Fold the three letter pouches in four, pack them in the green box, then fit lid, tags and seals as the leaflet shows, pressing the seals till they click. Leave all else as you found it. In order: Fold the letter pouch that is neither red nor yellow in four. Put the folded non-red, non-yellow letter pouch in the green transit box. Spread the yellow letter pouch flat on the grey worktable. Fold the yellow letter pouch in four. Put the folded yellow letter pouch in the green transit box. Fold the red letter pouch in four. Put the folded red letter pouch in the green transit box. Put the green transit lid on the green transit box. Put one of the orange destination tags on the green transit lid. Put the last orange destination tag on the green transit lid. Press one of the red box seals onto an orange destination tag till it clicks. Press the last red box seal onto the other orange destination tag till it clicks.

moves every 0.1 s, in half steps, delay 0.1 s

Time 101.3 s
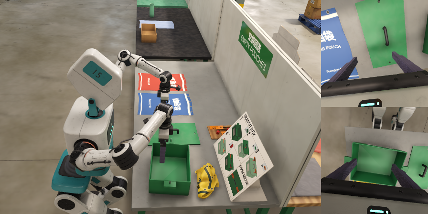C535 R511754509500600500501500600128e472698446 L514772615500600500498500400128e451696655

hold
R500496500 L500496500
R500486500e500486500 L500486500e500486500
R500474500e500472500 L500474500e500472500
R500462500e500462500 L500462500e500462500
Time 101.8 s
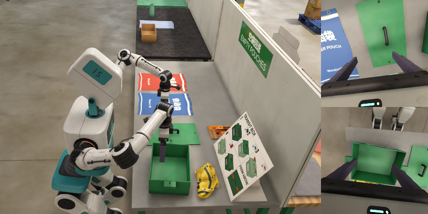C535 R511750509500600500501500600128e472695446 L514768615500600500498500400128e451693655

R500454500e499458502 L500454500e498458499
R500450500e499456502 L500450500e498456499
R500452500e500458500 L500452500e500456500
R500456500e500458500 L500456500e500458500
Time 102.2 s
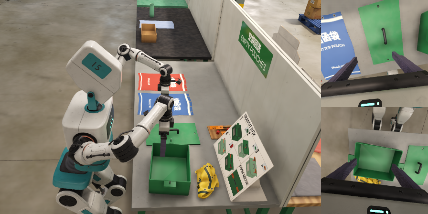C535 R511741509500600500501500600128e472686446 L514758615500600500498500400128e451683655

R500460500e500458500 L500460500e500460500
R500460500e500458500 L500460500e500460500
R500460500e500458500 L500460500e500458500
R500460500e500458500 L500460500e500458500
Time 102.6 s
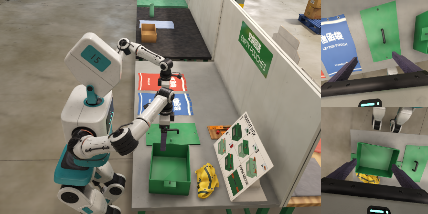C535 R511732509500600500501500600128e472677446 L514749615500600500498500400128e451674655

R500458500e500458500 L500458500e500458500
R500458500e500458500 L500458500e500458500
R500458500e500460500 L500460500e500458500
R500462500e500460500 L500462500e500460500
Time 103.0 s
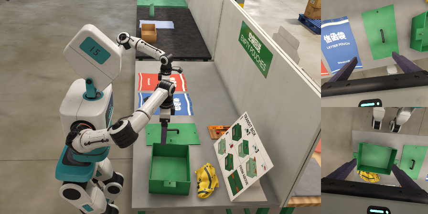C535 R511721509500600500501500600128e472667446 L514739615500600500498500400128e451665655

R500466500e501462498 L500464500e500462500
R500472500e501464498 L500472500e501464503
R500482500e501476498 L500484500e501476503
hold
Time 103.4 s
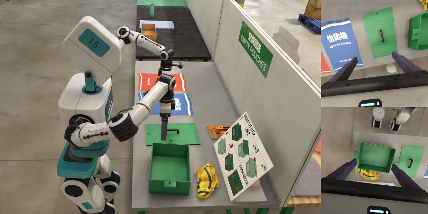C535 R511716509500600500501500600128e472660446 L514734615500600500498500400128e452658655

hold
hold
hold
L500498500
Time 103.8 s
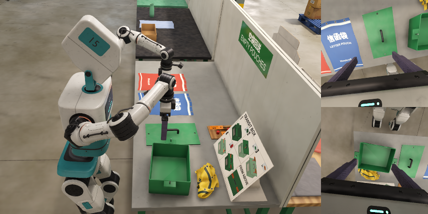C535 R511716509500600500501500600128e472660446 L514734615500600500498500400128e451658655

L501500503
L505500509499502497500
R500500500 L513502520499504491500
L523506535498506484500e475512525
L531510551498508478500e465520534
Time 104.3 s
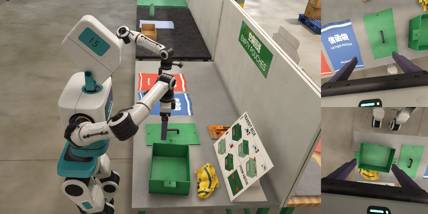C535 R511716509500600500501500600128e472660446 L517735619506600499496499400128e449660658

L539512560498512471500e456532541
L543514566498516467500e449544547
L545518567499520463500e447556548
L547520561503524460500e445566547
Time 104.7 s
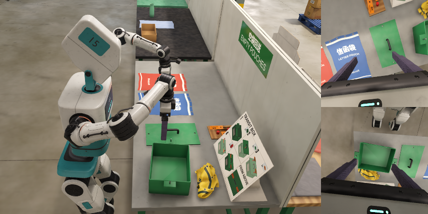C535 R511716509500600500501500600128e472660446 L525737631526596495486499401128e438669668

L547524549504528457500e448578544
L548524532505532455500e450588539
L547522512508536454500e458596531
L547516489510536452500e470604522
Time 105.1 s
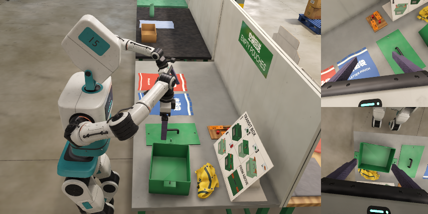C535 R511716509500600500501500600128e472660446 L535743640554583488465510407128e428688677

L548508465511536451500e477604515
L544500448511536451500e485602505
L539490434510534452500e494600498
L534482425509530456500e503590493
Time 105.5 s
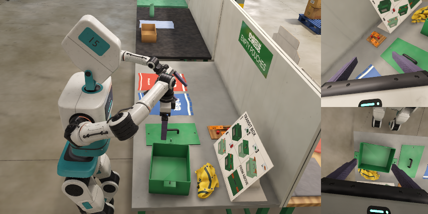C535 R511716509500600500501500600128e472660446 L546743630577558474447536423128e425709678

L525476426507526460500e507578488
L518474432505522465500e510562487
L511476444505516472500
L506482462504512480500
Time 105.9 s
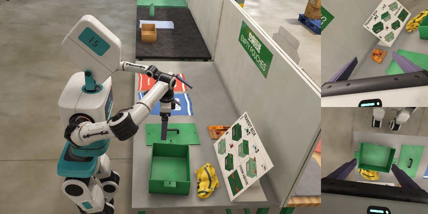C535 R511716509500600500501500600128e472660446 L550738615585537462447554435128e427723675

L504490480502506490500
hold
L501500498
hold
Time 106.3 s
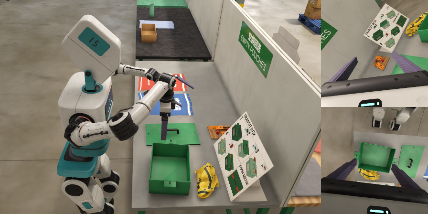C535 R511716509500600500501500600128e472660446 L551737612585534460448557436128e428725675

hold
hold
L505494504501500496500
L516484513508500486500
L532470521518502475500e510504497
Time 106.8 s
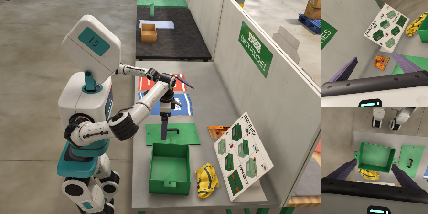C535 R511716509500600500501500600128e472660446 L552735614587531461451561438128e428726675

L546456531527502465500e516500498
L553442536535500456500e519502497
L554432536545500447500e522508494
L554422532556502438500e529510492
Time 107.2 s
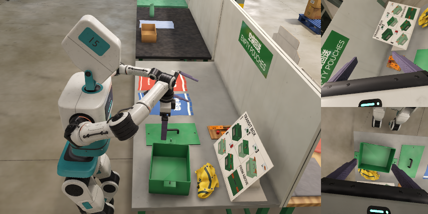C535 R511716509500600500501500600128e472660446 L562725620593515465470583454128e432726674

L549418523567502434500e534510490
L541418510577502429500
L531424493584504428500
L518440475591506428500
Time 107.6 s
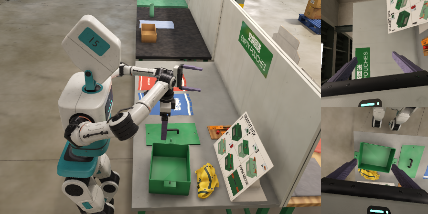C535 R511716509500600500501500600128e472660446 L572708623591485462518598505128e440727672

L508458458597508429500
L502482445599510429500e546490486
L496506438599514434500e546480488
L490530442599518440500e543474489
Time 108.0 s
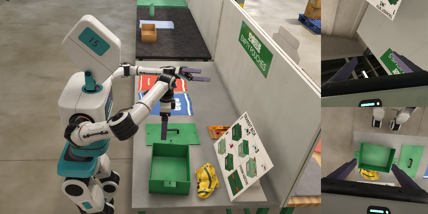C535 R511716509500600500501500600128e472660446 L573701612573476436567539563128e450724669

L487550452595520445500e539472489
L486562464588522451500e534470490
L487568478580522461500e532468491
L488568493571522468500e530472490
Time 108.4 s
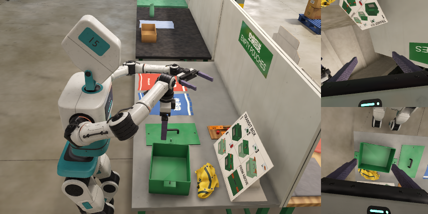C535 R511716509500600500501500600128e472660446 L571712604558497418578474556128e458718666

L487562506560522474500e521476491
L489552513548518482500
L490538513537512489500
L494522509522508494500
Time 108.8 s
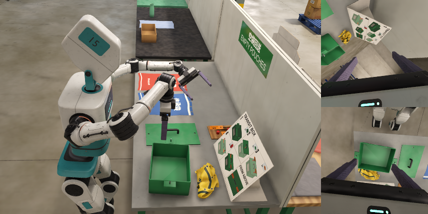C535 R511716509500600500501500600128e472660446 L568724606547523415577442527128e462714665

L499510504510504497500
hold
L500500500
hold
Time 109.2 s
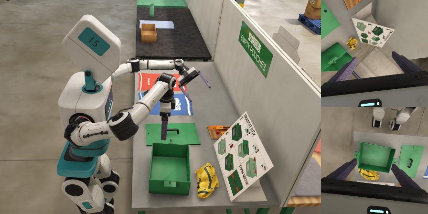C535 R511716509500600500501500600128e472660446 L568727606545528415576439521128e462714665

R500500500500500500492 L500498500500500500488
R509506495499518497500 L488508480514506491500
R521518485497548497484 L470522450537514478477
R530524478496566494500 L458530432552520471500
R534526475496570494477 L455530429556524468488
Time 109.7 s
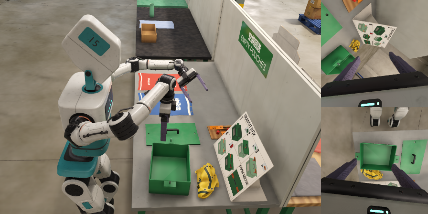C535 R514719507501600498524502597128e472660446 L563730599543538418570429503105e460711666

R533524476497570492500e496492505 L455532429555530470500e504474500
R532524478497570490475e496490505 L456532431554532472488e516472491
R532524478497570490500e498494506 L454530430553536474500e526476484
R533526476499570491492e500496506 L452532430550540477489e535478477
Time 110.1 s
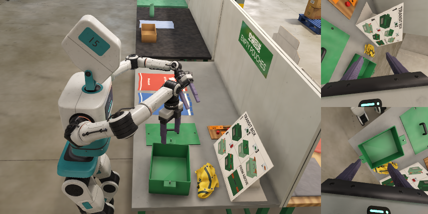C535 R522725501505600493575501566097e472659447 L552737582536563432544424453081e463706665

R533526476500570489500 L454532430549542479500
R533524476501570487492 L456530431549544480488
R533524476501570487500 L454528430548546482500
R533526476501570487492 L454528432546548486493
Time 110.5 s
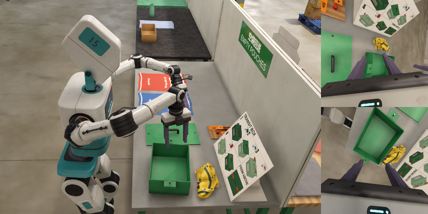C535 R528730497508599490597494525081e472659448 L544743569529579445516440422058e473701657

R533526476501570487500e504496512 L454530432545550490500
R533526476501570486492e503494514 L454528432542552493500
R532524478502570484500 L454526432541554495500
R532524478503568482493e510512502 L453526434540556496500
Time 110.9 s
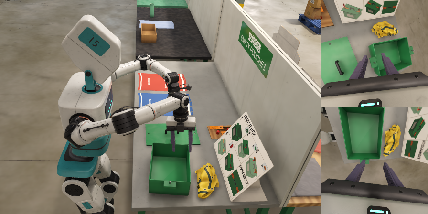C535 R535736491511598485595485472065e474658451 L533750554518592465478469407051e486696640

R533524476505568483500e514520497 L452526432537558499500
R531526476505570483495e516526493 L454526432535558505500
R533524476505570483500e516524498 L454526432534558507500
R532524478505568481500 L453524434532558511500
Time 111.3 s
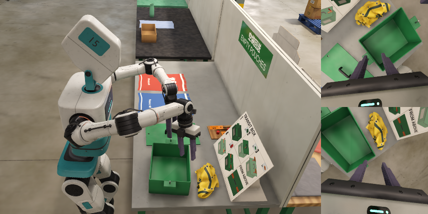C535 R542741486515597481565476428053e477663450 L523755539506599487439493421051e495692616

R532526478506568479500e513520501 L463518451522544509500
R533526476506568479497e514526497 L483508478509520504500
R533524476506568479500
R532524478507566477500
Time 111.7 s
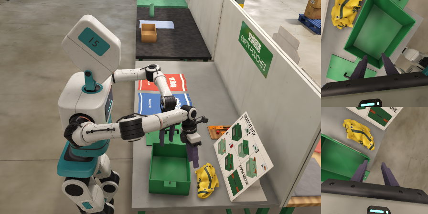C535 R550747481518595476511474404050e480668451 L517758531500600500421500439051e496692603

R532524478510566476500e512526498
R531524476510566476500e513530499
R532524474510566476500e513522505
R533524476510566476500e512518509
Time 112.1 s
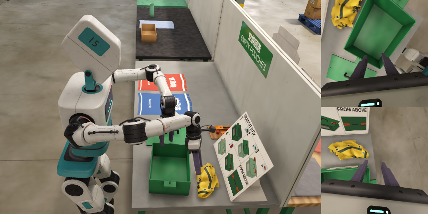C535 R556752476522594472465481408050e483673452 L517758531500600500421500439051e496692603

R532526478510566474500e514530503
R532524478511564472500e514528503
R524518484508548480500e509518504
R511506494504522491500
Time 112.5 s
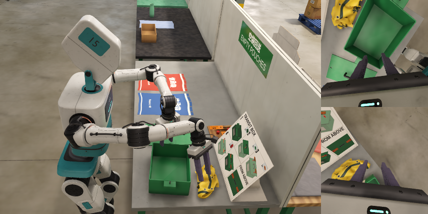C535 R564758471525591468422499437050e486678453 L517758531500600500421500439051e496692604

hold
R500500500 L500500500
hold
B497500503
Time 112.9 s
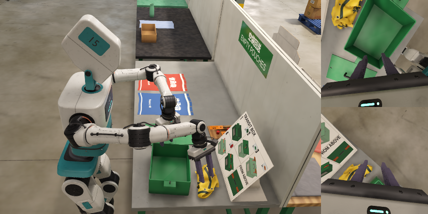C535 R564758471525591468421500439050e486678453 L517758531500600500421500438051e496692604

B488500513
B476499525
R497496503 B464499538
R497496503 B454498548
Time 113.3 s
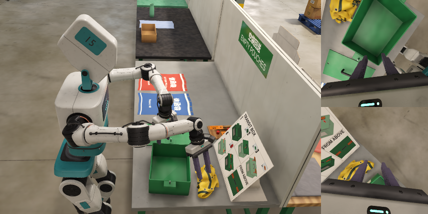C535 R560758482527591470425500433050e482678458 L508758539500600500426500433051e482692609

L497498503 B446498556
R499498502 B441497563
B437496567
L500500500 B435495569
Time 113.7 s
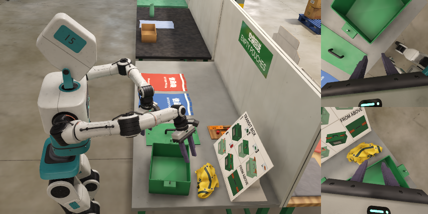C535 R542758510532591475439500421050e471678473 L481758556500600499439500421051e443692621

B436496568
B440496564
B445497559
B452497551
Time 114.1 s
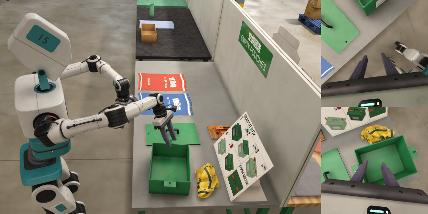C535 R516758537537591482457500409050e457678485 L447758569500600499458500409051e400692624

B461498542
R503502499 L503500499 B472499530
L504502500 B484500518
R503504497 L504502500
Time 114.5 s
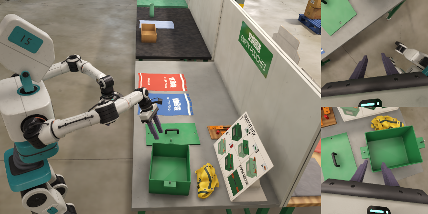C535 R505757546539591486465500406050e449678489 L434758572501600500465500406051e378692623

hold
hold
hold
hold
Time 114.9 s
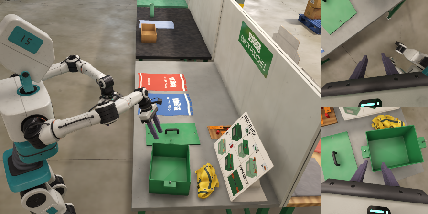C535 R506758545538591486465500406050e449678489 L435758572500600500465500406051e379692623

hold
hold
B501500501
B506500504
B515500509
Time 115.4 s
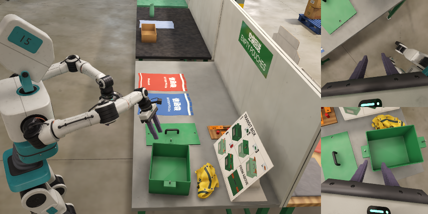C535 R507757546538591486465500406050e450678490 L435758573500600500466500406051e379692623

B525500516
B535501522
R501502503 L501502503 B543501527
B550501531
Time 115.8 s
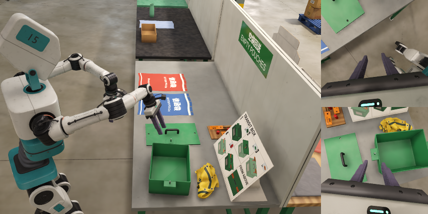C535 R517758565539591488471500404050e464678505 L443758587500600500471500404051e385692634

R501502503 B556502535
B561502538
B564502541
L499500502 B567503542
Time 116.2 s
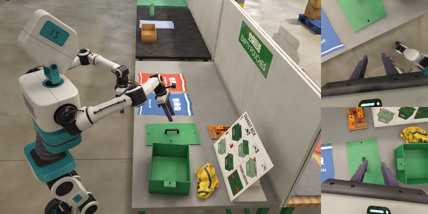C535 R531758595540591492481500402050e486678534 L455758610500600500481500402051e393692653

B568503543
R499500502 B568503543
B566503542
B563502540
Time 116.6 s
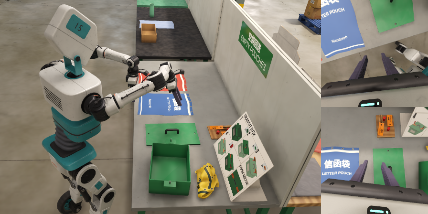C535 R545758642541591498495500400050e508678571 L469758646500600500496500400051e400692677

B559502538
B554502534
B547502530
B539501525
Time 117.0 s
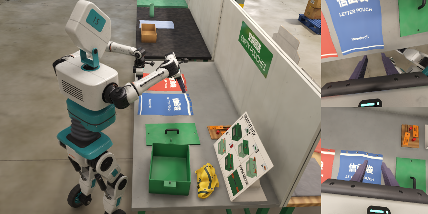C535 R551758674541591502505500400050e522678603 L474758670500600500505500400051e403692696

B531500520
B522500514
R501498496 L501500498 B512500508
hold
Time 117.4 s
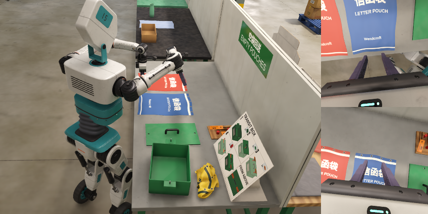C535 R553758692540591504510500401050e527678616 L476758684500600499511499401051e404692704

L500498496
hold
hold
hold
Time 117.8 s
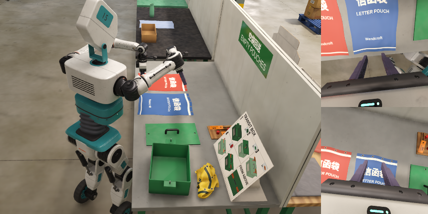C535 R553758692541591504510500401050e527678616 L476758684500600500511500401051e404692704

hold
hold
R511524487500504500500 L524550494500508500500
R523550475500508500500 L543592489500514500500
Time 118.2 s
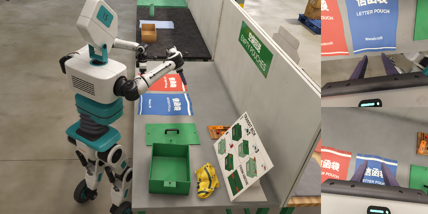C535 R553759691541591504509500400050e527679616 L478762683501600500508500400051e406694703

R531562469500508500500 L534572490
R529554470500508500500e524540482 L512524496500504500500
R514530482 L500502500
R505512493
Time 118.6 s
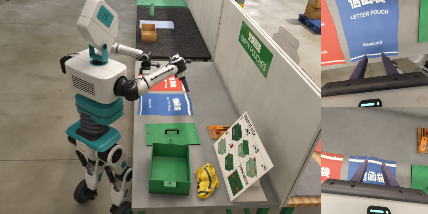C535 R559770685541591501504500400050e531686612 L482771682500600500504500400051e410699701

hold
R500500500
R500506500 L500506500
R499540504 L499542502
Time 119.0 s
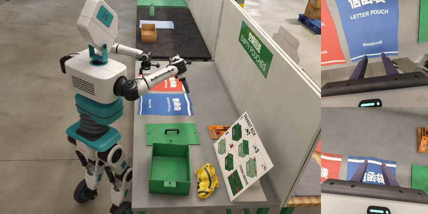C535 R559771685541591502504500400050e532686612 L482772682500600500504500400051e410699701

R498578506 L499580504
R498592506 L500594506
R500584504 L500586504
R499568502 L499570502
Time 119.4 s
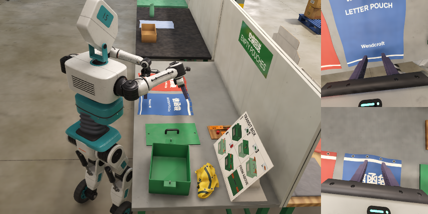C535 R559790686541591501504500400050e530696617 L482792683499600499504499400051e410709700

R499552502 L499554502
R500530500 L500530500
hold
hold
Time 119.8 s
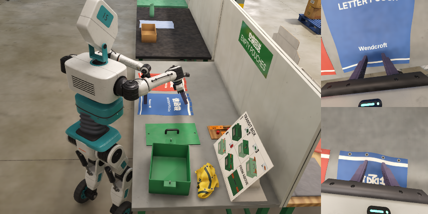C535 R558796686541591502504500400050e530700618 L482797683500600500504500400051e411713700

hold
L500500500
R500504500 L500504500
R500508500 L500510500
R500512500 L500512500
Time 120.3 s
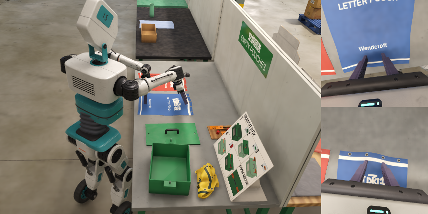C535 R559797686541591502504500400050e530701618 L482798683500600500504500400051e411713700

R500512500 L500512500
R499512502 L500510500
R499512502 L500510500
R500512500 L502512501
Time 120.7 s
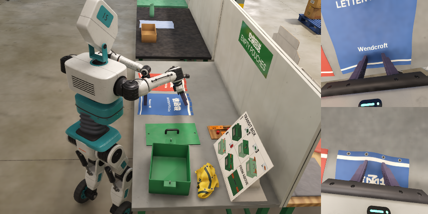C535 R559799686541591501504500400050e529702619 L482800683500600500504500400051e411715699

R500512500 L501512498
R500512500 L500512500
R500500500 L500500500500500500497
L500500500500500500496
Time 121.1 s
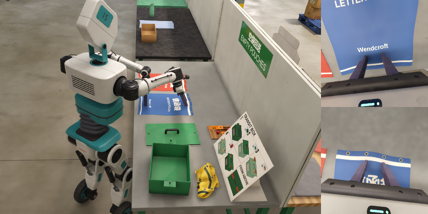C535 R559800686541591502504500400050e529703619 L482801683500600500504500400051e411715699

L500500500500500500509
R498500499
hold
hold
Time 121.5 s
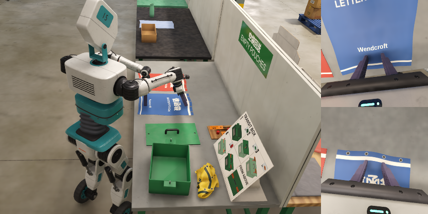C535 R558800686541591502504500400050e529703619 L482801683500600500504500400047e411715699

R498504499 L500504500
R498506499 L500506500
R498506499499500502500
hold
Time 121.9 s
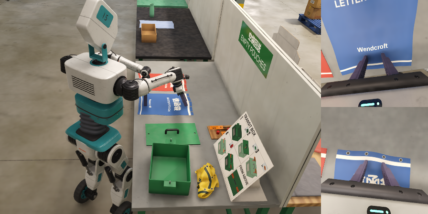C535 R558800686541591502504500400050e529703619 L482801683500600500504500400050e411715699

hold
R500506500500500500490 L497506501500500500490
R500506500500500500490 L497506501500500500490
R501506498499500502490 L497506501500500500490
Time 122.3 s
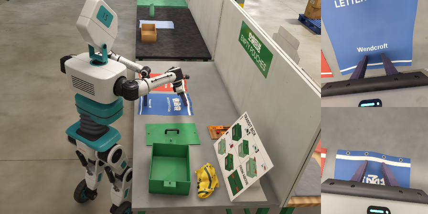C535 R558800686541591501504500400047e529703619 L482801683501600500504500400042e411715699

R501506498499500502490 L497506501499500502494
hold
hold
hold
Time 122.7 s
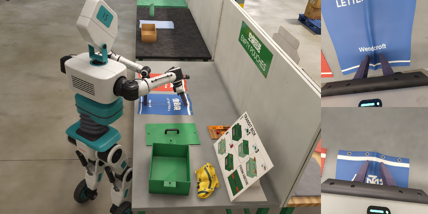C535 R558800686540591501504500400037e529703619 L482801683500600500504500400036e411715699

R500506500
R500506500500500500490 L500506500500498500490
R498506499500500500490
R498506499500500500490 L502506501500500500490
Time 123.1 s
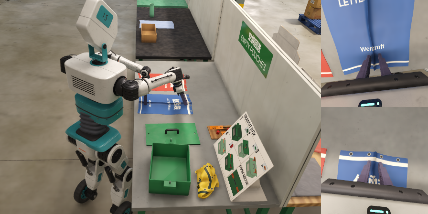C535 R558800686541591501504500400027e529703619 L482801683500600500504500400026e411715699

R500506500500500500490 L500506500500500500490
R500506500499500502490 L498506499500500500492
L500506500499500502492
R498506499500500500491
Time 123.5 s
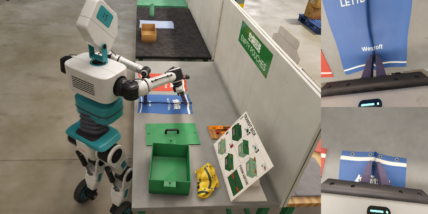C535 R558800686540591501503500400009e529703619 L482801683500600500504500400008e411715699

R500506500500500500491 L500506500500500500495
R500506500500500500495 L498506499
L498506499
R498504499 L500504500
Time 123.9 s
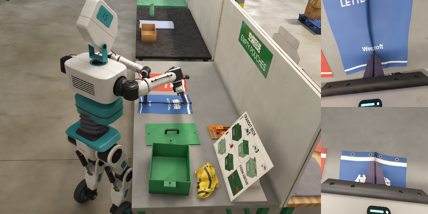C535 R558800686541591502503500400002e529703619 L482801683500600500504500400002e411715699

R498488499 L500488500
R501472498 L500470500500500500490
R502472501 L500474500500500500500
L500490500
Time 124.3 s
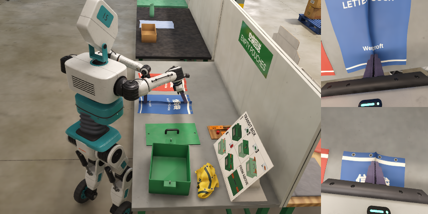C535 R558796686541591502504500400002e530701618 L482797683500600500504500400002e411713700

hold
L500500500
hold
R501494503 L499494504
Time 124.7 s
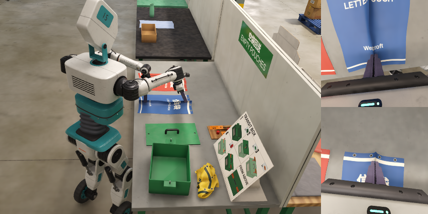C535 R558796686541591501503500400002e530701618 L482797683500600500504500400002e411713700

R499464523 L499462525
R499428547 L499428547
R496412559 L496412559
R497414557 L495414556
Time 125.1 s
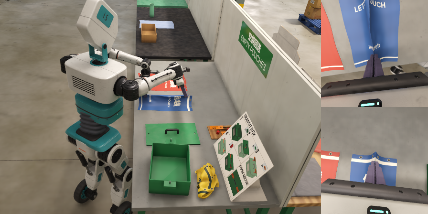C535 R558781696540592501503500400002e526697623 L481782693500600500504500400002e408706702

R499422547 L498420549
R499432534 L499432534
R500458504 L500458504
R501484475 L501484475
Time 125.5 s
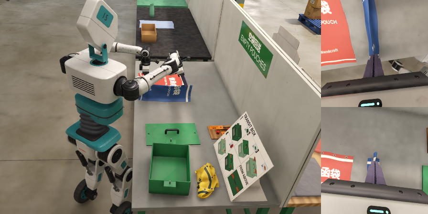C535 R558769701540591501503500400002e521693627 L481770698500600500504500400002e406699703

R504512446 L502510447
R504530431 L504530431
R503544426 L504546424
R503550428499500502500e536498447 L503552426
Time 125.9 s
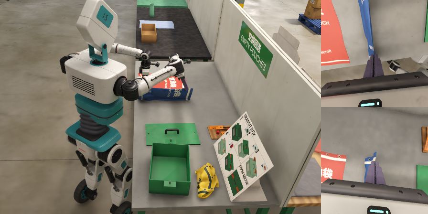C535 R558776686541591502504500400002e531690615 L482777683500600500504500400002e409701702

R504556431 L503556432
R502558434 L502558434
R502562434e526524455 L502558434
R502562434e527538453 L504560435
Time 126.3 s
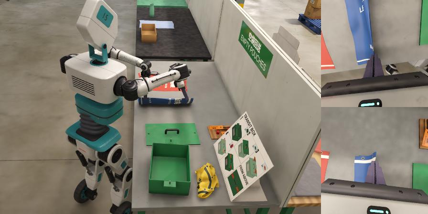C535 R559787673541591502504500400002e537693604 L482788670500600500504500400002e414708698

R504560435e523532451 L504560435
R502556441e518532460 L504554441
R501534464 L501534464
R501512487
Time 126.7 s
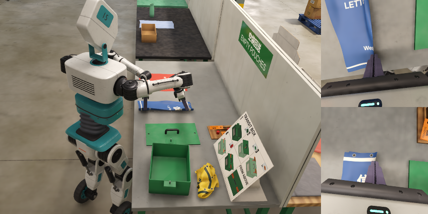C535 R560798661541591502504501400002e541699595 L483799658500600500504500400002e419713693

hold
L500500500
hold
R500500500500500500518 L500500500500500500518
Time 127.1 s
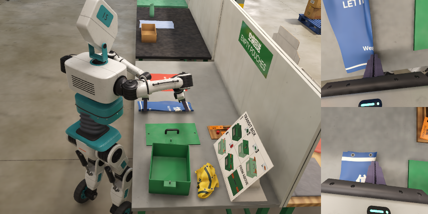C535 R559798661540591502504500400002e541699595 L483799658500600500504500400002e419714693

hold
R500498500
hold
hold
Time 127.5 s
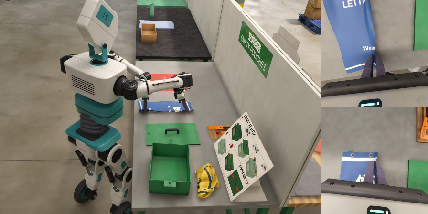C535 R559798661541591502504500400020e541699595 L483799658500600500504500400020e419714693

hold
R500500500500500500520 L500498500500500500520
hold
hold
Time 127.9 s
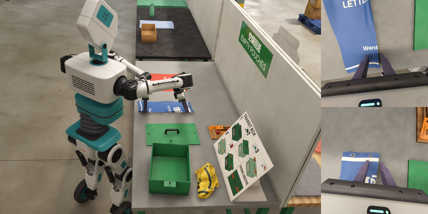C535 R559798661540591502504500400040e541699595 L483799658500600500504500400040e419713693

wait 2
R500494500 L500496500
R500484500 L500484500
R500450500 L500444500
R497418501499498502504 L495410502500498500500
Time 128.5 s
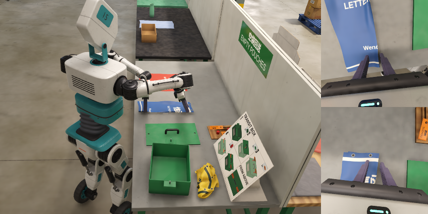C535 R559793661540591502504500400040e542697594 L483793658500600500504500400040e418710694

R485420505494486504500 L470410516500490500500
R470444510486470508511 L439430534499478502500
R457468515480456512500 L416448551499470502500
R450482519480446513507 L402458558499466502500
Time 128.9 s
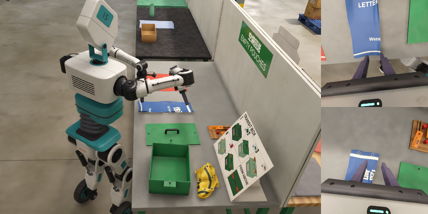C535 R553780663535594502524493403051e541691592 L472777665500600500518500402040e407701703

R444488521479442515500 L397460560499462502500
R444490521481440516507e490490524 L396460562499462502500
R444490521483440515500e491488518 L396462562499462502500
R443490520485438516505 L395462560499462502500
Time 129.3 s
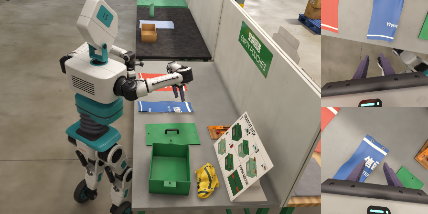C535 R542777668523597501565485425065e540689597 L450768678501600500545500411040e383696713

R443490520487438516500 L395460560499462502500
R445490519489438517500 L396460562499462502500e375476500
R445490519492438516500 L396462562499462504500
R443490519492438516500 L395462560499462504500
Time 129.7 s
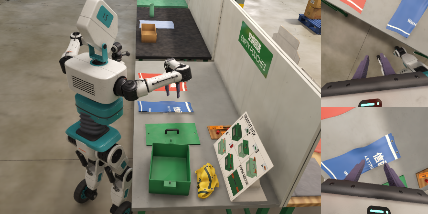C535 R529775672511599501593490465070e538689601 L427759692501600500568499427040e355692714

R444488521493438517500 L397460560499462502500
R447488520496442516500 L396460562501462503500
R468494509498464510500 L396462562501462503500
L395462560499462502500
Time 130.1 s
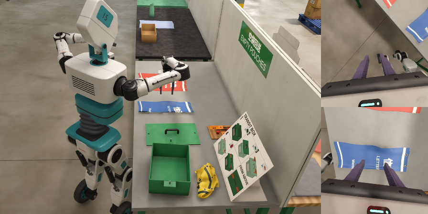C535 R519773676500600499600500504070e537690605 L402749706501600500587499451040e330693706

R500500500 L394460562499462502500
L402462558499466502500
L439478536499478502500
L478494513
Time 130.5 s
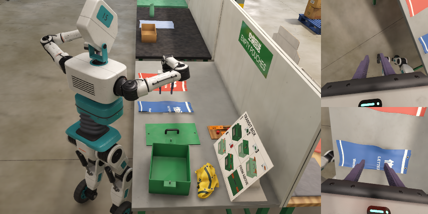C535 R519773676500600499600500504070e537690605 L386743716502600500595498469040e316695697

hold
hold
hold
hold
R501542492500498500500
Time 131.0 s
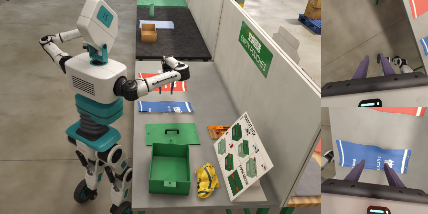C535 R519773676500600499600500503070e537690605 L386743716501600500595499470040e316695697

R502584484
R504602480
R502592484e503534497
R501576487 Le501490498
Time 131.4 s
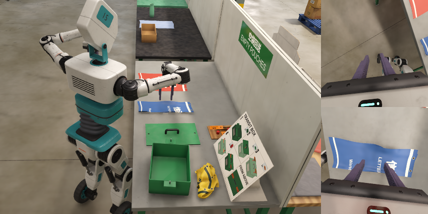C535 R519790673500600499600500504070e538699605 L386743716500600500595500470040e316696697

R500556496
R500538500
R501528498
R500512500
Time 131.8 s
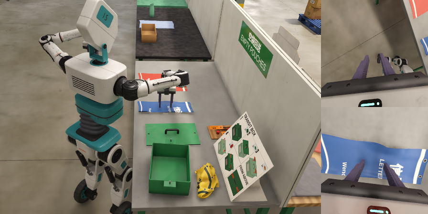C535 R519801672500600499600500504070e537702606 L386743716500600500595500470040e316694697

hold
R501506498500498500500
hold
hold
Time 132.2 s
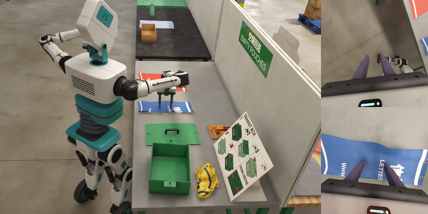C535 R519801672500600500600500505070e537702606 L386743716501600500595499470040e316694696

R501506498500500500490
R500506500500500500490
R500506500500500500490
hold
R501506498500500500490
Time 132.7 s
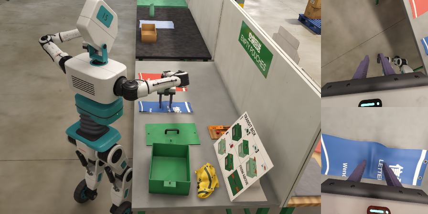C535 R519801672500600500600500505060e537703606 L386743716501600500595499470040e316694696

R501506498500500500490
R501506498498500499490
hold
hold
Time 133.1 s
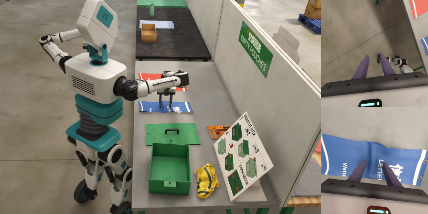C535 R519801672500600500600500505051e537703606 L386743716501600500595499470040e316694696

hold
R501506498500500500490
R501506498500500500490
R501506496500500500490
hold
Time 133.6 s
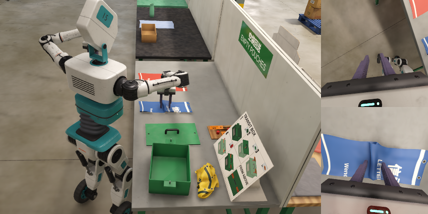C535 R519801672500600500600500505045e537703606 L386743716501600500595499470040e316694697

R501506498498500499490
R501506498498500499490
R501506496500500500490
R501506498500500500490
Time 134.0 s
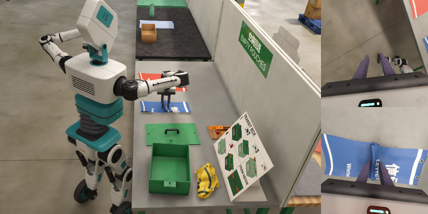C535 R519801672500600500600500505026e537702606 L386743716501600500595499470040e316694697

R501508498500500500490
R501508498500500500490
R501504496498500499492
R501488496498500499493
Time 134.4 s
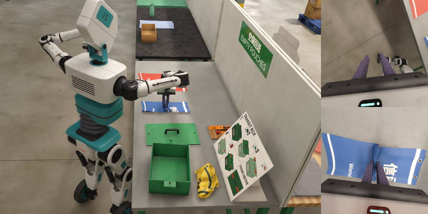C535 R519801671500600500600500505004e537702606 L386743716501600500595499470040e316694697

R500472500500500500495
R499474502
hold
hold
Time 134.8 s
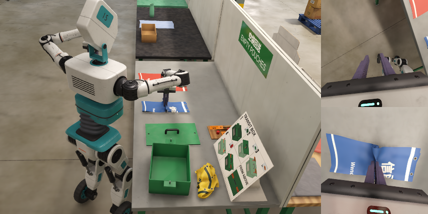C535 R519797672500600500600500505004e538700605 L386743716500600500595499470040e316694696

hold
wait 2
R500450500
R500400500
R500378500
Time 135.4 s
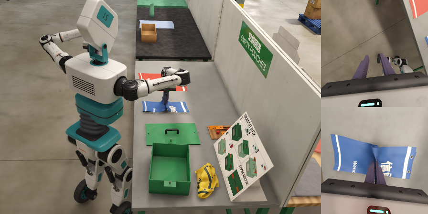C535 R519783672500600500600500505004e538696603 L386743716500600500595499470040e316694697

R500382500
R500382500
R499382504497502501500e490448498
R485390526497508501500e477446519
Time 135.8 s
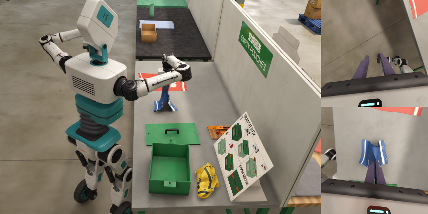C535 R519761672500600500600500504004e538685599 L386743716500600500595500470040e316694697

R469398550500516500500
R458404569498522499500
R452406578498526499500
R451408582500526500500
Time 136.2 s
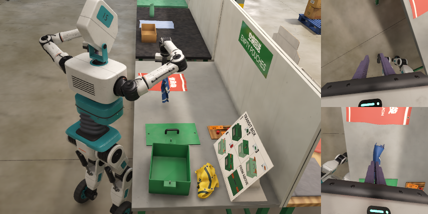C535 R510736688500600499599500487004e527675613 L386743716500600500595500470040e316694697

R451410580502526501500
R455418575501524498500
R461424571501522498500
R471444551503518499500
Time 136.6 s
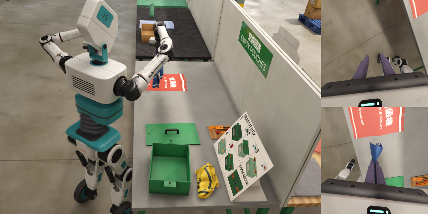C535 R501721702500600499596500471004e508669630 L386743716500600500595500470040e316694697

R487474523
hold
R504500501
R501500503500500500500
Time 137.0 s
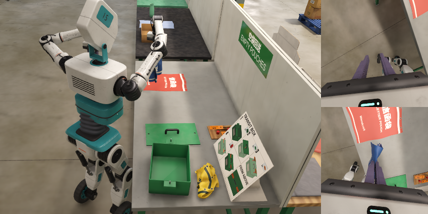C535 R499717705500600500595500468004e503669632 L386743716500600500595500470040e316694697

hold
hold
hold
hold
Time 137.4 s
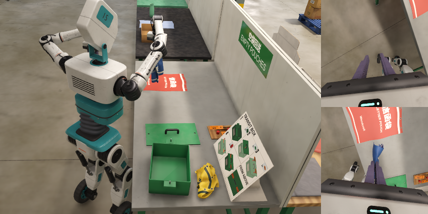C535 R499717705500600500595500468004e503669633 L386743716500600500595499470040e316694697

hold
hold
hold
B500500498
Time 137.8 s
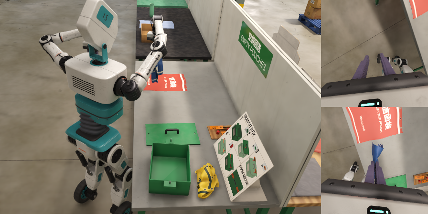C535 R499717705500600500595500468004e503669633 L386743716500600500595499470040e316694697

B499500493
B498500486
B497500477
R501500498 B497500468
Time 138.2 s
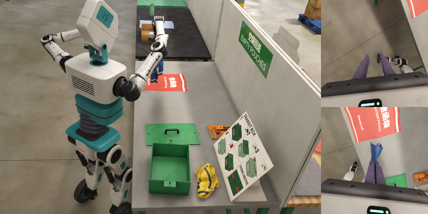C535 R503717701500600500593500464004e504669628 L391743716501600500594499466040e320694700

R503500499 L502500501 B496500461
R503500499 B495500454
B494500447
L501500498 B493501441
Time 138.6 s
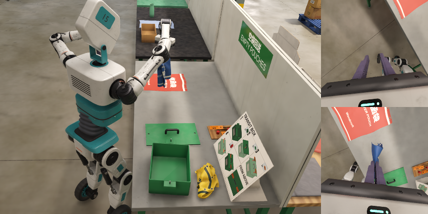C535 R516717685500600500587500451004e507669613 L407743716500600500589499454040e334694709

R501500498 B492501435
B492501430
R501498498 B492500426
L502498501 B492500423
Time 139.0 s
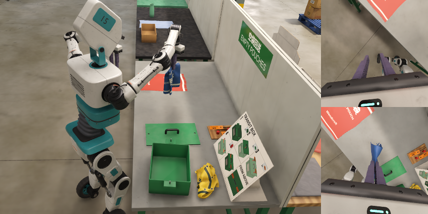C535 R530717658500600500575500434004e506669589 L430743711500600499577499436040e358694720

B491501421
B491501419
B491501418
B491501418
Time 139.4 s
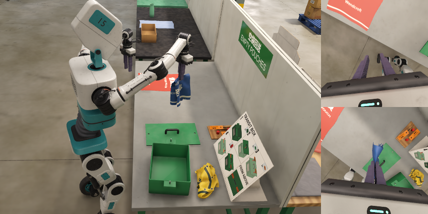C535 R540717619500600500554500416004e500669563 L459743698500600499556500417040e388694726

L501500498 B491500418
B491500420
B491501423
B492501427
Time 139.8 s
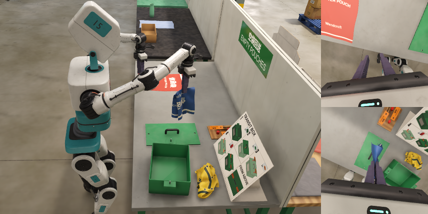C535 R540717588500600500535500406004e487669539 L477743682500600500538500407040e418694724

B492500430
B493500435
L500500500 B493500441
B494501447
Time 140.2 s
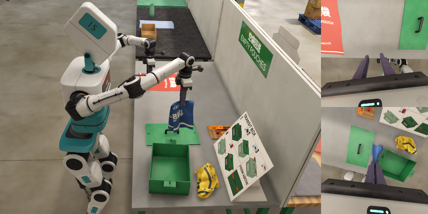C535 R534717556500600500514500401004e472669522 L493743662500600500516500401040e441694717

B495501454
R501500503 L499500502 B496500461
L499500502 B497500469
B497500477
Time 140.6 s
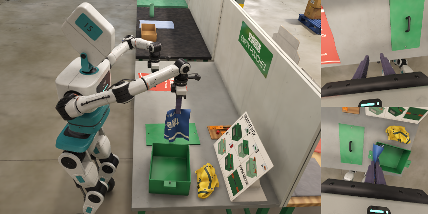C535 R528717543500600500504500400004e462669514 L498743652500600500506500400040e455694711

L499500502 B498500485
R500500504 B499500493
R501500503 L499500502
hold
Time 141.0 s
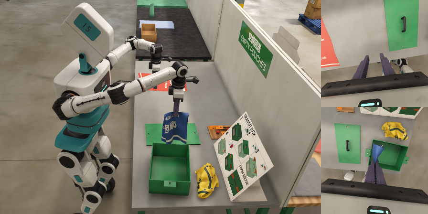C535 R527717540500600500501500400004e459669512 L499743650500600500504500400040e458694710

hold
hold
hold
hold
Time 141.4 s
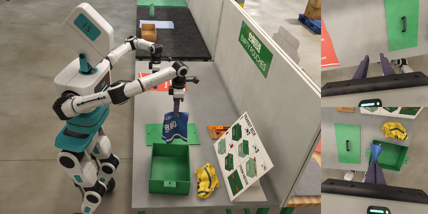C535 R527717540500600500501500400004e460669512 L499743650500600499504499400040e457694710

hold
hold
hold
hold
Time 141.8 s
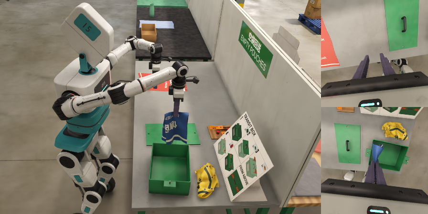C535 R527717540500600500501500400004e460669512 L499743650500600499504499400040e457694710

hold
hold
hold
hold
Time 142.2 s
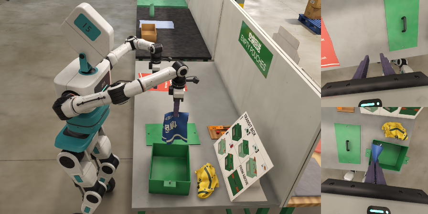C535 R527717540500600500501500400004e460669512 L499743650500600499504499400040e457694710

hold
hold
hold
hold
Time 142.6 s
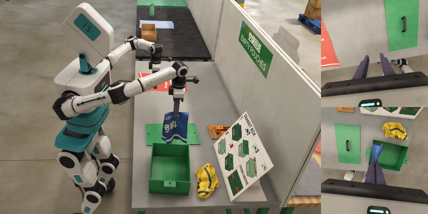C535 R527717540500600500501500400004e460669512 L499743650500600499504499400040e457694710

hold
hold
hold
hold
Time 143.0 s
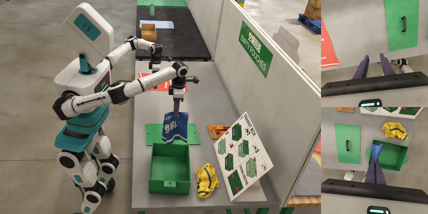C535 R527717540500600500501500400004e460669512 L499743650500600499503499400040e457694710

hold
hold
hold
hold
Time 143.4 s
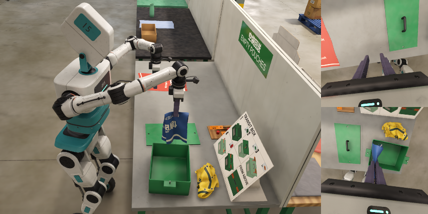C535 R527717540500600500501500400004e460669512 L499743650500600499503499400040e457694710

hold
hold
hold
hold
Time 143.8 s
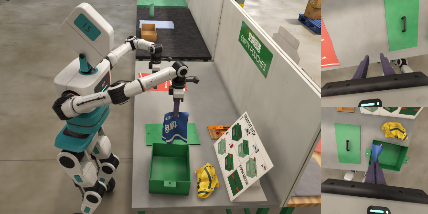C535 R527717540500600500501500400004e460669512 L499743650500600499504499400040e457694710

hold
hold
hold
hold
hold
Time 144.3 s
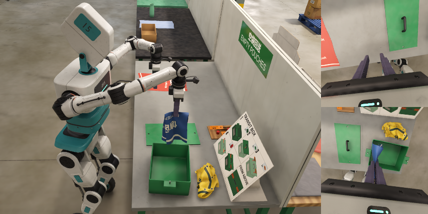C535 R527717540500600500501500400004e460669512 L499743650500600499504499400040e457694710

hold
R489520479500506500500
R479546461500512500500
R483572472
R494590498
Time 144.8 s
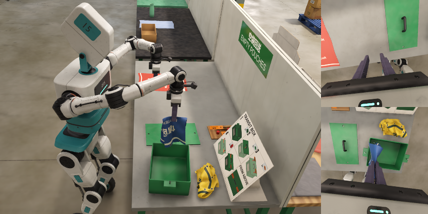C535 R524729535500600500496500400004e458671502 L499743650500600500503500400040e457694710

R502598512
R502598512
R499592502
R497586490
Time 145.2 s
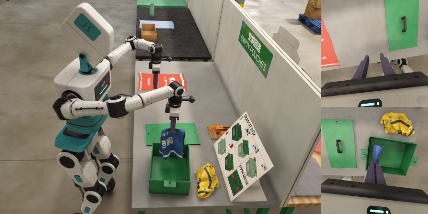C535 R524750536499600500496500400004e460680498 L499743650500600499504499400040e457694710

R499574470
R497564452
R498558439
R496558438
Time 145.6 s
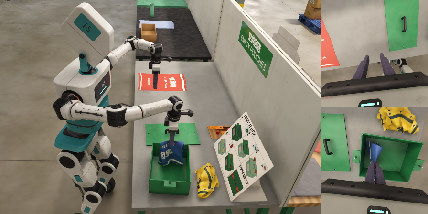C535 R523764525500600500496500400004e458687491 L499743650500600499503499400040e457694710

R498558439
R497562441
R497562441
R499560444
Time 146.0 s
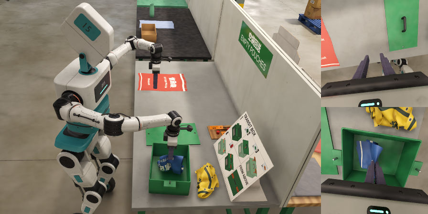C535 R523777512499600500496500400004e456694484 L499743650500600499504499400040e457694710

R499560442e488524480
R497562441
R497562441
R498558445
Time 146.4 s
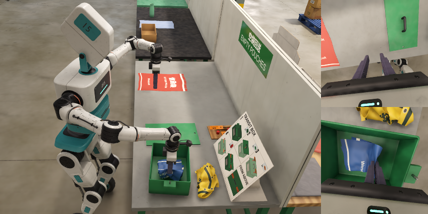C535 R522791500499600500496500400004e454701480 L499743650500600499504499400040e457694710

R499536465
hold
hold
hold
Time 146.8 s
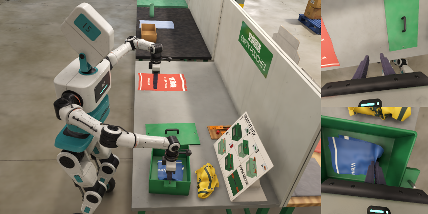C535 R522794497500600500496500400004e453703479 L499743650500600499504499400040e457694710

hold
hold
R500498500500500500514 L532514461492472499500
R500498500500500500531 L565530422482442497497
L580536407478432500500
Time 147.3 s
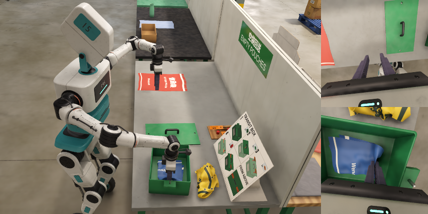C535 R522794497500600500496500400012e453703479 L506746642501600494524494403040e463694706

L580534407477430499500
R500494500 L580534407476430501500
R500482500 L580534407475432503500e549500453
R500442500 L580534407474432507500
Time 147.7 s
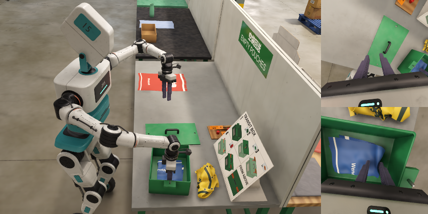C535 R522791497500600500496500400035e453702479 L525754619506597477573480435037e475694696

R500402500 L580532407473432509500
R499382502 L577534408471434512500
R500388504503498499505 L580532407471434514500
R508406514515486495500 L580532407472434517500
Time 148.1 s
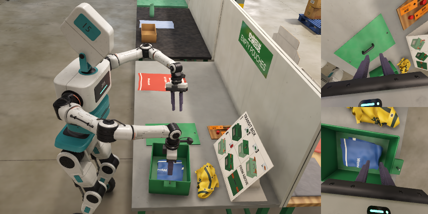C535 R522766498502600502498502400035e450691477 L542762599510592462597482482037e485698683

R511428526528470489510 L580532407471436519500
R513446537539456483500 L580532407470438521500
R517456545543450478516 L575530413472442521500
R518458546543450472500 L547518446482462514500
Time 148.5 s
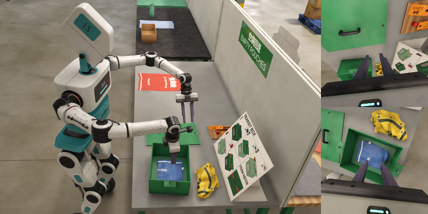C535 R526755506510594532532527409051e445692472 L557768580514586450597500526037e492705666

R518456546545452468505
R517454545542454463500
R517454543542456459505 L502500501499500497500
R518452541540460453500
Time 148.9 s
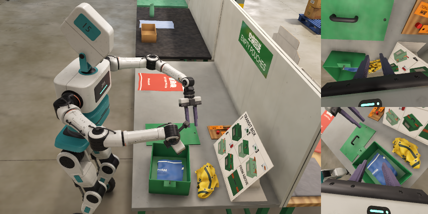C535 R529746515517578561565537434061e443700468 L558768580515585449596500529037e493706664

R517452543539462449500
R515450543538466446500e499540497
R516450541539470444500e503540503
R517448539538476442500e502550507
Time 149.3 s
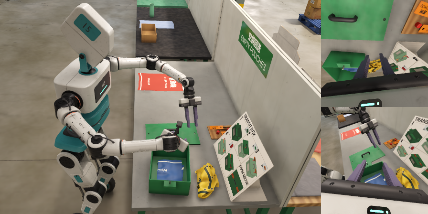C535 R533735524523548585591520463061e442708468 L558769580515585449596500529037e493706665

R516452536535480443500e506548513
R509470521523490464500e505530509
Re503514503
R499498502501500498500
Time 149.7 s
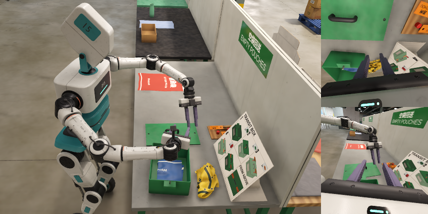C535 R535728528526526593596500473061e443715469 L558768580515585449596500529037e493706665

hold
B501500499
B510500490
B525499473
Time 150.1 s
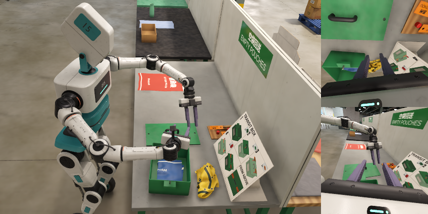C535 R535727527527526593596500472061e443715469 L559768578515585449596500528037e495706663

R504504495 B539499456
R506506491 L503506493 B547498448
B546498450
B537498460
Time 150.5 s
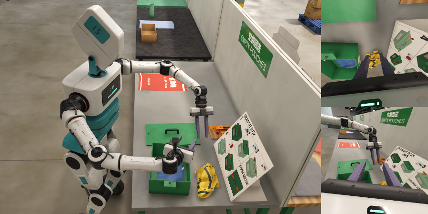C535 R544728498541526587591500458061e443715457 L576769544506585448599500512037e522706642

B521499476
R496496505 L498496506
R497496507
hold
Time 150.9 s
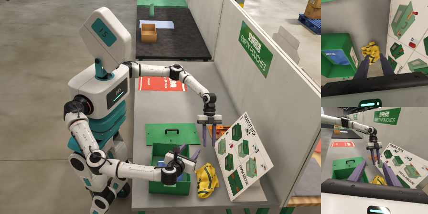C535 R544728494543526586589500455061e443715454 L577768539505585447600500510037e530706635

hold
L503502499
hold
hold
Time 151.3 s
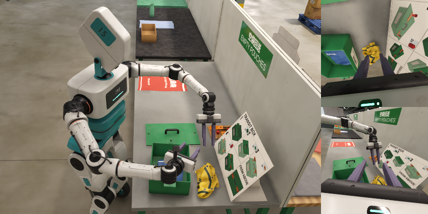C535 R544728494543526586589500455061e443715454 L577768540505585447600500510037e530706636

hold
R482500469500504500500 L489500463500504500500
R464500443500506500500 L479500434500508500500
R471500454 L480500447
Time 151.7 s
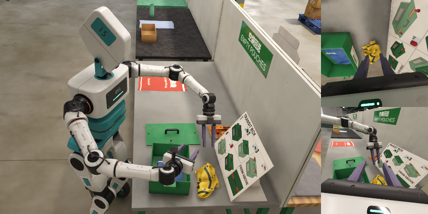C535 R541728488545526585588500453061e438715451 L575769532503585447600500507037e530706630

R491502484500502500500 L494500483
hold
R501500503
L499504497500500500503
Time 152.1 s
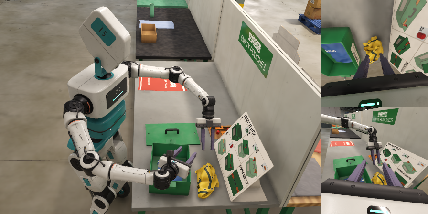C535 R540728486546526585588500452061e437716451 L574769530503585447600500506037e530706628

L502534490500494500500
L505564483500486500500
L506566479500488500500
L506552479500492500500
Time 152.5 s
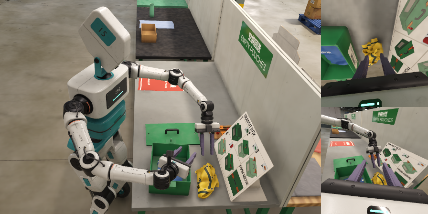C535 R540728486546526585588500452061e437716451 L575780527507585448599500513040e529711624

L504538480
L502532484
L504528484
L503528482
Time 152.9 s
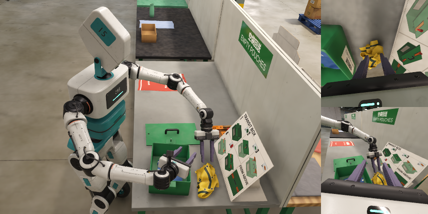C535 R540728486546526585588500452061e437716451 L576787523507585448599501515040e528715619

L503516488
hold
hold
hold
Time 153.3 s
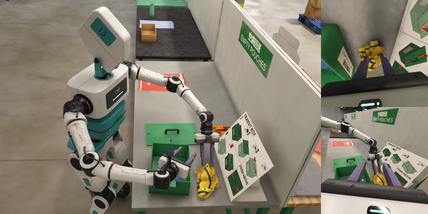C535 R540728486546526585588500452061e437716451 L576789522507585448599500515040e528717616

L500500500500500500490
hold
L501500498
hold
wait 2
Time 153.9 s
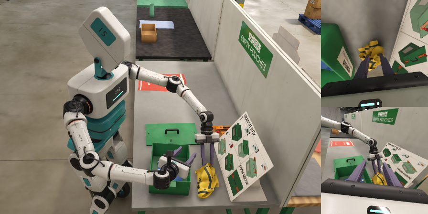C535 R540728486546526585588500452061e437716451 L576789522507585448599500515030e528717616

L500500500500500500490
L499500502
L499500502500500500490
hold
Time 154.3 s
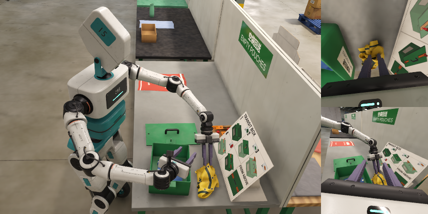C535 R540728486546526585588500452061e437716451 L576789522507585448599500515012e528717616

L500500500500500500494
L500500500500500500494
hold
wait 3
L499498502
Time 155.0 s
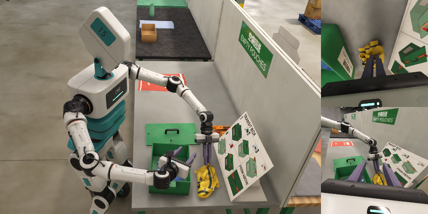C535 R540728486546526585588500452061e437716451 L576789522507585448599500515008e528717616

L499488502
L502476501
L503472499
L501472498
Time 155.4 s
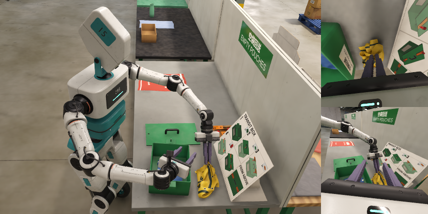C535 R540728486546526585588500452061e437716451 L576784522507585448599500515008e528715617

L500482500
hold
hold
hold
hold
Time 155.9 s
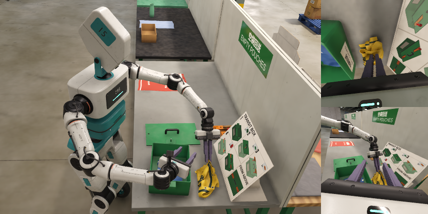C535 R540728486546526585588500452061e437716451 L576782522507585448599500515008e528713618

L498458499
L500416500
L500396500499500497500
L496400499501504496500
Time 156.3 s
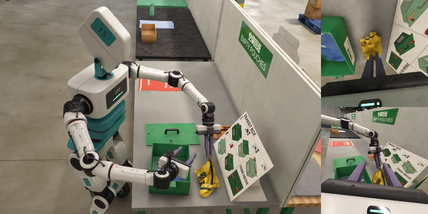C535 R540728486546526585588500452061e437716451 L576765522508585447599499514008e529706620

L494398500506516485500
L488396497509530471500
L487394499511538466500
L487394499513538466500e491432496
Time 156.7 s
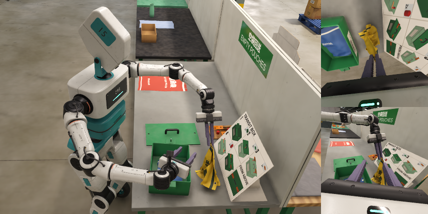C535 R540728486546526585588500452061e437716451 L574745522514586450598481495008e529694621

L488394497513538466500
L486394497513538466500
L486394499514538469500
L485394500516538470500
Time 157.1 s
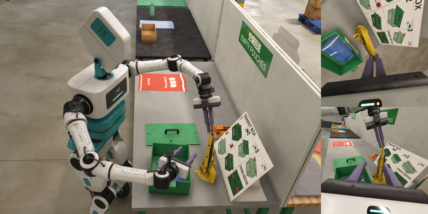C535 R540728486546526585588500452061e437716451 L571722521522586454585460465008e526680619

L486394499517538468500
L487394499519536469500
L486394499519536469500
L486394497519536469500
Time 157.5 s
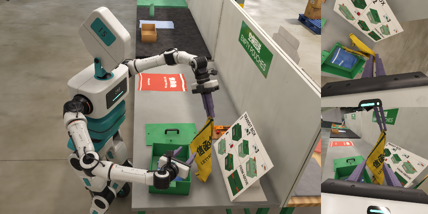C535 R540728486546526585588500452061e437716451 L568696521531586459556449435008e520669614

L487394499521536469500
L487400499521534474500
L492438499513522484500
hold
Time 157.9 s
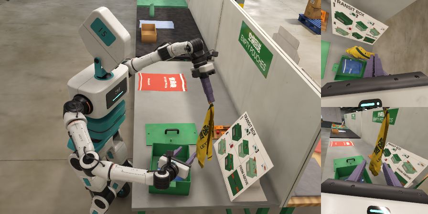C535 R539728486546526585588500452061e437716451 L565679521536585462533450420003e512659605

hold
L502502501
hold
hold
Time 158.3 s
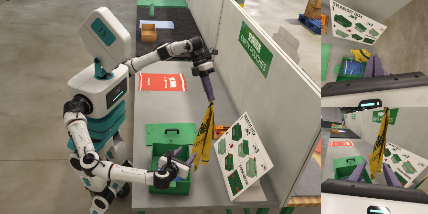C535 R540728486546526585588500452061e437716451 L565679521536585462533450420003e512659605

hold
hold
hold
hold
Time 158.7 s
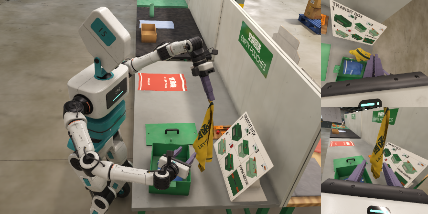C535 R540728486546526585588500452061e437716451 L565679521536585462534450420003e512659605

hold
hold
hold
hold
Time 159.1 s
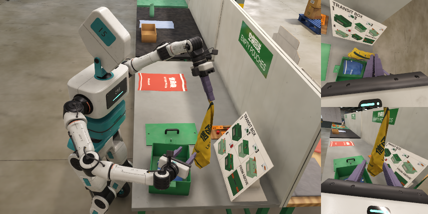C535 R540728486546526585588500452061e437716451 L565679521536585462534450420003e512659605

hold
hold
hold
hold
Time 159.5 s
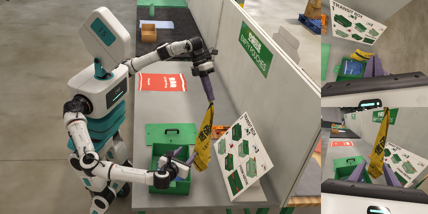C535 R540728486546526585588500452061e437716451 L566679521536585462534450420003e512659606

hold
hold
hold
hold
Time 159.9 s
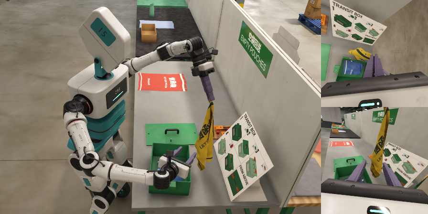C535 R540728486546526585588500452061e437716451 L566679521536585462534450420003e512659606

hold
hold
hold
hold
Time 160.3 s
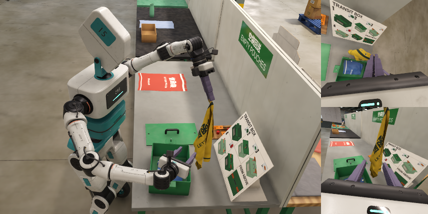C535 R540728486546526585588500452061e437716451 L566679521536585462534450420003e512659606

hold
hold
hold
hold
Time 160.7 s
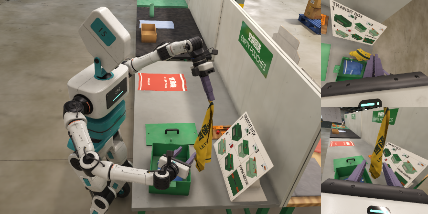C535 R540728486546526585588500452061e437716451 L565679521536585462534450420003e512659605

hold
hold
hold
hold
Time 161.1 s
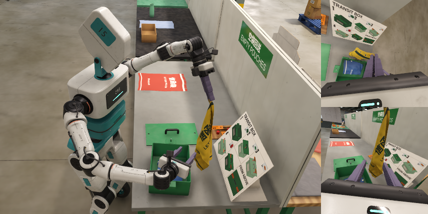C535 R540728486546526585588500452061e437716451 L565679521536585462534450420003e512659605

hold
hold
hold
hold
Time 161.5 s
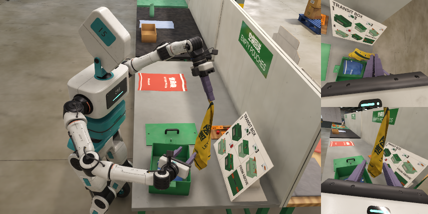C535 R540728486546526585588500452061e437716451 L565679521536585462534450420003e512659605

hold
hold
hold
hold
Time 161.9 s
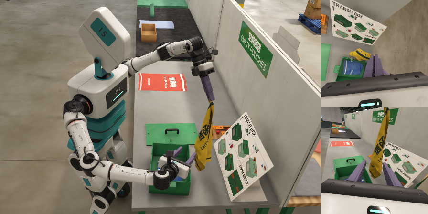C535 R540728486546526585588500452061e437716451 L565679521536585462534450420003e512659605

hold
hold
hold
hold
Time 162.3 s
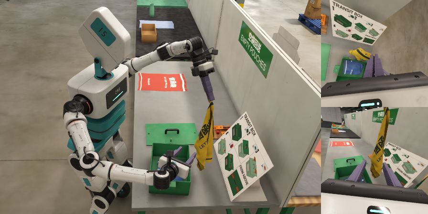C535 R540728486546526585588500452061e437716451 L565679521536585462534450420003e512659605

hold
hold
hold
hold
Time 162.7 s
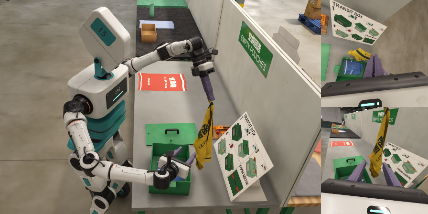C535 R540728486546526585588500452061e437716451 L565679521536585462534450420003e512659605

hold
hold
hold
hold
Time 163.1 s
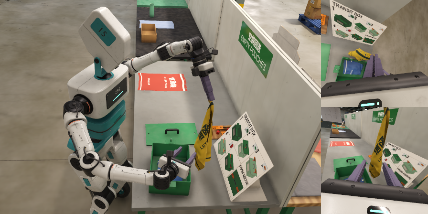C535 R540728486546526585588500452061e437716451 L565679521536585462534450420003e512659605

hold
hold
hold
hold
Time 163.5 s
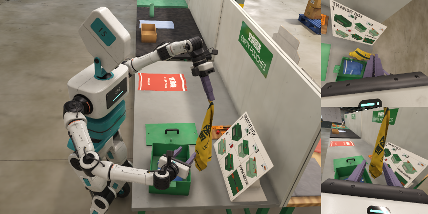C535 R540728486546526585588500452061e437716451 L565679521536585462534450420003e512659605

hold
hold
hold
hold
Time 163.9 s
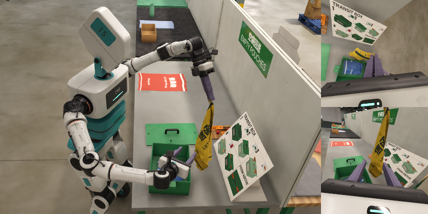C535 R540728486546526585588500452061e437716451 L565679521536585462534450420003e512659605

hold
hold
hold
hold
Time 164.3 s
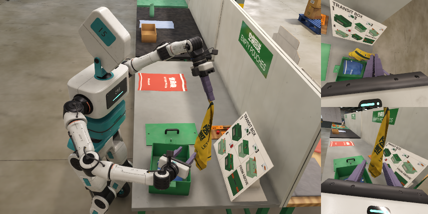C535 R540728486546526585588500452061e437716451 L565679521536585462534450420003e512659605

hold
hold
hold
hold
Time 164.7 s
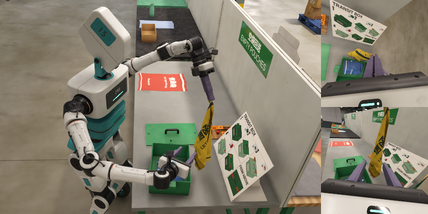C535 R540728486546526585588500452061e437716451 L565679521536585462534450420003e512659605

hold
hold
hold
hold
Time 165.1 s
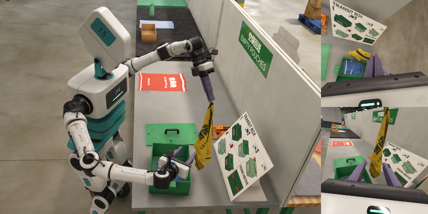C535 R540728486546526585588500452061e437716451 L565679521536585462534450420003e512659605

hold
hold
hold
hold
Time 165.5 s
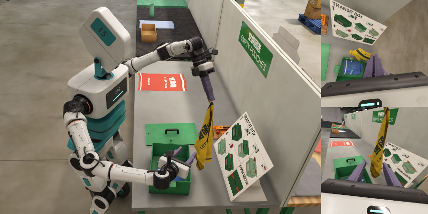C535 R540728486546526585588500452061e437716451 L565679521536585462534450420003e512659605

hold
hold
L500498500504508495500
L500498500507516492500
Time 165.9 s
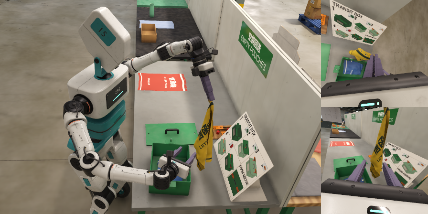C535 R540728486546526585588500452061e437716451 L566679521537585462529451418003e512659605

L500500500507518492500
L501500498507516492500
L500500500507516492500
L500500500507518492500
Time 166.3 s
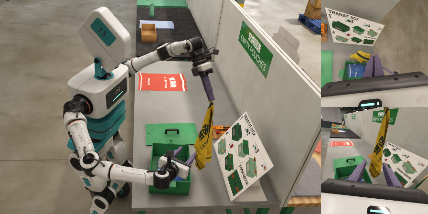C535 R540728486546526585588500452061e437716451 L565679521537585462515454413003e512659605

L500500500507518492500
L500500500507516492500
L500500500507516492500
L500498500507518492500
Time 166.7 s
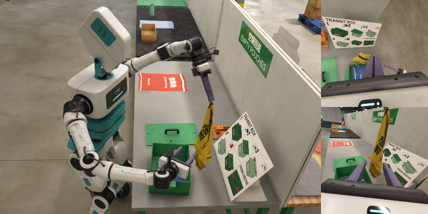C535 R540728486546526585588500452061e437716451 L566679521537585462503458409003e512659605

L500500500507518492500
L500500500507516492500
L500500500507516492500
L500500500507518492500
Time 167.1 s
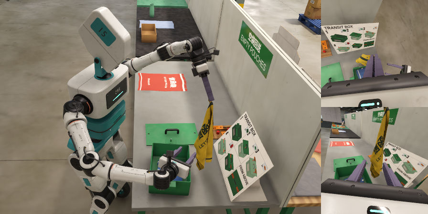C535 R540728486546526585588500452061e437716451 L566679521537585462487464408003e512659605

L500500500507518494500
L500500500507516494500
L498500499507516492500
L498500499507518492500
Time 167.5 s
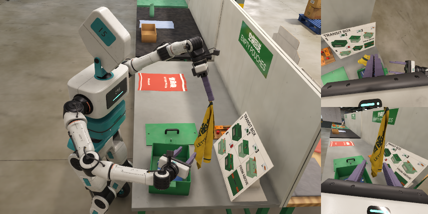C535 R540728486546526585588500452061e437716451 L565679521536585462475469408003e512660605

L500498500507518492500
L502500501507516492500
L500500500507516492500
L500500500507518492500
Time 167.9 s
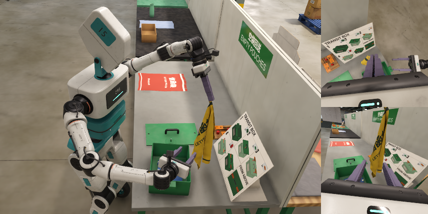C535 R540728486546526585588500452061e437716451 L566679521536585462461476411003e513660605

L500500500507518492500
L500500500507516492500
L500500500507516492500
L500500500507516492500
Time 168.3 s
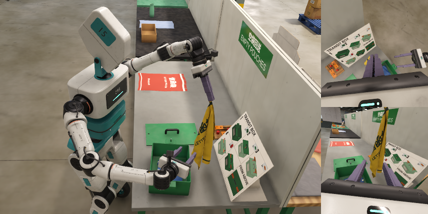C535 R540728486546526585588500452061e437716451 L566679521537585462447485416003e513660605

L500500500507518492500
L500500500507518492500
L500500500507516492500
L500500500507516492500
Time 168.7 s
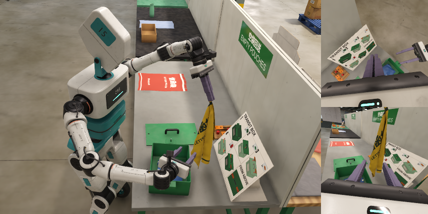C535 R540728486546526585588500452061e437716451 L566679521537585462437492422003e513660605

L500500500507518492500
L500500500507518492500
L500498500507516492500
L500498500507514494500
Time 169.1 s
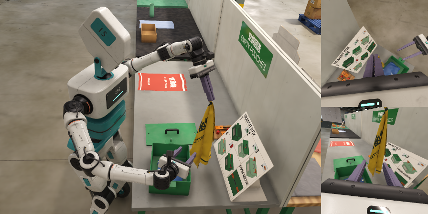C535 R540728486546526585588500452061e437716451 L566679521537585462427501432003e513660605

L500500500504510495500
hold
hold
hold
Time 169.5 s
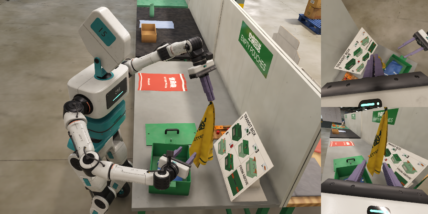C535 R540728486546526585588500452061e437716451 L566679521537585462424503435003e513660605

hold
hold
hold
hold
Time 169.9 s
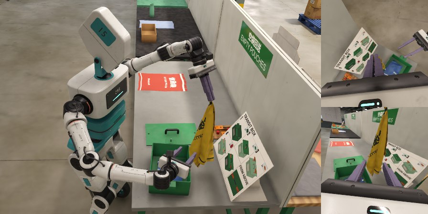C535 R540728486546526585588500452061e437716451 L566679521537585462425503434003e513660605

hold
R525506518500502500490
R552512538500504500481
R563516548500506500500
R562516546500506500473
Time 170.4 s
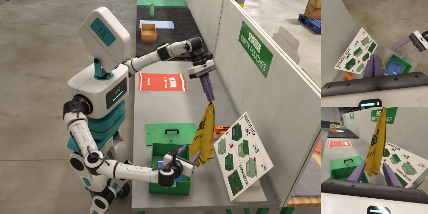C535 R549730492548526584587500450050e443717454 L566679521537585462425503434003e513660605

R560516543500506500500
R560514545500508500491
R560514545500508500500
R557514542500506500500
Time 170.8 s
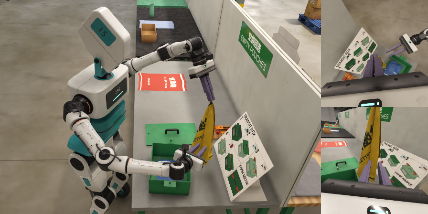C535 R563734503552526581584500446025e453718462 L566679521537585462425503434003e513660605

R535508525500504500500
R512502507
L498498499
hold
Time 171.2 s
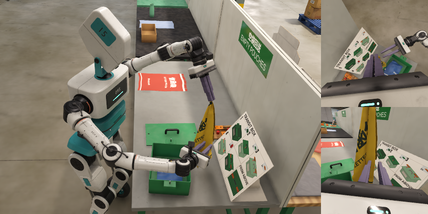C535 R566735505553526581584500445025e457718466 L566679521537585462425503434003e513660605

hold
hold
hold
hold
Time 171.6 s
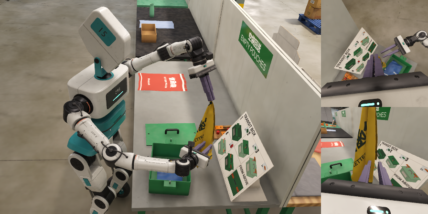C535 R566735505553526581583500445025e457718465 L566679521537585462425503434003e513660605

hold
hold
hold
hold
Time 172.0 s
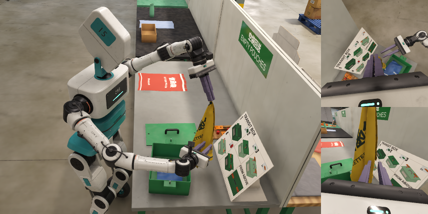C535 R566735505553526581583500445025e457718465 L566679521537585462425503434003e513660605

hold
hold
hold
hold
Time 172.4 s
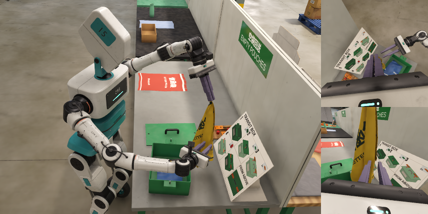C535 R566735505553526581583500445025e457718465 L566679521537585462425503434003e513660605

hold
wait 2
R517498511500502500500
R532496521
R537496525498502499500
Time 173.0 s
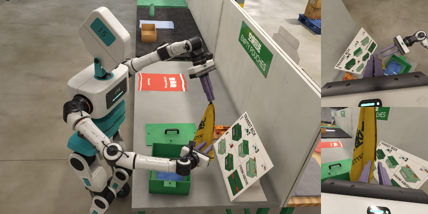C535 R570734507554526580583500444025e460717469 L565679521537585462425503434003e513660605

R534498522
R533498519500502500500
R532498521
R528500522
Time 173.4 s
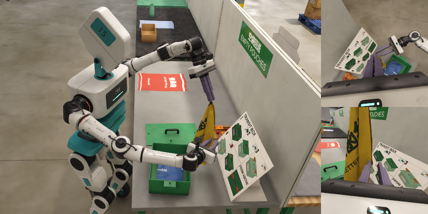C535 R578734513554526580583500444025e468714478 L566679521537585462425503434003e513660605

R524500520
R515500510
hold
R501500498
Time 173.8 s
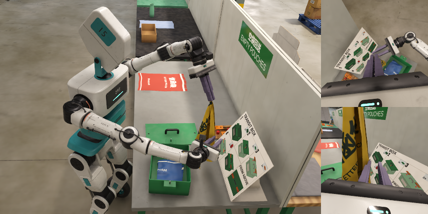C535 R580734515555526580582500443025e473711487 L566679521537585462425503434003e513660605

hold
hold
hold
hold
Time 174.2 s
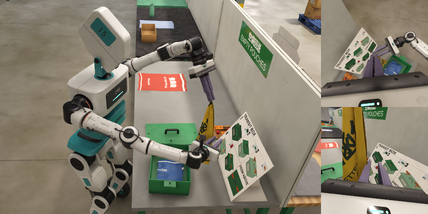C535 R580734515555526580582500443025e473711487 L566679521537585462425503434003e513660605

hold
hold
hold
hold
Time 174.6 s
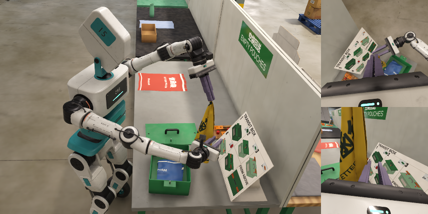C535 R580734515555526580582500443025e473711487 L566679521537585462425503434003e513660605

hold
hold
hold
hold
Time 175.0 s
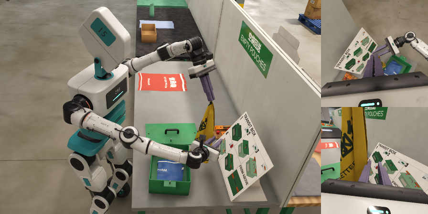C535 R580734515555526580582500443025e473711487 L566679521537585462425503434003e513660605

hold
hold
hold
hold
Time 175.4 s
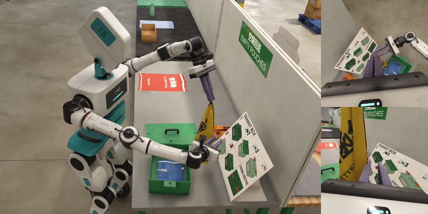C535 R580734515555526580582500443025e473711487 L566679521537585462425503434003e513660605

hold
hold
hold
hold
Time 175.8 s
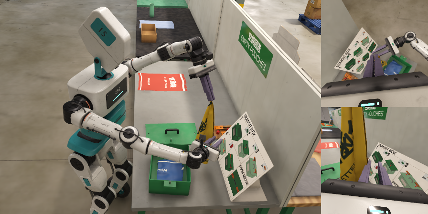C535 R580734515555526580582500443025e473711487 L566679521537585462425503434003e513660605

hold
hold
hold
hold
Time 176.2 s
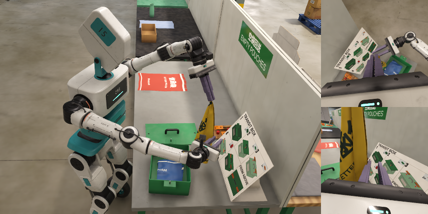C535 R580734515555526580582500443025e473711487 L566679521537585462425503434003e513660605

hold
hold
hold
hold
hold
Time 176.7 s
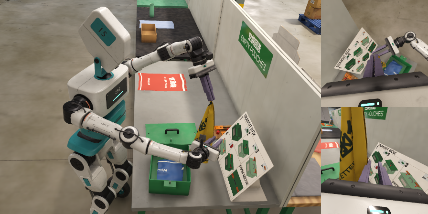C535 R580734515555526580582500443025e473711487 L566679521537585462425503434003e513660605

hold
hold
hold
hold
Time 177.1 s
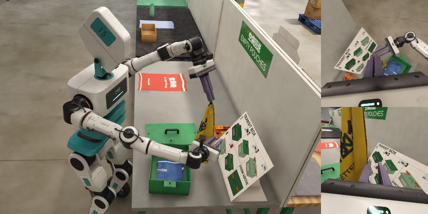C535 R580734515555526580582500443025e473711487 L566679521537585462425503434003e513660605

hold
hold
hold
hold
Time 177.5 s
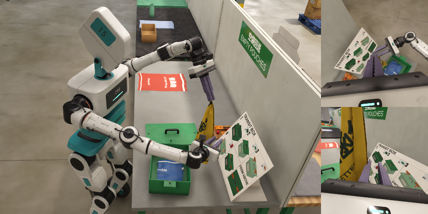C535 R580734515555526580582500443025e473711487 L566679521537585462425503434003e513660605

hold
R499500497 L500498504
R495498496 L501496509
R492496493 L499494513500502500500
R491496490 L499492513
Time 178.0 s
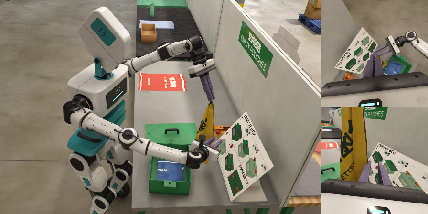C535 R579733514555526580582500443025e471712483 L566678523537585461424503435003e513660607

R491496490 L500490517
R487494490 L499490523503502499500
R484492487 L499488530503504499500
R480492486 L498484532
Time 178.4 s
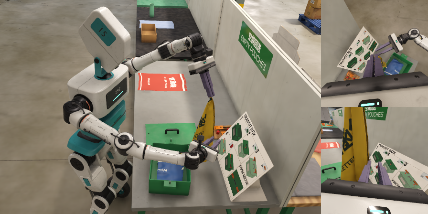C535 R577732512555526580582500443025e467713477 L566676527536585462423504436003e514659611

R474490485500498500500 L497482540501504498500
R469486486500496500500 L497482546503506499500
R464484488500494500500 L497480552503506499500
R461482491503494499503 L495478556503506499500
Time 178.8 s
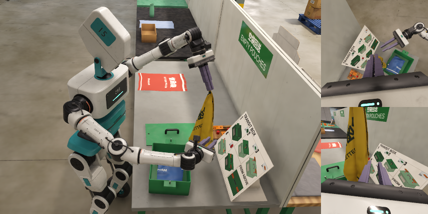C535 R569729508552526581584500446025e461714469 L565672539536585461421506440003e515658619

R454480497503492499500 L491478561503506497500
R450480502500490500500e466494465 L488480564503506497500
R449478510500488500500e467492470 L483482566503506499500
R446476517502486501500e473494475 L478482567503508499500
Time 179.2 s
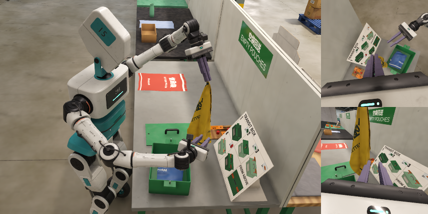C535 R560725509548526584587500451028e453714461 L563668551536585461418509443003e515657631

R443480525502484501500 L474484565503508497500
R444478532503482499500 L470486561503508497500e491498557
R446480539503480499500 L465488557505508498500e488498553
R448482544503480499503 L461490551505508498500
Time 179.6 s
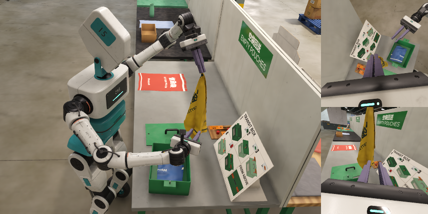C535 R546720517535524590593500464028e448714457 L555664566536585461415513449003e514657644

R454484551502478501500 L455494543503508499500
R459484555502478501500 L453496537503506499500
R465486557503478499500 L451498532503506499500
R468490554503478499500 L450498523503506499500
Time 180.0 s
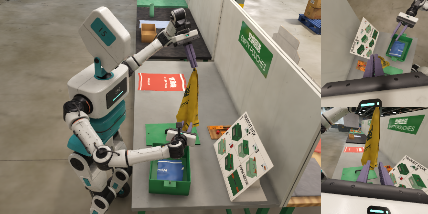C535 R539717527522523595597500477031e450714458 L546664573536585460413515453003e512659653

R474492550503480499500 L451500515504506500500
R479494548502482501500 L453502511503506499500
R483496543500484500500 L456502508503506499500
R487496538500484500500 L461500506
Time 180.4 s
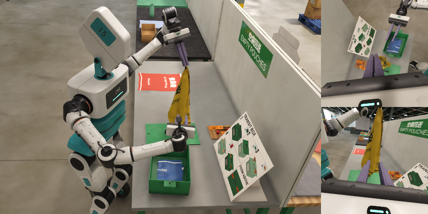C535 R534716538509522597600500491031e454714462 L536664576536585460411517457003e510659656

R491498533503488499500 L467502502502502501500e490494509
R493500528503490499500 L474502501
R494500521500492500500 L477500499500502500500
R495500517500494500500 L480500501500504500500
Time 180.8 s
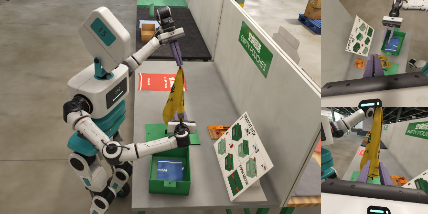C535 R532715544500521598600500500031e458714466 L529664576535585460411518458003e509658658

R497500514500494500500 L485502500
R499500513 L487502499
R499500508500498500500
hold
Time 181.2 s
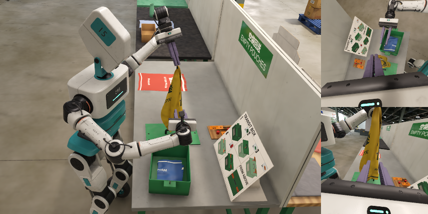C535 R532715547498521598600500502031e460714468 L527664576535585460410517459003e509658658

hold
R501500498
hold
hold
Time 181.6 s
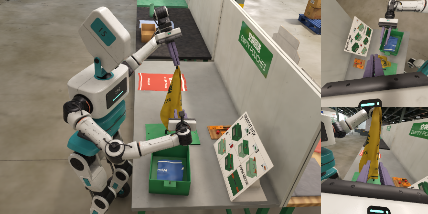C535 R532715546498521598600500502031e460714468 L527664576535585460410517459003e509658658

hold
hold
hold
hold
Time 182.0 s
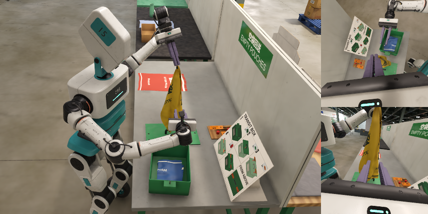C535 R532715546498521598600500502031e460714468 L527664576535585460410517459003e509658658

hold
hold
hold
hold
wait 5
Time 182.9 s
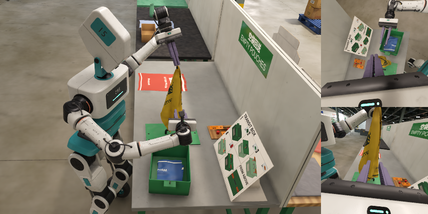C535 R532715546498521598600500502031e460714468 L527664576535585460410517459003e509658658

hold
hold
hold
hold
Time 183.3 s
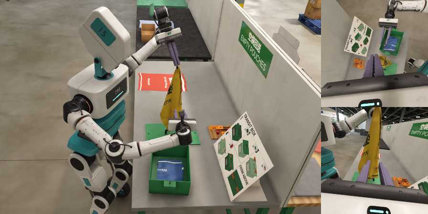C535 R532715546498521598600500502031e460714468 L527664576535585460410517459003e509658658

hold
hold
hold
hold
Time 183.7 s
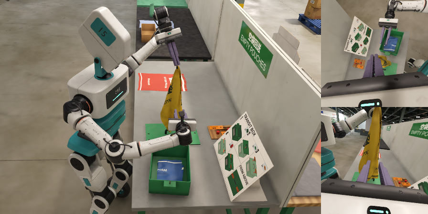C535 R532715546498521598600500502031e460714468 L527664576535585460410517459003e509658658

hold
hold
hold
hold
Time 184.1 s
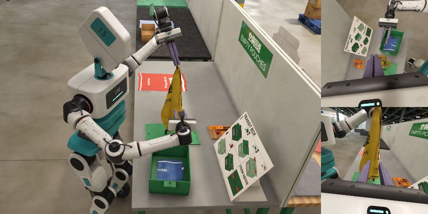C535 R532715546498521598600500502031e460714468 L527664576535585460410517459003e509658658

hold
hold
hold
hold
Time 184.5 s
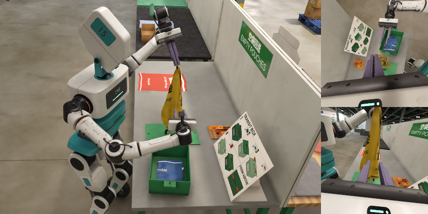C535 R532715546498521598600500502031e460714468 L527664576535585460410517459003e509658658

hold
hold
hold
hold
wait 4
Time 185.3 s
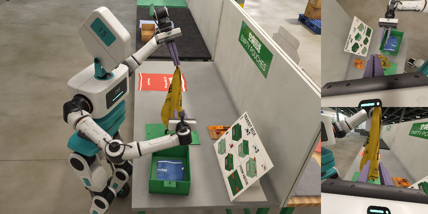C535 R532715546498521598600500502031e460714468 L527664576535585460410517459003e509658658

hold
hold
hold
hold
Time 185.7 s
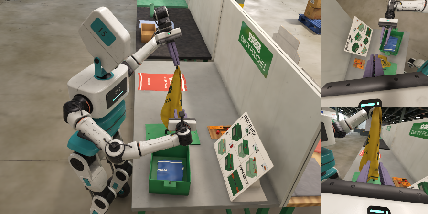C535 R532715546498521598600500502031e460714468 L527664576535585460410517459003e509658658

hold
hold
hold
hold
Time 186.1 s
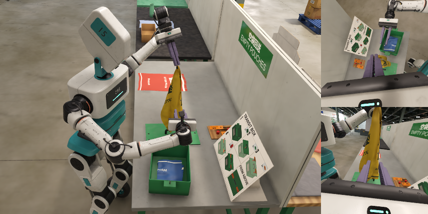C535 R532715546498521598600500502031e460714468 L527664576535585460410517459003e509658658

hold
hold
hold
hold
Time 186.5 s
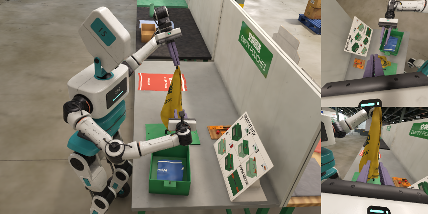C535 R532715546498521598600500502031e460714468 L527664576535585460410517459003e509658658

hold
hold
hold
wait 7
R508506523502496501500
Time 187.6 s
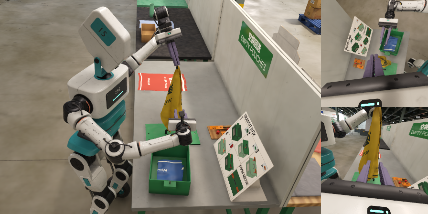C535 R532715546498521598600500502031e460714468 L527664576535585460410517459003e509658658

R515510543506492500500
R518514552506492500500
R519512550506494500497 L500500500
R516512547506492500500
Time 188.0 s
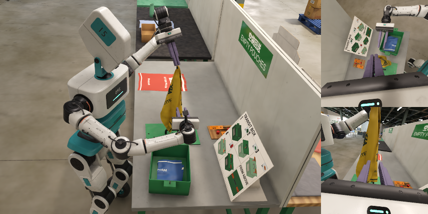C535 R535718556492516598600500508031e467716478 L527664576535585460410517459003e509658658

R515510544504492500500
R510506540502496501500
R501502535
R497500529
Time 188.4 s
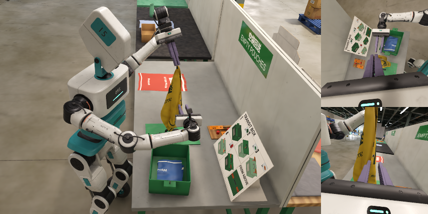C535 R537719565488514598599500512028e471716486 L527664576535585460410517459003e509658658

R496500526
R497500525e498500499
R494500521e498496495
R492500514e498500495
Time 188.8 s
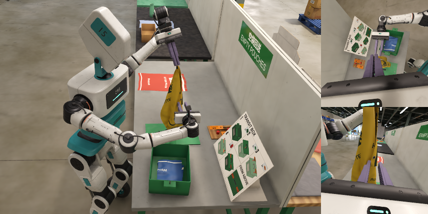C535 R536719571488514598599500512028e471716486 L527664576535585460410517459003e509658658

R494500510
R495500507
hold
hold
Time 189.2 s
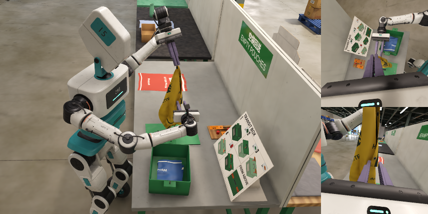C535 R535719572489514598599500512028e471717485 L527664576535585460410517459003e509658658

hold
hold
hold
hold
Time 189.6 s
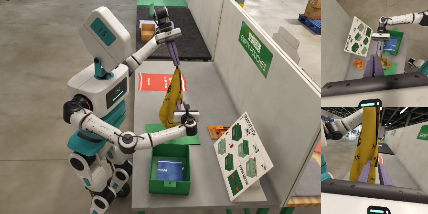C535 R535719572489514598599500512028e471717485 L527664576535585460410517459003e509658658

hold
hold
hold
hold
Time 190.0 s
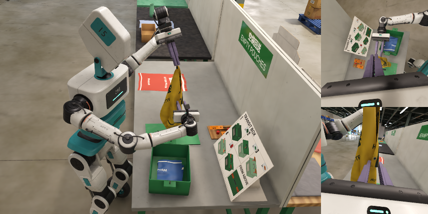C535 R535719572489514598599500511028e471717485 L527664576535585460410517459003e509658658

hold
hold
hold
hold
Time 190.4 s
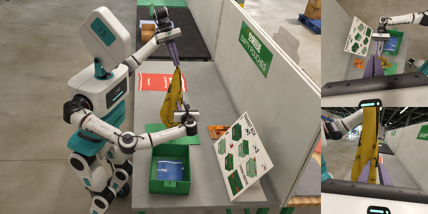C535 R535719572489514598599500512028e471717485 L527664576535585460410517459003e509658658

hold
hold
hold
hold
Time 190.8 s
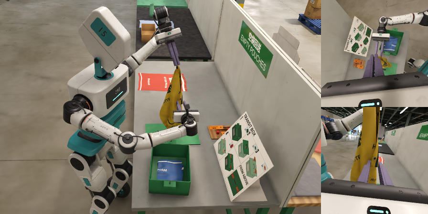C535 R535719572489514598599500512028e471717485 L527664576535585460410517459003e509658658

hold
hold
hold
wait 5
R495500507
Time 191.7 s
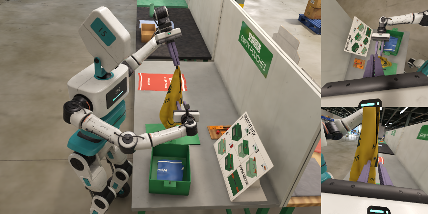C535 R535719572489514598599500511028e471717485 L527664576535585460410517459003e509658658

R489498513
R483498515
R483498515
R483496515
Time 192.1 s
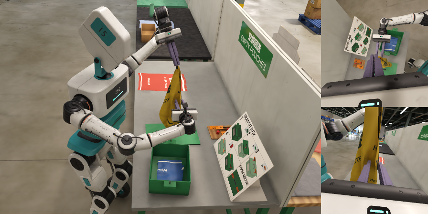C535 R532719576489514598599500511028e470718483 L527664576535585460410517459003e509658658

R482496519
R482496519
R484496519 L500500500501500498500
R485494518
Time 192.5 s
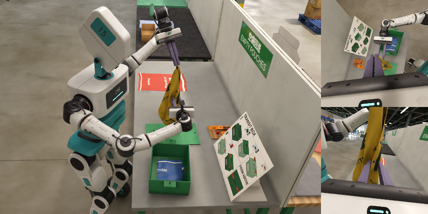C535 R528718579489514598599500511028e469719482 L527664576535585460410518459003e509657658

R483494517
R486496514
R489498511
R495498507
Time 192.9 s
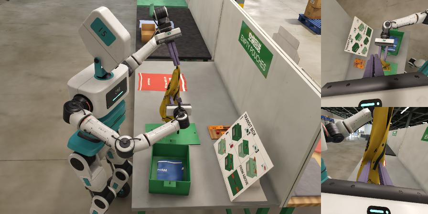C535 R525717582489514598599500511028e468719481 L527664576535585461411518459003e509657658

hold
hold
hold
hold
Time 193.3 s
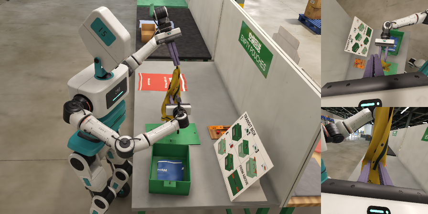C535 R525717583489514598599500511028e468719481 L527664576535585461411518459003e509657658

hold
hold
hold
hold
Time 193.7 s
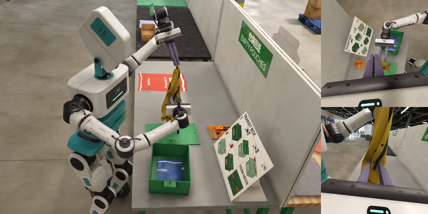C535 R525717583489514598599500512028e468719481 L527664576535585461411518459003e509657658

hold
hold
hold
hold
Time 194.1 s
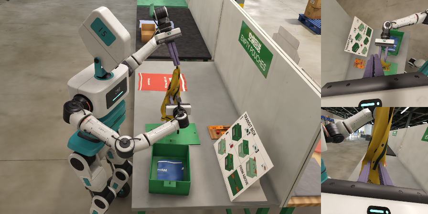C535 R525717583489514598599500512028e468719481 L527664576535585461411518459003e509657658

hold
hold
hold
hold
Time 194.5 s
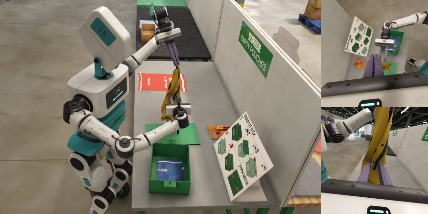C535 R525717583489514598599500512028e468719481 L527664576535585461411518459003e509657658

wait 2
R500500500500500500490
R500500500500500500490
R501500498500500500490
R501500498500500500496
hold
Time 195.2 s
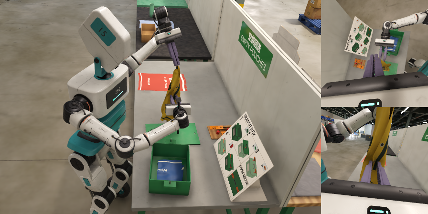C535 R525717583489514598599500512020e468719481 L527664576535585461411518459003e509657658

hold
R500500500500500500492
R499500497
R500500496500500500490
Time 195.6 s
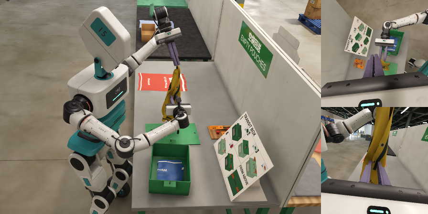C535 R525717583489514598599500512020e468719481 L527664576535585461411518459003e509657658

hold
hold
R500498500500500500497
hold
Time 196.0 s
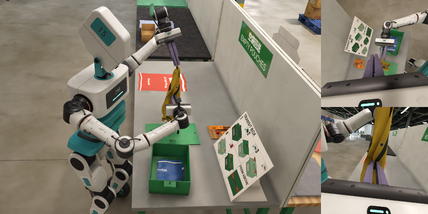C535 R525717582489514598599500512004e468719480 L527664576535585461411518459003e509657658

R500500500500500500504
R500500500500500500495
R501500498
R500500496
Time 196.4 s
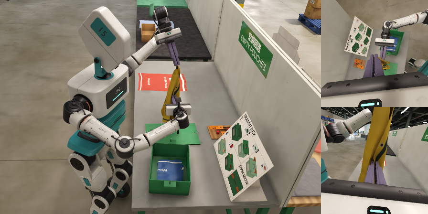C535 R525717582488514598599500512004e468719480 L527664576535585461411518459003e509657658

R501500498
hold
R500500500
R502498494
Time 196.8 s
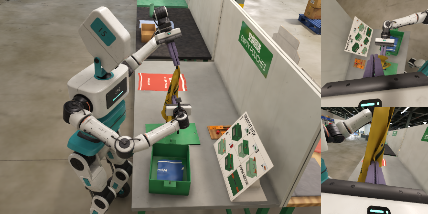C535 R525717582488514598599500512002e468719480 L527664576535585461411518459003e509657658

R511494483
R521490474
R524488471
R524488471
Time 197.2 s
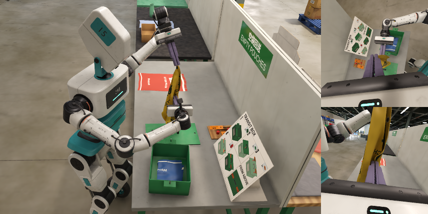C535 R529715577489514598599500512002e469718481 L527664576535585461411518459003e509657658

R524488471
R525490469
R525490469
R524490473
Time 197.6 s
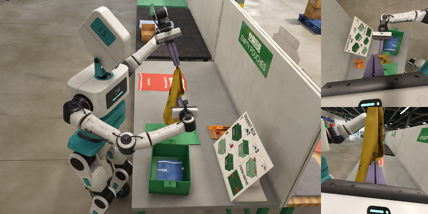C535 R535712570488514598599500512002e471714484 L527664576535585461411518459003e509657658

R512494485
R504496495
hold
R500500500
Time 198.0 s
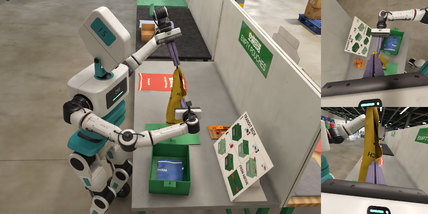C535 R536711568488514598599500512002e472713485 L527664576535585461411518459003e509657658

hold
hold
hold
hold
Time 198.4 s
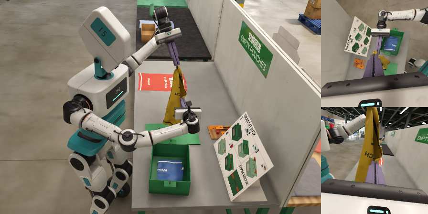C535 R536712568488514598599500512002e471713485 L527664576535585461411518459003e509657658

hold
hold
hold
hold
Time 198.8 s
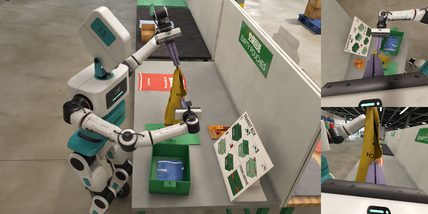C535 R536712568488514598599500512002e471713485 L527664576535585461411518459003e509657658

hold
hold
hold
hold
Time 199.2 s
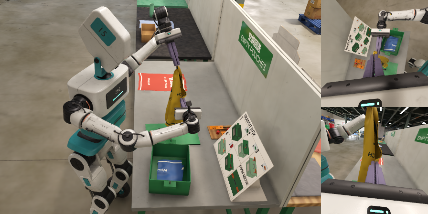C535 R536712568488514598599500512002e471713485 L527664576535585461411518459003e509657658

hold
hold
hold
hold
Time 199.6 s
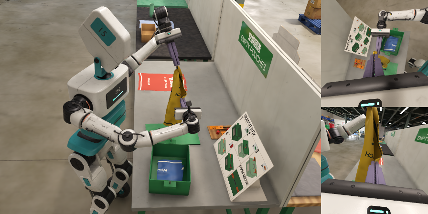C535 R536712568488514598599500512002e471713485 L527664576535585461411518459003e509657658

hold
hold
hold
hold
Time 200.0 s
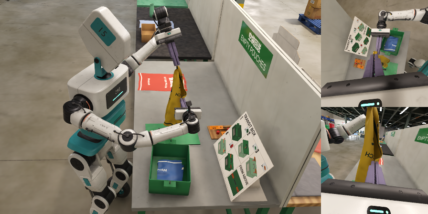C535 R536712568488514598599500512002e471713485 L527664576535585461411518459003e509657658

hold
hold
hold
hold
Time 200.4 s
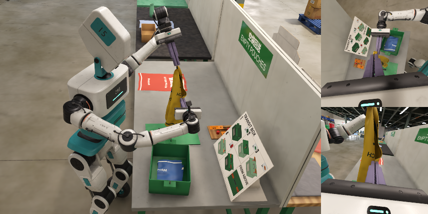C535 R536712568488514598599500512002e471713485 L527664576535585461411518459003e509657658

hold
hold
hold
hold
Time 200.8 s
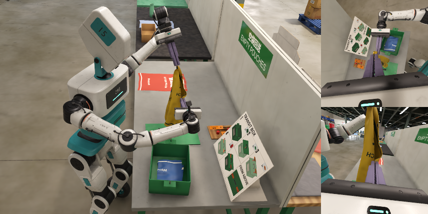C535 R536712568488514598599500512002e471713485 L527664576535585461411518459003e509657658

hold
hold
hold
hold
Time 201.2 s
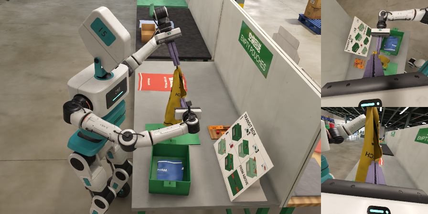C535 R536712568488514598599500512002e471713485 L527664576535585461411518459003e509657658

hold
hold
hold
hold
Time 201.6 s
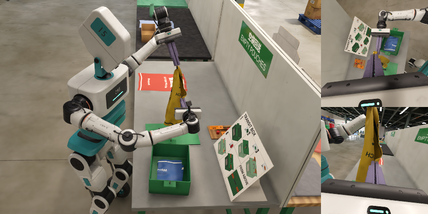C535 R536712568488514598599500512002e471713485 L527664576535585461411518459003e509657658

hold
hold
hold
hold
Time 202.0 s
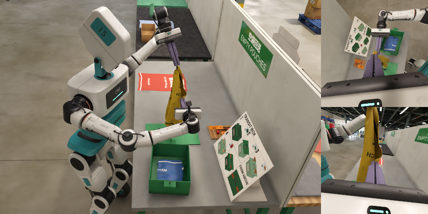C535 R536712568488514598599500512002e471713485 L527664576535585461411518459003e509657658

hold
hold
hold
L499500502499500502500
R500496500499502497500 L498500510495496507500
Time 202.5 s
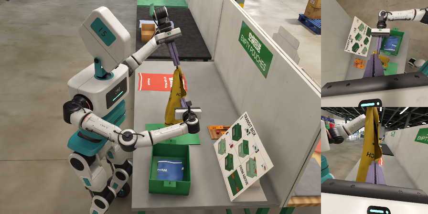C535 R536712568489514598599500511002e471713485 L527664576534585460410517459003e509658658

R500494500495502496500 L499502519493494512500
R500492500491502496500 L501504526492492514500
R499492497491502496500 L501506530490492513500
R499488497490502494500 L499506536490492513500
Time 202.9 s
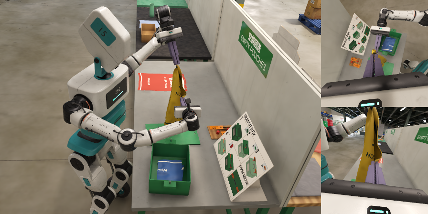C535 R536710567491520597599498510002e471710483 L527665582528585456412505453003e509661663

R498486499487502490500 L497508542492492516500
R497482501482504491500 L498514549491490518500
R496480500482506491500 L500520556488490519500
R496476500479506487500 L499524562487488521500
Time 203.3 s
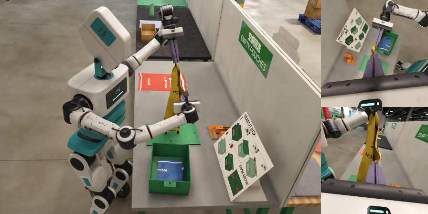C535 R535706567496533594599491507002e470704480 L526669594520585451416489447003e507668672

R496474500475506486500e492442488 L500530565487488521500e477548558
R495472502472506485500e488434491 L500538566487488523500
R494470504471506482500e487434495 L500544566487488523500
R493468508469508481500 L502554561489486523500
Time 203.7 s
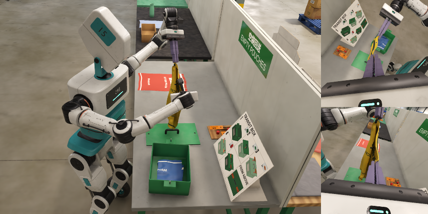C535 R534699568506553585598480506002e468691478 L527678608511582444425470441003e502681685

R493468508467508481500 L504562555489486523500
R492468510465508480500 L503568548486488525500
R490470513465508480500 L504572540487488523500
R490472515465508480500 L504574527487488521500
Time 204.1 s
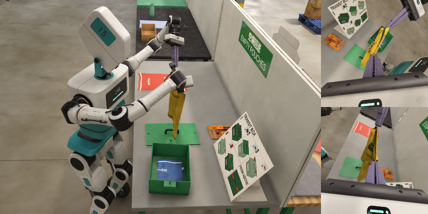C535 R533694571518569570595469506002e464674481 L527691617504578437436453439003e492695696

R490476515467508481500 L505574515487488521500
R492480516469508481500 L505574504490488520500
R492482516470508484500 L506574496491490518500
R492484514472508485500 L505568487492492516500
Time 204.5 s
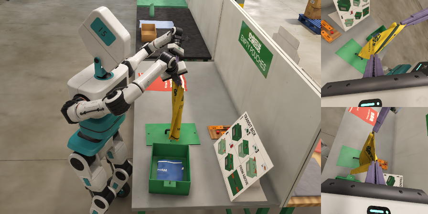C535 R530689575533582547590458510002e461661489 L529709617497571430451438439003e481703701

R492488516474506485500 L504562480492492514500e476520506
R492490514477506487500 L505554476493492512500
R495492513481504488500 L505548476494492510500
R496494511483504489500 L503542475496494509500
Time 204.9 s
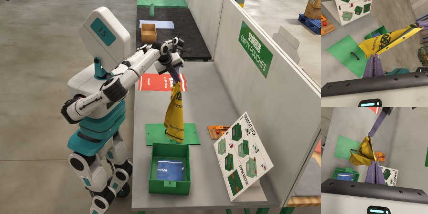C535 R529687578542585533587452514002e458652497 L529719613495567426460431440004e477706702

R496496509487504490500 L503536475497496507500
R497496507490502494500 L504528478498496506500
R497498507491502494500 L503524482499496504500
R498496506491502494500 L502520484499498502500
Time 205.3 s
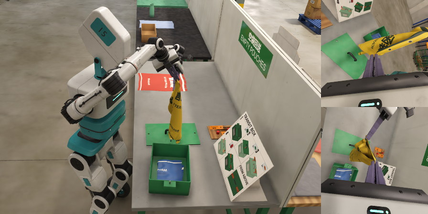C535 R528687580548585524584448516002e456649503 L530726607494564424465427441003e477706703

R496496505493502495500 L501518487499498502500
L501510492
hold
R500498500 L500502500502500501500
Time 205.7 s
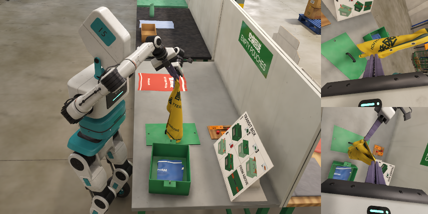C535 R528687580549585521583448517002e455648505 L530727606494563423466426442003e477706703

hold
hold
hold
hold
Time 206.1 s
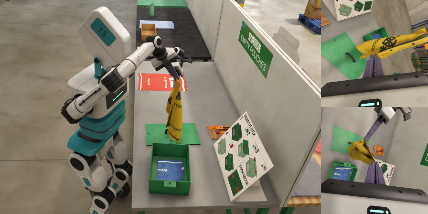C535 R528687580549585521583448517002e456648505 L530727606494563423467426442003e477706703

hold
hold
hold
hold
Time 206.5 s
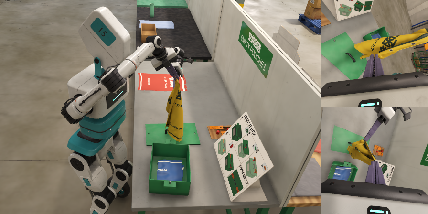C535 R528687580549585521583448517002e456648505 L530727606494563423467426442003e477706703

hold
hold
hold
hold
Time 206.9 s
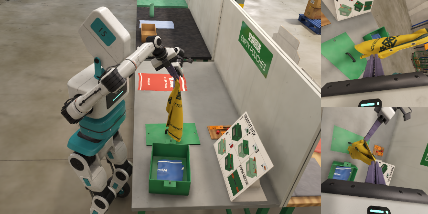C535 R528687580549585521583448517002e456648505 L530727606494563423467426442003e477706703

hold
hold
hold
hold
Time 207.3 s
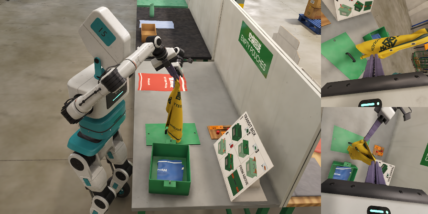C535 R528687580549585521583448517002e456648505 L530727606494563423467426442003e477706703

hold
hold
hold
hold
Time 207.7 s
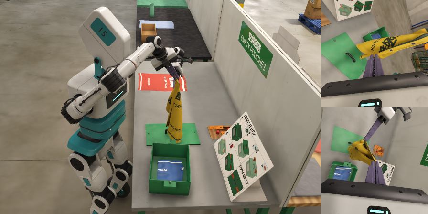C535 R528687580549585521583448517002e456648505 L530727606494563423467426442003e477706703

hold
hold
hold
hold
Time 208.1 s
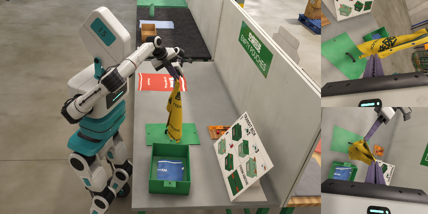C535 R528687580549585521583448517002e456648505 L530727606494563423467426442003e477706703

hold
hold
hold
hold
hold
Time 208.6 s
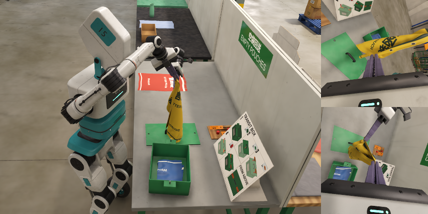C535 R528687580549585521583448517002e456648505 L530727606494563423467426442003e477706703

hold
hold
hold
hold
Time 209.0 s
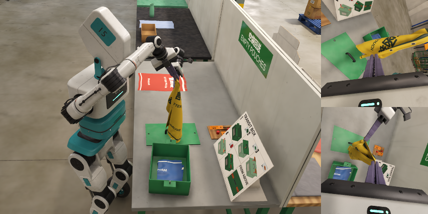C535 R528687580549585521583448517002e456648505 L530727606494563423467426442003e477706703

hold
hold
hold
hold
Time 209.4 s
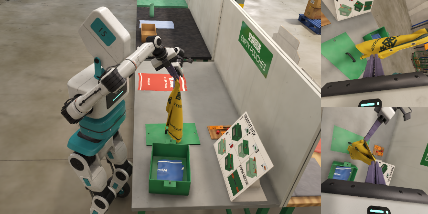C535 R528687580549585521583448517002e456648505 L530727606494563423467426442003e477706703

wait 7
L501506498502500501517
L502510494502500501537
L501512492
L500510494
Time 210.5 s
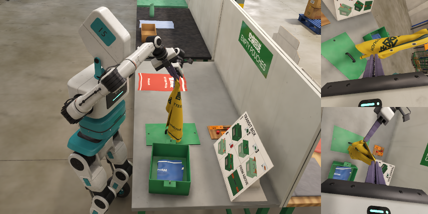C535 R528687580549585521583448517002e456648505 L530729605494563423467426442007e478705702

L501494513
L501476535
L503476542499496508500
L501486537498490521500
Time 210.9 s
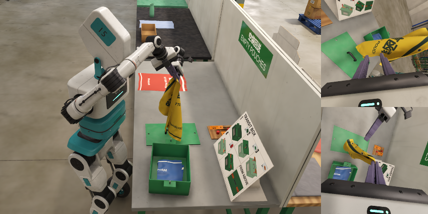C535 R528687580549585521583447517002e455648504 L530725611493563423472424441040e476706703

L498502527496482537500
L497512518495474552503
L499516514496470561500
L499518514496470561504
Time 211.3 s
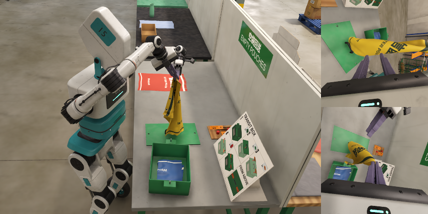C535 R528687580549585521583447517002e455648504 L530728616485556419515420442040e475706703

L497518512494470558500e491508501
L499516513494470560506
L499516513496472561500
L499518514496472561500
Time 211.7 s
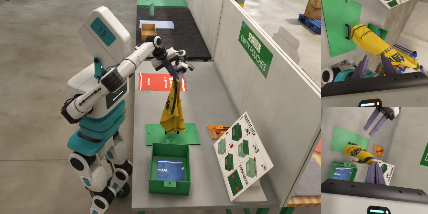C535 R528687580549585521583448517002e456647504 L529732618480545413560435453046e473706704

L501516513494470558500
L501516513494470558500
L503516514496470559500
L504518512496470561504
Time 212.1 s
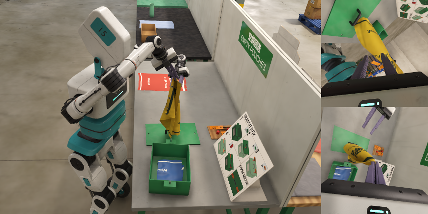C535 R528687580549585521583448517002e456647504 L530735621484533407591469473046e470706705

L503518514494470560500
L503516514496472554500
L503510508498482533500
hold
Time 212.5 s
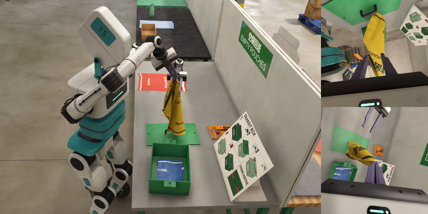C535 R528687580549585521583448517002e456647504 L531738624490526404599500490050e466705705

L500500500
hold
hold
hold
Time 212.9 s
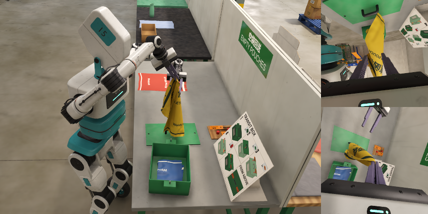C535 R528687580549585521583448517002e456647504 L530738624490526404599500489050e466705705

hold
hold
hold
hold
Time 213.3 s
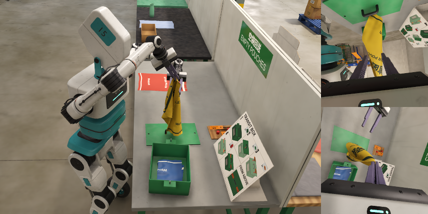C535 R528687580549585521583448517002e456647504 L531738624490526404599499489050e466705705

hold
hold
hold
hold
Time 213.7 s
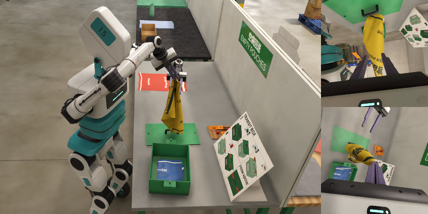C535 R528687580549585521583448517002e456647504 L531738624490526404599499489050e466705705

hold
hold
hold
hold
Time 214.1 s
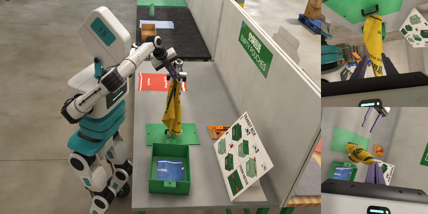C535 R528687580549585521583448517002e456647504 L531738624490526404599499489050e466705705

hold
hold
hold
hold
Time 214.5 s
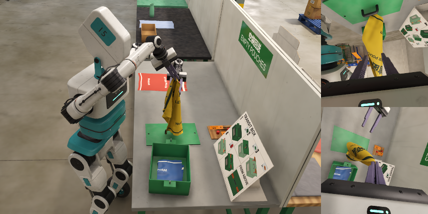C535 R528687580549585521583448517002e456647504 L531738624490526404599499489050e466705705

hold
hold
hold
hold
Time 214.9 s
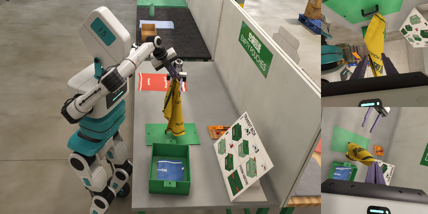C535 R528687580549585521583448517002e456647504 L531738624490526404599499489050e466705705

hold
hold
hold
hold
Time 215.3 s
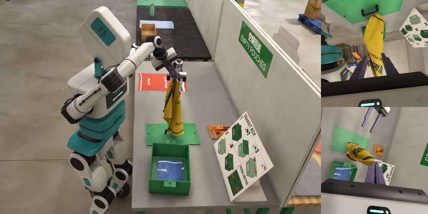C535 R528687580549585521583448517002e456647504 L531738624490526404599499489050e466705705

hold
hold
hold
hold
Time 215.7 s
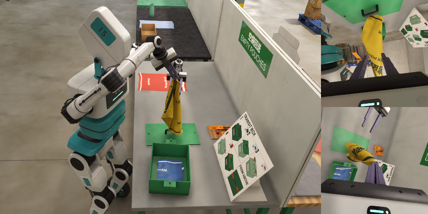C535 R528687580549585521583448517002e456647504 L531738624490526404599499489050e466705705

hold
hold
hold
hold
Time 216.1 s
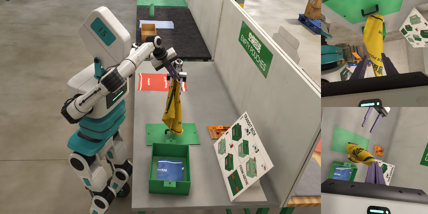C535 R528687580549585521583448517002e456647504 L531738624490526404599499489050e466705705

hold
hold
hold
hold
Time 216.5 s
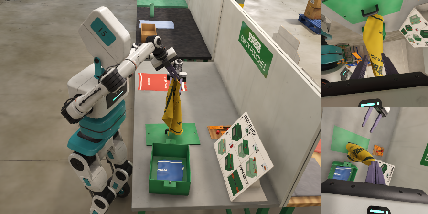C535 R528687580549585521583448517002e456647504 L531738624490526404599499489050e466705705

hold
hold
hold
hold
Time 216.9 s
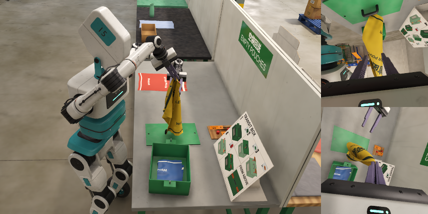C535 R528687580549585521583448517002e456647504 L531738624490526404599499489050e466705705

hold
hold
hold
hold
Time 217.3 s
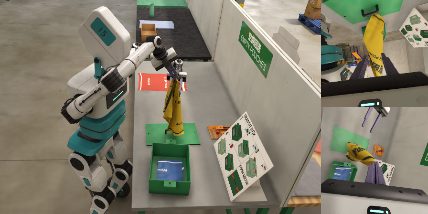C535 R528687580549585521583448517002e456647504 L531738624490526404599499489050e466705705

hold
hold
hold
hold
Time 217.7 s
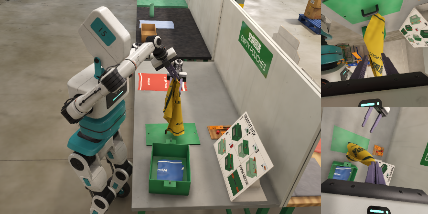C535 R528687580549585521583448517002e456647504 L531738624490526404599499489050e466705705

hold
hold
hold
hold
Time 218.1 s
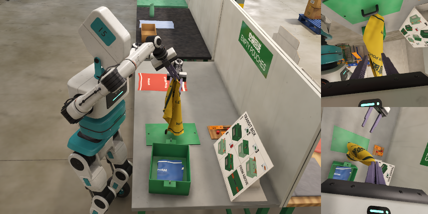C535 R528687580549585521583448517002e456647504 L531738624490526404599499489050e466705705

hold
hold
hold
hold
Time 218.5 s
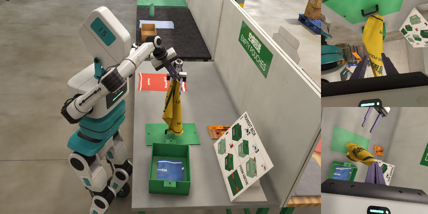C535 R528687580549585521583448517002e456647504 L531738624490526404599499489050e466705705

hold
hold
hold
hold
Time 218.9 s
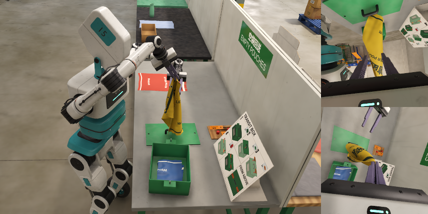C535 R528687580549585521583448517002e456647504 L531738624490526404599499489050e466705705

hold
hold
R500500500500502500500 L496498499
R500500500502504501500 L492496499
R500500500504504501500 L489496500e491508501
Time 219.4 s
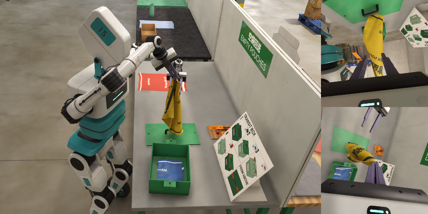C535 R528687580549585521584448516002e455647505 L530737623490526404599499489050e465705706

R500498500504506501500 L488496497499500502497
R500498500504508501500 L488496497
R500500500504508501500 L486494499
R500500500506510502500e495492502 L482494497498500499497
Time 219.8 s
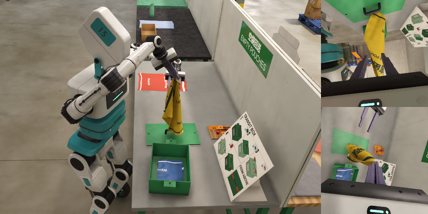C535 R528687580549585521585448510002e455647505 L527736623490525404599500490047e462706706

R500500500507512503500 L481492495498500499496
R500500500507514503500 L481492493
R500500500509514504500 L480492490499498502500
R500500500509516504500 L479492487
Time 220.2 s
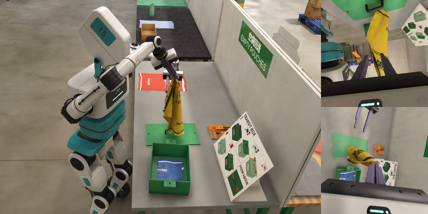C535 R528687580549585521587450498002e454646505 L523735621490524404600500490043e458705706

R499500497509518504500 L480490486498500499496
R500500500511518504500 L482490485498500499500
R500500500510518506500 L484492481497500501497
R500500500510518506500 L487492480
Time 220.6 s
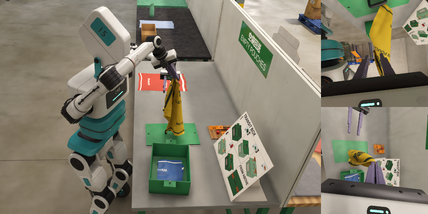C535 R528687580548585521587454483002e454646505 L519733618491523403600500491036e455705707

R500500500509518504500 L487494480497498501500
R500498500509516504500 L490494477
R500498500509514504500 L492496477498500499497
R500498500509514504500 L496496477
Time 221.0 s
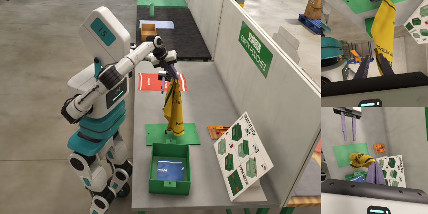C535 R528687580548585521585459467002e453645506 L516732612492522403600500491033e453705707

R500500500507512503500 L497496480e504506500
R500500500506510502500 L497496481e504506500
R500500500506510502500 L498498482497498501500e500504500
R500500500506508502500 L500500485
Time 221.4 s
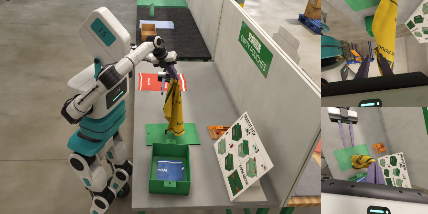C535 R528687580548585521583462460002e453645506 L516731609492521403600501492033e454706707

R500500500504506501500 L500500489500500500497
R500500500502506501500 L500500489
R500500500502506501500 L502498490
hold
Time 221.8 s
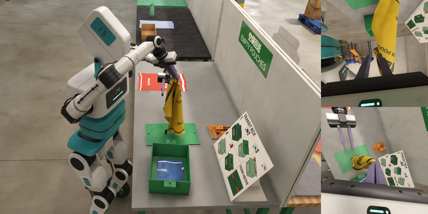C535 R528687580549585521582464455002e453644506 L516731606492521403600501492030e456706707

hold
L500500500
hold
hold
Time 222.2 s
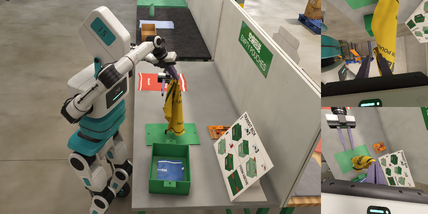C535 R528687580549585521582464455002e453644506 L516731606492521403600501492030e456706707

hold
hold
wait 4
L493502480498492499503
L485504462498484499505
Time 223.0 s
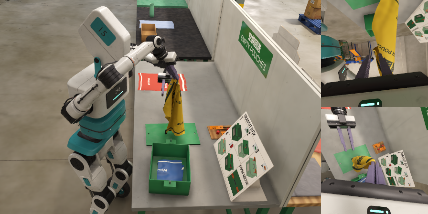C535 R528687580549585521582464455002e453644506 L516731606493521402600501493030e455706707

L482506454500482500500
L485506456500484500500
L491504458500490500500
L499502459500494500500
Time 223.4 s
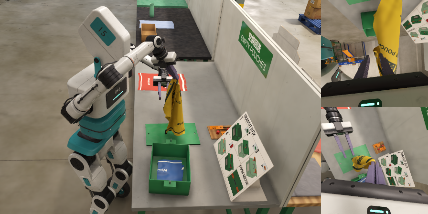C535 R528687580549585521582464455002e453644506 L512732596505520402600500505035e451705707

L502502458
L503502458
L502502462
L499502465
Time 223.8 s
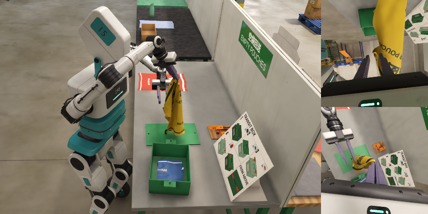C535 R528687580549585521582464455002e453644506 L513732587506520402600500506035e459705706

L493500467
L492500471
L496500483
hold
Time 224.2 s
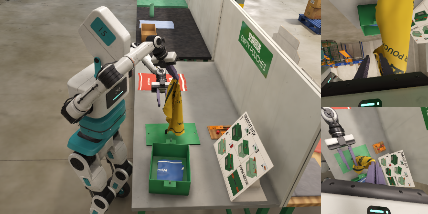C535 R528687580549585521582464455002e453644506 L512733580506520402600500506035e465704706

hold
hold
hold
hold
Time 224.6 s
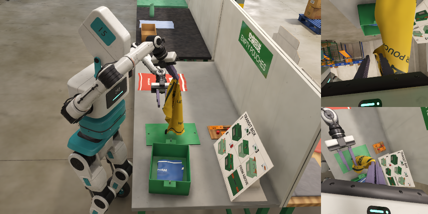C535 R528687580549585521582464455002e453644506 L512733580506520402600500506035e465704706

hold
hold
hold
hold
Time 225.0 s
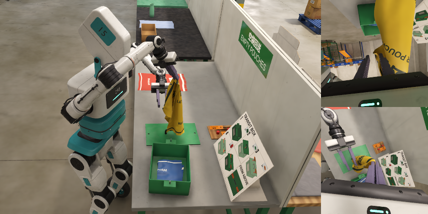C535 R528687580549585521582464455002e453644506 L512733580506520402600500506035e465704706

hold
hold
hold
hold
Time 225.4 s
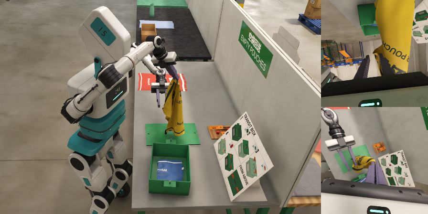C535 R528687580549585521582464455002e453644506 L512733580506520402600500506035e465704706

hold
hold
hold
hold
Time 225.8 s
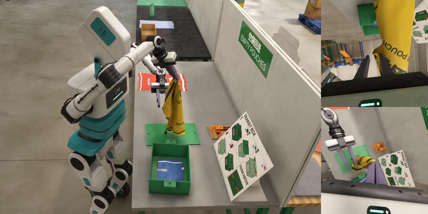C535 R528687580549585521582464455002e453644506 L512733580506520402600500506035e465704706

hold
hold
hold
hold
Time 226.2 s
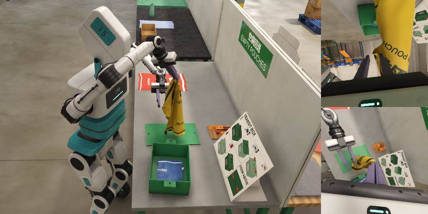C535 R528687580549585521582464455002e453644506 L512733580506520402600500506035e465704706

hold
hold
hold
hold
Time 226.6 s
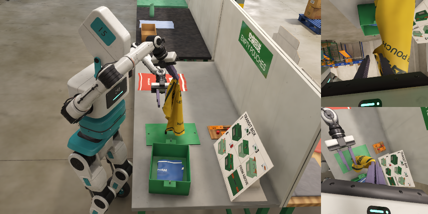C535 R528687580549585521582464455002e453644506 L512733580506520402600500506035e465704706

hold
hold
hold
hold
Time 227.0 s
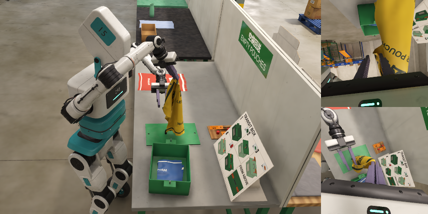C535 R528687580549585521582464455002e453644506 L512733580506520402600500506035e465704706

hold
hold
hold
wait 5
L500500500500500500492
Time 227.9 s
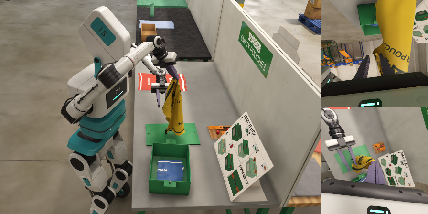C535 R528687580549585521582464455002e453644506 L512733580506520402600500506035e465704706

L503500499500500500483
L504500500
L504500501500500500474
L504500501
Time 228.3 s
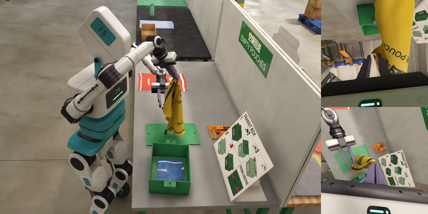C535 R528687580549585521582464455002e453644506 L512733580506521402600500506008e465704706

L503500499500500500495
L503500499
L504500501
hold
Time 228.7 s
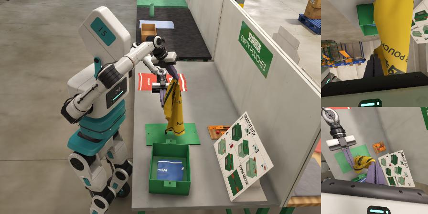C535 R528687580549585521582464455002e453644506 L513733580506521402600500506002e466704706

L501500498
L500500500
L499498504
L500490515
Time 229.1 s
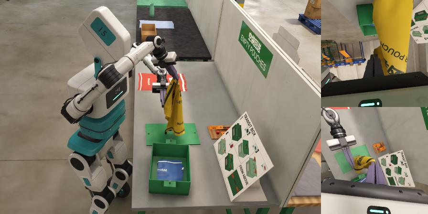C535 R528687580549585521582464455002e453644506 L513732581506520402600500506002e465704706

L501482526
L501478530
L502478529e466506504
L502478529
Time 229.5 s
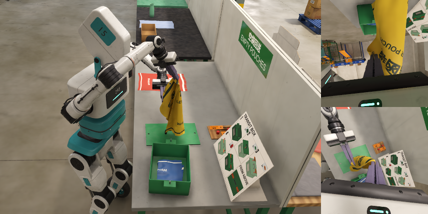C535 R528687580549585521582464455002e453644506 L513728586506521402600500507002e458705706

L502478527
L500486517
hold
hold
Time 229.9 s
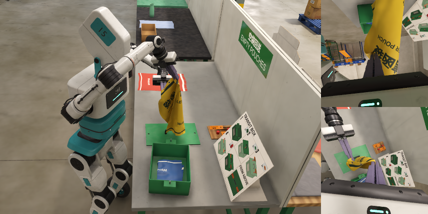C535 R528687580549585521582464455002e453645506 L513725590506521402600500506002e454705707

hold
hold
hold
hold
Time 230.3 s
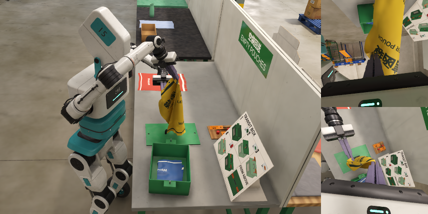C535 R528687580549585521582464455002e453645506 L514725590506520402600500506002e454705707

hold
hold
hold
hold
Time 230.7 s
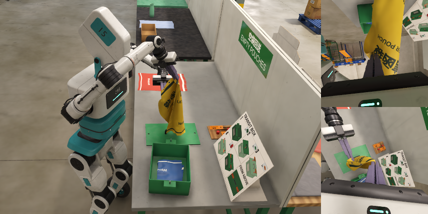C535 R528687580549585521582464455002e453645506 L514725590506520402600500506002e454705707

hold
hold
hold
hold
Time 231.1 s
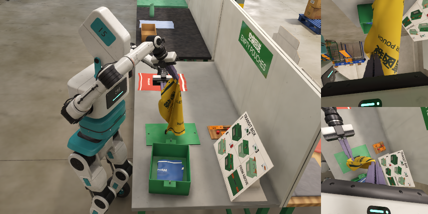C535 R528687580549585521582464455002e453645506 L514725590506520402600500506002e454705707

hold
hold
hold
hold
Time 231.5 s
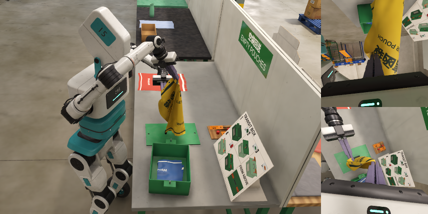C535 R528687580549585521582464455002e453645506 L514725590506520402600500506002e454705707

hold
hold
hold
hold
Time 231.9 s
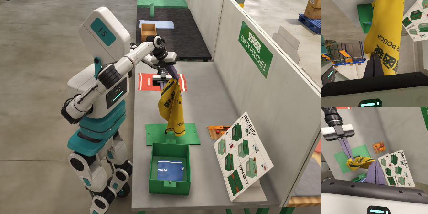C535 R528687580549585521582464455002e453645506 L514725590506520402600500506002e454705707

hold
hold
hold
R513498488497498492500 L529478514513494484500
R527496476492494482500 L557456525523490468500
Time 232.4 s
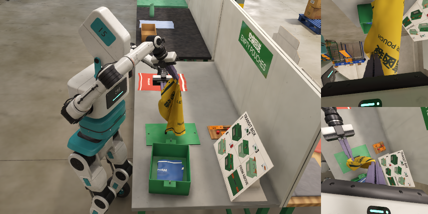C535 R530687579552583520581460457002e452644505 L518722592511526404599491509002e454704707

R531496471491492479500 L566448528529488464500
R531496471491494479500 L566448528529488464500
R531496471489494479500 L569448532530488462500
R530496473488494476500e485492483 L569448532530488462500
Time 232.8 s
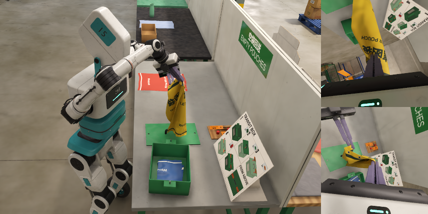C535 R537686572564575517575444465002e450644501 L533711599528541413592462512002e459700706

R531496471489494479500e484492485 L568446529530490462500
R531496471489494479500 L570446530532490463500
R533496472487494478500 L571446532532488463500
R533498472487494478500 L571446532532488461500
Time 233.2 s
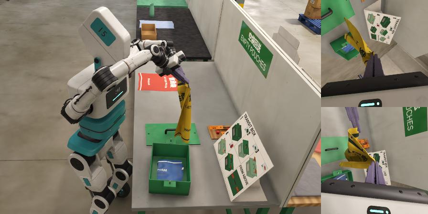C535 R543685567573566514567431473002e448643498 L546700604545549425579439507002e469698705

R533496470487494478500 L569446532534490462500
R534496468487496478500 L572444530536490463500
R533496470485496477500 L572446530535490465500
R530496473487496480500 L566450530533490466500
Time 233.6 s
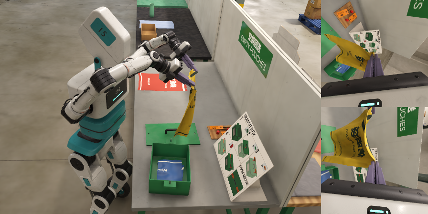C535 R551684560584553510554417484002e446643495 L563687612566551445557418491002e485699699

R517498483492498488500 L541468521521492478500
L514488508
hold
hold
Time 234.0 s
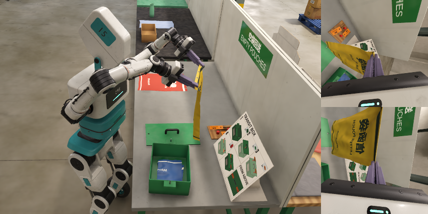C535 R552684559586550510551415487002e446643494 L567684613570550450552415487002e491699696

hold
hold
hold
hold
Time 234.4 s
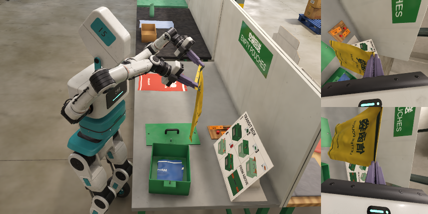C535 R552684559586550510551415487002e446643494 L567684613570550450551415487002e491699696

hold
hold
hold
hold
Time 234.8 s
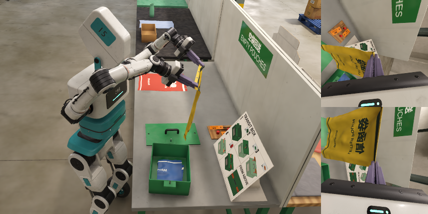C535 R552684559586550510551415487002e446643494 L567684613570550450551415487002e491699696

hold
hold
hold
hold
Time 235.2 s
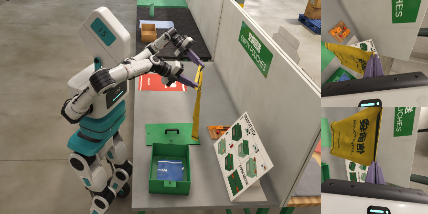C535 R552684559586550510551415487002e446643494 L567684613570550450551415487002e491699696

hold
B499500501
B493500507
B480500520
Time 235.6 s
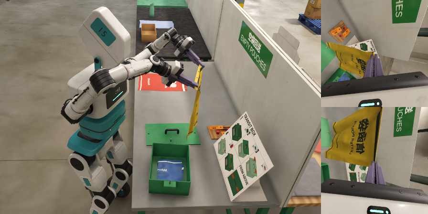C535 R552685560586551511552415487002e446643495 L566684614571551450552415487002e489699697

B465499535
R492494503 L491496512 B453498548
B445497556
L498500506 B441497559
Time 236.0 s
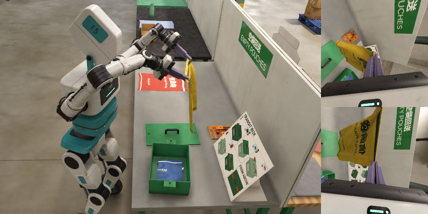C535 R532684590583551524553415495002e439643507 L537684646578550462553415496002e455699713

R500500494500500500500 B442497558
B448497553
B458498544
B470499532
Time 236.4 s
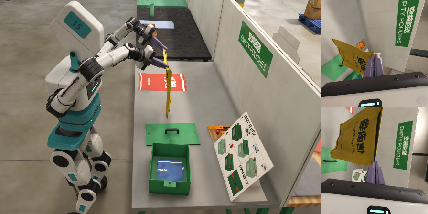C535 R509684614578550537553415503002e429643519 L505684670583550474552415504002e411699725

L504506500 B485499516
R506502491 L505506498
hold
L504504501
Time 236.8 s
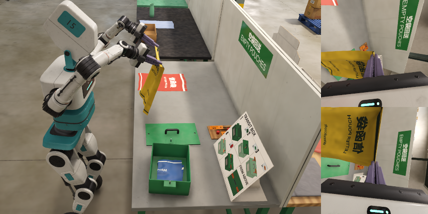C535 R507684615578550538553415504002e427643520 L503684672583550475553415504002e404699726

L496500505500500500500
R499498497
R502500494
hold
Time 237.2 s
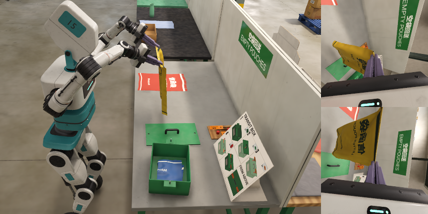C535 R507684616578550538553415504002e427643520 L503684672583550475553415504002e404699726

L499502504
hold
R500500500500500500500 L500500500500500500500
hold
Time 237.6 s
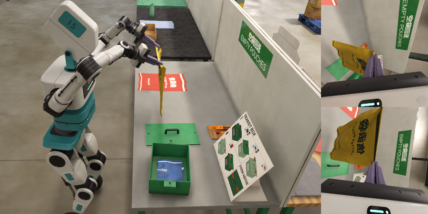C535 R507684616578550538553415504002e427643520 L503684672583550475552415504002e404699726

hold
hold
hold
B505500507
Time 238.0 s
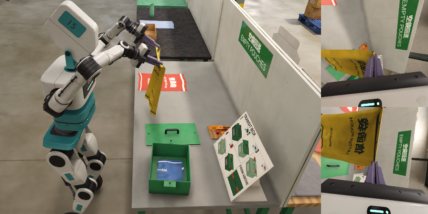C535 R507684616578550539553415504002e428643520 L503684672583550475552415504002e405699726

B514500521
R503502499 L501504503 B526501538
B536502552
R504502501 L502504505 B542502562
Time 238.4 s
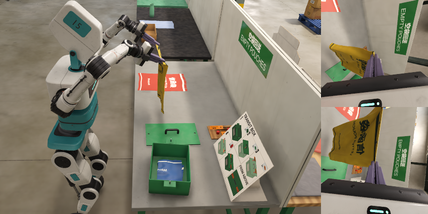C535 R515684633572550548552415511002e444643526 L504684687585550486551415510002e400699728

B545502567
R500500500 L497502503 B544503566
B539503559
B532502548
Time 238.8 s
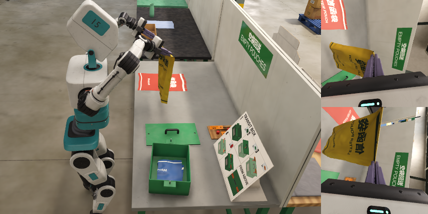C535 R523684660562550561549415521002e475643542 L502684711587550502549415520002e391699731

L496500499 B522501534
R498498493 B511500517
R498498493 L497500497
L497500497
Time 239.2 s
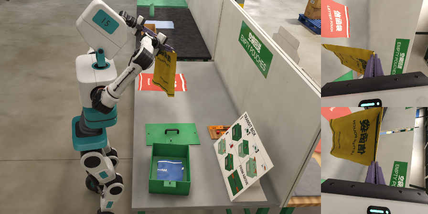C535 R524684666559550564548415523002e484643548 L500684717586550506548415522002e389699732

R501498496
hold
hold
hold
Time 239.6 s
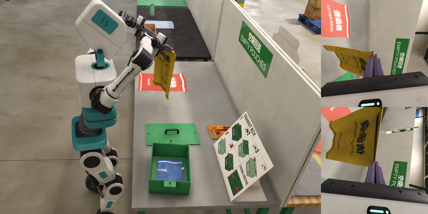C535 R524684666559550564548415523002e484643548 L500684716586550506548415522002e389699732

R500500500500500500500 L500500500
R500500500 L500500500
hold
hold
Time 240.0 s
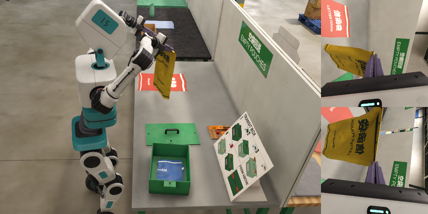C535 R524684666559550564548415523002e484644548 L500684716586550506548415522002e389699732

hold
hold
hold
R530508495500506500500 L540508501500506500500
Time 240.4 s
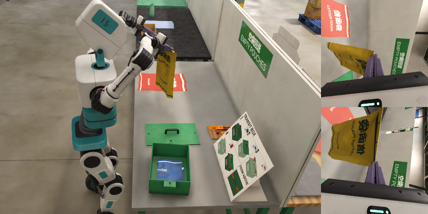C535 R524684666559550564548415523002e484643548 L500684716586550506548415522002e389699732

R560516489497512501500 L582516500501512503500
R575522489497516503500 L601522499501514503500
R575520489499516502500 L600520498499514502500
R569516488500516500500 L593518498500514500500
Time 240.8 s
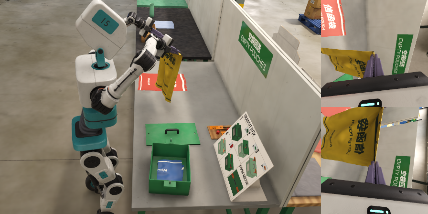C535 R540688663565551556551416518002e487647551 L522688716585552496552416517002e408702733

R569516488498516499500 L596518497500514500500
R571518489498514499500e509514521 L598520498500512500500
R571520489500514500500 L598518498501512498500
R569516488501514498500 L597516499501514498500
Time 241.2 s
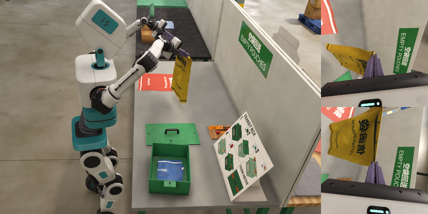C535 R555692661570552548553416513002e490651555 L543692715584552487554416511002e426704729

R569516488501516498500 L597516499501514498500
R571516489501516498500 L597518499501512498500
R571518489501516498500 L597518499501512496500
R569518488501514498500 L594516501500512496500
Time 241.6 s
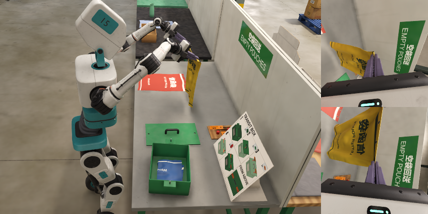C535 R570696659576551540554416506002e493657561 L564696714583552478554416506002e444703721

R565516489501514496500 L590514501500512496500
R542508491 L558508501
R515502495501504498500 L520502504
hold
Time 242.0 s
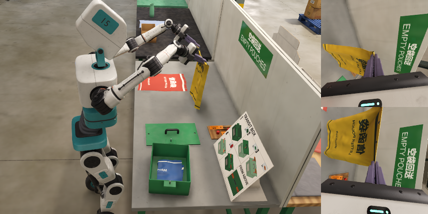C535 R578698658578550536553415503002e495661564 L574698714582551474553416503002e455699712

hold
hold
hold
hold
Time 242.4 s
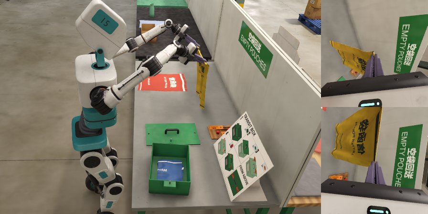C535 R578698658579550536553415503002e495661564 L574698714582550474553415503002e455699712

L498498506500500500500
hold
L499496504
hold
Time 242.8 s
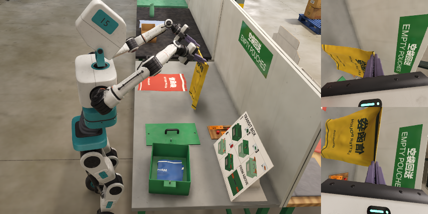C535 R577698658579550536553415503002e495661564 L574698714582551474553415503002e455699712

hold
hold
hold
hold
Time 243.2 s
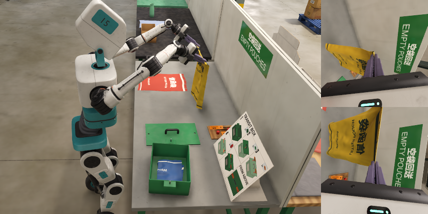C535 R577698658579550536553415503002e495661564 L574698714582551474553415503002e455699712

hold
hold
hold
hold
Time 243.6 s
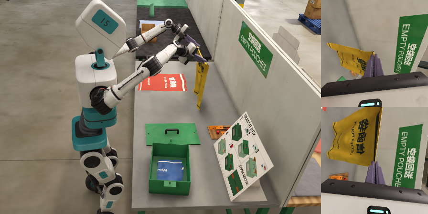C535 R577698658579550536553415503002e495661564 L574698714582551474553415503002e455699712

hold
hold
R489534496499500502500 L486530508500500500500
R472566495499500504500 L470562510501500503500
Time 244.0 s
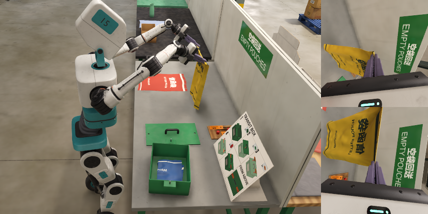C535 R577701658578551536553415504002e495661564 L573700714582551474553415503002e454701713

R446568496499500508500e495488490 L442566510500500506500
R422554491500502511500 L419552505498500510500
R410550488499502514500 L408548500499500513500
R415556488498502516500 L412556500499500514500
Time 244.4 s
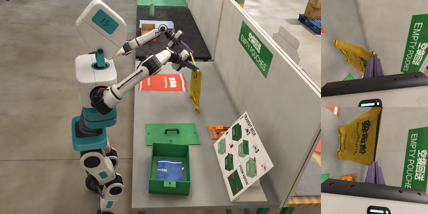C535 R562714657575556536558419504002e494658562 L558713714579556474559419503002e440711723

R423566489497502518500 L418566500498500516500
R425570490497502518500 L420570501499500519500
R425572490499500519500 L420570501499500519500
R425574490499500519500e500504504 L422572502499500519500
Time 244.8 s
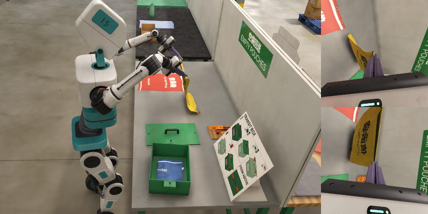C535 R545728656567565536568427504002e494658561 L542728713571565473568427504002e425715729

R425576490497502518500 L423574500499500519500
R422576491497502518500 L422574502499500519500
R422576491497500518500 L422572502499500519500
R425574490496500520500 L423572500499500519500
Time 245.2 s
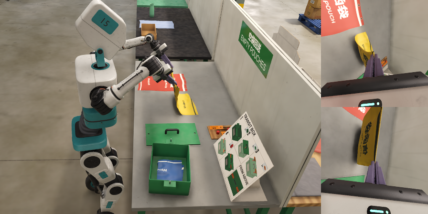C535 R527746655557574535578437505002e494661564 L523746712561575473578438505002e412716731

R425576490498500521500 L423574500499500519500
R422576491499500519500e505520519 L423574500499500519500
R422576491497502518500 L423572500498500521500
R423574489496502520500 L423572500498500521500
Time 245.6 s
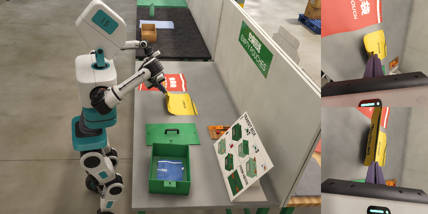C535 R513760654548581534585447505002e496666569 L509760711551581472585448505002e400713732

R423576489498500521500 L423574500498500521500
R425576490498500521500 L423574500499500519500
R422576491496500520500e506538524 L423574500499500519500
R422576491496500520500e503538525 L423574500500500522500
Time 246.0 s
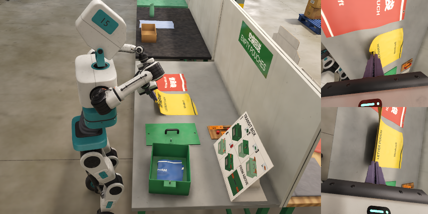C535 R495778653535588533592462506002e498674574 L491778710538588471592462505002e392709732

R423576489498500521500e506550522 L423572500500500522500
R423576489498500521500e516572513 L423572500499498519500
R422574491498500521500e515578512 L423572500499498519500
R426568490497500518500e512576507 L429568500499500519500
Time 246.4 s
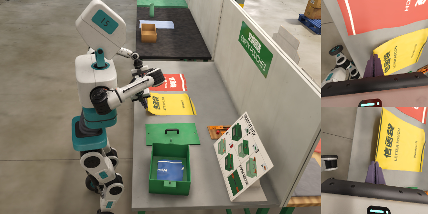C535 R479794652522592533597475506002e500688578 L475794708525592470597475506002e388707732

R454542492497500512500e508552501 L454542501499500513500
R481516495
R496502494 L494500504
L498500506502500501500
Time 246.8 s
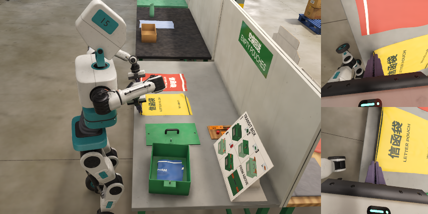C535 R475798652519593532597479506002e501695578 L472797708522593470598479506002e387706732

hold
L499498504
hold
hold
R500500500500500500500 L500500500500500500500
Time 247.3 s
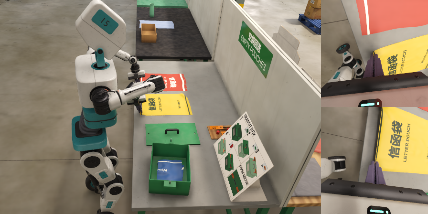C535 R475798652518593532597479506002e501695578 L471797708522593470598479506002e387706732

hold
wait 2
R500500500500500500500 L500500500
hold
hold
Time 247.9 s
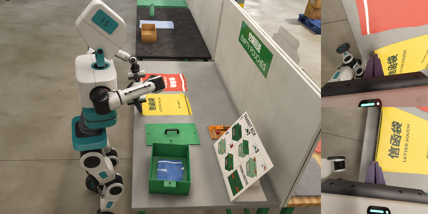C535 R476798652519593532597478506002e501695579 L472798708522593470598479506002e387707732

hold
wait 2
R499500497499500502521 L499498502500500500521
R496498494 L498498506
R497498492 L500498506
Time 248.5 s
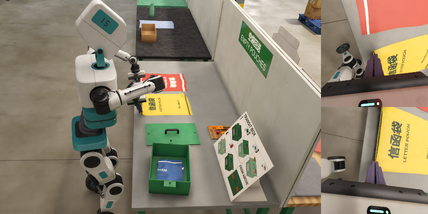C535 R476798652518593532598479506003e501695578 L471797708522593470598479506002e387706732

hold
R500500500 L500498500
hold
R497500501500500500522 L500500500502500501522
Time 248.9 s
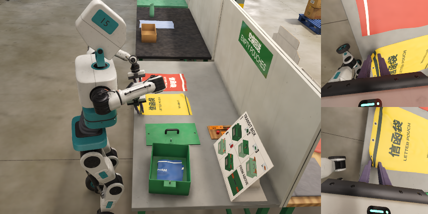C535 R475798651518593532598479506023e501695578 L471797709522593470598479506023e387706732

hold
R500498500 L501500498500500500500
hold
R502494501 L500494500
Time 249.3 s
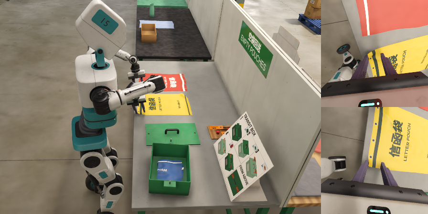C535 R475797651518593532598479506045e501695578 L472797709522593470598479506045e387706732

R503484499 L502482501
R509460499 L508460501
R521428502 L521430502
R540420490499508504500 L530420488503508499500
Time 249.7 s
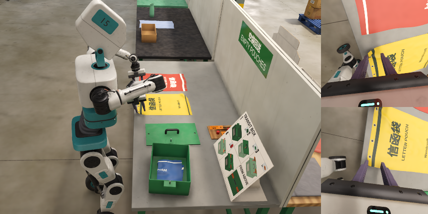C535 R476791651518593532598479506045e502689575 L473791709522593470598479506045e387705732

R563440465497528507500 L535440460509524495500
R581466442497546512500e520472433 L537464433516542493500
R593482427497560512500 L538480414519554490500
R601490419496566511503 L540490404521562491503
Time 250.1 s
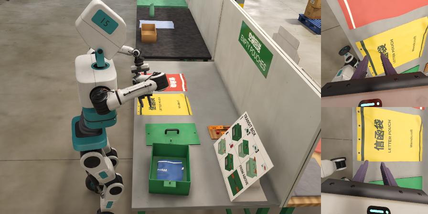C535 R494779640520595525596486475045e506683560 L481779696519595474594475476045e396713732

R603494414496568509500 L540494399521564491500
R603494414498568506500 L540494399520564493500
R600492415499568504500e506492440 L540492399518564492500e615542470
R600492415499568502504e502492445 L540492399517564494500
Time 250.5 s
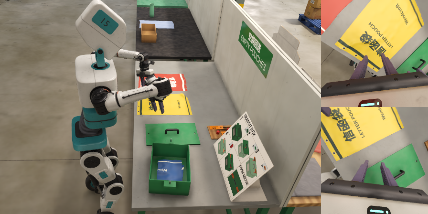C535 R513778623524596514576490436048e509682545 L489777677514597480573476436048e419725728

R602492415500568500500e501496449 L537492401517566496500
R602492415501568498500e500498457 L540492399517566496500
R602492415501568496500 L540492399514564497500
R600490415500568494500 L538492399513564499500
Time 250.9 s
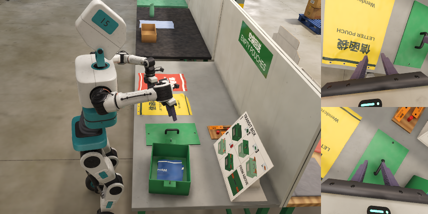C535 R538775602527596500528492404049e509682534 L498775652508599488527486405048e445729715

R600492415501568492500 L539492401513566499500
R602490415503566488500 L539492401513566501500e592464418
R600490415503566486500 L538492399512566503500e584454413
R600490415504566484500 L540490399510566502500
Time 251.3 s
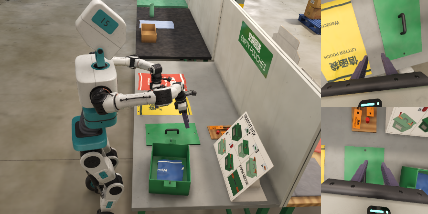C535 R560774584531594486477493403049e509683529 L507774630503600495477496403048e466722696

R601490417505566483500 L540490399509566504500e564450398
R582492433502552484500 L531494420507554503500e546454415
R541496467502526490500 L516496459503528499500
R509496493
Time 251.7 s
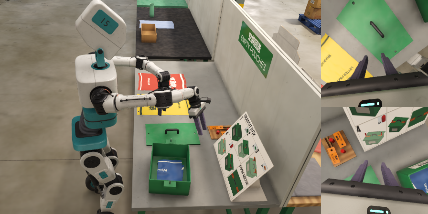C535 R576772570532592477443499418049e509686530 L513772614499600501443500418048e476714678

hold
hold
hold
hold
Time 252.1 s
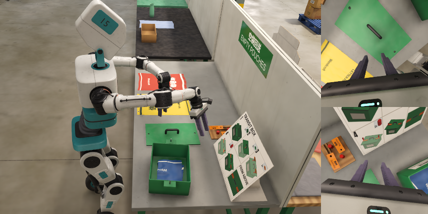C535 R576772570533592477443500418049e509686529 L513772614500600500443500418048e475714679

R499500502 B500500506
B501500516
B502500529
R500500504 B502500541
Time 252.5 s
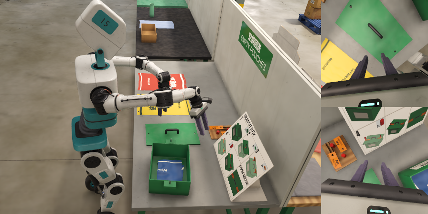C535 R577772575534591478446500416049e512686534 L512772618500600500446500416048e472714682

L499500502 B503500552
B503500560
R499500502 L499500502 B503500567
R499500502 B504501572
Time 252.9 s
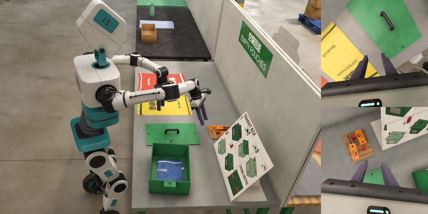C535 R579772609537592485463500407049e522686555 L507772638500600500463500407048e456714693

L499500502 B504501575
B504500576
R500500500 B504500575
B504500571
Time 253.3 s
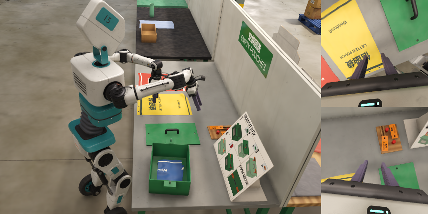C535 R572772649540591494485500401049e530686584 L496772661500600500485500401048e434714702

B503500564
B503500556
B502500547
R503500499 L501500498 B502500536
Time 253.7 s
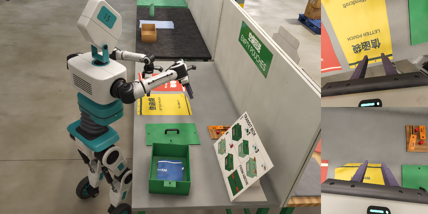C535 R561772678540591501502500400049e531686606 L484772676500600500502500400048e416714706

B501500524
R501500496 B501500512
R501500496 L503500499
hold
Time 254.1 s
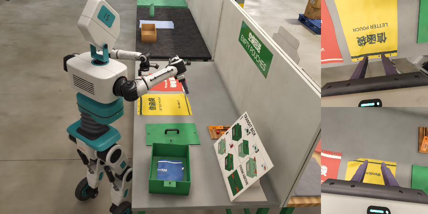C535 R558772685540591503507500400049e531686611 L481772680500600500507500400048e411714706

hold
R500500500
hold
hold
R497542503 L499544504
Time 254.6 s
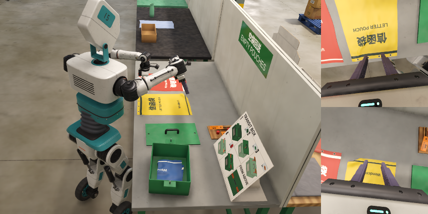C535 R558772684540591503507500400049e531686611 L481772680500600500507500400048e411714706

R491582505500502500500 L496586505
R491600507 L493602508499502502500
R493592506 L495594507
R495576502 L497578503
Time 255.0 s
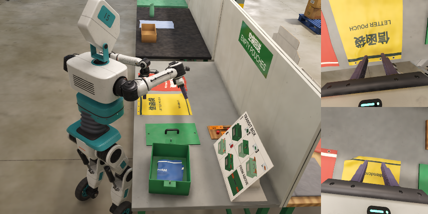C535 R556791686540592502506500400049e530697616 L480792681499600500506500400048e409723705

R497556501 L499558502
R497538501500500500500 L500540500
R500526500 L500526500
L500512500
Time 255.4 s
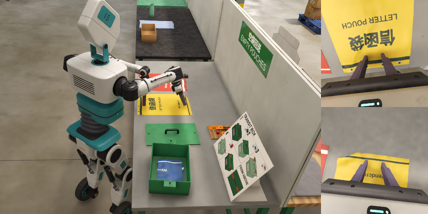C535 R556800686540591502506500400049e528702618 L480801681500600500506500400048e409728704

hold
R500506500 L500506500500500500503
hold
L498506499500500500503
L498506499500500500503
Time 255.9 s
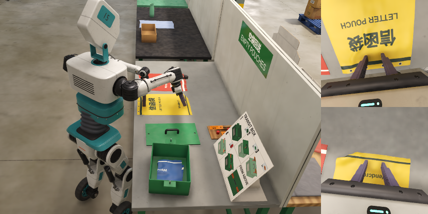C535 R556800686541591502506500400049e528703618 L480801681500600500506500400050e409728704

hold
hold
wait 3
R501506498500500500490 L499506502499500502490
L497506501499500502490
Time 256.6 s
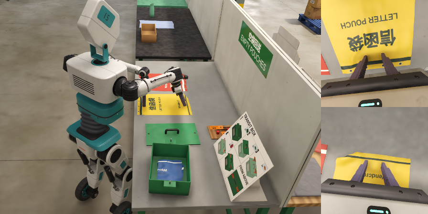C535 R556800686541591502506500400049e528703618 L480801681500600500506500400040e409728704

L497506501500500500496
hold
R502506501499500502497
hold
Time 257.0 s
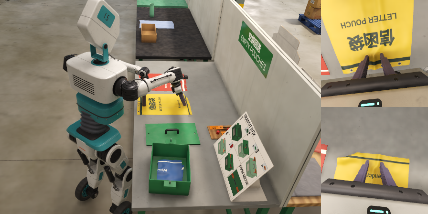C535 R556800686540591502506500400036e528703618 L480801681501600500506500400037e408728704

R500506500500500500500
hold
R498506499500500500490 L499506502499500502490
L500506500499500502490
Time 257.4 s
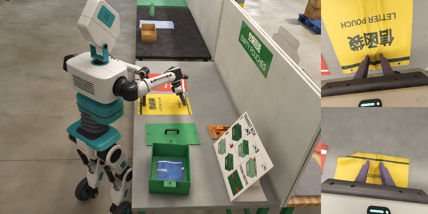C535 R556800686541591502506500400027e528703618 L480801681500600500506500400027e409728704

R498506499499500502490 L500506500500498500490
R498506499499500502490 L500506500500498500490
R501506498500500500492 L497506501500500500491
R499506497500500500492 L499506502500500500491
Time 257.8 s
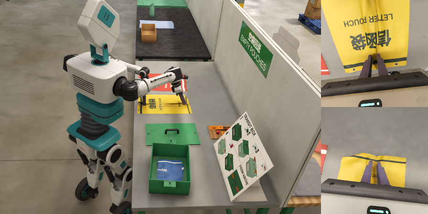C535 R556800686541591503506500400008e528703618 L480801681501600500506500400008e409728704

R498506499499500502495 L499506502499500502495
R500506500 L497506501
hold
L497506501
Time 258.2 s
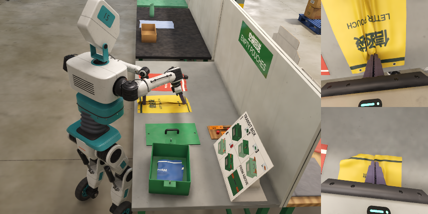C535 R556800686541591502506500400003e528703618 L480801681500600500506500400002e409728704

R500496500 L499496502
R500478500 L497476501
R501470498 L498470499
R501480498500500500490 L498482499
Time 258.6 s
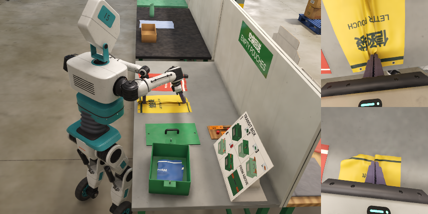C535 R556796686540592502506500400002e529700617 L480797681500600500506500400002e409726705

hold
hold
hold
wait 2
R499464525 L499462525
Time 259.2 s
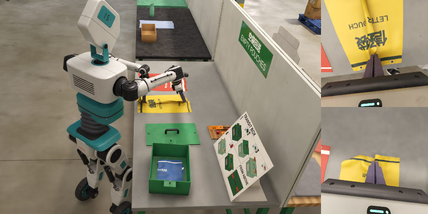C535 R556796686540592502506500400002e529700617 L480797681500600500506500400002e409726705

R497426551 L496424548e486468518
R496408561 L494408558e486458520
R495414556 L495414556
R499422547 L498420549
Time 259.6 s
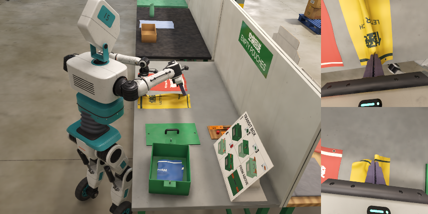C535 R555781696540592502506500400002e523695624 L479782691500600500506500400002e406717709

R499434534 L497432535
R500456506 L498458506
R501484475501500498500 L501484475
R507512445 L506512446
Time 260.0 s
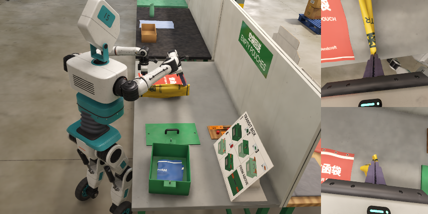C535 R555769700540591502506500400002e522691624 L478770696500600499506499400002e406712710

R506532429 L506532429
R505544427 L504544424
R504550429 L503550426
R506556431 L505556433
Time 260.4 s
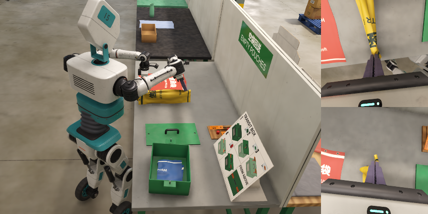C535 R556776685541591503506500400002e532689611 L480777681500600500506500400002e410717706

R505560433 L504558435
R504562435 L504558435
R504560435e526536455 L504560435
R504560435 L504560435
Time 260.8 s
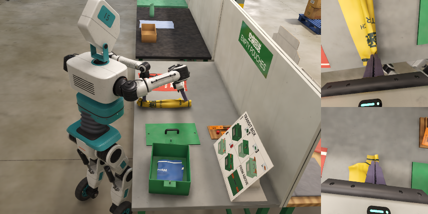C535 R557790669541591502506500400002e538694601 L481791665500600500506500400002e415724701

R504556439 L504556439
R501534464 L502534462
R501512487
L500500500
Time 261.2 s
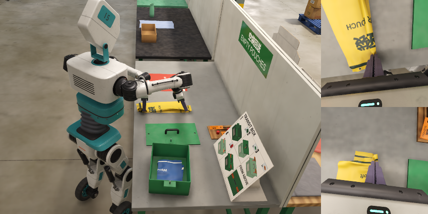C535 R557798661541591503506500400002e540698595 L481799656500600500506500400002e418728697

hold
hold
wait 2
R500500500500500500518 L500500500500500500518
hold
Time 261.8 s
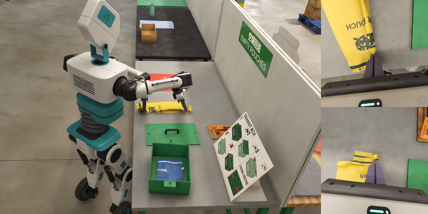C535 R557798661541591502506500400002e540698595 L481799656500600500506500400002e418728697

hold
hold
hold
hold
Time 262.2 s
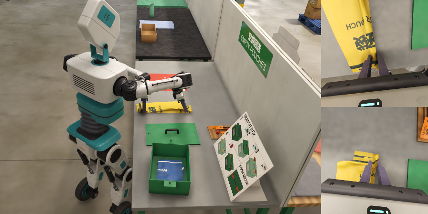C535 R558798661541591502506500400020e540698595 L481799656500600500506500400020e418728697

R500498500500500500520 L499500502500500500520
L499498502e498506499
L500498500
hold
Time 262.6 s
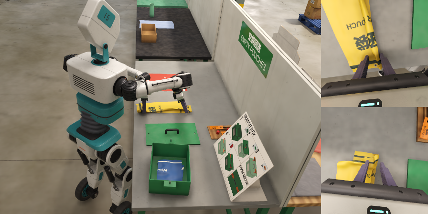C535 R558798661541591502506500400040e540698595 L481798656500600500506500400040e418729697

hold
R500496500 L500496500
R500484500 L500484500
R499448502 L500446500
R497418501499498502504 L495414502500498500500
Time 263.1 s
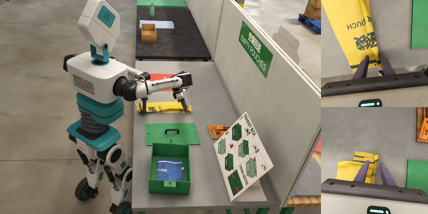C535 R557793661541591502506500400040e540695594 L481793656500600500506500400040e418726697

R485420505494486504500 L474412518500490500500
R471444508486470508511 L449428536500482500500
R457468515480456512500 L427444555500472500500
R448484518480446513507e491482518 L412456564499466502500e417468558
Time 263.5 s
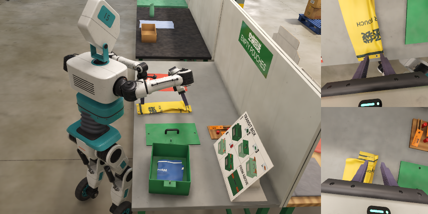C535 R552780663535594502527492404051e540689592 L471777663501600500519500402040e410719706

R443490519479442515500 L407462567499466502500e405464557
R443490519481440516506 L405460566499466502500
R443490520483440515500 L405460566499464502500
R443490519483440515506 L405460568499464502500e390474528
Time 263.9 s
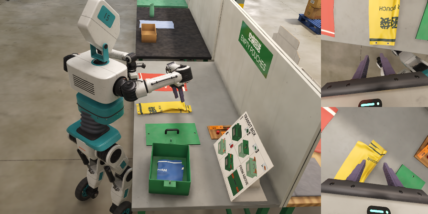C535 R541777666525597502562486423064e538687596 L454769676501600500541499409040e388713717

R443490519485438516500 L405462568499464504500e384468521
R443490519489438517500 L406460569499464502500
R443490519492438516500 L407460567501464503500
R445488519493438517500 L407460567501464503500
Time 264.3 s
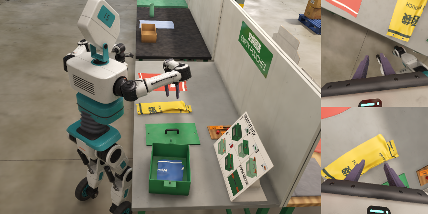C535 R527775671511599501594490467070e537688600 L431759692501600500566499425040e362707720

R443488519493438517500 L405462568499464502500
R446490517496442516500 L405460568499464502500
R468494511498464510500 L405460568499466502500
R490498503 L407460567499466502500
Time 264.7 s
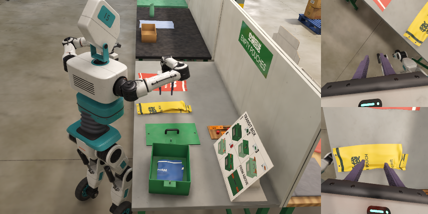C535 R517773675501600500600499504070e536689604 L413751705501600500582499442040e338704714

L407460567501464503500
L413462563501466503500
L447476537499480502500
L482492512
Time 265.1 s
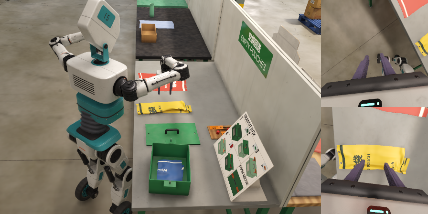C535 R516773675500600500600500506070e536689604 L394743719501600500593499464040e324702706

hold
hold
hold
hold
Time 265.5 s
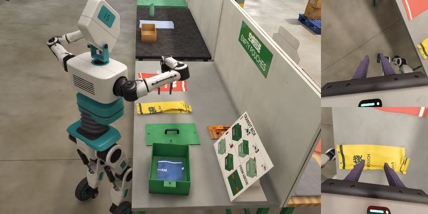C535 R517773675500600500600500506070e536689604 L393743719500600500594500465040e325702706

R498542493500494500500
R499584487500488500500
R498600482500486500500e504538501
R500592485503486499500 Le499492497
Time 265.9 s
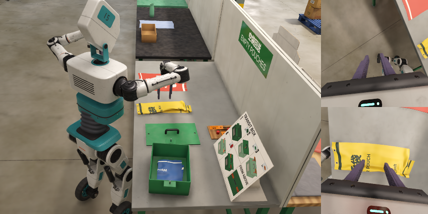C535 R516787672500600499599500513070e536695604 L394743719500600500594500465040e325702706

R497576490
R500556496500498500500
R500540500
R499524502
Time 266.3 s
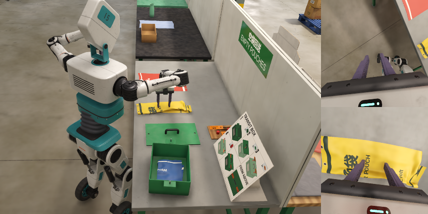C535 R516800671500600499599500516070e536701606 L394743719500600500594500465040e324701706

R500512500
hold
R501506498
hold
R501506498500500500490
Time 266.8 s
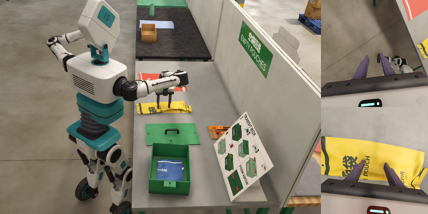C535 R516801671500600500599500516070e536702606 L394743719500600500594500465040e324701706

R500506500500500500490
R500506500500500500490
hold
R500506500500500500490
R501506498498500499490
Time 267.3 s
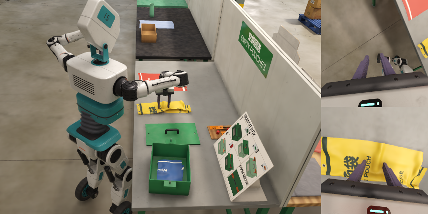C535 R516801671500600500599500516061e536702606 L393743719500600500594500465040e324701706

R501506498498500499490
R501506498500500500490
hold
hold
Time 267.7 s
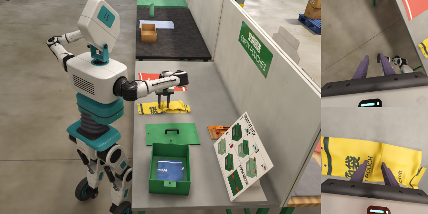C535 R516801671500600500599500516051e536702606 L393743719500600500594500465040e324701706

R503506499498500499490
R501506496498500499490
R501506496500500500490
R501506496500500500490
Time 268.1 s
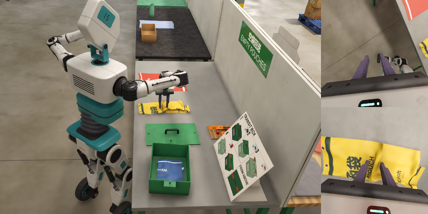C535 R516801671500600501599500517041e536702606 L394743719500600500594500465040e324701706

R501506498498500499490
R501506496
R501506496500500500490
R501506496500500500490
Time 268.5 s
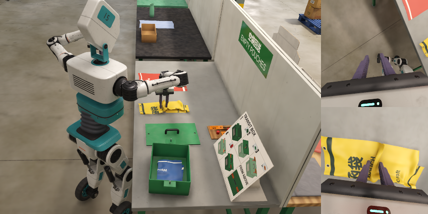C535 R516801671500600501599500517022e536702606 L394743719500600500594500465040e324701706

R503506499498500499490
R501506498498500499490
R501504496500500500493
R501488496500500500494
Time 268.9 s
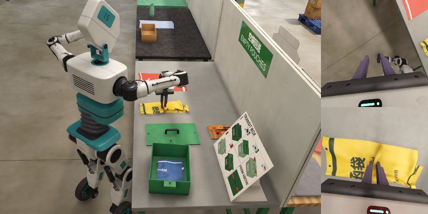C535 R516801671500600500599500517004e536702606 L394743719500600500594500465040e324701706

R501472498500500500495
R500472500
R500488500
hold
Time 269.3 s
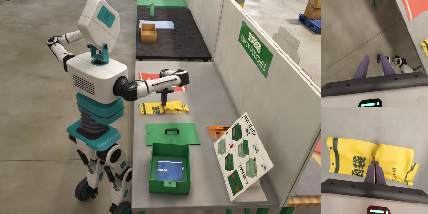C535 R516797671500600500599500517003e537700604 L394743719500600500594500465040e324701706

hold
hold
hold
R500450500
R500400500
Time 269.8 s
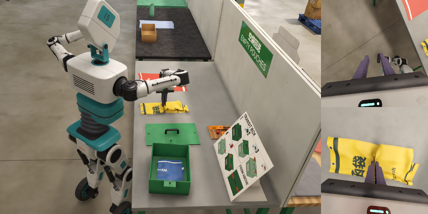C535 R516790671500600501599499517003e537698604 L394743719500600500594500465040e324701706

R500378500
R500382500497500501500
R500382500
R504384495498504499500
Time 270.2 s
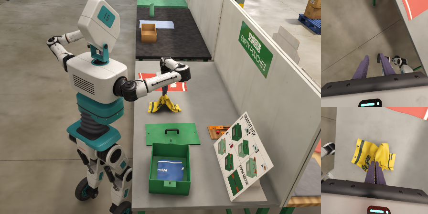C535 R516767671500600500599500517003e537687599 L394743719500600500594500465040e324701706

R521396469498524499500e500450461
R538410442500544500500e509456435
R552420422499558502500
R559426411499566502500
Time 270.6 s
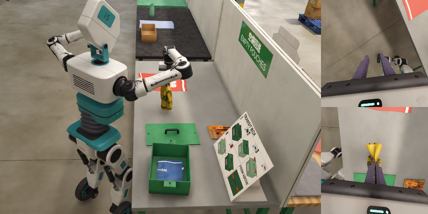C535 R523746660500600501599500488003e539678586 L394743719500600500594500465040e324701706

R560430408497568501500
R561430406498570499500
R563430406498570499500
R563430406497570501500e491494425
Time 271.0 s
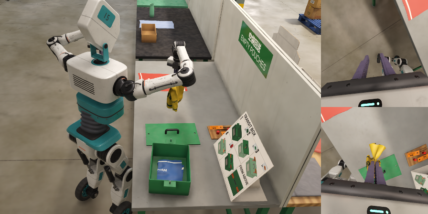C535 R536730640500600501580501440003e539677565 L394743719500600499594500465040e324701706

R563430406497570501500
R558434413496564499500
R536458446496540499500
R514486482
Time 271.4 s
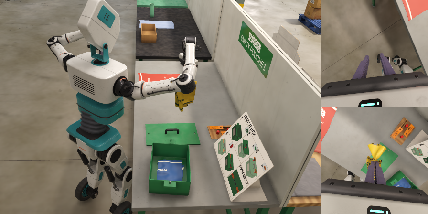C535 R547717623500600501548501412003e537677553 L394743719500600500594500465040e324701706

hold
hold
hold
hold
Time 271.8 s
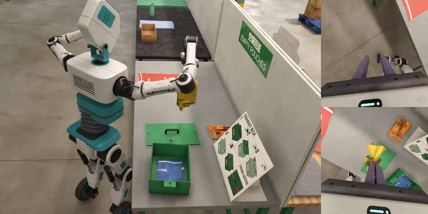C535 R548717622500600500548500412003e537677553 L394743719500600500594500465040e324701706

hold
hold
hold
hold
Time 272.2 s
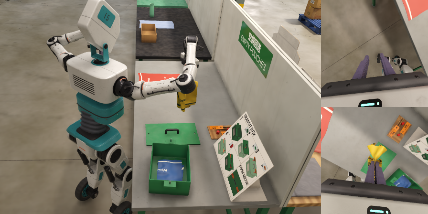C535 R548717622500600500548500412003e537677553 L394743719500600500594500465040e324701706

B498500494
B494500483
B490500468
R500500496502502501500 L501498498 B485501455
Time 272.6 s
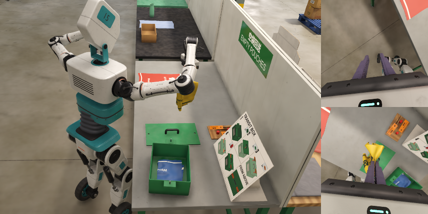C535 R547717611500600499542499409003e534677545 L400743718500600499591500459040e328701708

R501500496 L503500499 B481501444
R499498497 B478501436
R499498497 B477501430
B476502427
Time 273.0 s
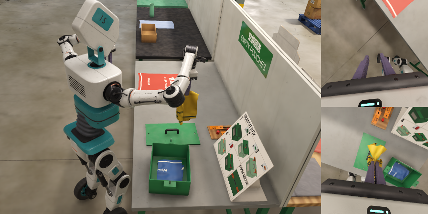C535 R542717580500600500525500403003e516677516 L416743711500600499583500444040e345701715

L500500500 B476502427
B477502430
B479501437
B482501446
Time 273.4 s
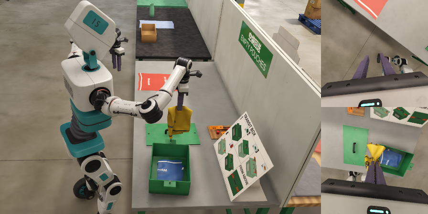C535 R529717545500600501504501400003e489678488 L433743700500600500569500428040e365701719

B486501457
B490500469
R501500503 L499500502 B495500483
R503500503 L499500502
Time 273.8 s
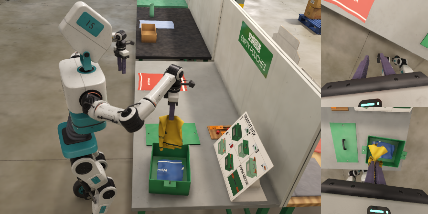C535 R520717530500600500494500400003e475678477 L440742693500600500561500421040e374701719

R502500505497500501500
hold
R498500499500500500500
R499500497
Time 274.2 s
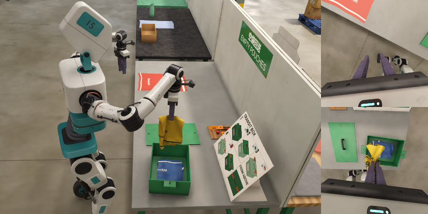C535 R520717531500600500494500400003e476677478 L440743694500600500561500421040e374701719

hold
hold
hold
hold
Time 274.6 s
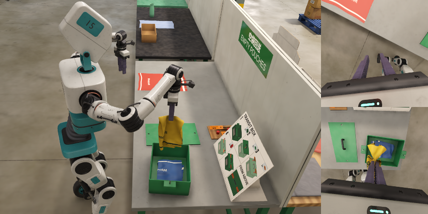C535 R520717531500600500494500400003e476677477 L440743694500600500561500421040e374701719

hold
hold
hold
hold
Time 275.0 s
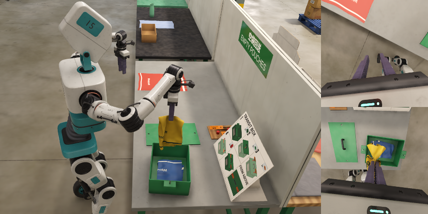C535 R520717531500600500494500400003e475677477 L440743694500600500561500421040e374701719

hold
hold
hold
hold
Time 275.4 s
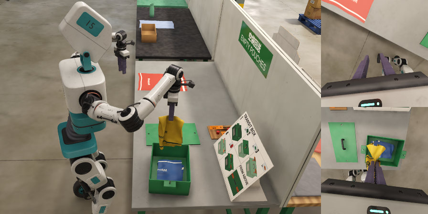C535 R520717531500600500494500400003e475677477 L440743694500600500561500421040e374701719

hold
hold
hold
hold
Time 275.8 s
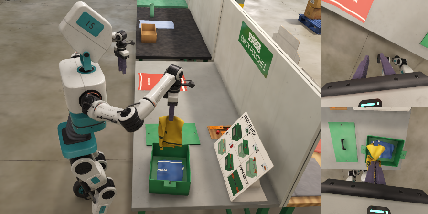C535 R520717531500600500494500400003e475677477 L440743694500600500561500421040e374701719

hold
hold
hold
hold
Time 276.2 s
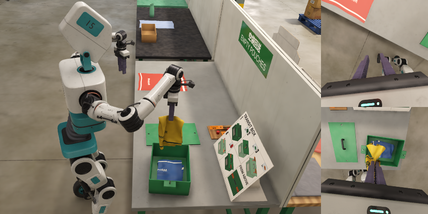C535 R520717531500600500494500400003e475677477 L440743694500600500561500421040e374701719

hold
hold
hold
hold
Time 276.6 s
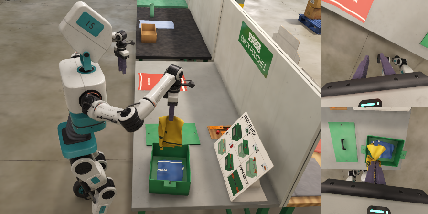C535 R520717531500600500494500400003e475677477 L440743694500600500561500421040e374701719

hold
hold
hold
hold
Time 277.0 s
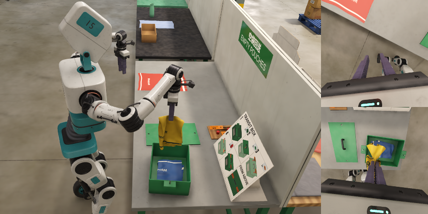C535 R520717531500600500494500400003e475677477 L440743694500600500561500421040e374701719

hold
hold
R503538508
R507576516
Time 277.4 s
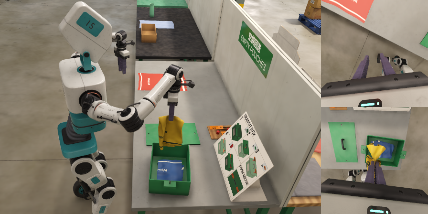C535 R521720532500600500494500400003e476678477 L440743694500600500561500421040e374701719

R510590517
R510588519503498499500
R509586516
R508584512e504516500
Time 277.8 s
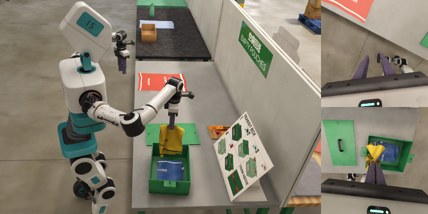C535 R523740535500600500495500400003e478684477 L440743694500600500561500421040e374701719

R506576496500500500500
R503566475
R500558457
R498554445
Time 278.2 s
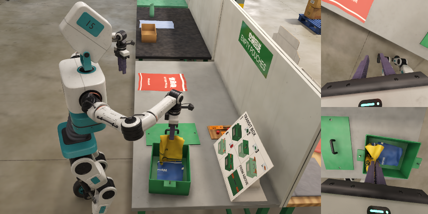C535 R523755531499600500495500400003e476689473 L440743694500600500561500421040e374701719

R499552444
R499554444
R498556445
R498556445
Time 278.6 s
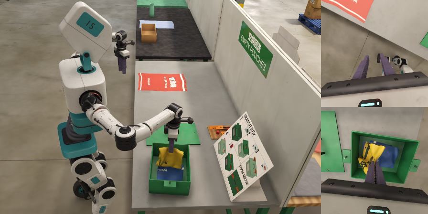C535 R523769517499600500495500400003e469697467 L440743694500600500561500421040e374701719

R498556445
R498558445
R498556445
R498556445
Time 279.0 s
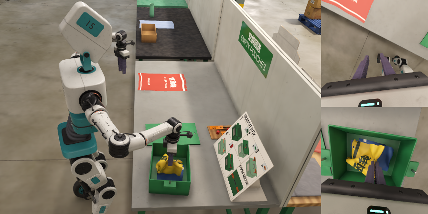C535 R522780507499600500495500400003e463702462 L440743694500600500561500421040e374701719

R497556447
R498552450
R499532470
hold
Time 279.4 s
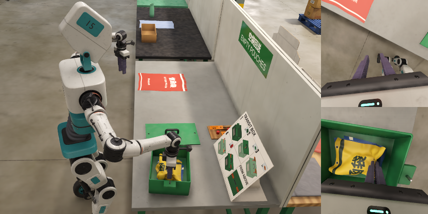C535 R522790497499600500495500400003e459704460 L440743694500600500561500421040e374701719

R501500498
R500500500
R500500500
R500500500500500500514 L505502493500502500500
L522516459500516500500
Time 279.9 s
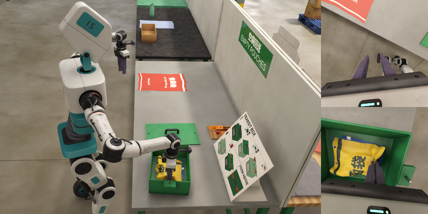C535 R522790497500600500495500400003e459704460 L440743694500600500561500421040e375701719

R500498500500500500532 L543532423500528500504
L554540405500534500500
L556540402500536500506
R499494502 L553538403500536500500e602510480
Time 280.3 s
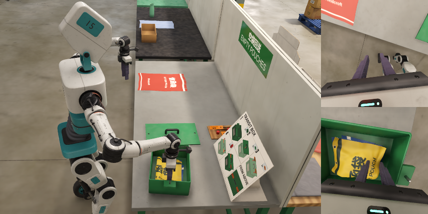C535 R522790497500600500495500400035e459704460 L451751675499600500540500408046e393704718

R500484500 L553538403498536499500e599510472
R500446500 L554538405499536497500e598514463
R502408501 L554540405499536497504e594518457
R501392503 L554538405498536499500
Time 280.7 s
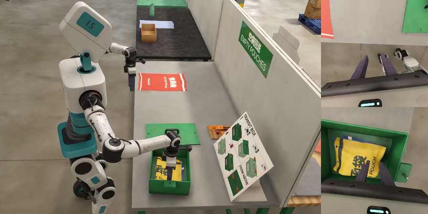C535 R522779497500600500495500400035e457705459 L462759654499600500514501401050e415706710

R502396512500500500503 L555538403498536499500
R512430546497502497500 L553540403499534497500
R526466586497506492505 L553538403499534497500
R535488608496508488500 L556538406499536497500
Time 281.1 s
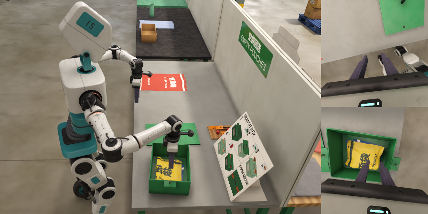C535 R524763504503600499494499400040e463701462 L472767635499600500491500400050e434710695

R537496618497508486503 L552536411499534497500
R537498620499508487500e573456561 L533522444499520497500
R537500620499508487503 L511508483
R537498620499508487500
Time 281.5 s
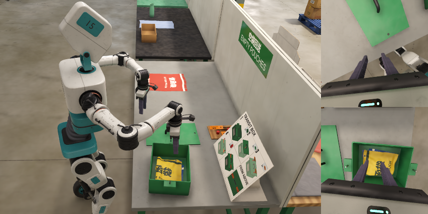C535 R533762532513599495487497401046e479692476 L481773620500600500472500404050e443712684

R536500622499508487503 L501500503500500500500
R539500620500508485500
R539502619500508485500
R537506618500508485500e547486609
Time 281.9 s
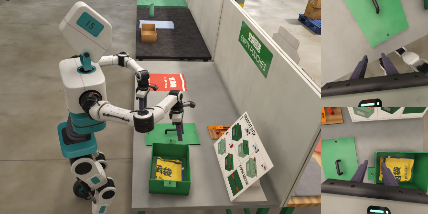C535 R540763555522597493481497402049e493687497 L481773620500600500471500404050e443712684

R537512618500506485500e538488612
R538524616500506485500
R537532613500508485500
R537534613500508483500
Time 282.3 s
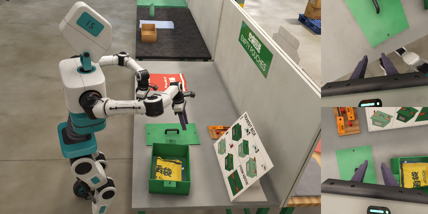C535 R548767581531595490475498403049e500687523 L481773620500600500472500404050e443712684

R534532606500506483500
R522520564
R511506521
hold
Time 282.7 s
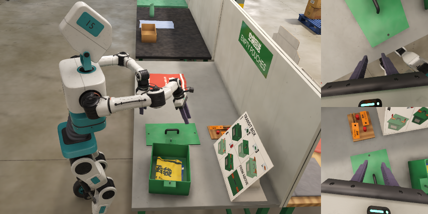C535 R554772599538592488471499404049e501691539 L481773620500600500472500404050e443712684

hold
hold
R501500498
R501500496
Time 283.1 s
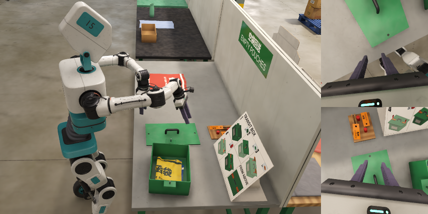C535 R554772599539592488472500404049e501691539 L481773620500600500472500404050e443712684

hold
hold
hold
B498500504
B491500513
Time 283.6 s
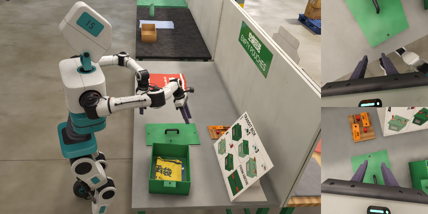C535 R554772598539592488472500404049e501691539 L481773620500600500472500404050e442712684

B481500527
R497496503 L496498500 B470499542
B462498554
L497498501 B456497563
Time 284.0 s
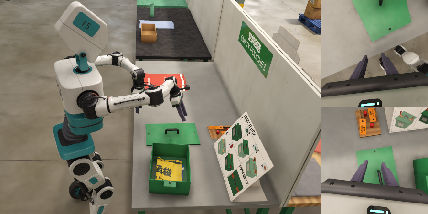C535 R543772610539592492481500402049e494691547 L468773625499600500481500402050e419712684

R500500500 B452497568
B450497572
B450497572
R500500500 L500500500 B453497568
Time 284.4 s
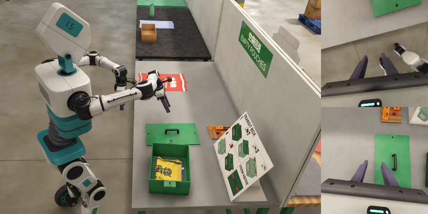C535 R511772634540592502505500400049e480692560 L434773630500600500505500400050e377712678

B457497562
B463498553
B471499542
R503502499 B481499528
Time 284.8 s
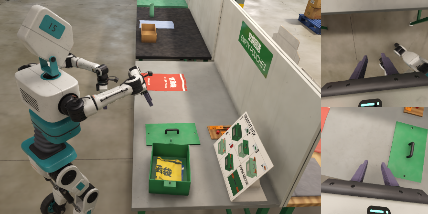C535 R488772645540591508520500402049e468692568 L413773629500600500520500402050e347712667

R503502499 B491499514
R505502498 L504502500
hold
hold
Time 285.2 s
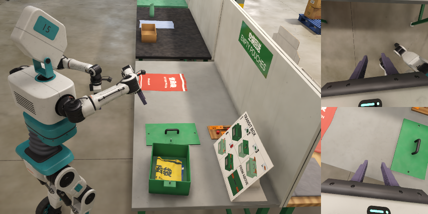C535 R483772647539591509523500403049e466691568 L408773629500600500523500403050e343712665

hold
hold
B504500504
B513500514
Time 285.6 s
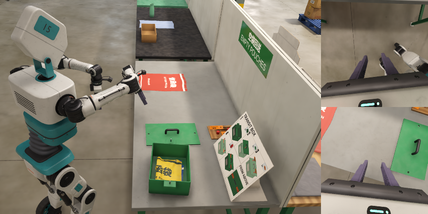C535 R483772647539591509524500403049e467691569 L408773629500600500523500403050e343712665

B524500528
L500502504 B535501541
R499502504 L499502504 B545502551
R499502504 B553503560
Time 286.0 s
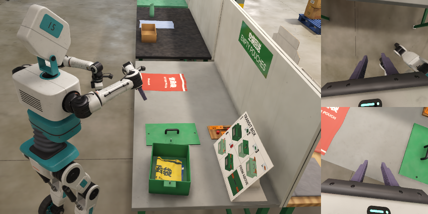C535 R480772669538591513533500406049e472691594 L407773644500600500533501405050e338712676

R499502504 B559504568
B562504573
B564505575
B565505574
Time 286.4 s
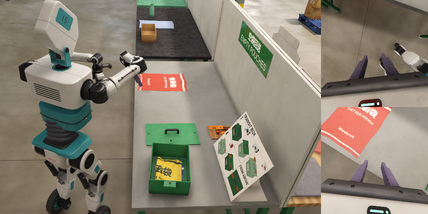C535 R463772722534592522554500416049e473692643 L398773680500600500554500416050e325712693

B563504572
B558503567
B551503560
B544503551
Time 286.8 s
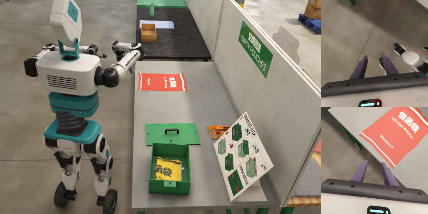C535 R438772764529592528570499429049e464692688 L384773710500600500570500429050e309712707

B534502540
B524501528
R503498497 B512500515
R505496498 L503498497
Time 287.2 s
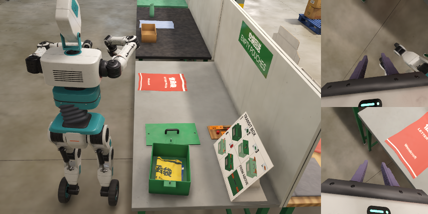C535 R424772780526592530576499435049e458692707 L375773722500600500576500435050e301712712

R503498497
R501498498
hold
hold
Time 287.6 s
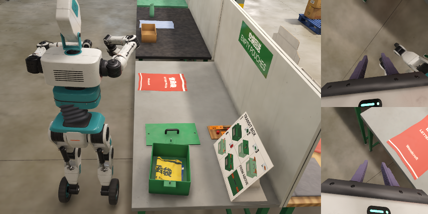C535 R425772780526592531576500435049e458691707 L376773721500600500576500435050e302712712

hold
hold
B502500497
B507500489
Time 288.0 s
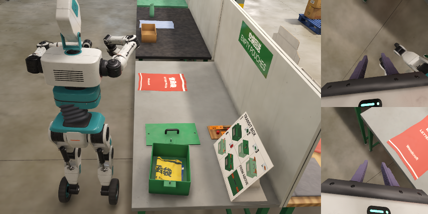C535 R426772780526591531576500435049e459691707 L376773721500600500576500435050e302712712

B515500478
R504502501 B523499467
B530499456
B536498446
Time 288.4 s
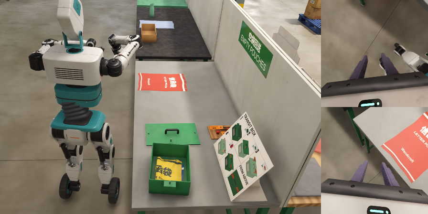C535 R441772783529591528570500428049e467691707 L386773730500600500570500428050e311712728

L502500501 B542498438
R503502499 B546497432
B549497427
L503500499 B551496424
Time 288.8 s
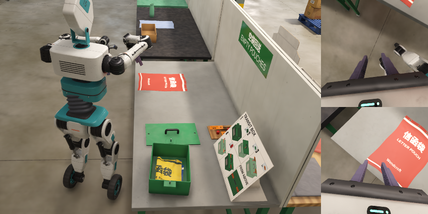C535 R480772786535591521551500414049e485691706 L414773747500600500551500414050e337712758

B552496422
B552496423
B550497426
B547497430
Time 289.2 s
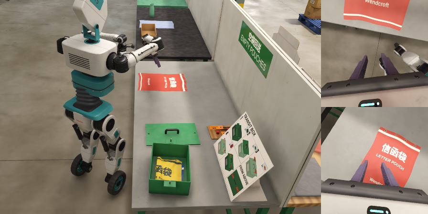C535 R518772779538592512530500405049e505691701 L444773757499600500530500405050e373712785

B543497435
B538498443
B532499452
R497498501 L497500501 B526499462
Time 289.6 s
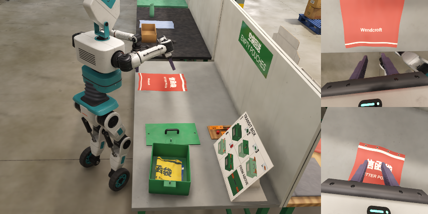C535 R543772769540592506514500401049e518691693 L467773759499600500514500401050e403712800

B518499473
B510500485
R497498501
L496498500
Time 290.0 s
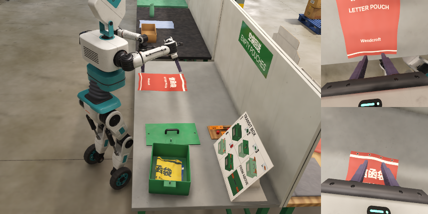C535 R549772767540592504510500401049e522691691 L472773759499600500510500401050e413712804

hold
hold
hold
hold
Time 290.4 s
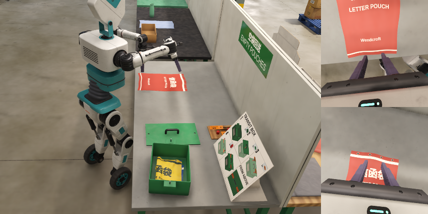C535 R549772767540592504510500401049e522691691 L472773759500600500510500401050e412712804

R510540497500504500500 L510542508500504500500
R521582495500508500500 L522584515500508500500
R526600495500510500500 L526600517500510500500
R523590496501508498500 L522592515501508498500
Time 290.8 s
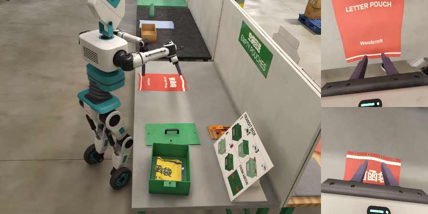C535 R552786766540592502505500400049e521700694 L476787762499600500505500400050e413719802

R512574496501504498500 L513576510
R505558498 L507558505499502497500
R502540501 L502540501
R501524503 L499526502500500500500
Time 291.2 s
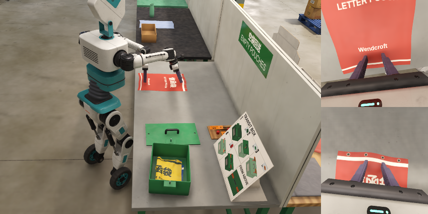C535 R554799766541591501503500400049e520708696 L478801763500600500503500400050e413725801

R500512500
L500506500
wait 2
R501506498499500502490 L499506502500500500490
R501506498499500502490 L497506501500500500490
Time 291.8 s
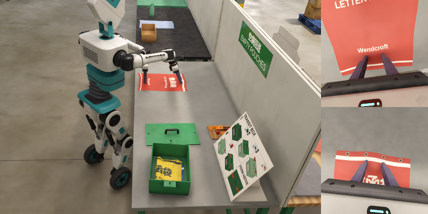C535 R554800766541591501503500400046e520708697 L478801763500600500503500400050e413725800

R503506499500500500490 L497506501500500500490
R503506499500500500497 L497506501500500500494
hold
hold
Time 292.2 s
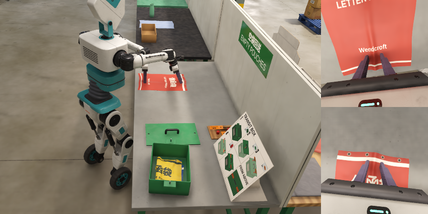C535 R554800766541591501504500400040e520708697 L478801763501600500503500400037e413725801

hold
hold
R501506498
hold
R500506500500502500490 L500506500499500502490
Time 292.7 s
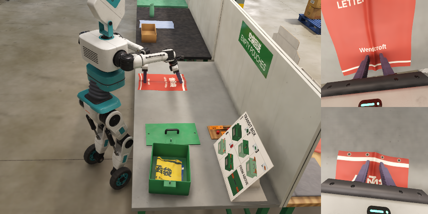C535 R554800766541591501503500400028e520708697 L478801763501600500503500400037e413725801

R498506499500500500490 L502506501499500502490
R498506499499500502490 L502506501499500502490
R501506498499500502490 L497506501500500500490
R503506499500500500492 L497506501500500500490
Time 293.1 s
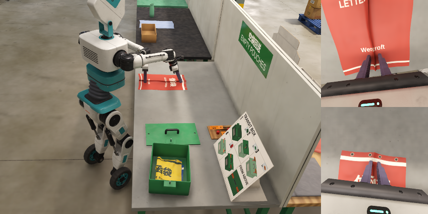C535 R554800766541591501503500400009e520709697 L478801763501600500503500400017e413725800

R500506500500500500492 L498506499500500500491
R500506500499500502495 L500506500499500502491
L497506501499498502495
hold
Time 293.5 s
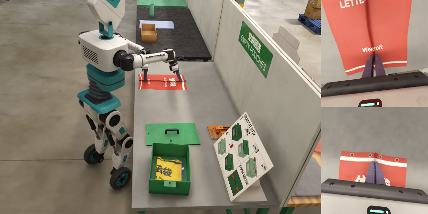C535 R554800766541591501503500400002e519709697 L478801763500600500503500400003e413725800

R501506498500500500500 L500506500500500500500
R499494497 L500496500
R501476498 L498476499
R502470501 L499468502
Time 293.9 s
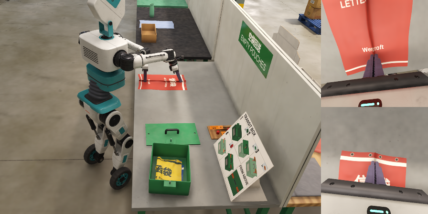C535 R554797766541591501503500400002e520707696 L478798763500600500503500400003e413724801

R500482500
L500496500
hold
hold
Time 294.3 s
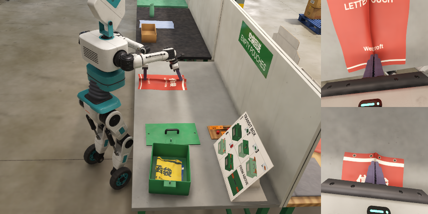C535 R554796766541591501503500400002e520706696 L478797763500600500503500400003e413723801

hold
hold
R497500501
hold
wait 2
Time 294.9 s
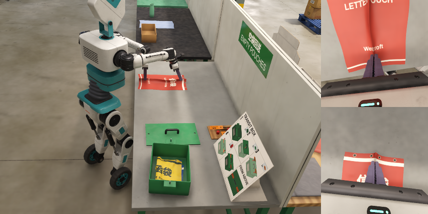C535 R554796766541591501503500400002e520706696 L478797763500600500503500400003e413723801

R499464525 L499464523
R498426549 L498426549
R496408559 L496408561
R497414557 L495412556
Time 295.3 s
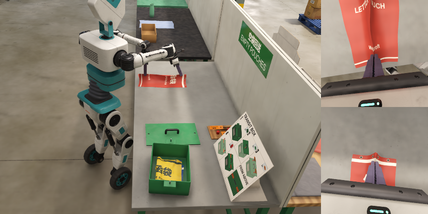C535 R553781776540591501503500400002e516702701 L477782773501600500503500400003e410716805

R498422549 L499420547
R499434534 L499432534
R500458504 L500458504
R501484475 L501484475
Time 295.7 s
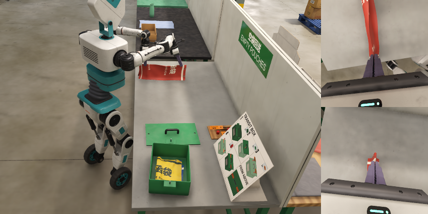C535 R553769780540591501503500400002e511697707 L477770778500600499503499400003e408709807

R504512446 L502512447
R504530429e550488434 L504530431
R503544426e543494433 L504544424
R502550430e535504443 L503550428
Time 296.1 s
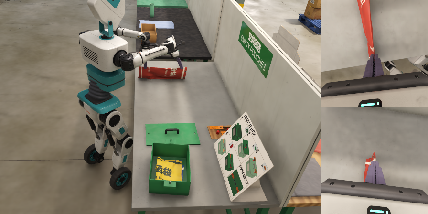C535 R554774767541591502503500400002e521694694 L478775765500600500503500400003e413712803

R503556432e530512445 L501556432
R503560432e525514452 L502558434
R502562434 L502560434
R502560434 L504560435e527542465
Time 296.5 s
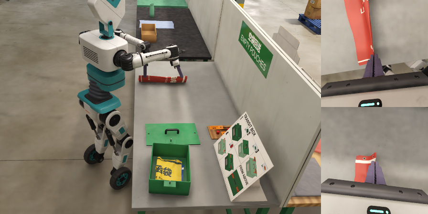C535 R554787753541591502503500400002e527697682 L478788750500600500503500400003e420719797

R502560434 L503560437
R502556441 L502556441
R502534462 L502532462
R501510487 L501510487
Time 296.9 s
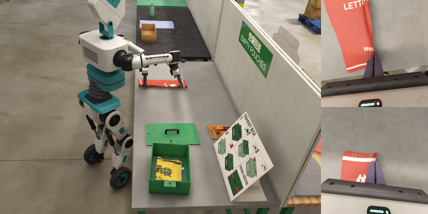C535 R555798741541591502503500400002e530701674 L479799738500600500503500400003e424726790

L500500500
hold
L500500500
R500500500500500500518 L500500500500500500517
hold
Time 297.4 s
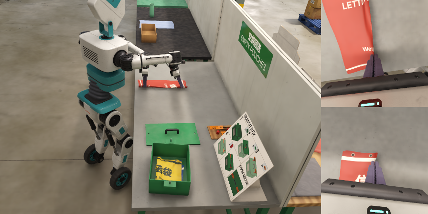C535 R555798741541591501503500400002e530701674 L479799738500600500503500400003e424726790

hold
hold
hold
hold
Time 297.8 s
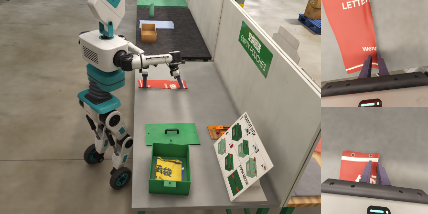C535 R555798741541591501503500400020e530701673 L479799738500600500503500400020e424726790

R500500500500500500520 L500500500500500500520
hold
L499498502
R500498500
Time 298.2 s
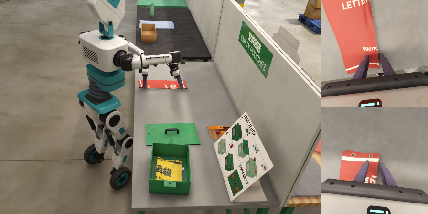C535 R555798741541591501503500400040e530701673 L478798738500600500503500400040e424726790

L500498500
R500494500 L500496500
R500484500 L500484500
R500444500 L500448500
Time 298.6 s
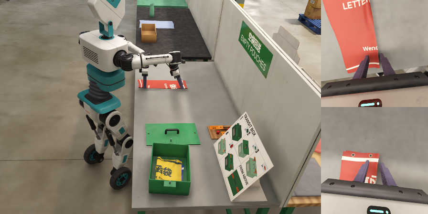C535 R555795741541591501503500400040e530700673 L478796738500600500503500400040e424725790

R497406497499500502500 L501416503500496500504
R483400472499500508500e503444454 L504420523500482500500
R466412444499500514500 L510446545499464502510
R455422422499502519500 L515470566499448502500
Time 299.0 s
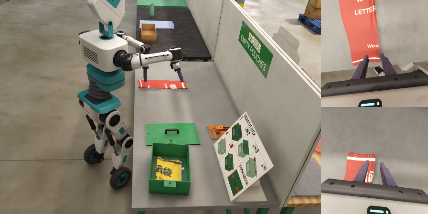C535 R550774733534594502504500400040e531690663 L480781745500600500522500402050e424717794

R449426411498502523500 L517484578500438500506
R445428405497500525500 L517490582500434500500
R444428407499500525500 L519490583500434500506
R445430405499500525500 L519490583502434501500
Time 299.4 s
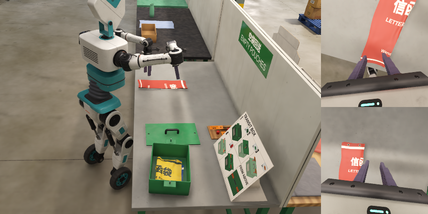C535 R539760715520598502503501400040e529686639 L484778761500600499561499421062e419715799

R445430405497500525500e475502411 L517490582502434501506
R445428405496500526500e471504420 L517490582500434500500
R448432413497500525500e472512429 L519490583501432498500
R466458446496500516500 L519490583501434498500
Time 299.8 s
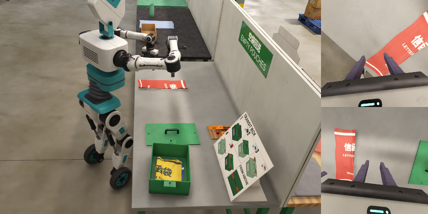C535 R527743694502600501504501400040e522688620 L488776781500600499594500467068e416714801

R487486480 L519490583502434501500
L518492585502434501500
L519490583501434498503
L520488581501434498500
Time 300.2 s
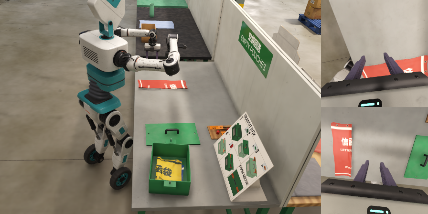C535 R526743693500600500504500400040e522688619 L492774797500600499599500511068e417712801

L518490576502438501500
L510496547502462501500
L504498517
hold
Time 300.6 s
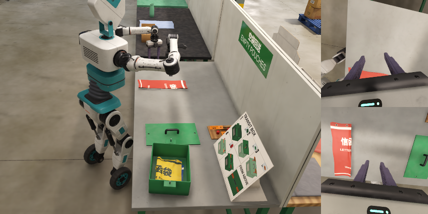C535 R526743693500600500504500400040e522688619 L494773807499600499592501540071e420710799

L500500500
hold
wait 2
B499500499
B496500491
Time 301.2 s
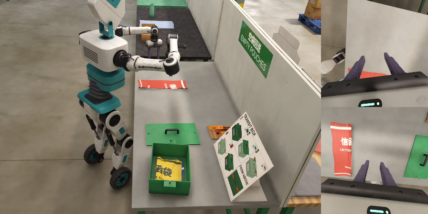C535 R526743693500600500504500400040e522688619 L494773807500600500592500539071e420710799

B492500475
R500500496 L501498496 B486500458
L502498494 B481501445
R500500496 B478501438
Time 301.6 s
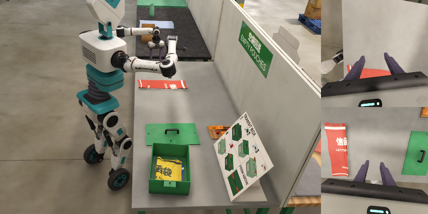C535 R523743679500600499494499400040e509688602 L501773796500600500595500531071e428710792

B478502436
R500500500500502500500 L500500500 B480501439
B483501448
R501500503500500500500 B487501462
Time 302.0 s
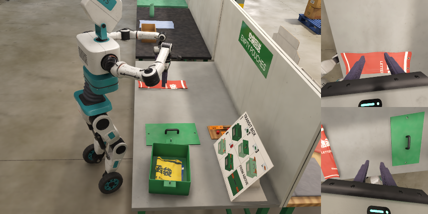C535 R511743650500600500475500403040e485689578 L512773769500600500599500512071e440710780

B493500480
L500502504
R503500503 L500502504
hold
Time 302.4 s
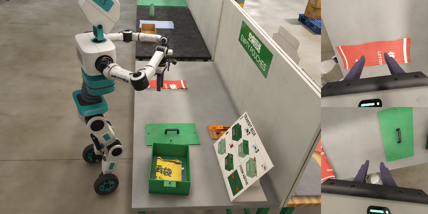C535 R508743643500600500470500405040e480689575 L515773762500600500600500507071e442710778

hold
L500500500
hold
hold
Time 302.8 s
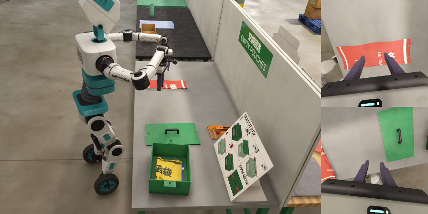C535 R508743643500600500470500405040e480688575 L515773762500600500600500507071e442710778

hold
L500542485
L501582470500502500500
L501598466
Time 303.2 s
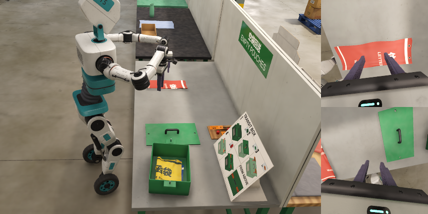C535 R508743643500600500470500405040e480688575 L515784758499600500600501506071e442714776

L501590470501502498500
L499576480
L499558491
L501540498
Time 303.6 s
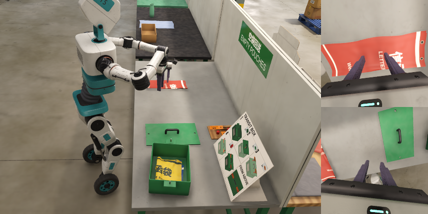C535 R508743643500600500470500405040e480688575 L515798754500600500600500505071e442722772

L501526498
L501512498
L498506499500500500497
L500506500500500500496
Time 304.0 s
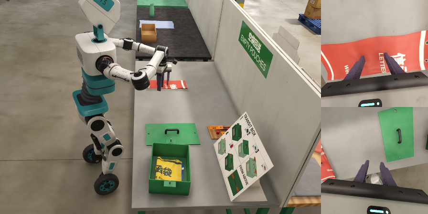C535 R508743643500600500470500405040e480688575 L515801754500600500600500506071e442723771

L500506500499500502509
hold
hold
hold
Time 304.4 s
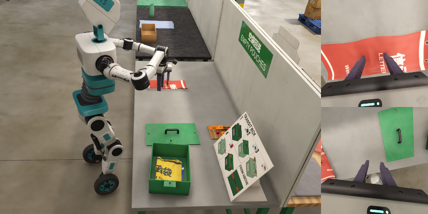C535 R508743643500600500470500405040e480688575 L515801754500600500600500506069e443723771

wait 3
L498506499500500500490
L498506499500500500490
L498506499500500500490
hold
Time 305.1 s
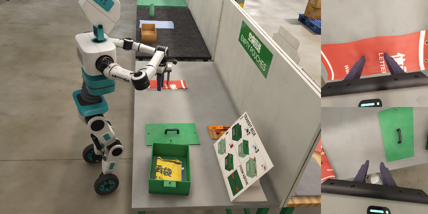C535 R508743643500600500470500405040e480688575 L515801754500600500600500505060e443723771

L498506499500500500490
L498506499500500500490
L497506501499500502490
hold
hold
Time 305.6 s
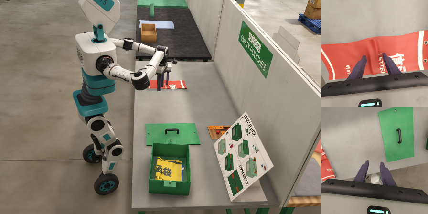C535 R508743643500600500470500405040e480688575 L515801754500600500600500505054e443723771

L497506501500500500503
L497506501500500500490
L499506504500500500490
L499506504500500500490
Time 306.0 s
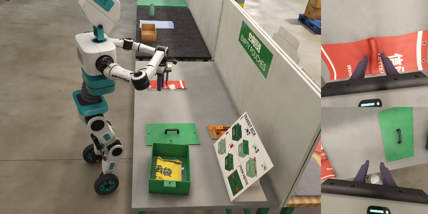C535 R508743643500600500470500405040e480688575 L515801754500600500600500505051e442723771

L497506501499500502490
L497506501499500502490
L499506502500500500490
L499506502500500500490
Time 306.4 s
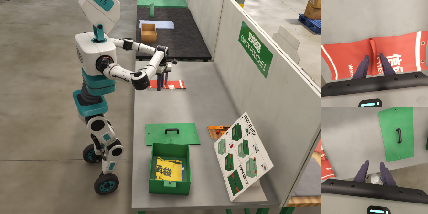C535 R508743643500600500470500405040e480688575 L515801754500600500600500505040e442723771

L498506499500500500490
L498506499500500500490
L497506501500500500490
L497496503499500502490
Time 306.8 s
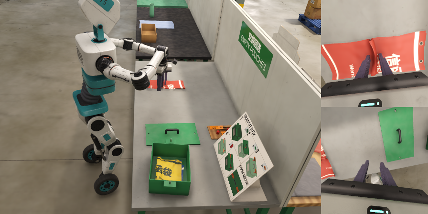C535 R508743643500600500470500405040e480688575 L515801754500600500600500505032e442723771

L497476501499500502490
L500470500500500500490
L500480500500500500490
L500496500500500500478
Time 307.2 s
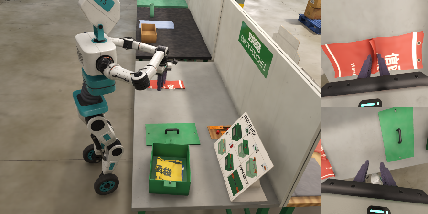C535 R508743643500600500470500405040e480688575 L514797754500600500600500505012e442721773

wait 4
L500500500500500500533
hold
hold
hold
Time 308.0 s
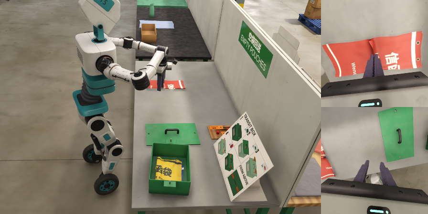C535 R508743643500600500470500405040e480688575 L515797754500600500600500505002e442721773

hold
hold
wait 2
L500500500500500500535
hold
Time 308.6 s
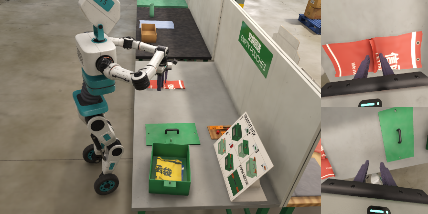C535 R508743643500600500470500405040e480688575 L515797754500600500600500505035e442721773

hold
hold
hold
hold
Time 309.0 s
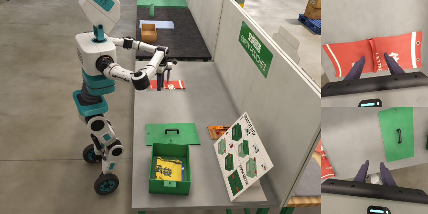C535 R508743643500600500470500405040e480688575 L515797754500600500600500505070e442721773

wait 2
L500510500
L500520500
L498524499
L500522500
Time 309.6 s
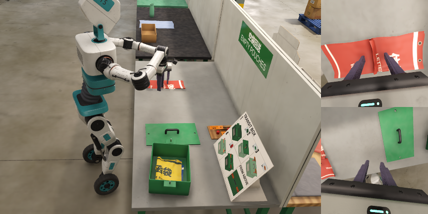C535 R508743643500600500470500405040e480688575 L514800754500600500600500505070e442723772

L500514500
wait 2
L500506500500500500490
L500506500500500500490
L501506498500500500490
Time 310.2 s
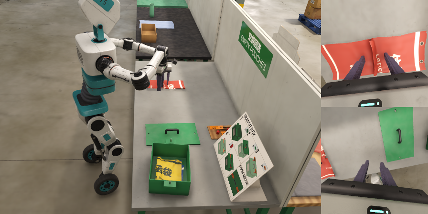C535 R508743643500600500470500405040e480688575 L515801754500600500600500505070e442723771

hold
L500506500500500500490
L500506500500500500490
L500506500500500500490
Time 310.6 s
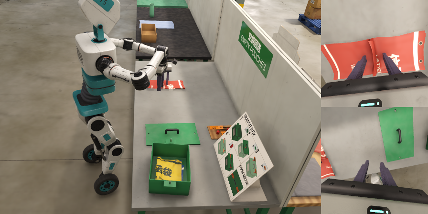C535 R508743643500600500470500405040e480688575 L515801754500600500600500505051e442723771

hold
L497506501500500500490
L497506503500500500490
L499506504500500500490
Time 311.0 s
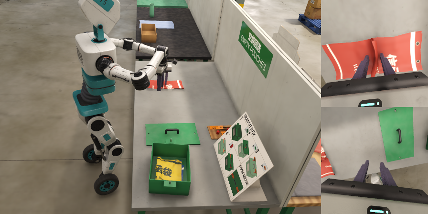C535 R508743643500600500470500405040e480688575 L515801754500600500600500505040e442723771

L499506502499500502490
L500508500500500500490
L499506502500500500490
L497508503500500500490
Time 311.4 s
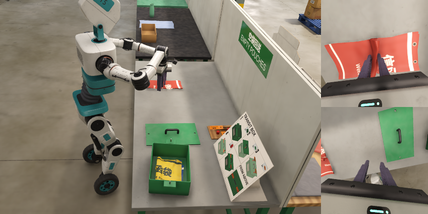C535 R508743643500600500470500405040e480688575 L515801754500600500600500505012e442723771

L497508501500500500490
L498508499499500502494
L497508501499500502494
L499504502
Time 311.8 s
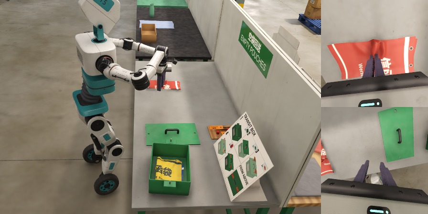C535 R508743643500600500470500405040e480688575 L515801754500600500600500505004e442723771

L499488502
L498472499
L500474500
hold
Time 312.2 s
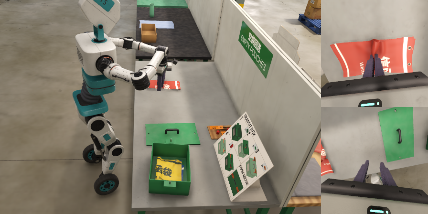C535 R508743643500600500470500405040e480688575 L515797754500600500600500505004e442721773

hold
hold
hold
L500452500
L500406500
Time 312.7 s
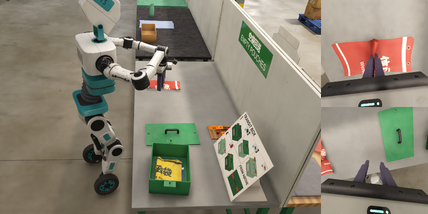C535 R508743643500600500470500405040e480688575 L515794754500600499600500505004e442720773

L500386500
L498388499
L500388500
L497390503
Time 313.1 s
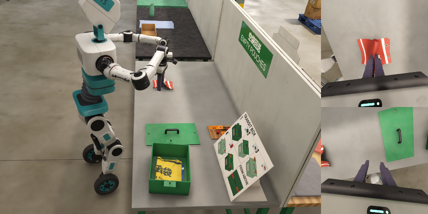C535 R508743643500600500470500405040e480688575 L515769754500600500600500505004e443707776

L482396512502504501500
L465406529502506501500
L446414545499510502500
L430420558499512502500e446450567
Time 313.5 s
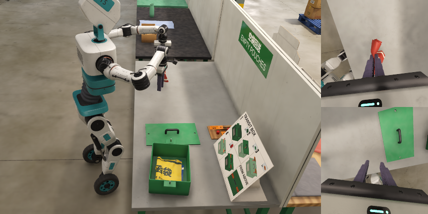C535 R508743643500600500470500405040e480688575 L508747760500600500600500501004e438698783

L422424562500514500500e429430571
L420426561499514502500e425426561
L422426562499514502500e425430548
L424426562499514502500e423436538
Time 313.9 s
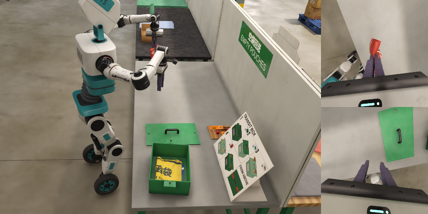C535 R508743643500600500470500405040e480688575 L489729775501600500599499489004e422683797

L422426562499512502500e424440530
L426430557499512502500e427444521
L454456536e456462508
L484486513
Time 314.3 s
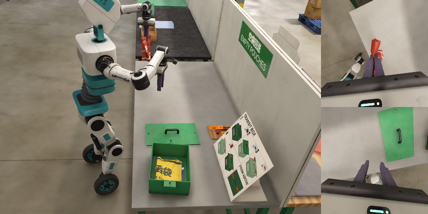C535 R507742643500600500470500405040e480688575 L476717784501600500598499482004e407672802

hold
L502502501501500503500
hold
hold
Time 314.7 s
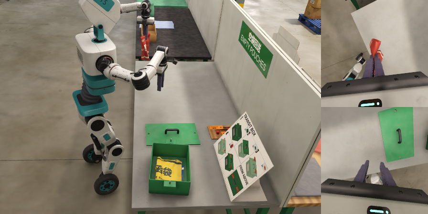C535 R508743643500600500470500405040e480688575 L476717785500600500598500482004e407672802

hold
hold
hold
hold
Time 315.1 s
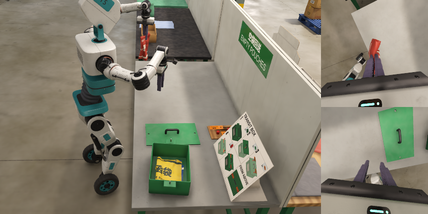C535 R508743643500600500470500405040e480688575 L476717785500600500598500482004e407672802

B497500496
B490500486
B480500474
L498496495 B471501461
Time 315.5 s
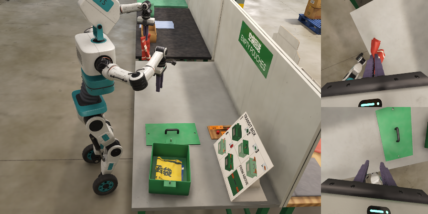C535 R501743635500600500465499406040e472688570 L477718777500600500597500477004e408672800

R497498497 L500496496 B463502450
R497500497 B457503441
B451503434
L499500497 B447503429
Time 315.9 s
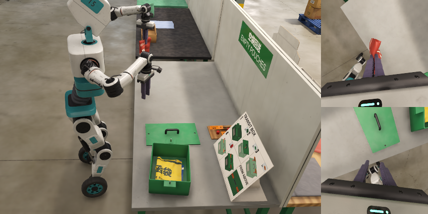C535 R472743608500600500448500414040e434689550 L476717752499600500591501459004e412671788

R498498499 B445503425
B444504424
L499500502498502499500 B445504425
B447504428
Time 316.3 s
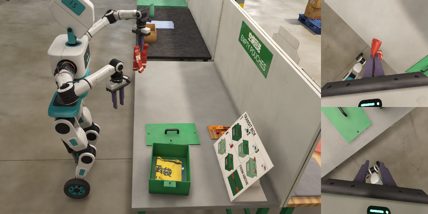C535 R435743585500600500432500427040e380689535 L468717726500600500581500441004e413672772

B451503434
L502500501 B456503441
B463502450
B471501460
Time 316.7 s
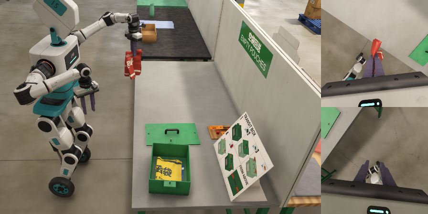C535 R396742571500600500419500441040e336689533 L456717702500600500568500426004e411672759

R504500501 L503502503 B480500472
B489500485
R506502502 L503502503500498500500
hold
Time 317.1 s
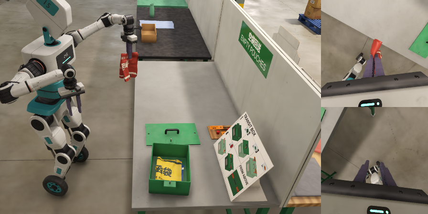C535 R388743569500600500417500445040e323689534 L453717699500600500565500424004e410672756

hold
R498500499
hold
hold
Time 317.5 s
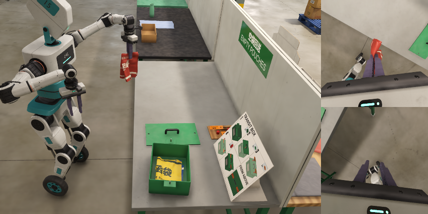C535 R388743569500600500417500445040e324688534 L453717699500600500565500424004e410672756

L500500500
hold
hold
hold
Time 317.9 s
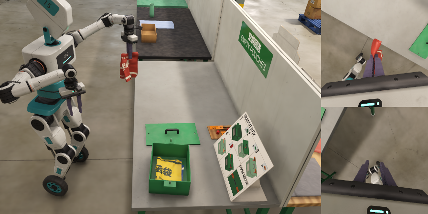C535 R388743569500600500417500445040e324688534 L453717699500600500565500424004e410672756

hold
hold
hold
B502500499
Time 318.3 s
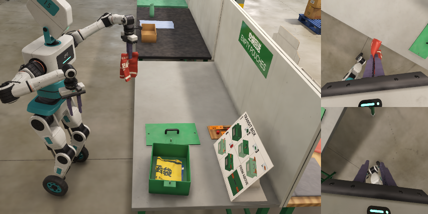C535 R388743569500600500417500445040e324688534 L453717699500600500565500424004e410672756

B507500493
B516500483
B526499473
L504502495 B535499463
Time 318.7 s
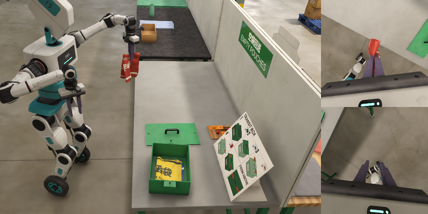C535 R390742563500600500414500450040e323688532 L462717688500600500561500421004e420672750

R501502498 B543498455
B550498447
B556497441
R501502498 B561496436
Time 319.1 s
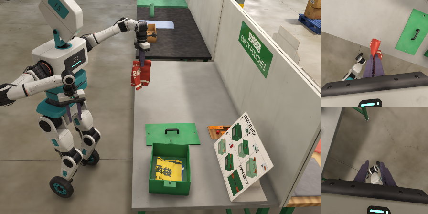C535 R392743549500600500407500463040e321689527 L482717662500600500549500413004e452672727

B565496432
B567496429
R498500499 B568495427
L499500497 B568495427
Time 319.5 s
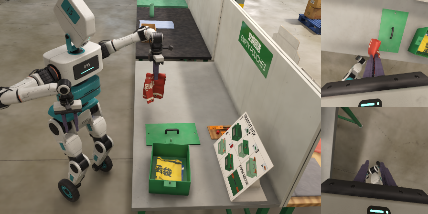C535 R392743526500600500401500483040e318689520 L504717618500600500529500404004e488672688

B566495429
B564496432
L499498502 B560497437
R500500500 B554497443
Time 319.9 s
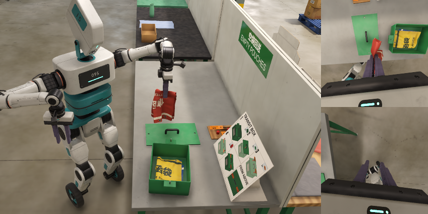C535 R386743503500600500400500506040e313689514 L516717566500600500506500400004e514672643

B548497449
B540498457
L499498502 B532499465
R501498503 L500498504 B523500475
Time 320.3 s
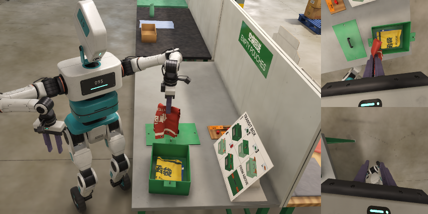C535 R381743491500600500402500518040e310689511 L518717538500600500494500400004e526672612

B514500485
R502498501 L500498504
hold
hold
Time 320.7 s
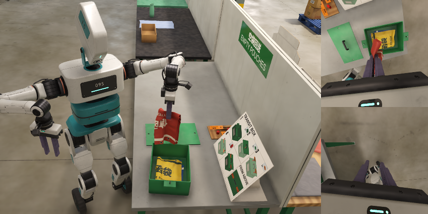C535 R380743490500600500402500520040e309688510 L518717535500600500492500400004e528672606

hold
hold
hold
hold
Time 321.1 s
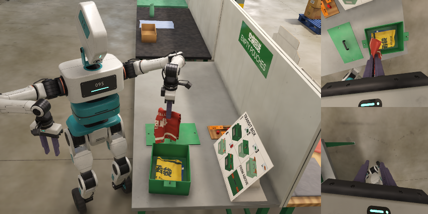C535 R380743490500600500402500520040e309688511 L518717535500600500492500400004e528672606

hold
hold
hold
hold
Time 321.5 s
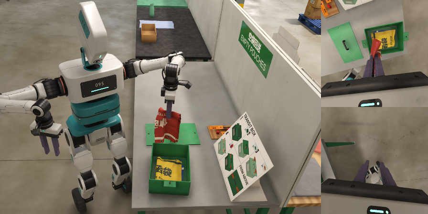C535 R380743490500600500402500520040e309688510 L518717535500600500492500400004e528672606

hold
hold
hold
hold
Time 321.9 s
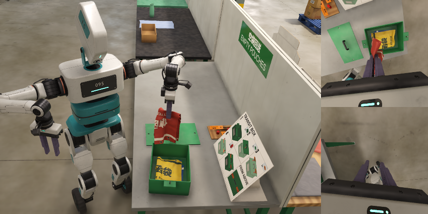C535 R380743490500600500402500520040e309688510 L518717535500600500492500400004e528672606

hold
hold
hold
hold
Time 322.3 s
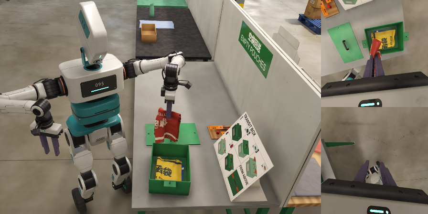C535 R380743490500600500402500520040e309688510 L518717535500600500492500400004e528672606

hold
hold
hold
hold
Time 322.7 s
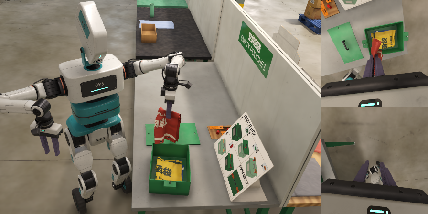C535 R380743490500600500402500520040e309688510 L518717535500600500492500400004e528672606

hold
hold
hold
hold
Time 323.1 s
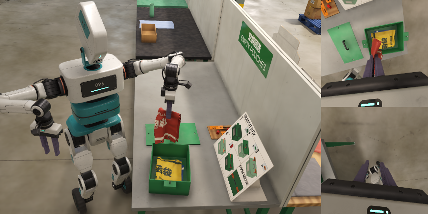C535 R380743490500600500402500520040e309688510 L518717535500600500492500400004e528672606

hold
hold
hold
hold
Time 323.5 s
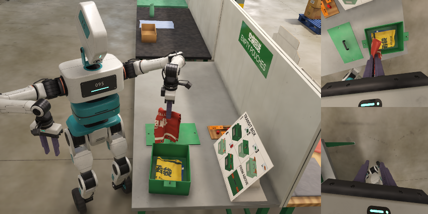C535 R380743490500600500402500520040e309688510 L518717535500600500492500400004e528672606

hold
hold
hold
L502506501
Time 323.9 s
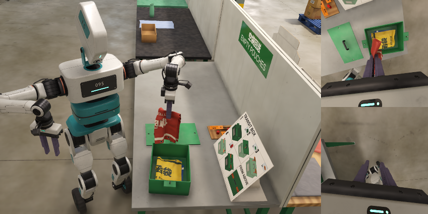C535 R380743490500600500402500520040e309688510 L518717535500600500492500400004e528672606

L509540504500498500500
L517576507
L520594510500498500500
L520594508500496500500
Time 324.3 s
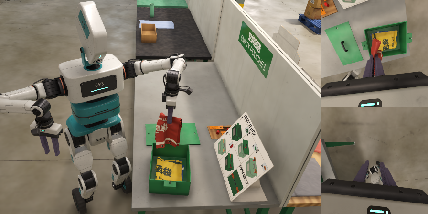C535 R380743490500600500402500520040e309688510 L521734536500600500494500400004e532678609

L518588498
L512580485500498500500
L507570466e497520475
L501560449
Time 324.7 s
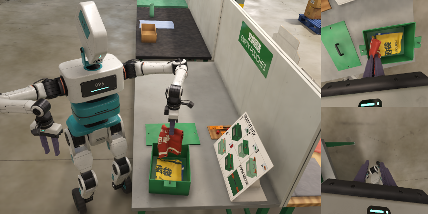C535 R380742490500600500402500520040e309688510 L524750531500600500496500400004e533685607

L497556441
L498558439
L498558439
L497558441
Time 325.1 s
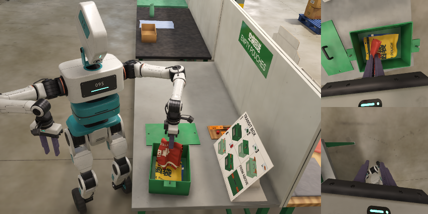C535 R380743490500600500402500520040e309688510 L523762520500600501496501400004e529691594

L497560443
L497560443
L499560442
L499560442
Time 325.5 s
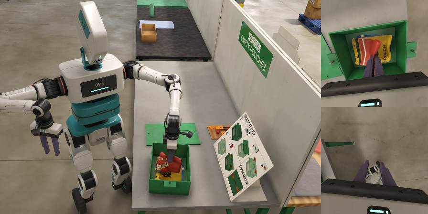C535 R380743490500600500402500520040e309688510 L522775508500600501496501400004e521699582

L498560439
L499556444
L499534465
hold
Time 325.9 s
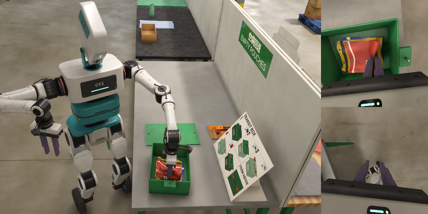C535 R380743489500600500402500520040e309688510 L522786497500600501496501400004e508707569

L501498498
hold
hold
hold
L500500500
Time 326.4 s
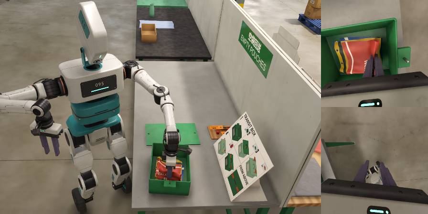C535 R380743490500600500402500520040e309688510 L522786497500600500496500400004e508707570

L500500500500500500514
hold
hold
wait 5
L500500500500500500517
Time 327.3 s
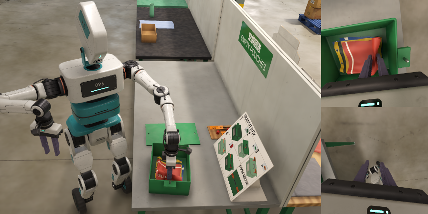C535 R380743490500600500402500520040e309688510 L522786497500600500496500400018e508707570

L500498500
hold
hold
hold
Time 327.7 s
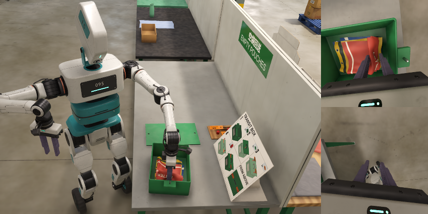C535 R380743490500600500402500520040e309688510 L522786497500600500496500400035e508707570

L500496500
L500484500
L500444500
L501406503500500500503
L500398515
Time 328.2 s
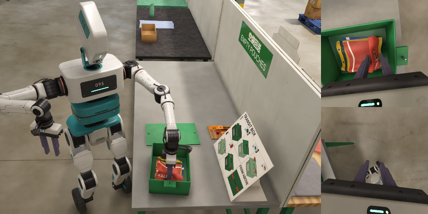C535 R380743490500600500402500520040e309688510 L522777497500600500496500400035e510701571

L502416533500498500513
L506452561
L507482586501498503500
L508498606501496503510e572480601
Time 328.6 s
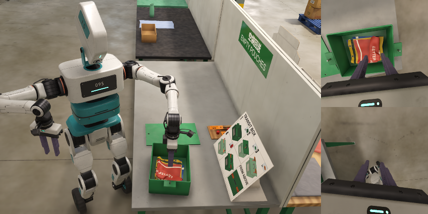C535 R380743490500600500402500520040e309688510 L523762509500600500497500400048e523693585

L508500617
L508502628502496501510
L509502630502494501500
L509502630501494503510
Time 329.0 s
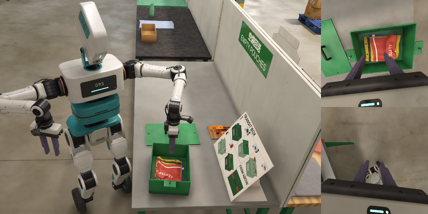C535 R380743490500600500402500520040e309689511 L525762532501600499500499400068e535691611

L507502630503496503500
L509502630504496501506
L509502630504496501500
L509504630502496501500
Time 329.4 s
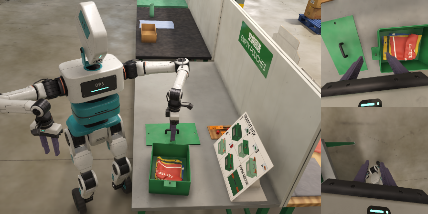C535 R380743490500600500402500520040e309689511 L526762560500600499503499400084e539694639

L509506630502496501500
L507506630504494501500
L510508628
L508508606502496501500
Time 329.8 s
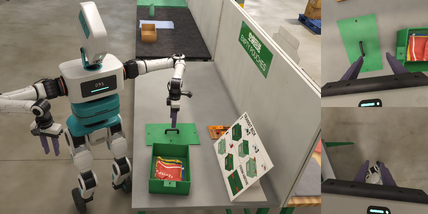C535 R380743490500600500402500520040e309689511 L528763592500600499507499400084e531702667

L504504555
hold
hold
hold
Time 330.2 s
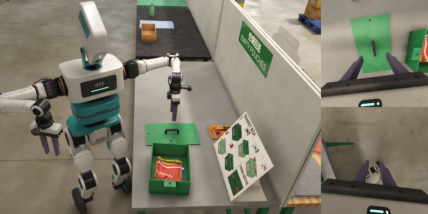C535 R380743490500600500402500520040e309689510 L529764598500600499508499400084e527704674

L501538503502500501500
L501576503
L500590500502500501500
L500588500
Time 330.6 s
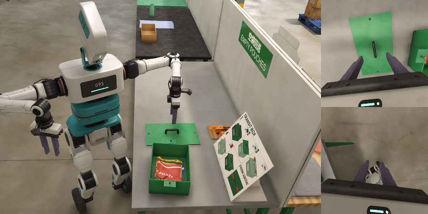C535 R380743490500600500402500520040e309689510 L529777599499600501508501400084e527705673

L500586500
L500580500
L500566500
L500550500
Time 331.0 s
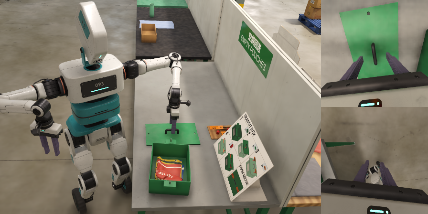C535 R380743490500600500402500520040e309689510 L529793599499600501508501400084e529705670

L500534500
L500522500500500500500
L500510500
hold
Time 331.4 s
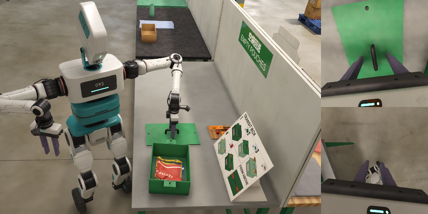C535 R380743490500600500402500520040e309689510 L529800599500600501508501400084e530705668

L500500500
hold
L500500500500500500460
L500500500500500500460
L500500500500500500460
hold
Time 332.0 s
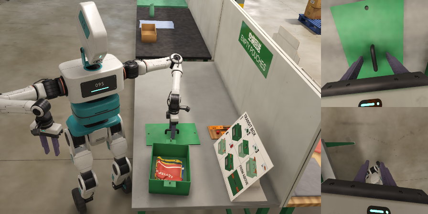C535 R380743490500600500402500520040e309689510 L529800599500600501508501400074e530705668

L500500500500500500460
L500500500500500500460
L500500500500500500477
hold
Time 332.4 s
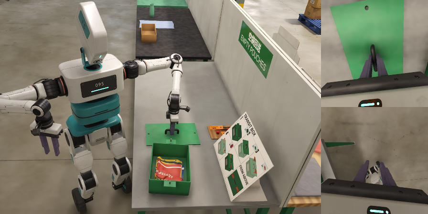C535 R380743490500600500402500520040e309689510 L529800599500600501508501400014e530705668

hold
hold
L500500500500500500512
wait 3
L500498500500500500525
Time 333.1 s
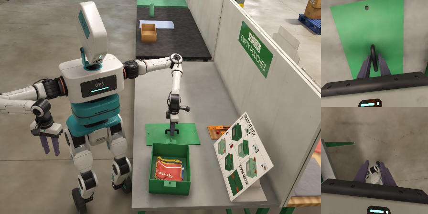C535 R380743490500600500402500520040e309689510 L529800599500600501508501400026e530705668

hold
hold
hold
L500498500
L500492500
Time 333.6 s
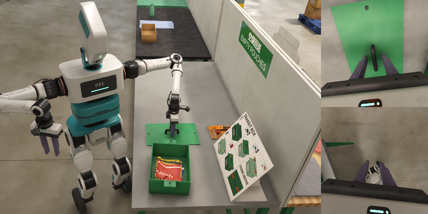C535 R380743490500600500402500520040e309689510 L529799599500600501508501400051e530705668

L501466498
L500422496
L499400476500502500497
L497404443
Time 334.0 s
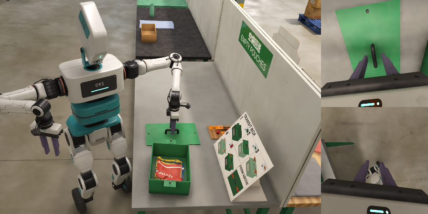C535 R380743490500600500402500520040e309689510 L529788598500600500508501400051e529704670

L494416412502504501500
L493420396502504501500
L494430390500504500500e534470387
L493444386500506500500e525464383
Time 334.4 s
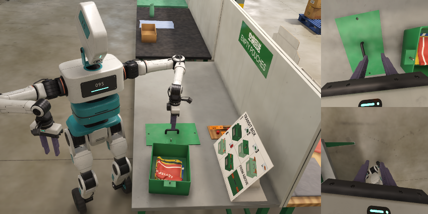C535 R380743490500600500402500520040e309689510 L528768576500600501505501400048e537700649

L492464379500506500496
L492484372498504499500
L493496370498504499500
L494500369498504499500
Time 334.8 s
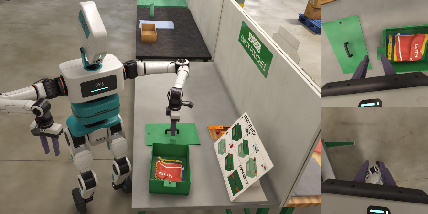C535 R380743490500600500402500520040e309688510 L526763552500600502501502400044e538695621

L492502368498504499500
L494504369498506499500e457496375
L495510371496506499500
L496518374496504499500
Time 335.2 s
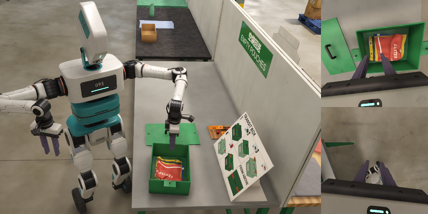C535 R380743490500600500402500520040e309689510 L524763520499600502497502400044e529694593

L496522402496504499500
L498514450
hold
hold
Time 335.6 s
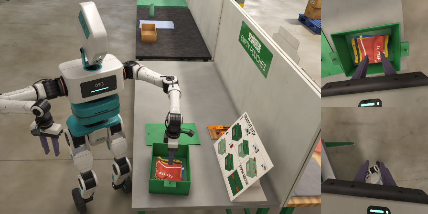C535 R380743489500600500402500520040e309689510 L523766507499600502496502400044e520697581

hold
hold
L506536496500506500497
L509570493498510499495
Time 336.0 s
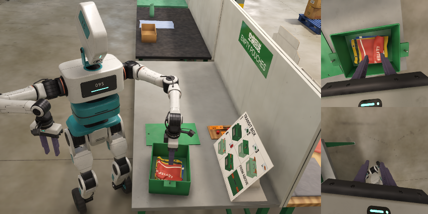C535 R380743490500600500402500520040e309689510 L523766507500600501495501400044e520698581

L509584493498512499500
L509578493498514499500
L506570496498510499500
L503558497498506499500
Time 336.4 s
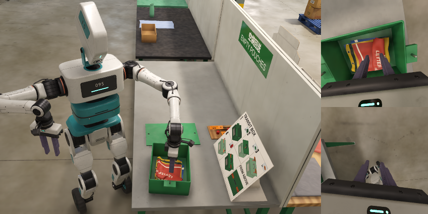C535 R380743490500600500402500520040e309689510 L525786505500600500485500401039e519707579

L503544499
L502534501
L500524500
L500520500
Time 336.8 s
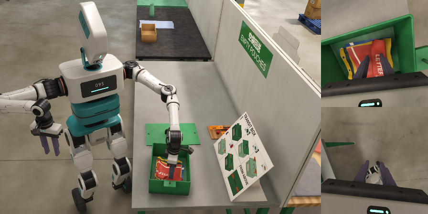C535 R380743490500600500402500520040e309689510 L526794505500600500484500401039e518711579

hold
L500504500
hold
hold
L498502499502500501490
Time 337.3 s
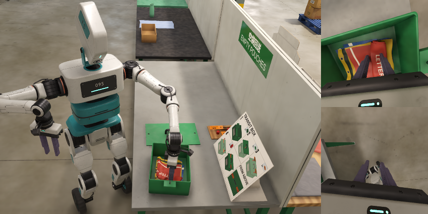C535 R380743490500600500402500520040e309689510 L526795505500600499484499401038e518712579

L497502497502500501481
L498502495
L501502496500500500471
L501502498
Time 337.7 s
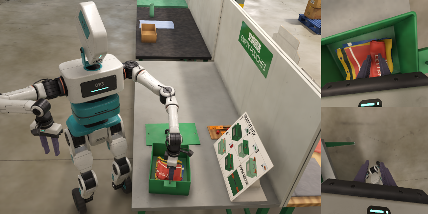C535 R380743490500600500402500520040e309689510 L526795504500600500484500401009e516712577

L499500497500500500495
L500500496500500500495
hold
L499502497
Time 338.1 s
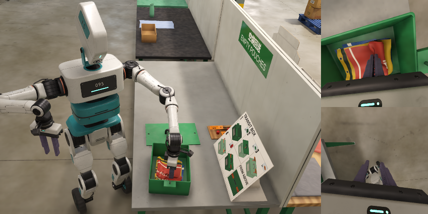C535 R380743490500600500402500520040e309689510 L525795504500600500484500401003e516712577

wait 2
L501500498
L501490498
L500478500
L500472500
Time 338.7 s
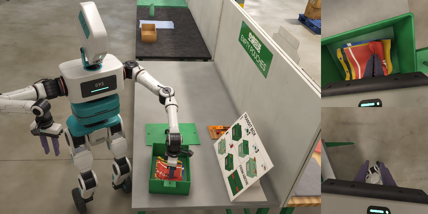C535 R380743490500600500402500520040e309689510 L525792504500600500484500401003e516711577

L500472500
L499484502
L500494500
hold
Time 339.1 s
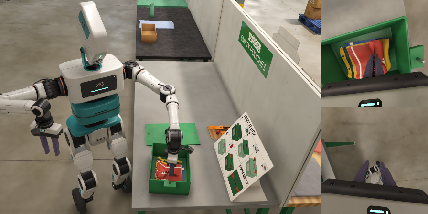C535 R380743490500600500402500520040e309689510 L525789504500600500484500401003e517709577

hold
L502458507
L502416516
L502400522
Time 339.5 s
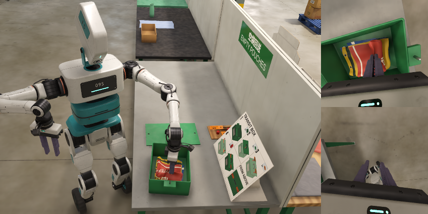C535 R380743490500600500402500520040e309689510 L526777506500600500484500401003e520704580

L499404523
L499410530
L499418540502496501500
L500428554500494500500e528456548
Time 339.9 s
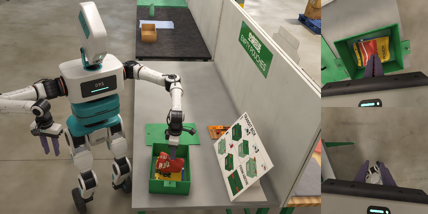C535 R380743490500600500402500520040e309689510 L526758513500600499486499401003e525694587

L499436562500492500500
L499442568502490501500
L500446571502490501500
L499446573502490501500
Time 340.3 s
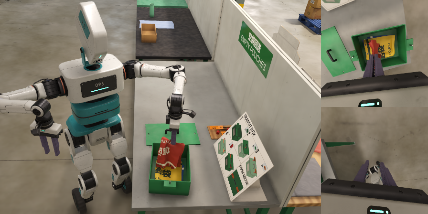C535 R380743490500600500402500520040e309689510 L526747526501600499492499400003e531687601

L499448568502490501500
L498468542
L499490514
hold
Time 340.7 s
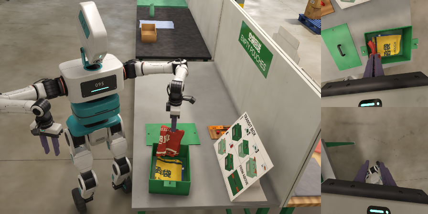C535 R380743490500600500402500520040e309689511 L525740536501600499496499400003e534685610

hold
hold
hold
hold
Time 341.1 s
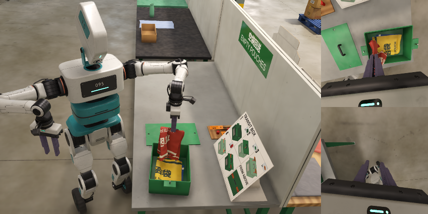C535 R380743490500600500402500520040e309689510 L525740536501600500496500400003e534685609

hold
hold
hold
hold
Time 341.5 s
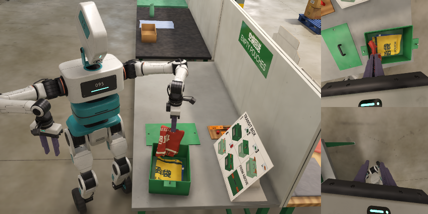C535 R380743490500600500402500520040e309689510 L525740536501600500496500400003e534685609

hold
hold
hold
hold
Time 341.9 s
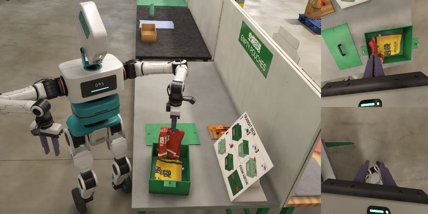C535 R380743490500600500402500520040e309689510 L525740536501600500496500400003e534685609

hold
hold
hold
hold
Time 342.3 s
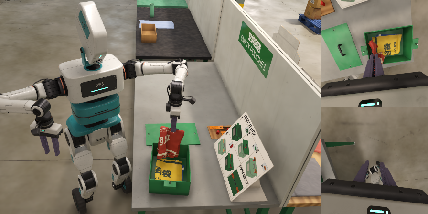C535 R380743490500600500402500520040e309689510 L525740536501600500496500400003e534685609

hold
hold
hold
hold
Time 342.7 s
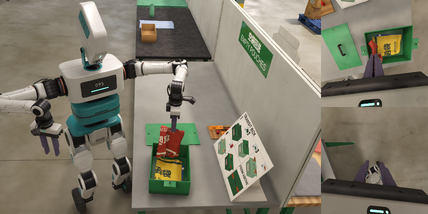C535 R380743490500600500402500520040e309689510 L525740536501600500496500400003e534685609

hold
hold
hold
hold
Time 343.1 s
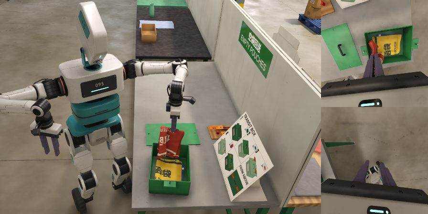C535 R380743490500600500402500520040e309689510 L525740536501600500496500400003e534685609

hold
hold
hold
hold
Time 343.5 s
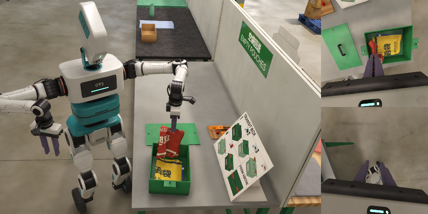C535 R380743490500600500402500520040e309689510 L525740536501600500496500400003e534685609

hold
hold
hold
hold
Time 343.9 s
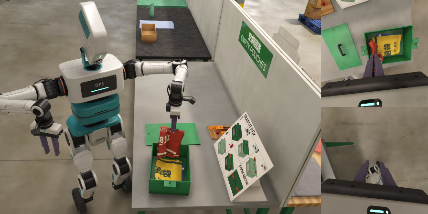C535 R380743490500600500402500520040e309689510 L525740536501600500496500400003e534685609

hold
hold
hold
hold
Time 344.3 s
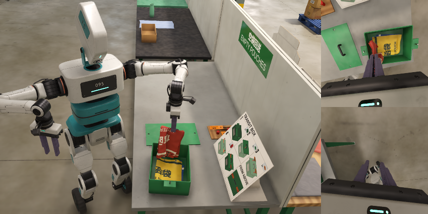C535 R380743490500600500402500520040e309689510 L525740536501600500496500400003e534685609

hold
hold
hold
hold
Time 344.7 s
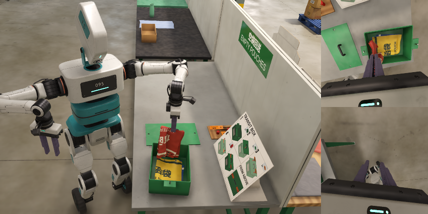C535 R380743490500600500402500520040e309689510 L525740536501600500496500400003e534685609

hold
hold
L512520513499500502500
L522542526
L523554524
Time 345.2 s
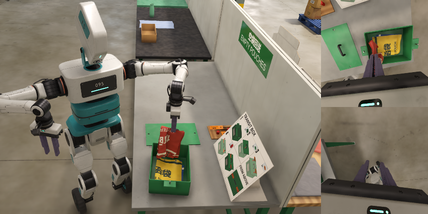C535 R380743490500600500402500520040e309689510 L527743538500600500496500400003e535687613

L513554511
L504550489
L500544472
L498532450
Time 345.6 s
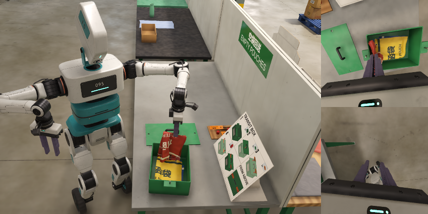C535 R380743490500600500402500520040e309689510 L529755537500600500496500400003e536692612

L499524433
L496526428
L496530429
L496538434
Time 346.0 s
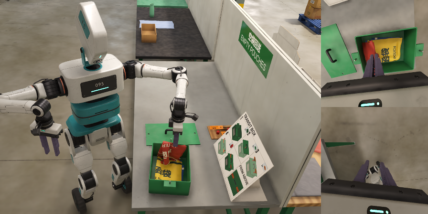C535 R380743490500600500402500520040e309689510 L529760524499600500496500400003e531695597

L496544434
L495548436
L494552439
L496554445495500496500
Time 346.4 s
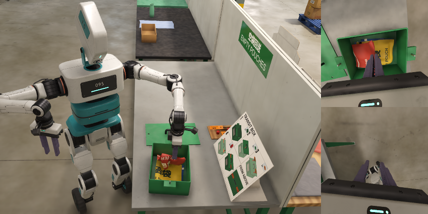C535 R380743490500600500402500520040e309689510 L528770510499600500496500400003e522700583

L495556447491500494500
L496556451491500494500
L497554454493500495500
L498546461
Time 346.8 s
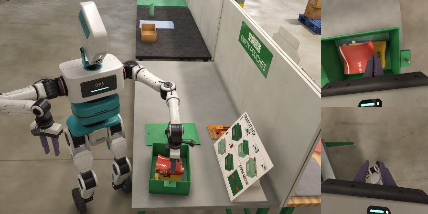C535 R380743490500600500402500520040e309689510 L526784498502600496496496400003e514707574

L498536471
L500520485
L500506494
hold
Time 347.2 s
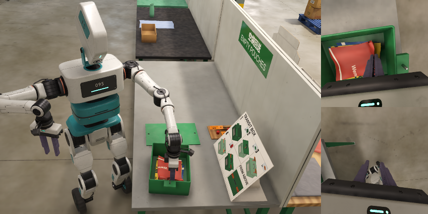C535 R380743490500600500402500520040e309689510 L526789494503600495496495400003e508711570

L500500500498500499500
hold
hold
hold
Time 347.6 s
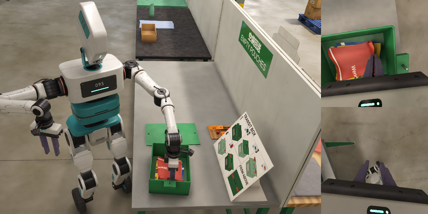C535 R380743490500600500402500520040e309689510 L526789494503600495496495400003e509711570

L500500500500500500511
hold
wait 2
L500500500500500500514
hold
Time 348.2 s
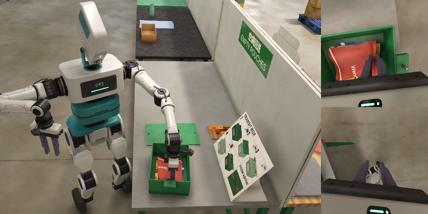C535 R380743490500600500402500520040e309689510 L526789494503600495496495400028e509711570

L500498500
L500494500
L500482500
L500448500
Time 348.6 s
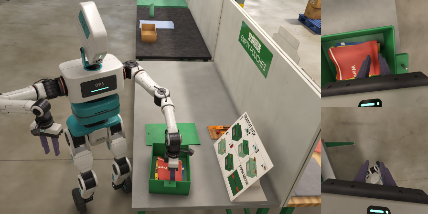C535 R380743490500600500402500520040e309689510 L526787494503600495496495400028e509710571

L500410500
L501394503
L498402510502500501509
L500436539502498501500
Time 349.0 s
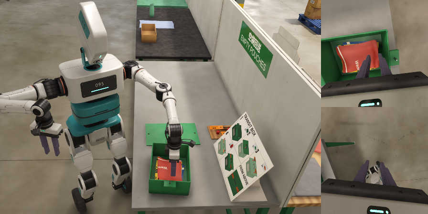C535 R380743490500600500402500520040e309689510 L526767495503600495496495400028e512699572

L503470568e568470572
L505490592501496503520e576476592
L502496610503496503500e572486606
L502500621503496503511
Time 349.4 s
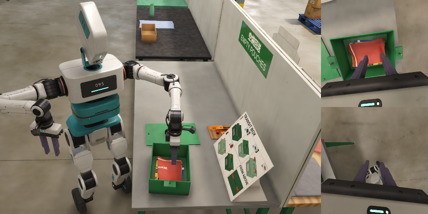C535 R380743490500600500402500520040e309689510 L527762513503600495498495400048e528694592

L503500624503496503500
L503502624503496503510
L501502623505496504500
L501502623505496504511
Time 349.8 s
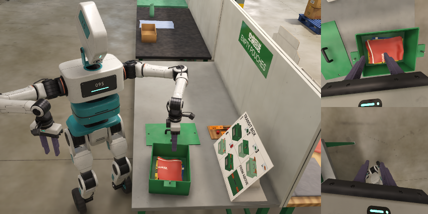C535 R380743490500600500402500520040e309689511 L527762540502600496501496400069e537694617

L504502622503496503500
L503502624504496501504
L503502624506496502500
L503504624
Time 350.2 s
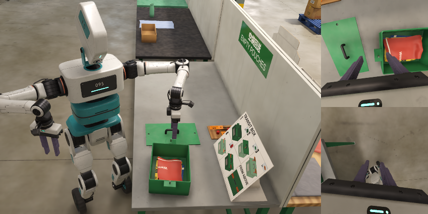C535 R380743490500600500402500520040e309689511 L528762563502600497504497400084e538697642

L503506624503496503500
L503508624503494503500
L503508624506496502500
L501506595
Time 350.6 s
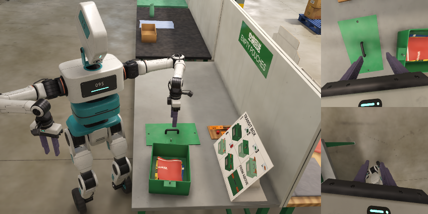C535 R380743490500600500402500520040e309689511 L529763593500600499507499400084e530703668

L500504545504498501500
L500502511
L502502501502500501500
hold
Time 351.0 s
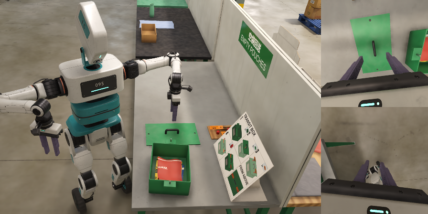C535 R380743490500600500402500520040e309688510 L529764598500600500508500400084e527704673

hold
hold
L500538500
L500574500
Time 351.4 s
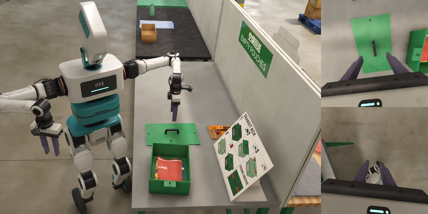C535 R380743490500600500402500520040e309688510 L529767598500600500508500400084e527704673

L498590499
L498588499
L500584500
L500580500
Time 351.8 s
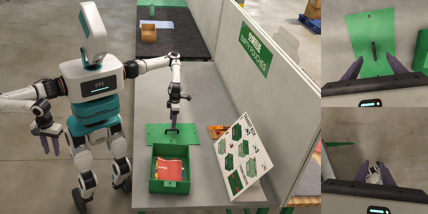C535 R380743490500600500402500520040e309688510 L529786598499600500508500400084e528704672

L500566500
L500548500
L500532500
L499524502
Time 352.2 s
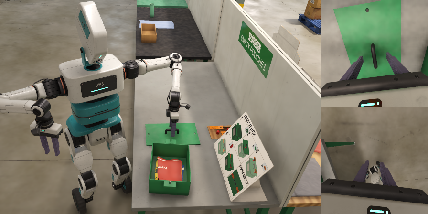C535 R380743490500600500402500520040e309688510 L529797599499600500508500400084e530705669

L500512500
hold
hold
hold
hold
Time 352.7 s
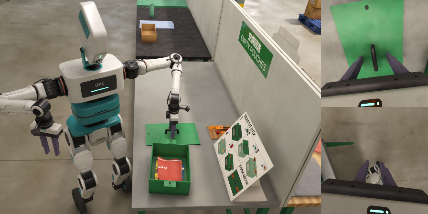C535 R380743490500600500402500520040e309688510 L529799599500600500508500400084e530705669

L500500500500500500460
L500500500500500500460
L500500500500500500460
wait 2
L500500500500500500460
L500500500500500500460
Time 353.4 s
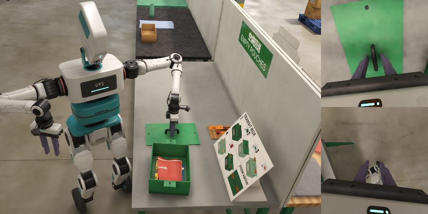C535 R380743490500600500402500520040e309688510 L529799599500600500508500400044e530705669

L500500500500500500460
L500500500500500500460
L500500500500500500466
hold
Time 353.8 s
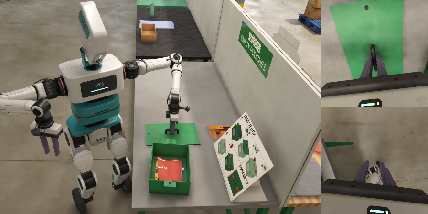C535 R380743490500600500402500520040e309688510 L529799599500600500508500400014e530705669

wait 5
L500478500
L500450500
L501418496501496498500
L500394494501488498500
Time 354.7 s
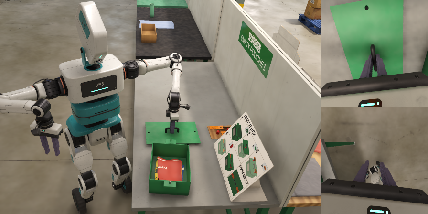C535 R380743490500600500402500520040e309688510 L529792599500600500508500400014e528704671

L500380485500472500500
L498378471500456500500
L496394445500446500500
L494418416500440500500
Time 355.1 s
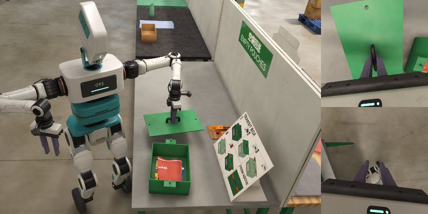C535 R380742490500600500402500520040e309688510 L528765592500600500538500408014e531703667

L492452389500442500500e544478384
L491480374498448499500e536478375
L491492370498450499500e524478374
L490496367498450499500
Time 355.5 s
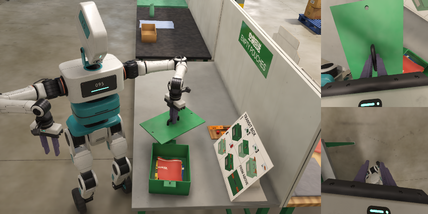C535 R380743490500600500402500520040e309689510 L527759570500600501570501428014e539698640

L490496367498450499500
L490498367496450499500
L492498368496450499500
L492498368496450499500
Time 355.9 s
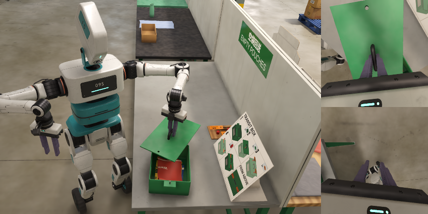C535 R380742490500600500402500520040e309689510 L524759538499600501594501465014e536696611

L492498368498450499500
L493496377499454497500
L496496423497472497500
L499498474
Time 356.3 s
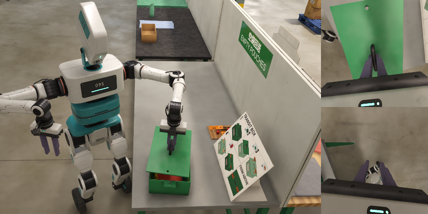C535 R380743489500600500402500520040e309689510 L522758515499600502600501494014e526695588

hold
hold
hold
hold
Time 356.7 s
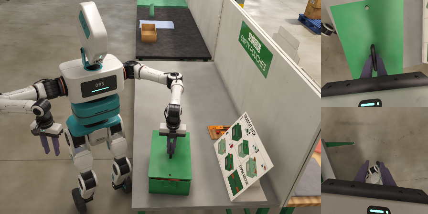C535 R380743490500600500402500520040e309689510 L523759514500600500600500496014e526696589

L504514501
L504530501
L502534501
L500524500
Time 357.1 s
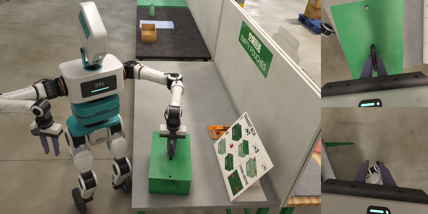C535 R380743490500600500402500520040e309689510 L523763514500600500600500496014e526698589

L500518500
L500518500
L500518500
L500516500
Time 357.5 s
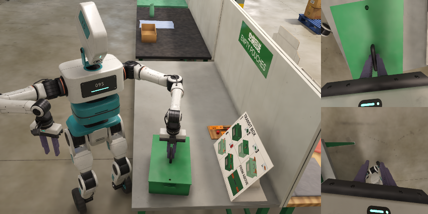C535 R380743490500600500402500520040e309689510 L523768514500600500600500496014e526700589

L499516502
L499514502
L499508502
L499502502
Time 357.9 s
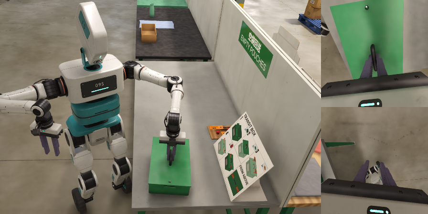C535 R380743490500600500402500520040e309689510 L523772514500600500600500496014e527702589

hold
hold
L500500500500500500517
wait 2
L499498502
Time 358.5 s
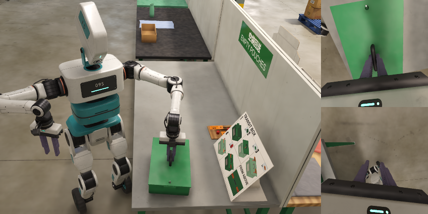C535 R380743490500600500402500520040e309689510 L523772514500600500600500495017e526702589

hold
hold
L501500498502500501530
hold
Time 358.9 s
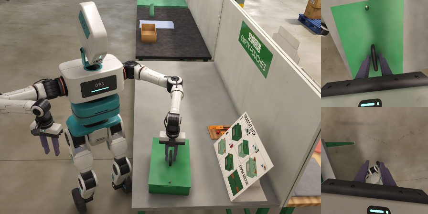C535 R380743490500600500402500520040e309689510 L523772514500600500600500496052e526702589

hold
hold
L499496502
L500492500
L500466500
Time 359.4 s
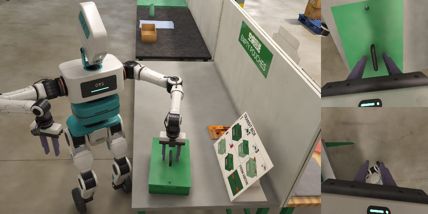C535 R380743490500600500402500520040e309689510 L523771514500600501600500496061e526701588

L500424500
L514406514498494499500
L539422537499484497500
L566446561501474496497
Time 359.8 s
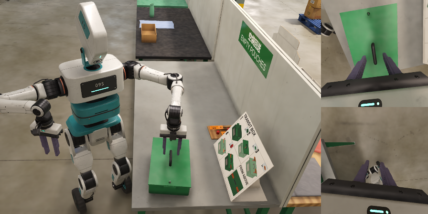C535 R380743490500600500402500520040e309689510 L525756516501600500600499499061e528694593

L583460573501470496500e530478570
L589466580500468496500e530480576
L589468585500466496500
L589470585500464494500
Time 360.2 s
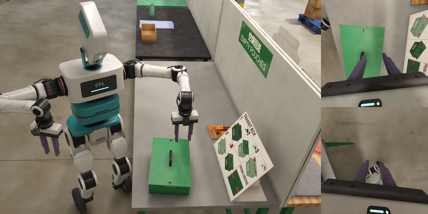C535 R380743490500600500402500520040e309688510 L546746535504600500597496525058e535690608

L590468583500464494500
L590468583500466496500
L593466582498466495500
L590468583498466493497
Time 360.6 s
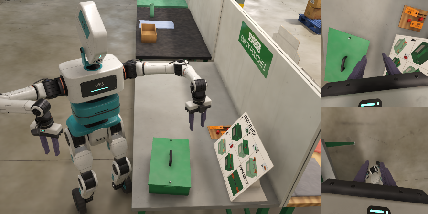C535 R380743490500600500402500520040e309688511 L563740550507600500588493547058e538689622

L590468583498466493500
L590468583498466493500
L592468583498466495500
L590468583498466493500
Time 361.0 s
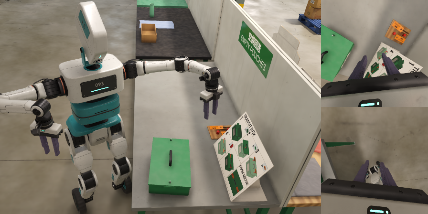C535 R380743490500600500402500520040e309688511 L585732571512599500570492571055e538688630

L590468583497466492500
L590472583497466492500
L593482582497464492500
L582514571495462491497
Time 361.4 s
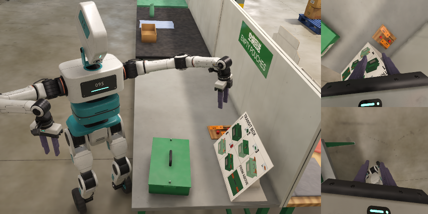C535 R380743490500600500402500520040e309688511 L603727587515599501552492585055e537685629

L563560553495460491500
L543598534495462491500
L525618518495464491500e507550548
L515624510492466493500e503544546
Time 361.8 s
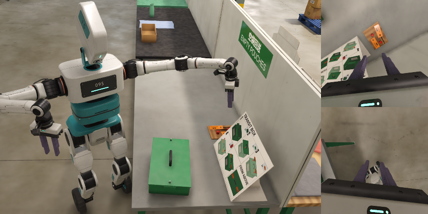C535 R380743490500600500402500520040e309688511 L615742597520598502525493597052e539693635

L512624509492468493500
L512624509492468493500
L512624509490466494500
L508596507491474494500
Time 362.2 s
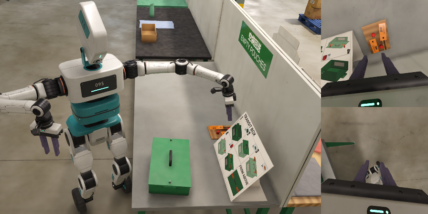C535 R380743490500600500402500520040e309688511 L618773599525597502496499600052e539702640

L504544506
L500508500
hold
hold
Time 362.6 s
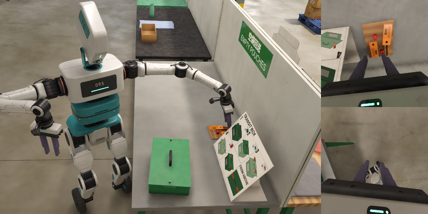C535 R380743490500600500402500520040e309688511 L618778600526597502491500600052e539704640

L504540501
L506576500
L506578500
L502558501500498500500
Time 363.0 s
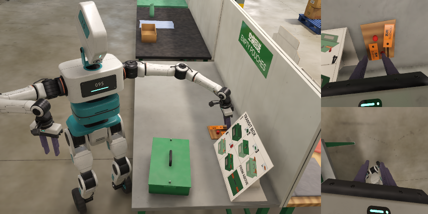C535 R380743490500600500402500520040e309688510 L619789600526597502491500600052e539709637

L500540500
L499526497500500500500
L500512500
L500504500
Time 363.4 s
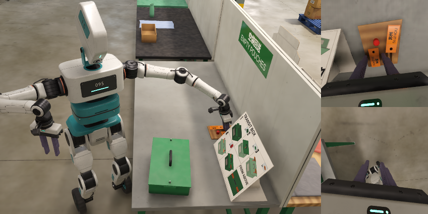C535 R380743490500600500402500520040e309688510 L619797600526597502490500600052e539712634

hold
hold
L500500500500500500471
hold
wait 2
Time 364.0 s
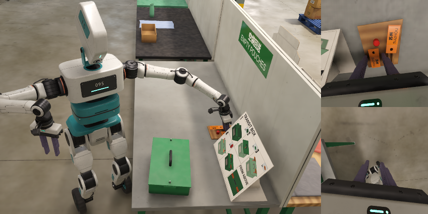C535 R380743490500600500402500520040e309688510 L619797600526597502490500600052e539712634

hold
hold
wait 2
L500478500
L500452500
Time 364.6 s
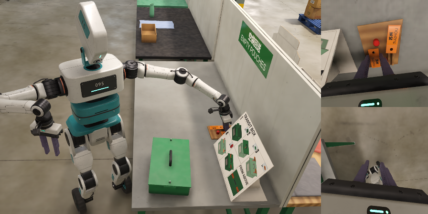C535 R380743490500600500402500520040e309688510 L619796600526597503490500600035e539711635

L498422499499504502500
L496400499501508503500
L495384496503518503500
L490376494502528505500
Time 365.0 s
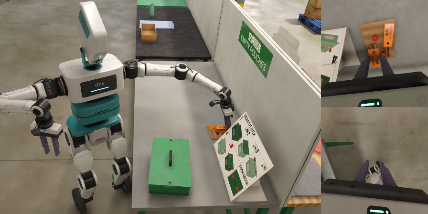C535 R380743490500600500402500520040e309688510 L619774600525597501498500600035e539704639

L488374493503534508500
L488372493504536506500
L488372491502536505500
L487374490502536505500
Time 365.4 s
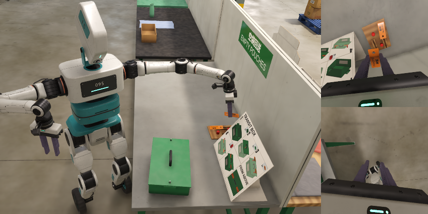C535 R380743490500600500402500520040e309688510 L616750598521598497521498598035e539695638

L475380482502538505500e493444463
L460394471503540503500e491448479
L437436458501538503500
L418480446500536504500
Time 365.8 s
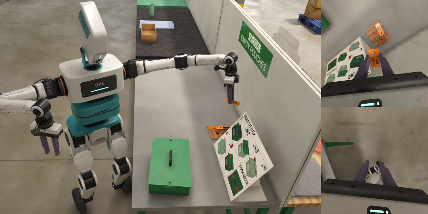C535 R380743490500600500402500520040e309688510 L607725592516598492551498586035e537686635

L406514439499536504500
L397534434499536504500
L394544430498536506500
L394546430498536506500
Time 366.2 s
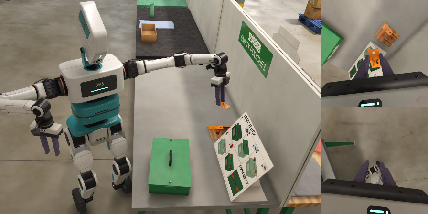C535 R380743490500600500402500520040e309688510 L589729580514598489570498571035e538691644

L394546430497536503500
L394546430495536502500e500508504
L392546430494536504500
L392544430495536502500
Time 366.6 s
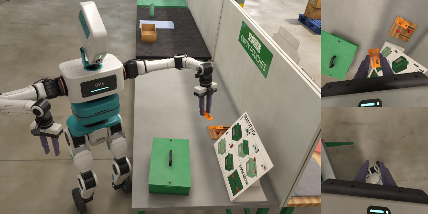C535 R380743490500600500402500520040e309689510 L566738566509598484587500550035e538693644

L392546430495534502500
L392546430495534502500
L393550432496536500500
L399556434494538500500e503504458
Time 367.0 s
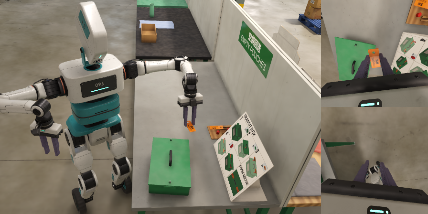C535 R380743490500600500402500520040e309688510 L540749549504598479598501522035e539695637

L411574441494538500500
L425590451494536500500
L452572470494526500500
L481532488
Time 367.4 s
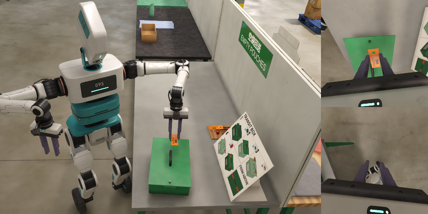C535 R380743490500600500402500520040e309689510 L525764539499597476600500498035e539698629

hold
L500500500
hold
L502502512
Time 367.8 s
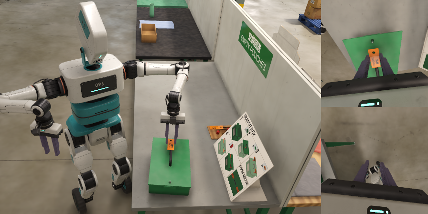C535 R380743490500600500402500520040e309689510 L524766539499597474600500496035e539699630

L502506527
L503508536
L503508536
L501510524
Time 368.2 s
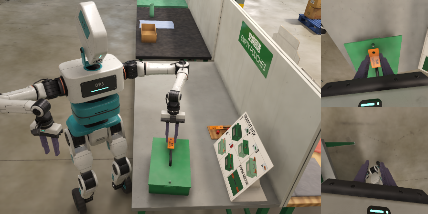C535 R380743490500600500402500520040e309689510 L524767544499597474600500496035e539700637

L500510511
L499512502
L500514500
L500516500
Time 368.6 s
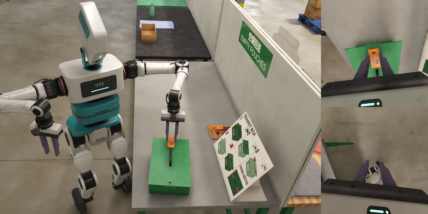C535 R380743490500600500402500520040e309689510 L524770547499597475600500496035e539701638

L500516500
L500512500
hold
hold
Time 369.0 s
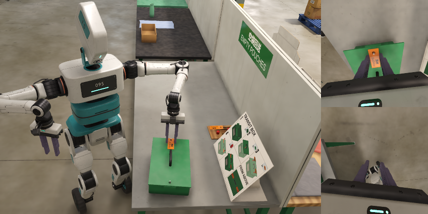C535 R380743490500600500402500520040e309689510 L524772547499597474600500496035e539702638

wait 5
L500500500500500500510
hold
L500500500500500500515
hold
L500496500
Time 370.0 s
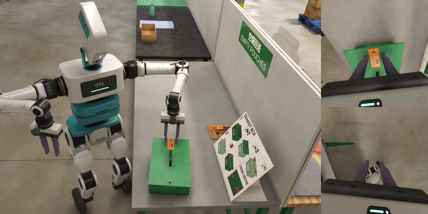C535 R380743490500600500402500520040e309689510 L524772547499597474600500496050e539702638

L500492500
L500478500
L501440503
L513414511500494500500
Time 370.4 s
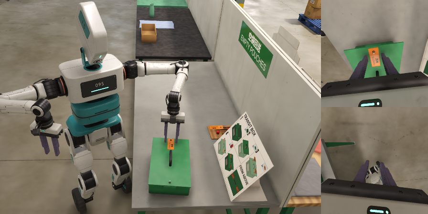C535 R380743490500600500402500520040e309689510 L524768547499597475600500496050e539700638

L542430536503480503500
L570458562506466507500e491486550
L588480577508458507500
L594490582507456505500
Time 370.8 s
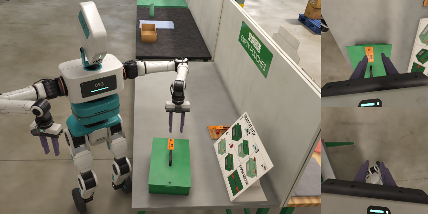C535 R380743490500600500402500520040e309689510 L538754559501597477598504518050e537697648

L594494582507456505500
L594496582507454505500
L596496585507454505500
L596496585507456503500
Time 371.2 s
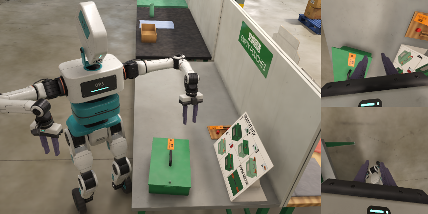C535 R380743490500600500402500520040e309689511 L559753577503598482586506550050e534700659

L594496582507456503500
L594496582506454502500
L596496583506454500500
L593502582506454500500
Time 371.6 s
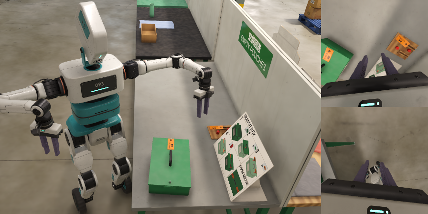C535 R380743490500600500402500520040e309689510 L577752593505599487567506574050e533701663

L590520578505452498500
L582542571505450498500
L566574556505450498500
L549602539504450495500
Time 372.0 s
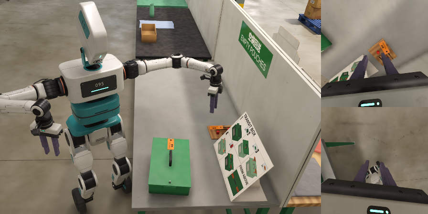C535 R380743490500600500402500520040e309689511 L595759609508599493536504593050e533702662

L540614531504452495500
L529602524501460496500e508508486
L515560510501478496500e505502493
Le503500499
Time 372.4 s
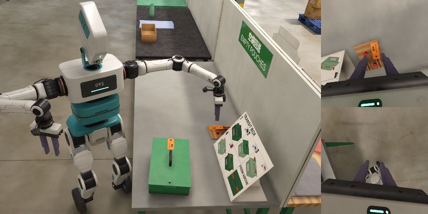C535 R380742490500600500402500520040e309688510 L603781616511599499504501600050e534703659

L499500497
hold
L503512499
L505544498500502500500
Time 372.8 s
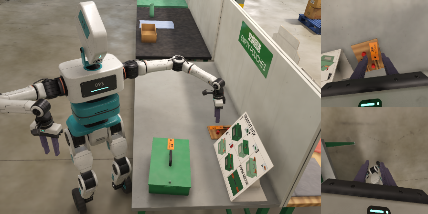C535 R380743490500600500402500520040e309688510 L603782616512599499504501600050e534704659

L505568498502504501500
L506568500
L504552500
L504536500
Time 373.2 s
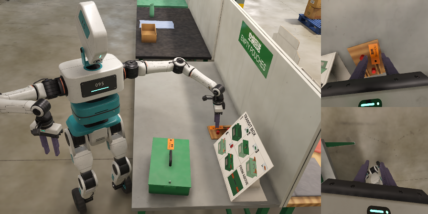C535 R380743490500600500402500520040e309688510 L604795615511599500505500600050e536707654

L504524500
hold
hold
hold
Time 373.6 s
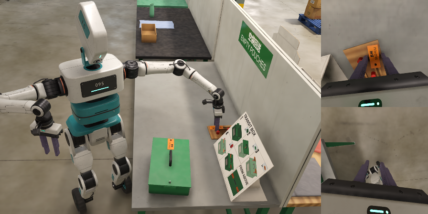C535 R380743490500600500402500520040e309688510 L605798615512599500506500600050e536708653

hold
L499500497
L500500496500500500475
hold
hold
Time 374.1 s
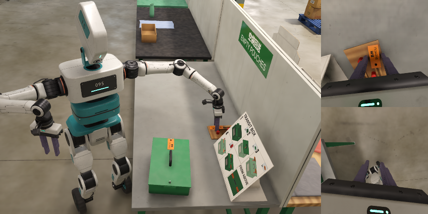C535 R380743490500600500402500520040e309688510 L605798615512599500505500600050e536708653

hold
hold
hold
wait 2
L500478500
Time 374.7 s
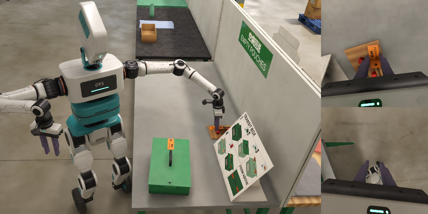C535 R380743490500600500402500520040e309688510 L605798615512599500506500600035e536708653

L500450500
L499420497500502500500
L495400496502508501500
L491386490503518503500
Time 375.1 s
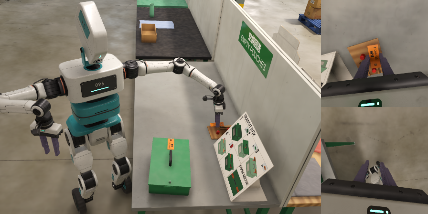C535 R380743490500600500402500520040e309688510 L605785614512599499507500600035e535704657

L486380482505530504500
Re500502500 L476380469505538504500e504472491
L466390455505540504500
L450422431505540504500
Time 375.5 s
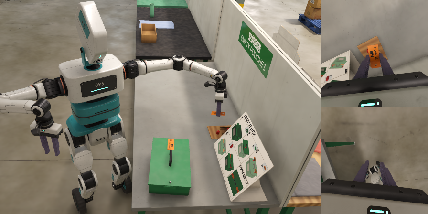C535 R380743490500600500402500520040e309689510 L600757608510600499533498594035e535699656

L432460411505540504500
L424484399505540504500
L423496396502538505500
L421500394502536505500
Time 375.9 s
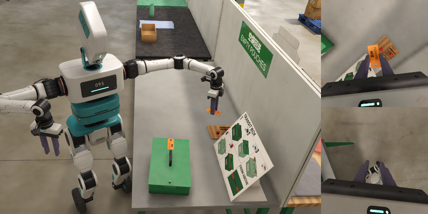C535 R380743490500600500402500520040e309689510 L586751590508600500557495582035e537697648

L421500394500534504500e509486443
L421500394500534504500e506484440
L421498396500536504500e504484429
L421500396500536504500
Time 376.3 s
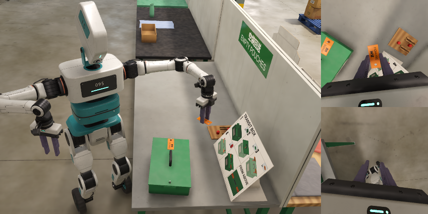C535 R380743490500600500402500520040e309689510 L567751564505600500579496562035e539694634

L423500395501536503500
L423500395501536503500
L423500396500536504500
L423500396499536504500
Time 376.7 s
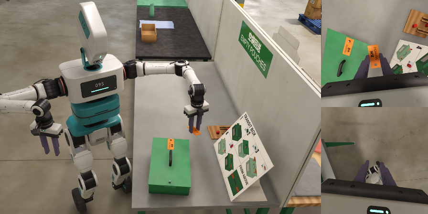C535 R380743490500600500402500520040e309689510 L549751542502600501593498538035e537692615

L423498395499534504500
L421498394499534502500
L427500402499534502500
L455500439497522501500
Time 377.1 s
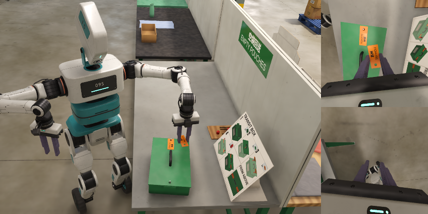C535 R380743490500600500402500520040e309689510 L534751522500600501599500515035e528692593

hold
L502500501
hold
B500500499
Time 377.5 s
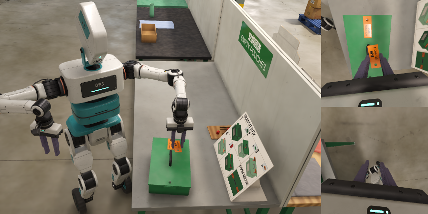C535 R380742490500600500402500520040e309689510 L531751517500600499600500509035e527692592

B508500489
B522499472
L500502496 B533499459
R500504494 B534499458
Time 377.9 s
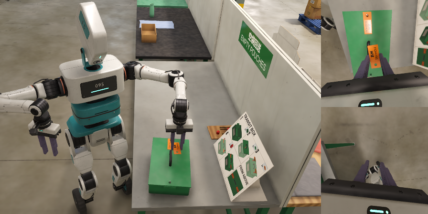C535 R375742485500600500404500527040e306689511 L527751501500600499600500502035e530692576

B524499469
hold
L502496507
R501498503
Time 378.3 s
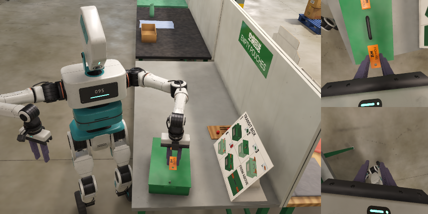C535 R371743481500600500405500532040e304689511 L524751488500600500600500496035e530692563

hold
hold
hold
hold
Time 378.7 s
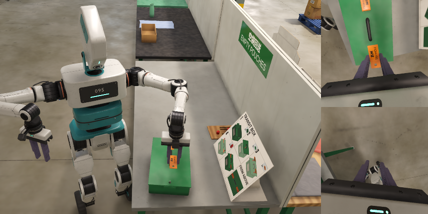C535 R372743481500600500405500532040e304689511 L524751489500600500600500497035e530692564

hold
L496530499
L491558496
L489570496500502500500
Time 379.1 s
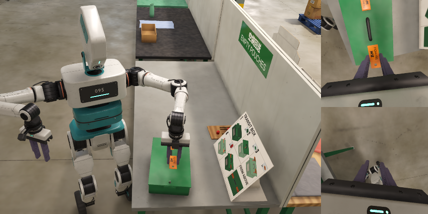C535 R372743481500600500405500532040e304689511 L524755489500600500600500497035e531695564

L489564496
L494540498500502500500
L498512499
hold
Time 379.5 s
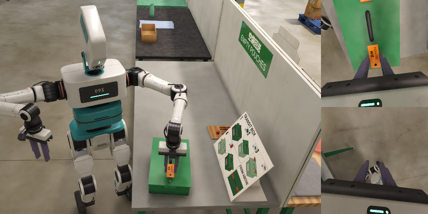C535 R372743481500600500405500532040e304689511 L522766488500600500600500495035e531699563

hold
hold
hold
L500504489
L500506478
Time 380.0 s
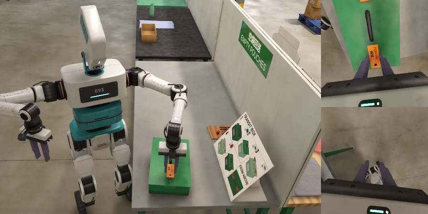C535 R372743481500600500405500532040e304689511 L522766487500600500600500495035e530699562

L497508475
L499508476
L500508485
L500510494
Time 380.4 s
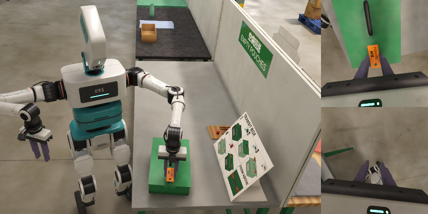C535 R372743481500600500405500532040e304689511 L522768483500600500600500495035e526700558

L501514498
L500518500
L500518500
L502516501
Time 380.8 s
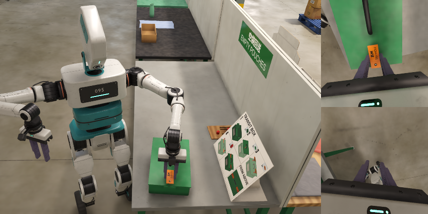C535 R372743481500600500405500532040e304689511 L522771483500600500600500495035e526702558

L502510501
hold
hold
L500500500500498500510
hold
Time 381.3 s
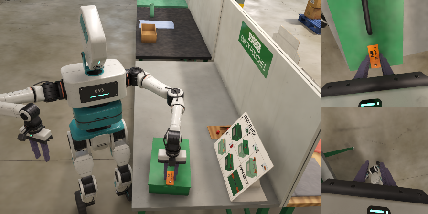C535 R372743481500600500405500532040e304689511 L522773483500600500600500496035e526702558

L500498500500500500515
hold
hold
hold
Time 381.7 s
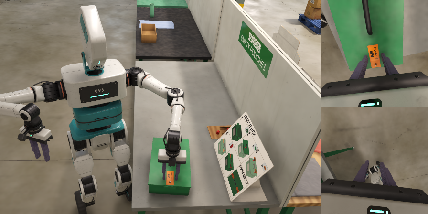C535 R372743481500600500405500532040e304689511 L522772483500600500600500496050e526702558

L500498500
L500492500
L500466500
L501424503
L518410524501494498500
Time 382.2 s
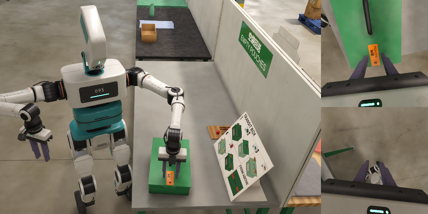C535 R372743481500600500405500532040e304689511 L522764483500600500600500496050e526698558

L546430559501482498500
L568454585501472498497
L578464597501468498500
L578468602503468499500
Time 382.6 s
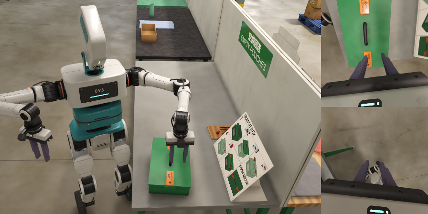C535 R372743481500600500405500532040e304689511 L535752499502600499599498514049e537693574

L578470602503468499496
L579472600501468498496
L579472600501468498500
L578470602501468498500e518494585
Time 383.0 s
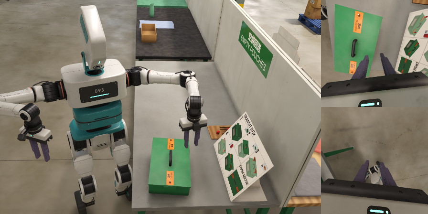C535 R372743481500600500405500532040e304689511 L554744524504600500591497540043e545692595

L578470602501468498500e512494584
L579470600501468498497
L579472600501468496500
L579470600501468496500
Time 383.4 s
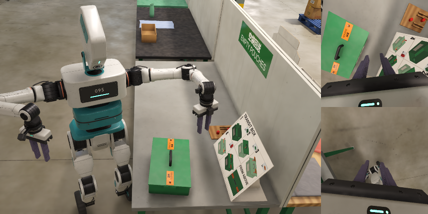C535 R372743481500600500405500532040e304689511 L570739543505600500581496559040e547692612

L579470600500468496500
L579470600500468496497
L579470600499470497500
L579470600499470497500
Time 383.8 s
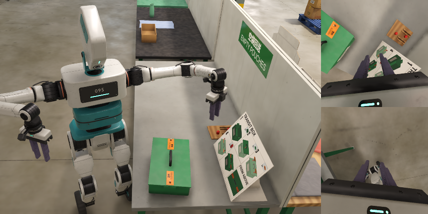C535 R372743481500600500405500532040e304689511 L587732565507600500564496576037e547694624

L579470600500468496500
L580478598500466496497
L578492597500466496500
L572524591500466496500
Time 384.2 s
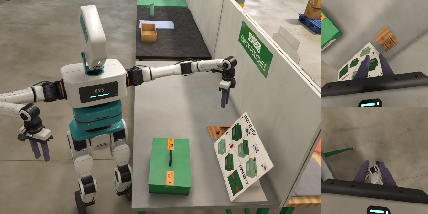C535 R372743481500600500405500532040e304689511 L606728589508600500540496591034e546694628

L562566576498466493500
L553596562498466493500
L546610552498468495500
L538616545498468495500
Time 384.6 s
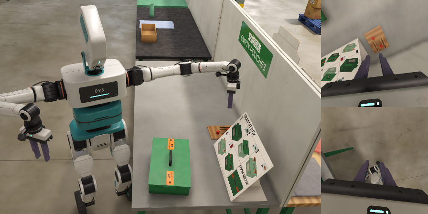C535 R372743481500600500405500532040e304689511 L617749602511599501516497599034e545700634

L532620538498468495500
L528622533495468496500
L527624530495468496500
L519596523495476496500
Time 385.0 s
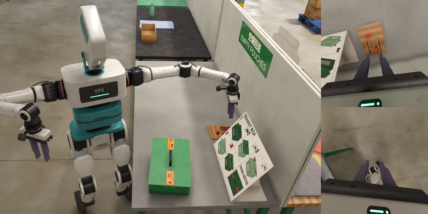C535 R372743481500600500405500532040e304689511 L622776610513599502492499600034e544703636

L510546508
L502510501499498497500
hold
hold
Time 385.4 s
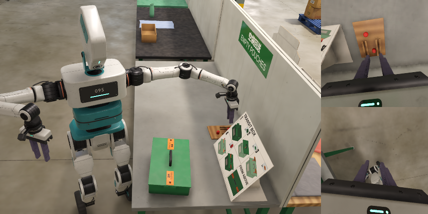C535 R372743481500600500405500532040e304689511 L623778610514599502490500599034e544704636

L505538498
L507572498
L509574499
L508554501
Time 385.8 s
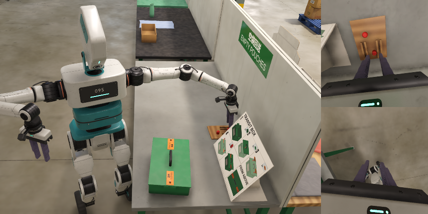C535 R372743481500600500405500532040e304689511 L624790610514599502490500599034e545706632

L504536500
L503524499
L502512501
hold
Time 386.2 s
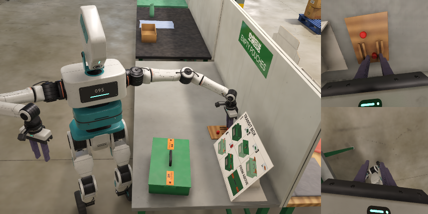C535 R372743481500600500405500532040e304689511 L625796610514599502490500599034e546708628

hold
hold
L501500498
L501500498500500500466
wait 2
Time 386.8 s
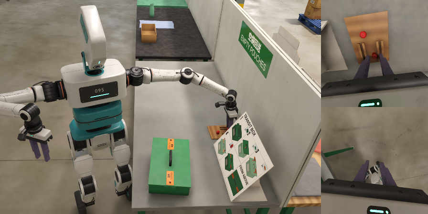C535 R372743481500600500405500532040e304689511 L625796610514599502490500599034e546708628

hold
hold
hold
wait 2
L500478500
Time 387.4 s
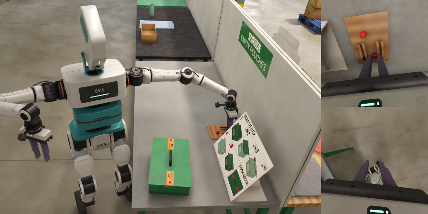C535 R372743481500600500405500532040e304689511 L625796610514599502490500599018e546708628

L500454500
L497426501499504502500
L494406498499508502500
L488390493501520503500
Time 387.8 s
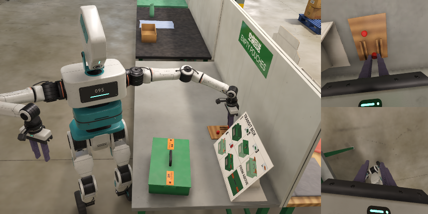C535 R372743481500600500405500532040e304689511 L625784610514599501492500600018e545705633

L480382490503532503500
L466384482503540503500
L450396474502544505500
L425424460500544504500
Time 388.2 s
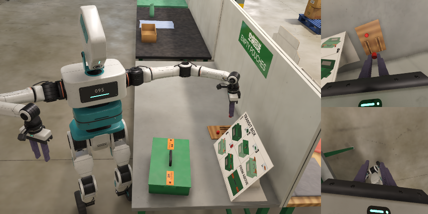C535 R372743481500600500405500532040e304689511 L619759607513599499516499599018e543702639

L403454447500544504500
L390478440500542504500
Re500500500 L387492438500540504500e484514530
L386498436500540504500
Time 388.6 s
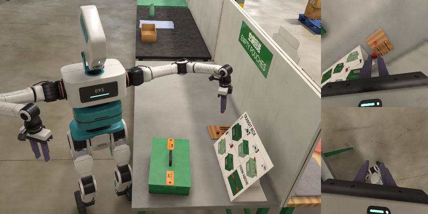C535 R372743481500600500405500532040e304689511 L599750596511599496546499589018e539704649

L384502435500542504500
L383504437500542506500
L383504437498540506500
L383506437499540504500
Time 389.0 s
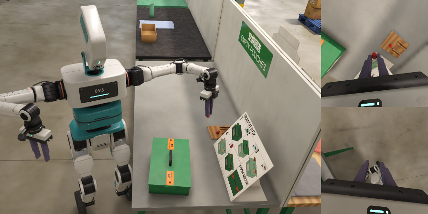C535 R372743481500600500405500532040e304689511 L571749581508599493573499568018e537705651

L384506435499540504500
L384506435499540504500
L383508437497542503500
L385514438497542501500
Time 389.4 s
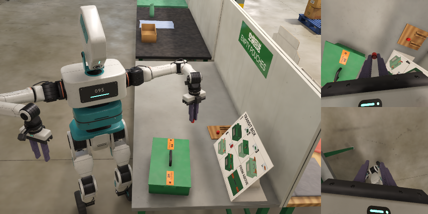C535 R372743481500600500405500532040e304689511 L547750567505599490590500544018e540703646

L389526439497542501500
L402552444497544501500
L418572457497542501500
L449554476497526503500
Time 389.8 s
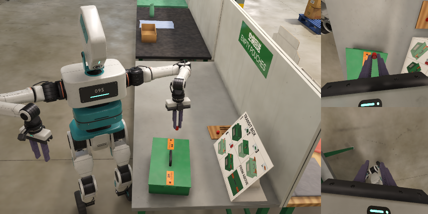C535 R372743481500600500405500532040e304689511 L527760556503599487599499514018e544702636

hold
L496504500499502502500
hold
L499502497
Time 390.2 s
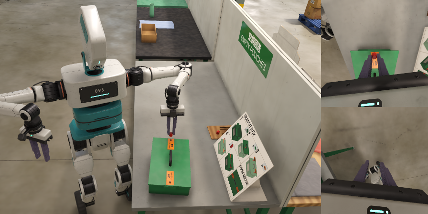C535 R372743481500600500405500532040e304689511 L524763555502599486599500510018e544703636

L502506484
L504512474
L504514480
L500512494
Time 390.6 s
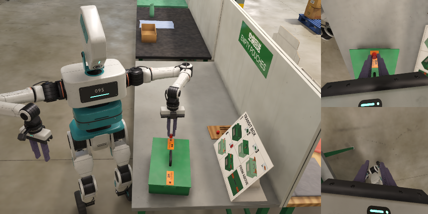C535 R372743481500600500405500532040e304689511 L525764551501599487600500510018e545703632

L500512500
L499514502
L500510500
L500504500
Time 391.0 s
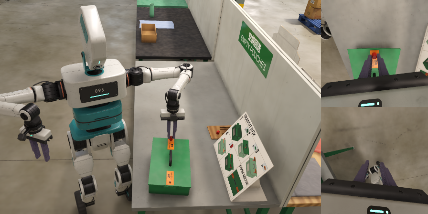C535 R372743481500600500405500532040e304689511 L525767551501599486600500510018e545703632

hold
hold
L500506500
L500512500
L500514500
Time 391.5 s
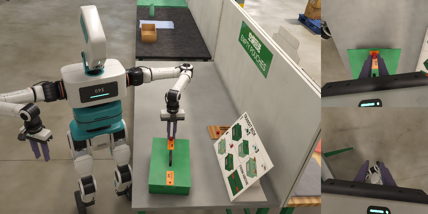C535 R372743481500600500405500532040e304689511 L525768551502599486600500510018e545703632

L500518500
L500518500
L500518500501502503500
hold
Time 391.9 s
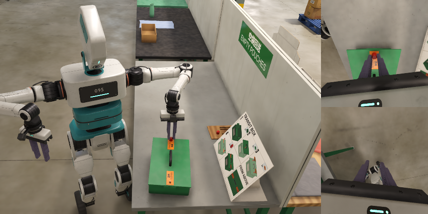C535 R371743481500600500405500532040e304689511 L525768551502599486600500509018e545703632

hold
L500510500
L500504500502500501510
L500502500502500501503
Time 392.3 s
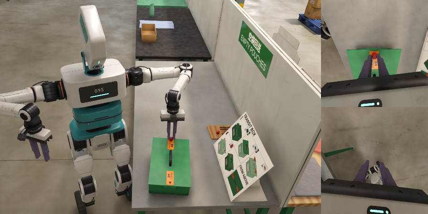C535 R372743481500600500405500532040e304689511 L525768551501599486600500509018e545703632

L500502500500500500524
L500500500
hold
hold
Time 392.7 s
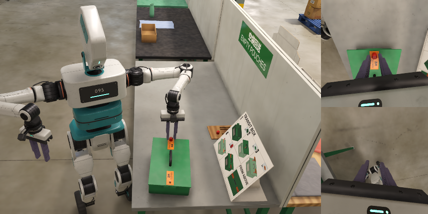C535 R372743481500600500405500532040e304689511 L525768551501599486600500509021e545703632

hold
hold
hold
L500496500
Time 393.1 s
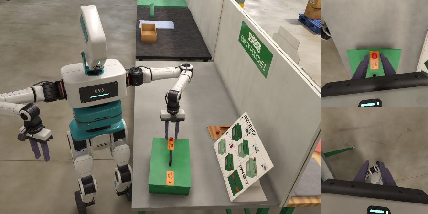C535 R372743481500600500405500532040e304689511 L525768551501599486600500509043e545703632

L500484500
L500448500
L507420505500498500500
L536434523501486503500
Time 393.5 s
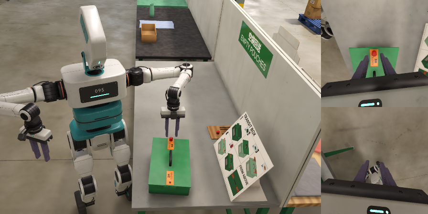C535 R372743481500600500405500532040e304689511 L525758551501599486600500510043e545702632

L570464545505472504500
L591486559504464506500
L597494564504460506500
L601498566505460504500
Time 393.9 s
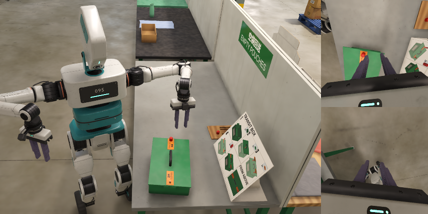C535 R372743481500600500405500532040e304689511 L543753563500599489594504534043e541703644

L604498564506460502500
L604498564504458501500e487506527
L601498566504458501500e493506519
L601498566506460502500e496504509
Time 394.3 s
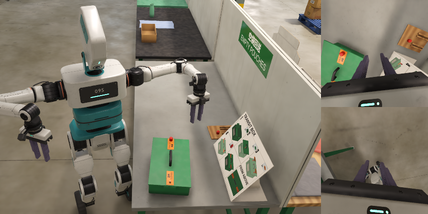C535 R372743481500600500405500532040e304689511 L568752579500600492576505564043e538704650

L603498566506460502497e500498500
L602500564504460501500e505498493
L602502564504460500500e508498486
L599514560506456500500e513498477
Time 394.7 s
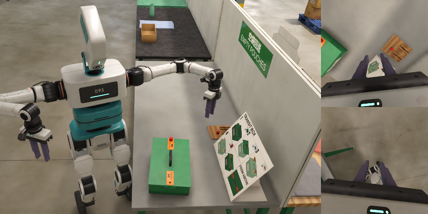C535 R372743481500600500405500532040e304689511 L588752591499600494557505582040e539703649

L592534556506454500500
L569568542506454500500
L545598526505454498500
L528614515505458498500
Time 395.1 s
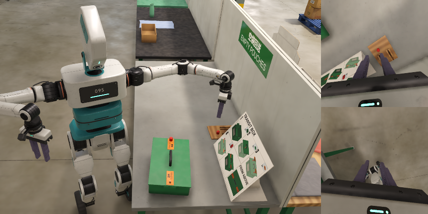C535 R372743481500600500405500532040e304689511 L603766601499600498525503597040e541703644

L519610512505462498500
L510570506503476497500
hold
hold
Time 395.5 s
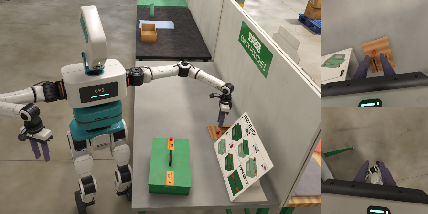C535 R372743481500600500405500532040e304689511 L605781603500600500507500600040e542704642

hold
hold
hold
L501500498
L501502496
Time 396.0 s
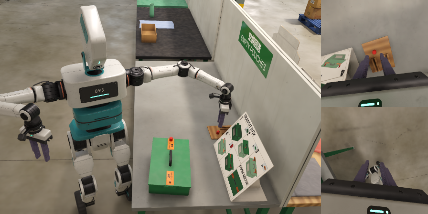C535 R372743481500600500405500532040e304689511 L605781602500600500507500600040e542704642

hold
hold
hold
L499536502
L499570504500498500500
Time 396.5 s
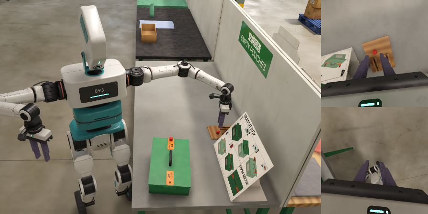C535 R372743481500600500405500532040e304689511 L605784602500600500507500600040e542704641

L498572506
L499554502
L500536500
L500524500500500500500
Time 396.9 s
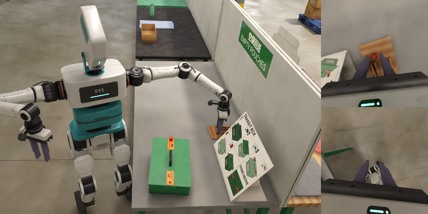C535 R372743481500600500405500532040e304689511 L605796603500600500506500600040e543706638

L500512500
hold
hold
hold
hold
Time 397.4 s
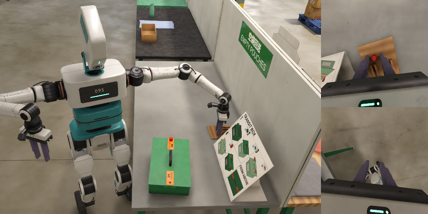C535 R372743481500600500405500532040e304689511 L605798603500600500506500600040e544706638

L501500498
L501502496500500500461
hold
hold
hold
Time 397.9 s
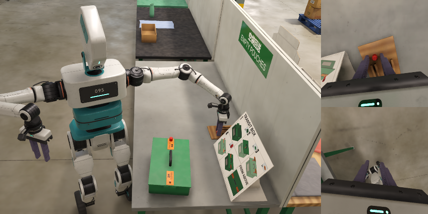C535 R372743481500600500405500532040e304689511 L605798602500600500506500600021e544706637

hold
hold
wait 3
L500478500
L500452500
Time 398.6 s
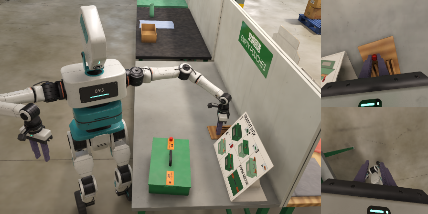C535 R372743481500600500405500532040e304689511 L605795602500600500506500600019e544706638

L499424497500502500500
L496404494500504500500
L491388486500510500500
L487380480499516502500
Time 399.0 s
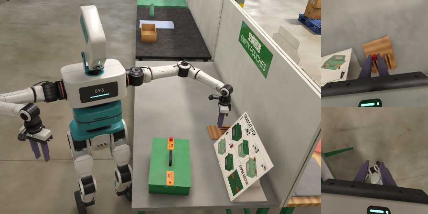C535 R372743481500600500405500532040e304689511 L604777601501600499510500599019e542703643

L482378474501520503500
L476382467502522501500
L464396449502522501500
L452416430501522503500
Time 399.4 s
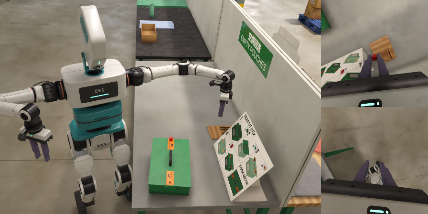C535 R372743481500600500405500532040e304689511 L598749591500600500527500596019e543702640

L440450412501524503500
L432480400500522500500e511490466
Re499494502 L428498394500522500500e510488463
L426506393499522502500e509490454
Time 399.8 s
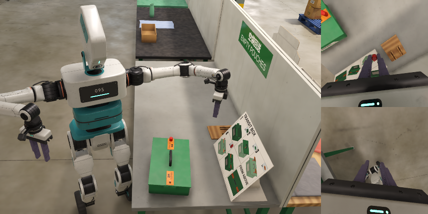C535 R372743481500600500405500532040e304688511 L583745570501600501543499590019e545700632

L428508394499520502500
L427508396499520502500
L427508396497520501500
L428508394497520501500
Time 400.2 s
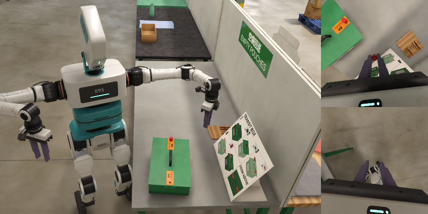C535 R372743481500600500405500532040e304689511 L567747547500600500556500583019e548699619

L428508394499522502500
L428508394499522502500
L429506397498520499500
L429508397498520499500e484490410
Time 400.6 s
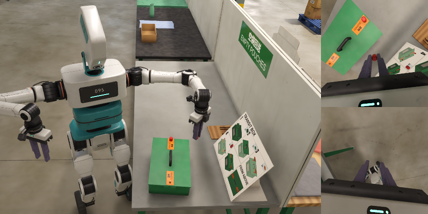C535 R372743481500600500405500532040e304689511 L551748524500600500569500573019e547698599

L429508397498520499500
L428506394498520499500
L427506396498520499500
L429510397500520500500
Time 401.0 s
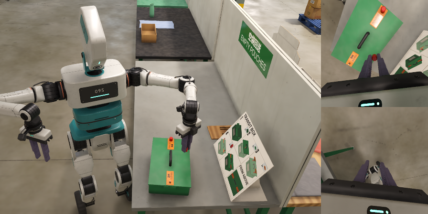C535 R372743481500600500405500532040e304689511 L535750502500600501579500561019e540697578

L431520398498522499500
L435536403498522499500
L444564418498522499500
L457580436498520499500
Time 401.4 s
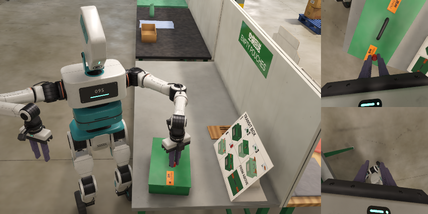C535 R372743481500600500405500532040e304689511 L521760482500600501588500547019e526699558

L478558463498512499500
hold
L502502501
hold
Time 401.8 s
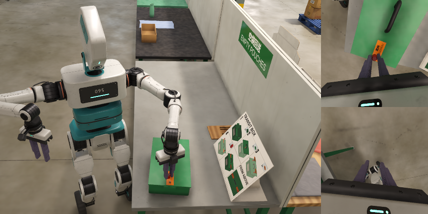C535 R372743481500600500405500532040e304689511 L519765479500600500590500544019e522702554

L503502499
L507502494499502502500
L509504488
L510506485
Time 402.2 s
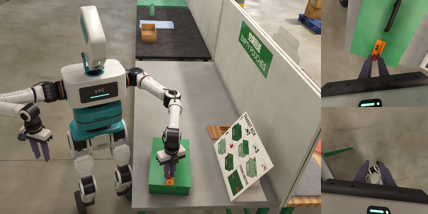C535 R372743481500600500405500532040e304689511 L521766478499600500590501544019e521703553

L508508484
L506508491
L501510496
L503514499
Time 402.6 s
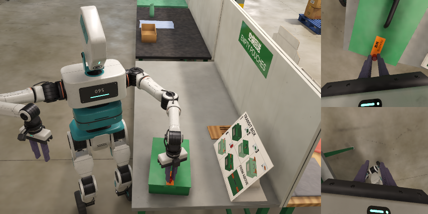C535 R372743481500600500405500532040e304689511 L522768476499600500590501544019e518703551

L500516500
hold
L502502501
hold
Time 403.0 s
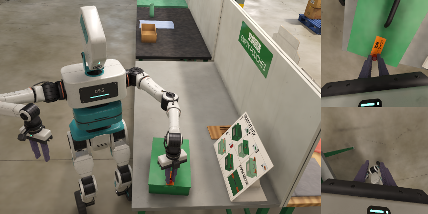C535 R372743481500600500405500532040e304689511 L522769476499600500590501544019e519704551

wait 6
L500504500
L500512500
L499514497
L499514497
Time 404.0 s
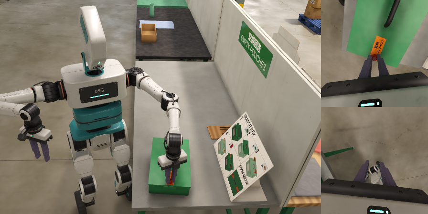C535 R372742481500600500405500532040e304689511 L522770476499600500590501544019e518705551

L499516497
hold
hold
L501508498
L501500498500500500510
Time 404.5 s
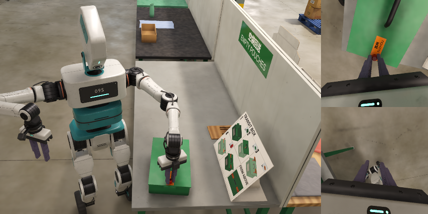C535 R372743481500600500405500532040e304689511 L522771476500600500590500544019e518705550

L501498498
L499498497498500499523
hold
hold
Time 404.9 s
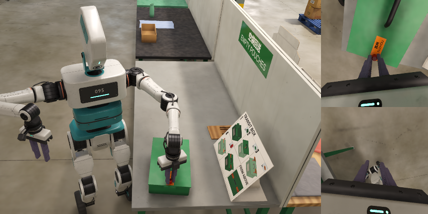C535 R372743481500600500405500532040e304689511 L522771476500600500590500544023e518705551

L501498498
L500498500
L500494500
L500484500
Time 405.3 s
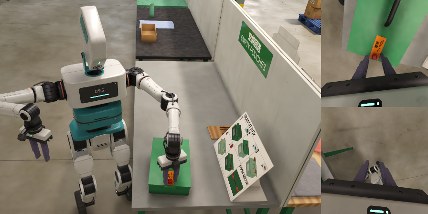C535 R372743481500600500405500532040e304689511 L522770475500600500590500544042e518704551

L500450500
L494418500
L464420499
L429438496
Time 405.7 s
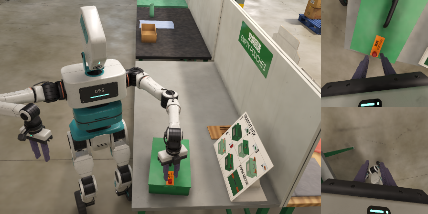C535 R372743481500600500405500532040e304689511 L519756475500600499590500544042e517698550

L406452493
L398456492
L395458493
L402460494
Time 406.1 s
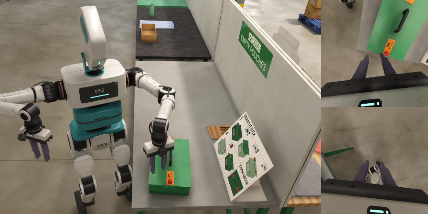C535 R372743481500600500405500532040e304689511 L497746474500600499590500544042e511692547

L439478497502500501500
L479494498
hold
hold
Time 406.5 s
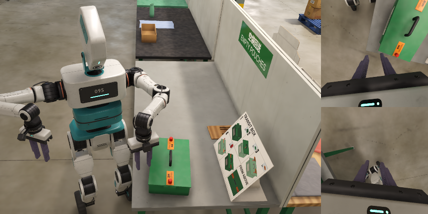C535 R372743481500600500405500532040e304689511 L489743473500600500590500544042e507691545

hold
hold
L500500500
hold
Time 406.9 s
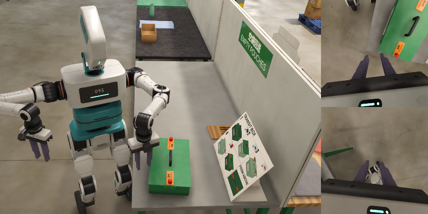C535 R372743481500600500405500532040e304689511 L489743473500600500590500544042e507691545

hold
hold
hold
hold
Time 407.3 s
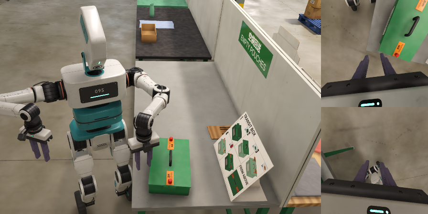C535 R372743481500600500405500532040e304689511 L489743473500600500590500544042e507691545

hold
hold
hold
hold
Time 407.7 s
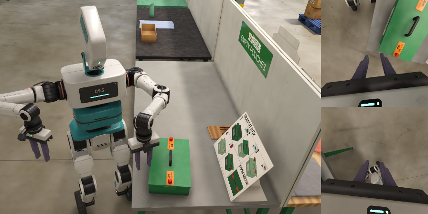C535 R372743481500600500405500532040e304689511 L489743473500600500590500544042e507691545

done
